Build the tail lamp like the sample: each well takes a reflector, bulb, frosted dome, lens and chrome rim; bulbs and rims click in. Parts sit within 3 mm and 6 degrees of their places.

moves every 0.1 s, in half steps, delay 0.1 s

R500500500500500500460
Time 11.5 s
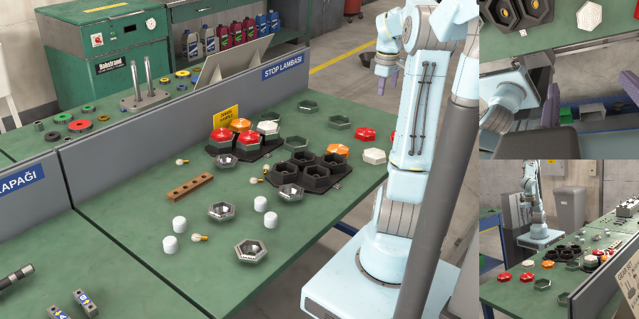C532 R602637555500600500566500575072e596568477

R493504496500500500460
R482512490500500500460
R460524481500500500466
R438538470
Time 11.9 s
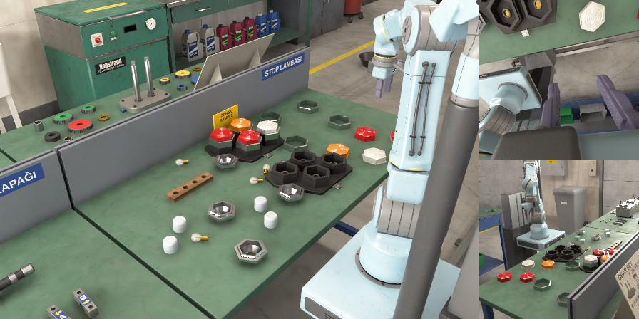C532 R600639554500600500566500575039e596568476

R426548462
R422554461
R420558461
R420560461
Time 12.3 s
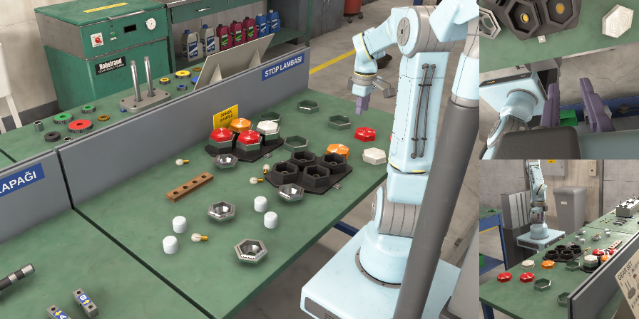C532 R583650546500600500566500575026e592567472

R424560462500502500500
R423562464
R421564463
R422562461
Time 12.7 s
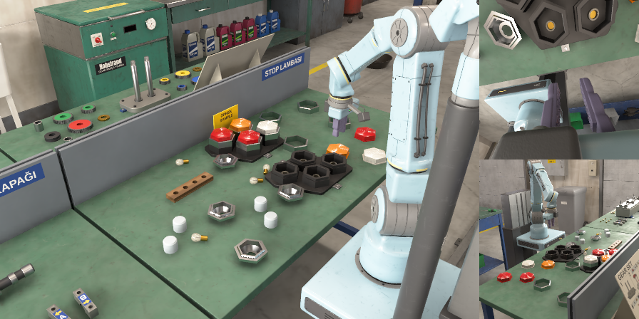C532 R568662538500600500567500574026e589567473

R422562461
R423562464
R425564464
R424566462
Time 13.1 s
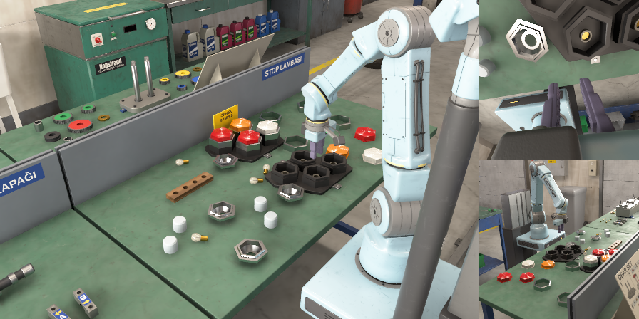C532 R549678529500600500567500574026e584569481

R428564463
R430568464500502500500e446528552
R440560471
R451548476
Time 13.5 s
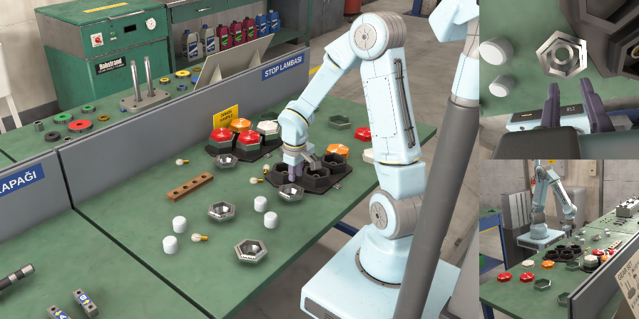C532 R534693521501600500567500574026e574574492

R467530484
R484516491
R494506498
hold
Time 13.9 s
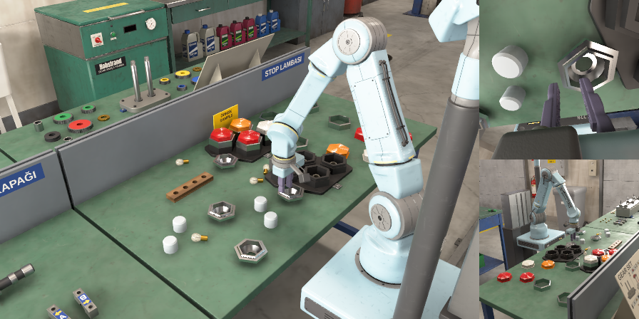C532 R528699517500600500567500574026e565578497

hold
hold
R501514498
R503526497500502500500
R503530499
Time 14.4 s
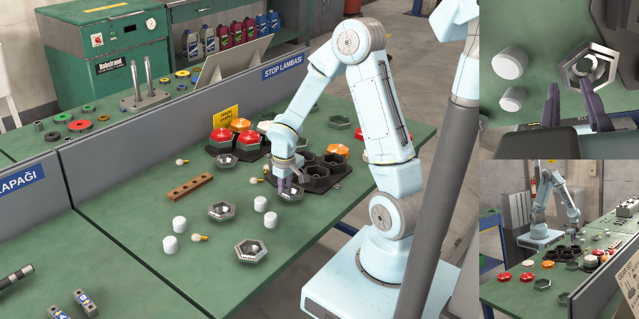C532 R528700517500600500568500574026e564579498

R502524501
R502516501
R502506501
hold
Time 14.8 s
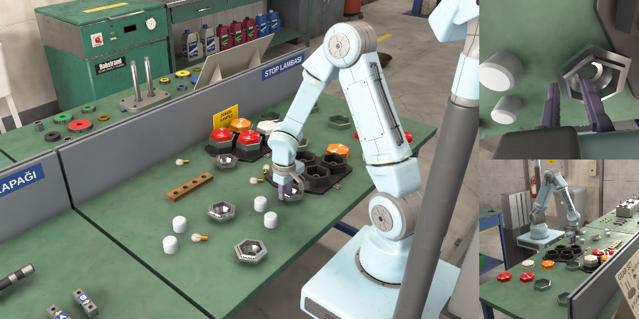C532 R528705517500600500568500573026e561581500

hold
hold
R500500500500500500483
hold
hold
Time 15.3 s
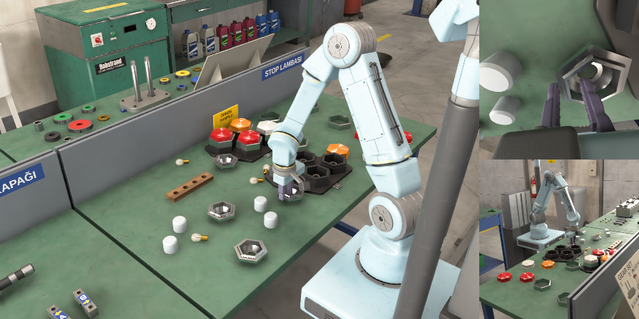C532 R528705517500600500568500573025e561582501

hold
hold
hold
R500494500500500500497
R500484500
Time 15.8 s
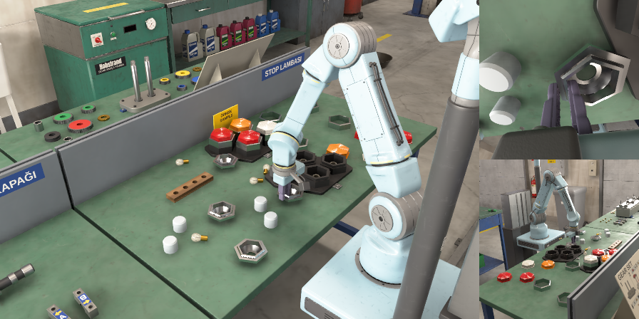C532 R528705517500600500568500573011e561582501

R506468506
R518448516
R535438528
R547442538
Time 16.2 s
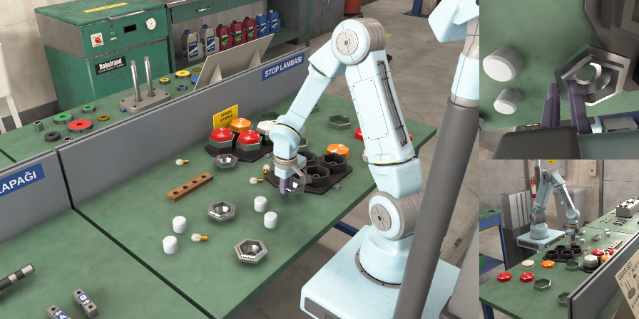C532 R530698519500600500568500573011e567578497

R558460549500498500500
R570482559
R570502557
R562512551
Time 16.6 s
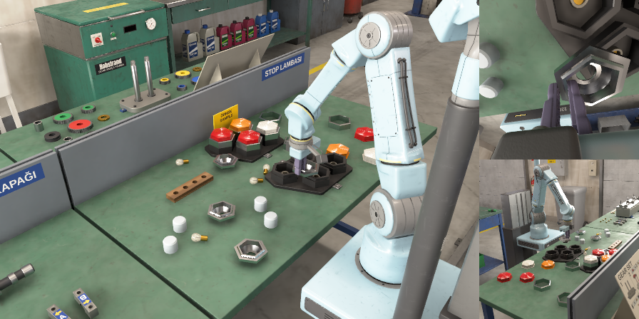C532 R543689530500600500568500574011e579574494

R543512536
R520508517
R503502503
hold
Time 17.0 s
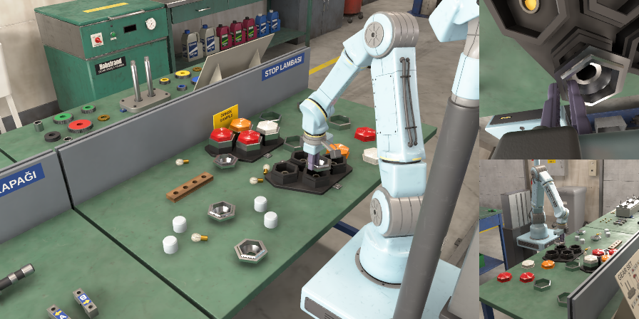C532 R552691537500600500568500574011e583576499

hold
hold
R498502499
R498506499500498500500
R496514501498498499500
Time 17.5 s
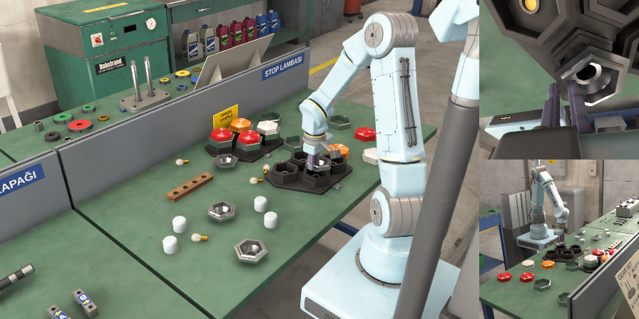C532 R552692537500600500567500574011e583576499

R496518501
R496524501499500497500
R498526499
R500520500
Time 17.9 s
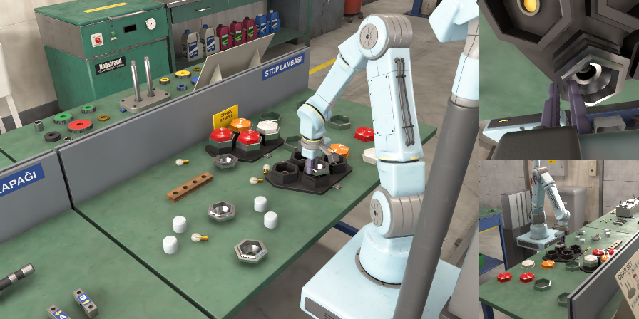C532 R551696538501600499567500574011e581578502

R501512498
hold
R500502500
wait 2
R500502500500500500507
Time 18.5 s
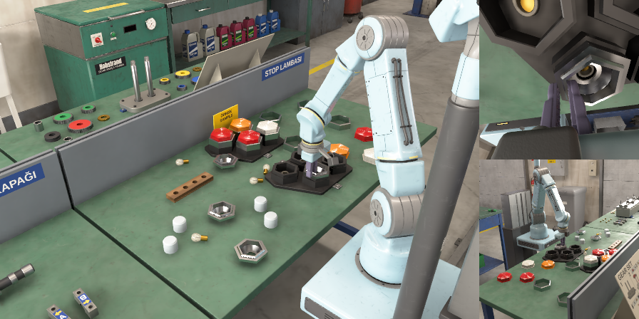C532 R551698537501600499567500574011e580579504

hold
hold
hold
R498496499
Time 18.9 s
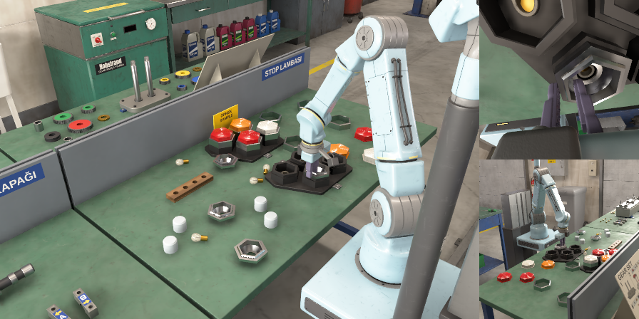C532 R551699537501600499567500574018e579579504

R497490497
R497478497
R496458501500498500500e518484474
R481454507500494500500
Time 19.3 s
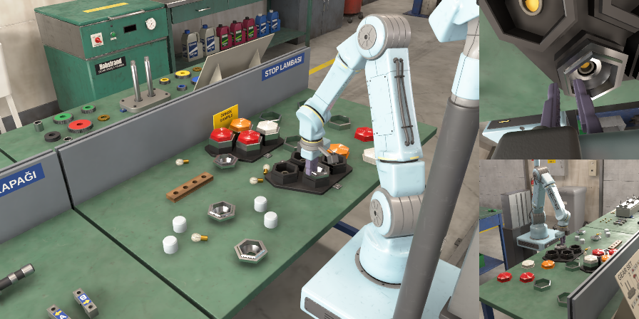C532 R550695537501600499567500574018e580578502

R458466514500486500500
R433484525500478500500
R418496533500472500500
R408504534499468502500
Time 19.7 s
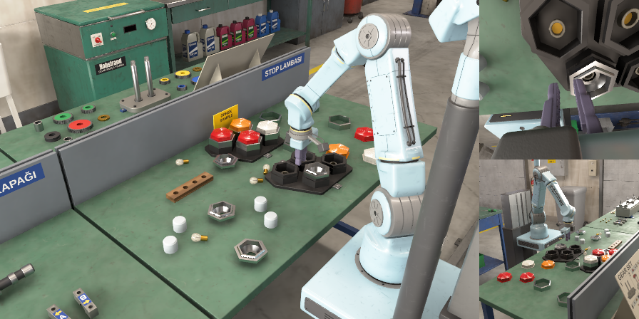C532 R540688541502600500557499582018e580577501

R408510532499468502500
R412512535500470500500
R410514535502470501500
R408516534501468503500
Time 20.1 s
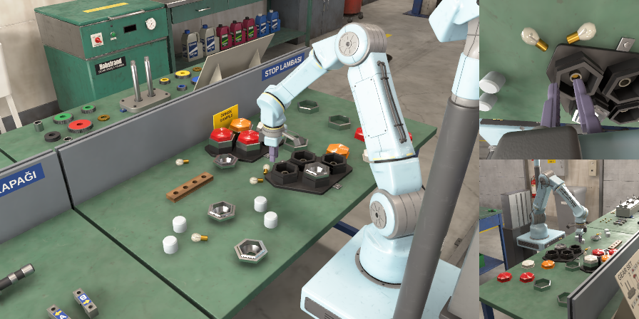C532 R520690549501600499535500594018e570585511

R410516535499468502500
R410520535500470500500
R412524533502470501500
R422524530501472503500
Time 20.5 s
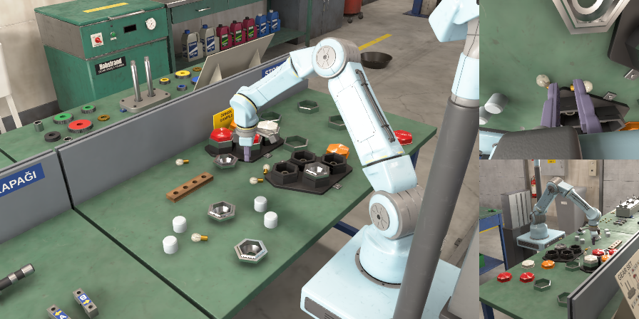C532 R499694556501600500512500599018e558597520

R433524527499476502500
R452518519500484500500e471542520
R474508509502492501500
R492502504
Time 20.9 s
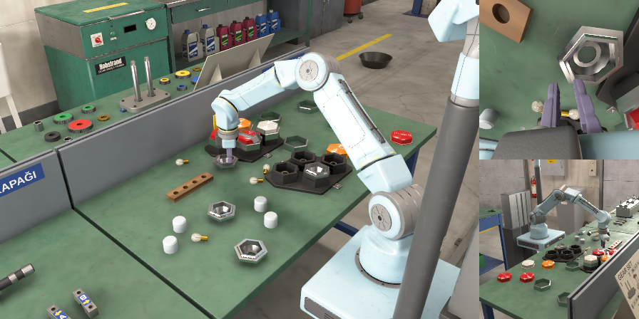C532 R486699561501600500496500600018e549608526

hold
R500500500
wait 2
R500502500500494500508
R497506501500486500500
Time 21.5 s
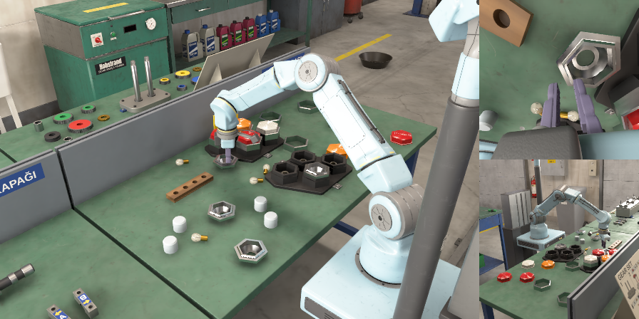C532 R486699561500600500495500600018e548609526

R497514501500478500500
R497520503500474500500
R499522504500484500500
R499524504500494500500
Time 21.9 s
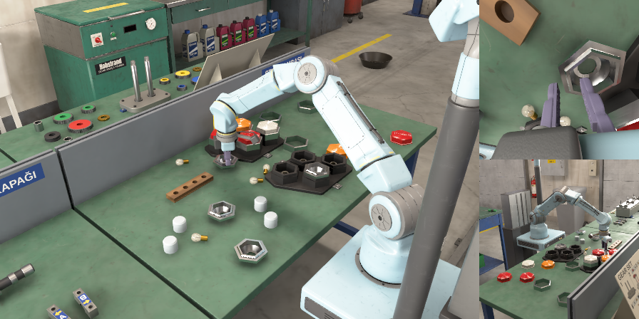C532 R485702562500600500479500598026e548611528

R499518502
R499508502
hold
hold
R500500500500500500483
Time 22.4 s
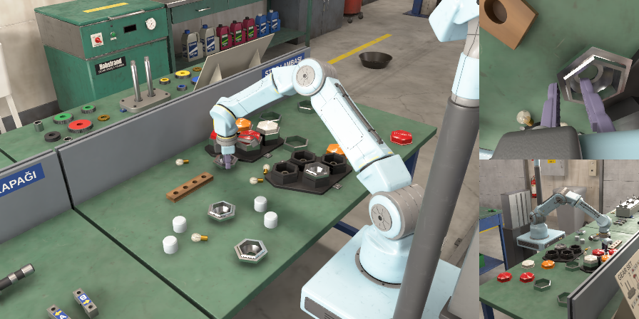C532 R485705562500600500478500598026e547613529

hold
hold
hold
R500494500
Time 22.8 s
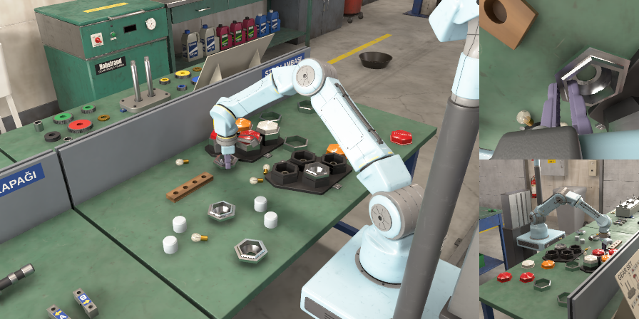C532 R485705562500600500478500598011e547613529

R502482501
R508458500500502500497
R519432500500508500500
R530418499500516500500
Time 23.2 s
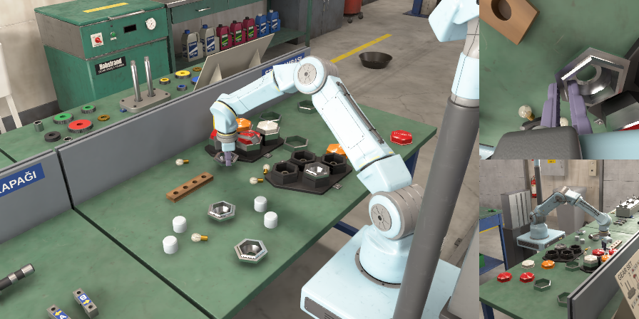C532 R486701562500600500479500598011e549611528

R540422498500520500500
R554442500500526500500
R567468500498532499500
R573488500498534499500
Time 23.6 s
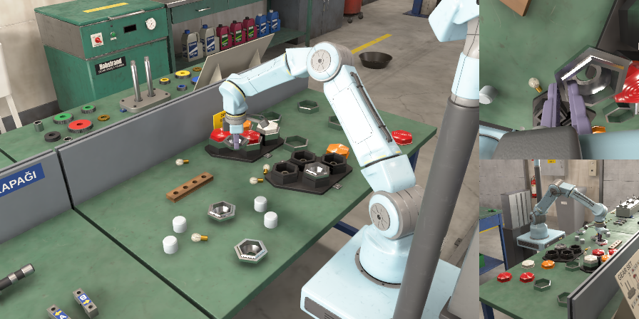C532 R495685562500600501494499600011e557599522

R577498501500536500500e550470486
R582498500500538500500
R580498500500538500500
R578500499500538500500
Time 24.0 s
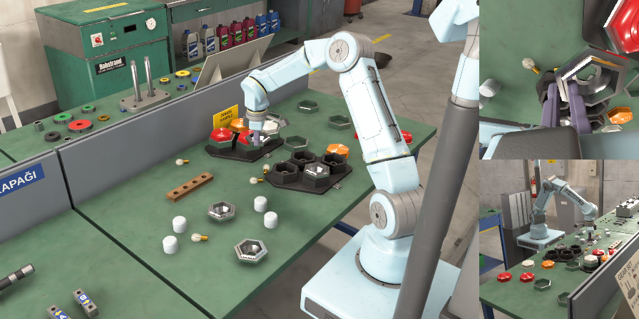C532 R512683562500600500522500598011e567592518

R578500499500536500500
R580502500500536500500
R578508499500538500500
R573522500498534499500
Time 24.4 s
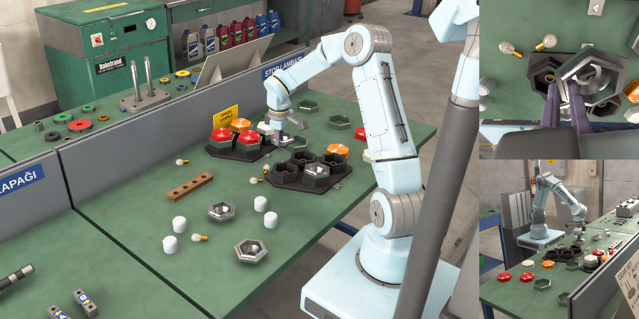C532 R529683562500600500548500588011e575586514

R561542500498528499500
R542544500501520498500
R519524500
R504506499500502500500
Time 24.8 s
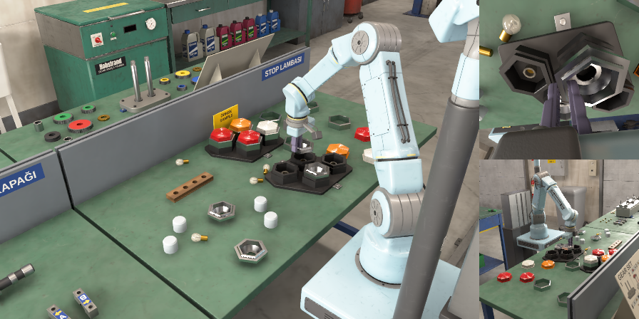C532 R541690562500600500565500576011e579586514

R500500500
hold
hold
hold
R500502500
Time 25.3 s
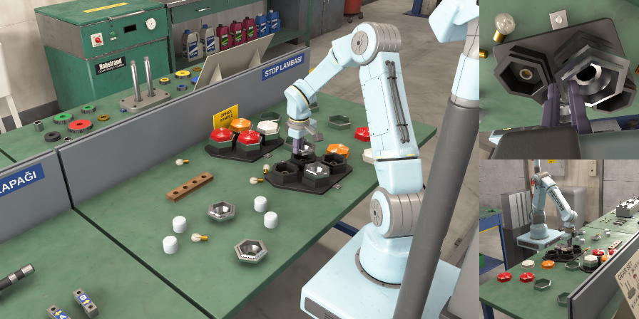C532 R543691562500600500567500574011e580586514

R500506500
R503512499498500499500
R503518499
R502522501
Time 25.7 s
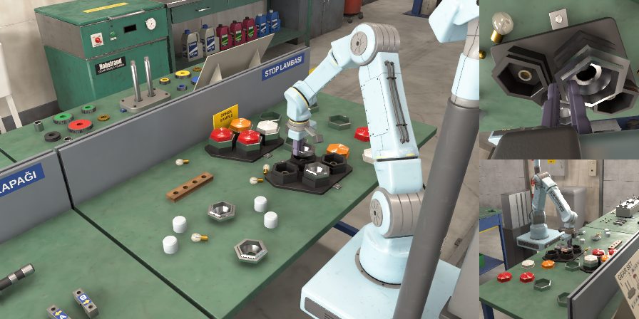C532 R543693562500600499567501575011e579587515

R500524500
R500520500
R500512500
R500506500
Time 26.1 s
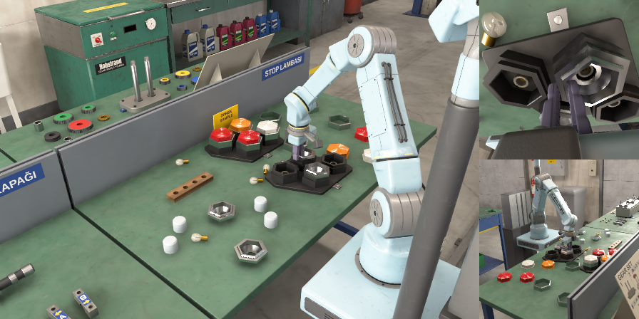C532 R543698562500600499567501575011e579589518

hold
hold
R500500500501500498507
hold
hold
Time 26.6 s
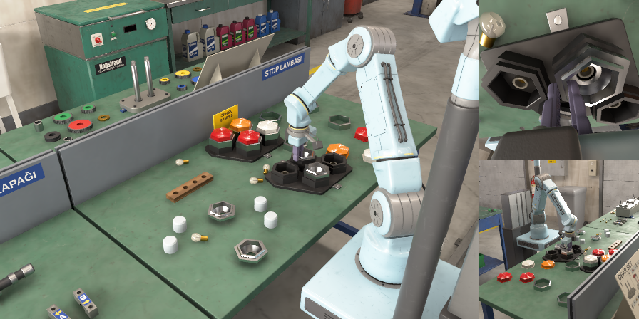C532 R543698562500600499567500575011e578589518

R500500500
hold
R499494497
R497484495
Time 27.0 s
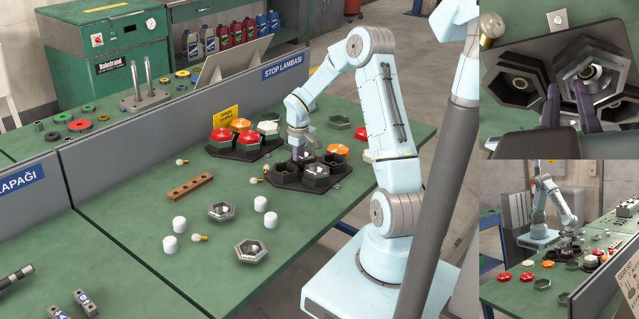C532 R543698562501600499567500575018e578589518

R495466494
R490452493
R476458476499498502500
R457472455
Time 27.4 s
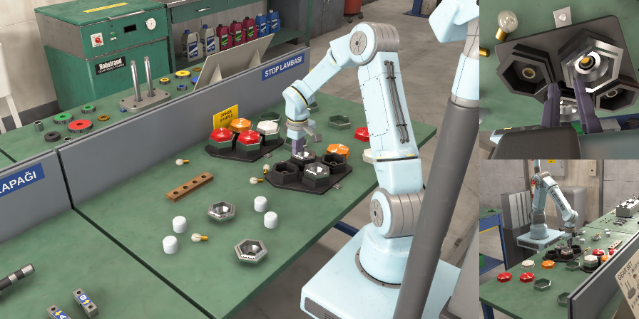C532 R542691561501600500567500574018e578586514

R442486442500496500500e479486475
R431496433500494500500
R430504428
R430506428500496500500
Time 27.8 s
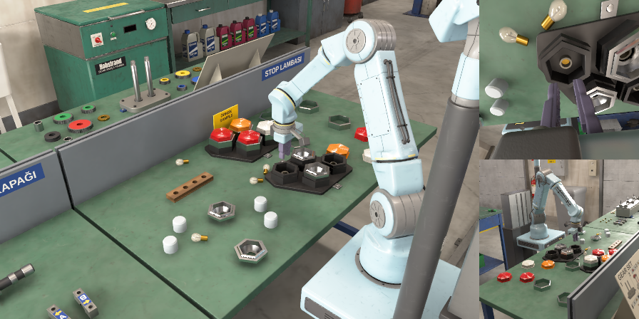C532 R528688547500600500564500577018e574582507

R428510428500496500500
R430512430500496500500
R428512428500496500500
R430510430500494500500
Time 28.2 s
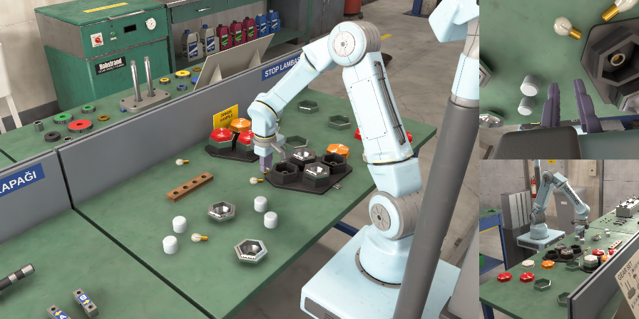C532 R513690531500600500562500579018e564582502

R431510431
R430512430500496500500
R430512428499496502500
R430514428499496502500e452516487
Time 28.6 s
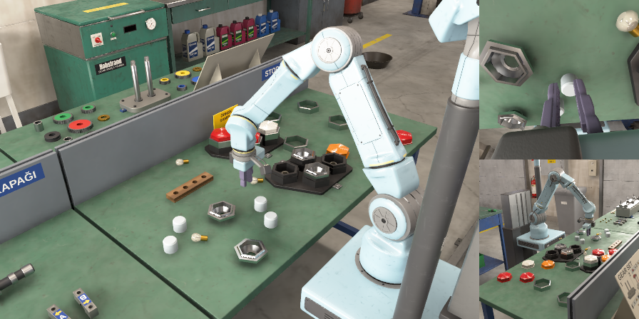C532 R499692517501600500559500580018e553583498

R432518429500496500500
R433520433500496500500
R439520439500496500500
R454518452500496500500
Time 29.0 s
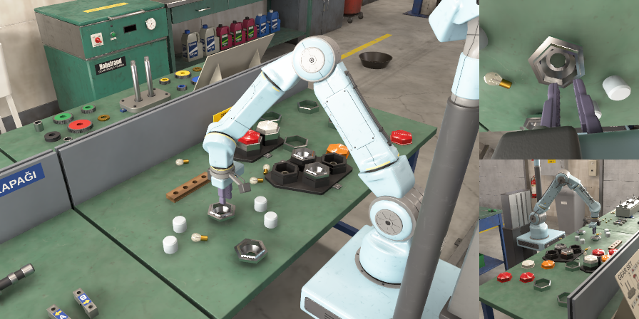C532 R483696500500600500557500582018e541587494

R473512473
R487506488
R495500496
hold
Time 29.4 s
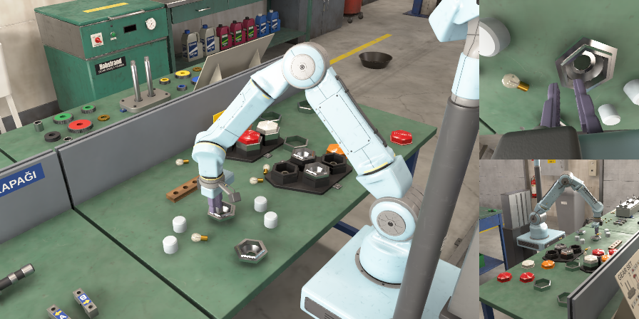C532 R477699494500600500556500583018e535590491

hold
hold
R498514499500500500508
R496528499
R498532499
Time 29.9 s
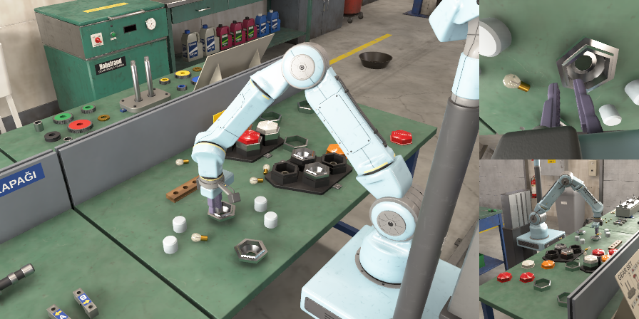C532 R477699494500600500556500583020e534591491

R501524503
R501516503
hold
R500502500
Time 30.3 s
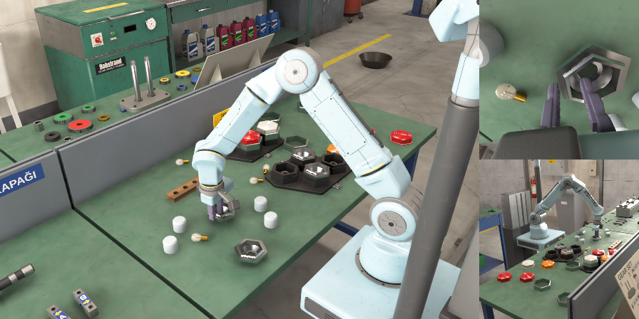C532 R477705494500600500556500583026e531594492

hold
hold
R500500500500500500483
hold
hold
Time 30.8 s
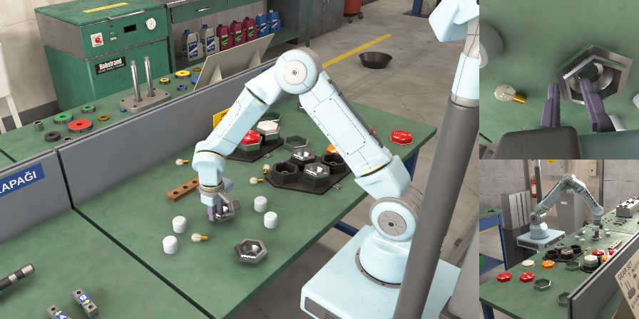C532 R477705494500600500556500583026e531594492

hold
hold
hold
R502494501500500500497
R502482501
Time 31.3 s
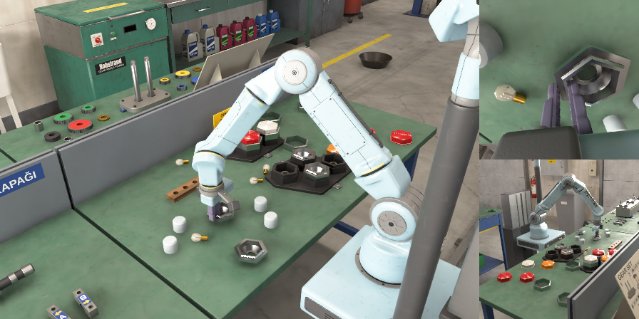C532 R477705494500600500556500583011e531594492

R511464512
R530448530500502500500
R548436546500504500500
R558434556500506500500
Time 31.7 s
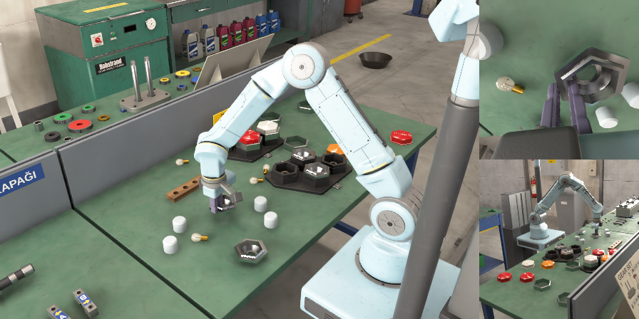C532 R480698497500600500556500583011e537589492

R563448561500506500500
R571468568500504500500
R574484573500506500500
R577494576500506500500e555490525
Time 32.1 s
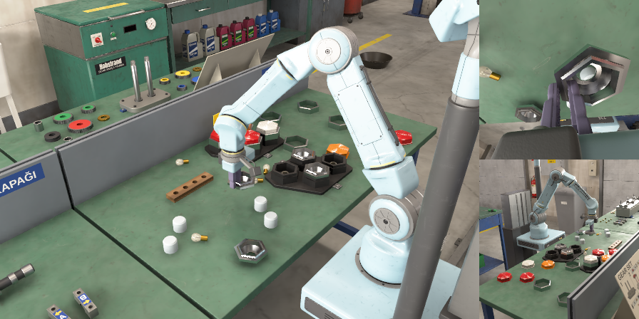C532 R494687511500600500559500581011e552582494

R581500577500506500500
R577504574500506500500
R577510574500506500500
R576520574500506500500
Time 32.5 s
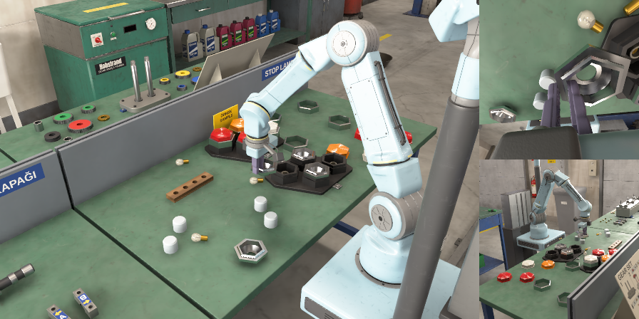C532 R509686525500600500563500578011e563580499

R566524564501506498500
R550520549501504498500
R529512528
R513506512500502500500
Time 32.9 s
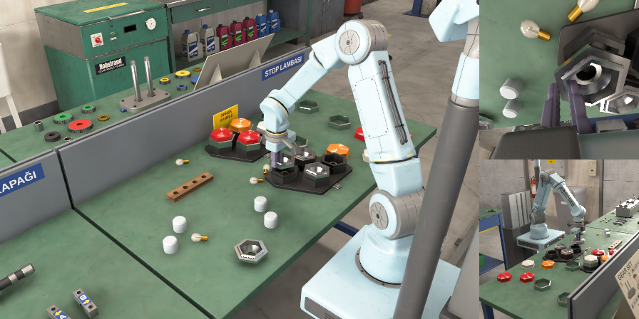C532 R525691541500600500566500575011e569582505

hold
hold
R500500500
R500504500
R499510502498500499500
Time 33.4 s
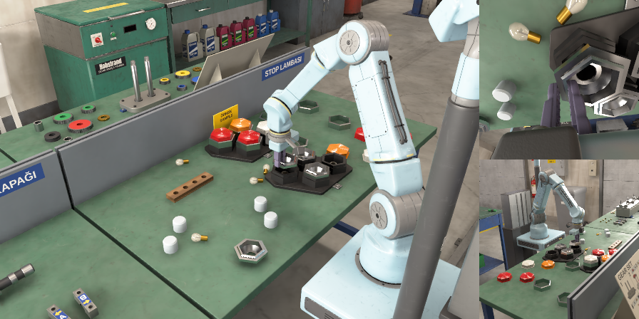C532 R526692543500600500566500575011e570582506

R499516502
R499524502
R500526500
R500520500
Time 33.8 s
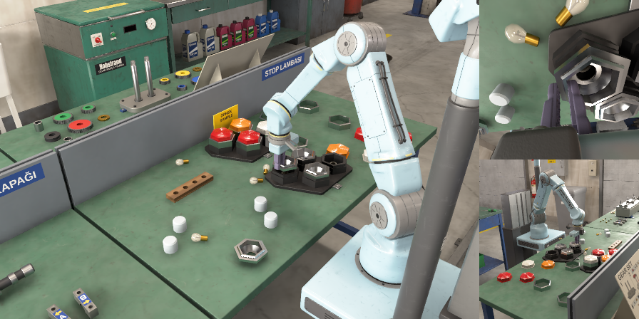C532 R526695543500600499566501575011e569584509

R501512498
hold
hold
hold
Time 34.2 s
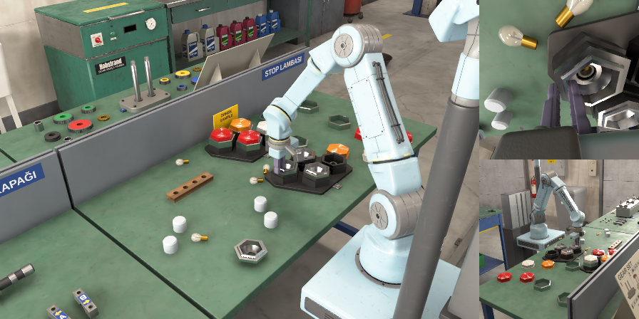C532 R526698543500600499567501575011e567585510

R500500500500500500507
hold
hold
hold
R498496499
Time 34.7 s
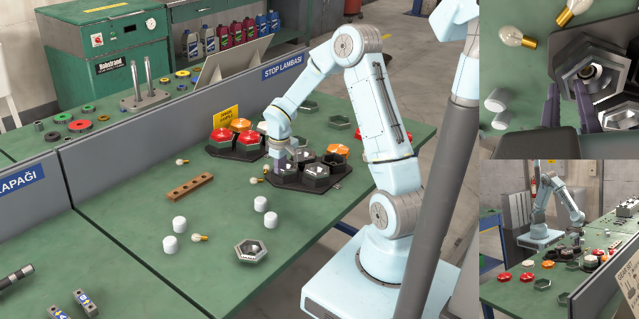C532 R526698543500600499567501575018e567585510

R497490497
R496476492
R494460486500502500500
R485458466500508500500
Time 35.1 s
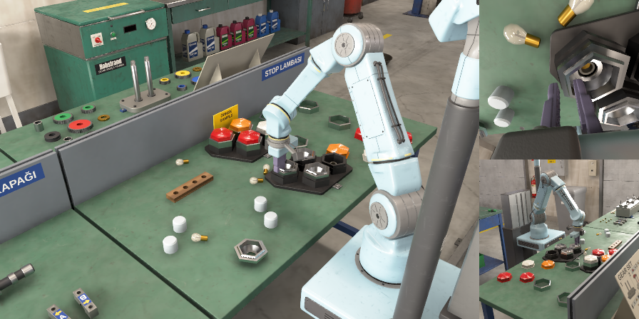C532 R526696542500600499567501575018e568584508

R472474435500512500500
R465488412500516500500
R463496403500518500500
R463502403500518500500e477488459
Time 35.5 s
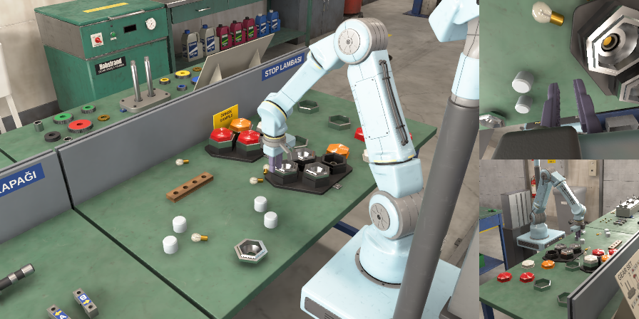C532 R521689529500600499573501569018e566579498

R461508402500518500500
R461508404500516500500
R461510402500516500500
R461510402500518500500
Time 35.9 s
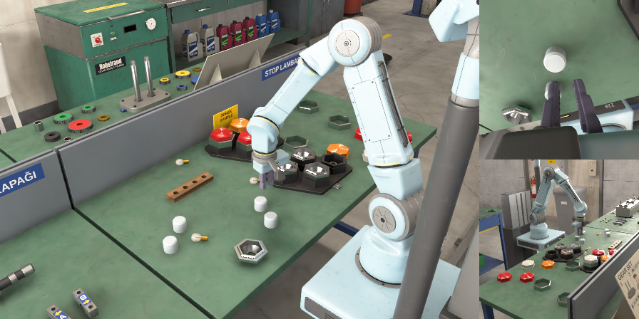C532 R513690508500600500581500558018e560576489

R463510405500518500500
R461510402500518500500
R462510400500518500500
R463512405499518502500
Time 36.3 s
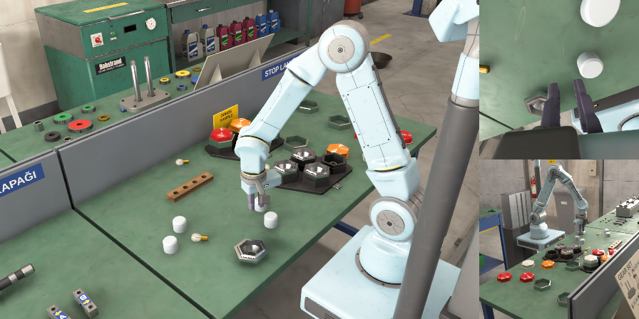C532 R504693486500600500588500547018e552576479

R463518405499518502500
R467520412498516499500
R469520423500514500500
R477514445500510500500
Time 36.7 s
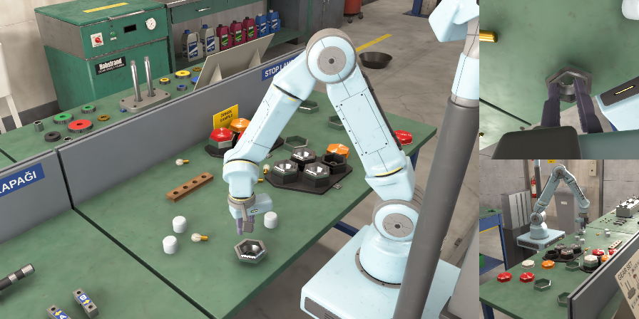C532 R497696466500600500594500535018e543578469

R488508471
R497504489500502500500
hold
R500500500
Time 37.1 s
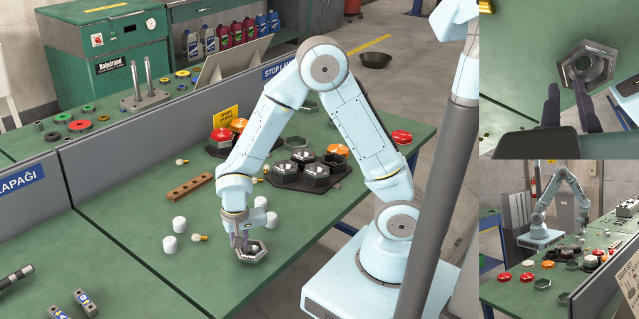C532 R494699458500600500595500530018e539580465

hold
hold
R498514499500498500508
R496526499500496500500
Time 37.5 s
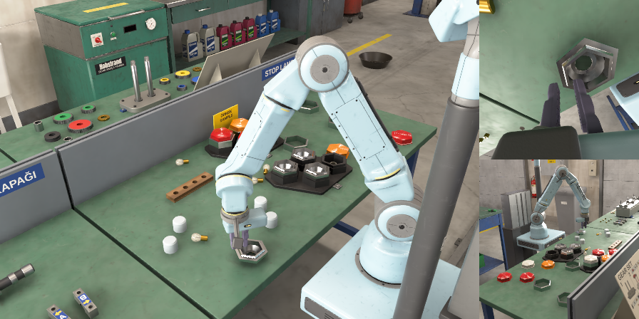C532 R494699458500600500595500530018e539580465

R497530501
R502524501
R502514501
R502506501
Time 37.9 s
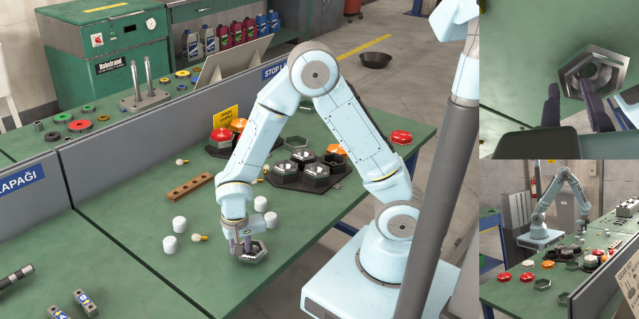C532 R493704458500600500595500532026e534583465

R502502501
hold
hold
R500500500500500500483
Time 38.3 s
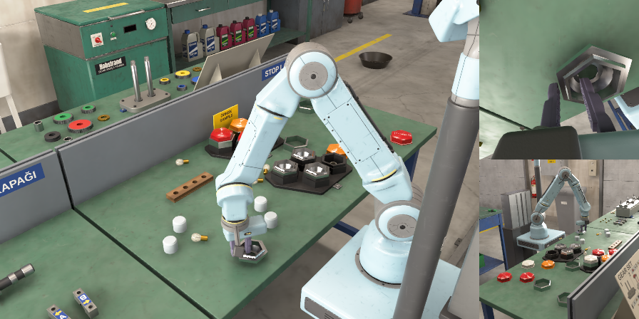C532 R493705458500600500595500532026e534583465

hold
hold
hold
R500498500
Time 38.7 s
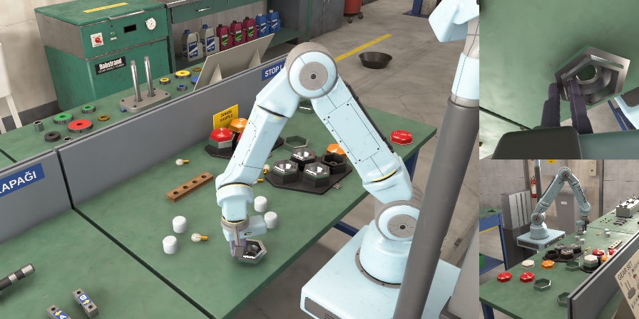C532 R493705458500600500595500532011e534583465

R500488500
R501474504500500500497e521488513
R503454524500498500500e540478525
R507436546500494500500e559470527
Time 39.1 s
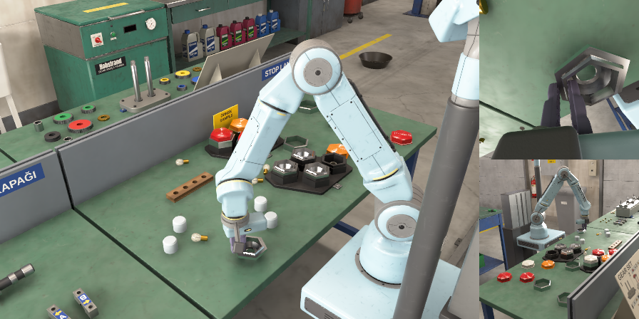C532 R494701459500600500595500532011e536582466

R508424561498492499500e568466523
R510424568498492499500e567470521
R516438576500492500500
R523454582502490501500
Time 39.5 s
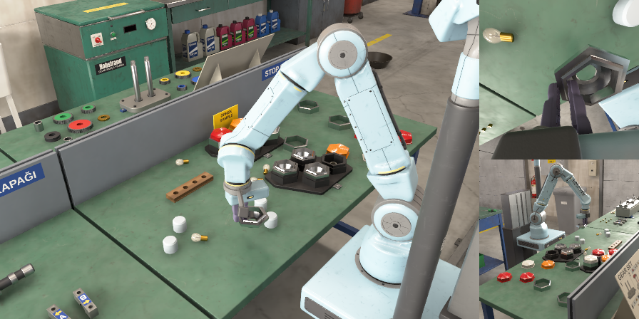C532 R496685473500600500593500537011e550575471

R531472589500488500500
R537488595500488500500
R543498597500488500500
R548500596500488500500
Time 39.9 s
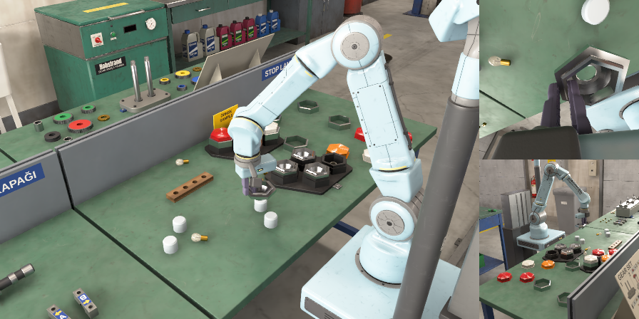C532 R501680490500600500590500544011e559573476

R553500592500488500500
R560500590503486499500
R565500587503486499500
R567500581500488500500
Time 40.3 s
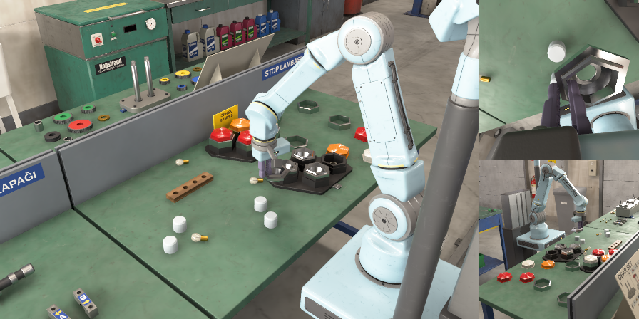C532 R515680513500600500584500554011e565573482

R571500581500488500500
R574500577500488500500
R577500574500488500500
R581500571500488500500
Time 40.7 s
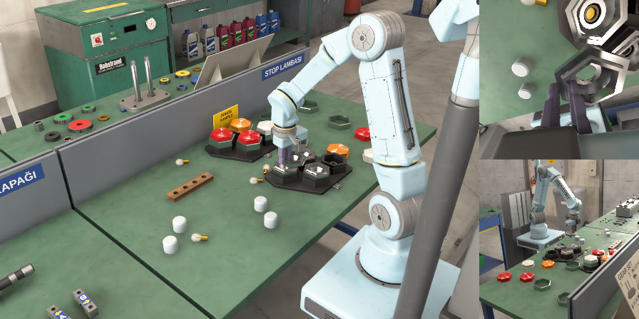C532 R528680528500600500580500561011e572573488

R583502570503488499500
R583506563503488499500e537508528
R582516559500488500500
R581526555500490500500
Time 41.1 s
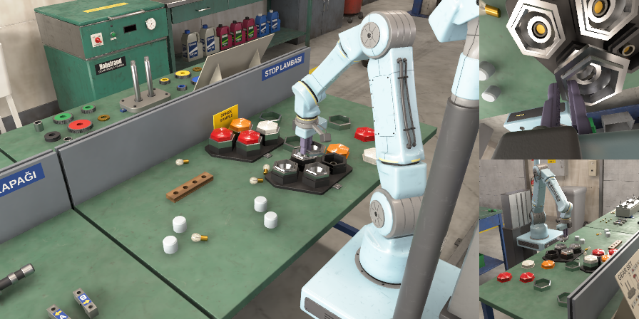C532 R549681545500600500573500569011e579574494

R578536547501490498500
R570540538501490498500
R555534532500494500500
R533522521502496501500
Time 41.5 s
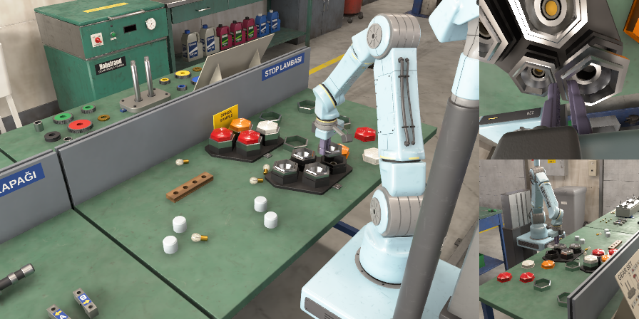C532 R565689555500600499567500574011e586578503

R516512509
hold
R500500500
hold
hold
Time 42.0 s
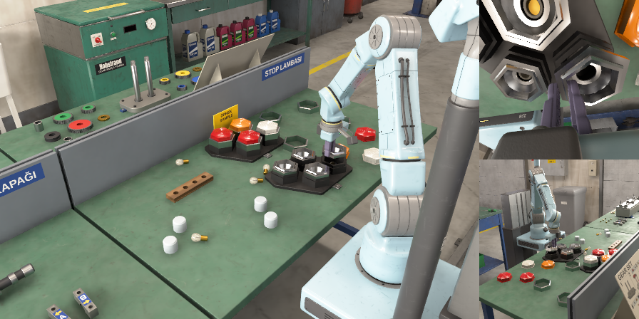C532 R568691557500600500566500575011e588580506

R501502498
R501506498498500499500
R501512498
R501518496498502499500
R501522496
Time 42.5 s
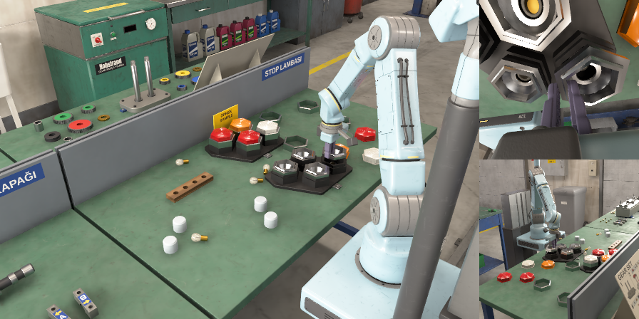C532 R568693557500600499567500575011e588580507

R500526500
R500520500
R500512500
hold
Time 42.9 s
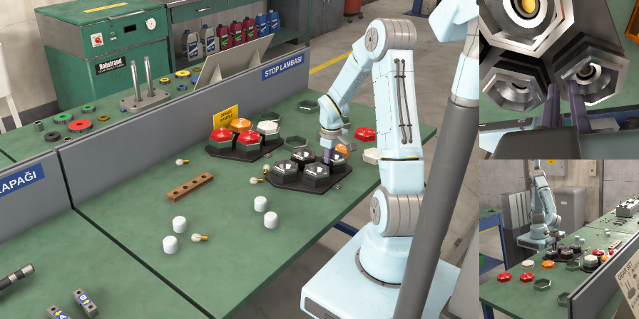C532 R568698556500600499567501574011e587582510

hold
hold
R500500500500500500507
hold
hold
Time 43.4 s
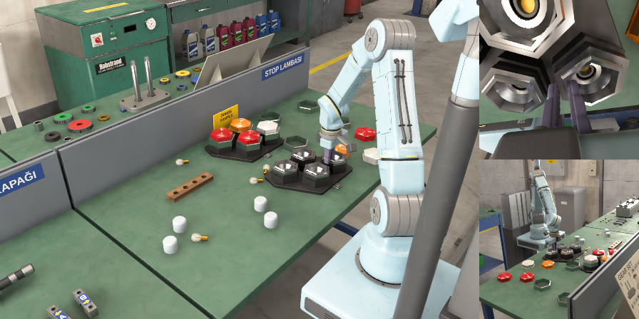C532 R568698556500600499567501574014e587583511

hold
R499496497
R497488497
R495474496499498497500
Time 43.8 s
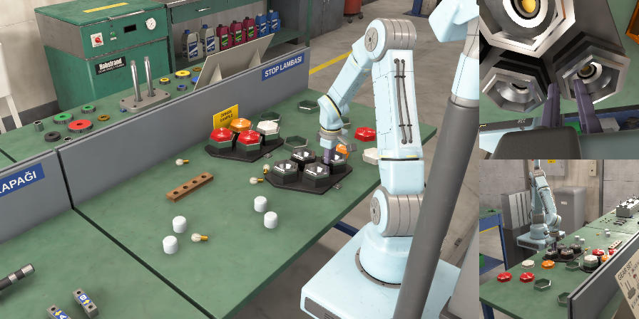C532 R568698556500600499567501574018e587582511

R491460495497496495500
R477460493494490492500
R460474488488482484500
R448486486486476479500
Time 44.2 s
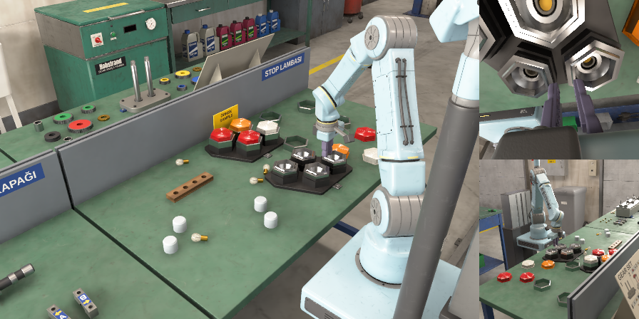C532 R564690555506600496563500578018e585580506

R442490484484474478500
R444492485484474478500
R444494485486474477500
R444496485489474476500
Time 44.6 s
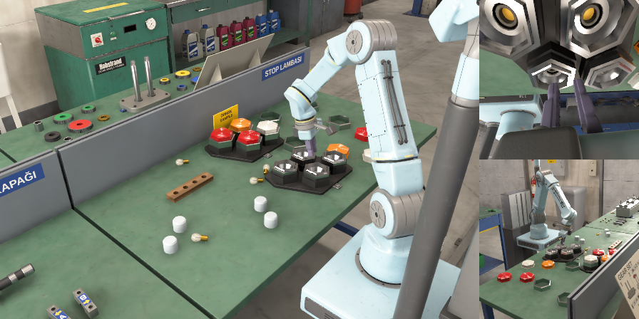C532 R552688551524596487546500589018e575582508

R444498485489474474500
R443500487489474474500
R443498487491474474500
R445498487494474473500
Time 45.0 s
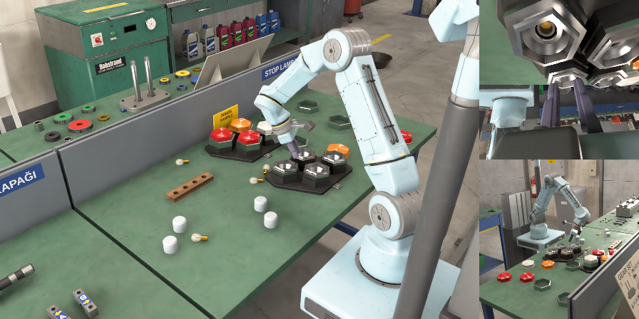C532 R540687548545588487528500596018e562588511

R445498487494474473500
R445502489496474474500
R445506489498474474500e434538498
R443518489500474473500e430546497
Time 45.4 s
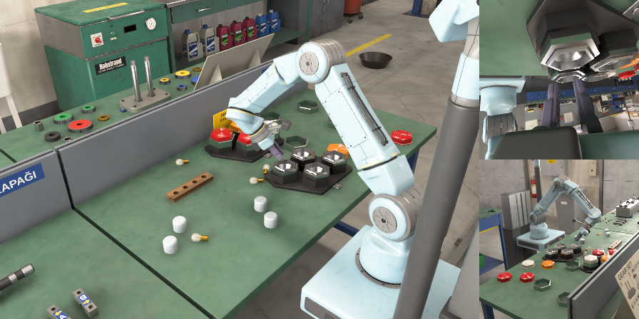C532 R527687545564577495508500600018e547595510

R443534489500474473500
R445542489502476473500
R450542491503476476500
R456538493502480480500
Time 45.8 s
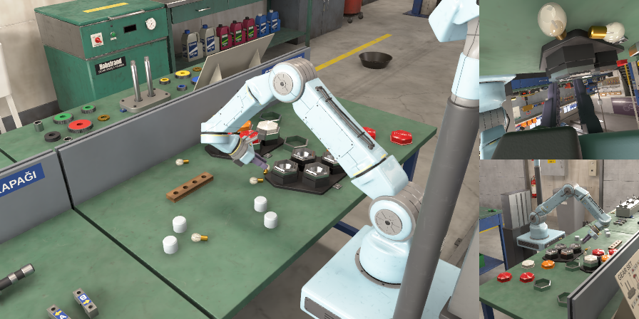C532 R515694543578562509489499599018e530606509

R468530496501486484500
R478520497501490490500
R488508498501494496500
R496504499501496498500
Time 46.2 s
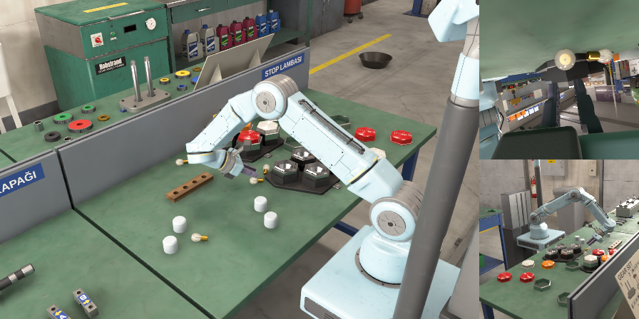C532 R509700542582554518479500598018e519616506

hold
R500500500
hold
hold
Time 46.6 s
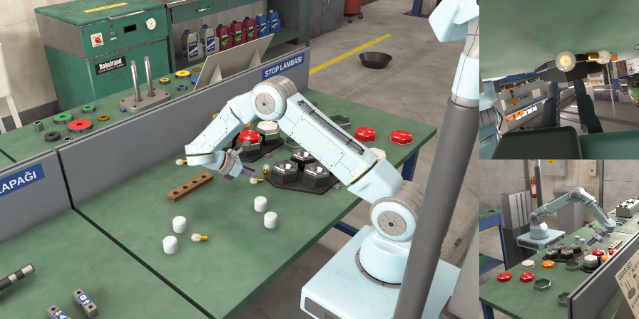C532 R508700542583553519478500597018e519617505

R500500500500500500516
hold
hold
hold
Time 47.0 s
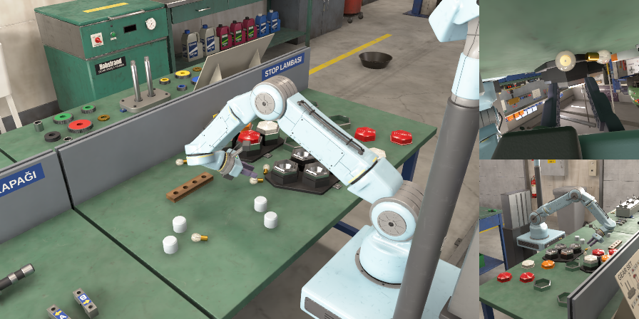C532 R508700542583553519478500597034e519617505

R501506498
R501518496
R501526496500502500500
R500528500
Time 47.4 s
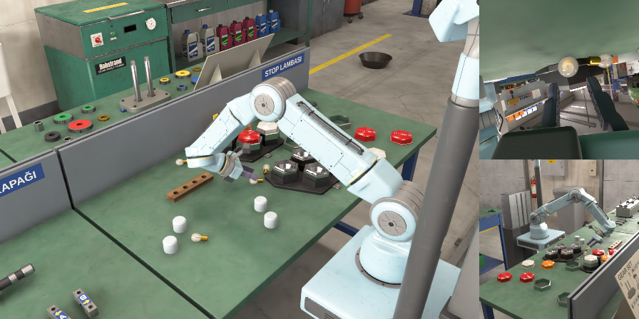C532 R508702541583553519477500597034e518618505

R499524502
R499518502
R499512502
hold
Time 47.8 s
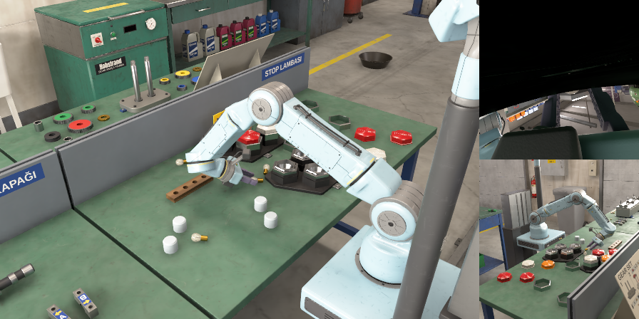C532 R508707542583553518478500598034e517621507

hold
R500500500
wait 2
R500500500500500500486
hold
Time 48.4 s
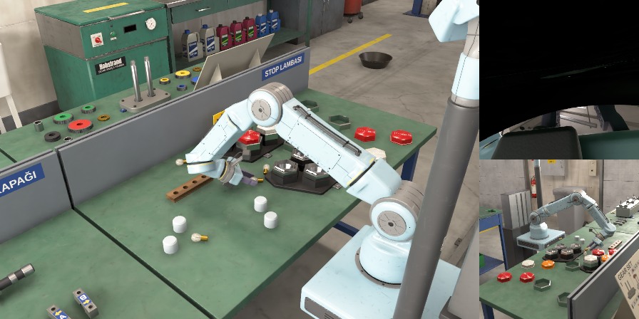C532 R508708542583553518478500598034e517622507

hold
hold
R500496500
R500488500500500500497
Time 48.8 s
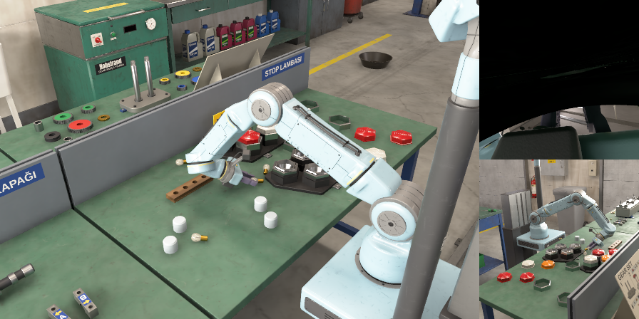C532 R508707542583553518478500598023e517622507

R504468501499500502497
R510444503498500506497
R517424505497500510497
R523414507496498513497e557424492
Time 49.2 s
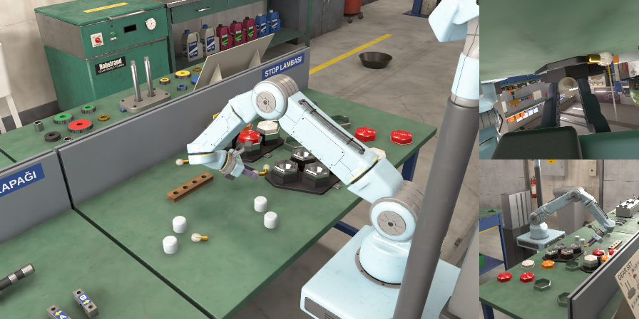C532 R509701542582555518478500598023e519616506

R529418507495498517497e567422494
R539436510495500522497e570430497
R544460514494500525500
R552480516493498529500
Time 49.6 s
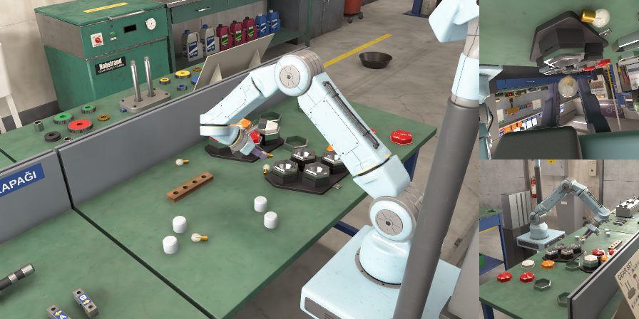C532 R516684544574565517477500597023e533600504

R558494516492498533500
R560502516489500534500
R560504516489500536497
R560504516491498537500
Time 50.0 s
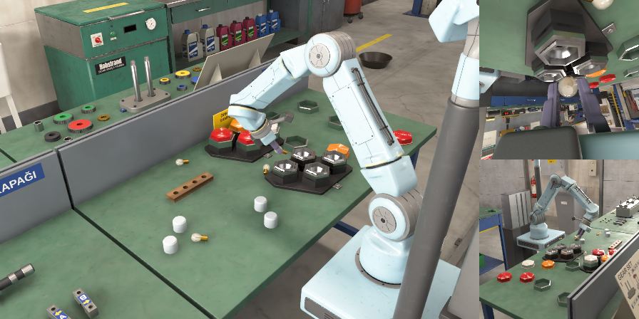C532 R529682548553584512476502597023e551589505

R560502516491498535500
R560502516491498535500
R559502518489498534497
R558500516489498534500
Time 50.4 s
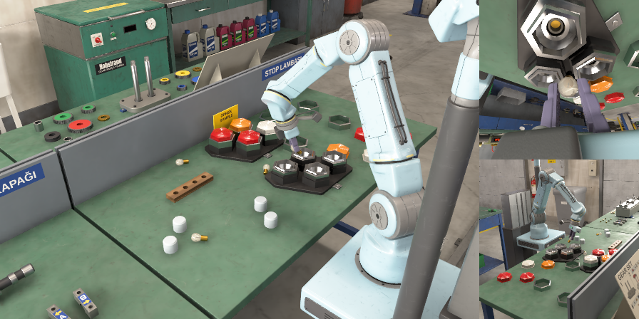C532 R543683551529596506474502597023e569581505

R558500516489500536497
R558500516489500534500
R559500518489498534500
R560500516489498534500
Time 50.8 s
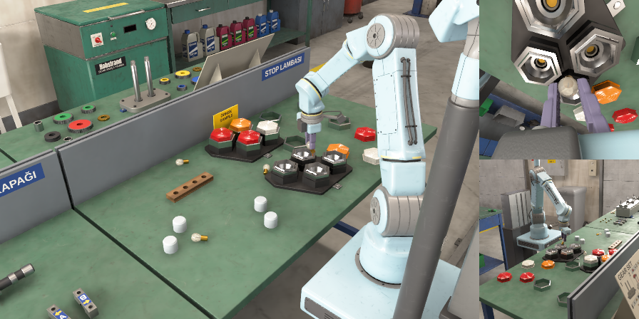C532 R555683555503600498472503596023e586579505

R560500515489498536500
R560502515489498536500e596520515
R558506516489500534500e595528519
R554514515491500531500
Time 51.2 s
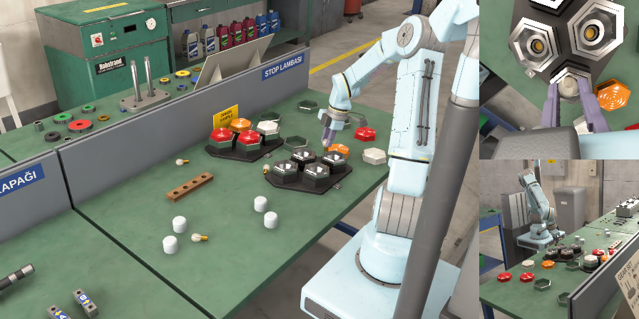C532 R568683558476597489470503595023e605581507

R541524511491498522500
R522530505495498511500
R506526502499500504500
R500518500
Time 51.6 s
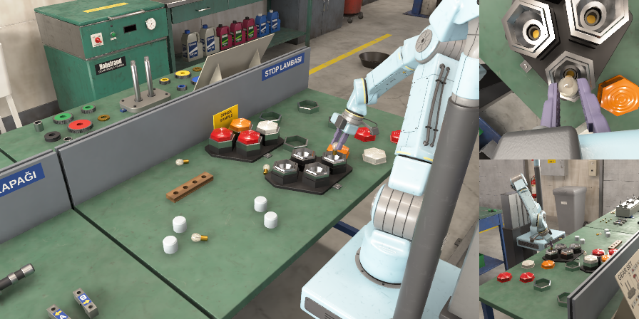C532 R575688560463592484469504595023e619588512

R500510500
hold
hold
hold
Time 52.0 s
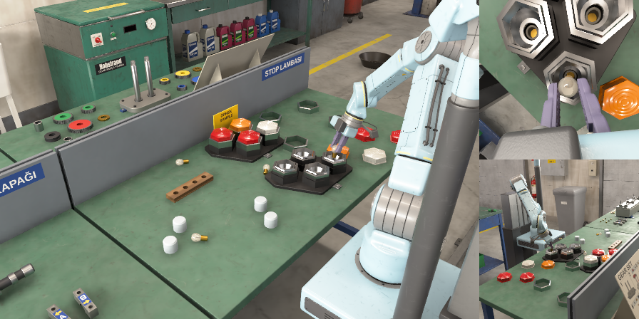C532 R575690560463592484469504595023e620589513

R500502500
R501506503
R501510503499500502500
R501516503
R501524503499500502500
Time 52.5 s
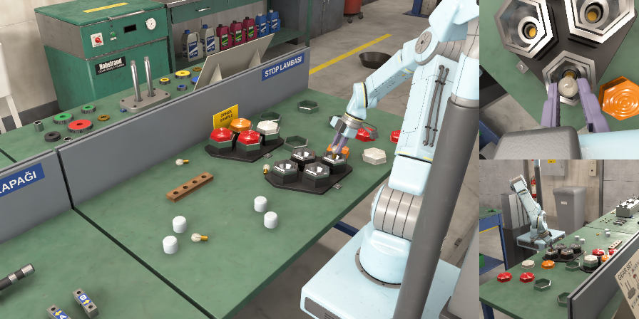C532 R575691561463591484469504595023e620590514

R500528500
R500522500
R500516500
R500510500500500500497
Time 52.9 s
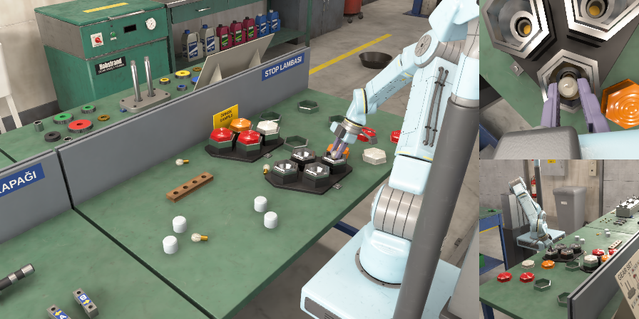C532 R575696561462591484469504595023e621593517

R500506500
hold
hold
hold
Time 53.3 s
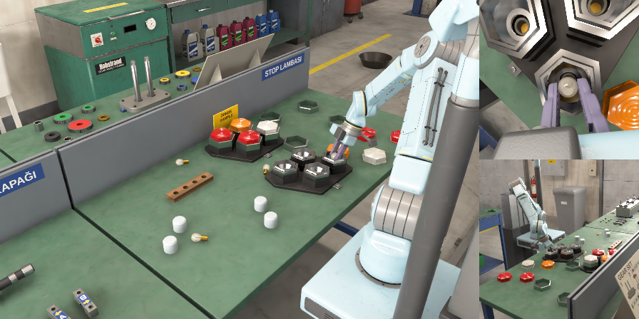C532 R575698561462591484469504595023e622594518

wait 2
R500504500500500500492
R500510500
R500514500
R499516497
R499516497499500497500
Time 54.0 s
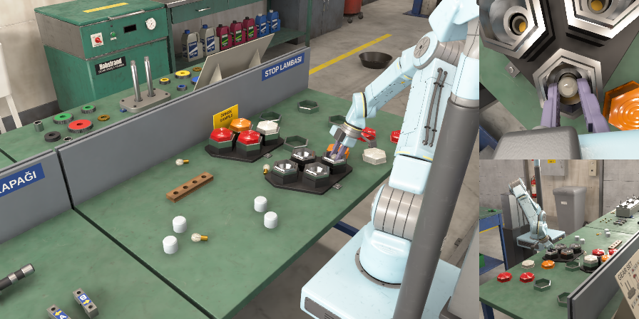C532 R575699561462591484469504595022e622595519

R497522497
R497524497
R497526497
R499524497
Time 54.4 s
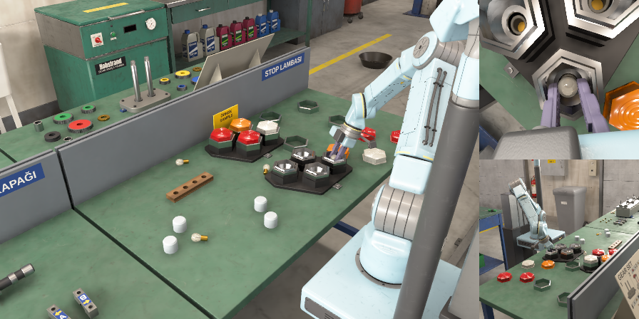C532 R575700561462591484469504595022e621595519

R499520497
R501512498
R500502500500500500500
R502498501
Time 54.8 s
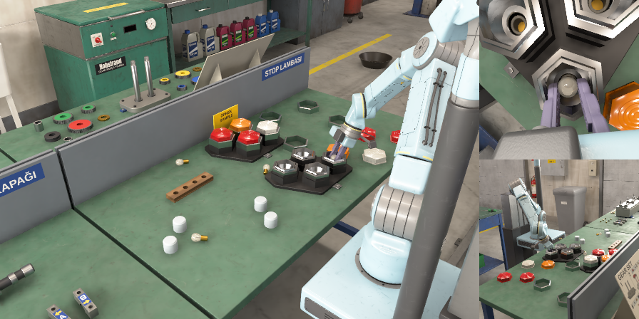C532 R575700561462591484469504595022e622595519

R502496501
R502494501
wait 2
R502494501502500501510
R502494501502500501504
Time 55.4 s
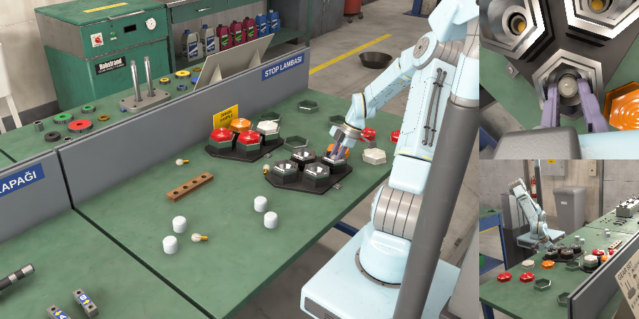C532 R575700561462591484469504595022e622595519

hold
hold
R500496500
R501490498
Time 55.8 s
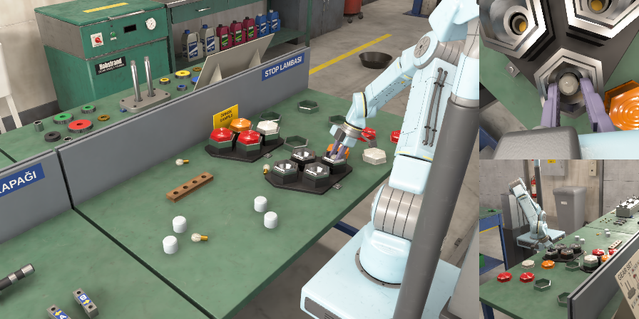C532 R576699561462591484469503595026e622594518

R501476496
R501458498
R488452490501500498500
R469460478502502494500
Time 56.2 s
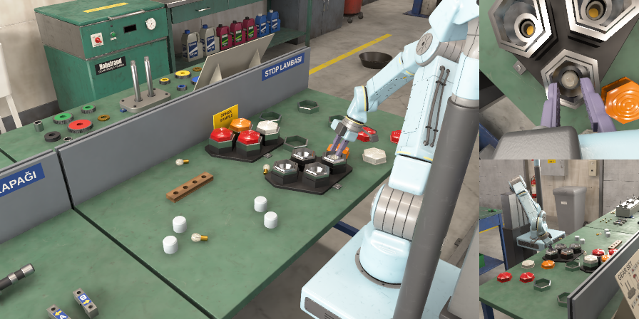C532 R576692560462591485469503595027e621591515

R449474461504504489500
R432488448505506485500
R420496440504506480500
R417504437504506480500
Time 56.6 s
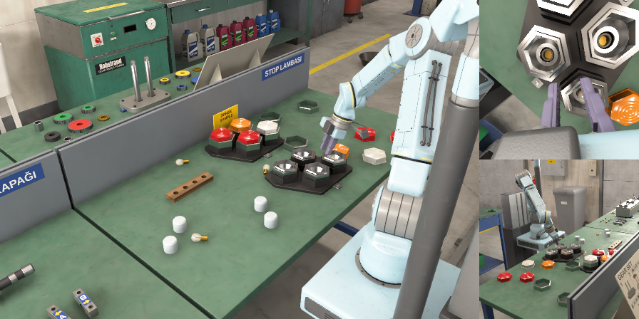C532 R566687553469594488472503596027e610583508

R421508438506506481500
R419508437506506481500
R419508437504506480500e422488480
R424510441503504482500
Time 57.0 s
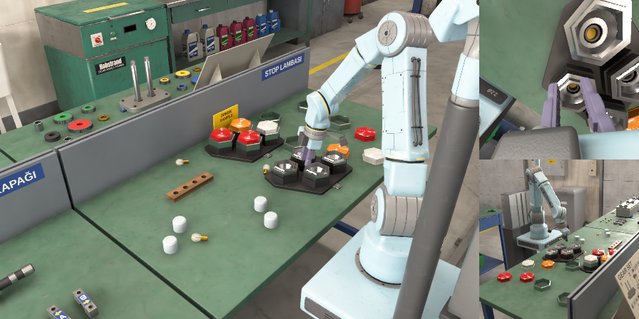C532 R548688539483598493477503597027e591577501

R427510444505504483500
R425508443505506483500
R426508441503506482500
R425508439504506480500
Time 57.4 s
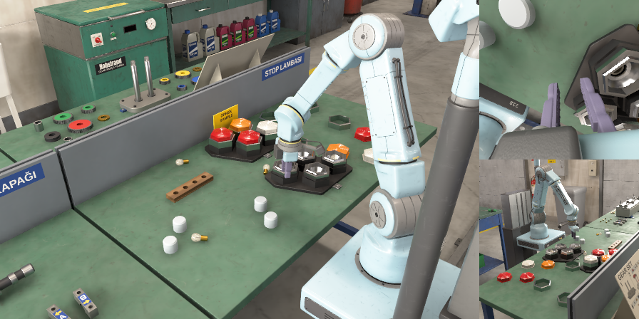C532 R531691526496600497481502598027e575576497

R419510437504506480500
R418510435504506480500
R420510435502506480500
R418508435502506480500
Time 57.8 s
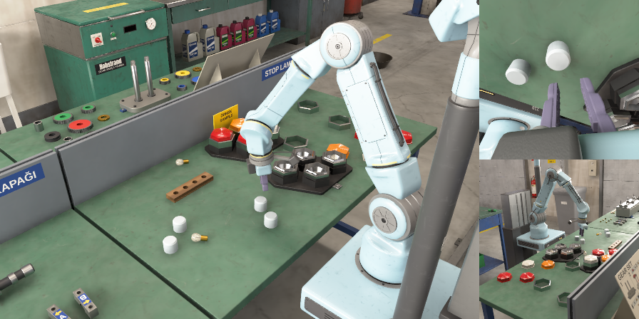C532 R512693510513599500486502599027e557579493

R421508438502506480500
R421508436502506482500
R420510433502506482500
R420510435504506480500
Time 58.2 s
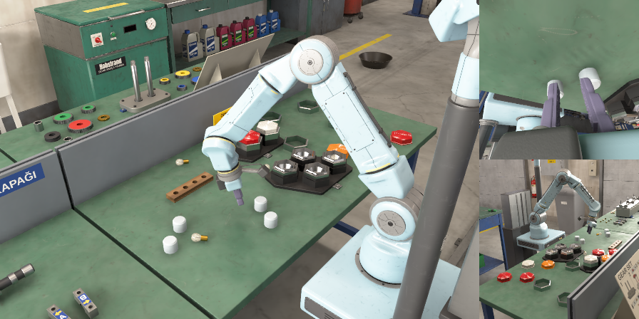C532 R497694498526597501491502600027e539586489

R421512438504506480500
R423516438502506482500
R423518438500506481500
R431518445501504484500
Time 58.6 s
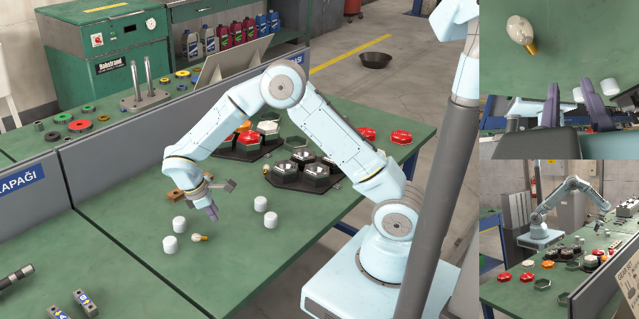C532 R477697482542591501496500600027e522598483

R447518456500504485500
R468512473
R486506490
R497500497500500500500
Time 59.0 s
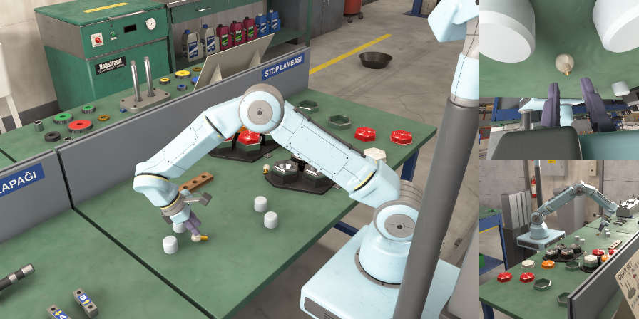C532 R467700474550587501499500600027e510610477

hold
hold
hold
R500500500500500500507
hold
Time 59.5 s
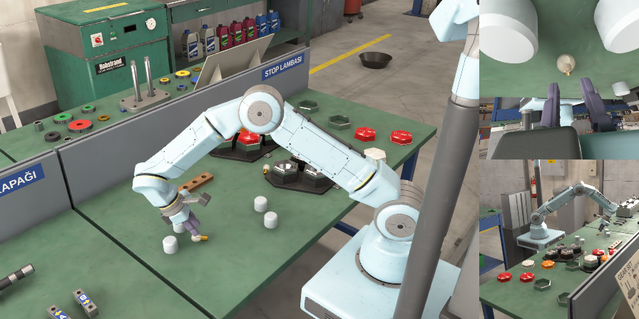C532 R467700474550587501499500600027e509611477

hold
hold
R500502500
R499510497
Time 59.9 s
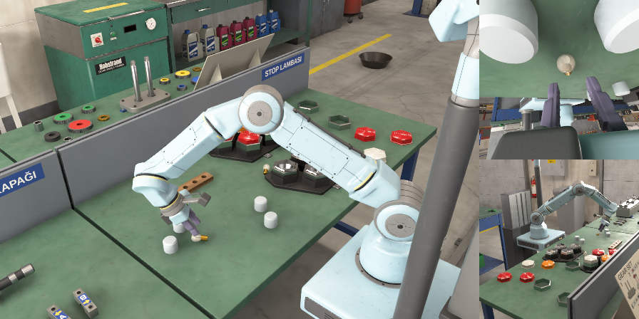C532 R467700474550587501499500600034e509611477

R497518497500502500500
R495524496
R496524499
R499522502
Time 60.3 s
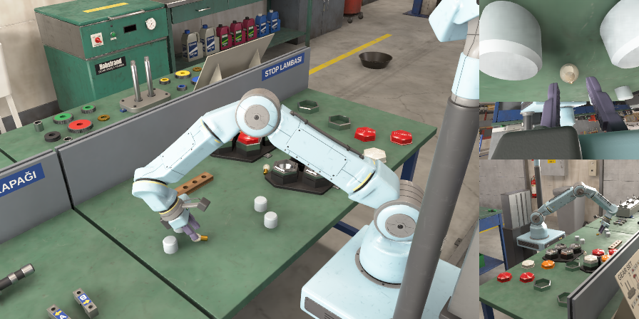C532 R466704473550587500500500600034e508613477

R501518503
R499514502
R499510502e497508510
hold
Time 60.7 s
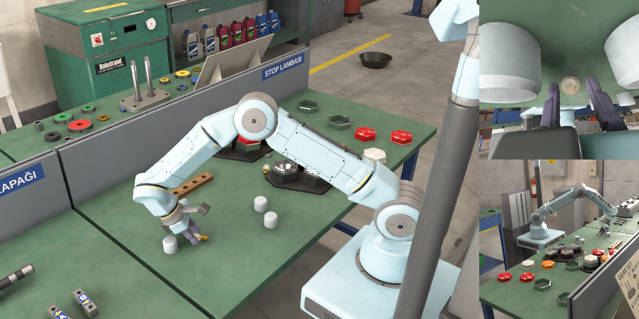C532 R466708473550587500500500600034e506615477

hold
hold
R500500500500500500488
hold
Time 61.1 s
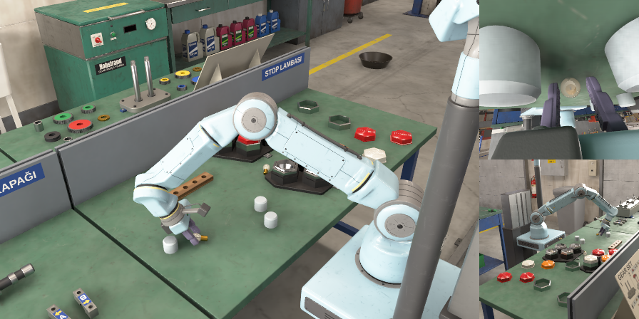C532 R466708473550587500500500600034e506616478

hold
hold
R499498502
R501490503500498500500
R505482510500494500500
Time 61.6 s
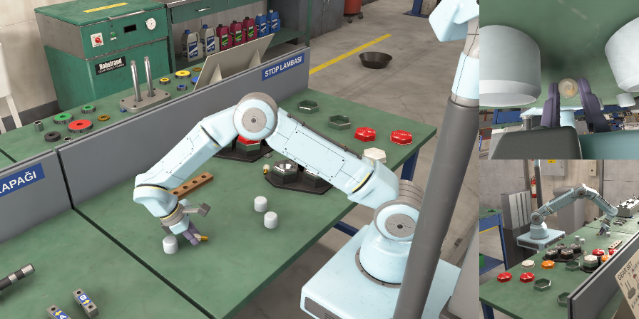C532 R466708474550587500500500600023e506616478

R515480532500484500500
R523482553500472500500
R529486563500466500500
R530488566500464500500
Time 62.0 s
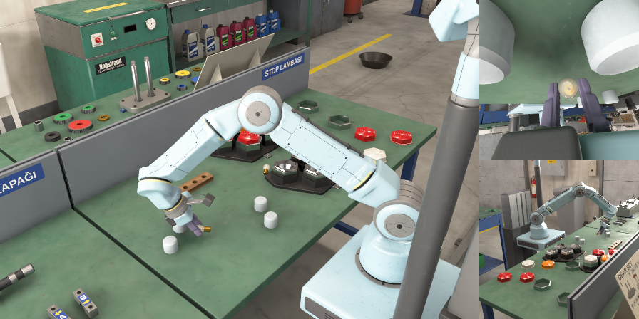C532 R469705479550587505491500600023e509612480

R529492568500464500500
R528496565500466500500
R530498566501464498500
R529500568502464501500
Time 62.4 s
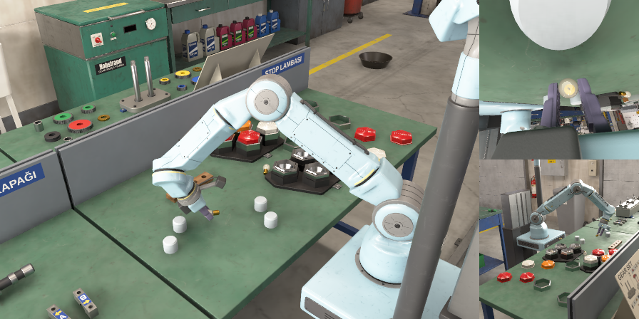C532 R476703495546587519461500592023e515606484

R529504568502464501500
R528508565500466500500
R523512555500470500500
R519514546500476500500
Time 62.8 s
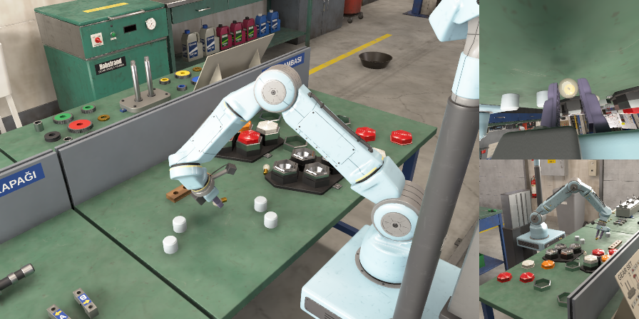C532 R482704509539587531438500579023e520603488

R513514527500486500500
R505514512500492500500
R501514503
R500510500
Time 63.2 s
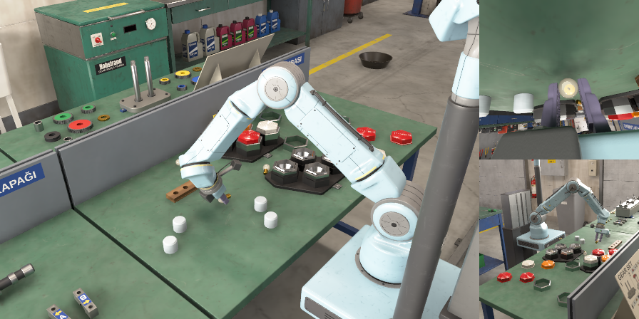C532 R485707516535587535428500570023e521602491

R500506500
hold
hold
R500500500500500500514
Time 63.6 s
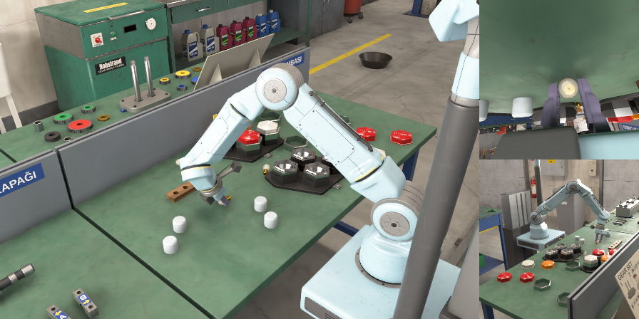C532 R485708516535587536428500570023e521603492

hold
hold
hold
hold
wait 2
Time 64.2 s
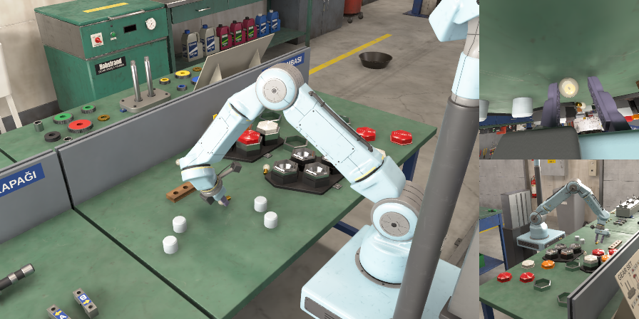C532 R485708516535587536428500570037e521603492

R501498498
R503496497
R506492495506500495500
R505492497514500488500
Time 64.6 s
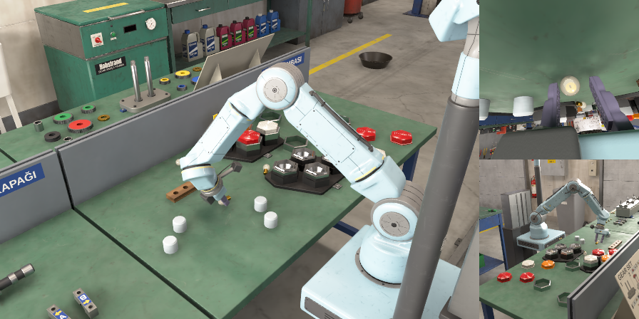C532 R485708516535586536428500570037e521603491

R503492499520500481500
R500494500522500477500e465526470
R500496500525500474500
R502498501527500475500
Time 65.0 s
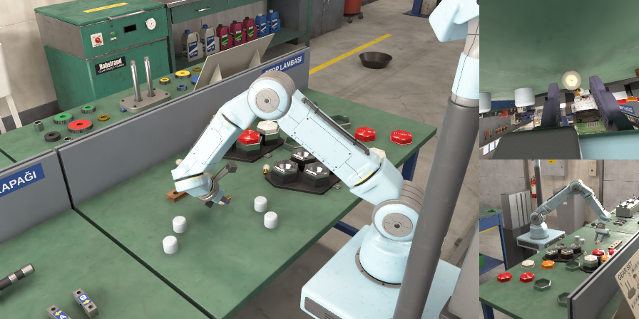C532 R486706516547574548428500570037e516606485

R500498500524500476500
R500498500521500479500
R500500500515500484500
R501500498509500492500
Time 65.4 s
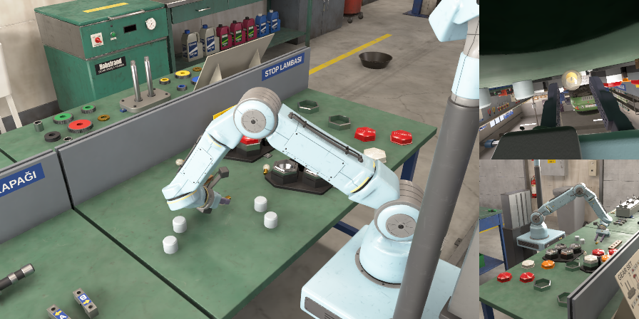C532 R486706516558556559428500570037e507613477

hold
R500500500
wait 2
R500500500500500500497
R499502502
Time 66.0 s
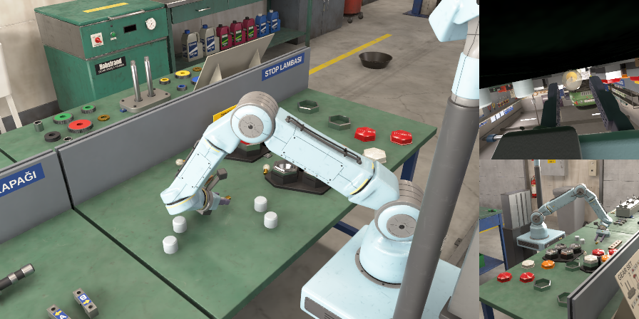C532 R486706516559553561428500570037e506615475

R499504502500498500500
R499506502500496500500
R499508502500496500500
R499508504500496500500
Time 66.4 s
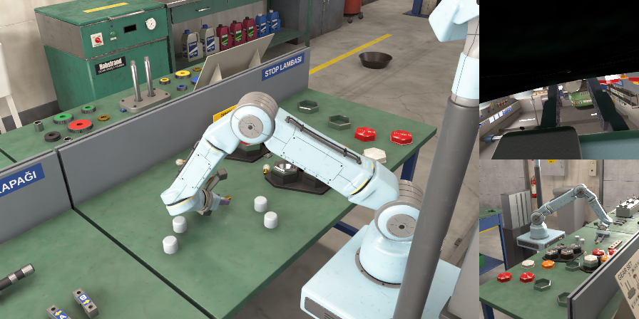C532 R486706516558553562427500569034e505616475

hold
R499502502500498500500
hold
hold
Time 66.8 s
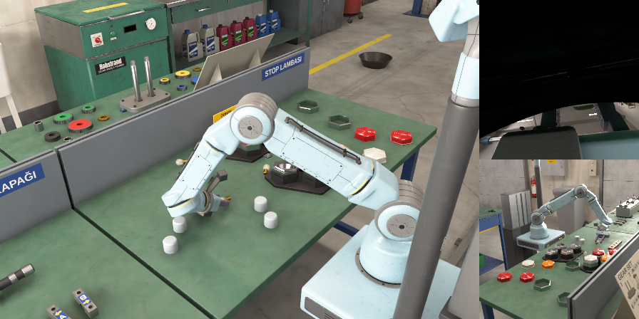C532 R486708517557553563426500567034e505616475

hold
R500500500500500500486
hold
hold
hold
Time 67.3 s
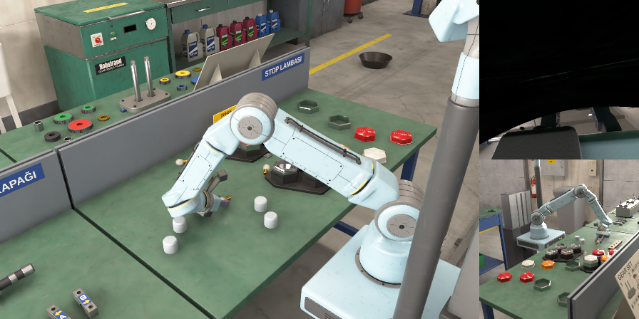C532 R486708517557553563426500567025e505616475

R500496500
R500488500
R507472504497502503497
R519454512491504508497
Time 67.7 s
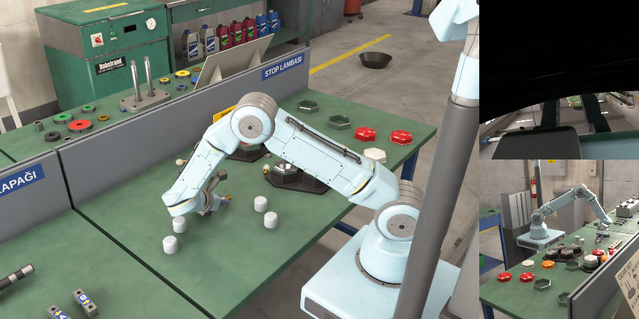C532 R486707517557553563426500567023e506615475

R531438522486508512497
R541426529482510517497
R548426534480510519497
R549436532479510521497
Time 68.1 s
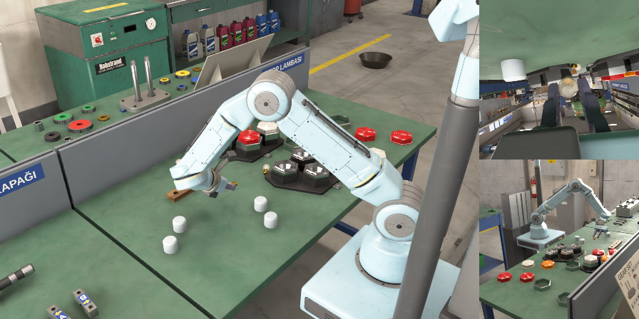C532 R492694521554564554429500571023e518601480

R549450536478512523497
R553468537480514523497
R553484539480514523500
R553496539478512525500
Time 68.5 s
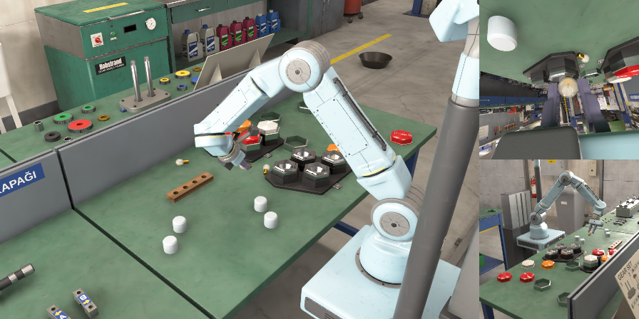C532 R501683528548578541435500576023e535588487

R555502540479512527497
R555504540479514527497
R553502539481512528497
R553502539481512528497
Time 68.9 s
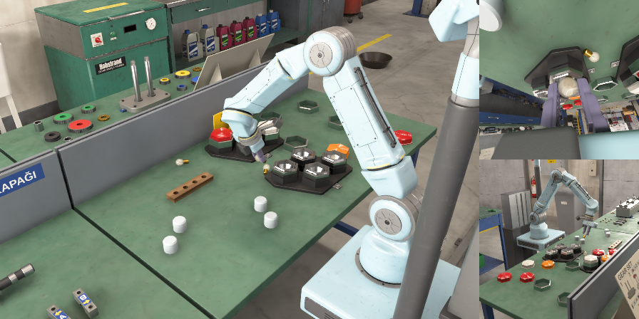C532 R515683537533592521444501583023e550583494

R553500539483512528500
R554500542483514528497
R553500539482514530500
R552502541484512531500
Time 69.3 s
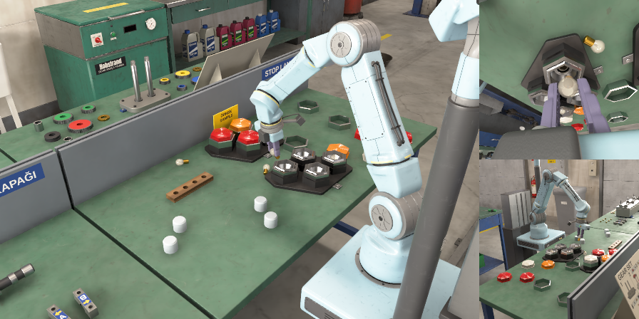C532 R526683546514599505451502587023e565580501

R552502541485512529500
R552502541485514529500
R552504541486514531497
R554508542486512531500
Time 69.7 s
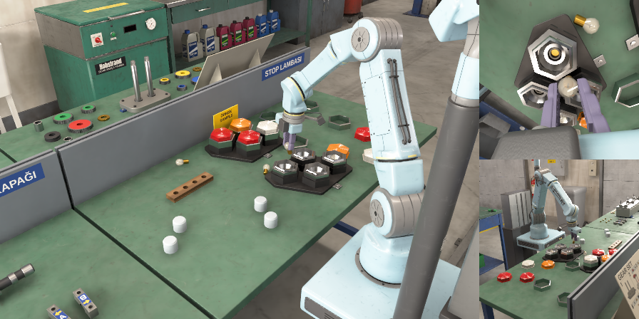C532 R537683555491599493460503591023e579581508

R551510539487512529500e579528541
R545512537489510528500
R533518527492508520500
R517526514495504511500
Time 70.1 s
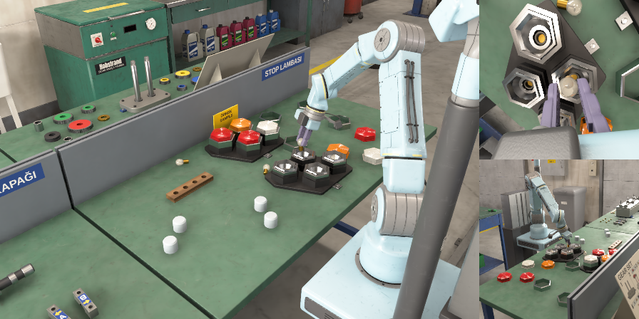C532 R548685564468594486467503594023e596587516

R505524504499502504500
R502516501
R500508500
hold
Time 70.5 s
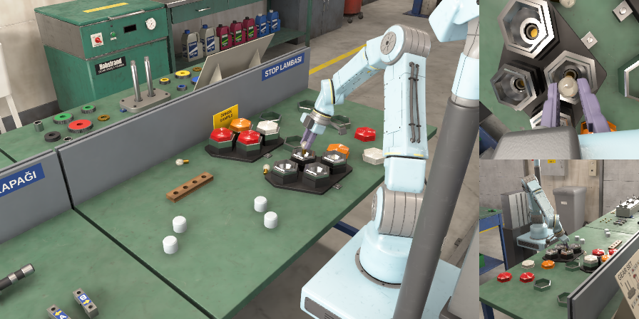C532 R551690566463592484469504595023e600590520

hold
hold
R499502502
R501506503
R501510503499500502500
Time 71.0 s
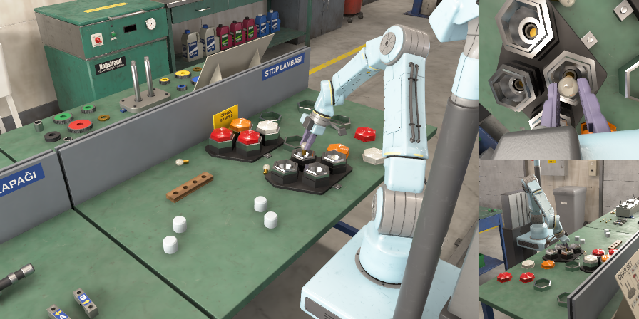C532 R550690566463592484469504595023e600590520

R499516502
R499522502501500503500
R500526500
R502522501
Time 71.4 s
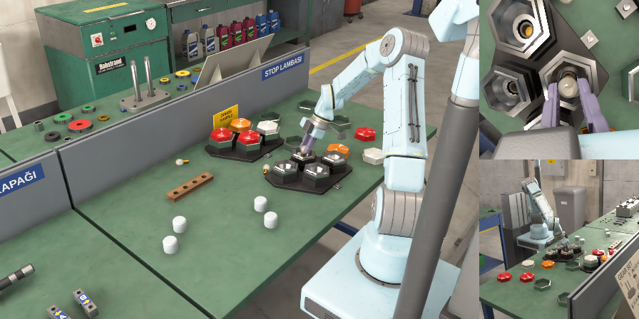C532 R550694567462591485469503595023e601593523

R500516500
R500510500500500500497
R500506500
R500504500
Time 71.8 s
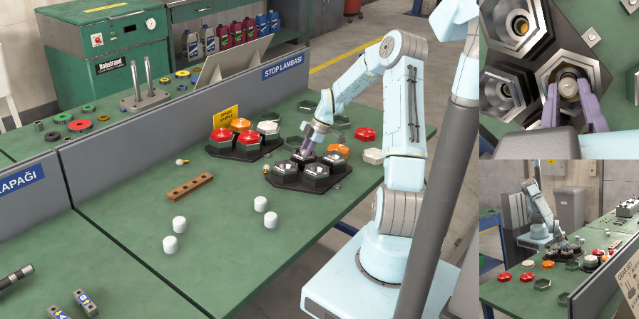C532 R551698567461591485469503595023e601595525

R500502500500500500497
R500500500500500500497
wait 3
R500504500500500500492
R500510500
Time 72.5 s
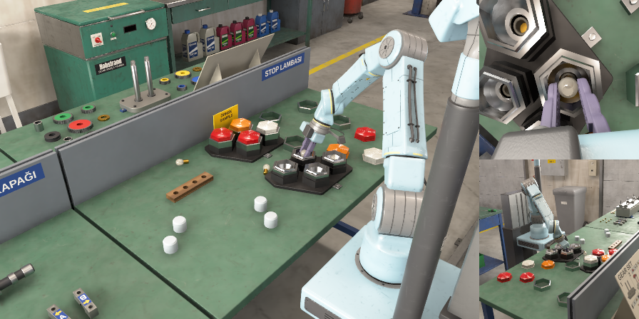C532 R551698567461591485469503595023e601595525

R500514500498500499500
R499514497
R499516497499500497500
R497522497
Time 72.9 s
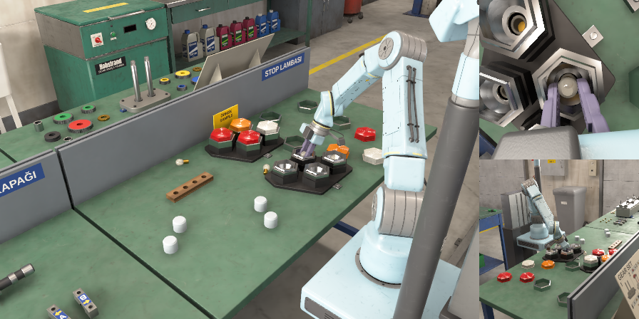C532 R550700567461591484469503595022e601596526

R497526497
R496526499
R496524499
R498520499
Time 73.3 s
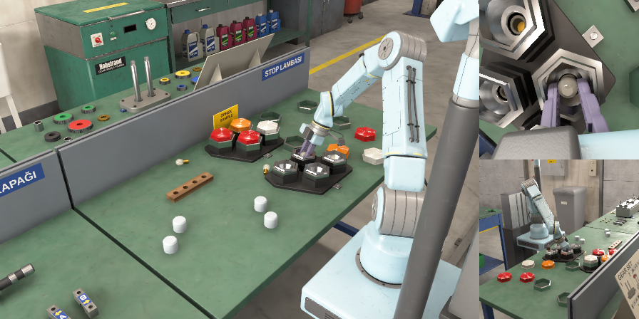C532 R550700566462591484469503595022e601596526

R500512500
R502502501500498500500
R502498501
R502496501500500500500
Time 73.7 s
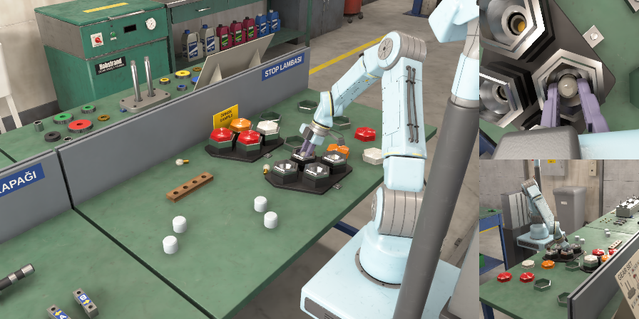C532 R550700566462591484468504595022e601596526

R502494501
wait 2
R502494501502500501510
R502494501502500501504
hold
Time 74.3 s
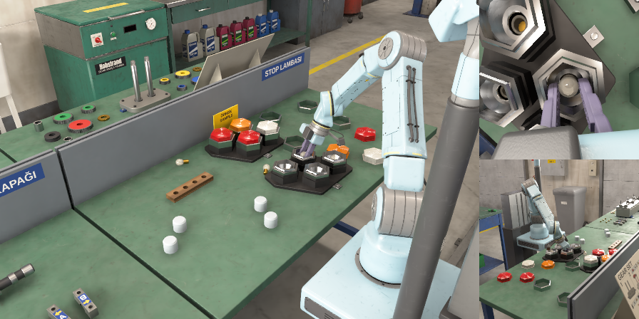C532 R550699566462591484468503595025e601596526

hold
R502496501
R503488499
R501474498
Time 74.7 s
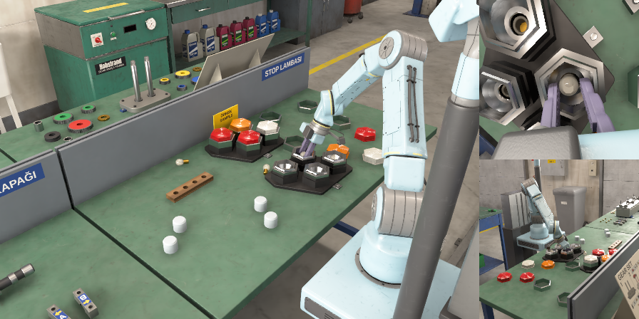C532 R551698566462591484468503595026e601595525

R498458499
R483452501499500502500
R460460502
R430476503499500502500
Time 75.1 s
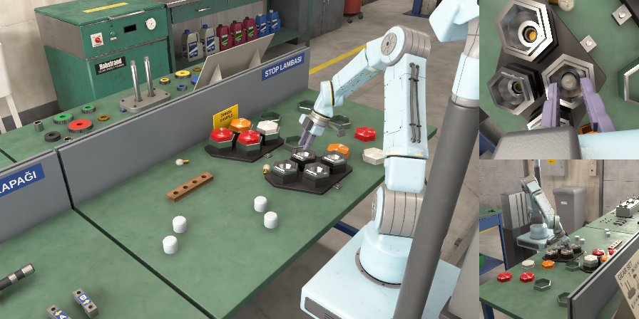C532 R548690566461591484469503595027e601591521

R407490503499500504500
R396498503498502506500
R391500506498502506500
R391502506501500504500
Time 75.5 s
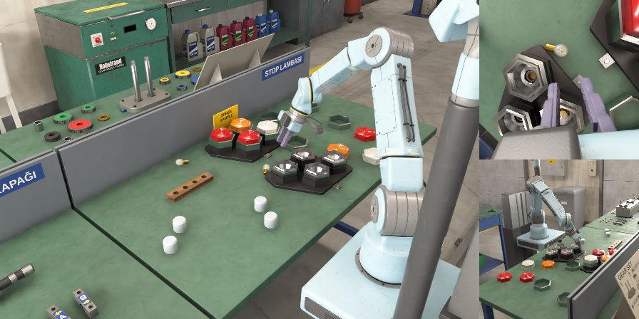C532 R528687567458589484469503595027e591593524

R389504506501500504500
R392504504500500506500
R392502504500500506500
R392502504500502506500
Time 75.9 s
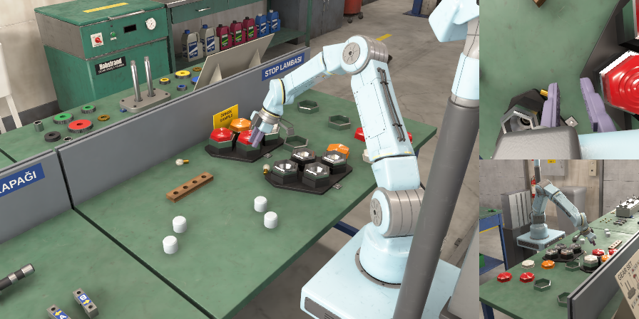C532 R504688568455588483469502595027e578599528

R392502504
R394500505501500504500
R389500506500500506500
R394504505500502506500
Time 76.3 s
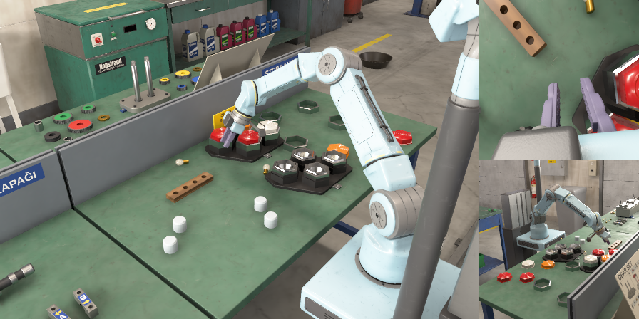C532 R480688569452586483469501595027e563606531

R398510506500502506500
R400522505
R405538504499500504500
R415546503501500504500
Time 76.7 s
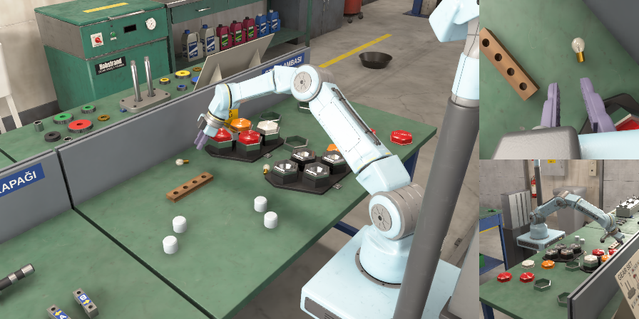C532 R460690570449584483470501595027e547619532

R436542503501500504500
R455530503
R476518503
R491506501
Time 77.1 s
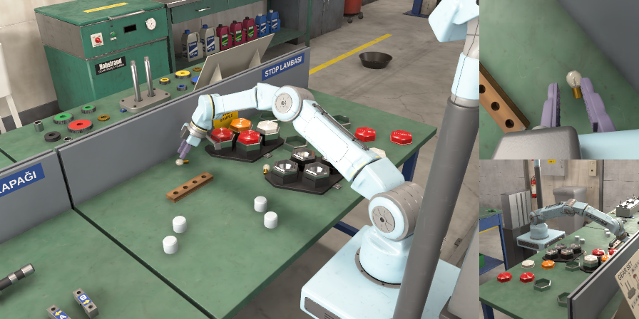C532 R444700570447583483469500595027e534634532

hold
hold
hold
hold
R500500500500502500507
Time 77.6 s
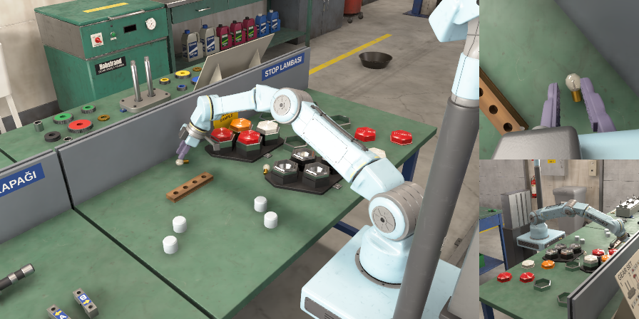C532 R444700570447583483469500595027e533635532

hold
hold
hold
R500500500500502500500
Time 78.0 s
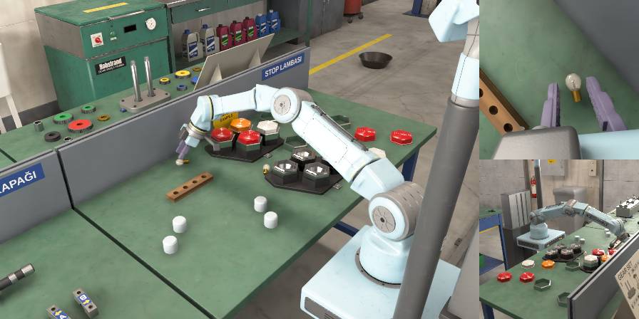C532 R444700570447583483470500595034e533635532

R500502500500506500500
R497506501501516498500
R495510503501526496500
R495512503502530494500
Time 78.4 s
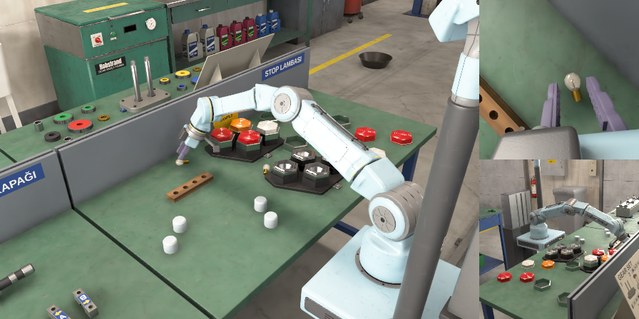C532 R443701571446584488479500598034e533633531

R495514503502532494500
R495516503501524496500
R499522502501512498500
R501524504
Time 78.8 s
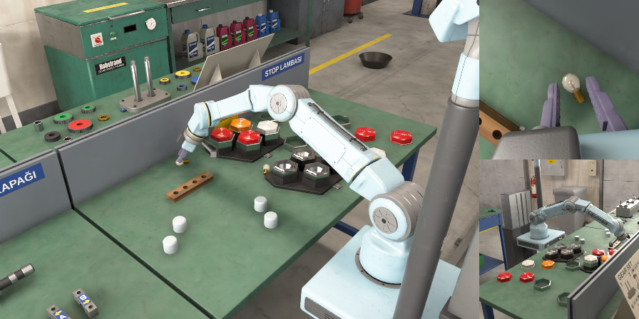C532 R442704571448585499498500600034e530630527

R501520503
R499512502
hold
R500502500
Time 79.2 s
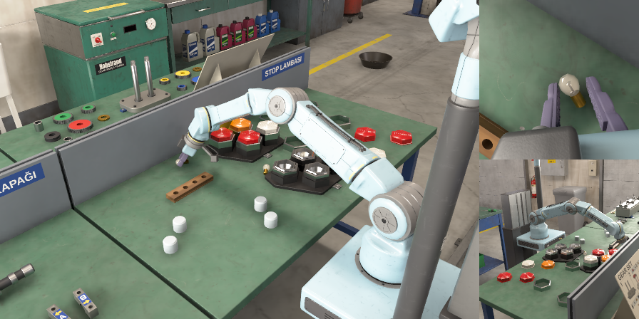C532 R442708572448586500499500600034e530632528

hold
R500500500
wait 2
R500500500500500500488
hold
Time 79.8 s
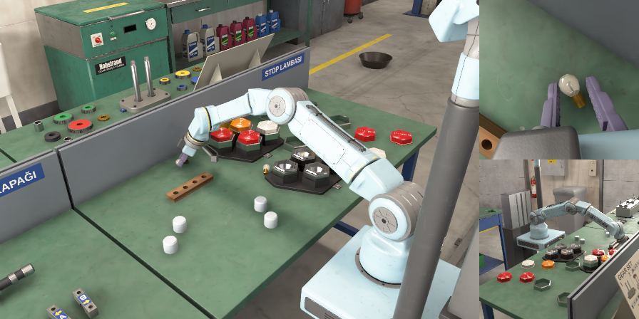C532 R442708572448586500499500600034e530633528

hold
hold
R501494498
R503486497
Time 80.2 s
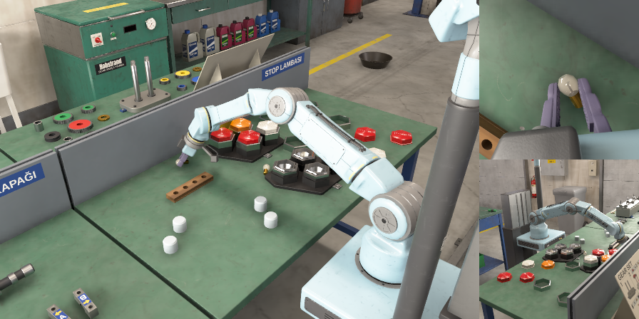C532 R442708572448586500499500600024e530633528

R515476484500492500500
R540470460498478499500
R556470442498470499500
R562474435500466500500
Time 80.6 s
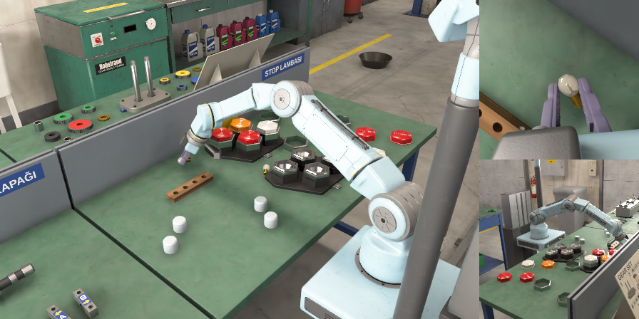C532 R445704569448586497494500600023e534626528

R563484432500466500500
R565492432500466500500
R566500430498464499500
R566502430498464499500
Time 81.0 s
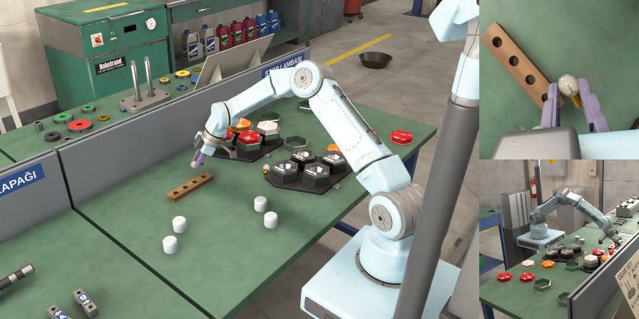C532 R459700555450586485470499595023e547614529

R565508432500464500500
R565516432500464500500e537480501
R561522437498468499500e530488503
R550524446498472499500e525496508
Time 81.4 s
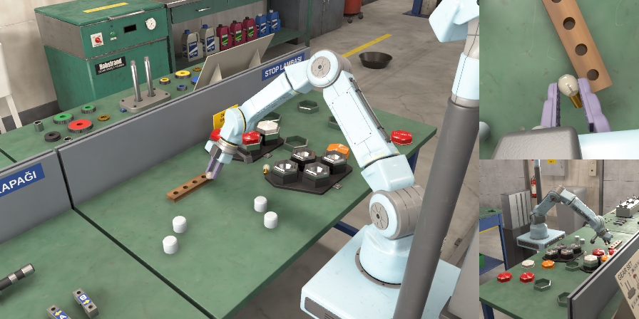C532 R475701538457586471443499582023e557608530

R536522465500480500500e516504509
R519520481e506508508
R506516494501498498500e500508506
R503514499e496508505
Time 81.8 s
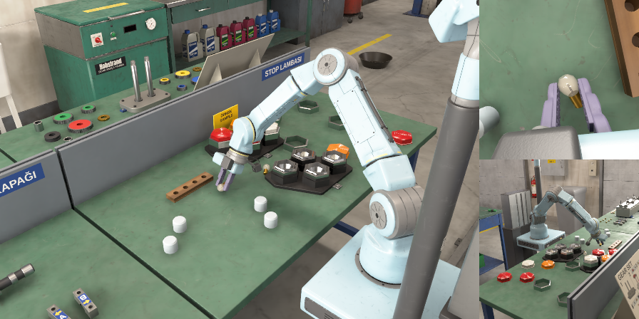C532 R483706530462586465432499573023e561608532

R500508500e497506503
R500504500e497504501
Re499502502
hold
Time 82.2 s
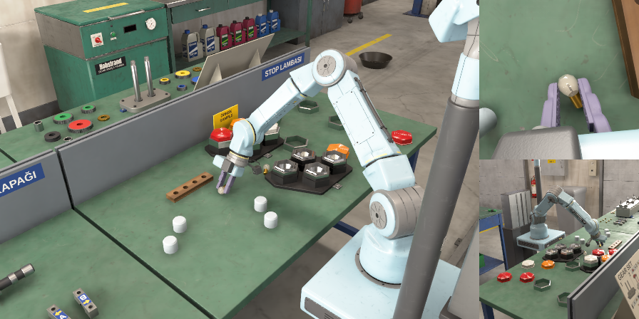C532 R483708530463586465431500573023e561609532

hold
hold
R500500500500498500513
hold
hold
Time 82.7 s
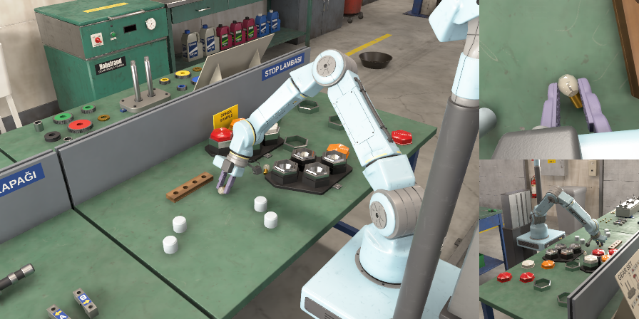C532 R483708530463586465431500572025e561610533

hold
R501498498
R503496497
R504496495503500497500
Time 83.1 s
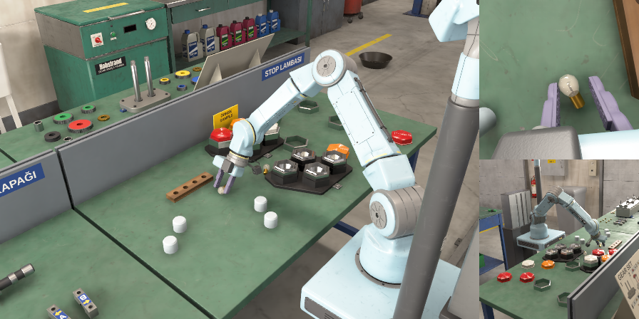C532 R483708529463586465431500572037e561609533

R503496497512498489500
R503496497518496483500
R503496499522494477500
R501498503525492474500
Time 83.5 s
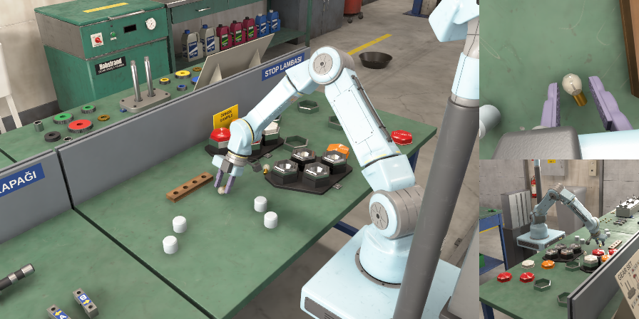C532 R484707529470591471430499571037e557605527

R499498502527492475500
R500496500527494475500
R502496501527494475500
R502498501526494477500
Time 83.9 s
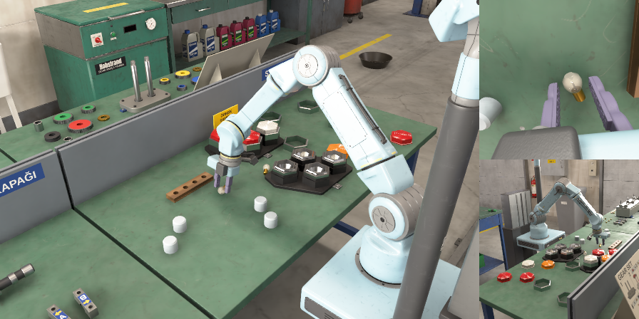C532 R485707529489599488426500567037e544599513

R501498503528492477500
R499500502528492477500
R499500502528494477500
R501500503528494477500
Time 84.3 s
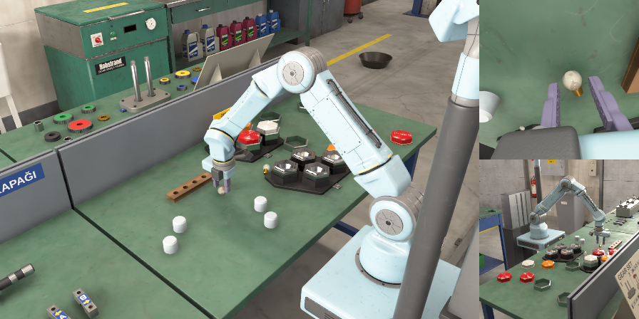C532 R485706529506599508423499563037e533597501

R502500501528492477500
R500500500527492479500
R500500500527494479500
R502500501528494477500
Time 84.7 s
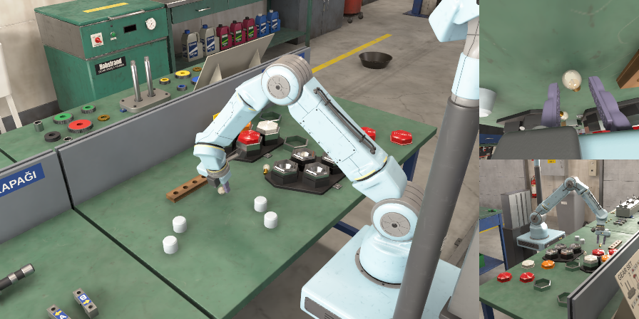C532 R485706530521593529419499559037e523599489

R501500503530494478500
R501500503531494480500
R499498502531492482500
R500498500529492482500
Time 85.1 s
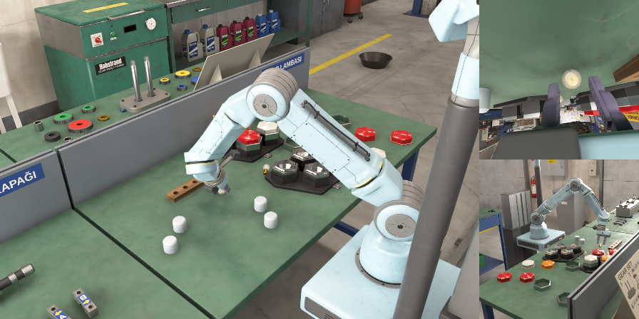C532 R485706530533580550417499556037e514604477

R502498501529494480500
R500500500529494482500
R498500499526494483500
R500498500519496487500
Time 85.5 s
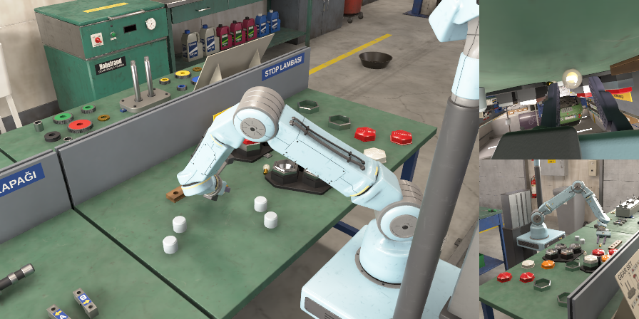C532 R485706531540562568414499551037e507611467

R500498500508498494500
hold
hold
R500502500
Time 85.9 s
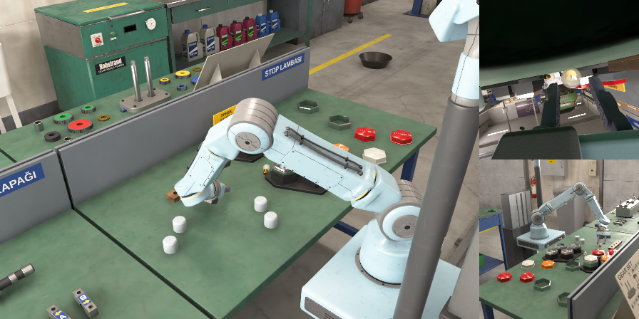C532 R485705531542553574413500549037e504614462

hold
R500500500502500501500
hold
hold
R500502500498500499497
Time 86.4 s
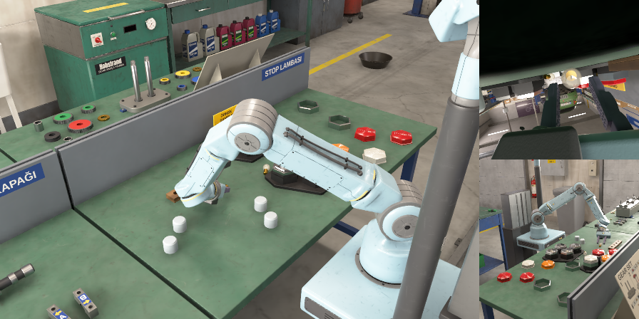C532 R485705531541553574413499549037e504614462

R500504500
R499508502500498500500e494508492
R497510503e494510492
R497508501500498500500
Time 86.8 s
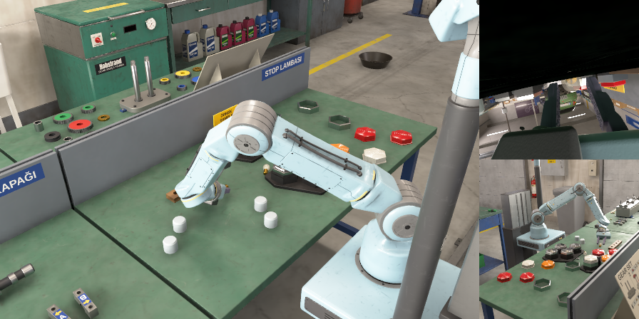C532 R485707531541553574413500549034e503615462

R499506502500498500500
hold
hold
R499500502
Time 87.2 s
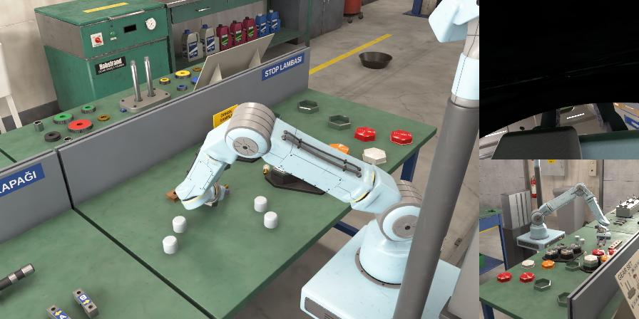C532 R485708531540553574412500548034e503616461

hold
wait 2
R500500500500500500487
hold
hold
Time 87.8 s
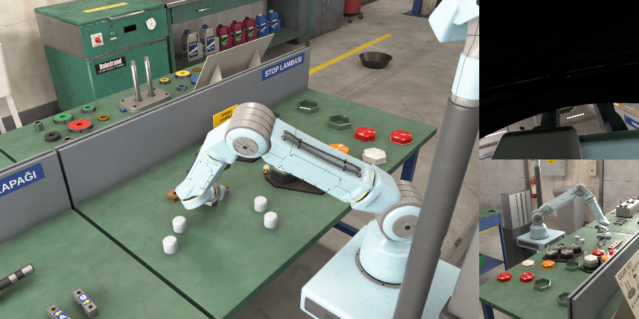C532 R485708531540553574412500548033e503616462

hold
R500496500
R500488500500500500496
R510472501497502503500
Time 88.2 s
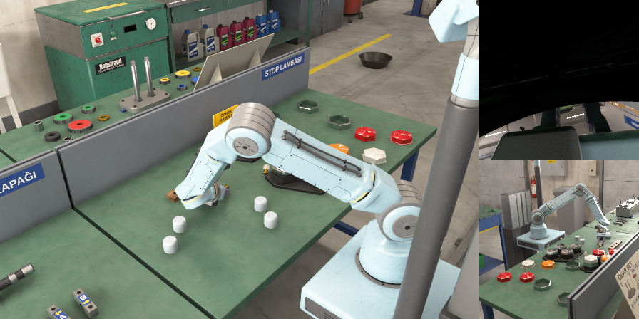C532 R485707531540553574412500548023e503616461

R527452502489508507500
R542434505482512511500
R555426506475516513500
R558428508472518516500
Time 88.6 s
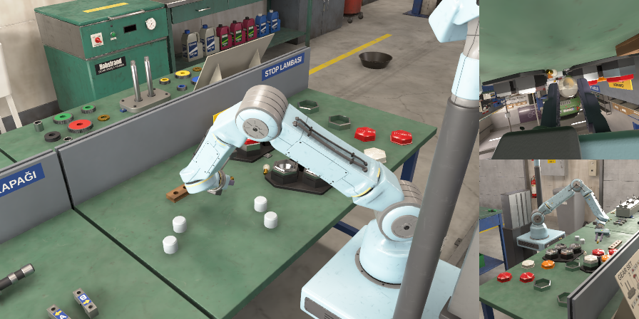C532 R490698532541561568415499552023e511605465

R560436508473518519500
R560452508473518519500
R561470506475518520500
R560486508475518520500
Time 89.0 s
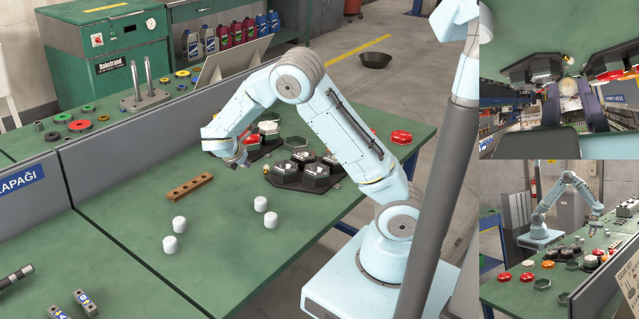C532 R503684533539578549422500563023e530588473

R558498508477518520500
R558502508476518522500
R558502508476518524500
R558502508478518525500
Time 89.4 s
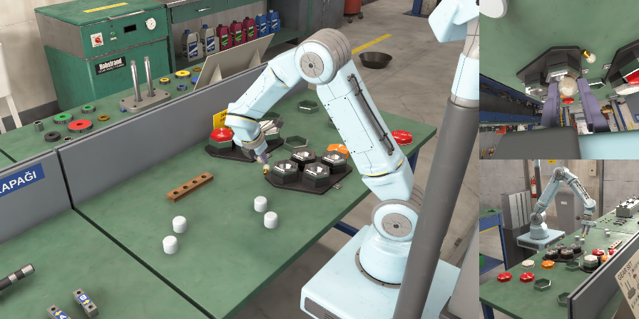C532 R515683535533589531430501571023e544581480

R556502507480518525500
R558502508480518525500
R558500510480518525500
R556500509482516526500
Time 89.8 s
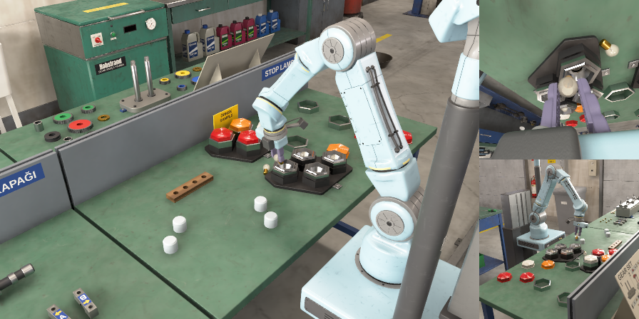C532 R529683537516598510441501581023e557576486

R556500509483516528500
R556502509483518528500
R557504511483518528500
R556506509485516527500
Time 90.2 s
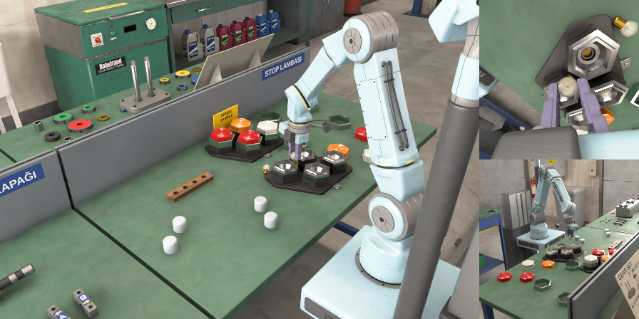C532 R541683539496600495452502588023e570574491

R554506508487516527500
R551508510487516527500
R550512509487516527500
R537516507490512520500
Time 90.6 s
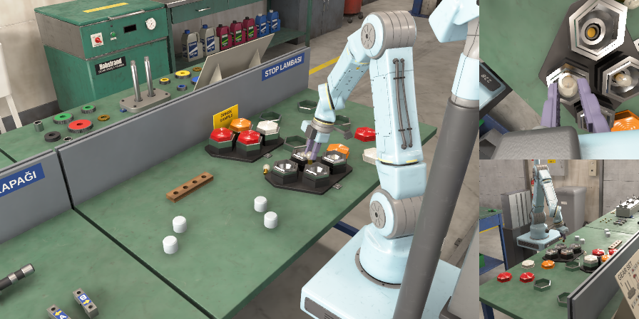C532 R553684541474596487463503593023e581575496

R522522505495506511500
R508524502
R502518501500502500500
R501510498
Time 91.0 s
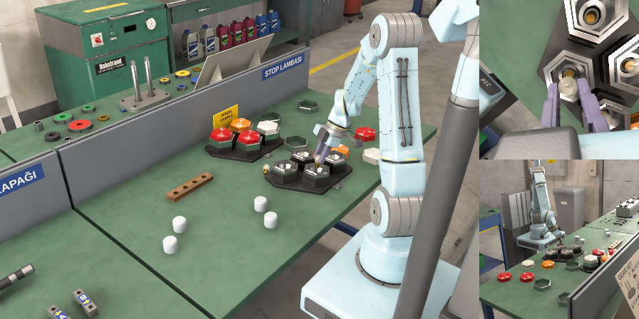C532 R559689542463592484468504595023e587577502

R500504500500500500500
hold
hold
hold
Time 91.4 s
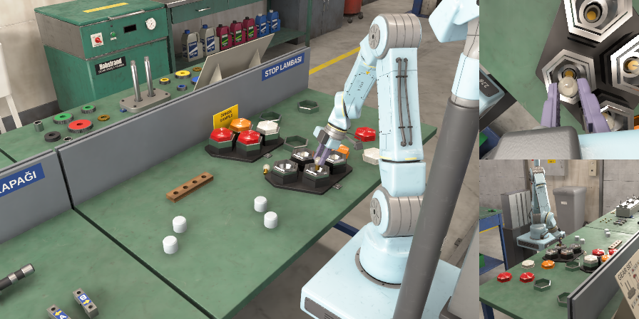C532 R559690542463592484469504595023e587578503

R500502500
R498504499499500502500
R498510499
R500516500499500502500
R500522500
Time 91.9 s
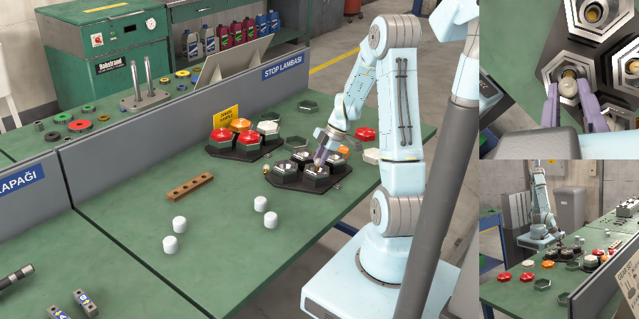C532 R558692542463591484469504595023e587578504

R500526500
R498522499502500501500
R498516499
R500510500
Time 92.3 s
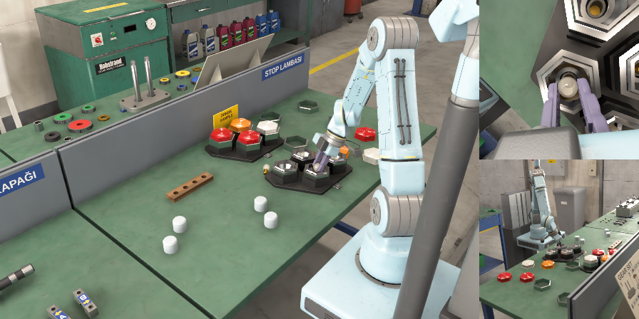C532 R558696542462591484469504595023e588581508

R500506500
hold
hold
R502506501500500500492
R500510500
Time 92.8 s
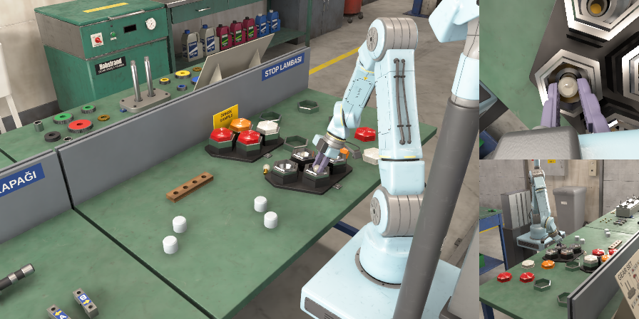C532 R558698542462591484469503595023e588582509

R498514499498500499500e491506510
R499514497
R499516497499500497500
R497520497
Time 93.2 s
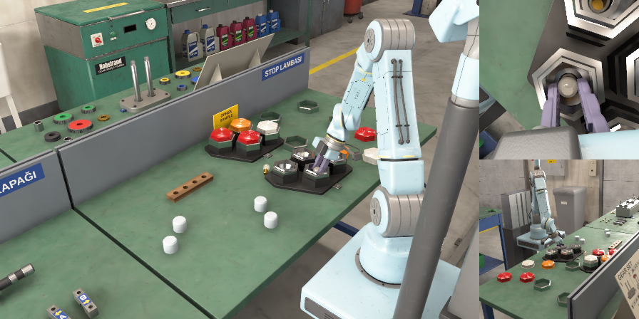C532 R558700542462591484469504595022e587583511

R497524497
R497526497
R497524497
R497520497
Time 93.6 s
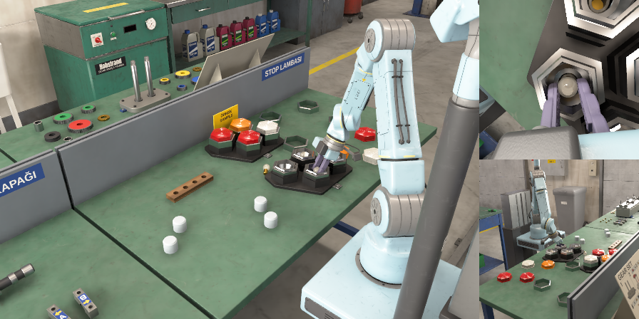C532 R558700542462591484469503595022e587583511

R499510497
R501502498500500500500
R501498498
R501494498
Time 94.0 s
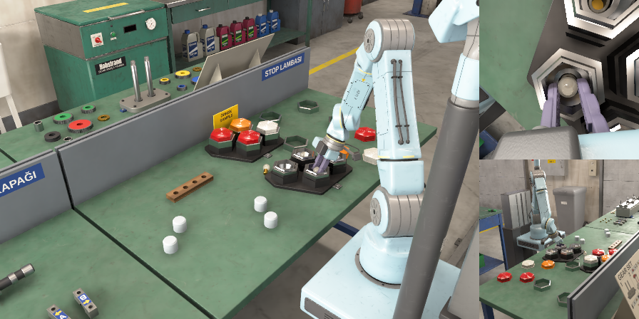C532 R558700542462591484469503595022e587583510

hold
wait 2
R501494498499500502510
R501494498499500502504
hold
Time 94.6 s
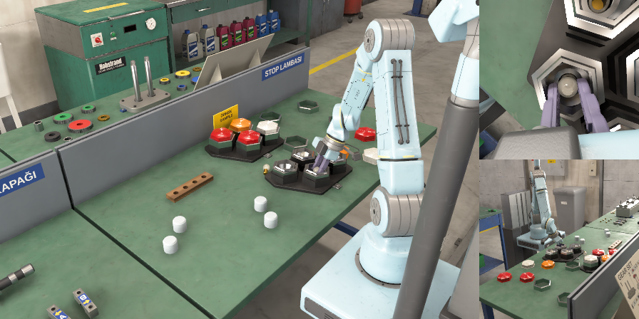C532 R558700542463591484469504595022e587583511

hold
R500496500
R501488498
R500474500
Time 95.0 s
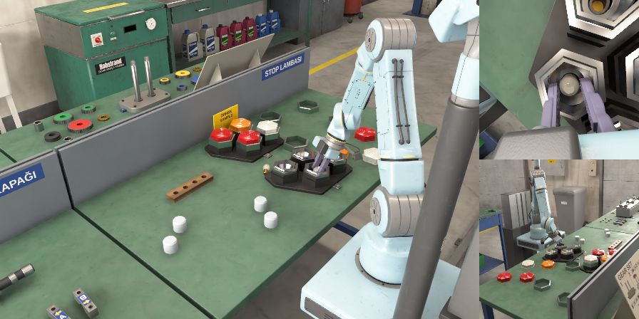C532 R558699542462591484469504595026e587582510

R497458501501502498500
R490450505501510496500
R478454510502520494500
R467460517502528492500
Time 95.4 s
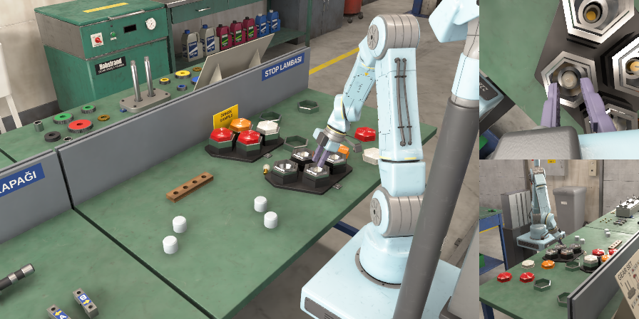C532 R557690542463592486472503596027e586578503

R462464520501534490500
R460468521501536490500
R460470521501536490500
R462478520501536490500
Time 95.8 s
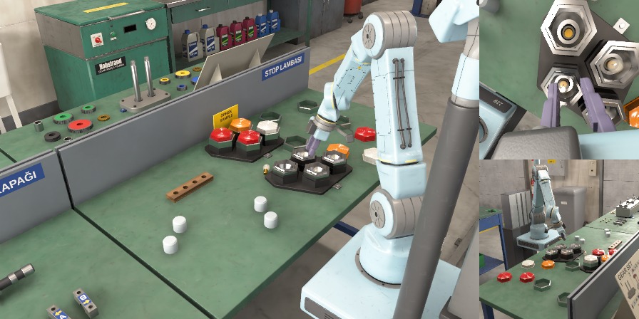C532 R550682546467594496496503600027e580575495

R462488520501536490500
R462496520499536489500
R461498519497536489500
R461500519497536489500
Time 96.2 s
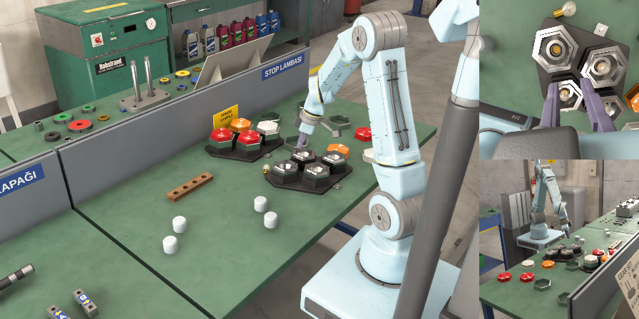C532 R542679551474597504524502597027e573574492

R461500519497538489500
R463502518497538491500
R461502517497536491500
R461510517495536490500
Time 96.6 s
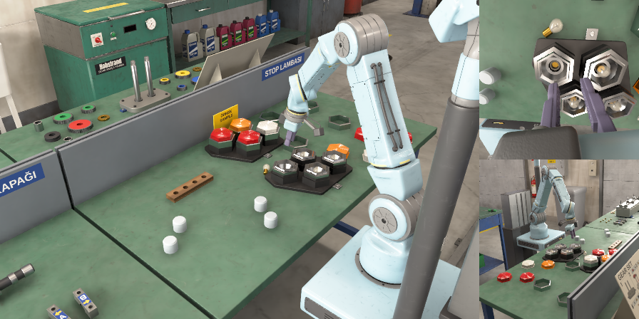C532 R533679555484598507550502587027e563577492

R461524517494536492500
R463540518494536494500
R464554516492536493500
R464562516492534493500
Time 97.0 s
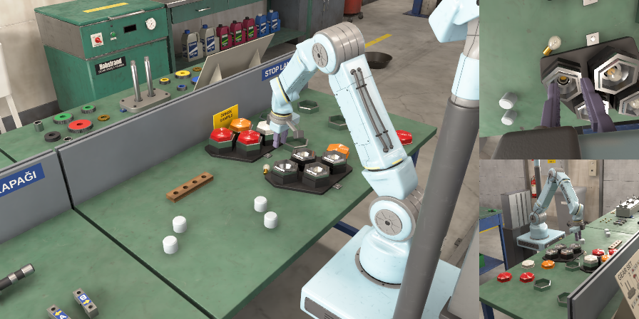C532 R525684558492600506572501570027e551583495

R464562514494532494500e433554525
R471550512495528494500
R478536510495520496500
R486524506497514497500
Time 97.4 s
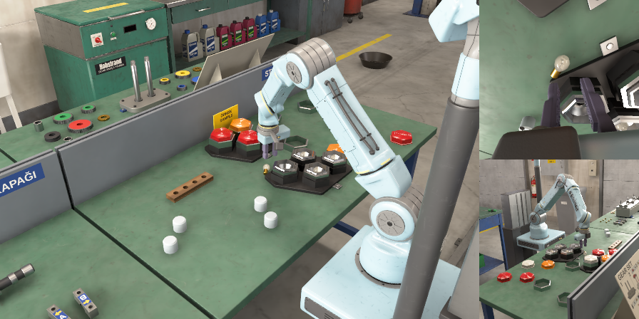C532 R518696561498600502585501553027e538594501

R492512504499508497500
R496504501
hold
hold
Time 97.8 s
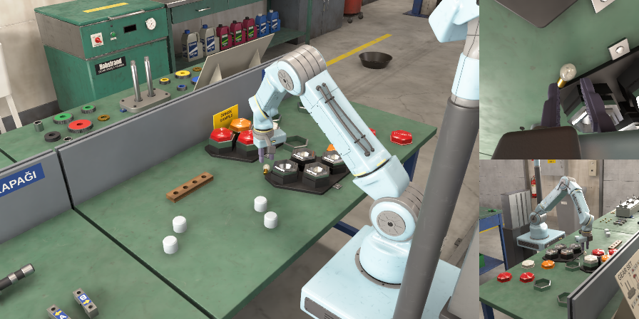C532 R515700562500600500590500544027e534598502

hold
R500502500500500500507
hold
hold
hold
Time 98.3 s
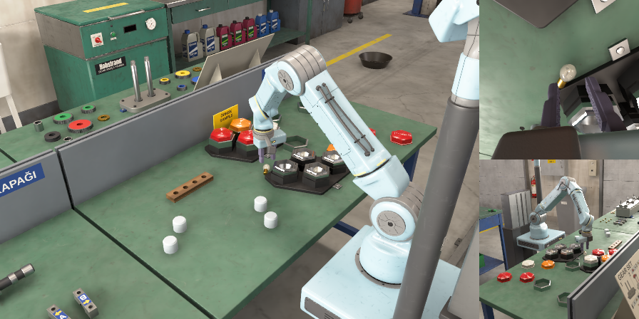C532 R515700562500600500590500544033e534598503

R501504498
R497512495
R497520495
R499524497
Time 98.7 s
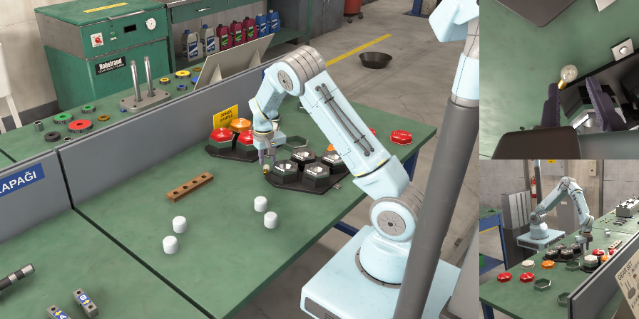C532 R515702562500600500590500544034e534598503

R501522498
R502520501
R502518501
R502514501
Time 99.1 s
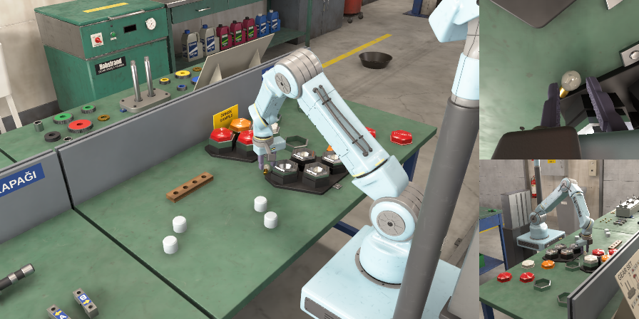C532 R515707562500600500590500544034e533600504

hold
R500502500
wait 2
R499500502500500500488
hold
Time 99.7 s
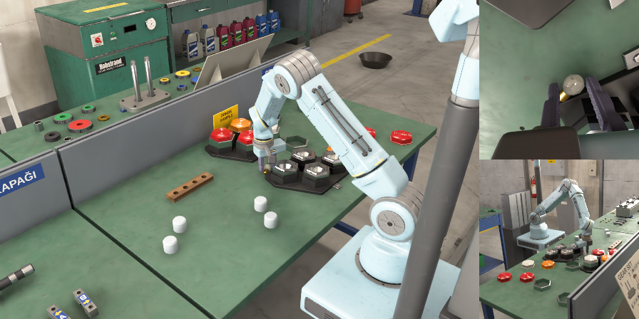C532 R515708562500600500590500544034e532601505

R500500500
hold
hold
hold
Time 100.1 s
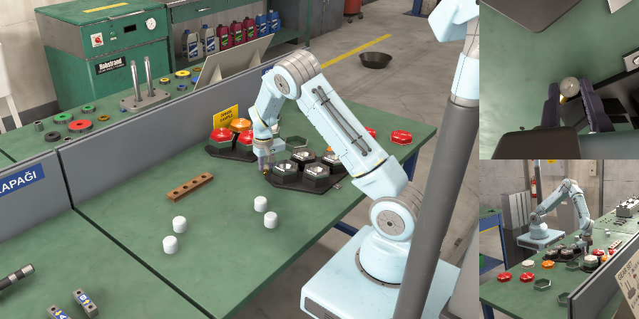C532 R515708562500600500590500544025e532601505

R501498496
R501494496498500499496
R504486495
R504478495
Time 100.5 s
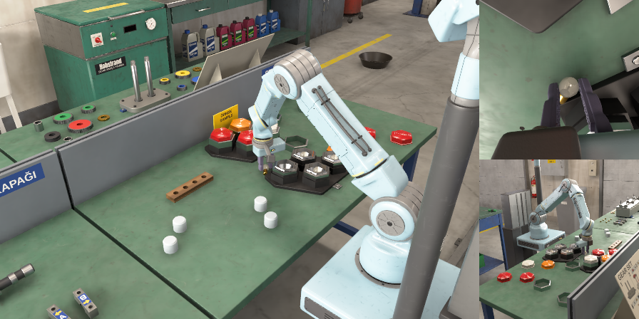C532 R514708562500600500590500544024e532601505

R499472491500504500500
R484472483500508500500
R466478468500516500500
R446486450500526500500
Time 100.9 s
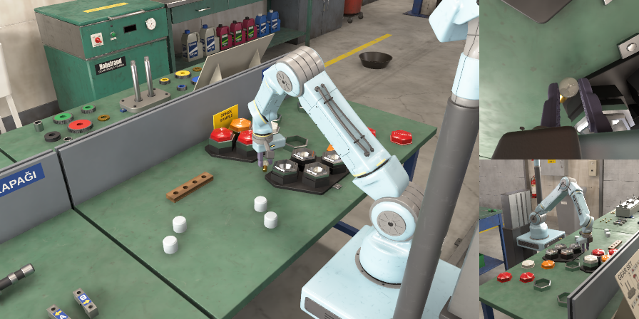C532 R513702560500600500591500542024e533598502

R435494438500532500500
R434502436500534500500
R434508436500534500500
R432512435500534500500
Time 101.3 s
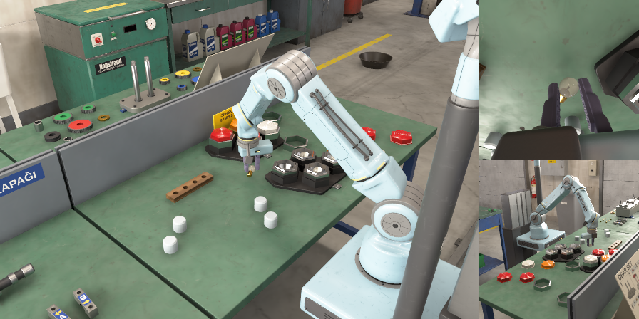C532 R501701548500600500598500520024e526598490

R437516441499530502500
R446520450499526502500
R466522468500518500500
R484520485500508500500e481516486
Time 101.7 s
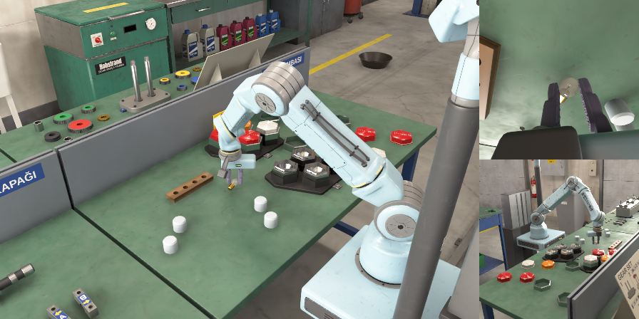C532 R487704535500600500600500497024e518601480

R497516497
R500510500
R500506500
R500504500
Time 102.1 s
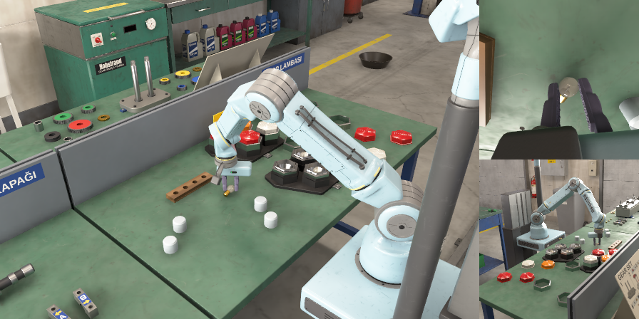C532 R485708533500600500600500493024e515604478

hold
hold
R500502500500500500513
hold
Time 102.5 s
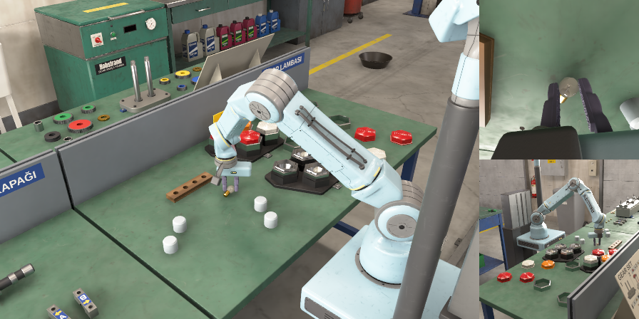C532 R485708533500600500600500493024e515604479

hold
hold
hold
R496496501
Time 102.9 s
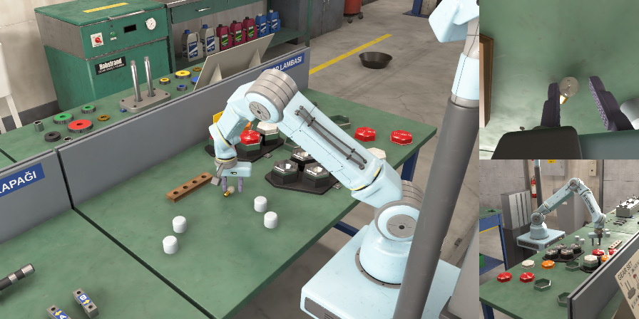C532 R485708533500600500600500493037e515604479

R494494500496502501500
R494494500487508502500
R497496501478512504500
R499498502472514504500
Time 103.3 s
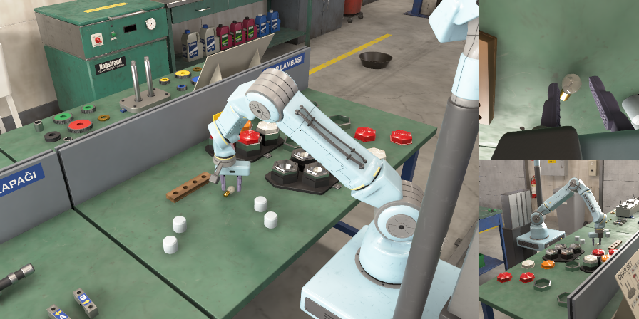C532 R484707533499600496600501491037e515604480

R502498501469514505500
R500496500469516505500
R500496500469516507500
R500498500470516509500
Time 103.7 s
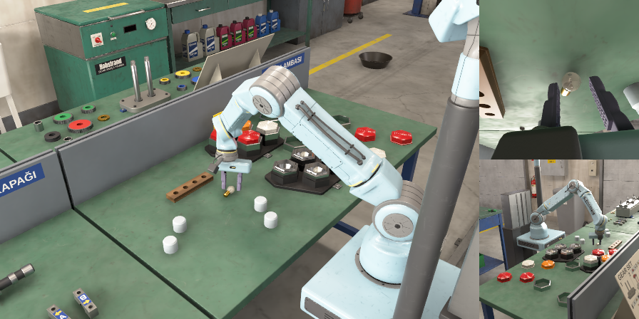C532 R484706533494596474598500479037e518606491

R501500503470516509500
R500500500470514509500
R499500502469514511500
R499500502471516512500
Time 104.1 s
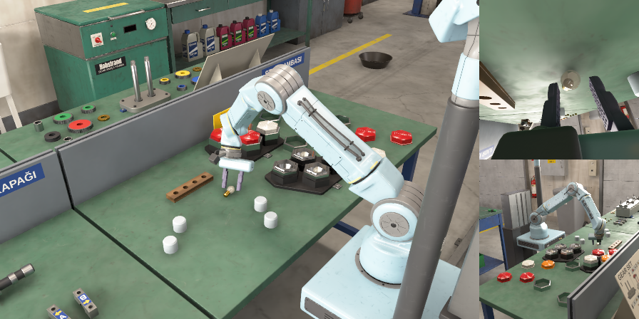C532 R484706533484587454595501468037e522609501

R500500500471516512500
R500500500471516514500
R502498501472516515500
R502500501472516514500
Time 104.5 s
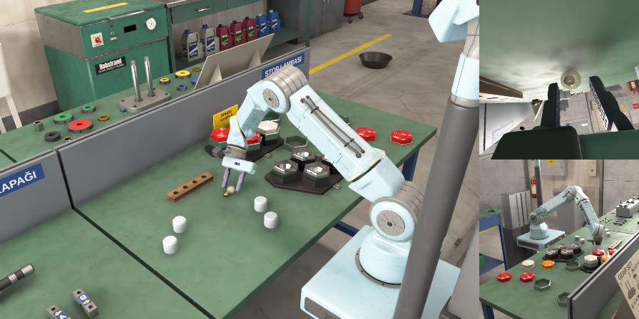C532 R484706533470573439590501456037e526613511

R500500500474514515500
R499500502477512514500
R500498500482510509500
R500500500
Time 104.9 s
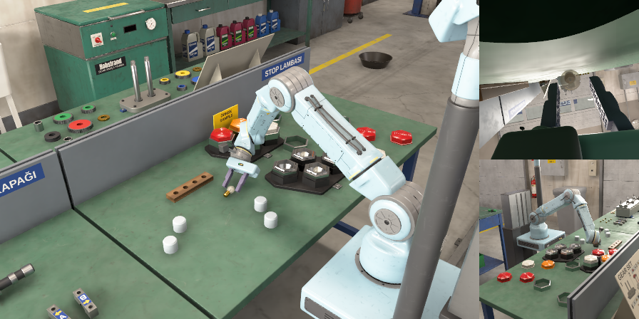C532 R484706533456557431585501447037e531617519

R500500500497502501500
hold
hold
R500500500500500500497
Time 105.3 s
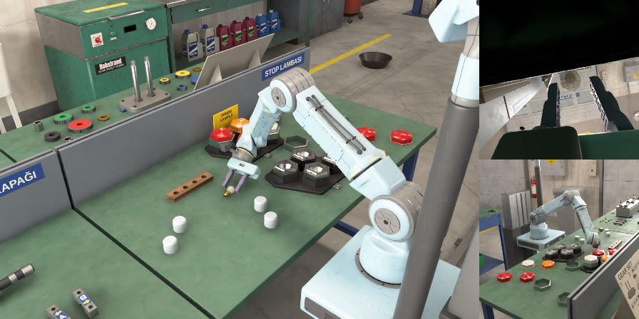C532 R484706534453553430583500444037e532618521

R500502500
R502506501
R502508501500498500500
R502508501
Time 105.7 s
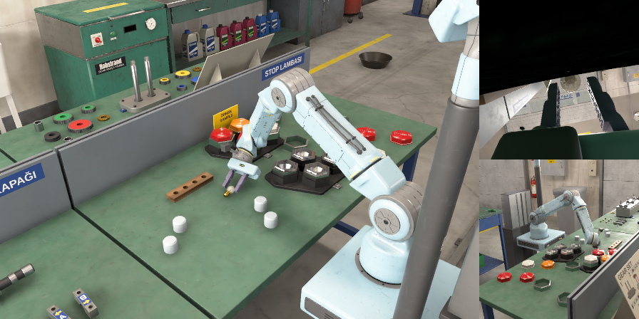C532 R484706534453553430583500444034e532618521

R502506501
hold
R500502500
hold
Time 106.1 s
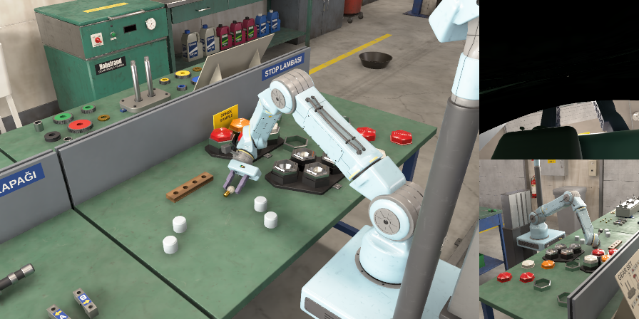C532 R485707534453553429583500445034e532619522

hold
hold
R500500500500500500486
hold
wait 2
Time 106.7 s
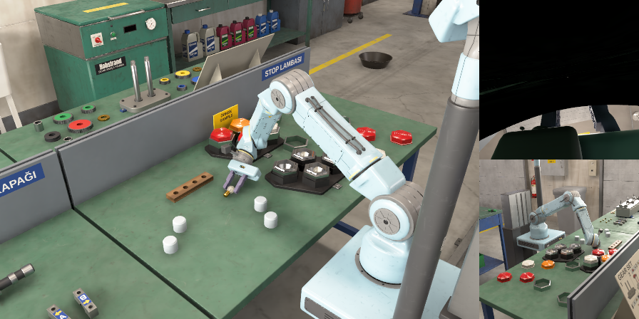C532 R484707534453553429583500445024e532619522

R500496500
R500488500500500500497
R506472502505500497497e499476483
R515456505513496493497
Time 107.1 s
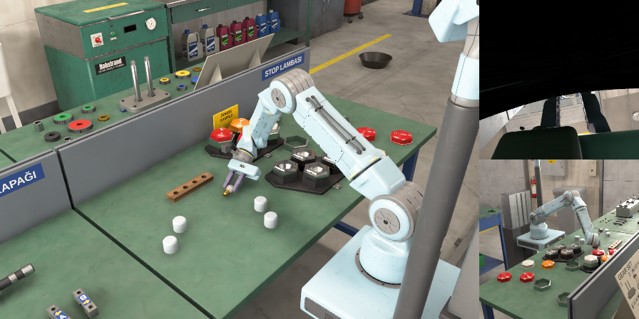C532 R484706534453553429583500445023e532619521

R525442506520494489497
R534436511528492486497
R540432512531492482497
R540434512531492482497
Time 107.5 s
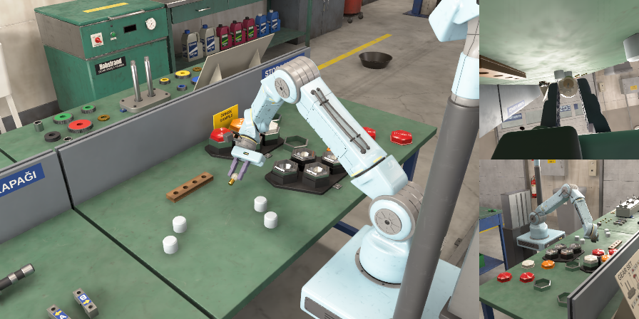C532 R490695535460566436586501448023e534606513

R540444514531492482500
R540462514531492482497
R539478516532490485500
R540492514532490485497
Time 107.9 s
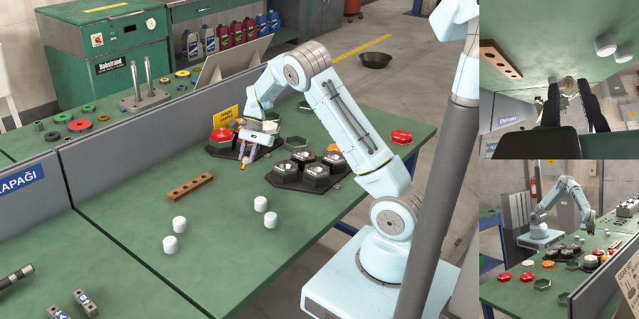C532 R499683538473584452589502454023e538594501

R538502514532492485497
R538504514532492485500
R539500516533492487500
R539500516533492487500
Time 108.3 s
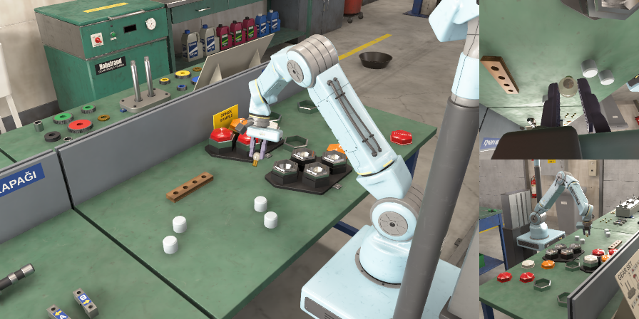C532 R507682542486595473592502461023e539588493

R539500516533492487500
R539502516533492487500
R539504516535492490500
R537504516535492490500
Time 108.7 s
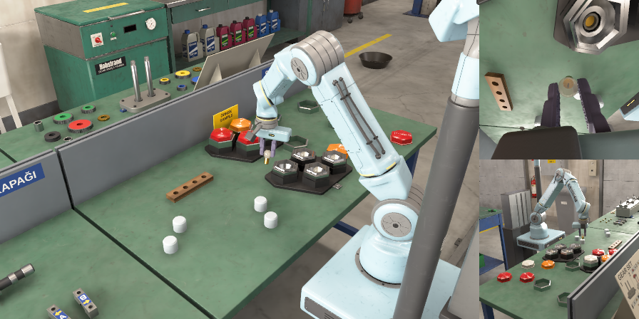C532 R515683545495600494594503466023e540584485

R537504516535492490500
R537506516535490490500
R535506515532492491500
R531508514530492492500
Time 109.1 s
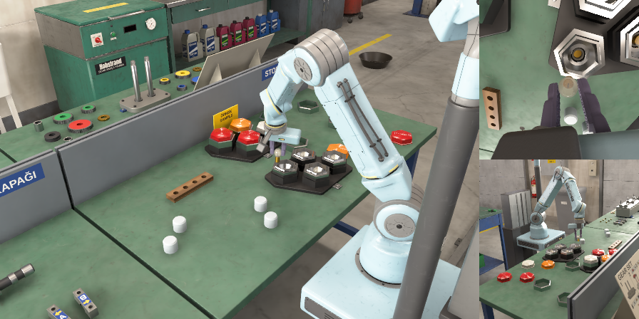C532 R523684548501598520596504474023e540582478

R524514510523494494500
R515522505513498498500
R506524502
R502518501503500499500
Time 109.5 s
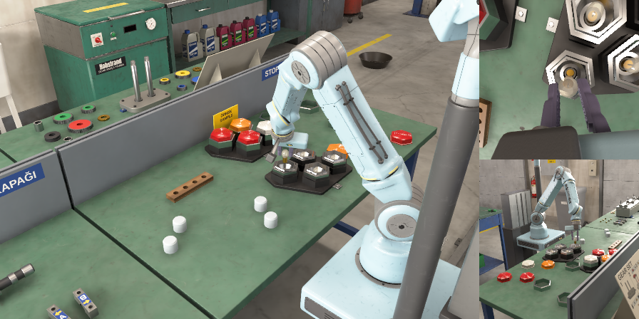C532 R529686551504592538598504480023e538582475

R500510500
hold
hold
hold
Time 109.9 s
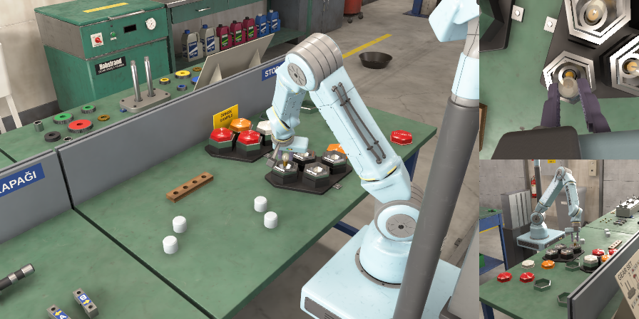C532 R530690551505592540598504480023e537583476

R500502500
R500506500
R500512500503500499500
R500518500
R500524500
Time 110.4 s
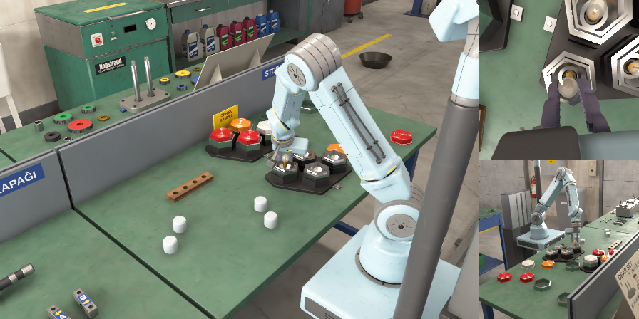C532 R530691551505591541598504480023e536584476

R500528500
R501524498
R501518498
R500510500
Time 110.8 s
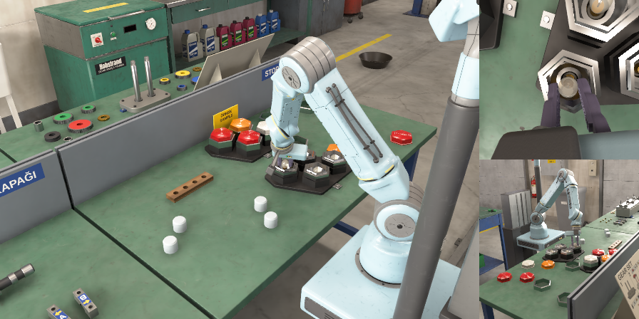C532 R530696551505591541598504480023e534586480

R500506500
R500502500
hold
hold
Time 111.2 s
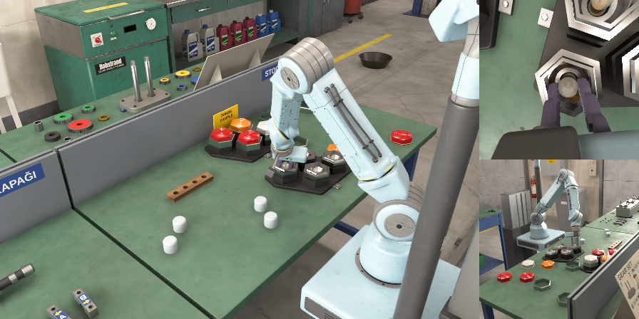C532 R530698551505591541598504480023e533587481

R500504500500500500492
R500508500
R499514502
R501516503499500502500
R499516502
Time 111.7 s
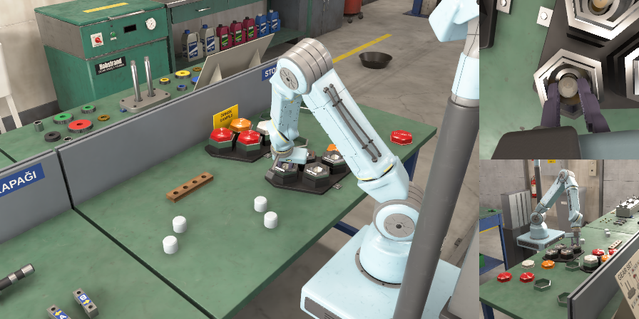C532 R530699551505591541598504479022e533588482

R499520504499500502500
R499524504
R499526504
R499524504
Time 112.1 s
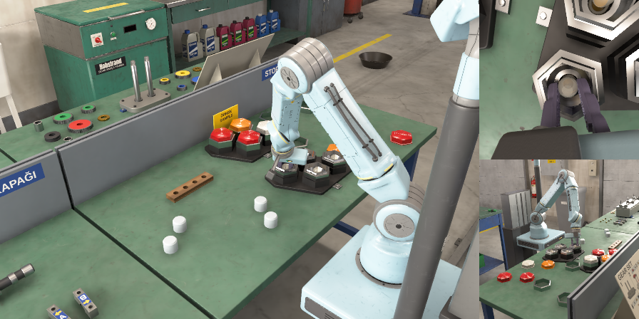C532 R530700551504591541598505479022e533588483

R499520502
R497512501
R498502499498500499500
R498498499
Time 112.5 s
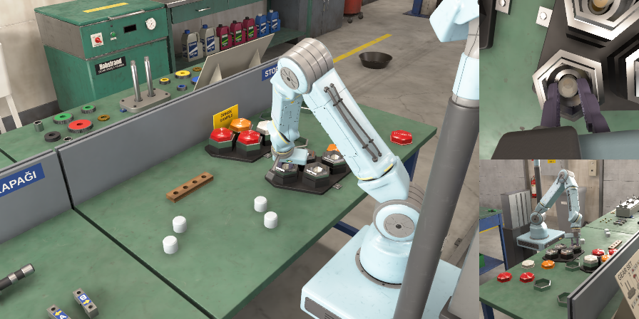C532 R530700551505591541598504479022e533588482

R498496499
R498494499501498498500
hold
hold
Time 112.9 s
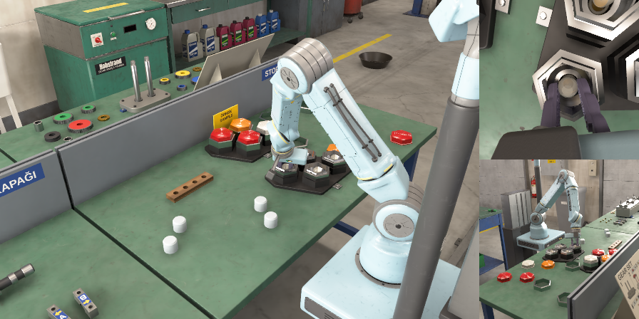C532 R530700551505591541598504479022e533588482

R498494499501500498510
R498494499501500498504
hold
hold
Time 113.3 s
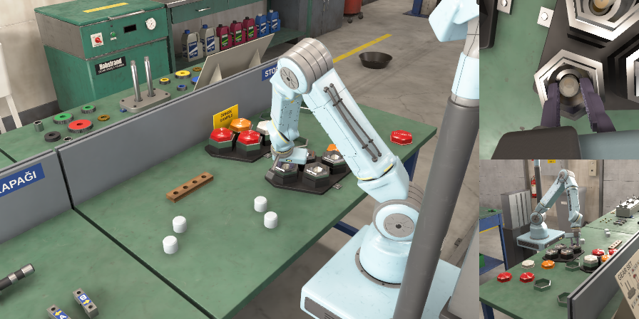C532 R530699551505591541598504480027e533588482

hold
R500494500
R498484499
R497468497
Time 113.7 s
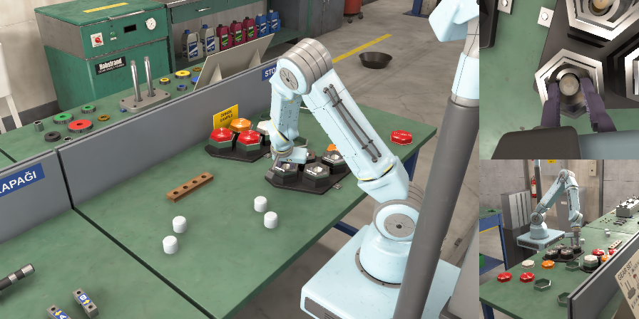C532 R530699551505591541598504480027e533587481

R494458492496500501500
R481464467489500503500
R466480441482500503500
R453496423476500503500
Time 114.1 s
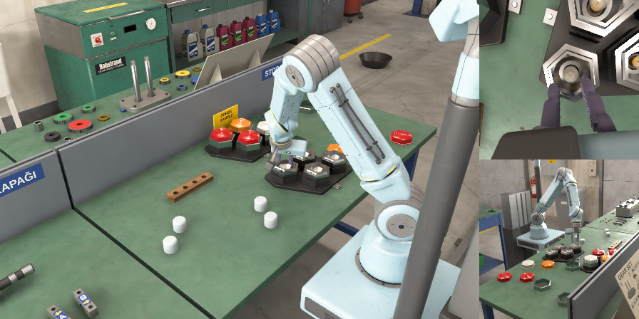C532 R527691548504593538598504480027e536584475

R447508414472500504500
R444516409470500503500e494500479
R446522410470498503500e490504484
R448528413472498504500
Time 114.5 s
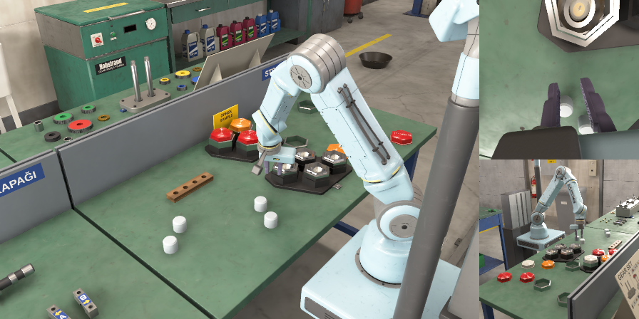C532 R517692530502598519598502479027e536582468

R455528423476500503500
R471520451484500503500
R486510477491500501500
R496504492496500501500
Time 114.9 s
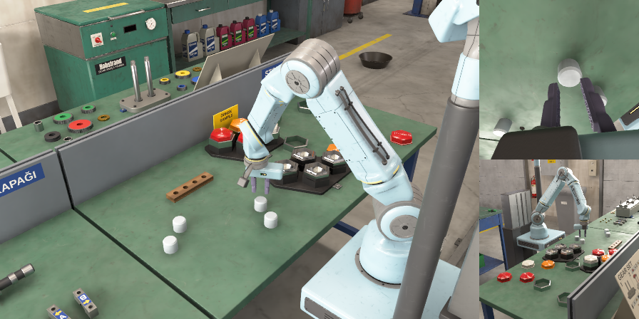C532 R507697514500600502598500480027e534584467

hold
hold
hold
R500500500500500500525
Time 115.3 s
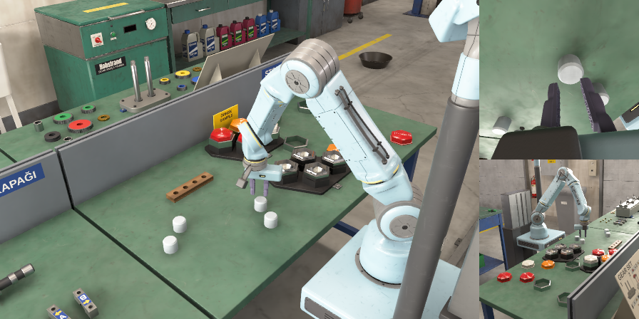C532 R507697513500600500598500480027e534584468

hold
hold
hold
hold
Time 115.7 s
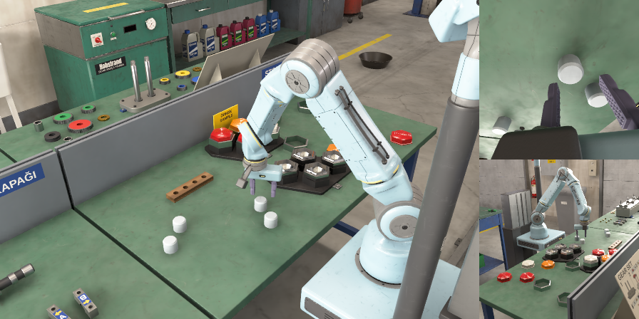C532 R507697513500600500598500480052e534584468

hold
R500502500
R496512501
R493524502
R495530503
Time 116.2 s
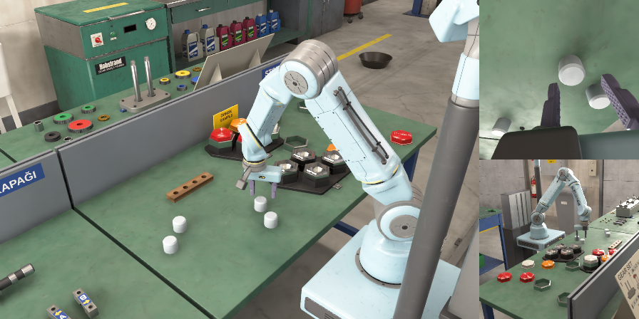C532 R506699513500600500598500480052e533585468

R500526500
R503516499
R502508501
hold
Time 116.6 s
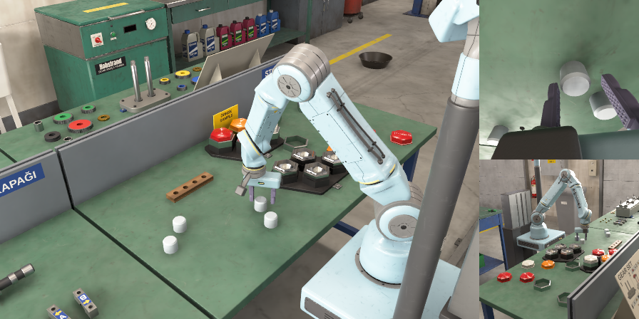C532 R506704513500600500598500480052e530587470

R500500500
hold
hold
R500500500500500500482
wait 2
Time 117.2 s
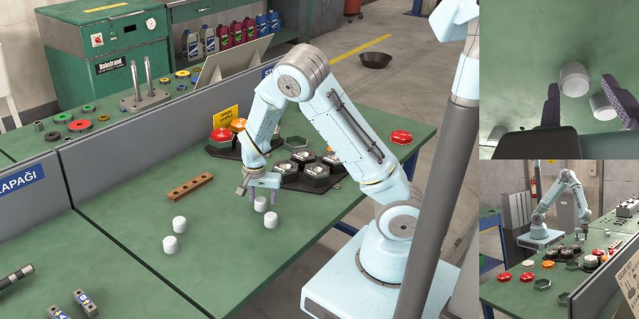C532 R506704513500600500598500480050e530587471

hold
R500498500
R500490500
R501480503500500500497
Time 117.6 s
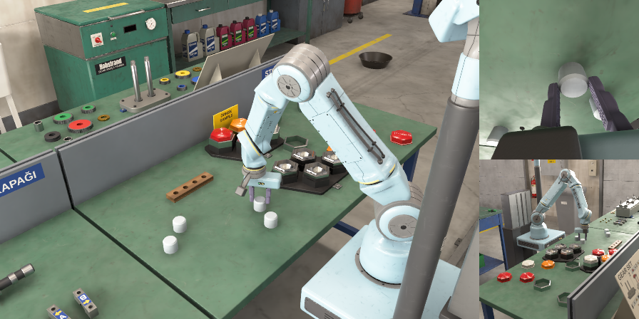C532 R506704513500600500598500480036e530587471

R507460513500500500497
R513442525500500500497
R522428536500500500497
R528426546500500500497
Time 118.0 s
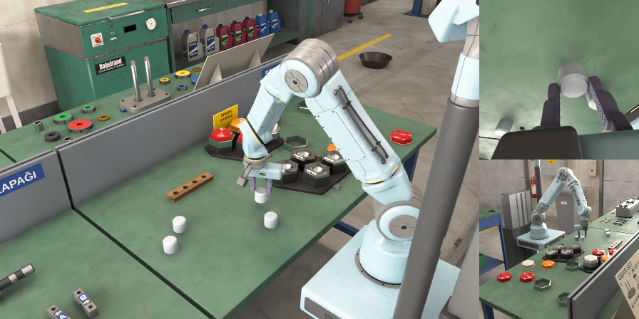C532 R507697515500600500598500480036e535583469

R532440558500500500497
R538462566500500500497
R543482576500500500497
R547496579500500500497
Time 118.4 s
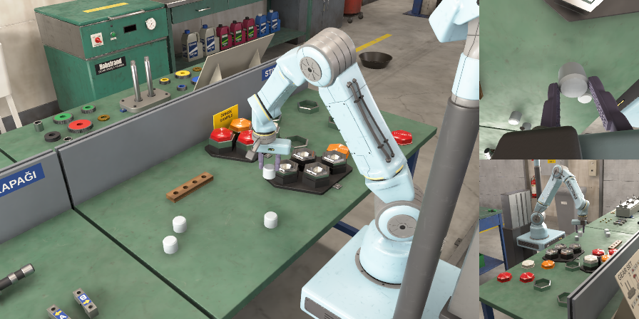C532 R515683528500600500598500480036e543579472

R546512581501500498497
R545522577
R535522561500500500500
R524518543
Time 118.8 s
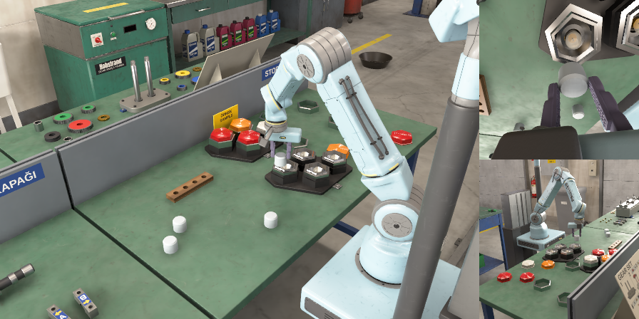C532 R524684545500600500598500480036e542583484

R512510521
hold
R500500500
hold
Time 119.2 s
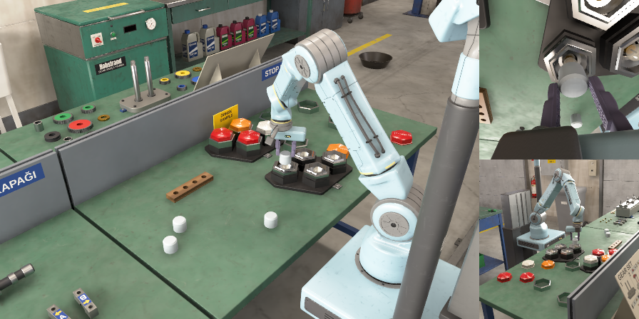C532 R528687551500600500598500480036e542585489

hold
hold
hold
R502504501
R502510501
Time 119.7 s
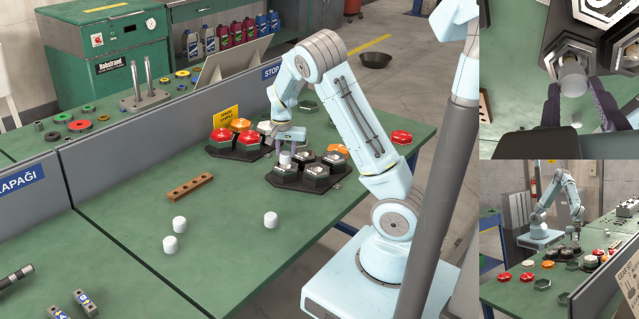C532 R528687551500600500598500480036e542585489

R502516501501500498500
R501524498
R501530498
R500528500
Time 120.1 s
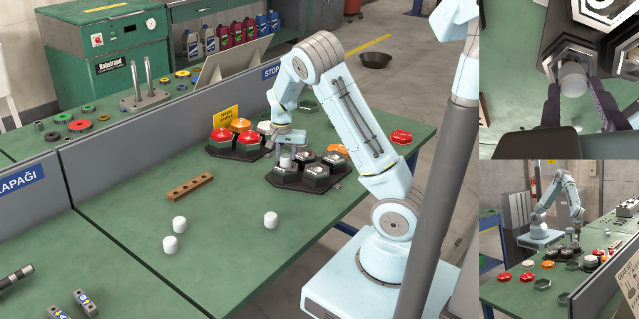C532 R528690551501600500598499480036e541586491

R500522500
R500514500
hold
R500502500
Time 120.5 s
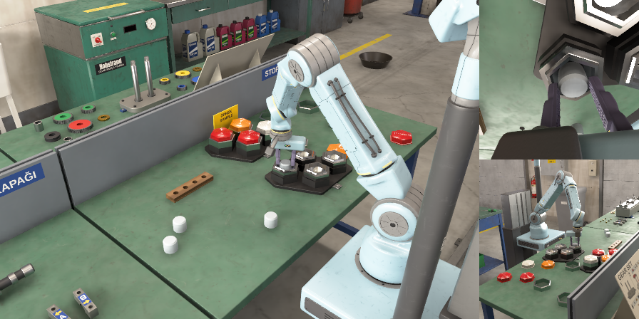C532 R528695551501600500598499480036e539588493

hold
hold
R500500500500500500510
hold
hold
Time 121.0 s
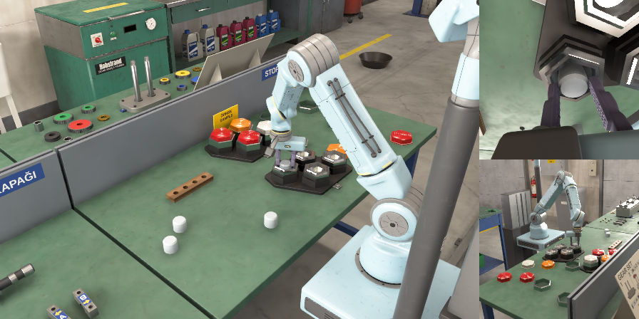C532 R528696551501600500598499480036e539588493

hold
R497496501
R496488501
R495476496
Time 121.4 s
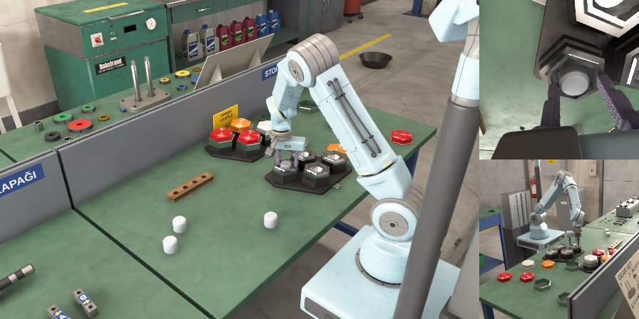C532 R528695551501600500598499480046e539588493

R495460484
R488462459
R479478426e506472441
R471496403e502476434
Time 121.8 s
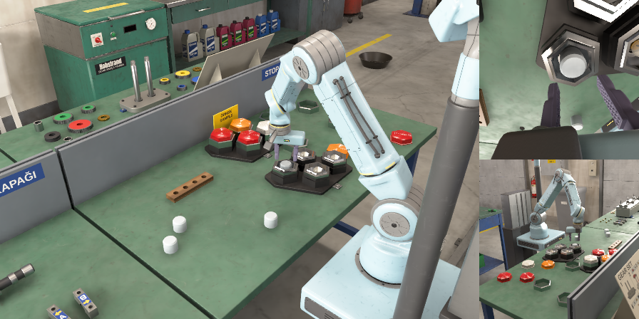C532 R526688547501600500598500480046e542584487

R471506399e505480437
R473512397499500502500e506482441
R471516397
R473520397
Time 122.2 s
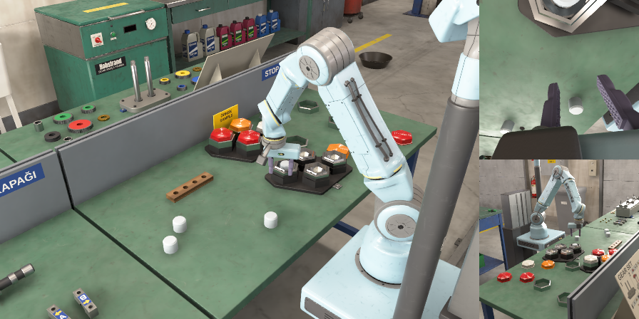C532 R520689525500600500598500480046e542579473

R473524399
R475526406
R476526415
R484522438
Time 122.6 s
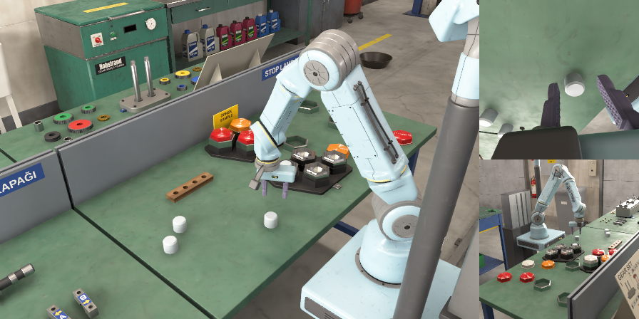C532 R515694503500600501598500480046e542578462

R491512468
R495504488
hold
R500500500
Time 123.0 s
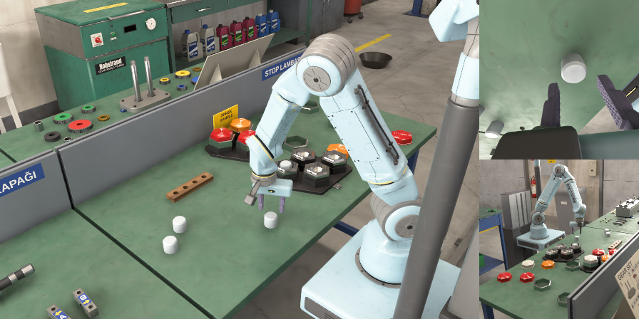C532 R512697494500600500598500480046e540579458

hold
hold
R500514500500500500505
R502528501
R504530501
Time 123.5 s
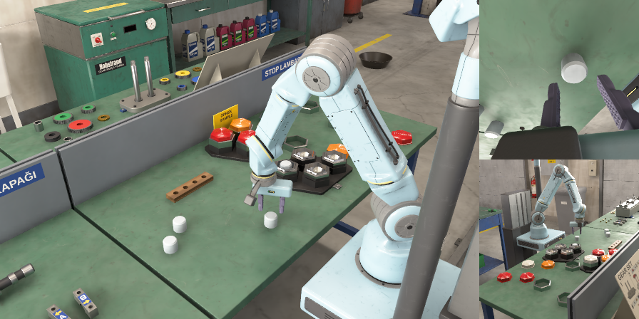C532 R512698494500600500598500480046e539579458

R504524501
R502516501
R500510500
hold
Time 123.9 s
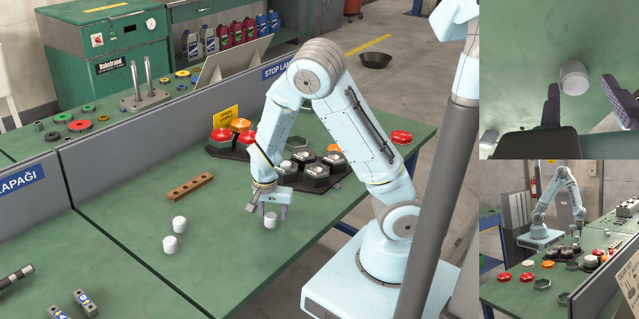C532 R513704494500600500598500480051e535582461

hold
hold
R501500498500500500482
hold
hold
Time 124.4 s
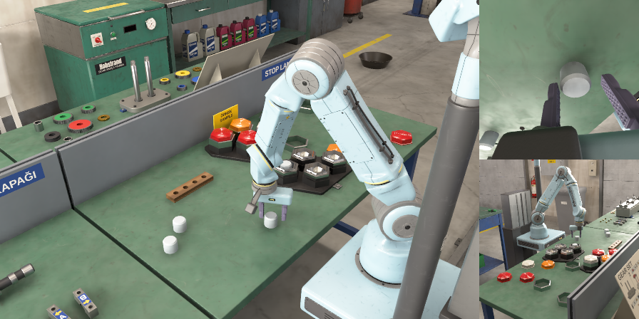C532 R513704494500600500598500480051e535582461

hold
hold
hold
R501492503500500500496
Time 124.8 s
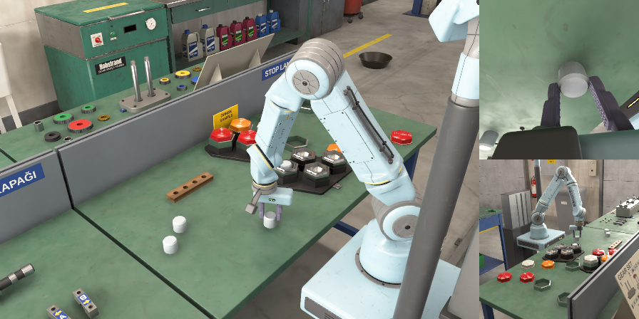C532 R513704494500600500598500480037e535582461

R501482503
R509464511
R523446528
R536432547
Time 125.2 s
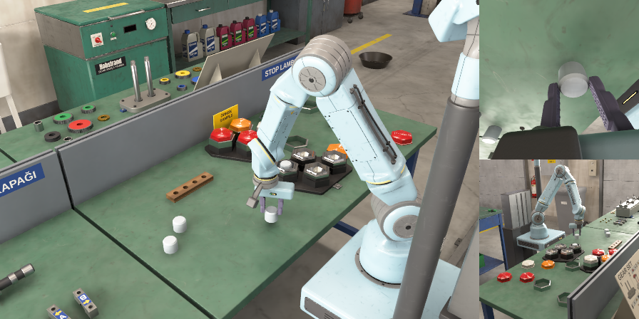C532 R514698496500600500598500480037e539580460

R544428555
R549436563
R556454570
R559476579
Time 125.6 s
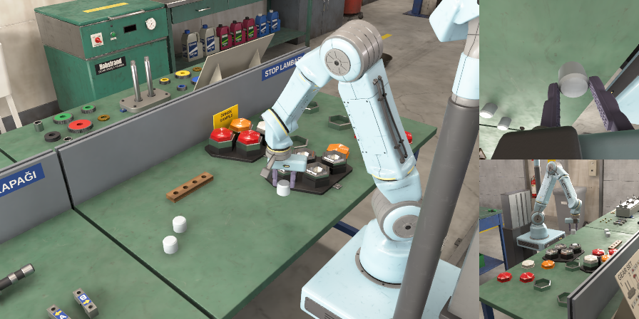C532 R523685506500600500598500480037e552573462

R564492585
R566502583
R566504585
R564510583e489518555
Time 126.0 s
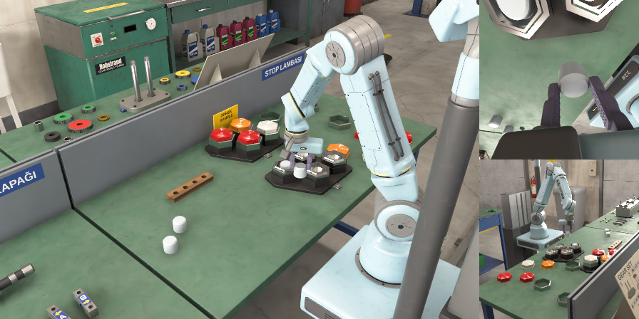C532 R536682525500600500598500480037e556573471

R563518580
R554522569
R541518550
R524510530
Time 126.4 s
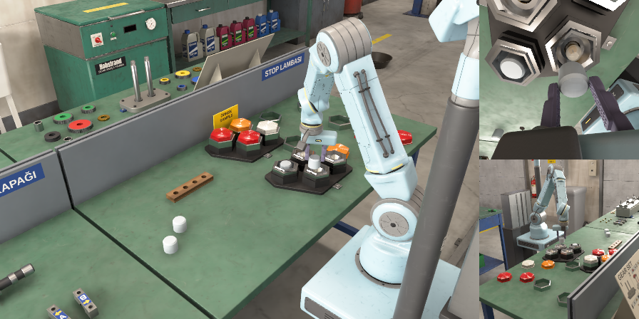C532 R551686543500600500598500480037e554577484

R510504514
hold
hold
R498502499
R499506497
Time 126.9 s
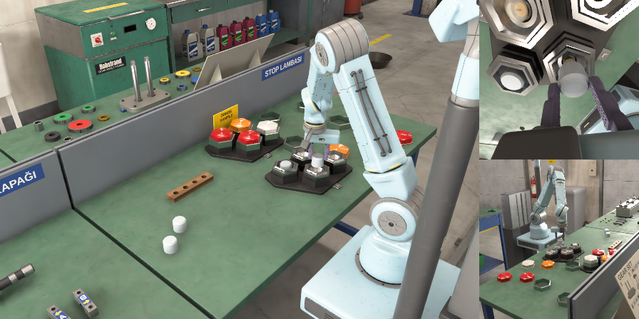C532 R553687546500600500598500480037e554579488

R499512497
R499516497
R500524500
R500530500
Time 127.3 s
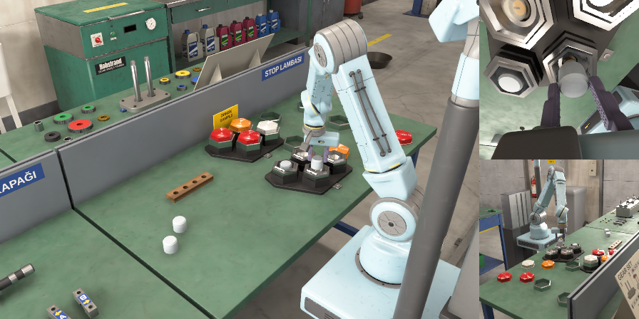C532 R553689546500600500598500480037e553579489

R500528500
R501522498
R500514500
R500506500
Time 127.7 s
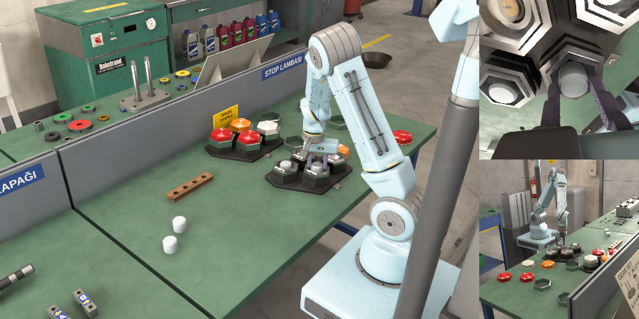C532 R553695545500600500598500480037e551582493

R498504499500500500500
hold
hold
R500502500500500500510
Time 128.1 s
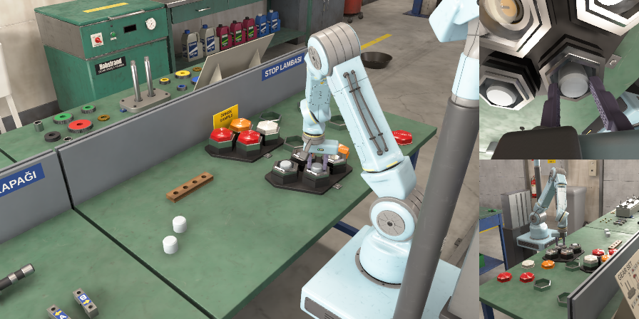C532 R553696546500600500598500480037e551582493

R500502500500500500509
hold
hold
R498498499
R496492501
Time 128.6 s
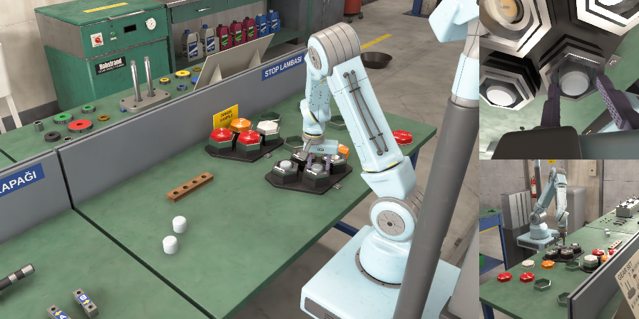C532 R553696546500600500598500480046e551582493

R490476499
R483458493
R464458481
R435474465
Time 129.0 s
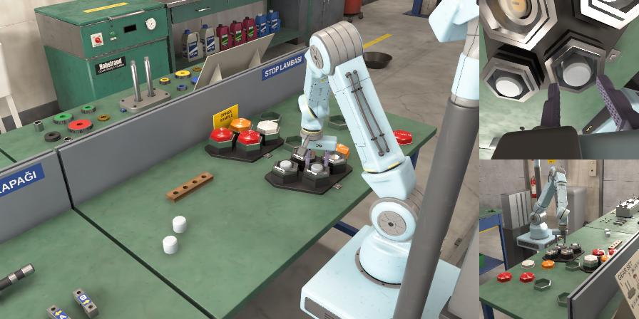C532 R550691545500600500598500480046e551580489

R413490456
R406496452
R405502449
R405506450e458512460
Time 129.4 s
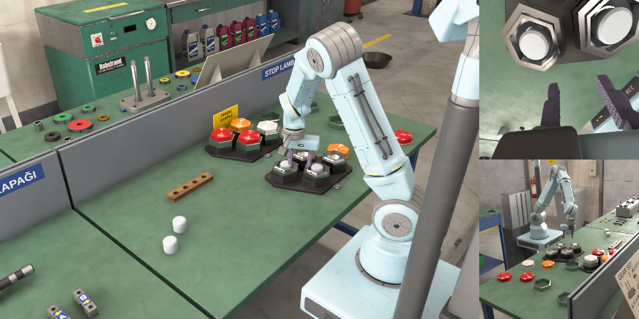C532 R534687536500600500598500480046e547579479

R407508450e456514461
R405510450e457516464
R407510450e460518467
R405508450499500502500e459522464
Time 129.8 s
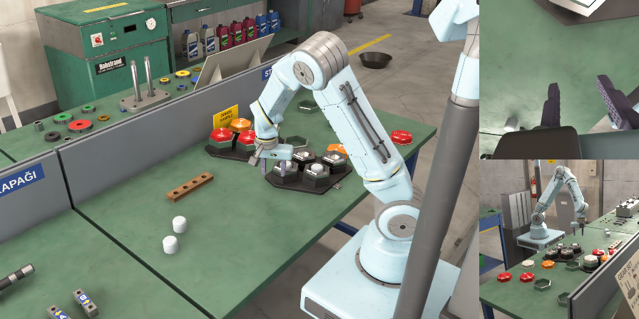C532 R513688525501600500598500480046e537582471

R408508451
R407508450
R407508450
R405510450
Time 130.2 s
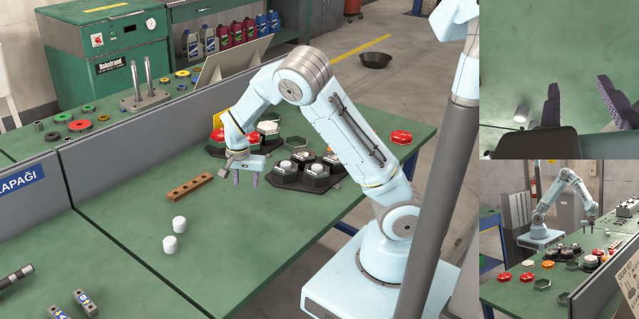C532 R492690514500600500598500479046e528587463

R405510450
R405510450
R407512450
R408516451
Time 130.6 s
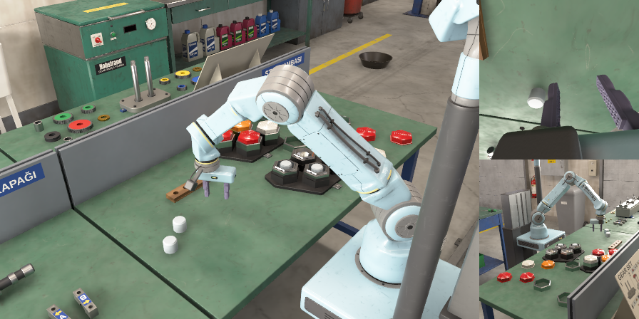C532 R471692502500600500598500479046e519595456

R414518454
R425520460
R448516471
R471508485
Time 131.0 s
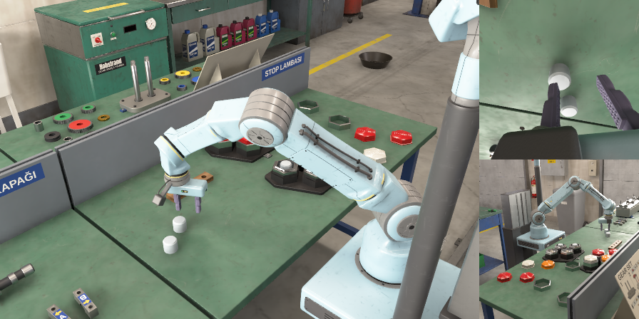C532 R454696493500600500598500479046e510605451

R487502494
hold
hold
hold
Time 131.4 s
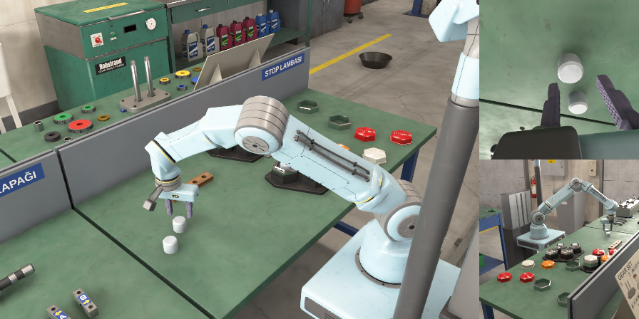C532 R449697490500600500598500479046e508608450

R497512503500500500506
R492526504
R495530503
R502524501
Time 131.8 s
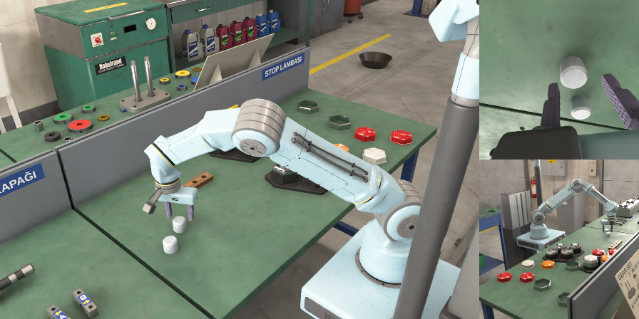C532 R448701490500600500598500479052e507609451

R504516501
R502508501
hold
R500500500
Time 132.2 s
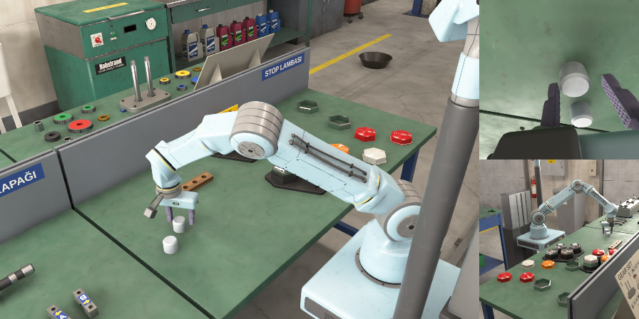C532 R448704491500600500598500479052e506611451

hold
hold
R500500500500500500482
hold
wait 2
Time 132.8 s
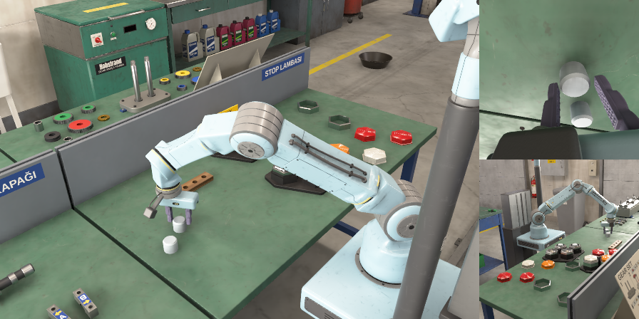C532 R448704491500600500598500479037e506611451

R500498500
R500490500500500500495
R503476503
R517456514
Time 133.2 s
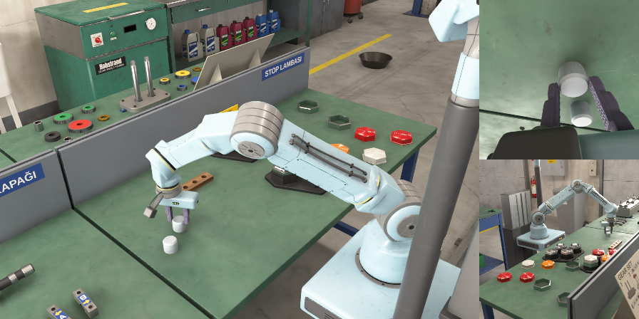C532 R448703491500600500598500479037e506611451

R532438525
R544430535
R550428541e543450511
R557438547e541456515
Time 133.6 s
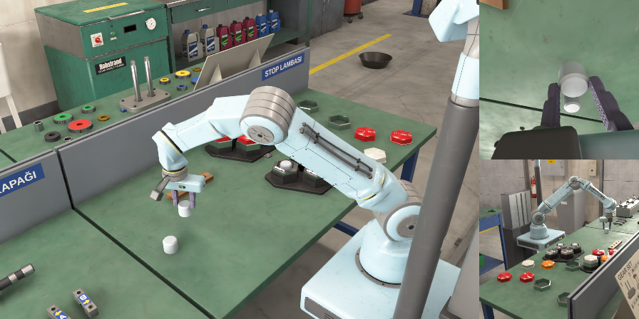C532 R454691495500600500598500480037e512602453

R562452551e540460521
R568468557
R571482560
R575492561
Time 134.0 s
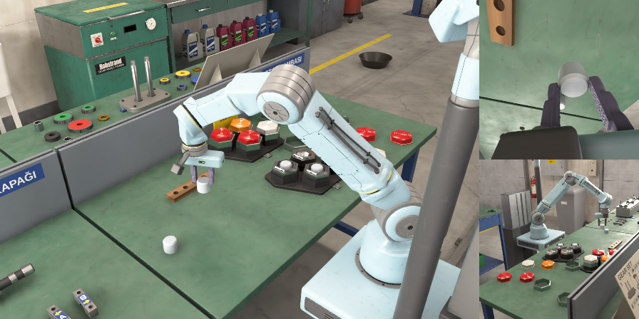C532 R468680507500600500598500480037e521593457

R580498565
R580500565
R580500567
R580500565
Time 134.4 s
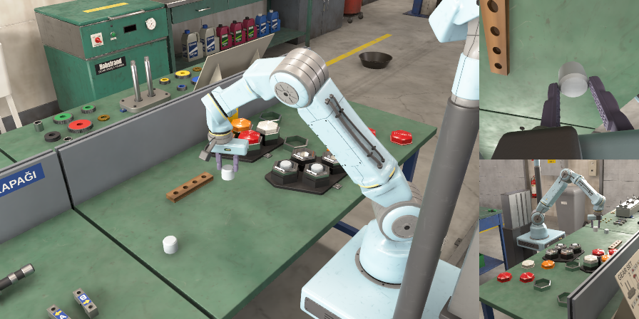C532 R485679521500600500598500480037e529587465

R580500565
R580500567
R579500564
R580500565e519498539
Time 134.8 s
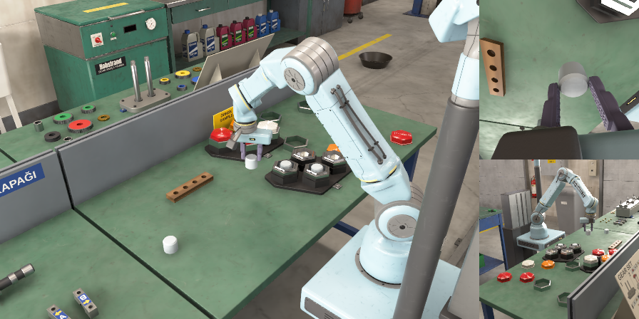C532 R502679535500600500598500480037e535584474

R580500565
R579502564
R580502567
R579508564
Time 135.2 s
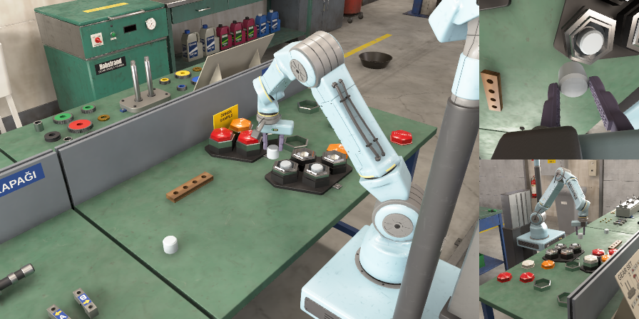C532 R517679547500600500598500480037e540584484

R577516562
R574524559
R567530554
R548526540
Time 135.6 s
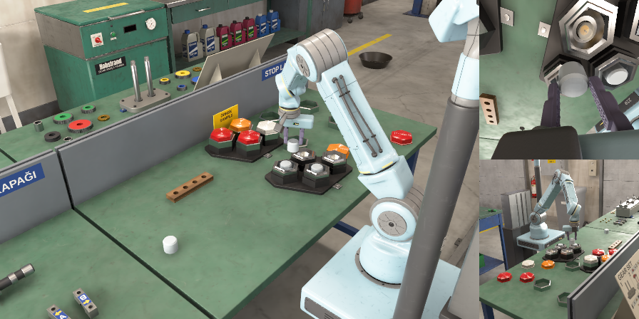C532 R537682563500600500598500480037e544587496

R532518527
R517508514
hold
R500500500
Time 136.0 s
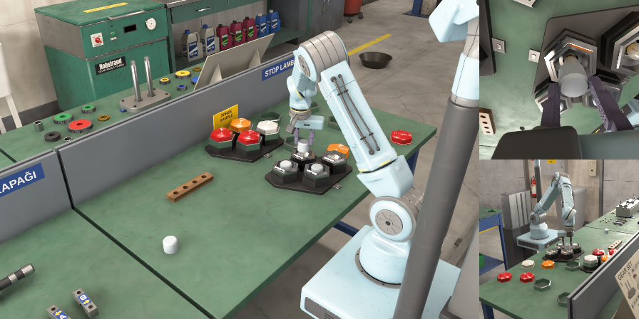C532 R545687570500600500598500480037e546590503

hold
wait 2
R500502500
R500504500
R501510498
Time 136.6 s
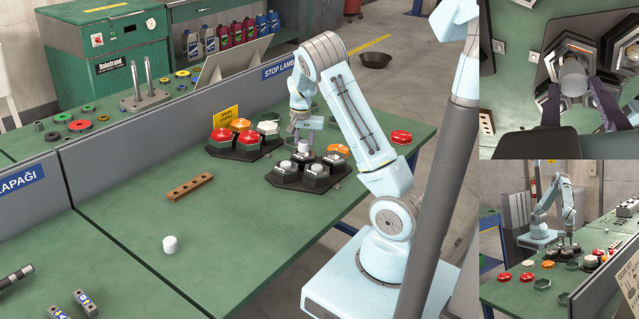C532 R545687570500600500598500480037e546590503

R503516499
R502524501
R502528501
R500528500
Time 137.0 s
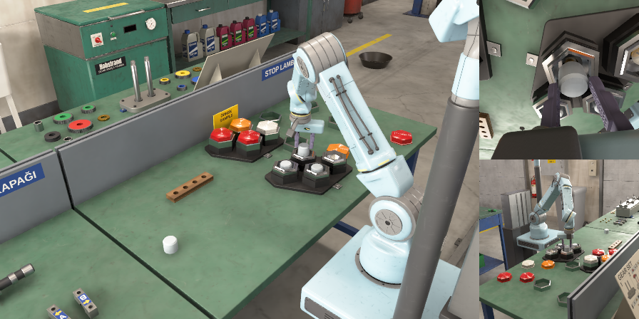C532 R545690570500600500598501480037e546591504

R500522500
R498514499
R500506500
R500502500
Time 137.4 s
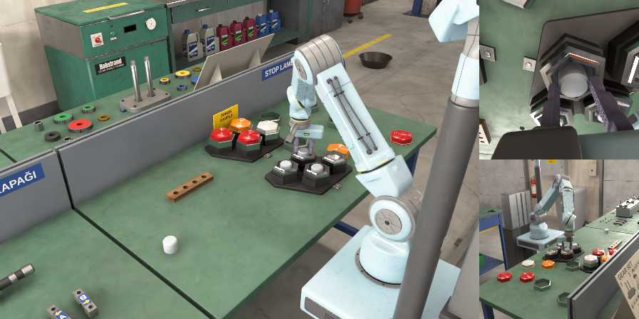C532 R545695570500600500598500480037e545593507

hold
hold
R500500500500500500510
R500500500500500500509
hold
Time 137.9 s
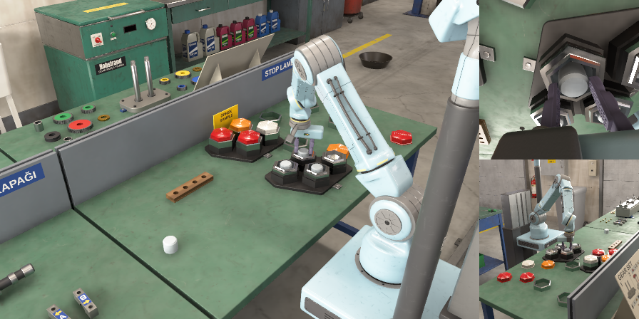C532 R545695570500600500598500480039e545593507

hold
R498496499
R496488501
R492474498
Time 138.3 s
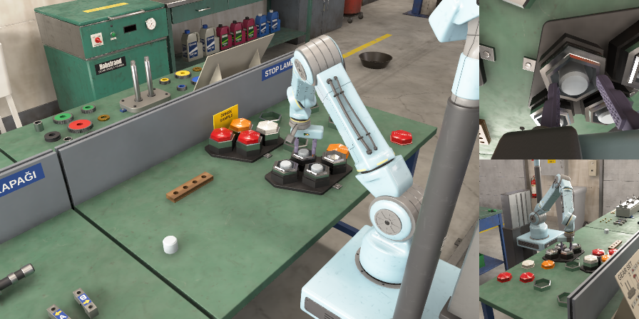C532 R545695570500600500598500480046e545593506

R486460490
R472460470e490480459
R447472448
R430486430
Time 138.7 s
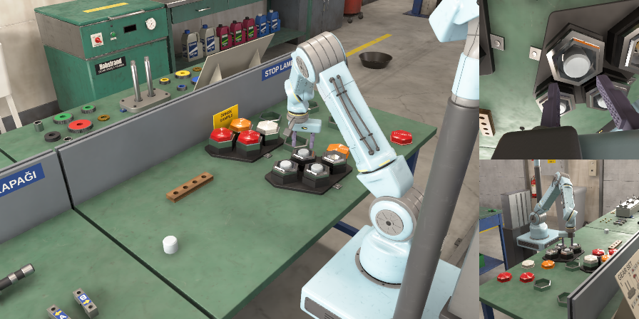C532 R541688567499600500598501479046e544589501

R427496425
R426502427
R424506426
R423506424
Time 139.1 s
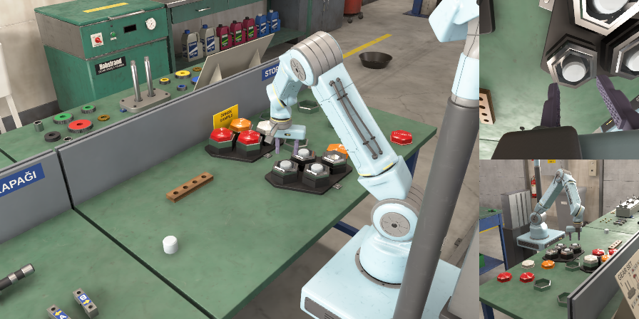C532 R528686553500600500598500479046e539586488

R423506424
R423508424
R425508424
R425508424
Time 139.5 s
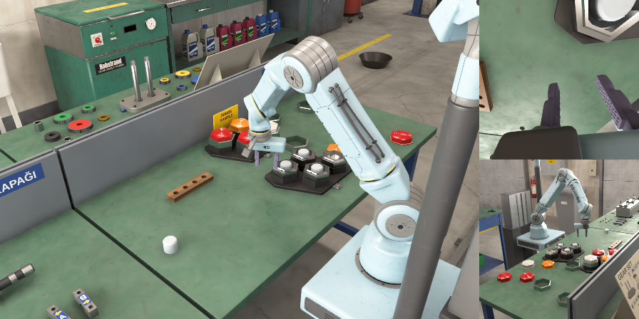C532 R511688536500600500598500480046e534585476

R423506424
R425508424e470514447
R426508423
R424508422
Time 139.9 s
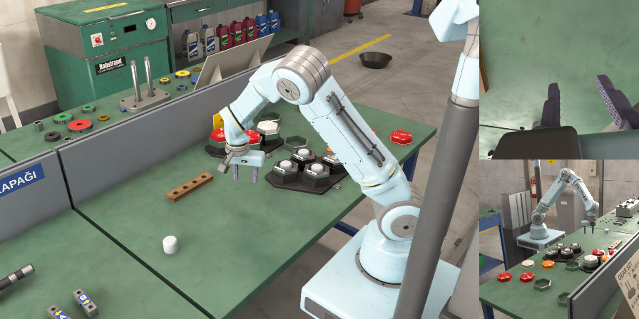C532 R493689517500600500598500479046e528588465

R426506427
R424506426
R425508424
R425508424
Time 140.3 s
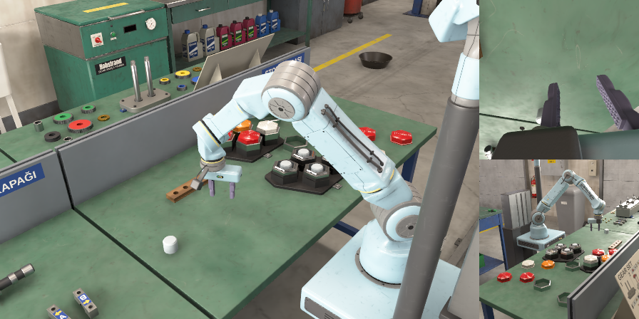C532 R476691500500600500598500479046e522592454

R425508424
R423510424
R427514425
R431518431
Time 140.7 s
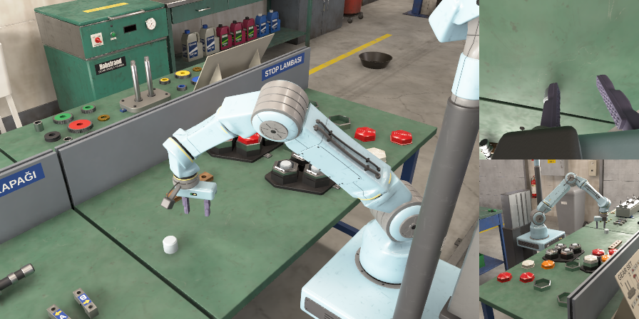C532 R459693483500600500598500479046e516599444

R441520440e473542466
R455516455e479534475
R476508476e489516488
R490502493e495506496
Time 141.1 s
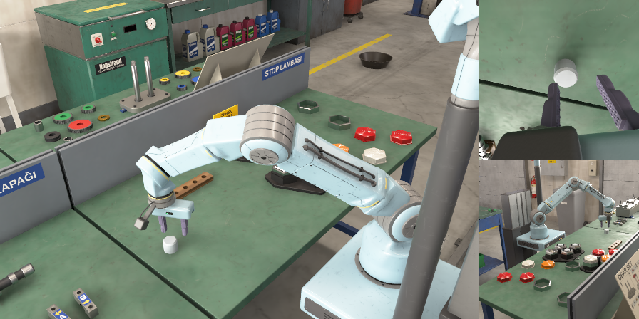C532 R446697470500600500598500479046e510607437

hold
R500500500
hold
hold
R495512503500500500506
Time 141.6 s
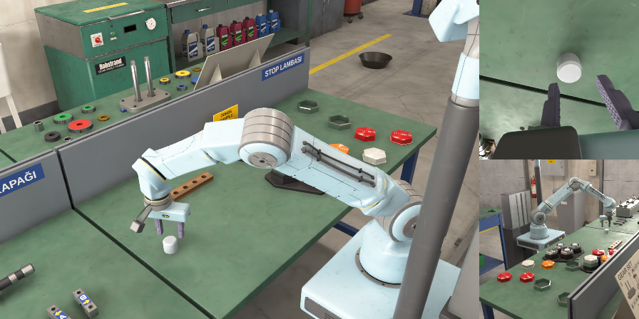C532 R445697469500600500598500479046e510608437

R492526504
R495532503
R499528502
R502516501
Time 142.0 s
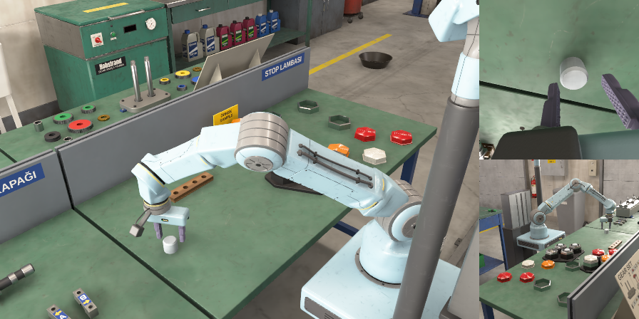C532 R444701470500600500598500479052e507611437

R502508501
hold
R500502500
hold
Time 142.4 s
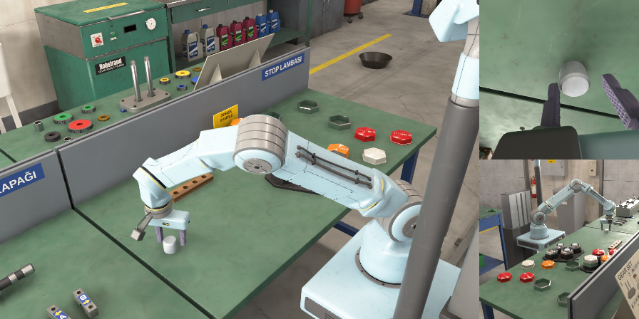C532 R444704470500600500598500479052e507612438

hold
R500500500500500500482
hold
hold
hold
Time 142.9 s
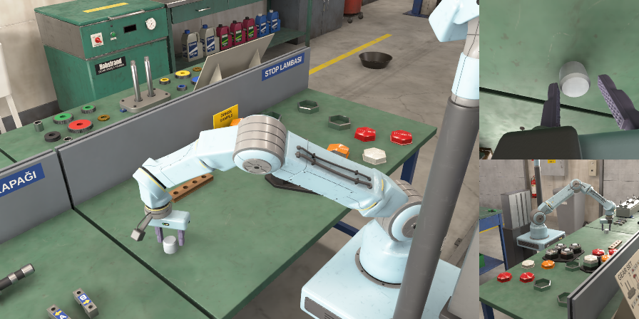C532 R444704470500600500598500479042e507612437

R500498500
R500488500
R503474503500500500496
R521454515
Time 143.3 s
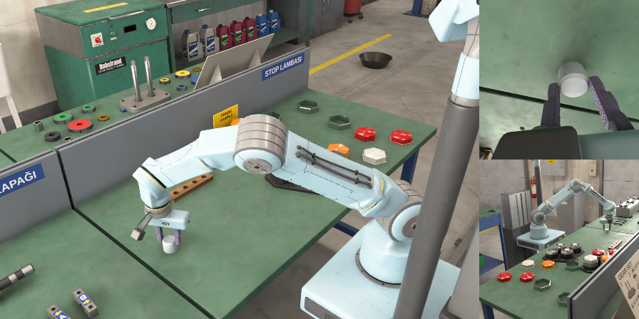C532 R444704470500600500598500479037e507611438

R539440529
R551432539
R557436545
R568446550
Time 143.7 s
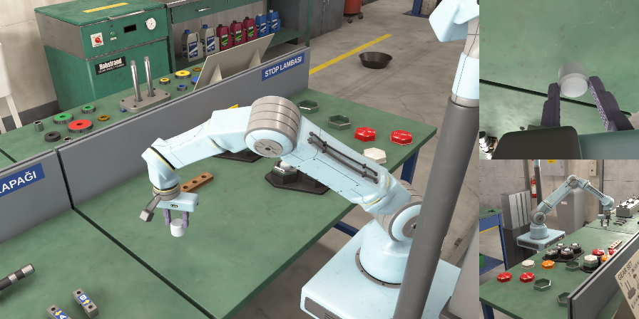C532 R452691475500600500598500480037e514601440

R575460555
R578478558
R581492563
R583498563
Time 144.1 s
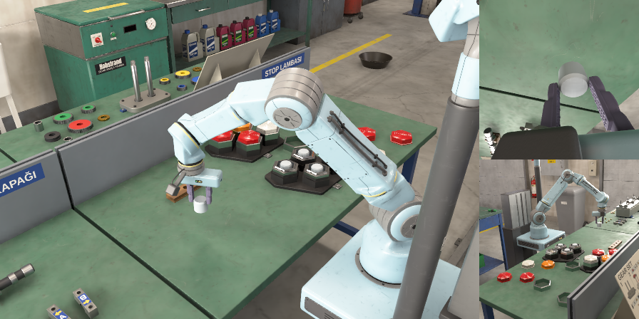C532 R467682487500600500598500480037e525590446

R583500563e532474531
R585500564e530478530
R585500564
R584500561
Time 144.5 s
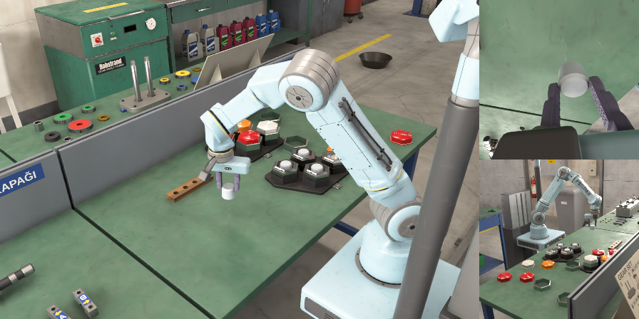C532 R486682501500600500598500480037e532584453

R585500564
R585500564
R585500564
R585500564
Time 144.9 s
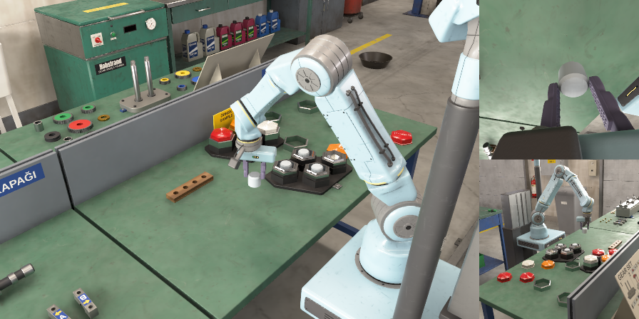C532 R504682515500600500598500480037e539580462

R585500564
R583500563
R584500561
R587500565e518500543
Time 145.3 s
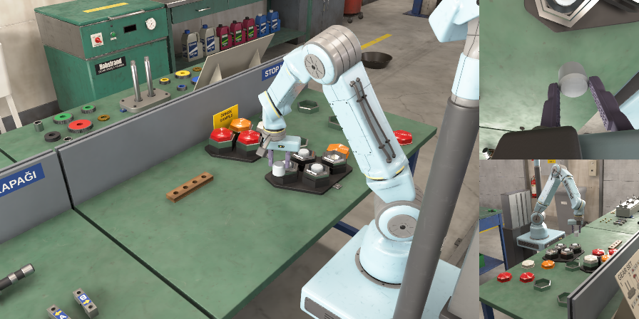C532 R523682529499600500598500480037e545578472

R585500564e515504545
R584500561e517506547
R587500563
R584502562
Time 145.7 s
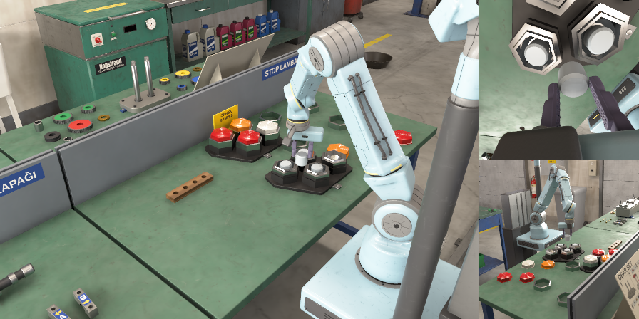C532 R539682542500600500598500480037e550578482

R581508563
R582516561
R578520558
R560516544
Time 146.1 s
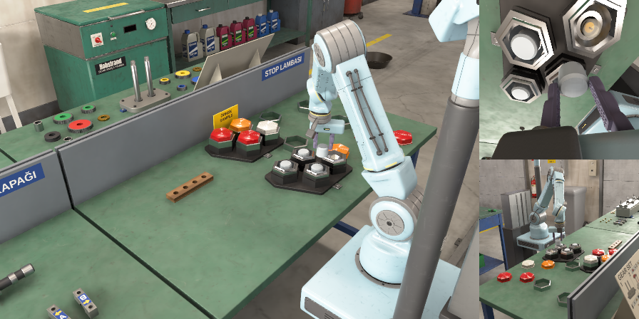C532 R560684557499600500598501480037e554581495

R541512531
R520506517
R507502504
hold
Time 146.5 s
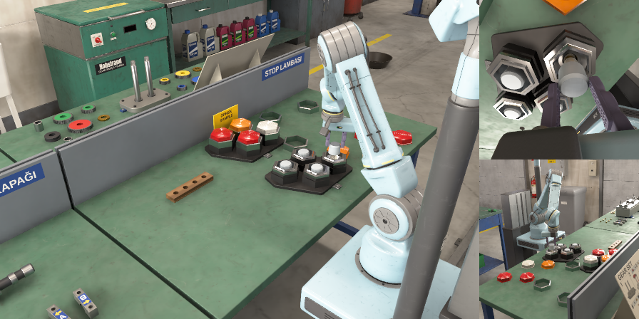C532 R570687565499600500598501480037e557584503

hold
hold
R498502499
R498506499
R500512500
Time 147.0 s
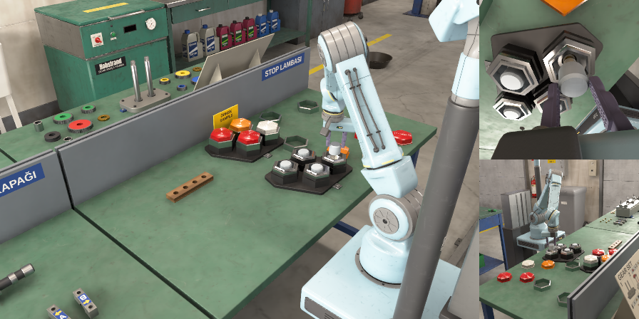C532 R570687565500600500598501480037e557584503

R500516500
R500524500
R500530500
R500528500
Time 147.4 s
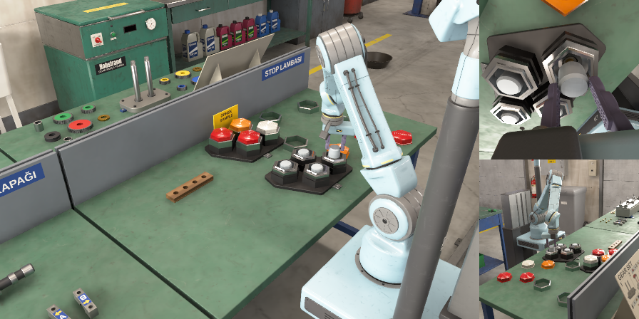C532 R570691565500600500598500480037e557586505

R500522500
R500514500
R500506500
hold
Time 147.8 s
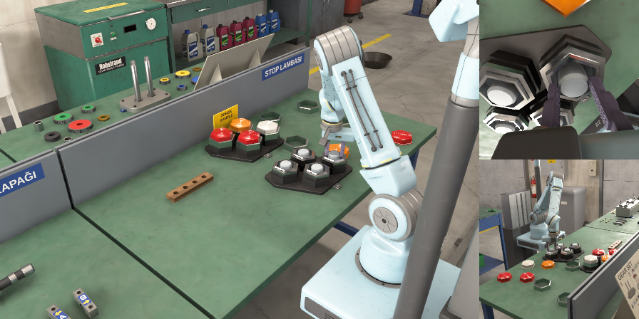C532 R570696565500600500598500480037e556588508

hold
R500500500498500499510
R500500500498500499509
hold
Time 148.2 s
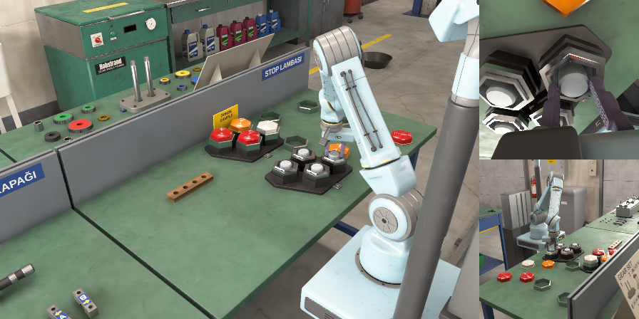C532 R570696565500600499598500480040e556588508

hold
hold
R497496501
R496488501
R496468501
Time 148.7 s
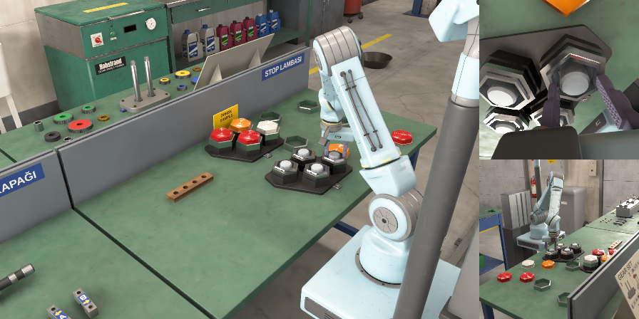C532 R569695565500600499598500480046e556588508

R498446499
R500426500
R500420500
R500432500
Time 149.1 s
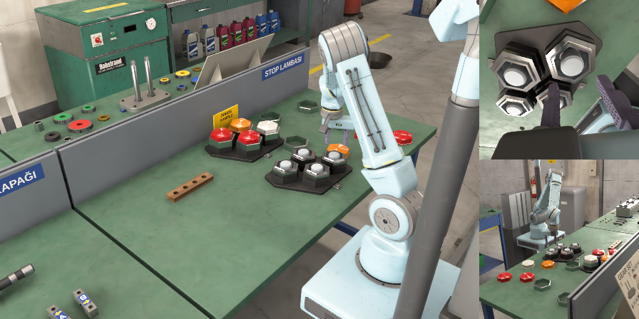C532 R569682565500600499598500480046e557583502

R500456500
R499478502
R500494500
hold
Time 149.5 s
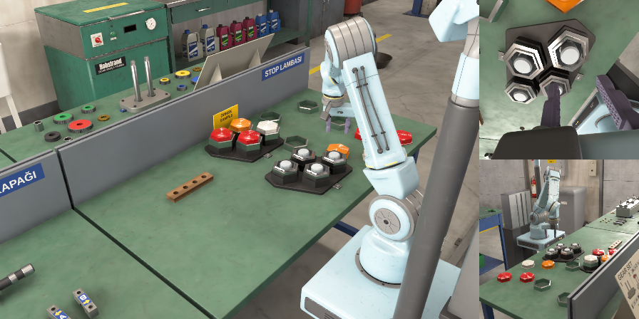C532 R569674565500600499598500480046e560580497

hold
B500498500
B500492500
B500482500
B500471500
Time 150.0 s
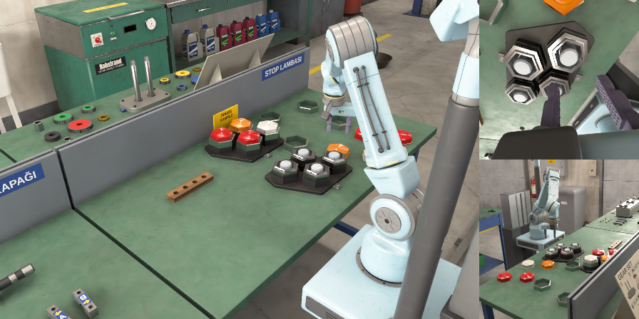C532 R570674566500600499598500480046e561580498

B500462500
B499455500
B499448500
B500443500
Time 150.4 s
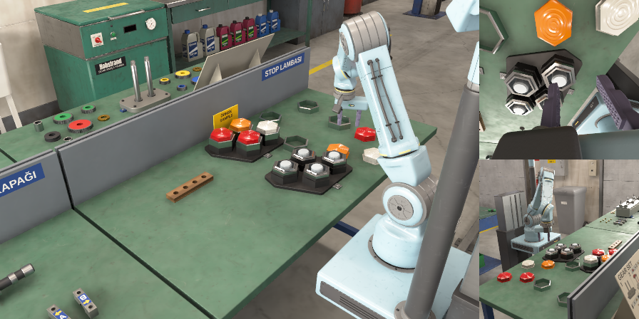C532 R583674579500600499598500480046e572580509

B500437501
B500435501
B499435500
B499436500
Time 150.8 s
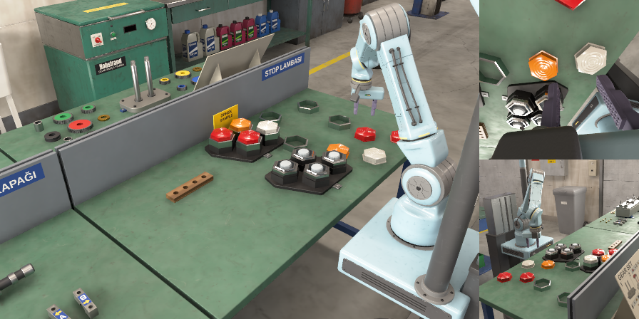C532 R598674597500600499598500480046e589580529

B500438500
B500443500
B499449500
B499455500
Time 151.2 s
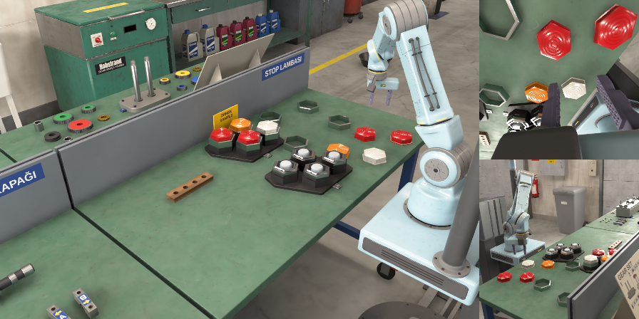C532 R619674619500600499598500480046e608580549

B500463500
B500472500
B500482500
B500491500
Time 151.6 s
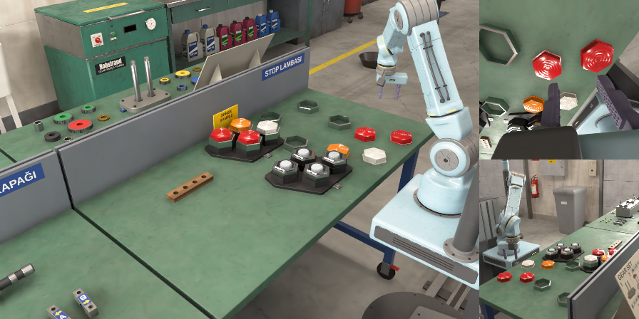C532 R629674630500600499598500480046e619580561

hold
hold
hold
hold
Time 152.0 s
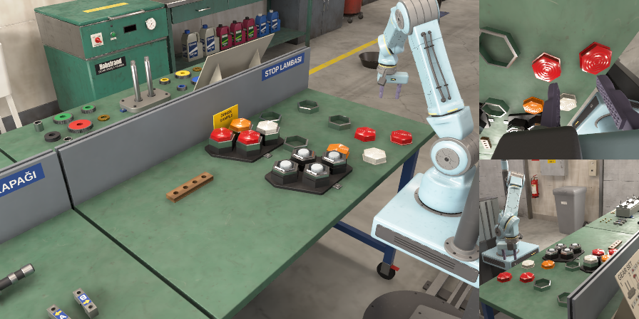C532 R630674631500600499598500480046e621580563

hold
R488504492500502500526
R474508483500504500500
R451516470500506500500
R433524460500510500500
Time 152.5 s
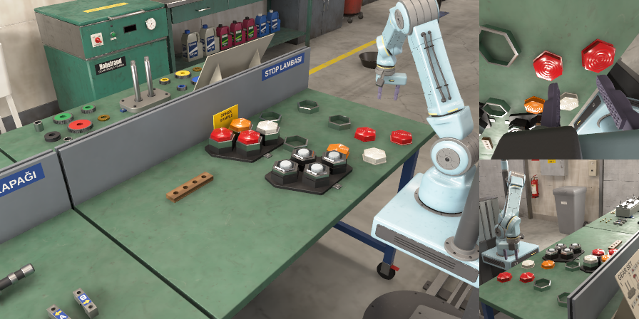C532 R627675629500600499598500478046e620579562

R420530454500512500500
R421534452500512500500
R419538452500512500500
R419542452502512501500
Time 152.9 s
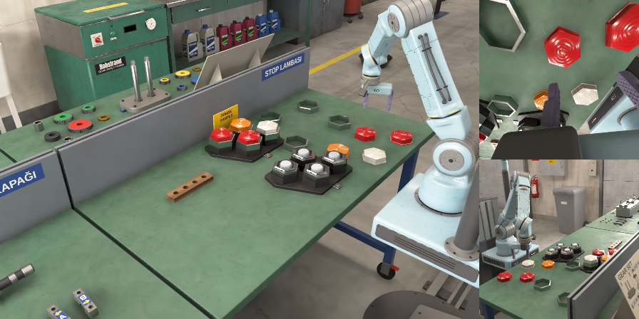C532 R611681620500600499595500470072e613580556

R421544452502512501500
R423544453500512500500
R424548455500512500500
R426550456500512500500
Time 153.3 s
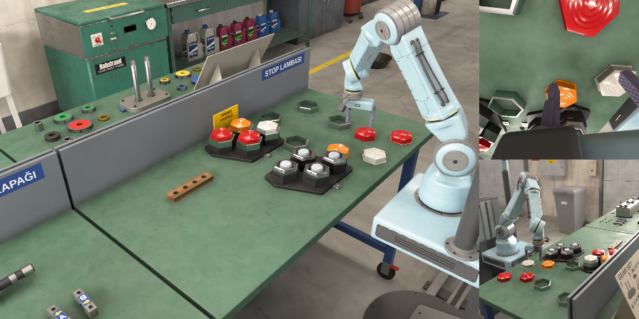C532 R594690609500600500592500461072e602583551

R440544463499510502500e451528483
R453534471499506502500e460524486
R471520485500504500500e480514492
R487508494e492506498
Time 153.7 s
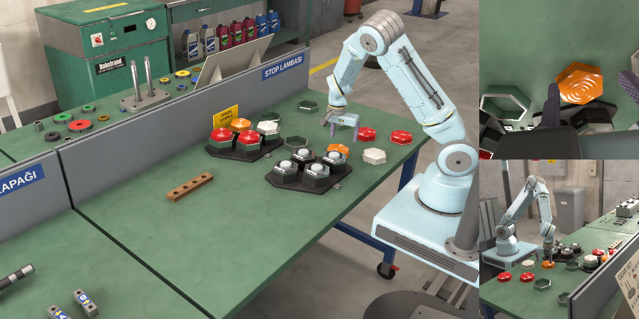C532 R581700601500600500589500455072e592589547

R496502499
hold
hold
hold
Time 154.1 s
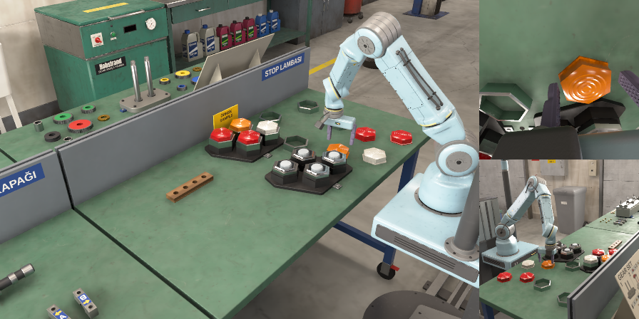C532 R579701600500600500589500454072e591590546

R500504500497496495500
R497510497495494488500
R493516496493492483500
R492520498493490483500
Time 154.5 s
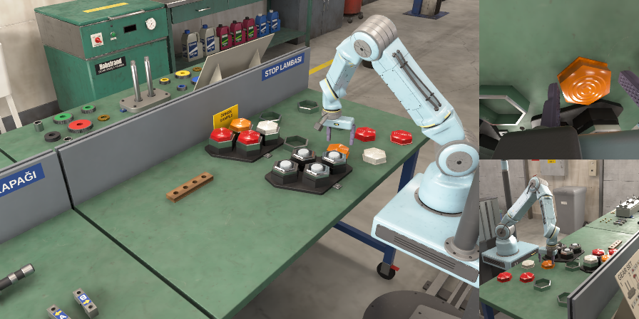C532 R578702600506600498590494457072e588592546

R498520499
R503514497500498500500
R508506496501500509500
R505502497504500514500
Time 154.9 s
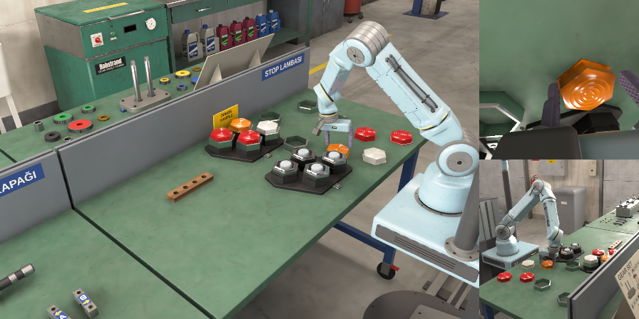C532 R578706599512599495591488460072e584596547

R503502499506500514500
R503504499507500513500
R500506500504500508500
R500508500503498505500
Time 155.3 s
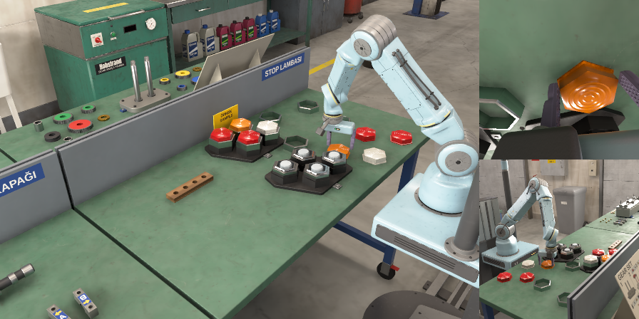C532 R579706599502600499592498460072e589592549

hold
hold
R500506500500500500496
hold
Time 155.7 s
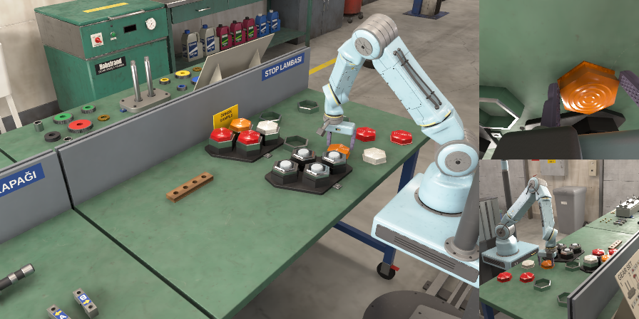C532 R579706599500600500592500461072e589592549

hold
hold
R500504500
R500494500
R500480500
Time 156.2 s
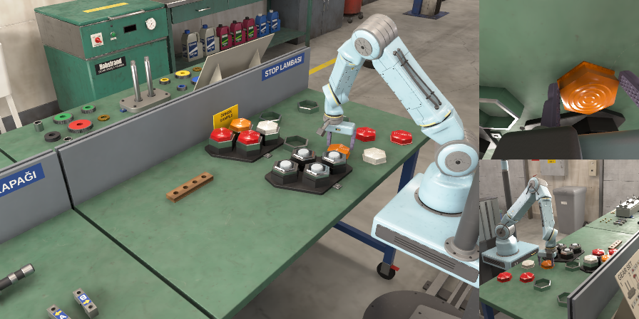C532 R579706599500600500592500460071e589592549

R496450499
R491424495
R488408492500498500500
R488400492
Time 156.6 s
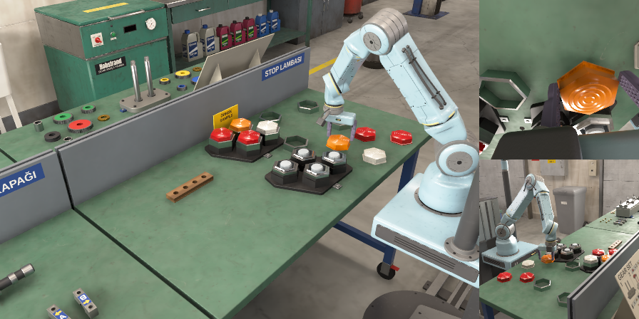C532 R577694598500600500592500461071e594587544

R487398494500498500500
R484406491500498500500
R470422482500494500500
R453444471500492500500
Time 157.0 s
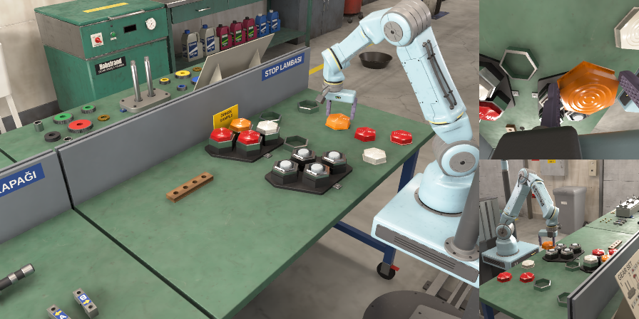C532 R574672596500600500593500462071e604578535

R432472462500490500500
R419490452500488500500
R414502448498486499500e462518474
R415508449500486500500
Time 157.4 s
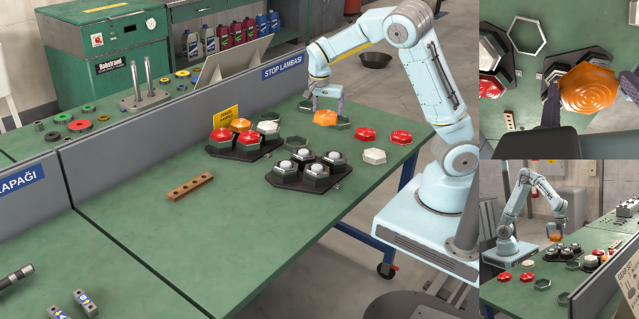C532 R559667587500600500595500470071e603578529

R429528459500488500500
R447548469499490502500
R461570477
R476578484500496500500
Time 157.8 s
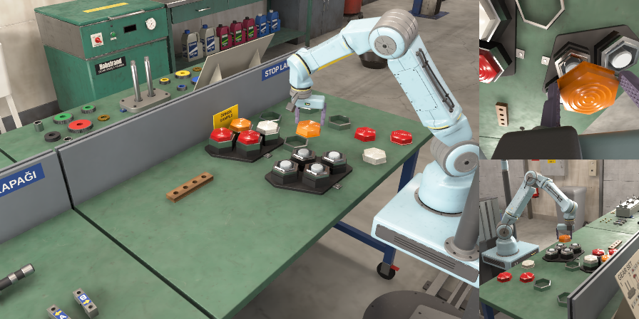C532 R545675578500600500598500478071e594583525

R486564491
R491542495
R498520499
hold
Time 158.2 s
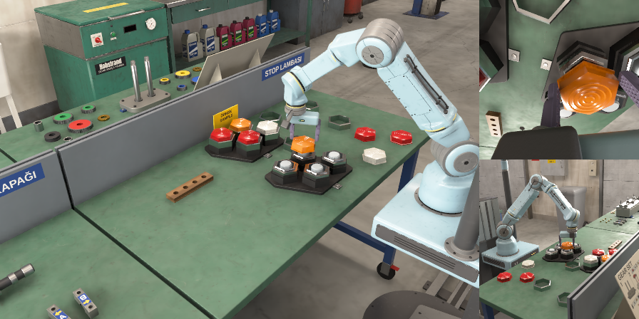C532 R542687576500600500598500480071e586589526

R500500500
hold
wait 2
R503502499
R504506499500498500500
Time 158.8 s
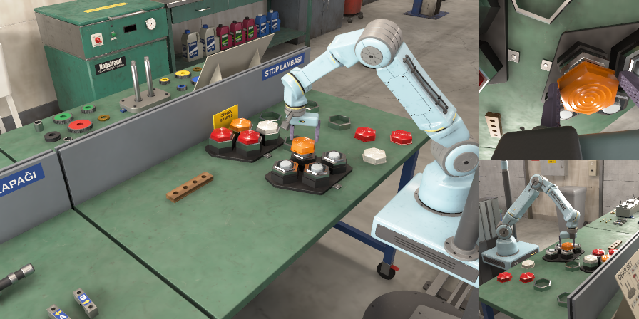C532 R542687577500600500598500480071e586590526

R504512499
R504518501500498500500
R502522501
R502522501
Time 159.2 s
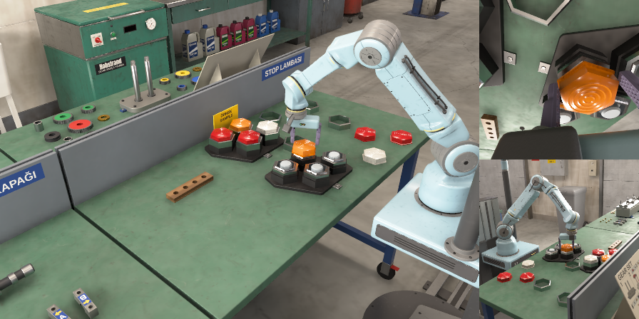C532 R543690576500600500598500481071e585590527

R500514500
R500506500
R500502500
hold
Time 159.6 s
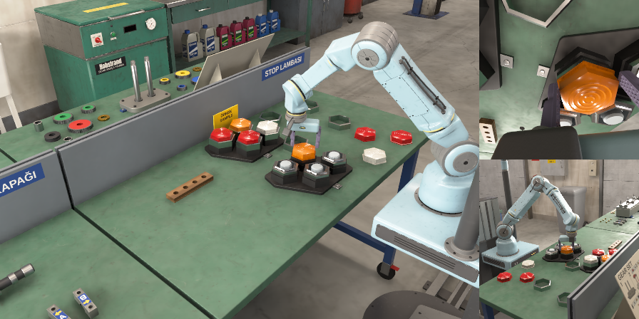C532 R543693577500600500598500481071e584591527

hold
R500500500500500500510
hold
hold
R500502500
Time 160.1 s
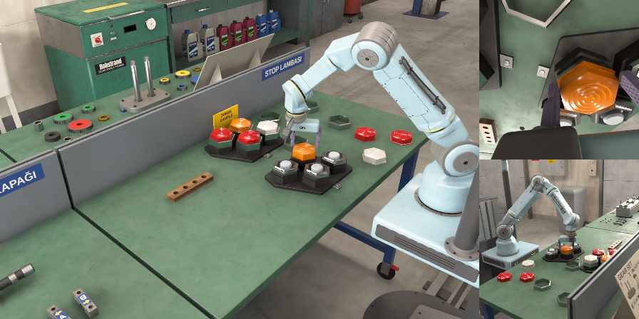C532 R543693577500600500598500481072e584592528

hold
R501506504
R500508506
R502512507
R501514509
R501516511
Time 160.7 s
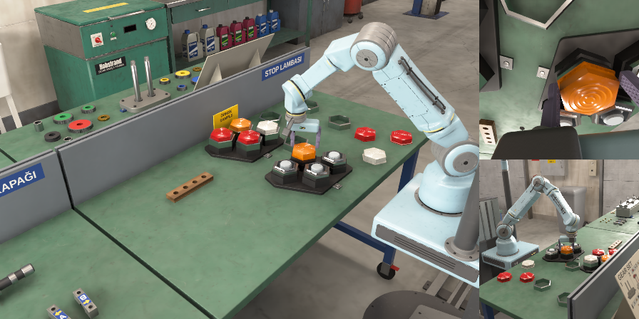C532 R543693577501600500598499481072e583592528

R503516511
R502514513
R504512514
R503508511
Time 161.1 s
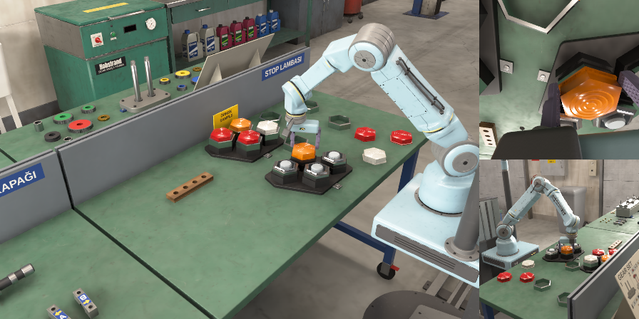C532 R543695579501600499598499481072e582593529

R501502504
hold
hold
R501494504
R501486504
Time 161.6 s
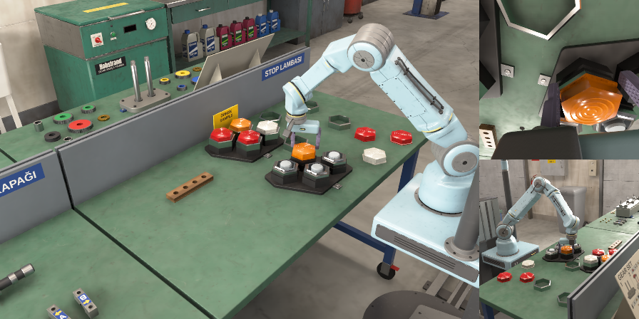C532 R543696580500600500598500481072e582593530

R503468505
R509456505
R534462506
R562476509
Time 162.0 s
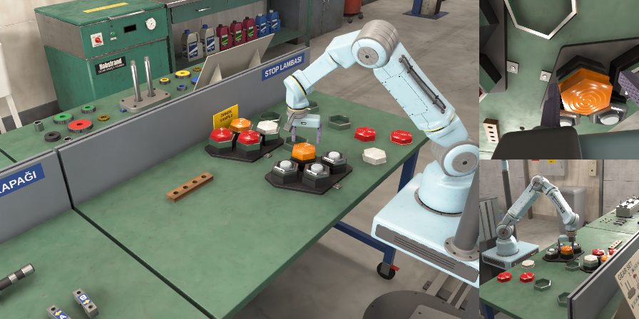C532 R544690581500600500598500481072e585590530

R584486512500498500500
R595494513
R599498512500498500500e548470509
R597500511
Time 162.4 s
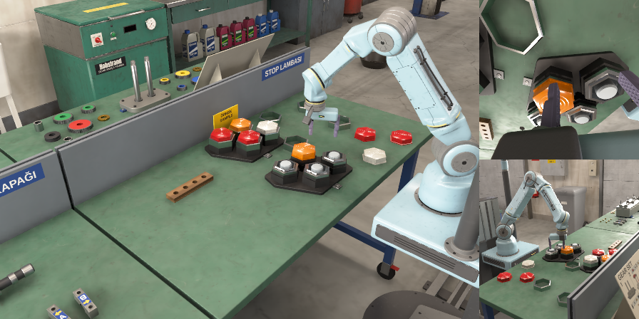C532 R562686583500600500598500482072e596582531

R599500512501498498500
R601502513
R593516512
R587532510498498499500
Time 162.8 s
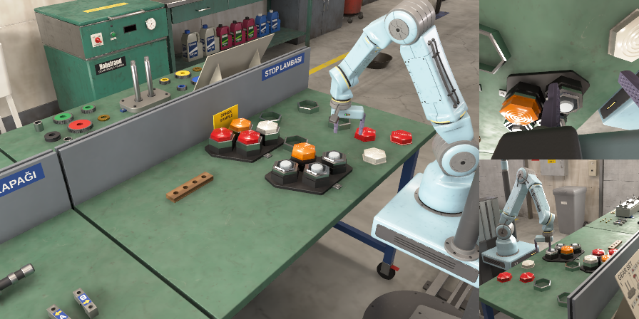C532 R583686586500600500599500484072e607577534

R579548510
R570554509
R556548507
R542536505
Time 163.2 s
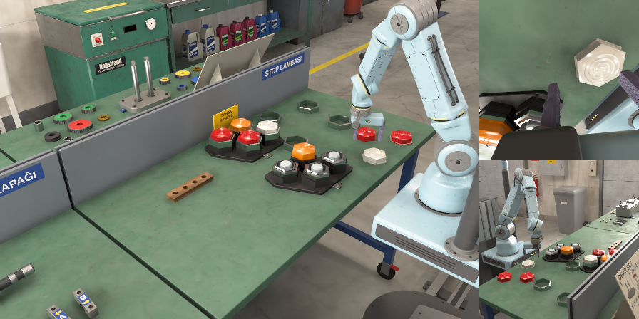C532 R601696588500600500599500485072e610577544

R527522502
R510510503
R504502501
hold
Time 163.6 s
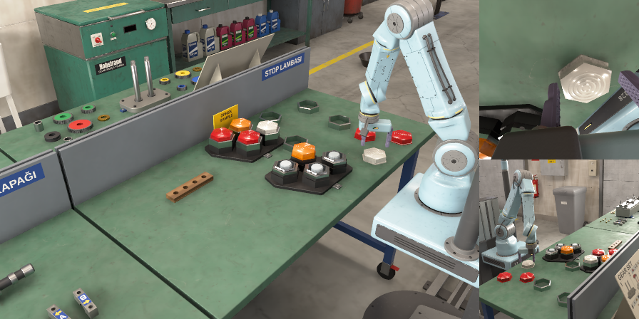C532 R607701589500600500599500485072e610579550

hold
R498500499500498500500
hold
R500500500
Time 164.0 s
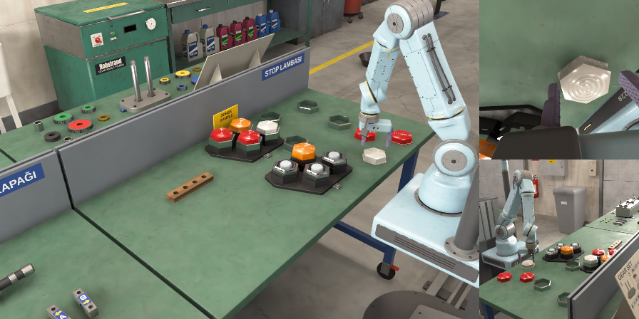C532 R607701589500600500599500485072e611579550

hold
R498506499500500494500
R496512499498502487500
R496518501498502480500
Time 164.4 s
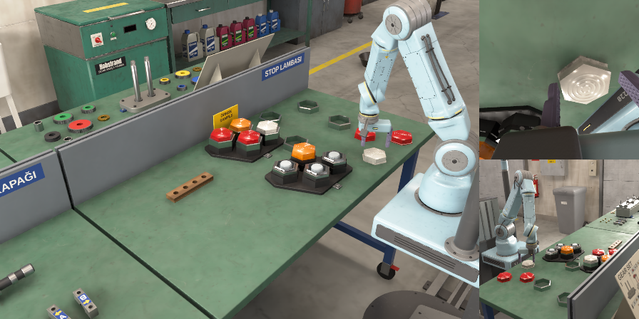C532 R607702589503600499599497485072e609579550

R497520501497500482500
R500518500
R504512499502500501500
R507506498501500509500
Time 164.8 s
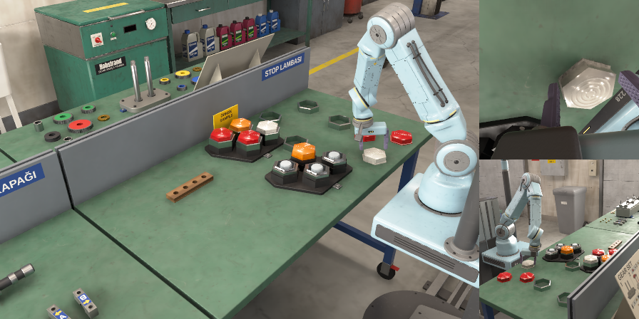C532 R606706589512599498598487485072e599584549

R504504499502500513500
R504504499502500515500
R503502499502500515500
R500506500501500511500
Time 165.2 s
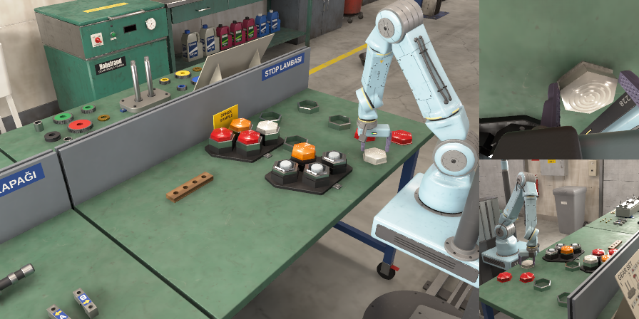C532 R607706589503600499599497485072e606582553

R500506500
hold
hold
R500504500
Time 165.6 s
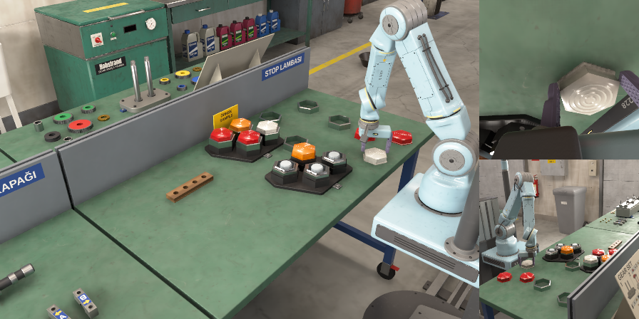C532 R608707589500600500599500485072e609581555

hold
R500504500502500501496
hold
hold
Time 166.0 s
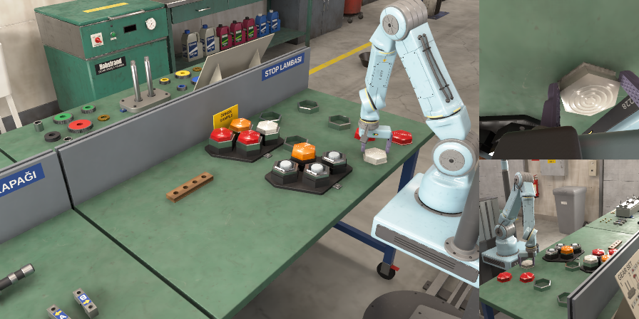C532 R608707589500600500599500485072e609581556

hold
R498500499
R498490499
R496474499
R480450492
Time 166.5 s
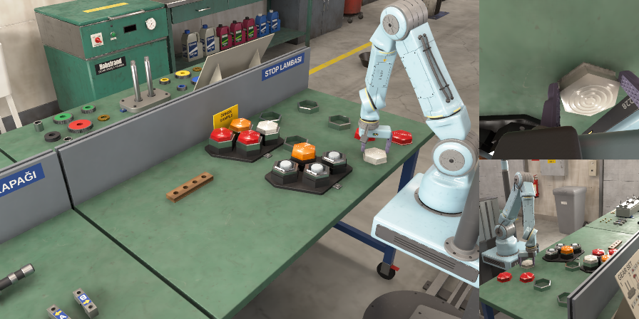C532 R607706589500600501599500485071e610581555

R463430484
R450420478500502500500
R441424475
R424448468498504499500
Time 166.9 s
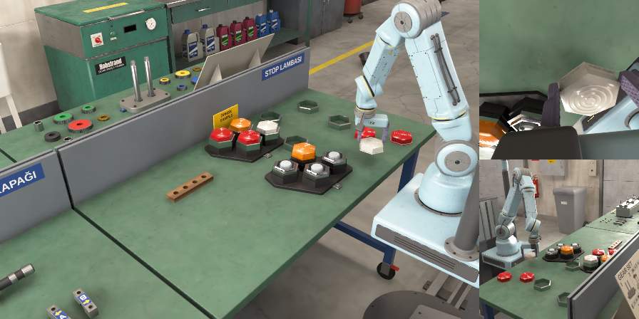C532 R601692586500600501599500484071e613575540

R411478462
R402498459500504500500
R404506460
R415512465499502502500
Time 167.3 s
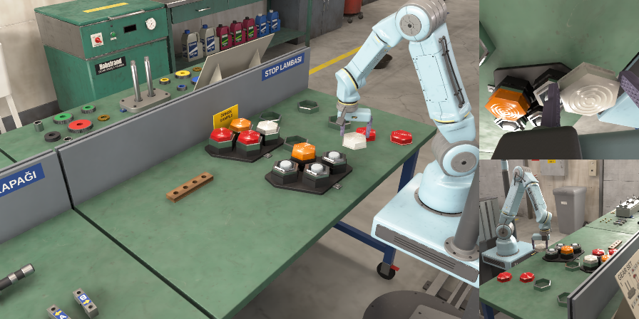C532 R582685578500600500598500481071e610575530

R431514472499502502500
R463508484
R489502495
hold
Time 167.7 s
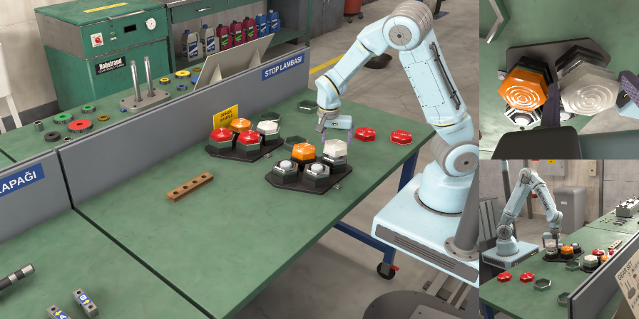C532 R568688572500600500598500480071e602578526

R500500500
hold
hold
R500504500
R500506500e491506495
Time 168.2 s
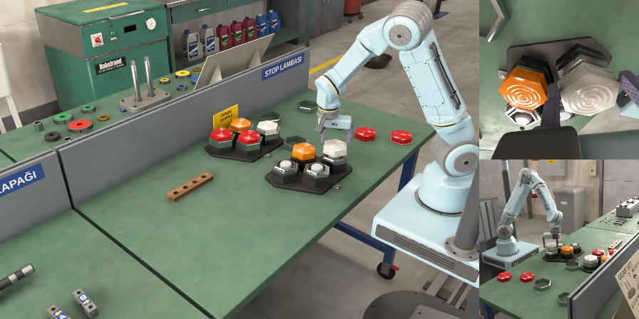C532 R568688572500600500598500480071e602578526

R502512501
R503518499
R501522498
R500520500
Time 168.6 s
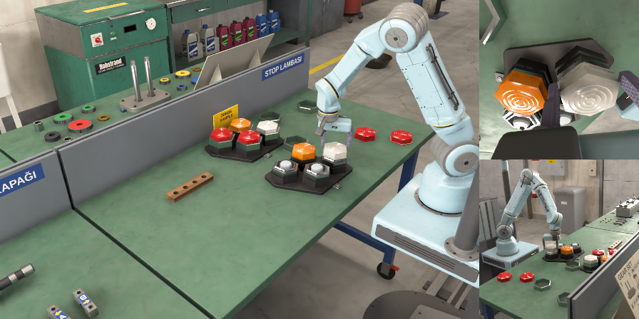C532 R568690572500600500598500480071e600580526

R500514500
R500508500
hold
hold
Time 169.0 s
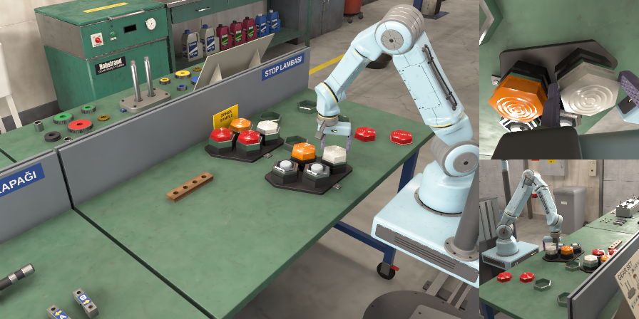C532 R568694571500600500598500480071e598581527

hold
R500500500500500500510
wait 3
R501502503
R501504504
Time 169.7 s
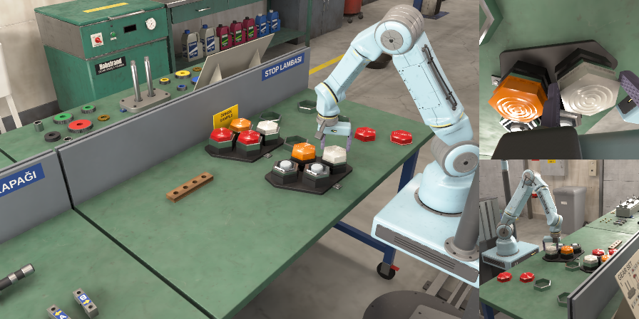C532 R568694571500600500598500480072e598581527

R501508504
R502510507
R501510509
R501508509
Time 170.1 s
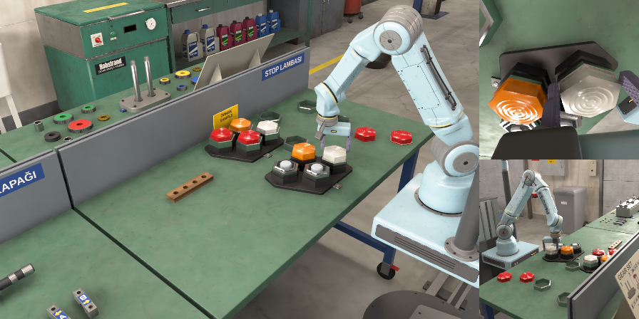C532 R568694572500600500598500480072e597582528

R501506509
R502504507
R500502506
R501500504
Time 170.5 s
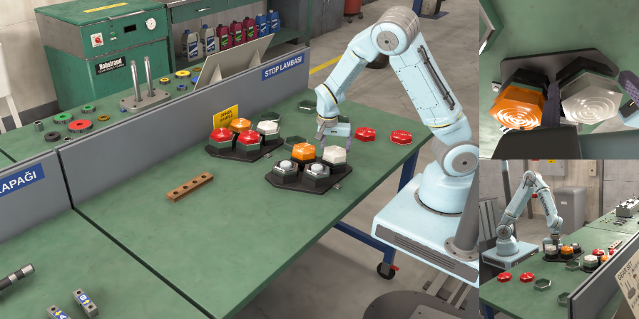C532 R568696574500600500598500480072e596582529

hold
hold
hold
R501492503
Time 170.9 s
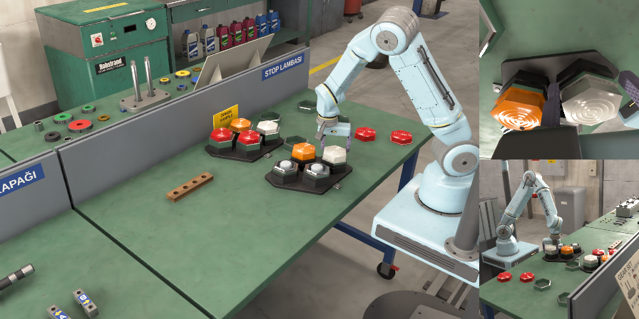C532 R568696575500600500598500480072e596582530

R501482504
R504468508500498500500
R508458513500494500500
R523468528500484500500
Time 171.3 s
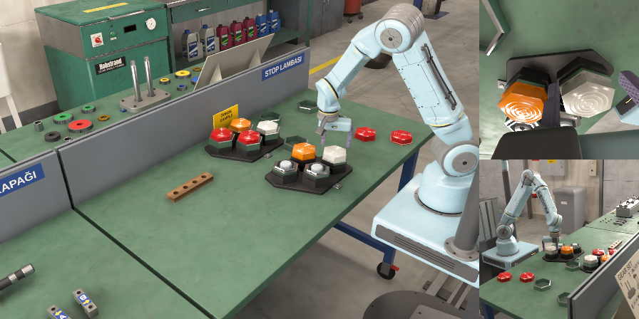C532 R569691576500600500598500481072e598581529

R538486545501474498500
R547500559501466498500
R551506560500464500500
R552512562500464500500
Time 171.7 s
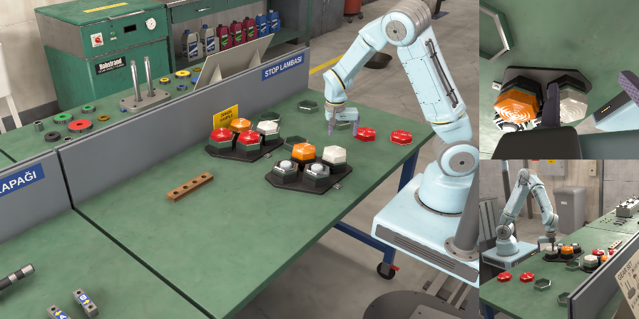C532 R576688584500600500600500499072e604578535

R552516562500464500500
R552518562500462500500
R551518560500462500500
R551522560500464500500
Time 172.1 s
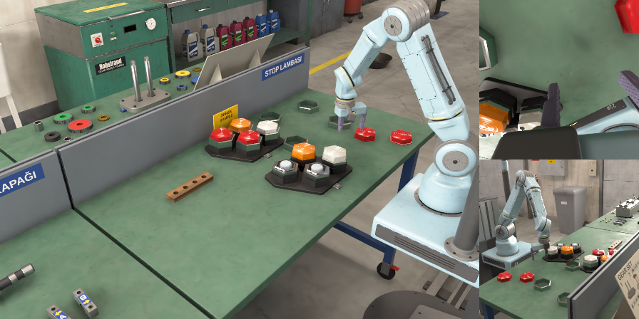C532 R589691600500600500595500530072e608579547

R552524562500464500500
R552526560501464498500
R549528557501464498500
R541526549500470500500
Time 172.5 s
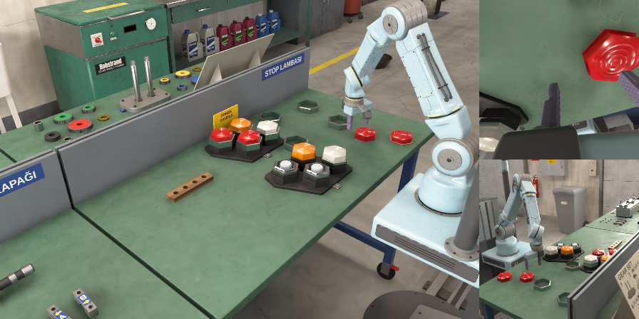C532 R600697613500600500583500555072e611583561

R532520537502478501500
R518512522502486501500
R507506511
R503502503
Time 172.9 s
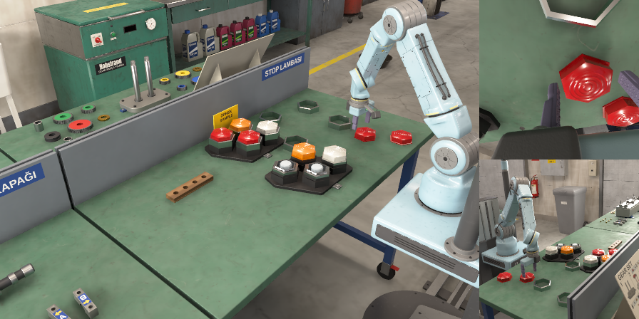C532 R605701620500600500574500567072e615586570

R500500500500500500500
hold
hold
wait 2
R500504500504500495500
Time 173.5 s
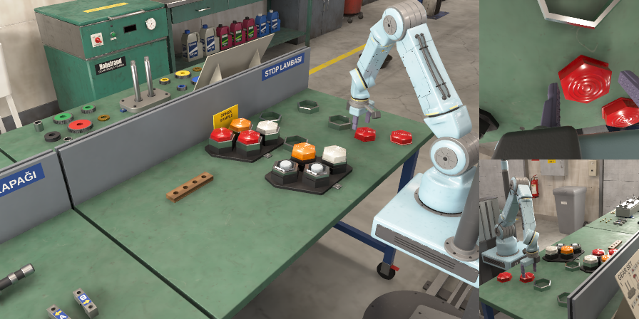C532 R606701620500600500574500567072e615586571

R498510499510500488500
R497518497512500487500
R499520497512500487500
R502518501
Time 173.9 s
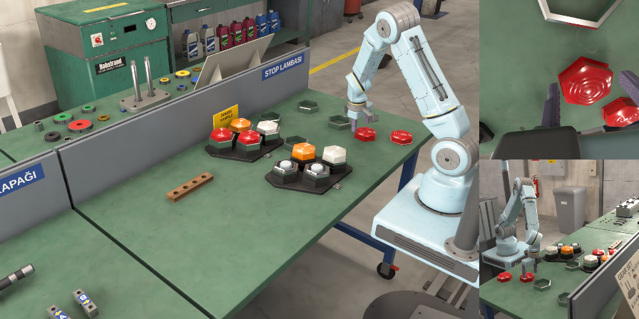C532 R605704620507599507574490567072e610588568

R503512503500500500500
R507508504494502506500
R505504504491500510500
R503502503490500512500
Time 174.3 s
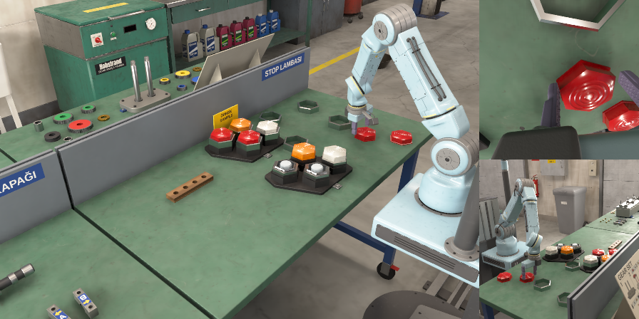C532 R606706621507600506574491567072e609589570

R502504501490500512500
hold
R498510499497500503500
hold
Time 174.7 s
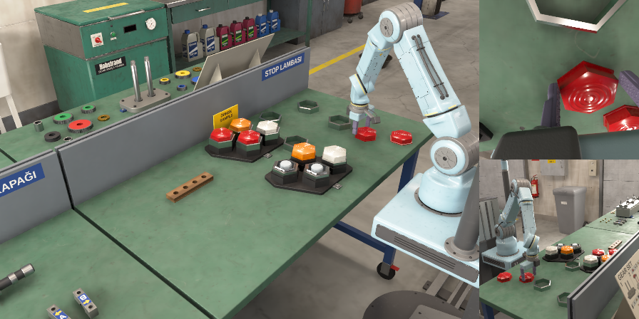C532 R606706621501600501574498567072e614589574

hold
hold
R498506499497500501496
hold
hold
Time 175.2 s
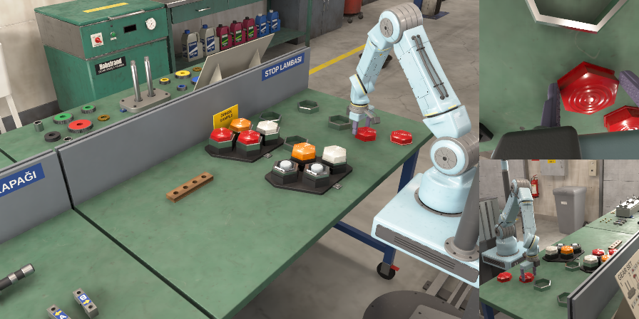C532 R606706621501600501574499567072e614589574

hold
R499498497e499498497
R499488497e499492491
R492466493e504480474
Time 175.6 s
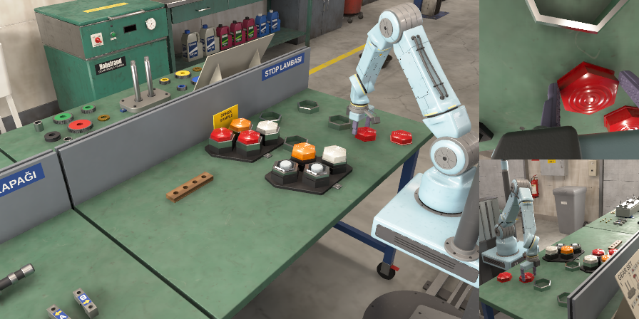C532 R606706621501600500574499567071e614589574

R478440483500498500500e505468451
R467422471e504460434
R459416464500498500500
R454418460
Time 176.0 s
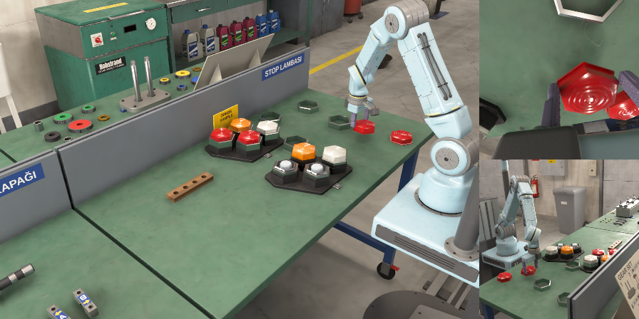C532 R603697618500600500574500567071e615583565

R449430455500498500500
R442446451
R436462444498498499500
R427476438498496499500
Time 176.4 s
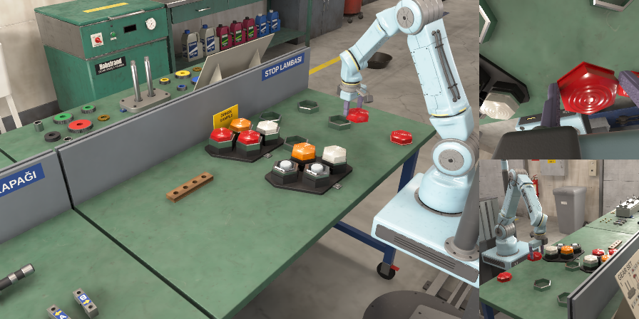C532 R591679607500600501573500568071e617576551

R422490434
R419500431500498500500
R421502431500496500500
R420500429
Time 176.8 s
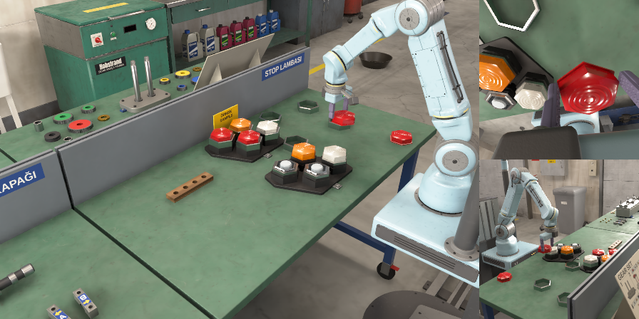C532 R575676593500600500572500570071e614575543

R419500431499498502500
R419500431499496502500
R421500431
R420500429500496500500
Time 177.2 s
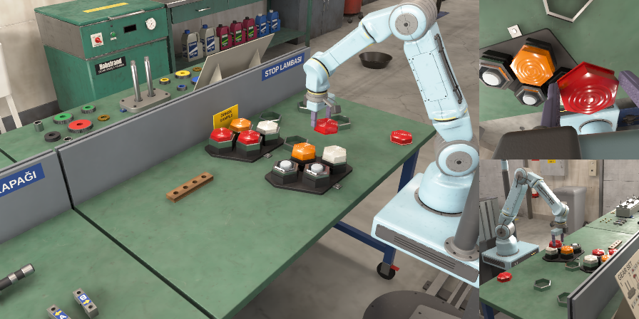C532 R557676578500600500570500572071e608576536

R420502429
R421508431500498500500
R424520434500496500500e451528470
R429532440e448532471
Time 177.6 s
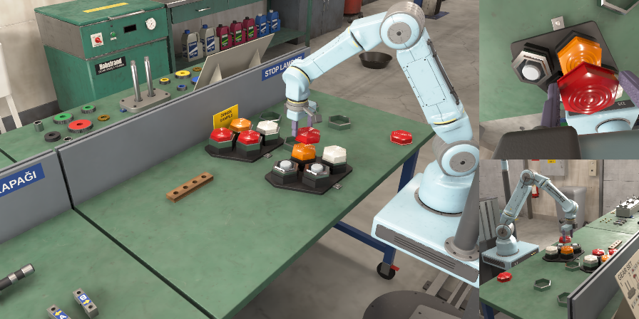C532 R540677562500600500568500573071e599580531

R434542444499498502500e446536477
R446542452
R461532465500498500500
R477518480
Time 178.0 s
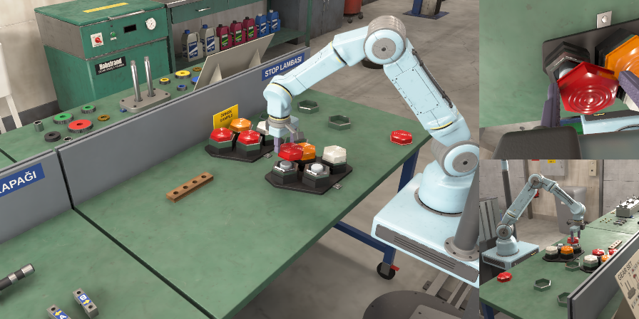C532 R527684551500600500567500574071e588588525

hold
R499502497
hold
R500500500
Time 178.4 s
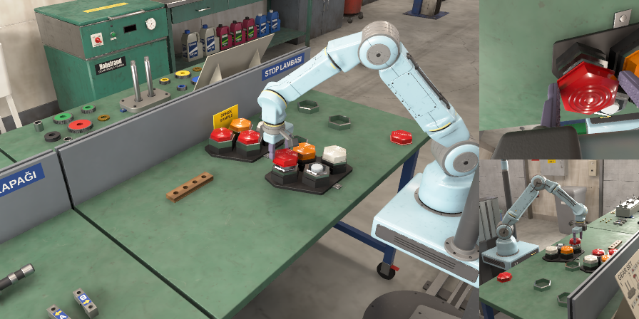C532 R523687547500600500567500575071e585590524

hold
hold
R499502502
R501506503
R501512503
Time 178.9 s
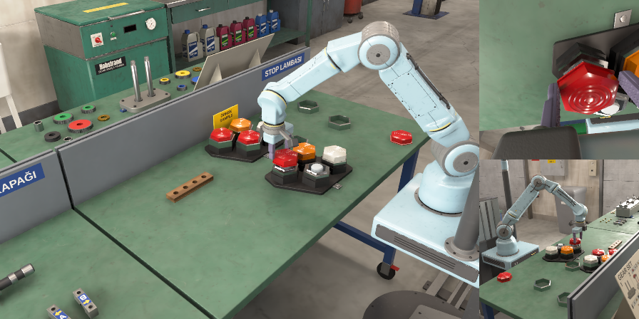C532 R523688547500600500567500575071e585590524

R501516503501498498500
R501522503
R500522500
R500514500
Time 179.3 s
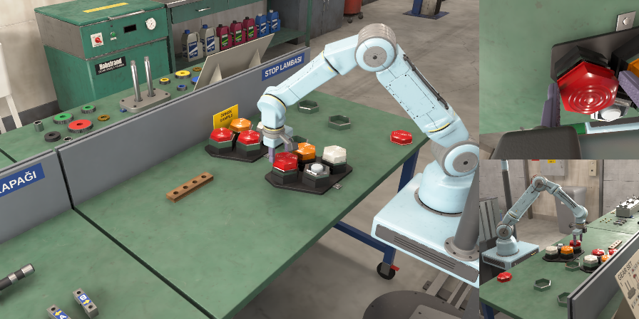C532 R523691548501600500566499575071e584592525

R500506500
R500502500
hold
hold
R500500500500500500510
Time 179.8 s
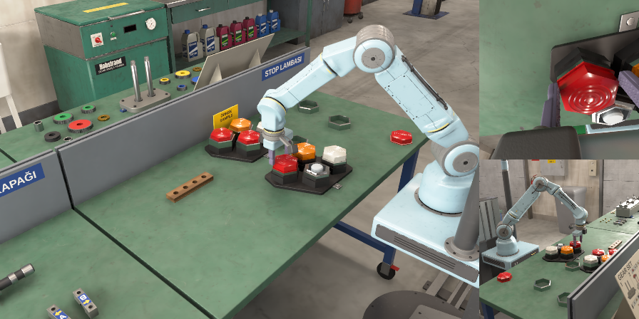C532 R523693548501600500566499575071e583592525

hold
hold
hold
R499502502
R497504501
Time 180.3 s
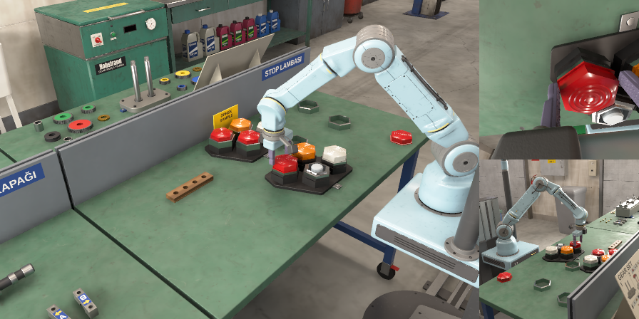C532 R523693548501600500566499575072e583592525

R497508503
R494510505
R494512505
R494514506
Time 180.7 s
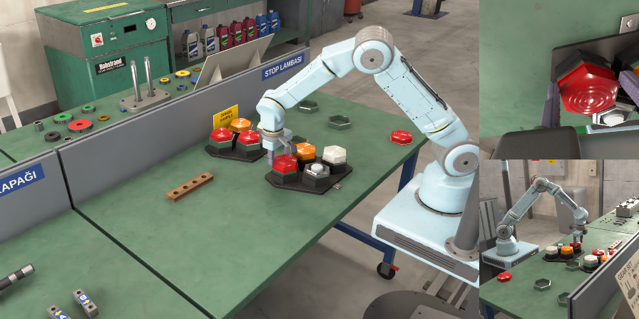C532 R522694548502600500566499575072e582593525

R491516508
R491514510
R488512511
hold
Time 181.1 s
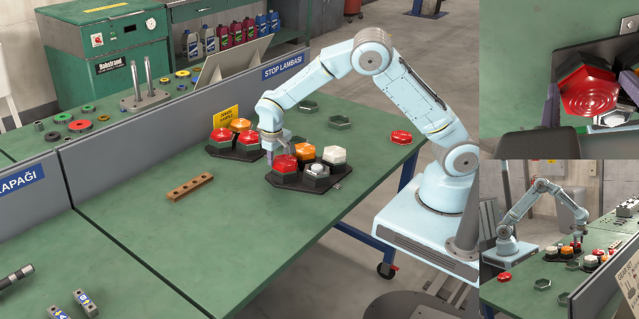C532 R522694549503600500567498574072e581594525

hold
hold
hold
hold
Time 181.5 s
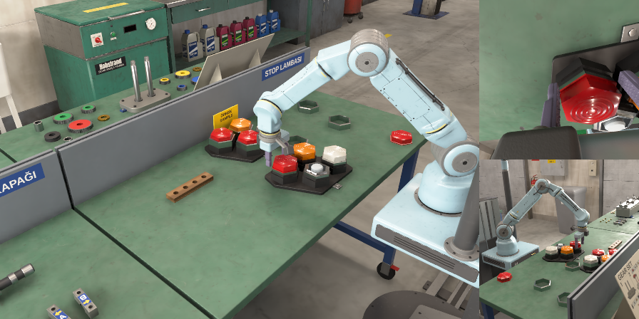C532 R520696550502600500566499575072e580595526

hold
R497494501
R497484503
R500468506
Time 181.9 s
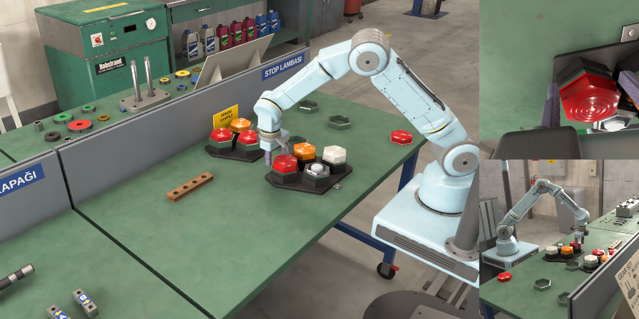C532 R520695550501600500566499575072e580595526

R508456507500498500500
R534460517500490500500
R565476527500484500500
R584488534500482500500
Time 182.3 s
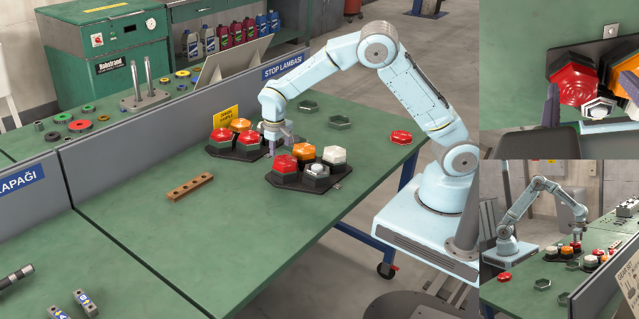C532 R525687553501600500562499578072e585590527

R592492539500480500500
R596498542500478500500
R596500540500476500500
R599500539500476500500
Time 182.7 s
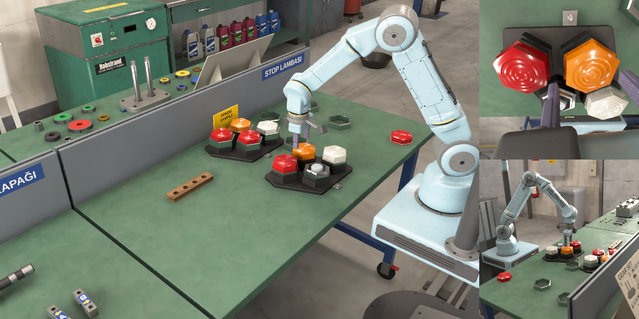C532 R545686562500600500549499587072e598582532

R596500540500478500500
R596500540501478498500
R594500540501478498500
R596500540500478500500
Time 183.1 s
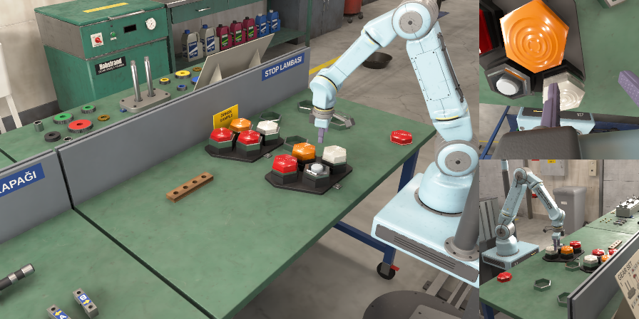C532 R566686570500600501533499594072e610576537

R596500541500478500500
R597500539500478500500
R595500538501478498500
R596500540501478498500
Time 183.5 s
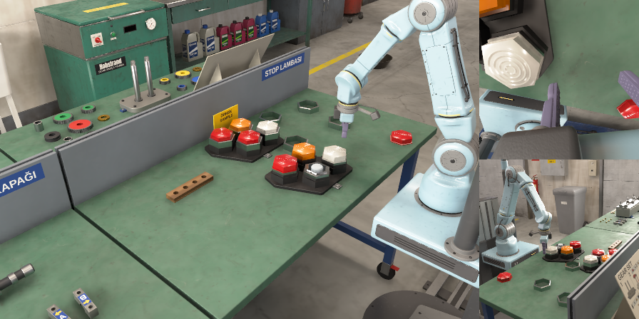C532 R588686579500600501516500599072e622572541

R596500540500478500500
R598500541500478500500
R594502540500478500500
R594502540501478498500
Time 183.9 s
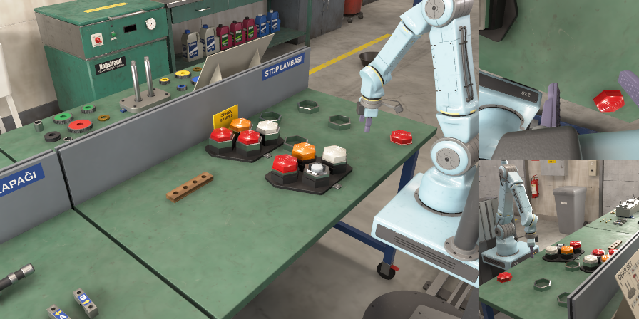C532 R609686588500600500500500600072e632570544

R593504537501478498500
R591516539500478500500
R587528538500480500500
R578542533501482498500e509518557
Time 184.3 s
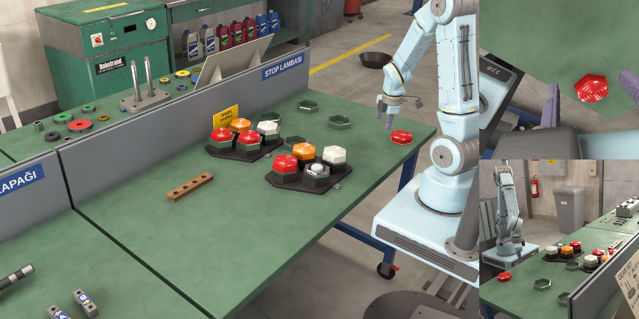C532 R629688597499600500483500599072e639570550

R571552528501482498500e510524568
R559550525500486500500e518526564
R545540518500490500500
R524522510
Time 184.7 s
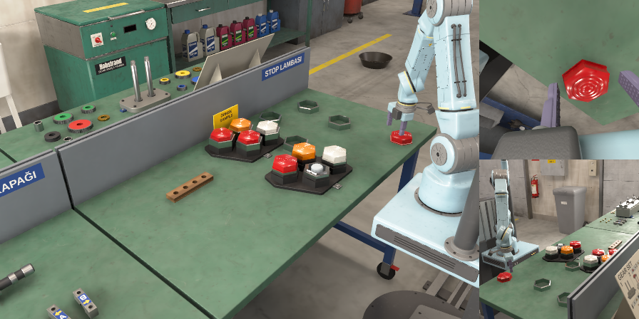C532 R643698603500600500472500596072e642575563

R511510505500498500500
hold
hold
hold
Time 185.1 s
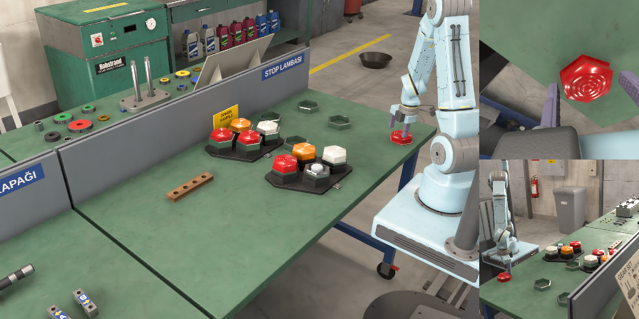C532 R646701604500600500470500595072e644577567

hold
R500506500506500502500
R501512498513500504500
R503518499517500505500
R503522499517500505500
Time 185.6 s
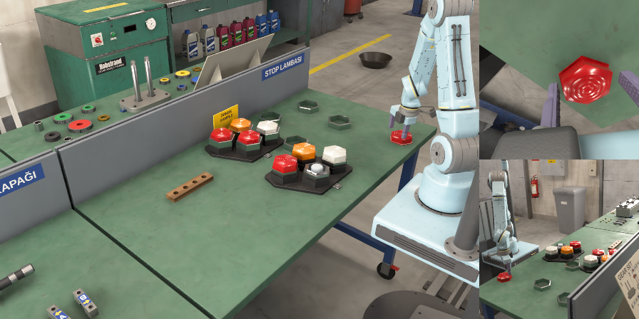C532 R646702604498600505470495595072e646577568

R501520503
R499512504500500500500
R496506505492500498500
R498504506487500496500
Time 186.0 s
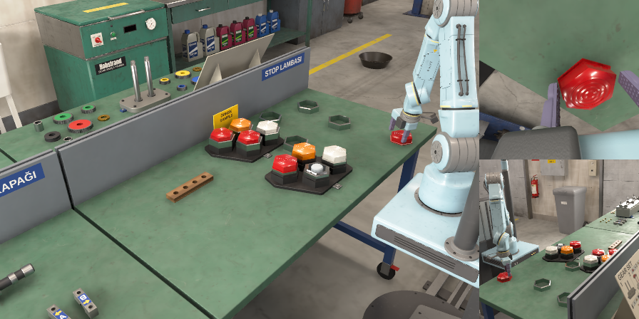C532 R646706604496599512470488595072e650578571

R499502504485500495500
R499502502487500496500
R500508500490500497500
hold
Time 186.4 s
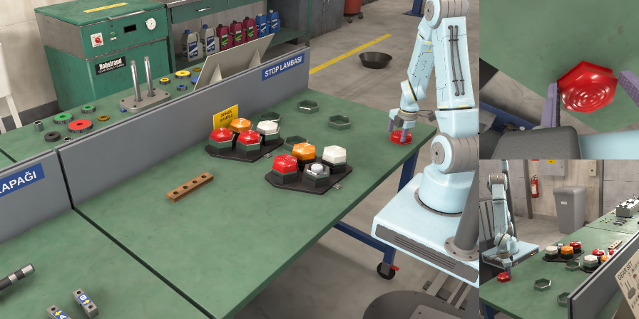C532 R645706605499600502470497595072e644580573

hold
R500506500498500499496
hold
hold
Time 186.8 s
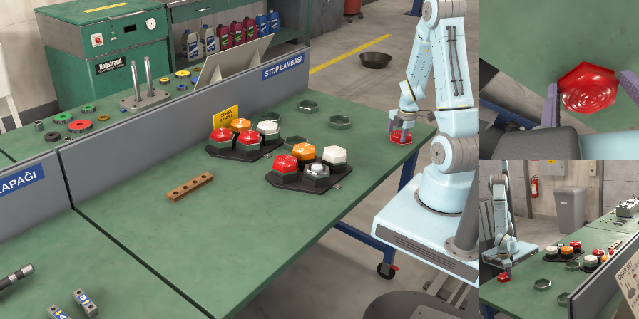C532 R645706605500600501470499595072e644580573

hold
R501504498
R501494498
R496480499
R480452498500494500500
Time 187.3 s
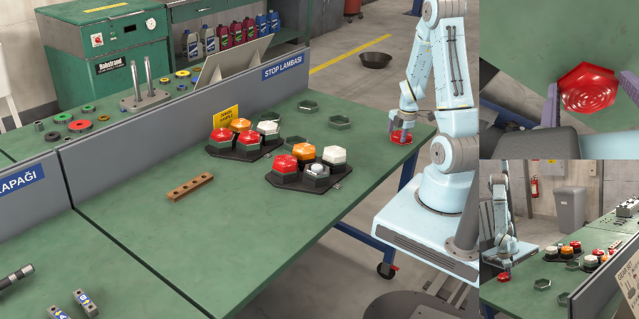C532 R646706605500600501470499595071e644580573

R462430494500488500500
R450418491500486500500
R442414490500484500500
R437420489500484500500
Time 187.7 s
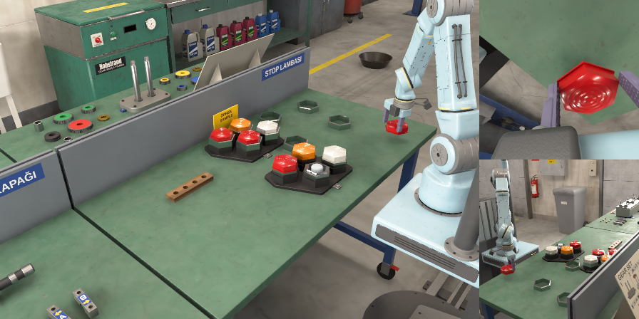C532 R638692604500600500463500593071e641573559

R431430485498482499500
R421452478498478499500
R413474471500474500500
R407490463500472500500
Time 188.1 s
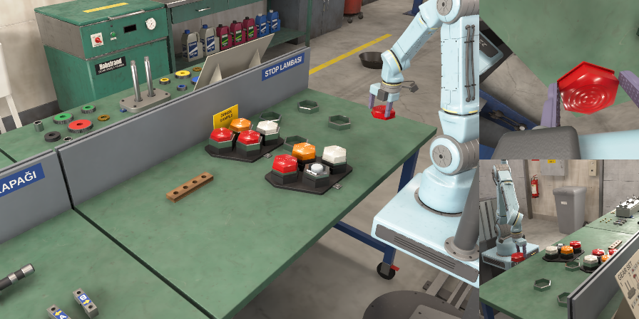C532 R623677600500600500450500587071e641569545

R405498456499472502500
R409500449499472502500
R413500442500470500500
R416500434500470500500
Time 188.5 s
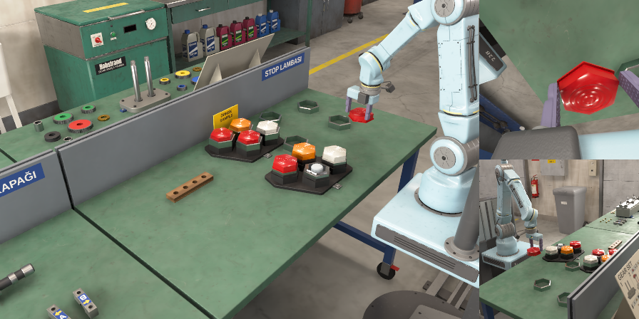C532 R603676590500600500433500574071e636569542

R420502429499472502500
R425500424499472502500
R431500420500472500500
R436502415500472500500
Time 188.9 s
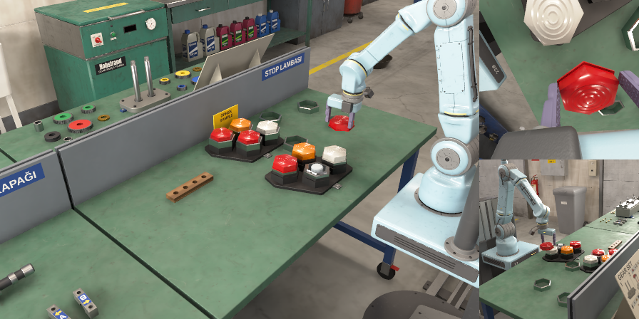C532 R585676575500600500418500557071e632569539

R443506413500472500500
R450514411500472500500
R456526413499474502500
R465538418497476501500
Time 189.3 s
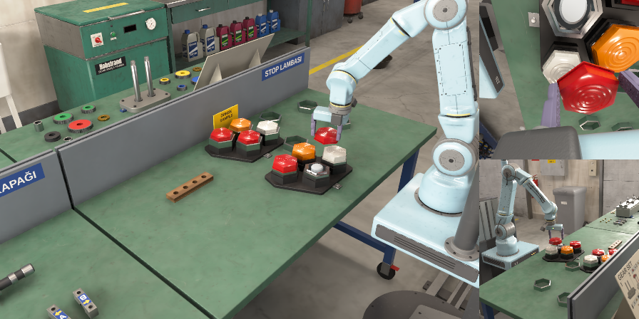C532 R573678555500600501407500538071e627569535

R473542425498478499500e453512490
R480534443500484500500
R487524462500490500500
R495512482
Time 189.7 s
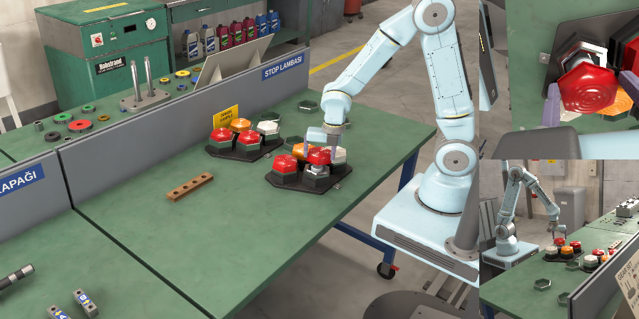C532 R567686540500600500403500523071e618572533

R498502493499498502500
hold
R499500502500500500500
hold
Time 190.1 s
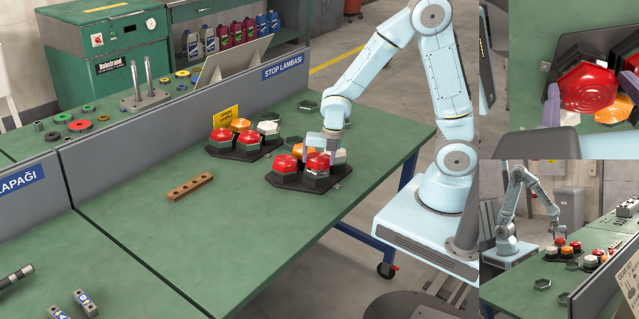C532 R566687537500600500402500520071e616572533

hold
R500502500
R499506502502500501500
R499514502
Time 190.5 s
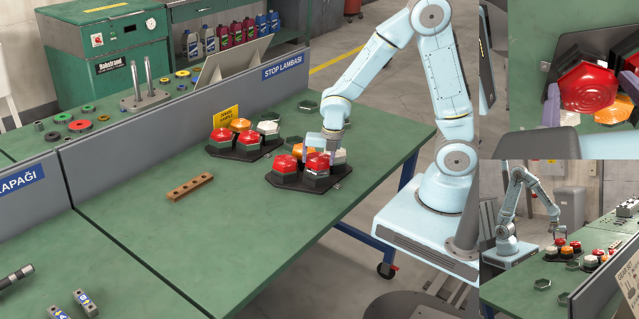C532 R566688537500600500402500520071e616572533

R497518501502498501500
R497522501
R500520500
R500516500
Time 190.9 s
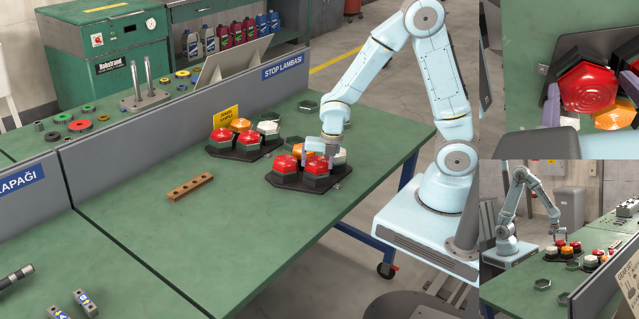C532 R565692538500600501402499520071e613574534

R500508500
hold
hold
R500502500500500500510
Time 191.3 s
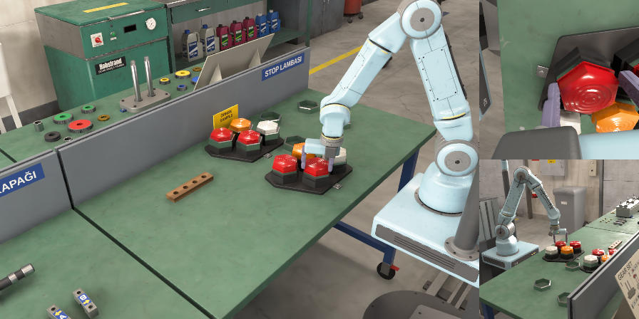C532 R565693538499600501402499520071e611575534

hold
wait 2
R501504498
R499506496
R499508496
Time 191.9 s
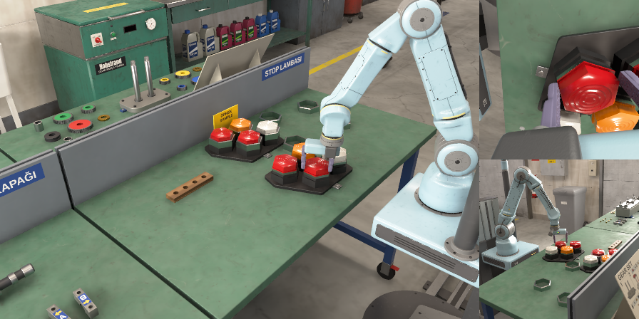C532 R565693537499600501402499520072e611575534

R500512494
R499514491
R499516489
R498518487
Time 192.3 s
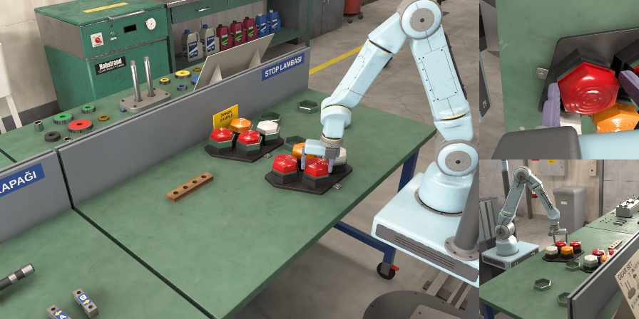C532 R565694537498600502402498520072e610575534

R498516485
R497516484
R497514484
hold
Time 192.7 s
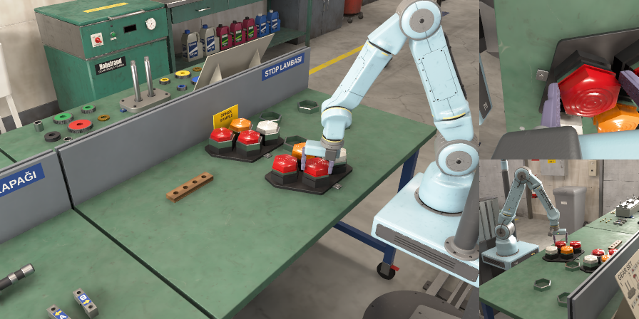C532 R565694536498600503402497522072e610575533

hold
hold
hold
hold
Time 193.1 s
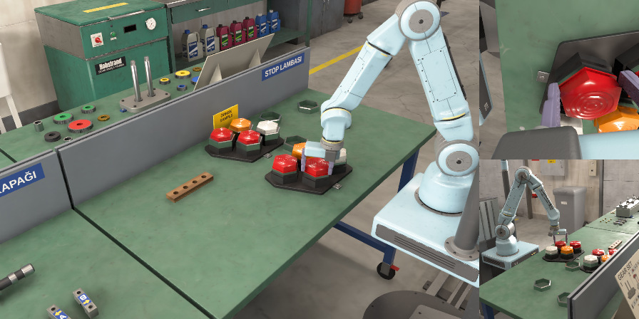C532 R565695536498600503402498521072e609575532

hold
hold
hold
hold
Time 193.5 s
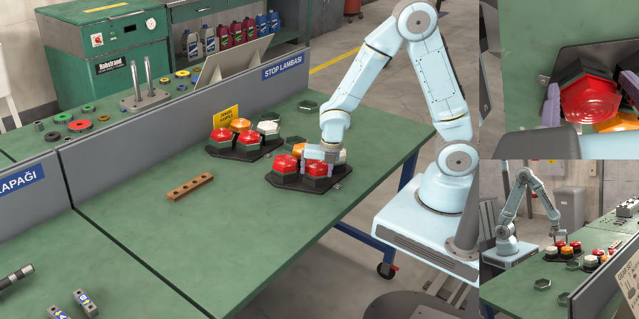C532 R565696534499600501402499520072e608576533

hold
R501492498
R499484496
R498468499
R499456510
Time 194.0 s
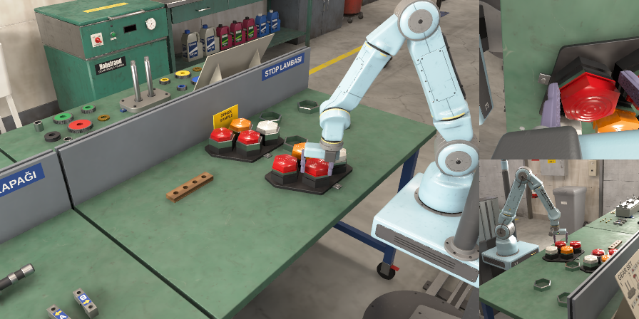C532 R565694534499600501402499520072e610575533

R498458539
R493472569
R491484589498502499500
R492492598
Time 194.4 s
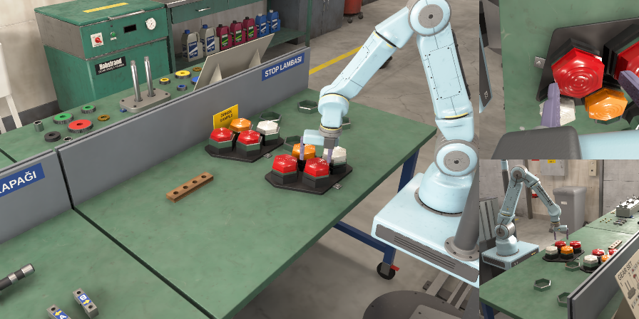C532 R564686542499600501402499520072e616573535

R492496606
R491498604
R491500604
R491504604
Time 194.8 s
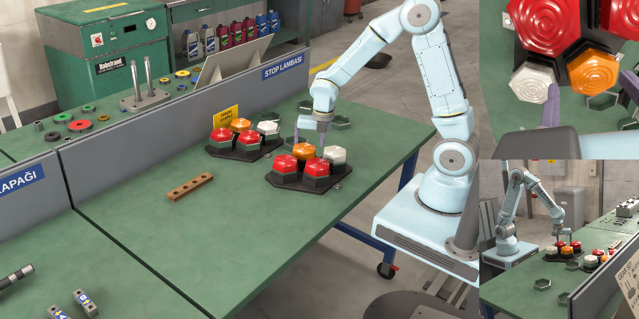C532 R562685564499600500402499520072e615575545

R492514598501502498500
R492528592
R492546586
R495556576
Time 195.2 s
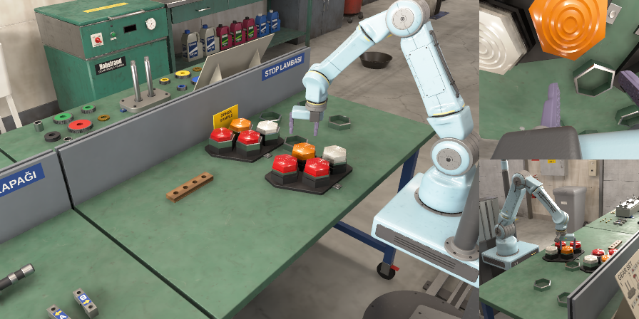C532 R560688586500600500402500521072e611581557

R496550560
R496540547
R497524529
R498510512
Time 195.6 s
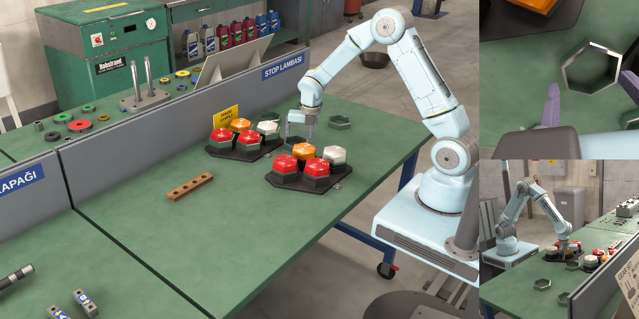C532 R558698600500600500402500521072e606589568

R499502502
hold
hold
hold
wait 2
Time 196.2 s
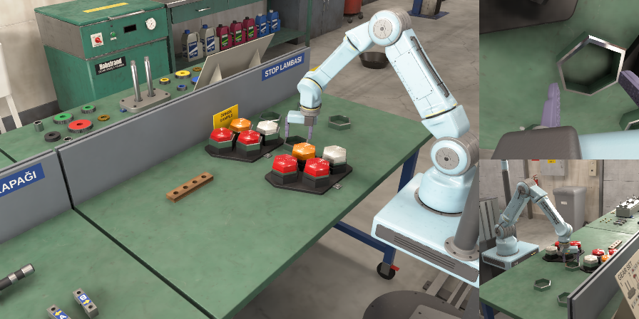C532 R558700601500600500402500521072e606591570

R499500497
hold
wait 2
R502512501500500500460
R505524504500500500460e490510505
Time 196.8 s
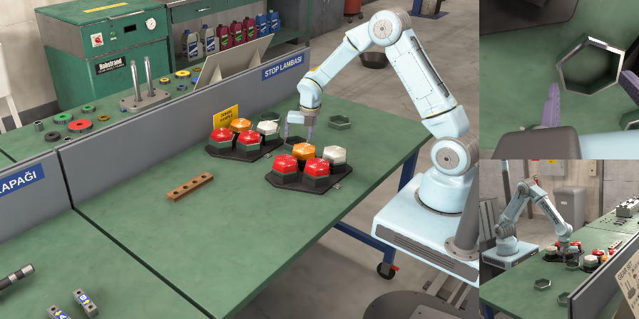C532 R558700601500600500402500521072e605591569

R503526503500500500460e487512507
R499522502500500500462e489512507
R499514502
R497506501
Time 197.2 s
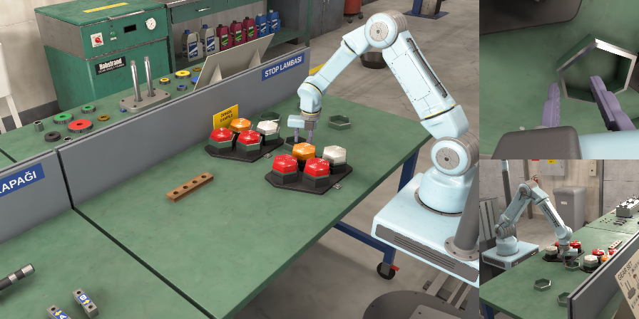C532 R559705602500600500402500521031e603593571

R498502499
hold
hold
hold
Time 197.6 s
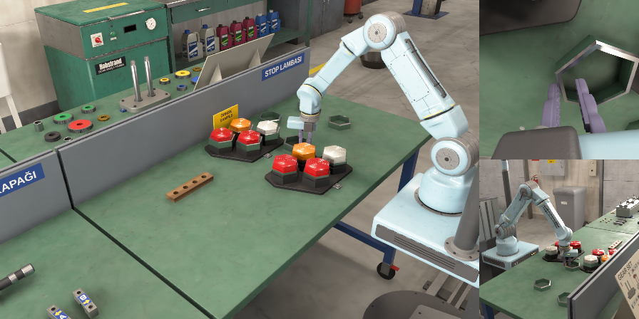C532 R558706602500600500402500521020e603594571

R500500500500500500485
hold
hold
hold
hold
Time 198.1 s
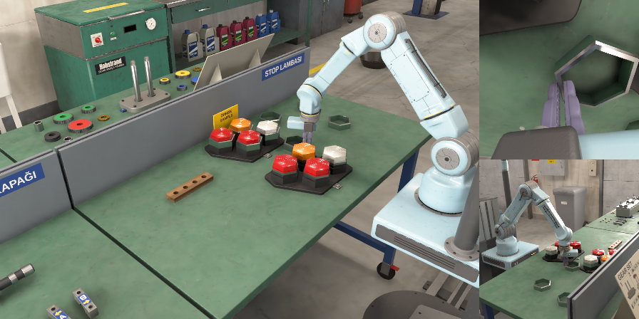C532 R558706602500600500402500521006e603594571

hold
R500494500500500500497
R500482500
R503462490
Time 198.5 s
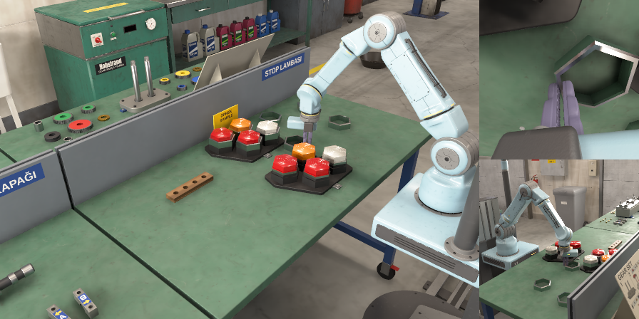C532 R558705602500600500402500521005e603593571

R505440476
R506420462
R506412454
R508410448
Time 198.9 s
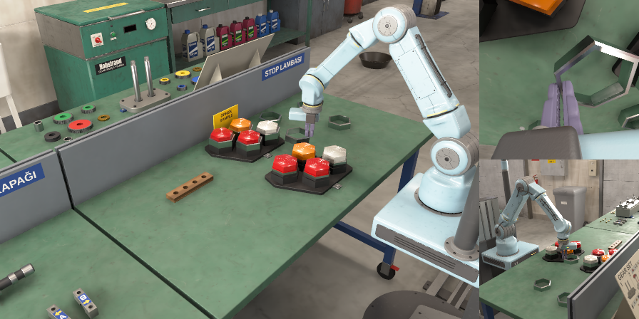C532 R559693597500600500402500521004e608586564

R508410446
R511428438
R511452424
R513476410
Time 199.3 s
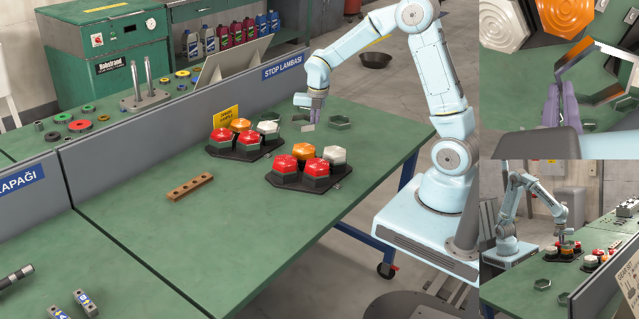C532 R561675585500600501402500521004e618576551

R516492402
R516506400
R514522402
R513536412
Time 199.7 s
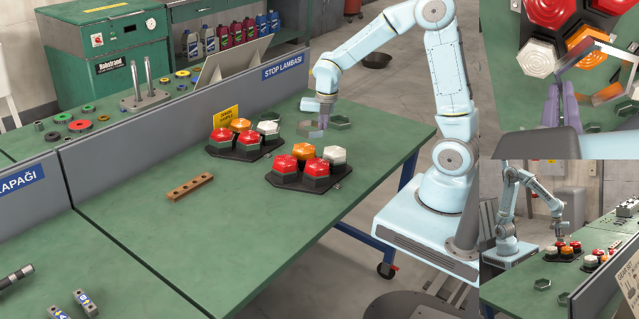C532 R565672564500600501402500521004e624571540

R513548418498498499500
R510544434
R508534454
R505520472
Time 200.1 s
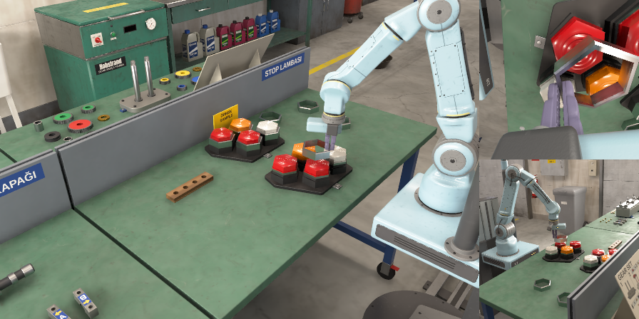C532 R568681547500600500402500520004e622571536

R502508488
hold
hold
hold
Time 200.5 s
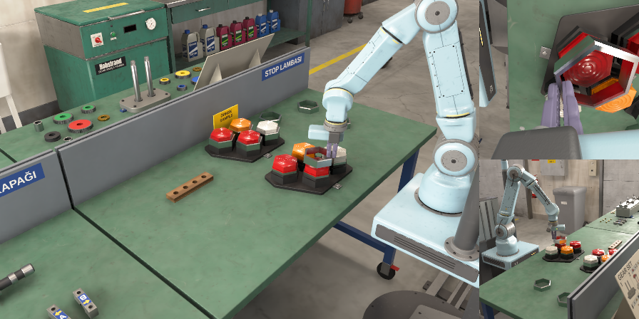C532 R569684543500600500402500521004e621571535

R499502502
R499506502
R500512500503500499500
R503516499
R502522501
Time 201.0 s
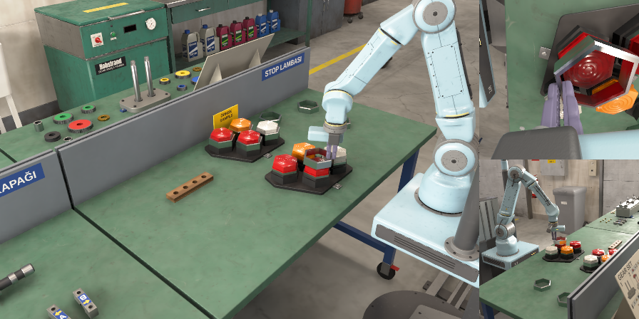C532 R569685543501600501402501521004e619571536

R499526502
R500520500
R500512500
hold
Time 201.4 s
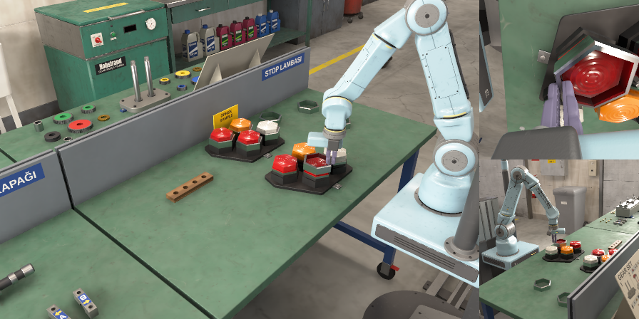C532 R569690543501600501402501520004e616573537

R500502500
hold
hold
R500500500500500500540
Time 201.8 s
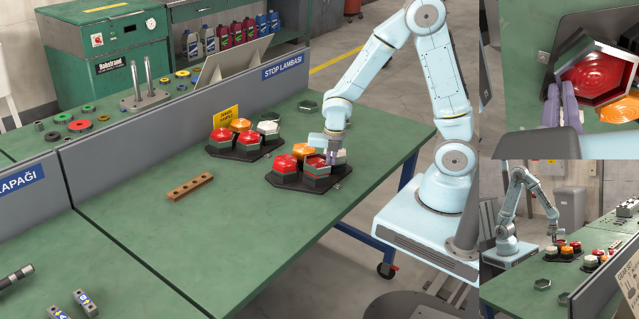C532 R569691543501600501402501521004e615573537

R500500500500500500540
R500500500500500500540
R500500500500500500540
R500500500500500500539
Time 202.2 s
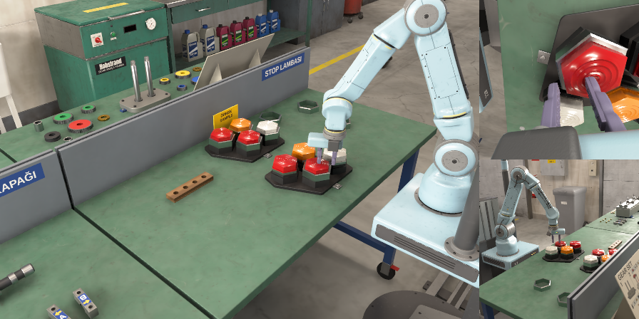C532 R569691543501600501402501521039e615573537

hold
hold
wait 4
R501498498
R501496498
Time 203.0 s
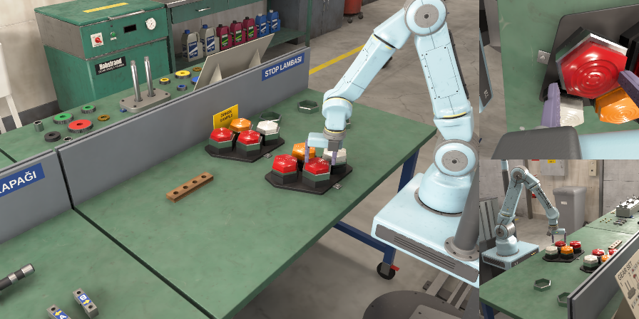C532 R569691543501600501402501521071e615573537

R499492496
R495488490
R490490478
R486496471499500502500
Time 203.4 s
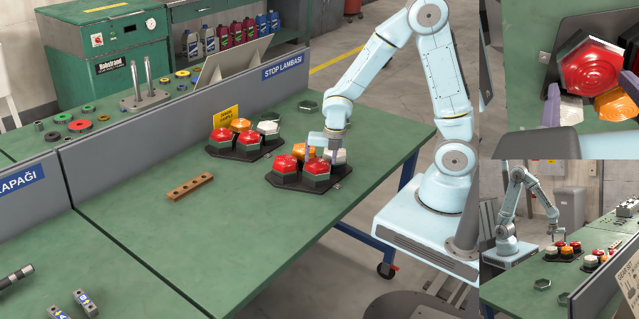C532 R568689542501600501402501521071e616573536

R486502471497500501500
R488504477
R493504487
R497502495
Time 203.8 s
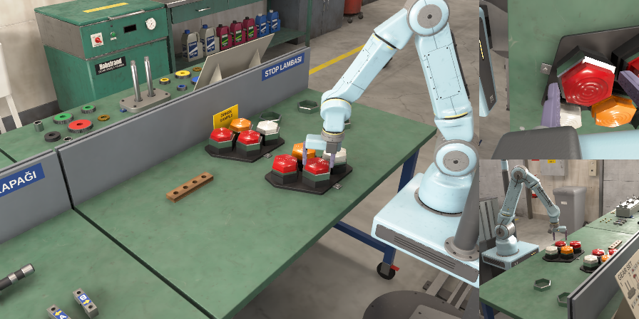C532 R566689536500600500402500521071e615573535

hold
hold
hold
R500506500
R500512500
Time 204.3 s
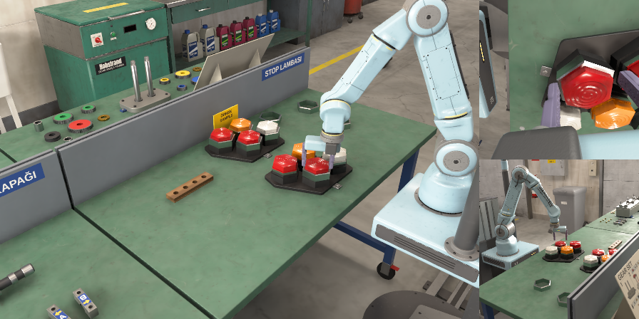C532 R565689535500600500402500521071e614573534

R499516502
R499520502
R499520502
R500516500
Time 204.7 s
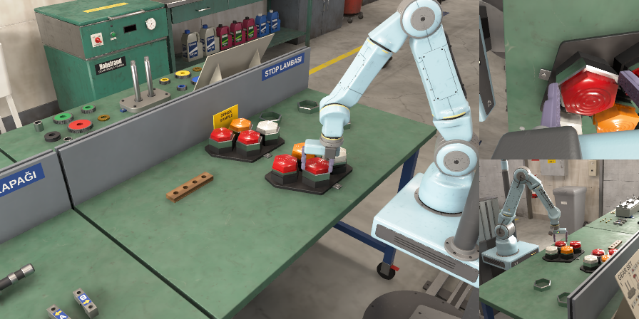C532 R565693535500600500402500521071e611575535

R502510501
R500506500
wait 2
R500506500
R500512500499500497500
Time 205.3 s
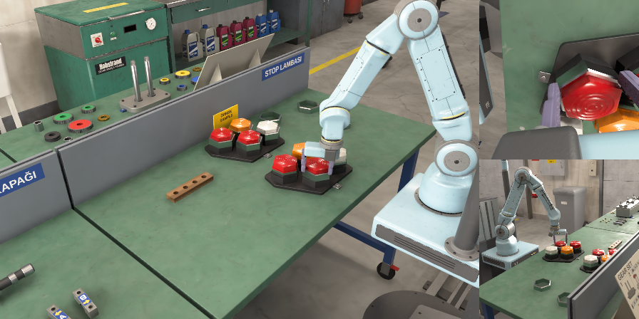C532 R565695535500600500402500521071e610575536

R502520501497500495500
R502528501496500492500
R502534501495500490500
R502538501
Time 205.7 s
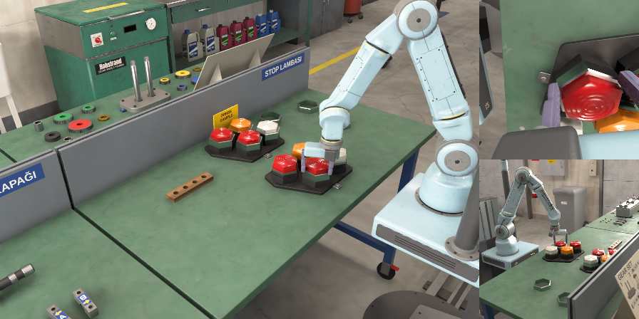C532 R565695535500600500402500521071e609576536

R502540501
R502538501
R496502501500500500500
hold
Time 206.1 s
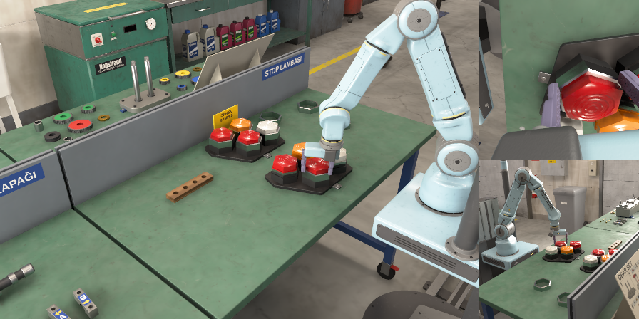C532 R565695535499600500402499521071e609576536

hold
hold
hold
R500508500499500497500
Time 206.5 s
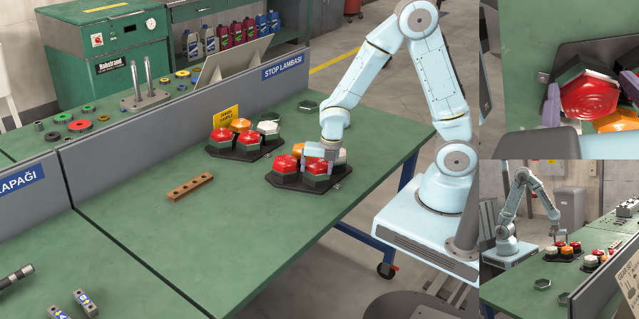C532 R565695535499600500402499521071e610576536

R500512500497500495500
R502520501496500492500
R504532501497500491500
R506542502495500488500
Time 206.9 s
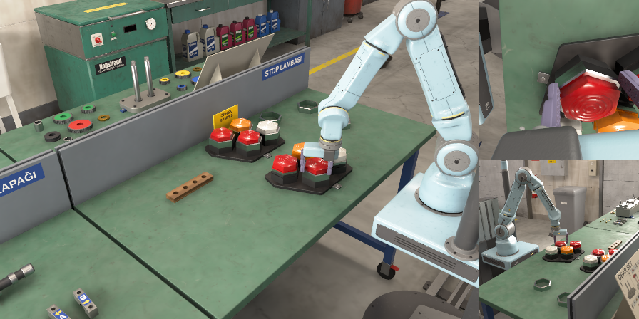C532 R565695535501600499402501521071e609576537

R506550502494500486500
R496502501500500500500
hold
R494502500499500497500
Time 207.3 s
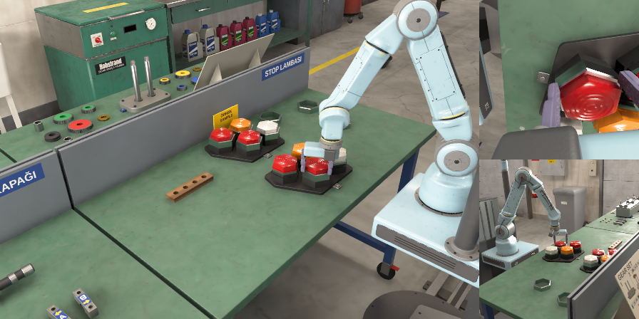C532 R565695536500600500402500521071e609576536

hold
hold
R504500499497498495500
R507498498499498496500
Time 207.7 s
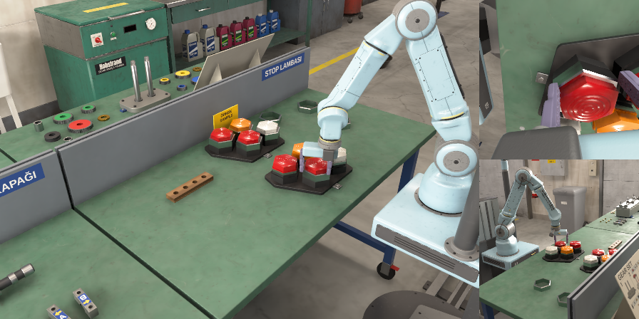C532 R564695536500600499402500521072e609576537

R506486495
R502472492
R499454496
R498444499
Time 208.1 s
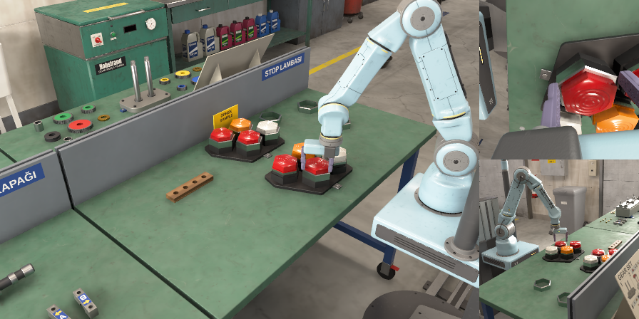C532 R565691535502600499402502520071e611575536

R496442507500502500500
R492450520500506500500
R484470552500514500500
R475490580501522498500
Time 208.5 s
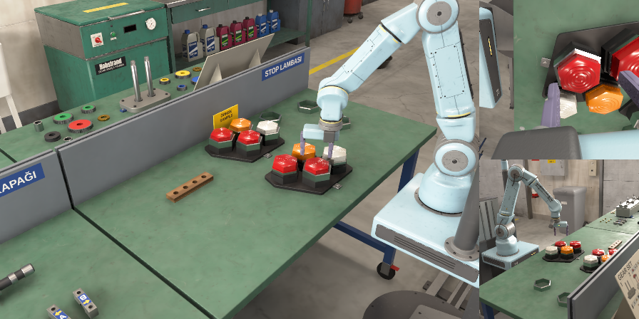C532 R564680537502600499403502522071e620571534

R470506595501526498500
R470512597500526500500
R472516596500526500500
R471520600500528500500
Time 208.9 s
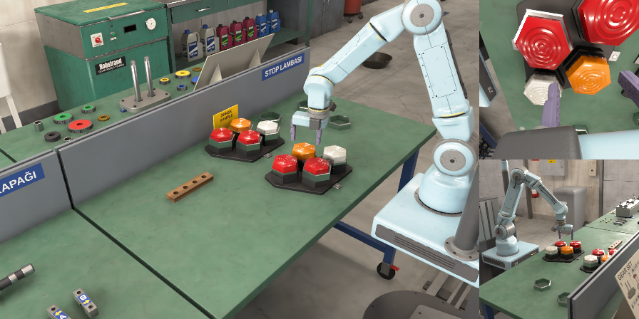C532 R557680558502600499409503542071e615574541

R469520599502526501500
R470518595502526501500
R470518597503526499500
R469516599503526499500
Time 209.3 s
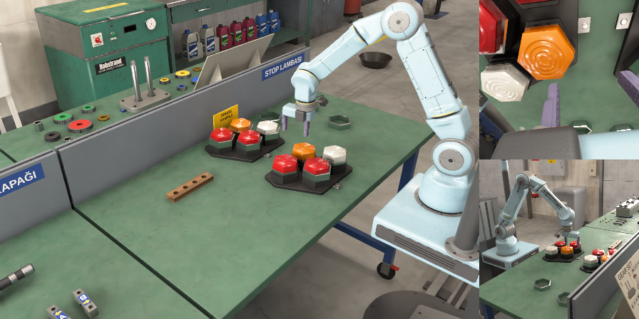C532 R551684577502600499418503558071e607581552

R470512597500526500500
R472508598500528500500
R472506598502528501500
R470502597502526501500
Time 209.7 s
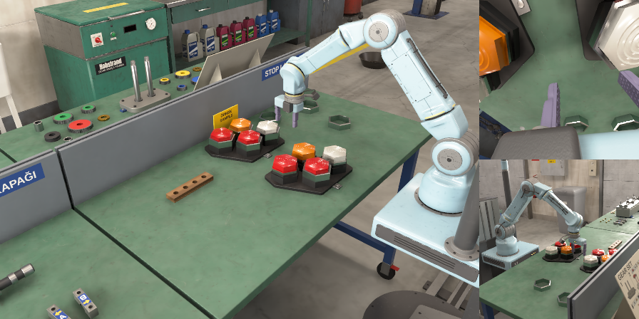C532 R543686602503600498434503575071e600591564

R469504599502526501500
R470508595502526501500
R470518591502524501500
R472530590500524500500
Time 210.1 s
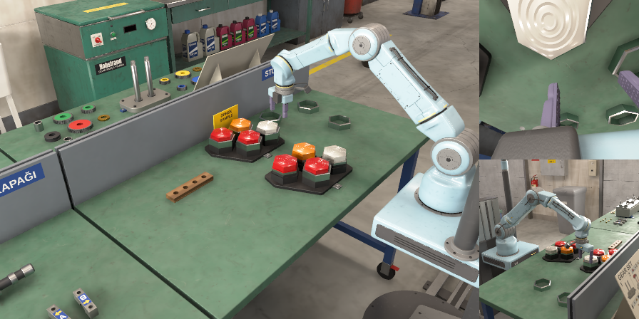C532 R537687620502600499448502586071e594603574

R476546583500524500500
R477554573502520501500
R482552559502516501500
R486540544502512501500
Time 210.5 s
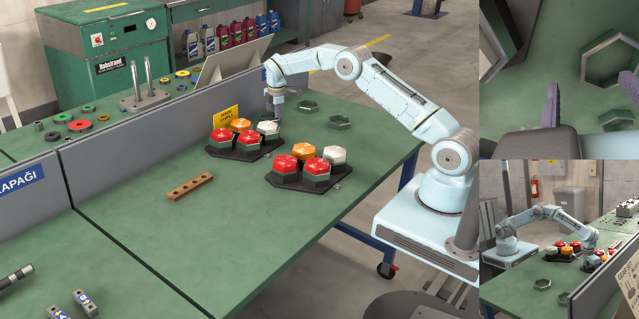C532 R531698640502600499465502594071e587623585

R492522525
R496512511500502500500
hold
hold
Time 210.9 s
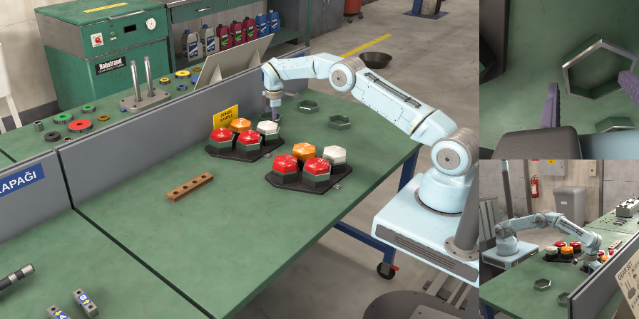C532 R530702645502600499469502595071e584634589

hold
R499504504501508503460
R500508506503514505460
R500514506501510503460
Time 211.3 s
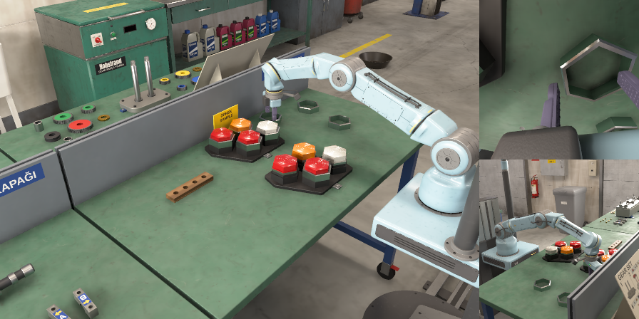C532 R530703646501600499473501596067e584634589

R499516504501502503460
R497514501500500500472
R500504500500500500500
hold
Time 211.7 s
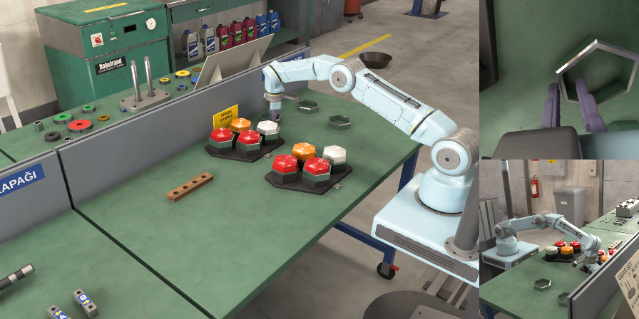C532 R530706646500600500476500597021e585635590

hold
hold
hold
R500500500500500500485
hold
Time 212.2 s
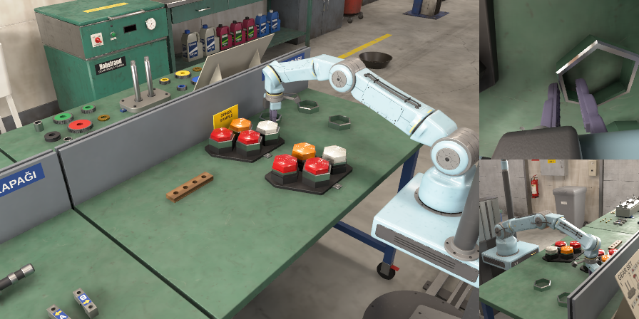C532 R530706646500600500475500597021e585635590

hold
hold
hold
hold
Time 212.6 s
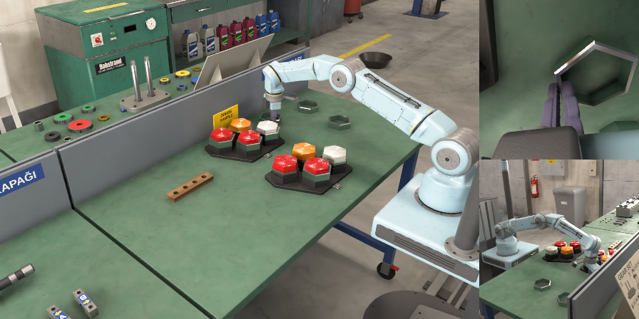C532 R529706646500600500475500597005e585635590

R500494500500500500497
R500482500
R502462488500504500500
R504444468500512500500
R508430448500518500500
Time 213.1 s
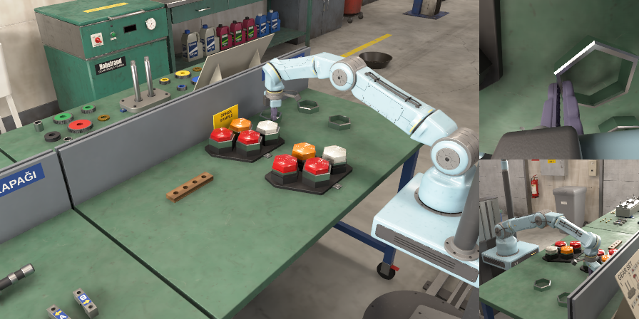C532 R530702646500600500477500597005e585632589

R509422436500520500500
R512430428500522500500e511410438
R510444419500526500500
R511462411500530500500
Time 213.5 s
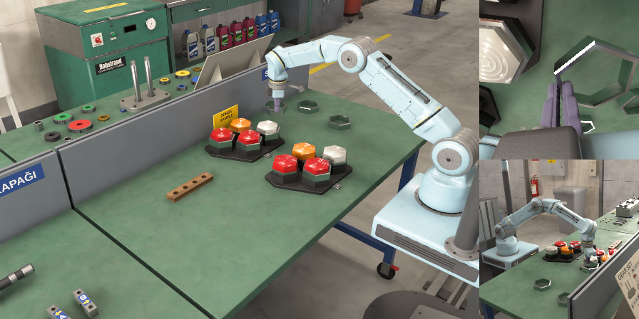C532 R532686632500600500492500600004e588612578

R513480405500532500500
R515492398498534499500
R515498398498534499500
R514498393500536500500
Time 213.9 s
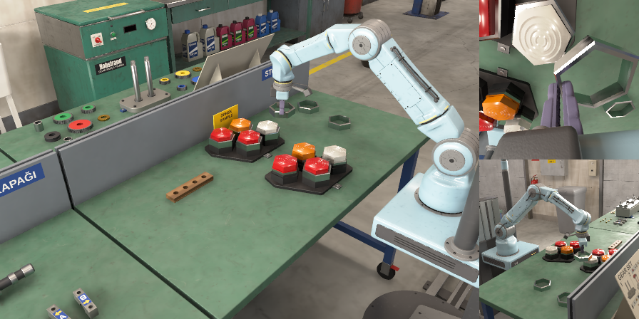C532 R535681612499600500516500599004e591597563

R514498393500534500500
R514500395498534499500
R514504395499534497500
R513506397501534498500
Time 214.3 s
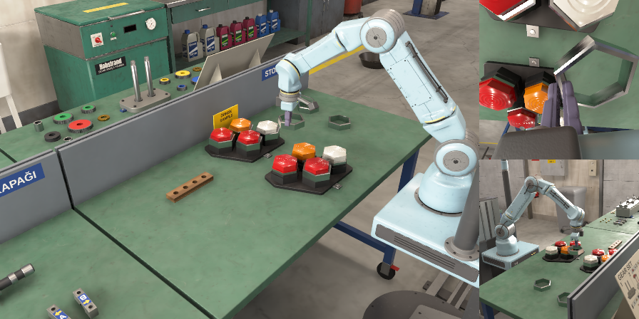C532 R538681588499600500541500591004e595587547

R513510399500534500500
R513512412500530500500
R510512434500522500500
R506506462498512499500
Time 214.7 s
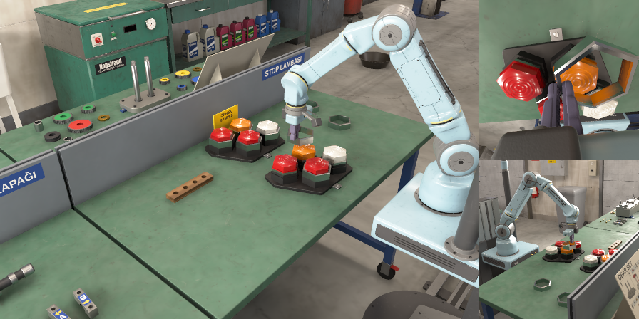C532 R541683567500600500563500578004e597582534

R503504484498506499500
R499502496
hold
hold
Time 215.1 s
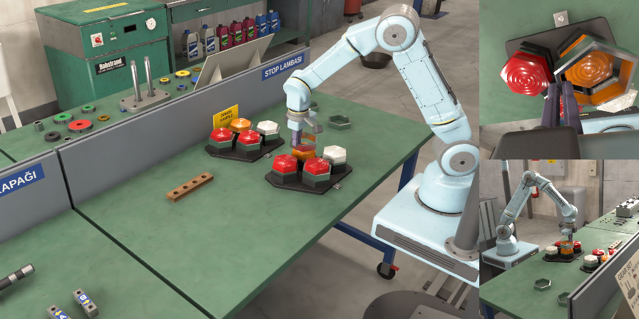C532 R542684561500600500567500574004e598581532

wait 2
R502502501
R502504501
R504510499
R504518499498498499500
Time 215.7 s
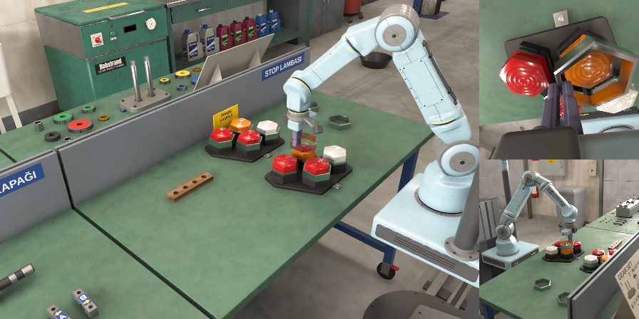C532 R543684561500600500567500574004e598581532

R504524499
R502526501
R500520500
R500512500
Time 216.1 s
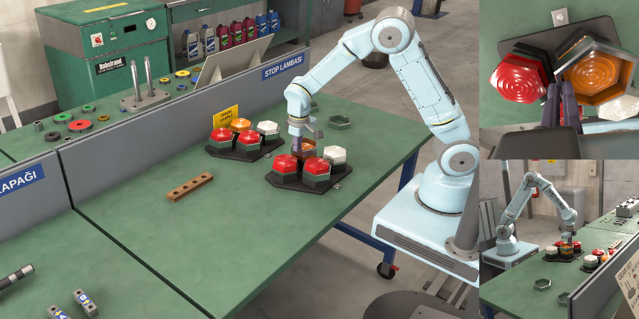C532 R543690561500600499567501575004e596583533

hold
hold
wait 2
R500500500499500502540
R498500499499500502540
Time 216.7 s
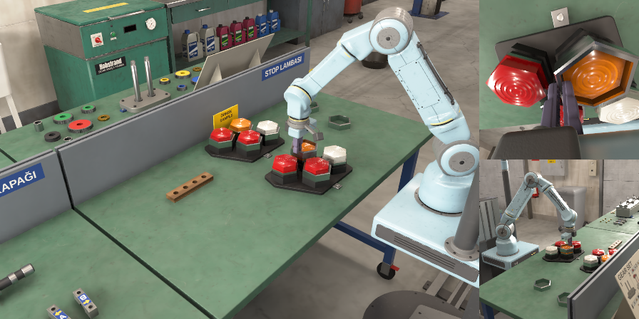C532 R543691561500600499567501575004e595583533

R500500500500500500540
R500500500501500498540
R500500500500500500539
hold
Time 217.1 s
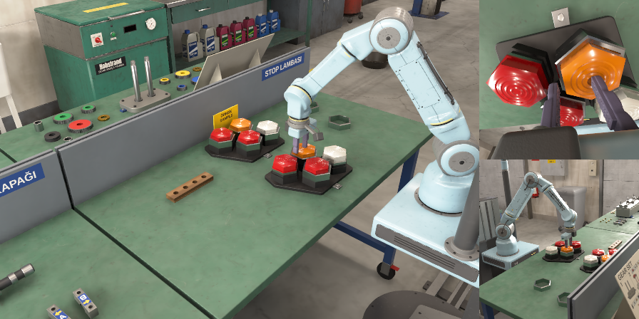C532 R543691561500600499567501575047e595583534

hold
hold
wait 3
R500498500
R498496499
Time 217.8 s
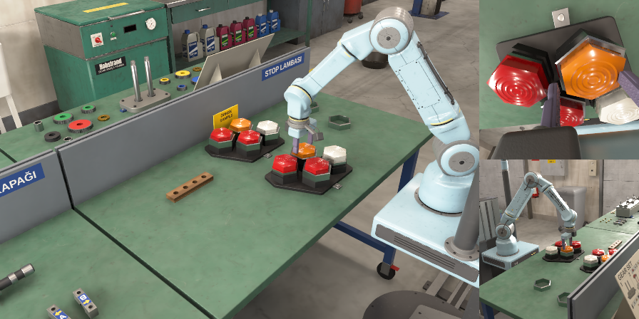C532 R543690561499600499567501575072e595583534

R495492503
R493488510
R487492521503500499500
R481498528
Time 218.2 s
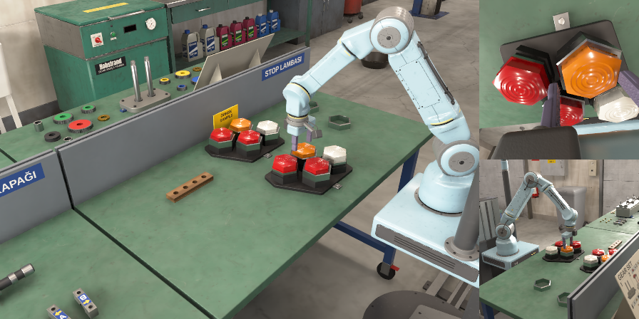C532 R542688563499600499567501575072e595583534

R482502526
R488502519
R493502510
R496502505
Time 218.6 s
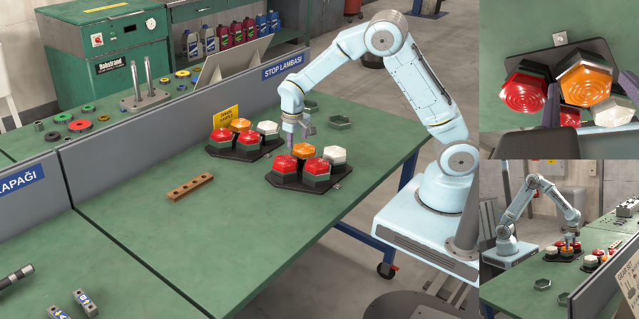C532 R538689568500600500567500575072e592586536

hold
R500500500
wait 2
R501506498
R501512498
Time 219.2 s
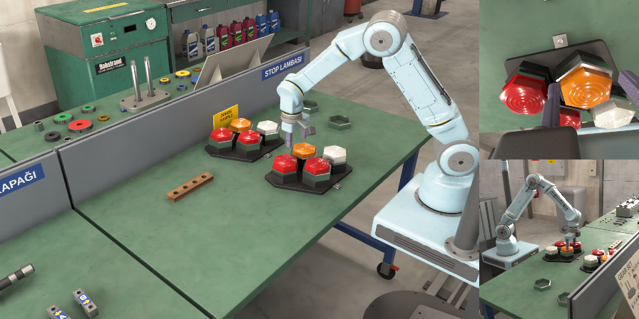C532 R538689568500600500567500575072e592586536

R501518498
R501520498500502500500
R501520498
R501516498
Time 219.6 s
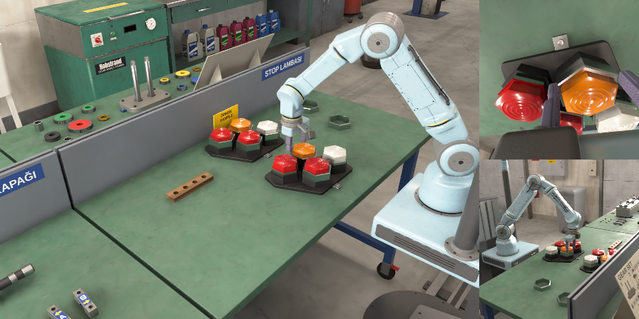C532 R538693568500600500567500574072e590587537

R502510501
R502506501
R500504500
hold
hold
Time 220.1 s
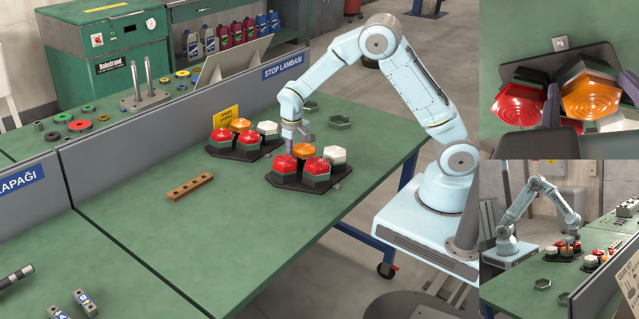C532 R538695568500600500567500574072e589588537

R500508500499500502500
R500512500499500504500
R499520497496500505500
R499528497494500506500
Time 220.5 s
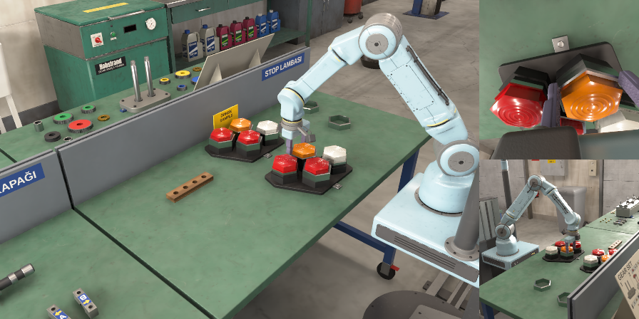C532 R538695568499600500567501574072e589588537

R499534497494500506500
R497538497491500508500
R497540497
R497538497492498506500
R499528497492500504500
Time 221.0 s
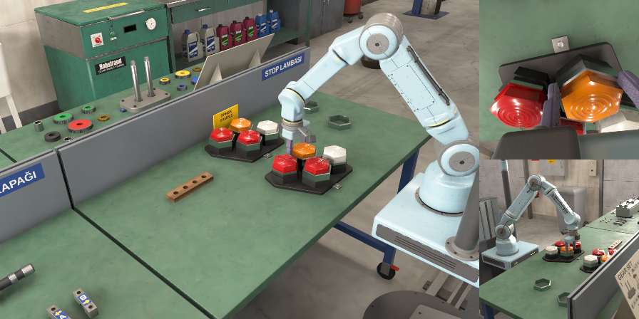C532 R538695568498600501567500574071e589588537

R498518499494500500500
R500510500496500499500
R500506500498500499500
R500504500
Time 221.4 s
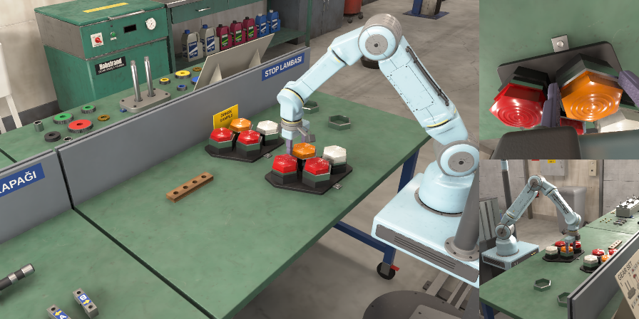C532 R538695568500600500567500574072e589588537

hold
hold
R500500500
R497494501
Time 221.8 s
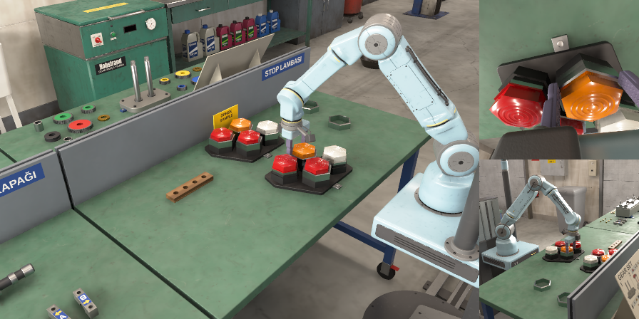C532 R538695568500600500567500574072e589588537

R497482503
R496470505
R500458508e516484488
R506454514500498500500
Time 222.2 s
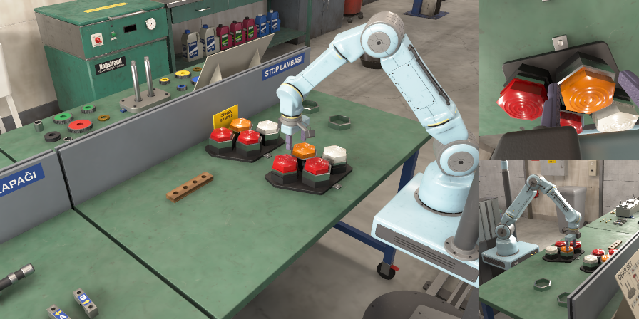C532 R538691568500600500567500574072e591587537

R527466536
R547484563500496500500
R560500577500496500500
R561508580500496500500
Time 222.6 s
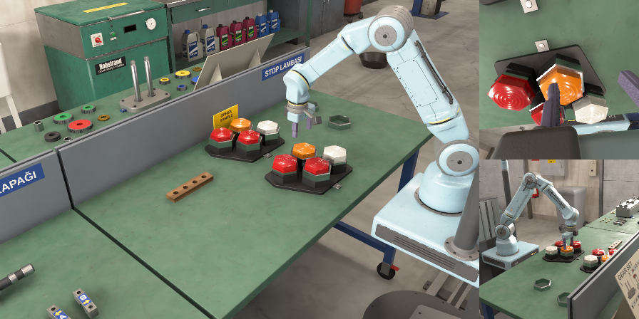C532 R544684576500600500566500575072e596584539

R562514582500496500500
R564518583500496500500
R564520583500496500500
R562518582
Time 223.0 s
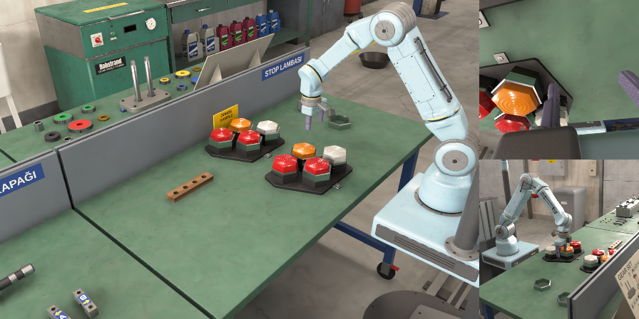C532 R559687597500600500563501577072e601584550

R562518582501496498500
R563518580
R563520580502496501500
R561522580502496501500
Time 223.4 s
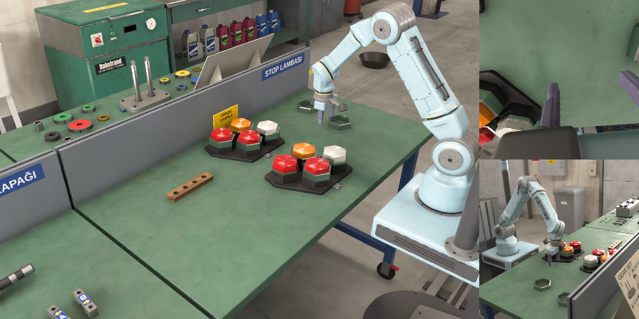C532 R573691615500600500561500579072e605586562

R561526580500496500500
R558528577500496500500
R553526567
R543524555500498500500
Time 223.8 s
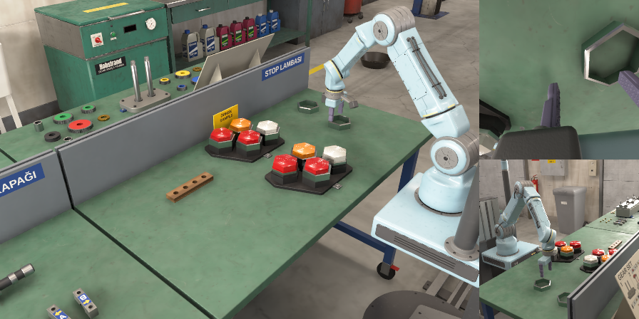C532 R586697632500600500559500581072e609592574

R523514532
R512506516
hold
hold
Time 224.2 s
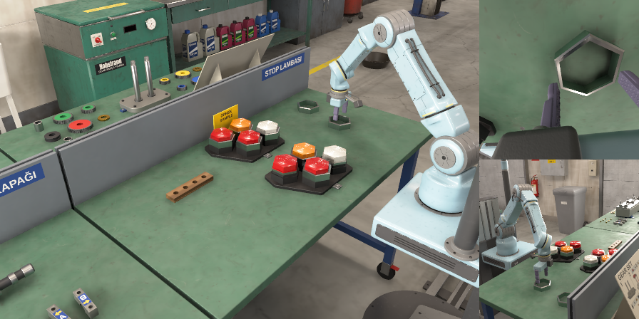C532 R590700638500600500558501582072e612595581

hold
R493510496500508500460
R489522495500514500460
R492526498500510500460
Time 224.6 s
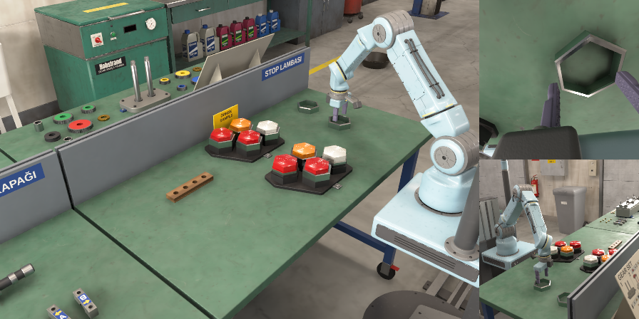C532 R590701638500600500561501579063e611596581

R498524499500504500464
R500516500
R500508500
hold
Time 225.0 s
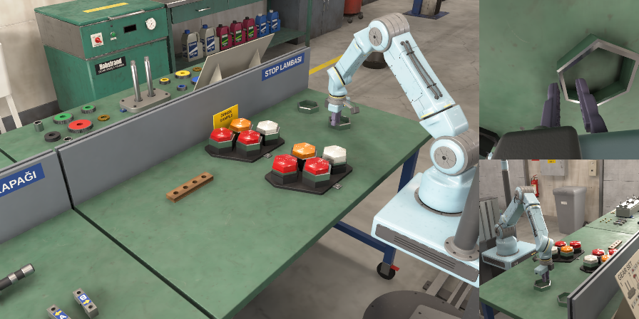C532 R589705638500600500563500577021e609598583

hold
hold
R500500500500502500485
hold
hold
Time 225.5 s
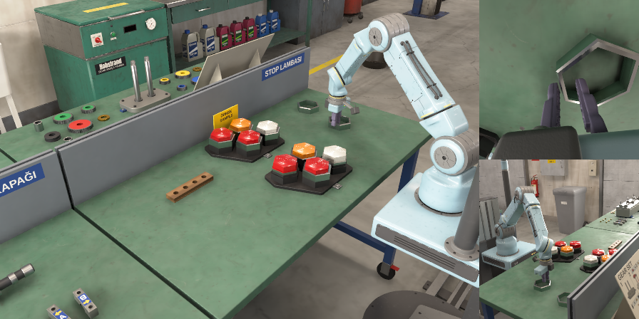C532 R589706638500600500564500577019e609598583

hold
hold
hold
R500494500500500500497
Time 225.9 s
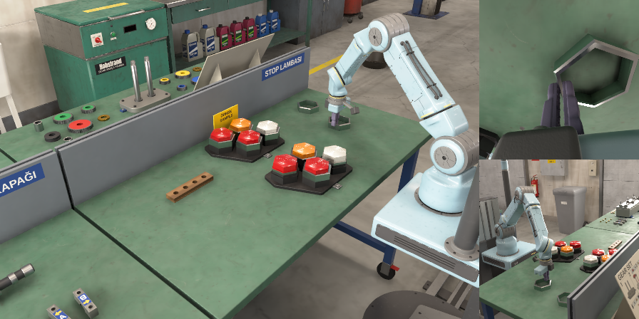C532 R589706638500600500564501577005e609598583

R500482500
R495462488500504500500e496478472
R487442467500514500500e493462450
R481428448500522500500e499450435
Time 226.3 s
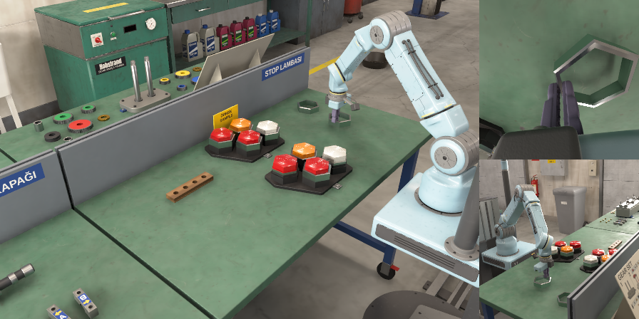C532 R589701637500600500565501576005e609596580

R479422439500526500500
R477432434501528498500
R473444427500532500500
R472464422500534500500
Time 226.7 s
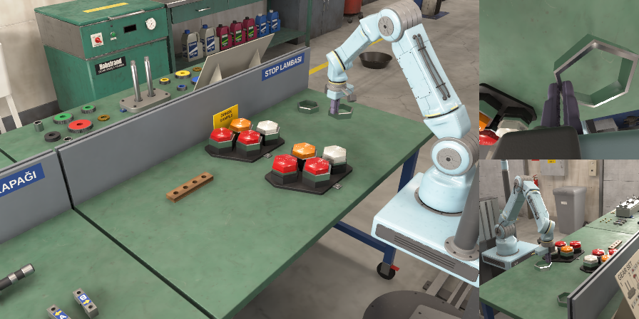C532 R584686624500600500578500562004e610585565

R473482418500536500500
R470494415500536500500
R470498415498536499500
R470500415498538499500
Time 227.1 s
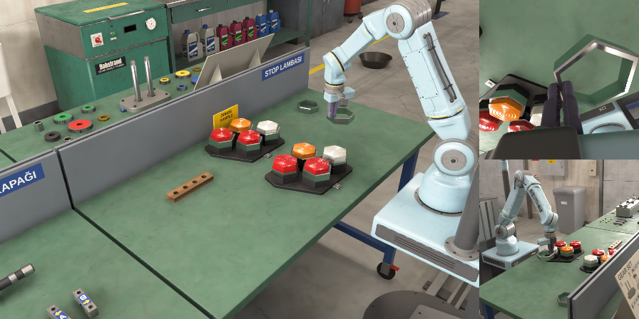C532 R577681604500600501593500536004e610579550

R469500417500538500500
R469502413500538500500
R470504415500536500500
R471508418500536500500
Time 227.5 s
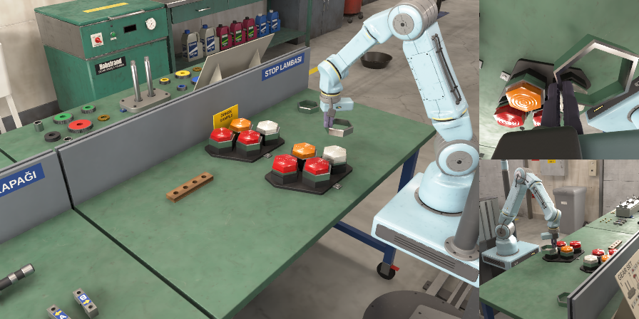C532 R571681585500600500600500508004e609576538

R471512418500536500500
R475512432499530502500
R482508450497522501500
R490504472498512499500
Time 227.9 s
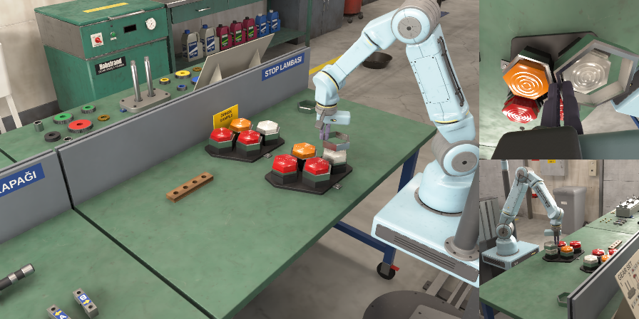C532 R565683569500600500599500483004e607575529

R495502488500504500500
hold
hold
hold
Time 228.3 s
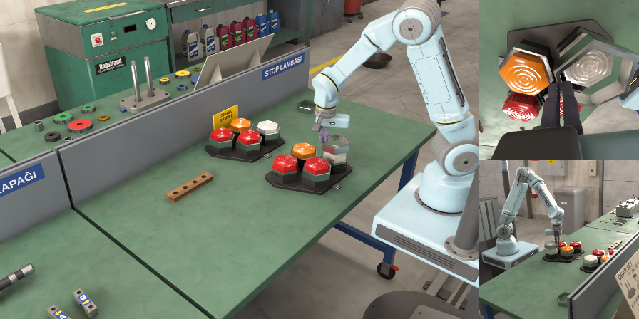C532 R565684566500600500598500480004e607575527

R500502500
R501506498
R501512498
R501516498499502502500
R499522497
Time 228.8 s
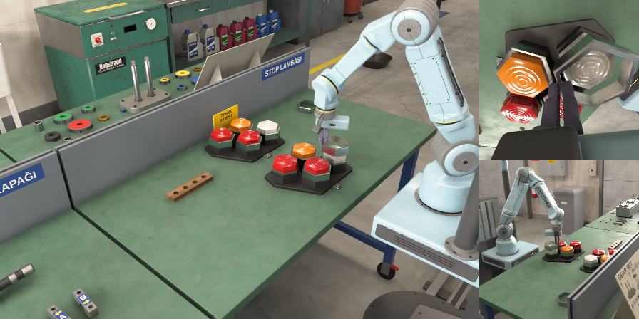C532 R565685566499600500598501479004e606576527

R501526498
R500522500
R500510500
R500504500
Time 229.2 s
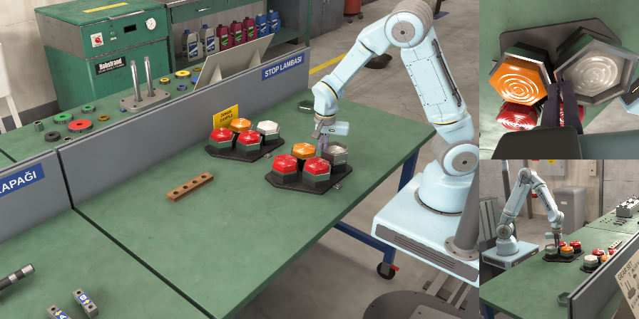C532 R565690566499600500598501479004e603577528

hold
hold
hold
R500500500500500500540
R500500500500500500540
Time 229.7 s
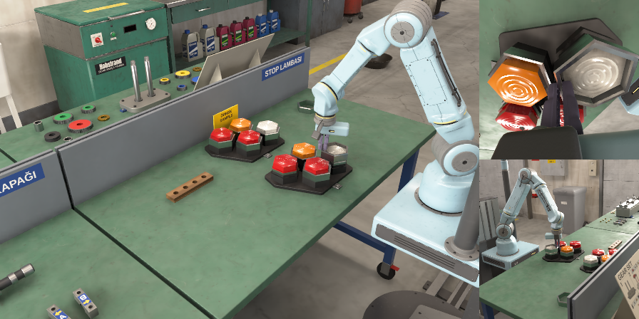C532 R565690566499600500598501479004e603578528

R500500500500500500540
R500500500500500500540
R500500500500500500540
R500500500500500500534
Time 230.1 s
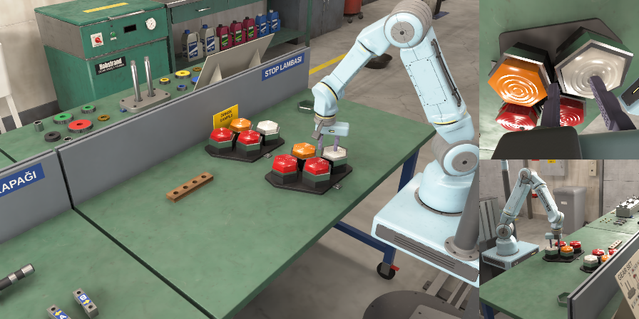C532 R565690566499600500598501479045e603578528

hold
hold
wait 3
R498496499
R499492504
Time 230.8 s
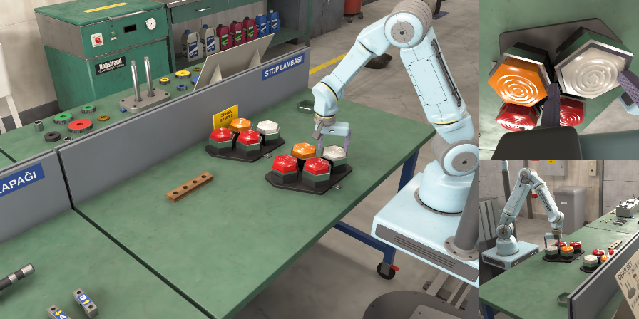C532 R565690566499600500598501479072e603578528

R503490509
R507492519
R513494527501500498500
R514500529
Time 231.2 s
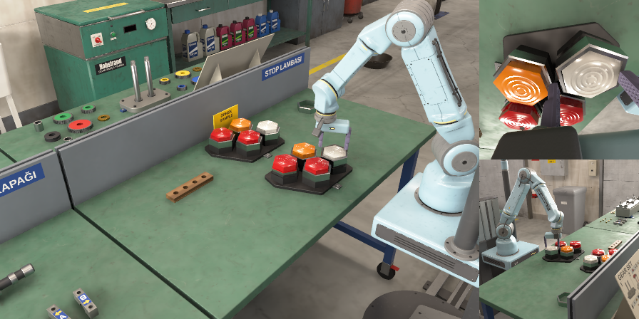C532 R565689568499600500598501479072e604577529

R513504525
R509504518
hold
R501500503
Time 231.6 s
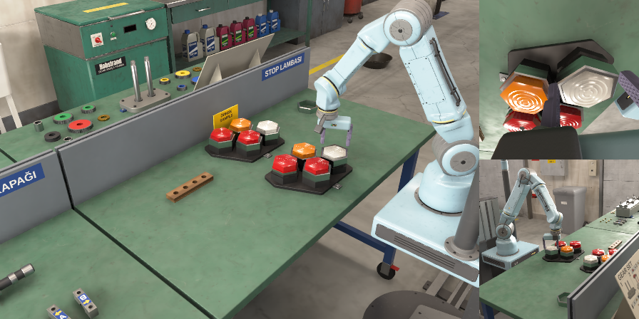C532 R568689573499600500598501479072e604577532

hold
hold
hold
R500494500
R499486497
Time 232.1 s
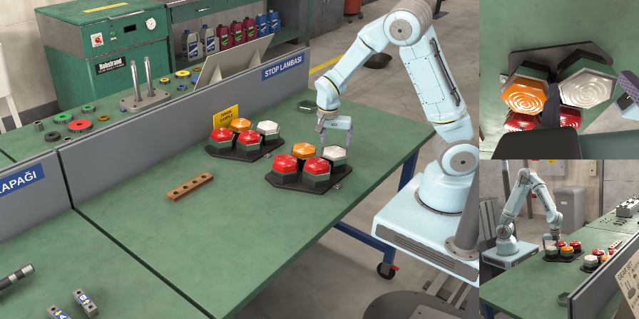C532 R568689573500600500598500479072e604577532

R497486489
R496490478
R494494471
R493498469500498500500
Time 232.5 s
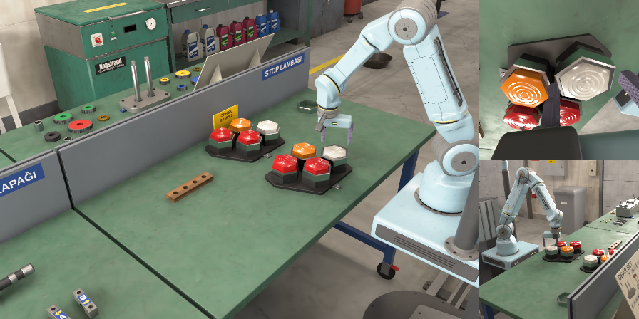C532 R567686570499600500598501479072e606576530

R493500475
R495500482
hold
R499500497
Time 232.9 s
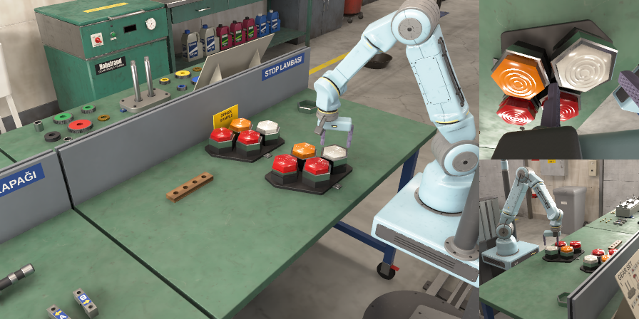C532 R566686565500600500598500480072e607575527

hold
hold
R503500511502500507500
R506502523503500516500
R506506527502500520500
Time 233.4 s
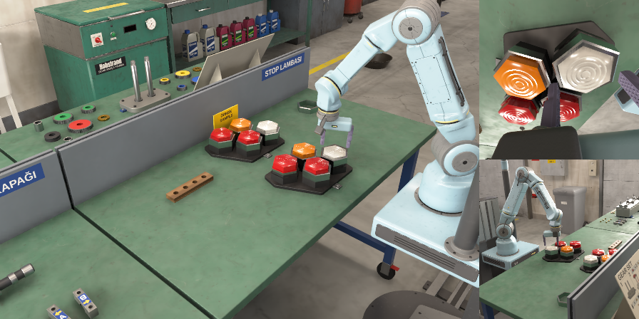C532 R566686566498600501598503480072e607575528

R504512528504500520500
R504518520
R502516507
R500516500
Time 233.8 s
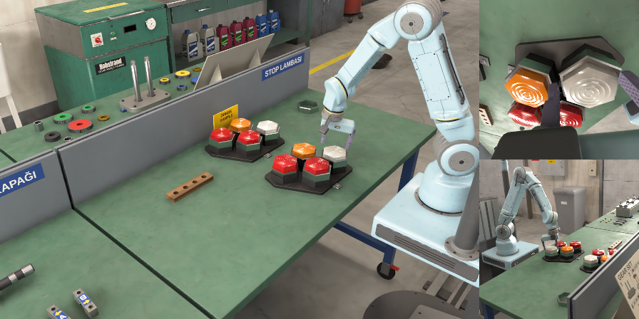C532 R567689572485599503597515480072e610575533

R498514499
R498508499
R497500497
R495494490500500500500
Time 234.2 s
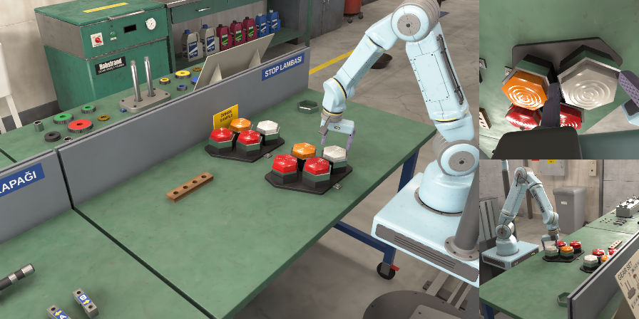C532 R568689572487599503597513480072e609575533

R493490481498500493500
R494494473497500484500
R496502472498502480500
R496504480498500487500
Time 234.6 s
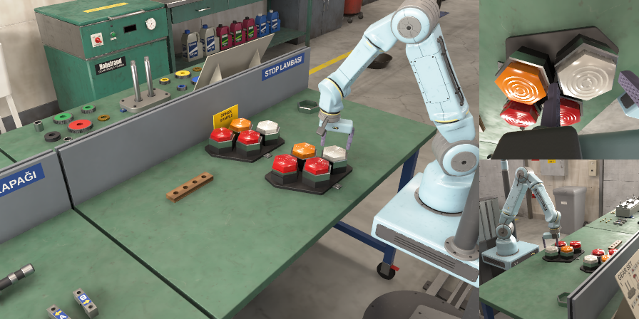C532 R567688567495600501598505480072e607575530

R497502491
R501502498499500497500
hold
R500500500500500500500
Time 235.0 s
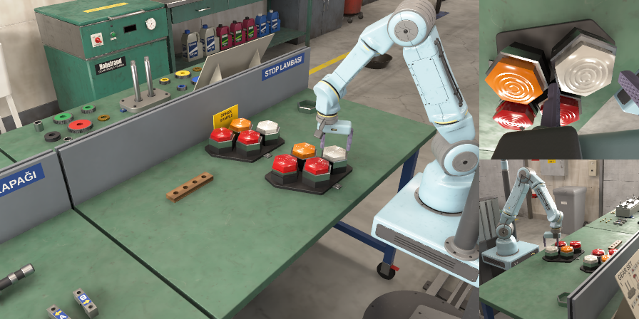C532 R566689565500600500598500479072e605577528

hold
hold
R500500506
R502500513
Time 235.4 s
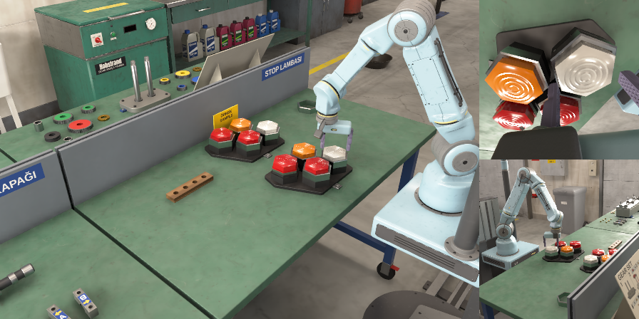C532 R566689565500600500598500479072e605577528

R505500525
R507500531
R506500529
R506500523e494504506
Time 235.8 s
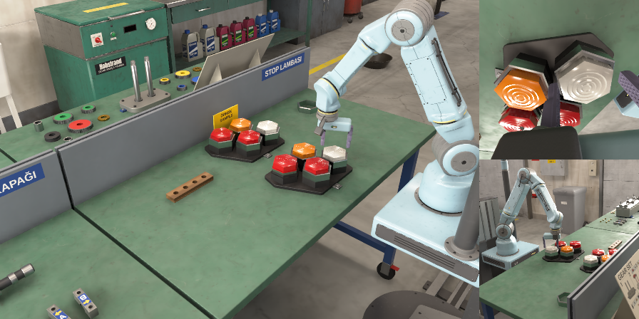C532 R567689571500600500598500479072e604577530

R502500513
R501500504
hold
hold
hold
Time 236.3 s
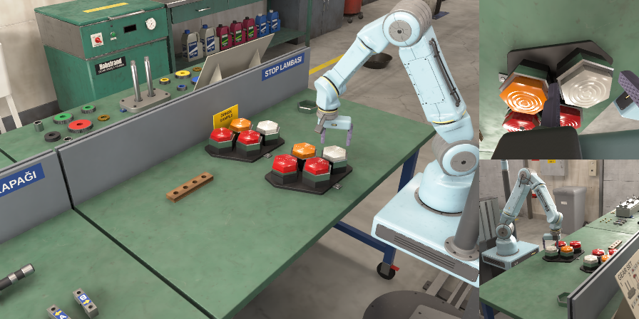C532 R568689573500600500598500479072e603578531

R500506500
R500512500
R500518500
R500522500500502500500
R500520500
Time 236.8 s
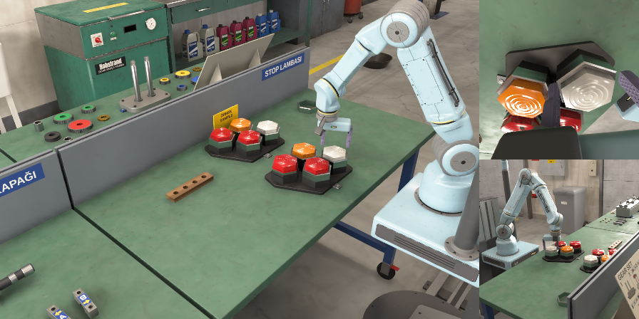C532 R568691573500600500598500479072e602579532

R498518499
R500512500
R500506500
R500504500
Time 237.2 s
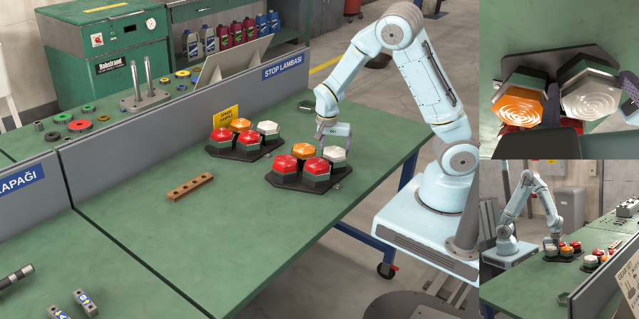C532 R568695573500600500598500479072e599580533

hold
hold
R500508500501500503500
R500512500
R498522499503500505500
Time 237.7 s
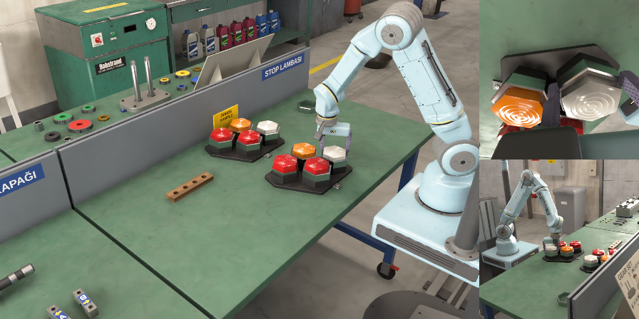C532 R568695573500600500598500479072e599580533

R497530501503500509500
R497536501505500510500
R496538501
R496540501
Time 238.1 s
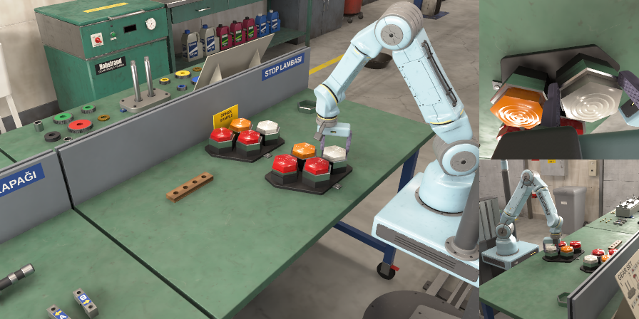C532 R568695573500600501598500479071e599580533

R496538501
R497502503500500500500
hold
hold
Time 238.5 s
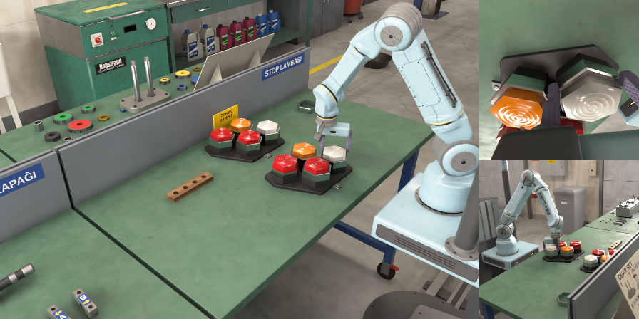C532 R568695573503600500598497479072e598581532

hold
R502502501
hold
R506498500499498502500
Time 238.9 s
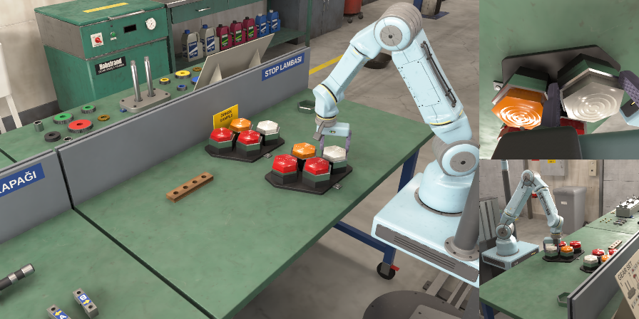C532 R567695573501600501598500479072e599581533

R508490502
R505474506
R501464509500498500500
R501462517500490500500
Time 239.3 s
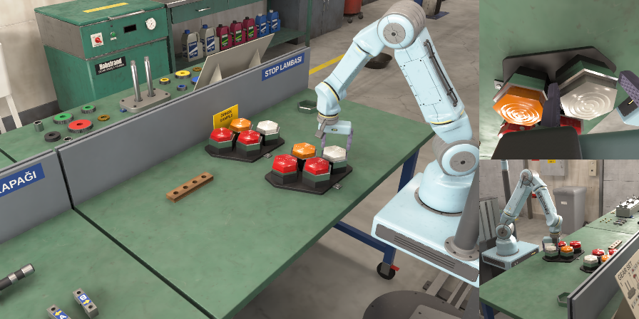C532 R569692574500600501598500479072e601579533

R501468530500482500500
R503482543500472500500
R505494552500466500500
R504500556500464500500
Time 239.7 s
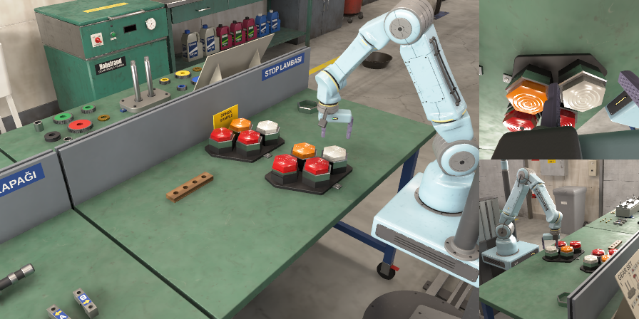C532 R569686580499600500600501493072e605577535

R506502556500464500500
R504502556500464500500
R504502556502464501500
R504506554503464499500
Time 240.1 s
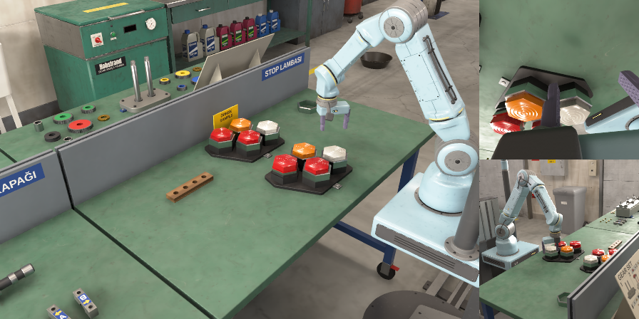C532 R570686592499600500598501520072e605579544

R504506554501464498500
R504508556500464500500
R505508558500464500500
R506506556500464500500
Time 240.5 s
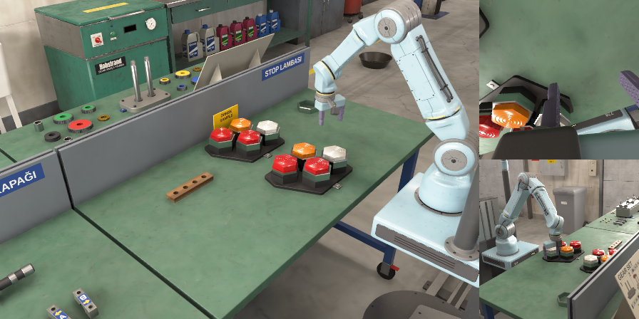C532 R570687605500600500588500547072e604583553

R504508554500464500500
R504508556500464500500
R504508556502464501500
R504508556502464501500
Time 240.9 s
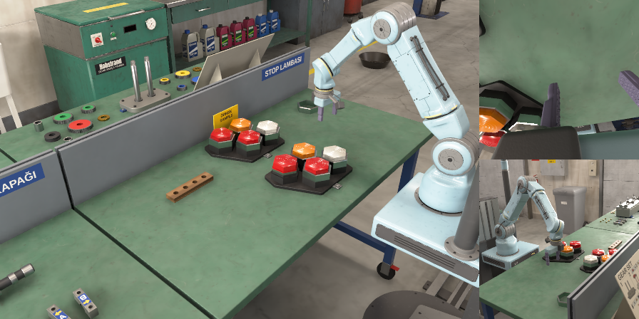C532 R571689617500600500572500569072e605587563

R504506554500464500500
R504508554500464500500
R506508556500466500500
R504508554500466500500
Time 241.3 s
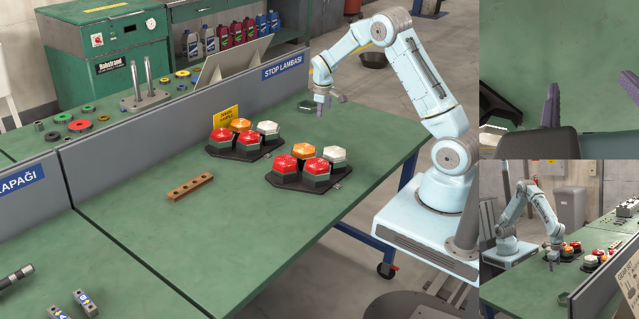C532 R572690628500600500553500585072e607592573

R504506556502464501500
R504506556502464501500
R504508556500464500500
R506508556500464500500
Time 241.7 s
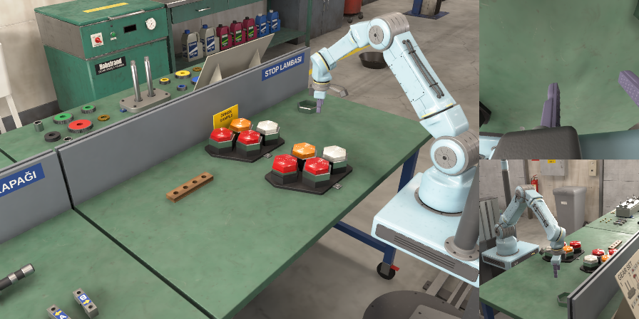C532 R573692641499600501525500597072e608598582

R506508556500464500500
R504508556500464500500
R504510556502464501500
R504510556502462501500
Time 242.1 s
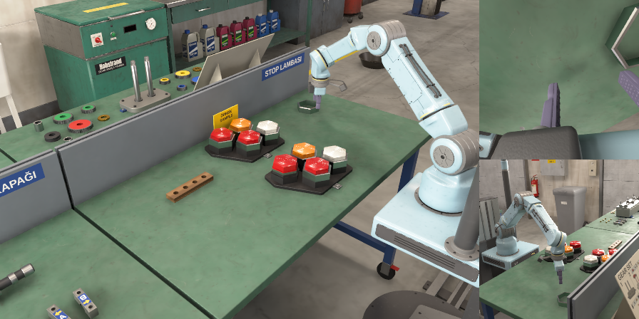C532 R574693654499600500497500600072e611606591

R504512556500464500500
R504516556500464500500
R502516553500464500500
R503514549503468499500
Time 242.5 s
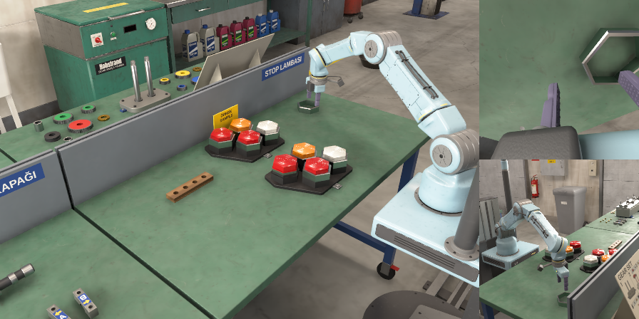C532 R574696666499600500469500595072e612616600

R504514541502474501500
R503510532500478500500
R501508523500486500500
R498504512500492500500
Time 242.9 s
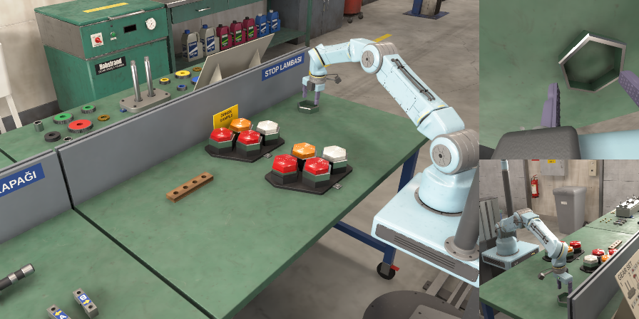C532 R575699675499600500449499586072e613627606

hold
hold
hold
R504512495500498500460
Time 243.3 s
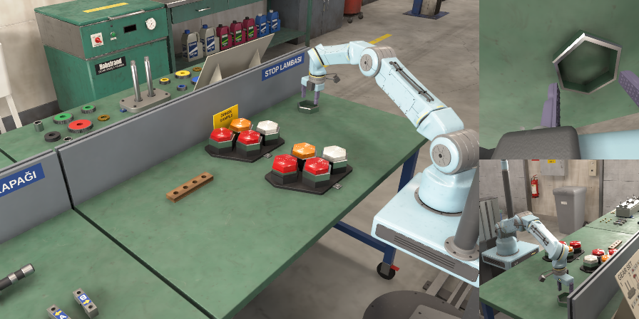C532 R575699677499600500446499584072e612630607

R505522491501496498460
R502524494501498498460
R499524497500500500460
R500516500500500500469
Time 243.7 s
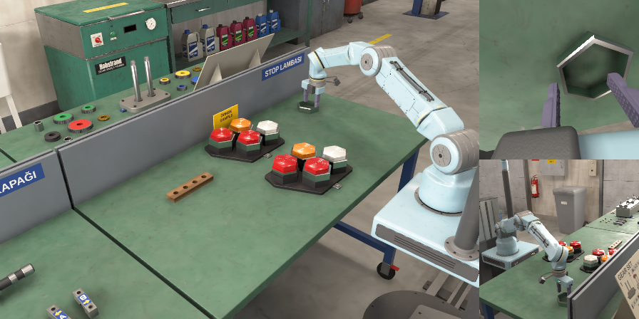C532 R576703676500600501445500583052e613629607

R501508503
hold
R500502500
hold
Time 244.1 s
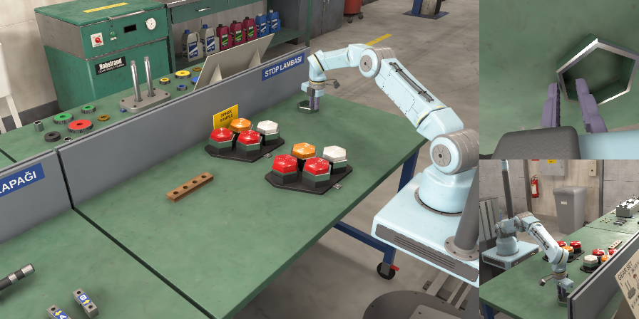C532 R576706676500600501445500583021e612630607

hold
R500500500500500500485
hold
hold
hold
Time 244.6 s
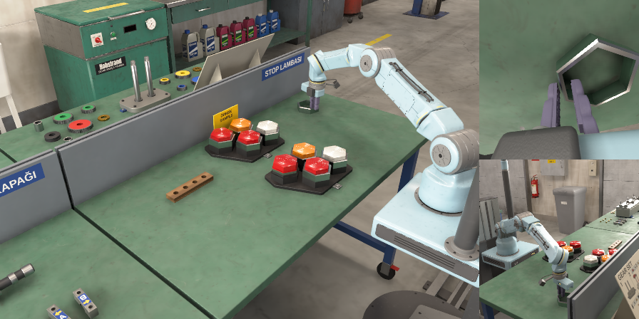C532 R576705676500600501445500583010e612630607

R500498500
R500488500
R497474495500498500497
R494454479500496500500
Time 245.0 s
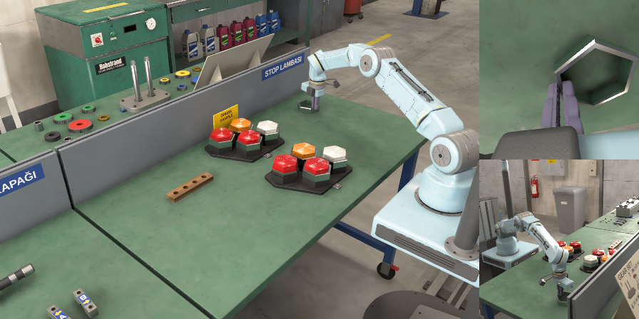C532 R576705676500600501445500583005e613630607

R490436459500494500500
R484426443500490500500
R483428434500488500500
R481438425498486499500
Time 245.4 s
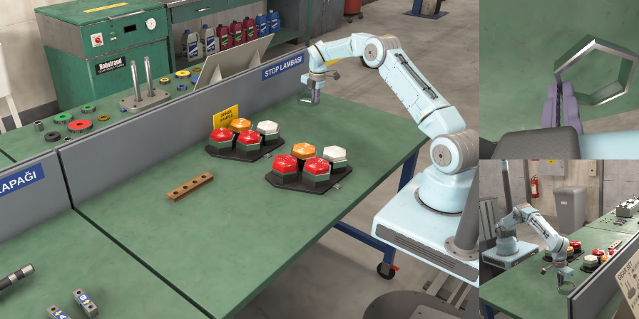C532 R574692668500600501441500581005e613617601

R481454421498486499500
R475472413500484500500
R474484402500484500500
R475492400498484499500
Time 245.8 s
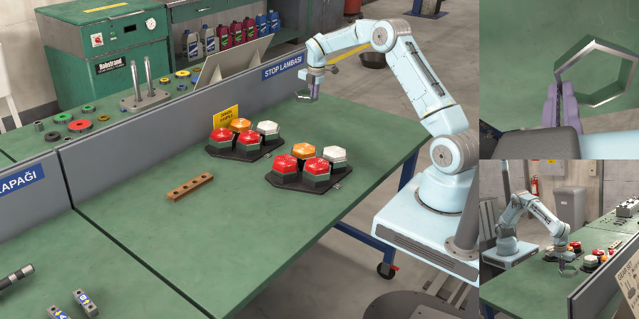C532 R569682650500600501432500573004e614601589

R473498399498482499500
R473500399500482500500
R475500400500482500500
R474500396499482502500
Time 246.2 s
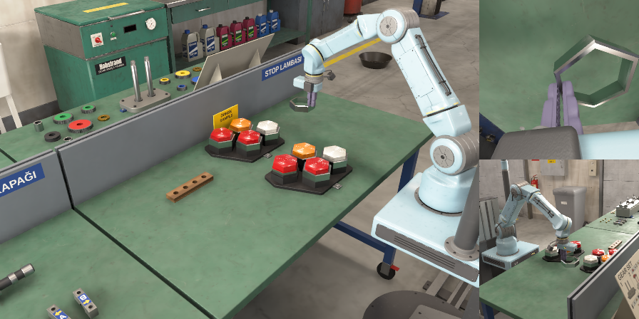C532 R564681628500600501423500564004e614591577

R473500397500482500500e491468447
R473498397500482500500
R473500397498482499500
R473500397498482499500
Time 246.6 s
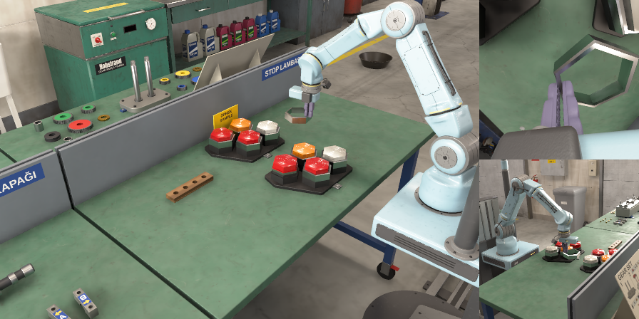C532 R558681605500600501415500552004e613584566

R473500399500484500500
R473500397500484500500
R473500397500482500500
R475502400500482500500
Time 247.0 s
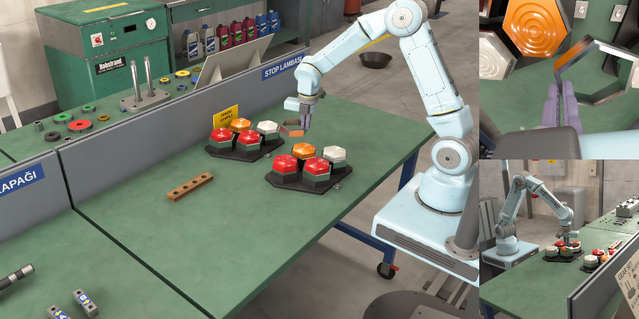C532 R552681582500600501409500541004e611580556

R473504397498482499500
R475508400498482499500
R477512407500484500500
R480512424499486502500
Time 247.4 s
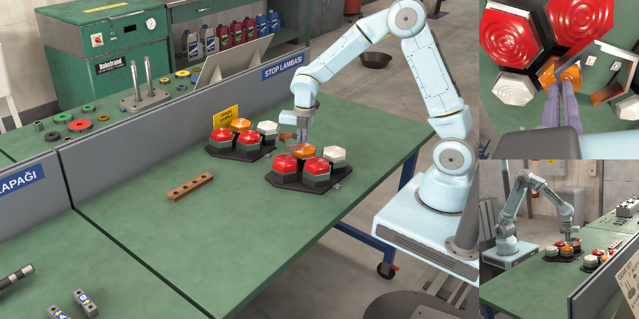C532 R547681563500600500404500529004e608579548

R485510447500490500500
R493506475
R499502491
hold
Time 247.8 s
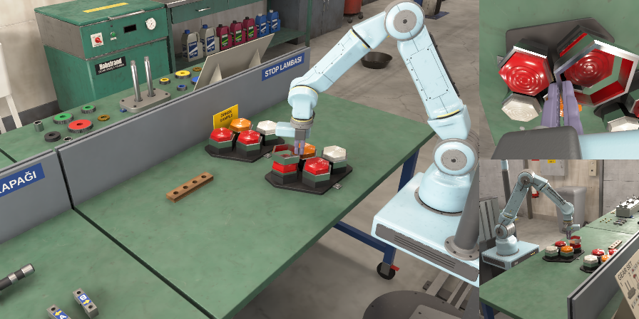C532 R544684548500600501402500520004e605579544

hold
hold
R500502500
R497506501
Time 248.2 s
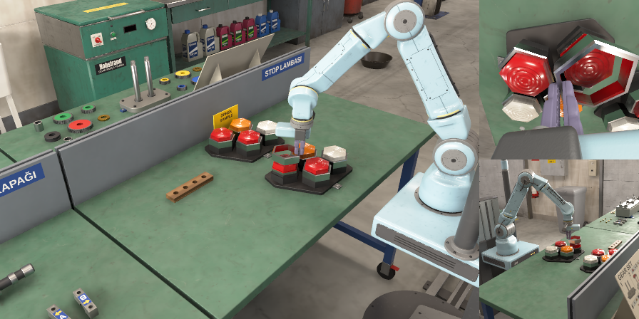C532 R544684548500600501402500520004e605579544

R497512501
R499518504503500499500
R499522502
R500524500
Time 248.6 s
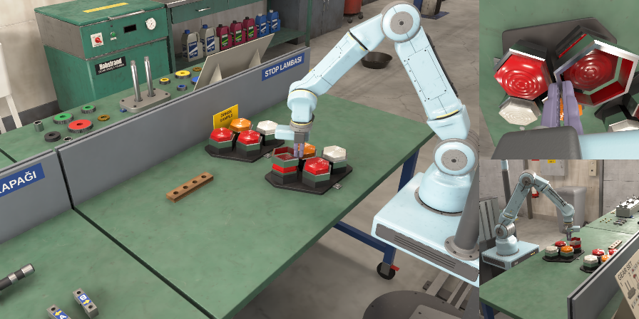C532 R544687548501600501402501521004e603580545

R500520500
R500512500
hold
hold
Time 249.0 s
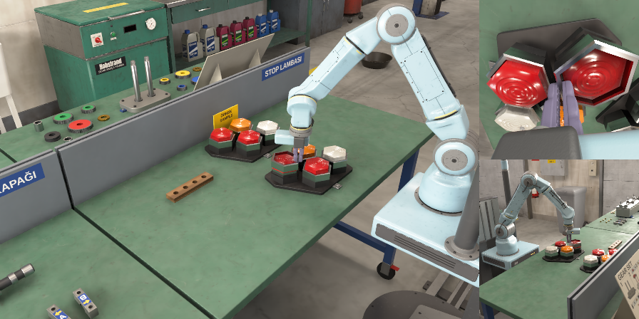C532 R544691548501600502402501520004e600582546

R500500500500500500540
R500500500500500500540
R500500500500500500540
R500500500500500500540
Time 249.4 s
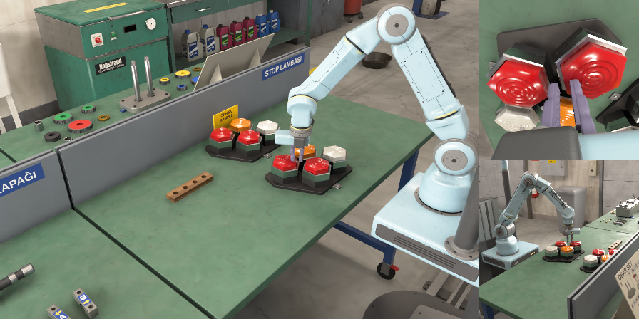C532 R544691548501600502402501520020e600582546

R500500500500500500540
R500502500500500500531
hold
hold
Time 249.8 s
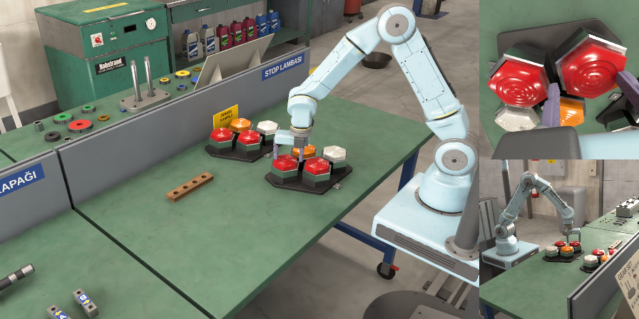C532 R544691548501600502402500520072e601582546

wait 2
R500500500
R502498501
R501496498
R498492493
R493488487
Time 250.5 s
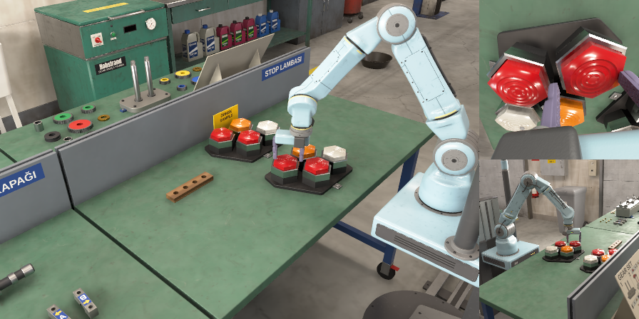C532 R544690548501600502402501521072e601582545

R490492478
R486498471497500501500
R486502471
R490504478
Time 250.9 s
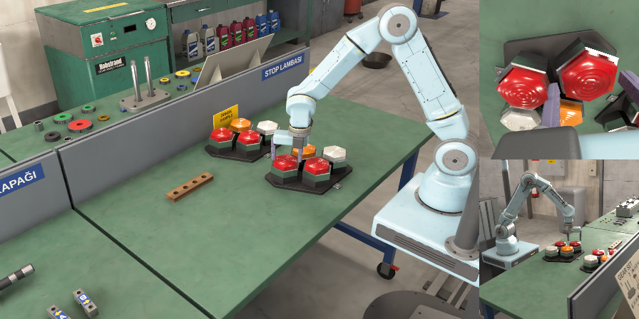C532 R542689544501600501402500520072e600582544

R493504487
R497502495
hold
hold
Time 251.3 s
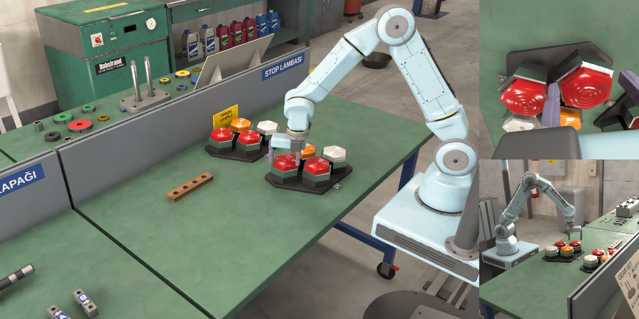C532 R540689541500600500402500520072e599582542

hold
R500510500
R502518501
R501522503
R501522503
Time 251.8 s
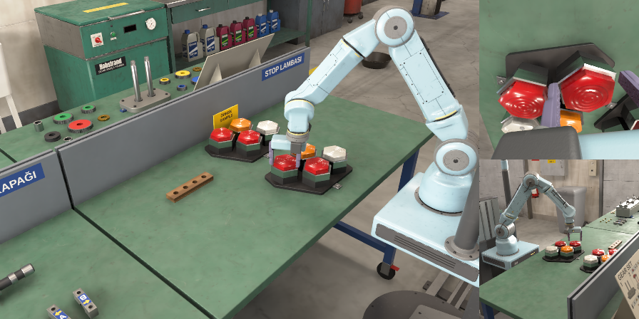C532 R540691541500600500402500521072e598583543

R499518502
R500512500
hold
R500504500
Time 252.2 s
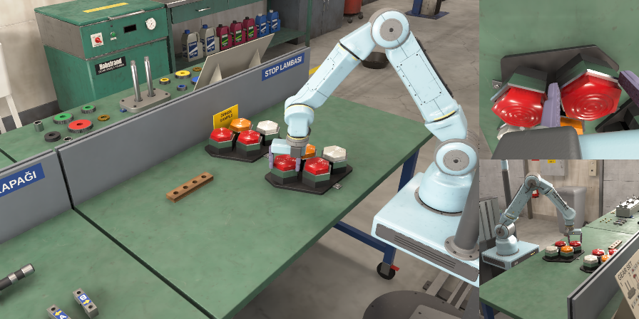C532 R540695541500600501402500520072e596584543

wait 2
R500508500
R500512500497500497500
R502522501495500494500
R502530501495502490500
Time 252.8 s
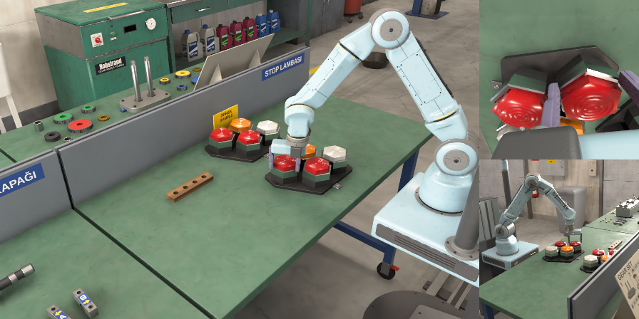C532 R540695541500600500402500520072e596585544

R502536501
R504540499495500490500
R504540499
R504538499
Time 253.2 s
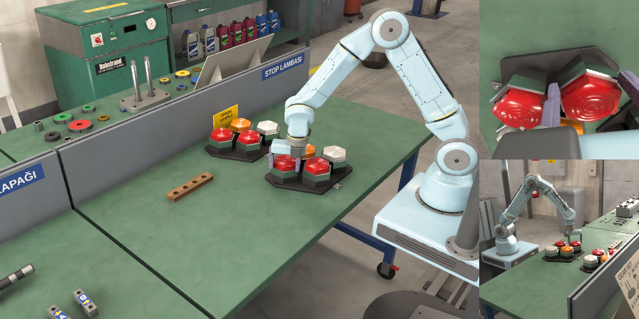C532 R540695541500600499402500521071e595585544

R502528501499500491500
R502518501499500496500
R502512501499500497500
R502506501499500497500
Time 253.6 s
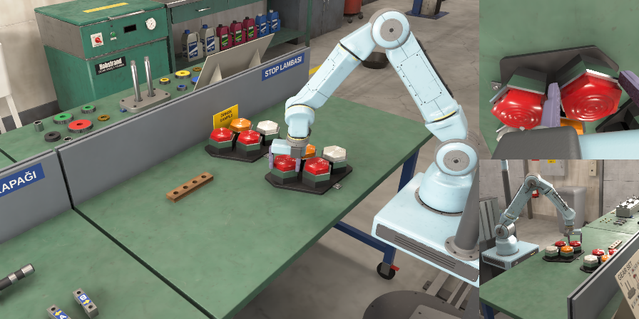C532 R540695541499600500402499521072e596585544

R500504500
hold
hold
R500502500500500500500
R501496498
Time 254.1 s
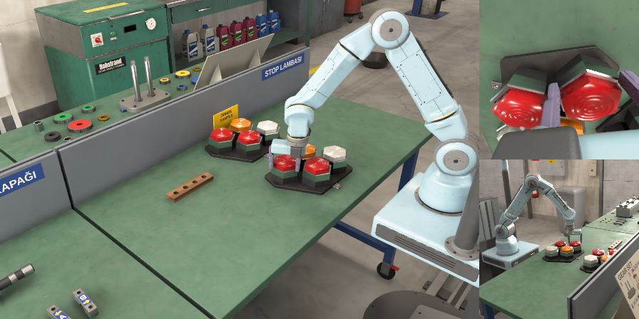C532 R540695541500600500402500521072e596585544

R499486496
R499472496
R499456496
R499440497
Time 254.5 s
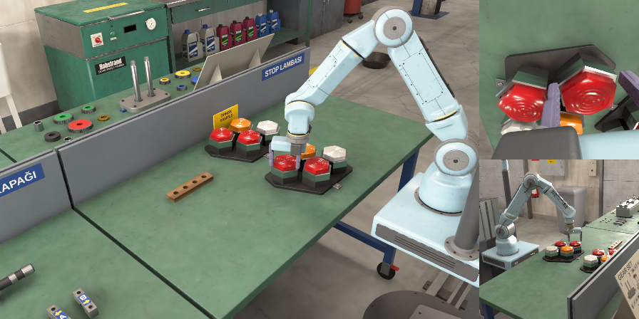C532 R540691540500600500402500521072e598583543

R496434507505500497500
R489438522511500497500
R481450540523500494500
R476462555531500493500
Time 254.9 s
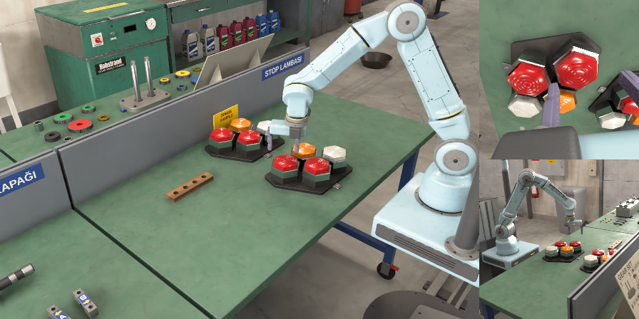C532 R539678542501600504402500521072e604579540

R473466561534500492500
R472466563534500492500
R472466563536500492500
R473468561534500492500
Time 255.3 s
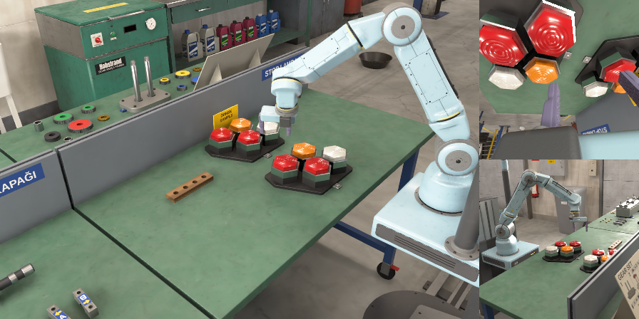C532 R533669556507595531402500521072e600580536

R475470555531500493500
R477474547527500494500
R483480534520498496500
R490486524513498498500
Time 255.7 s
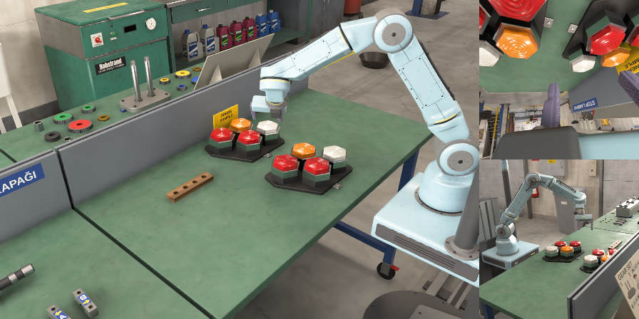C532 R527663567511585551402500521072e595583534

R495492515509500499500
R496498505
hold
hold
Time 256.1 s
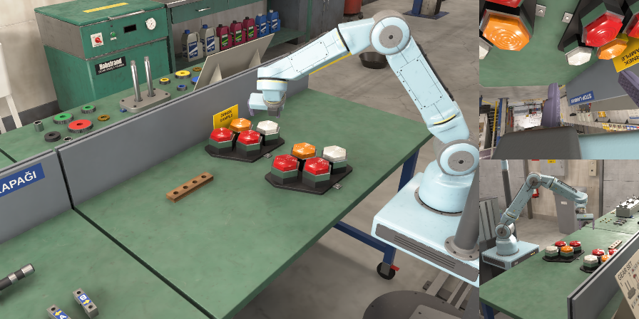C532 R526661570512583555402500521072e593584533

hold
hold
R514506488496500501500
R529514473489500503500
R549524457479500506500
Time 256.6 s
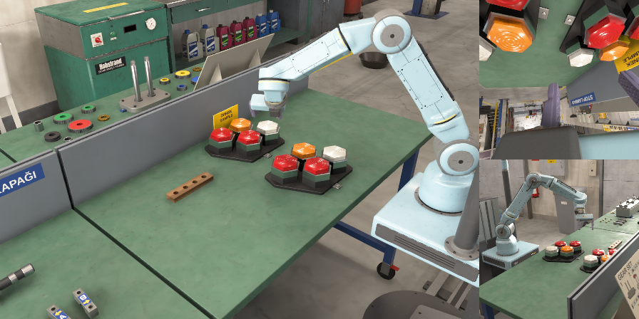C532 R528662568512584553402500521072e594584533

R564534442471500506500
R572540437469500507500
R571548434469500507500
R573552435467500506500
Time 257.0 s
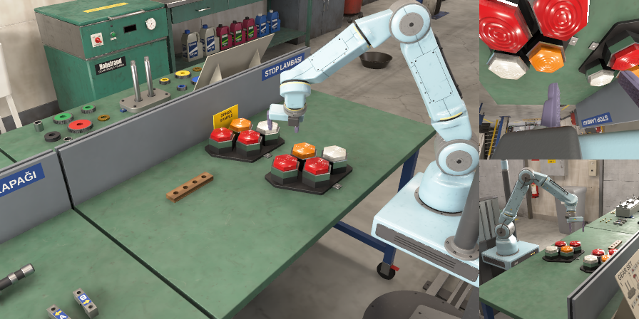C532 R542670556507594535402500521072e604577534

R570552436467500506500
R568556437469500507500
R565558441471500506500
R553550452475500505500
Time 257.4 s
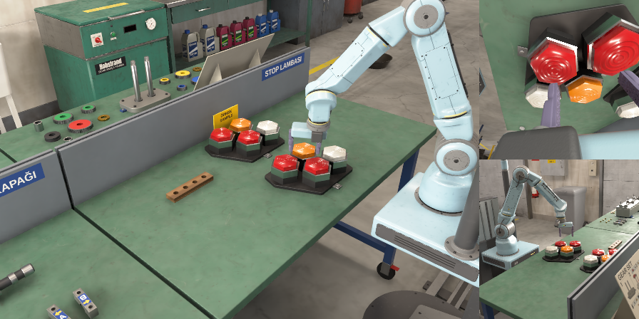C532 R558682542502599512402500520072e613573535

R538538466482500505500
R521524479
R509510490496500501500
hold
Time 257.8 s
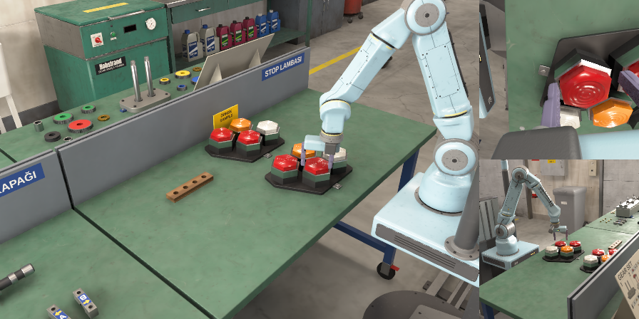C532 R565689535500600501402500520072e614573537

hold
hold
R499506502
R501512503
R501518503
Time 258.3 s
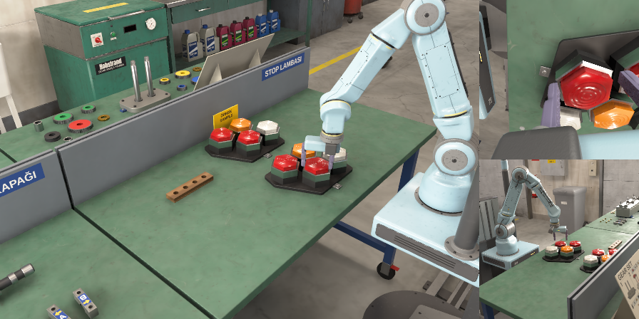C532 R565689535500600500402500520072e614573537

R502520501
R500520500
R499516502
R499510502
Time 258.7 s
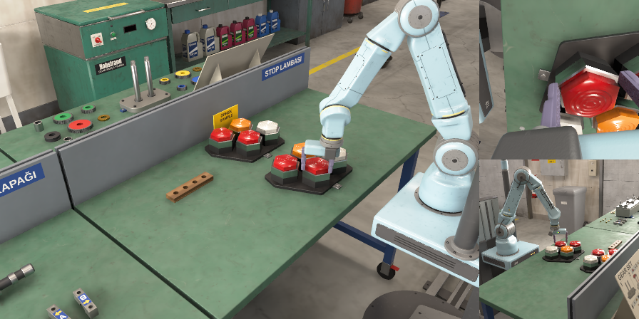C532 R565694536500600500402500520072e610575539

R500506500
hold
hold
R501508498499502497500
R501512498
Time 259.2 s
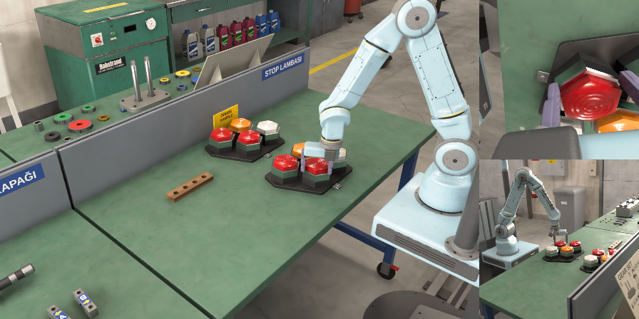C532 R565695536500600500402500520072e609576539

R503522499497500495500
R503530499494500492500
R503536499495500490500e465522510
R503540497495500488500
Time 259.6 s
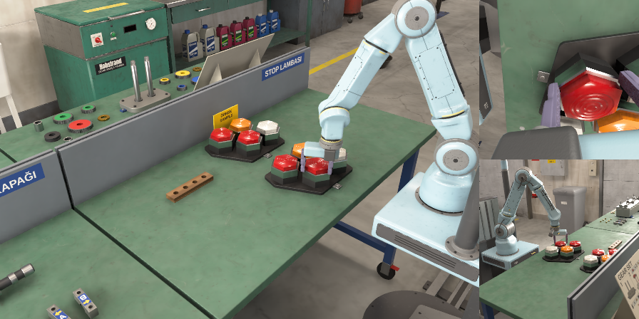C532 R565695536500600500402500521072e609576539

R503542497
R503540499495500490500
R503532499496500492500
R503520499497500495500
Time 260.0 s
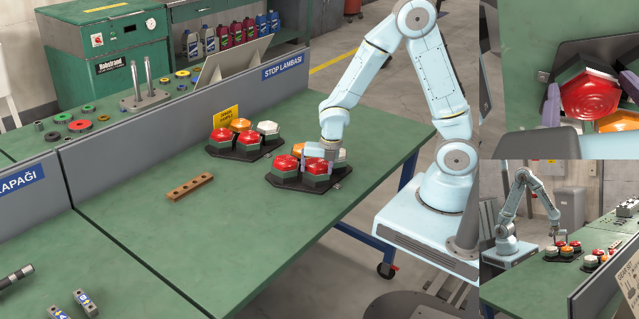C532 R565695536500600500402500521072e608576538

R501514498499500497500
R501508498500500500500
R501506498
hold
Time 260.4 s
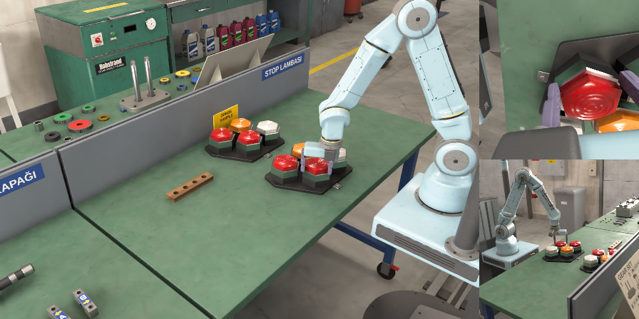C532 R565695536500600501402499521072e609576538

hold
R501502498
R501496496
R500484494
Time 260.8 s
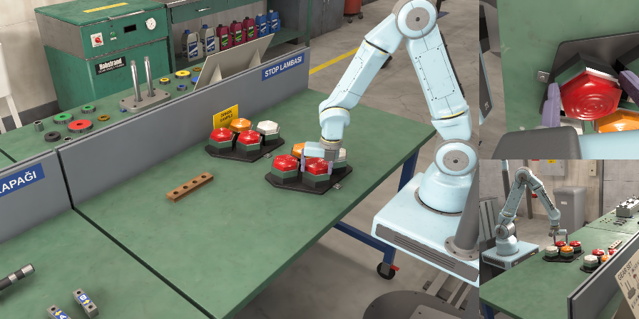C532 R565695536500600501402500521072e609576538

R498468493
R499448496
R499432502500498500500
R502424520506494500500
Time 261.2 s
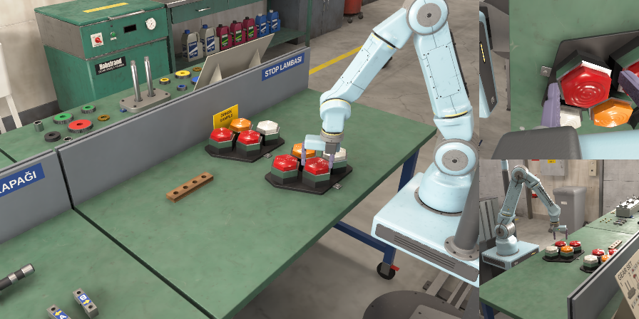C532 R565686535500600501402500521072e615573536

R506424540513488498500
R511426558521482498500
R513428571526478498500
R513436571526478498500
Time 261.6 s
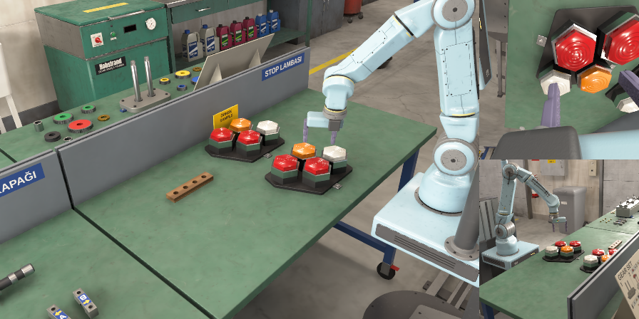C532 R566671543500599510401499512072e628568531

R511446564522482496500
R507456550518486497500
R504468535513488498500
R504484520
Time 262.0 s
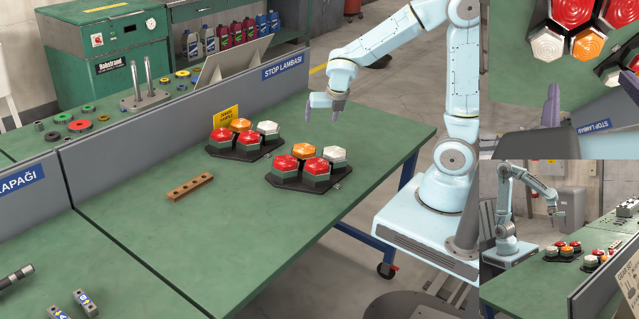C532 R569658557499596527400500497072e636566527

R501494509502498501500
R499498502502500501500
hold
hold
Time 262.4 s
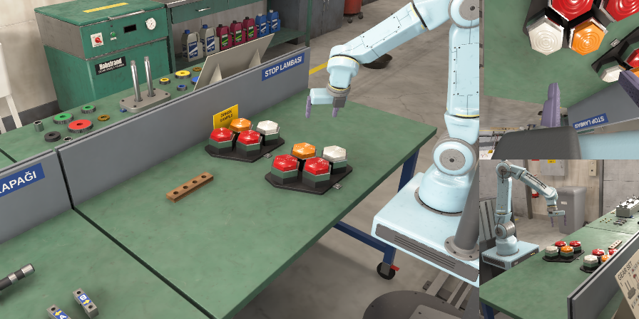C532 R569656559498595530400500495072e637566527

hold
hold
hold
hold
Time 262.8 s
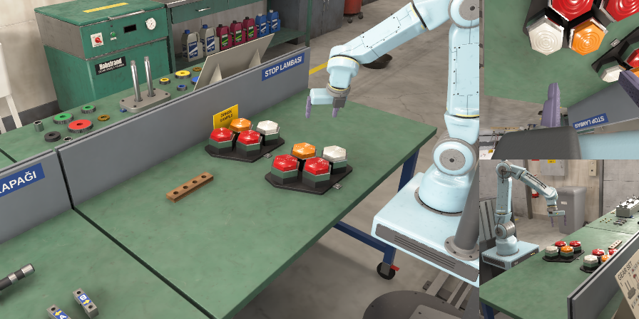C532 R569657559499595530400500495072e637566527

hold
hold
hold
hold
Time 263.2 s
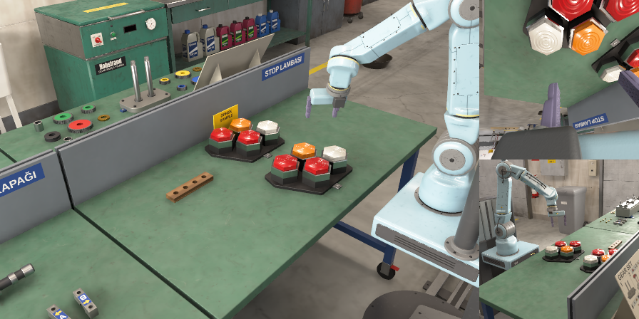C532 R569657559499595530400500495072e637566527

done
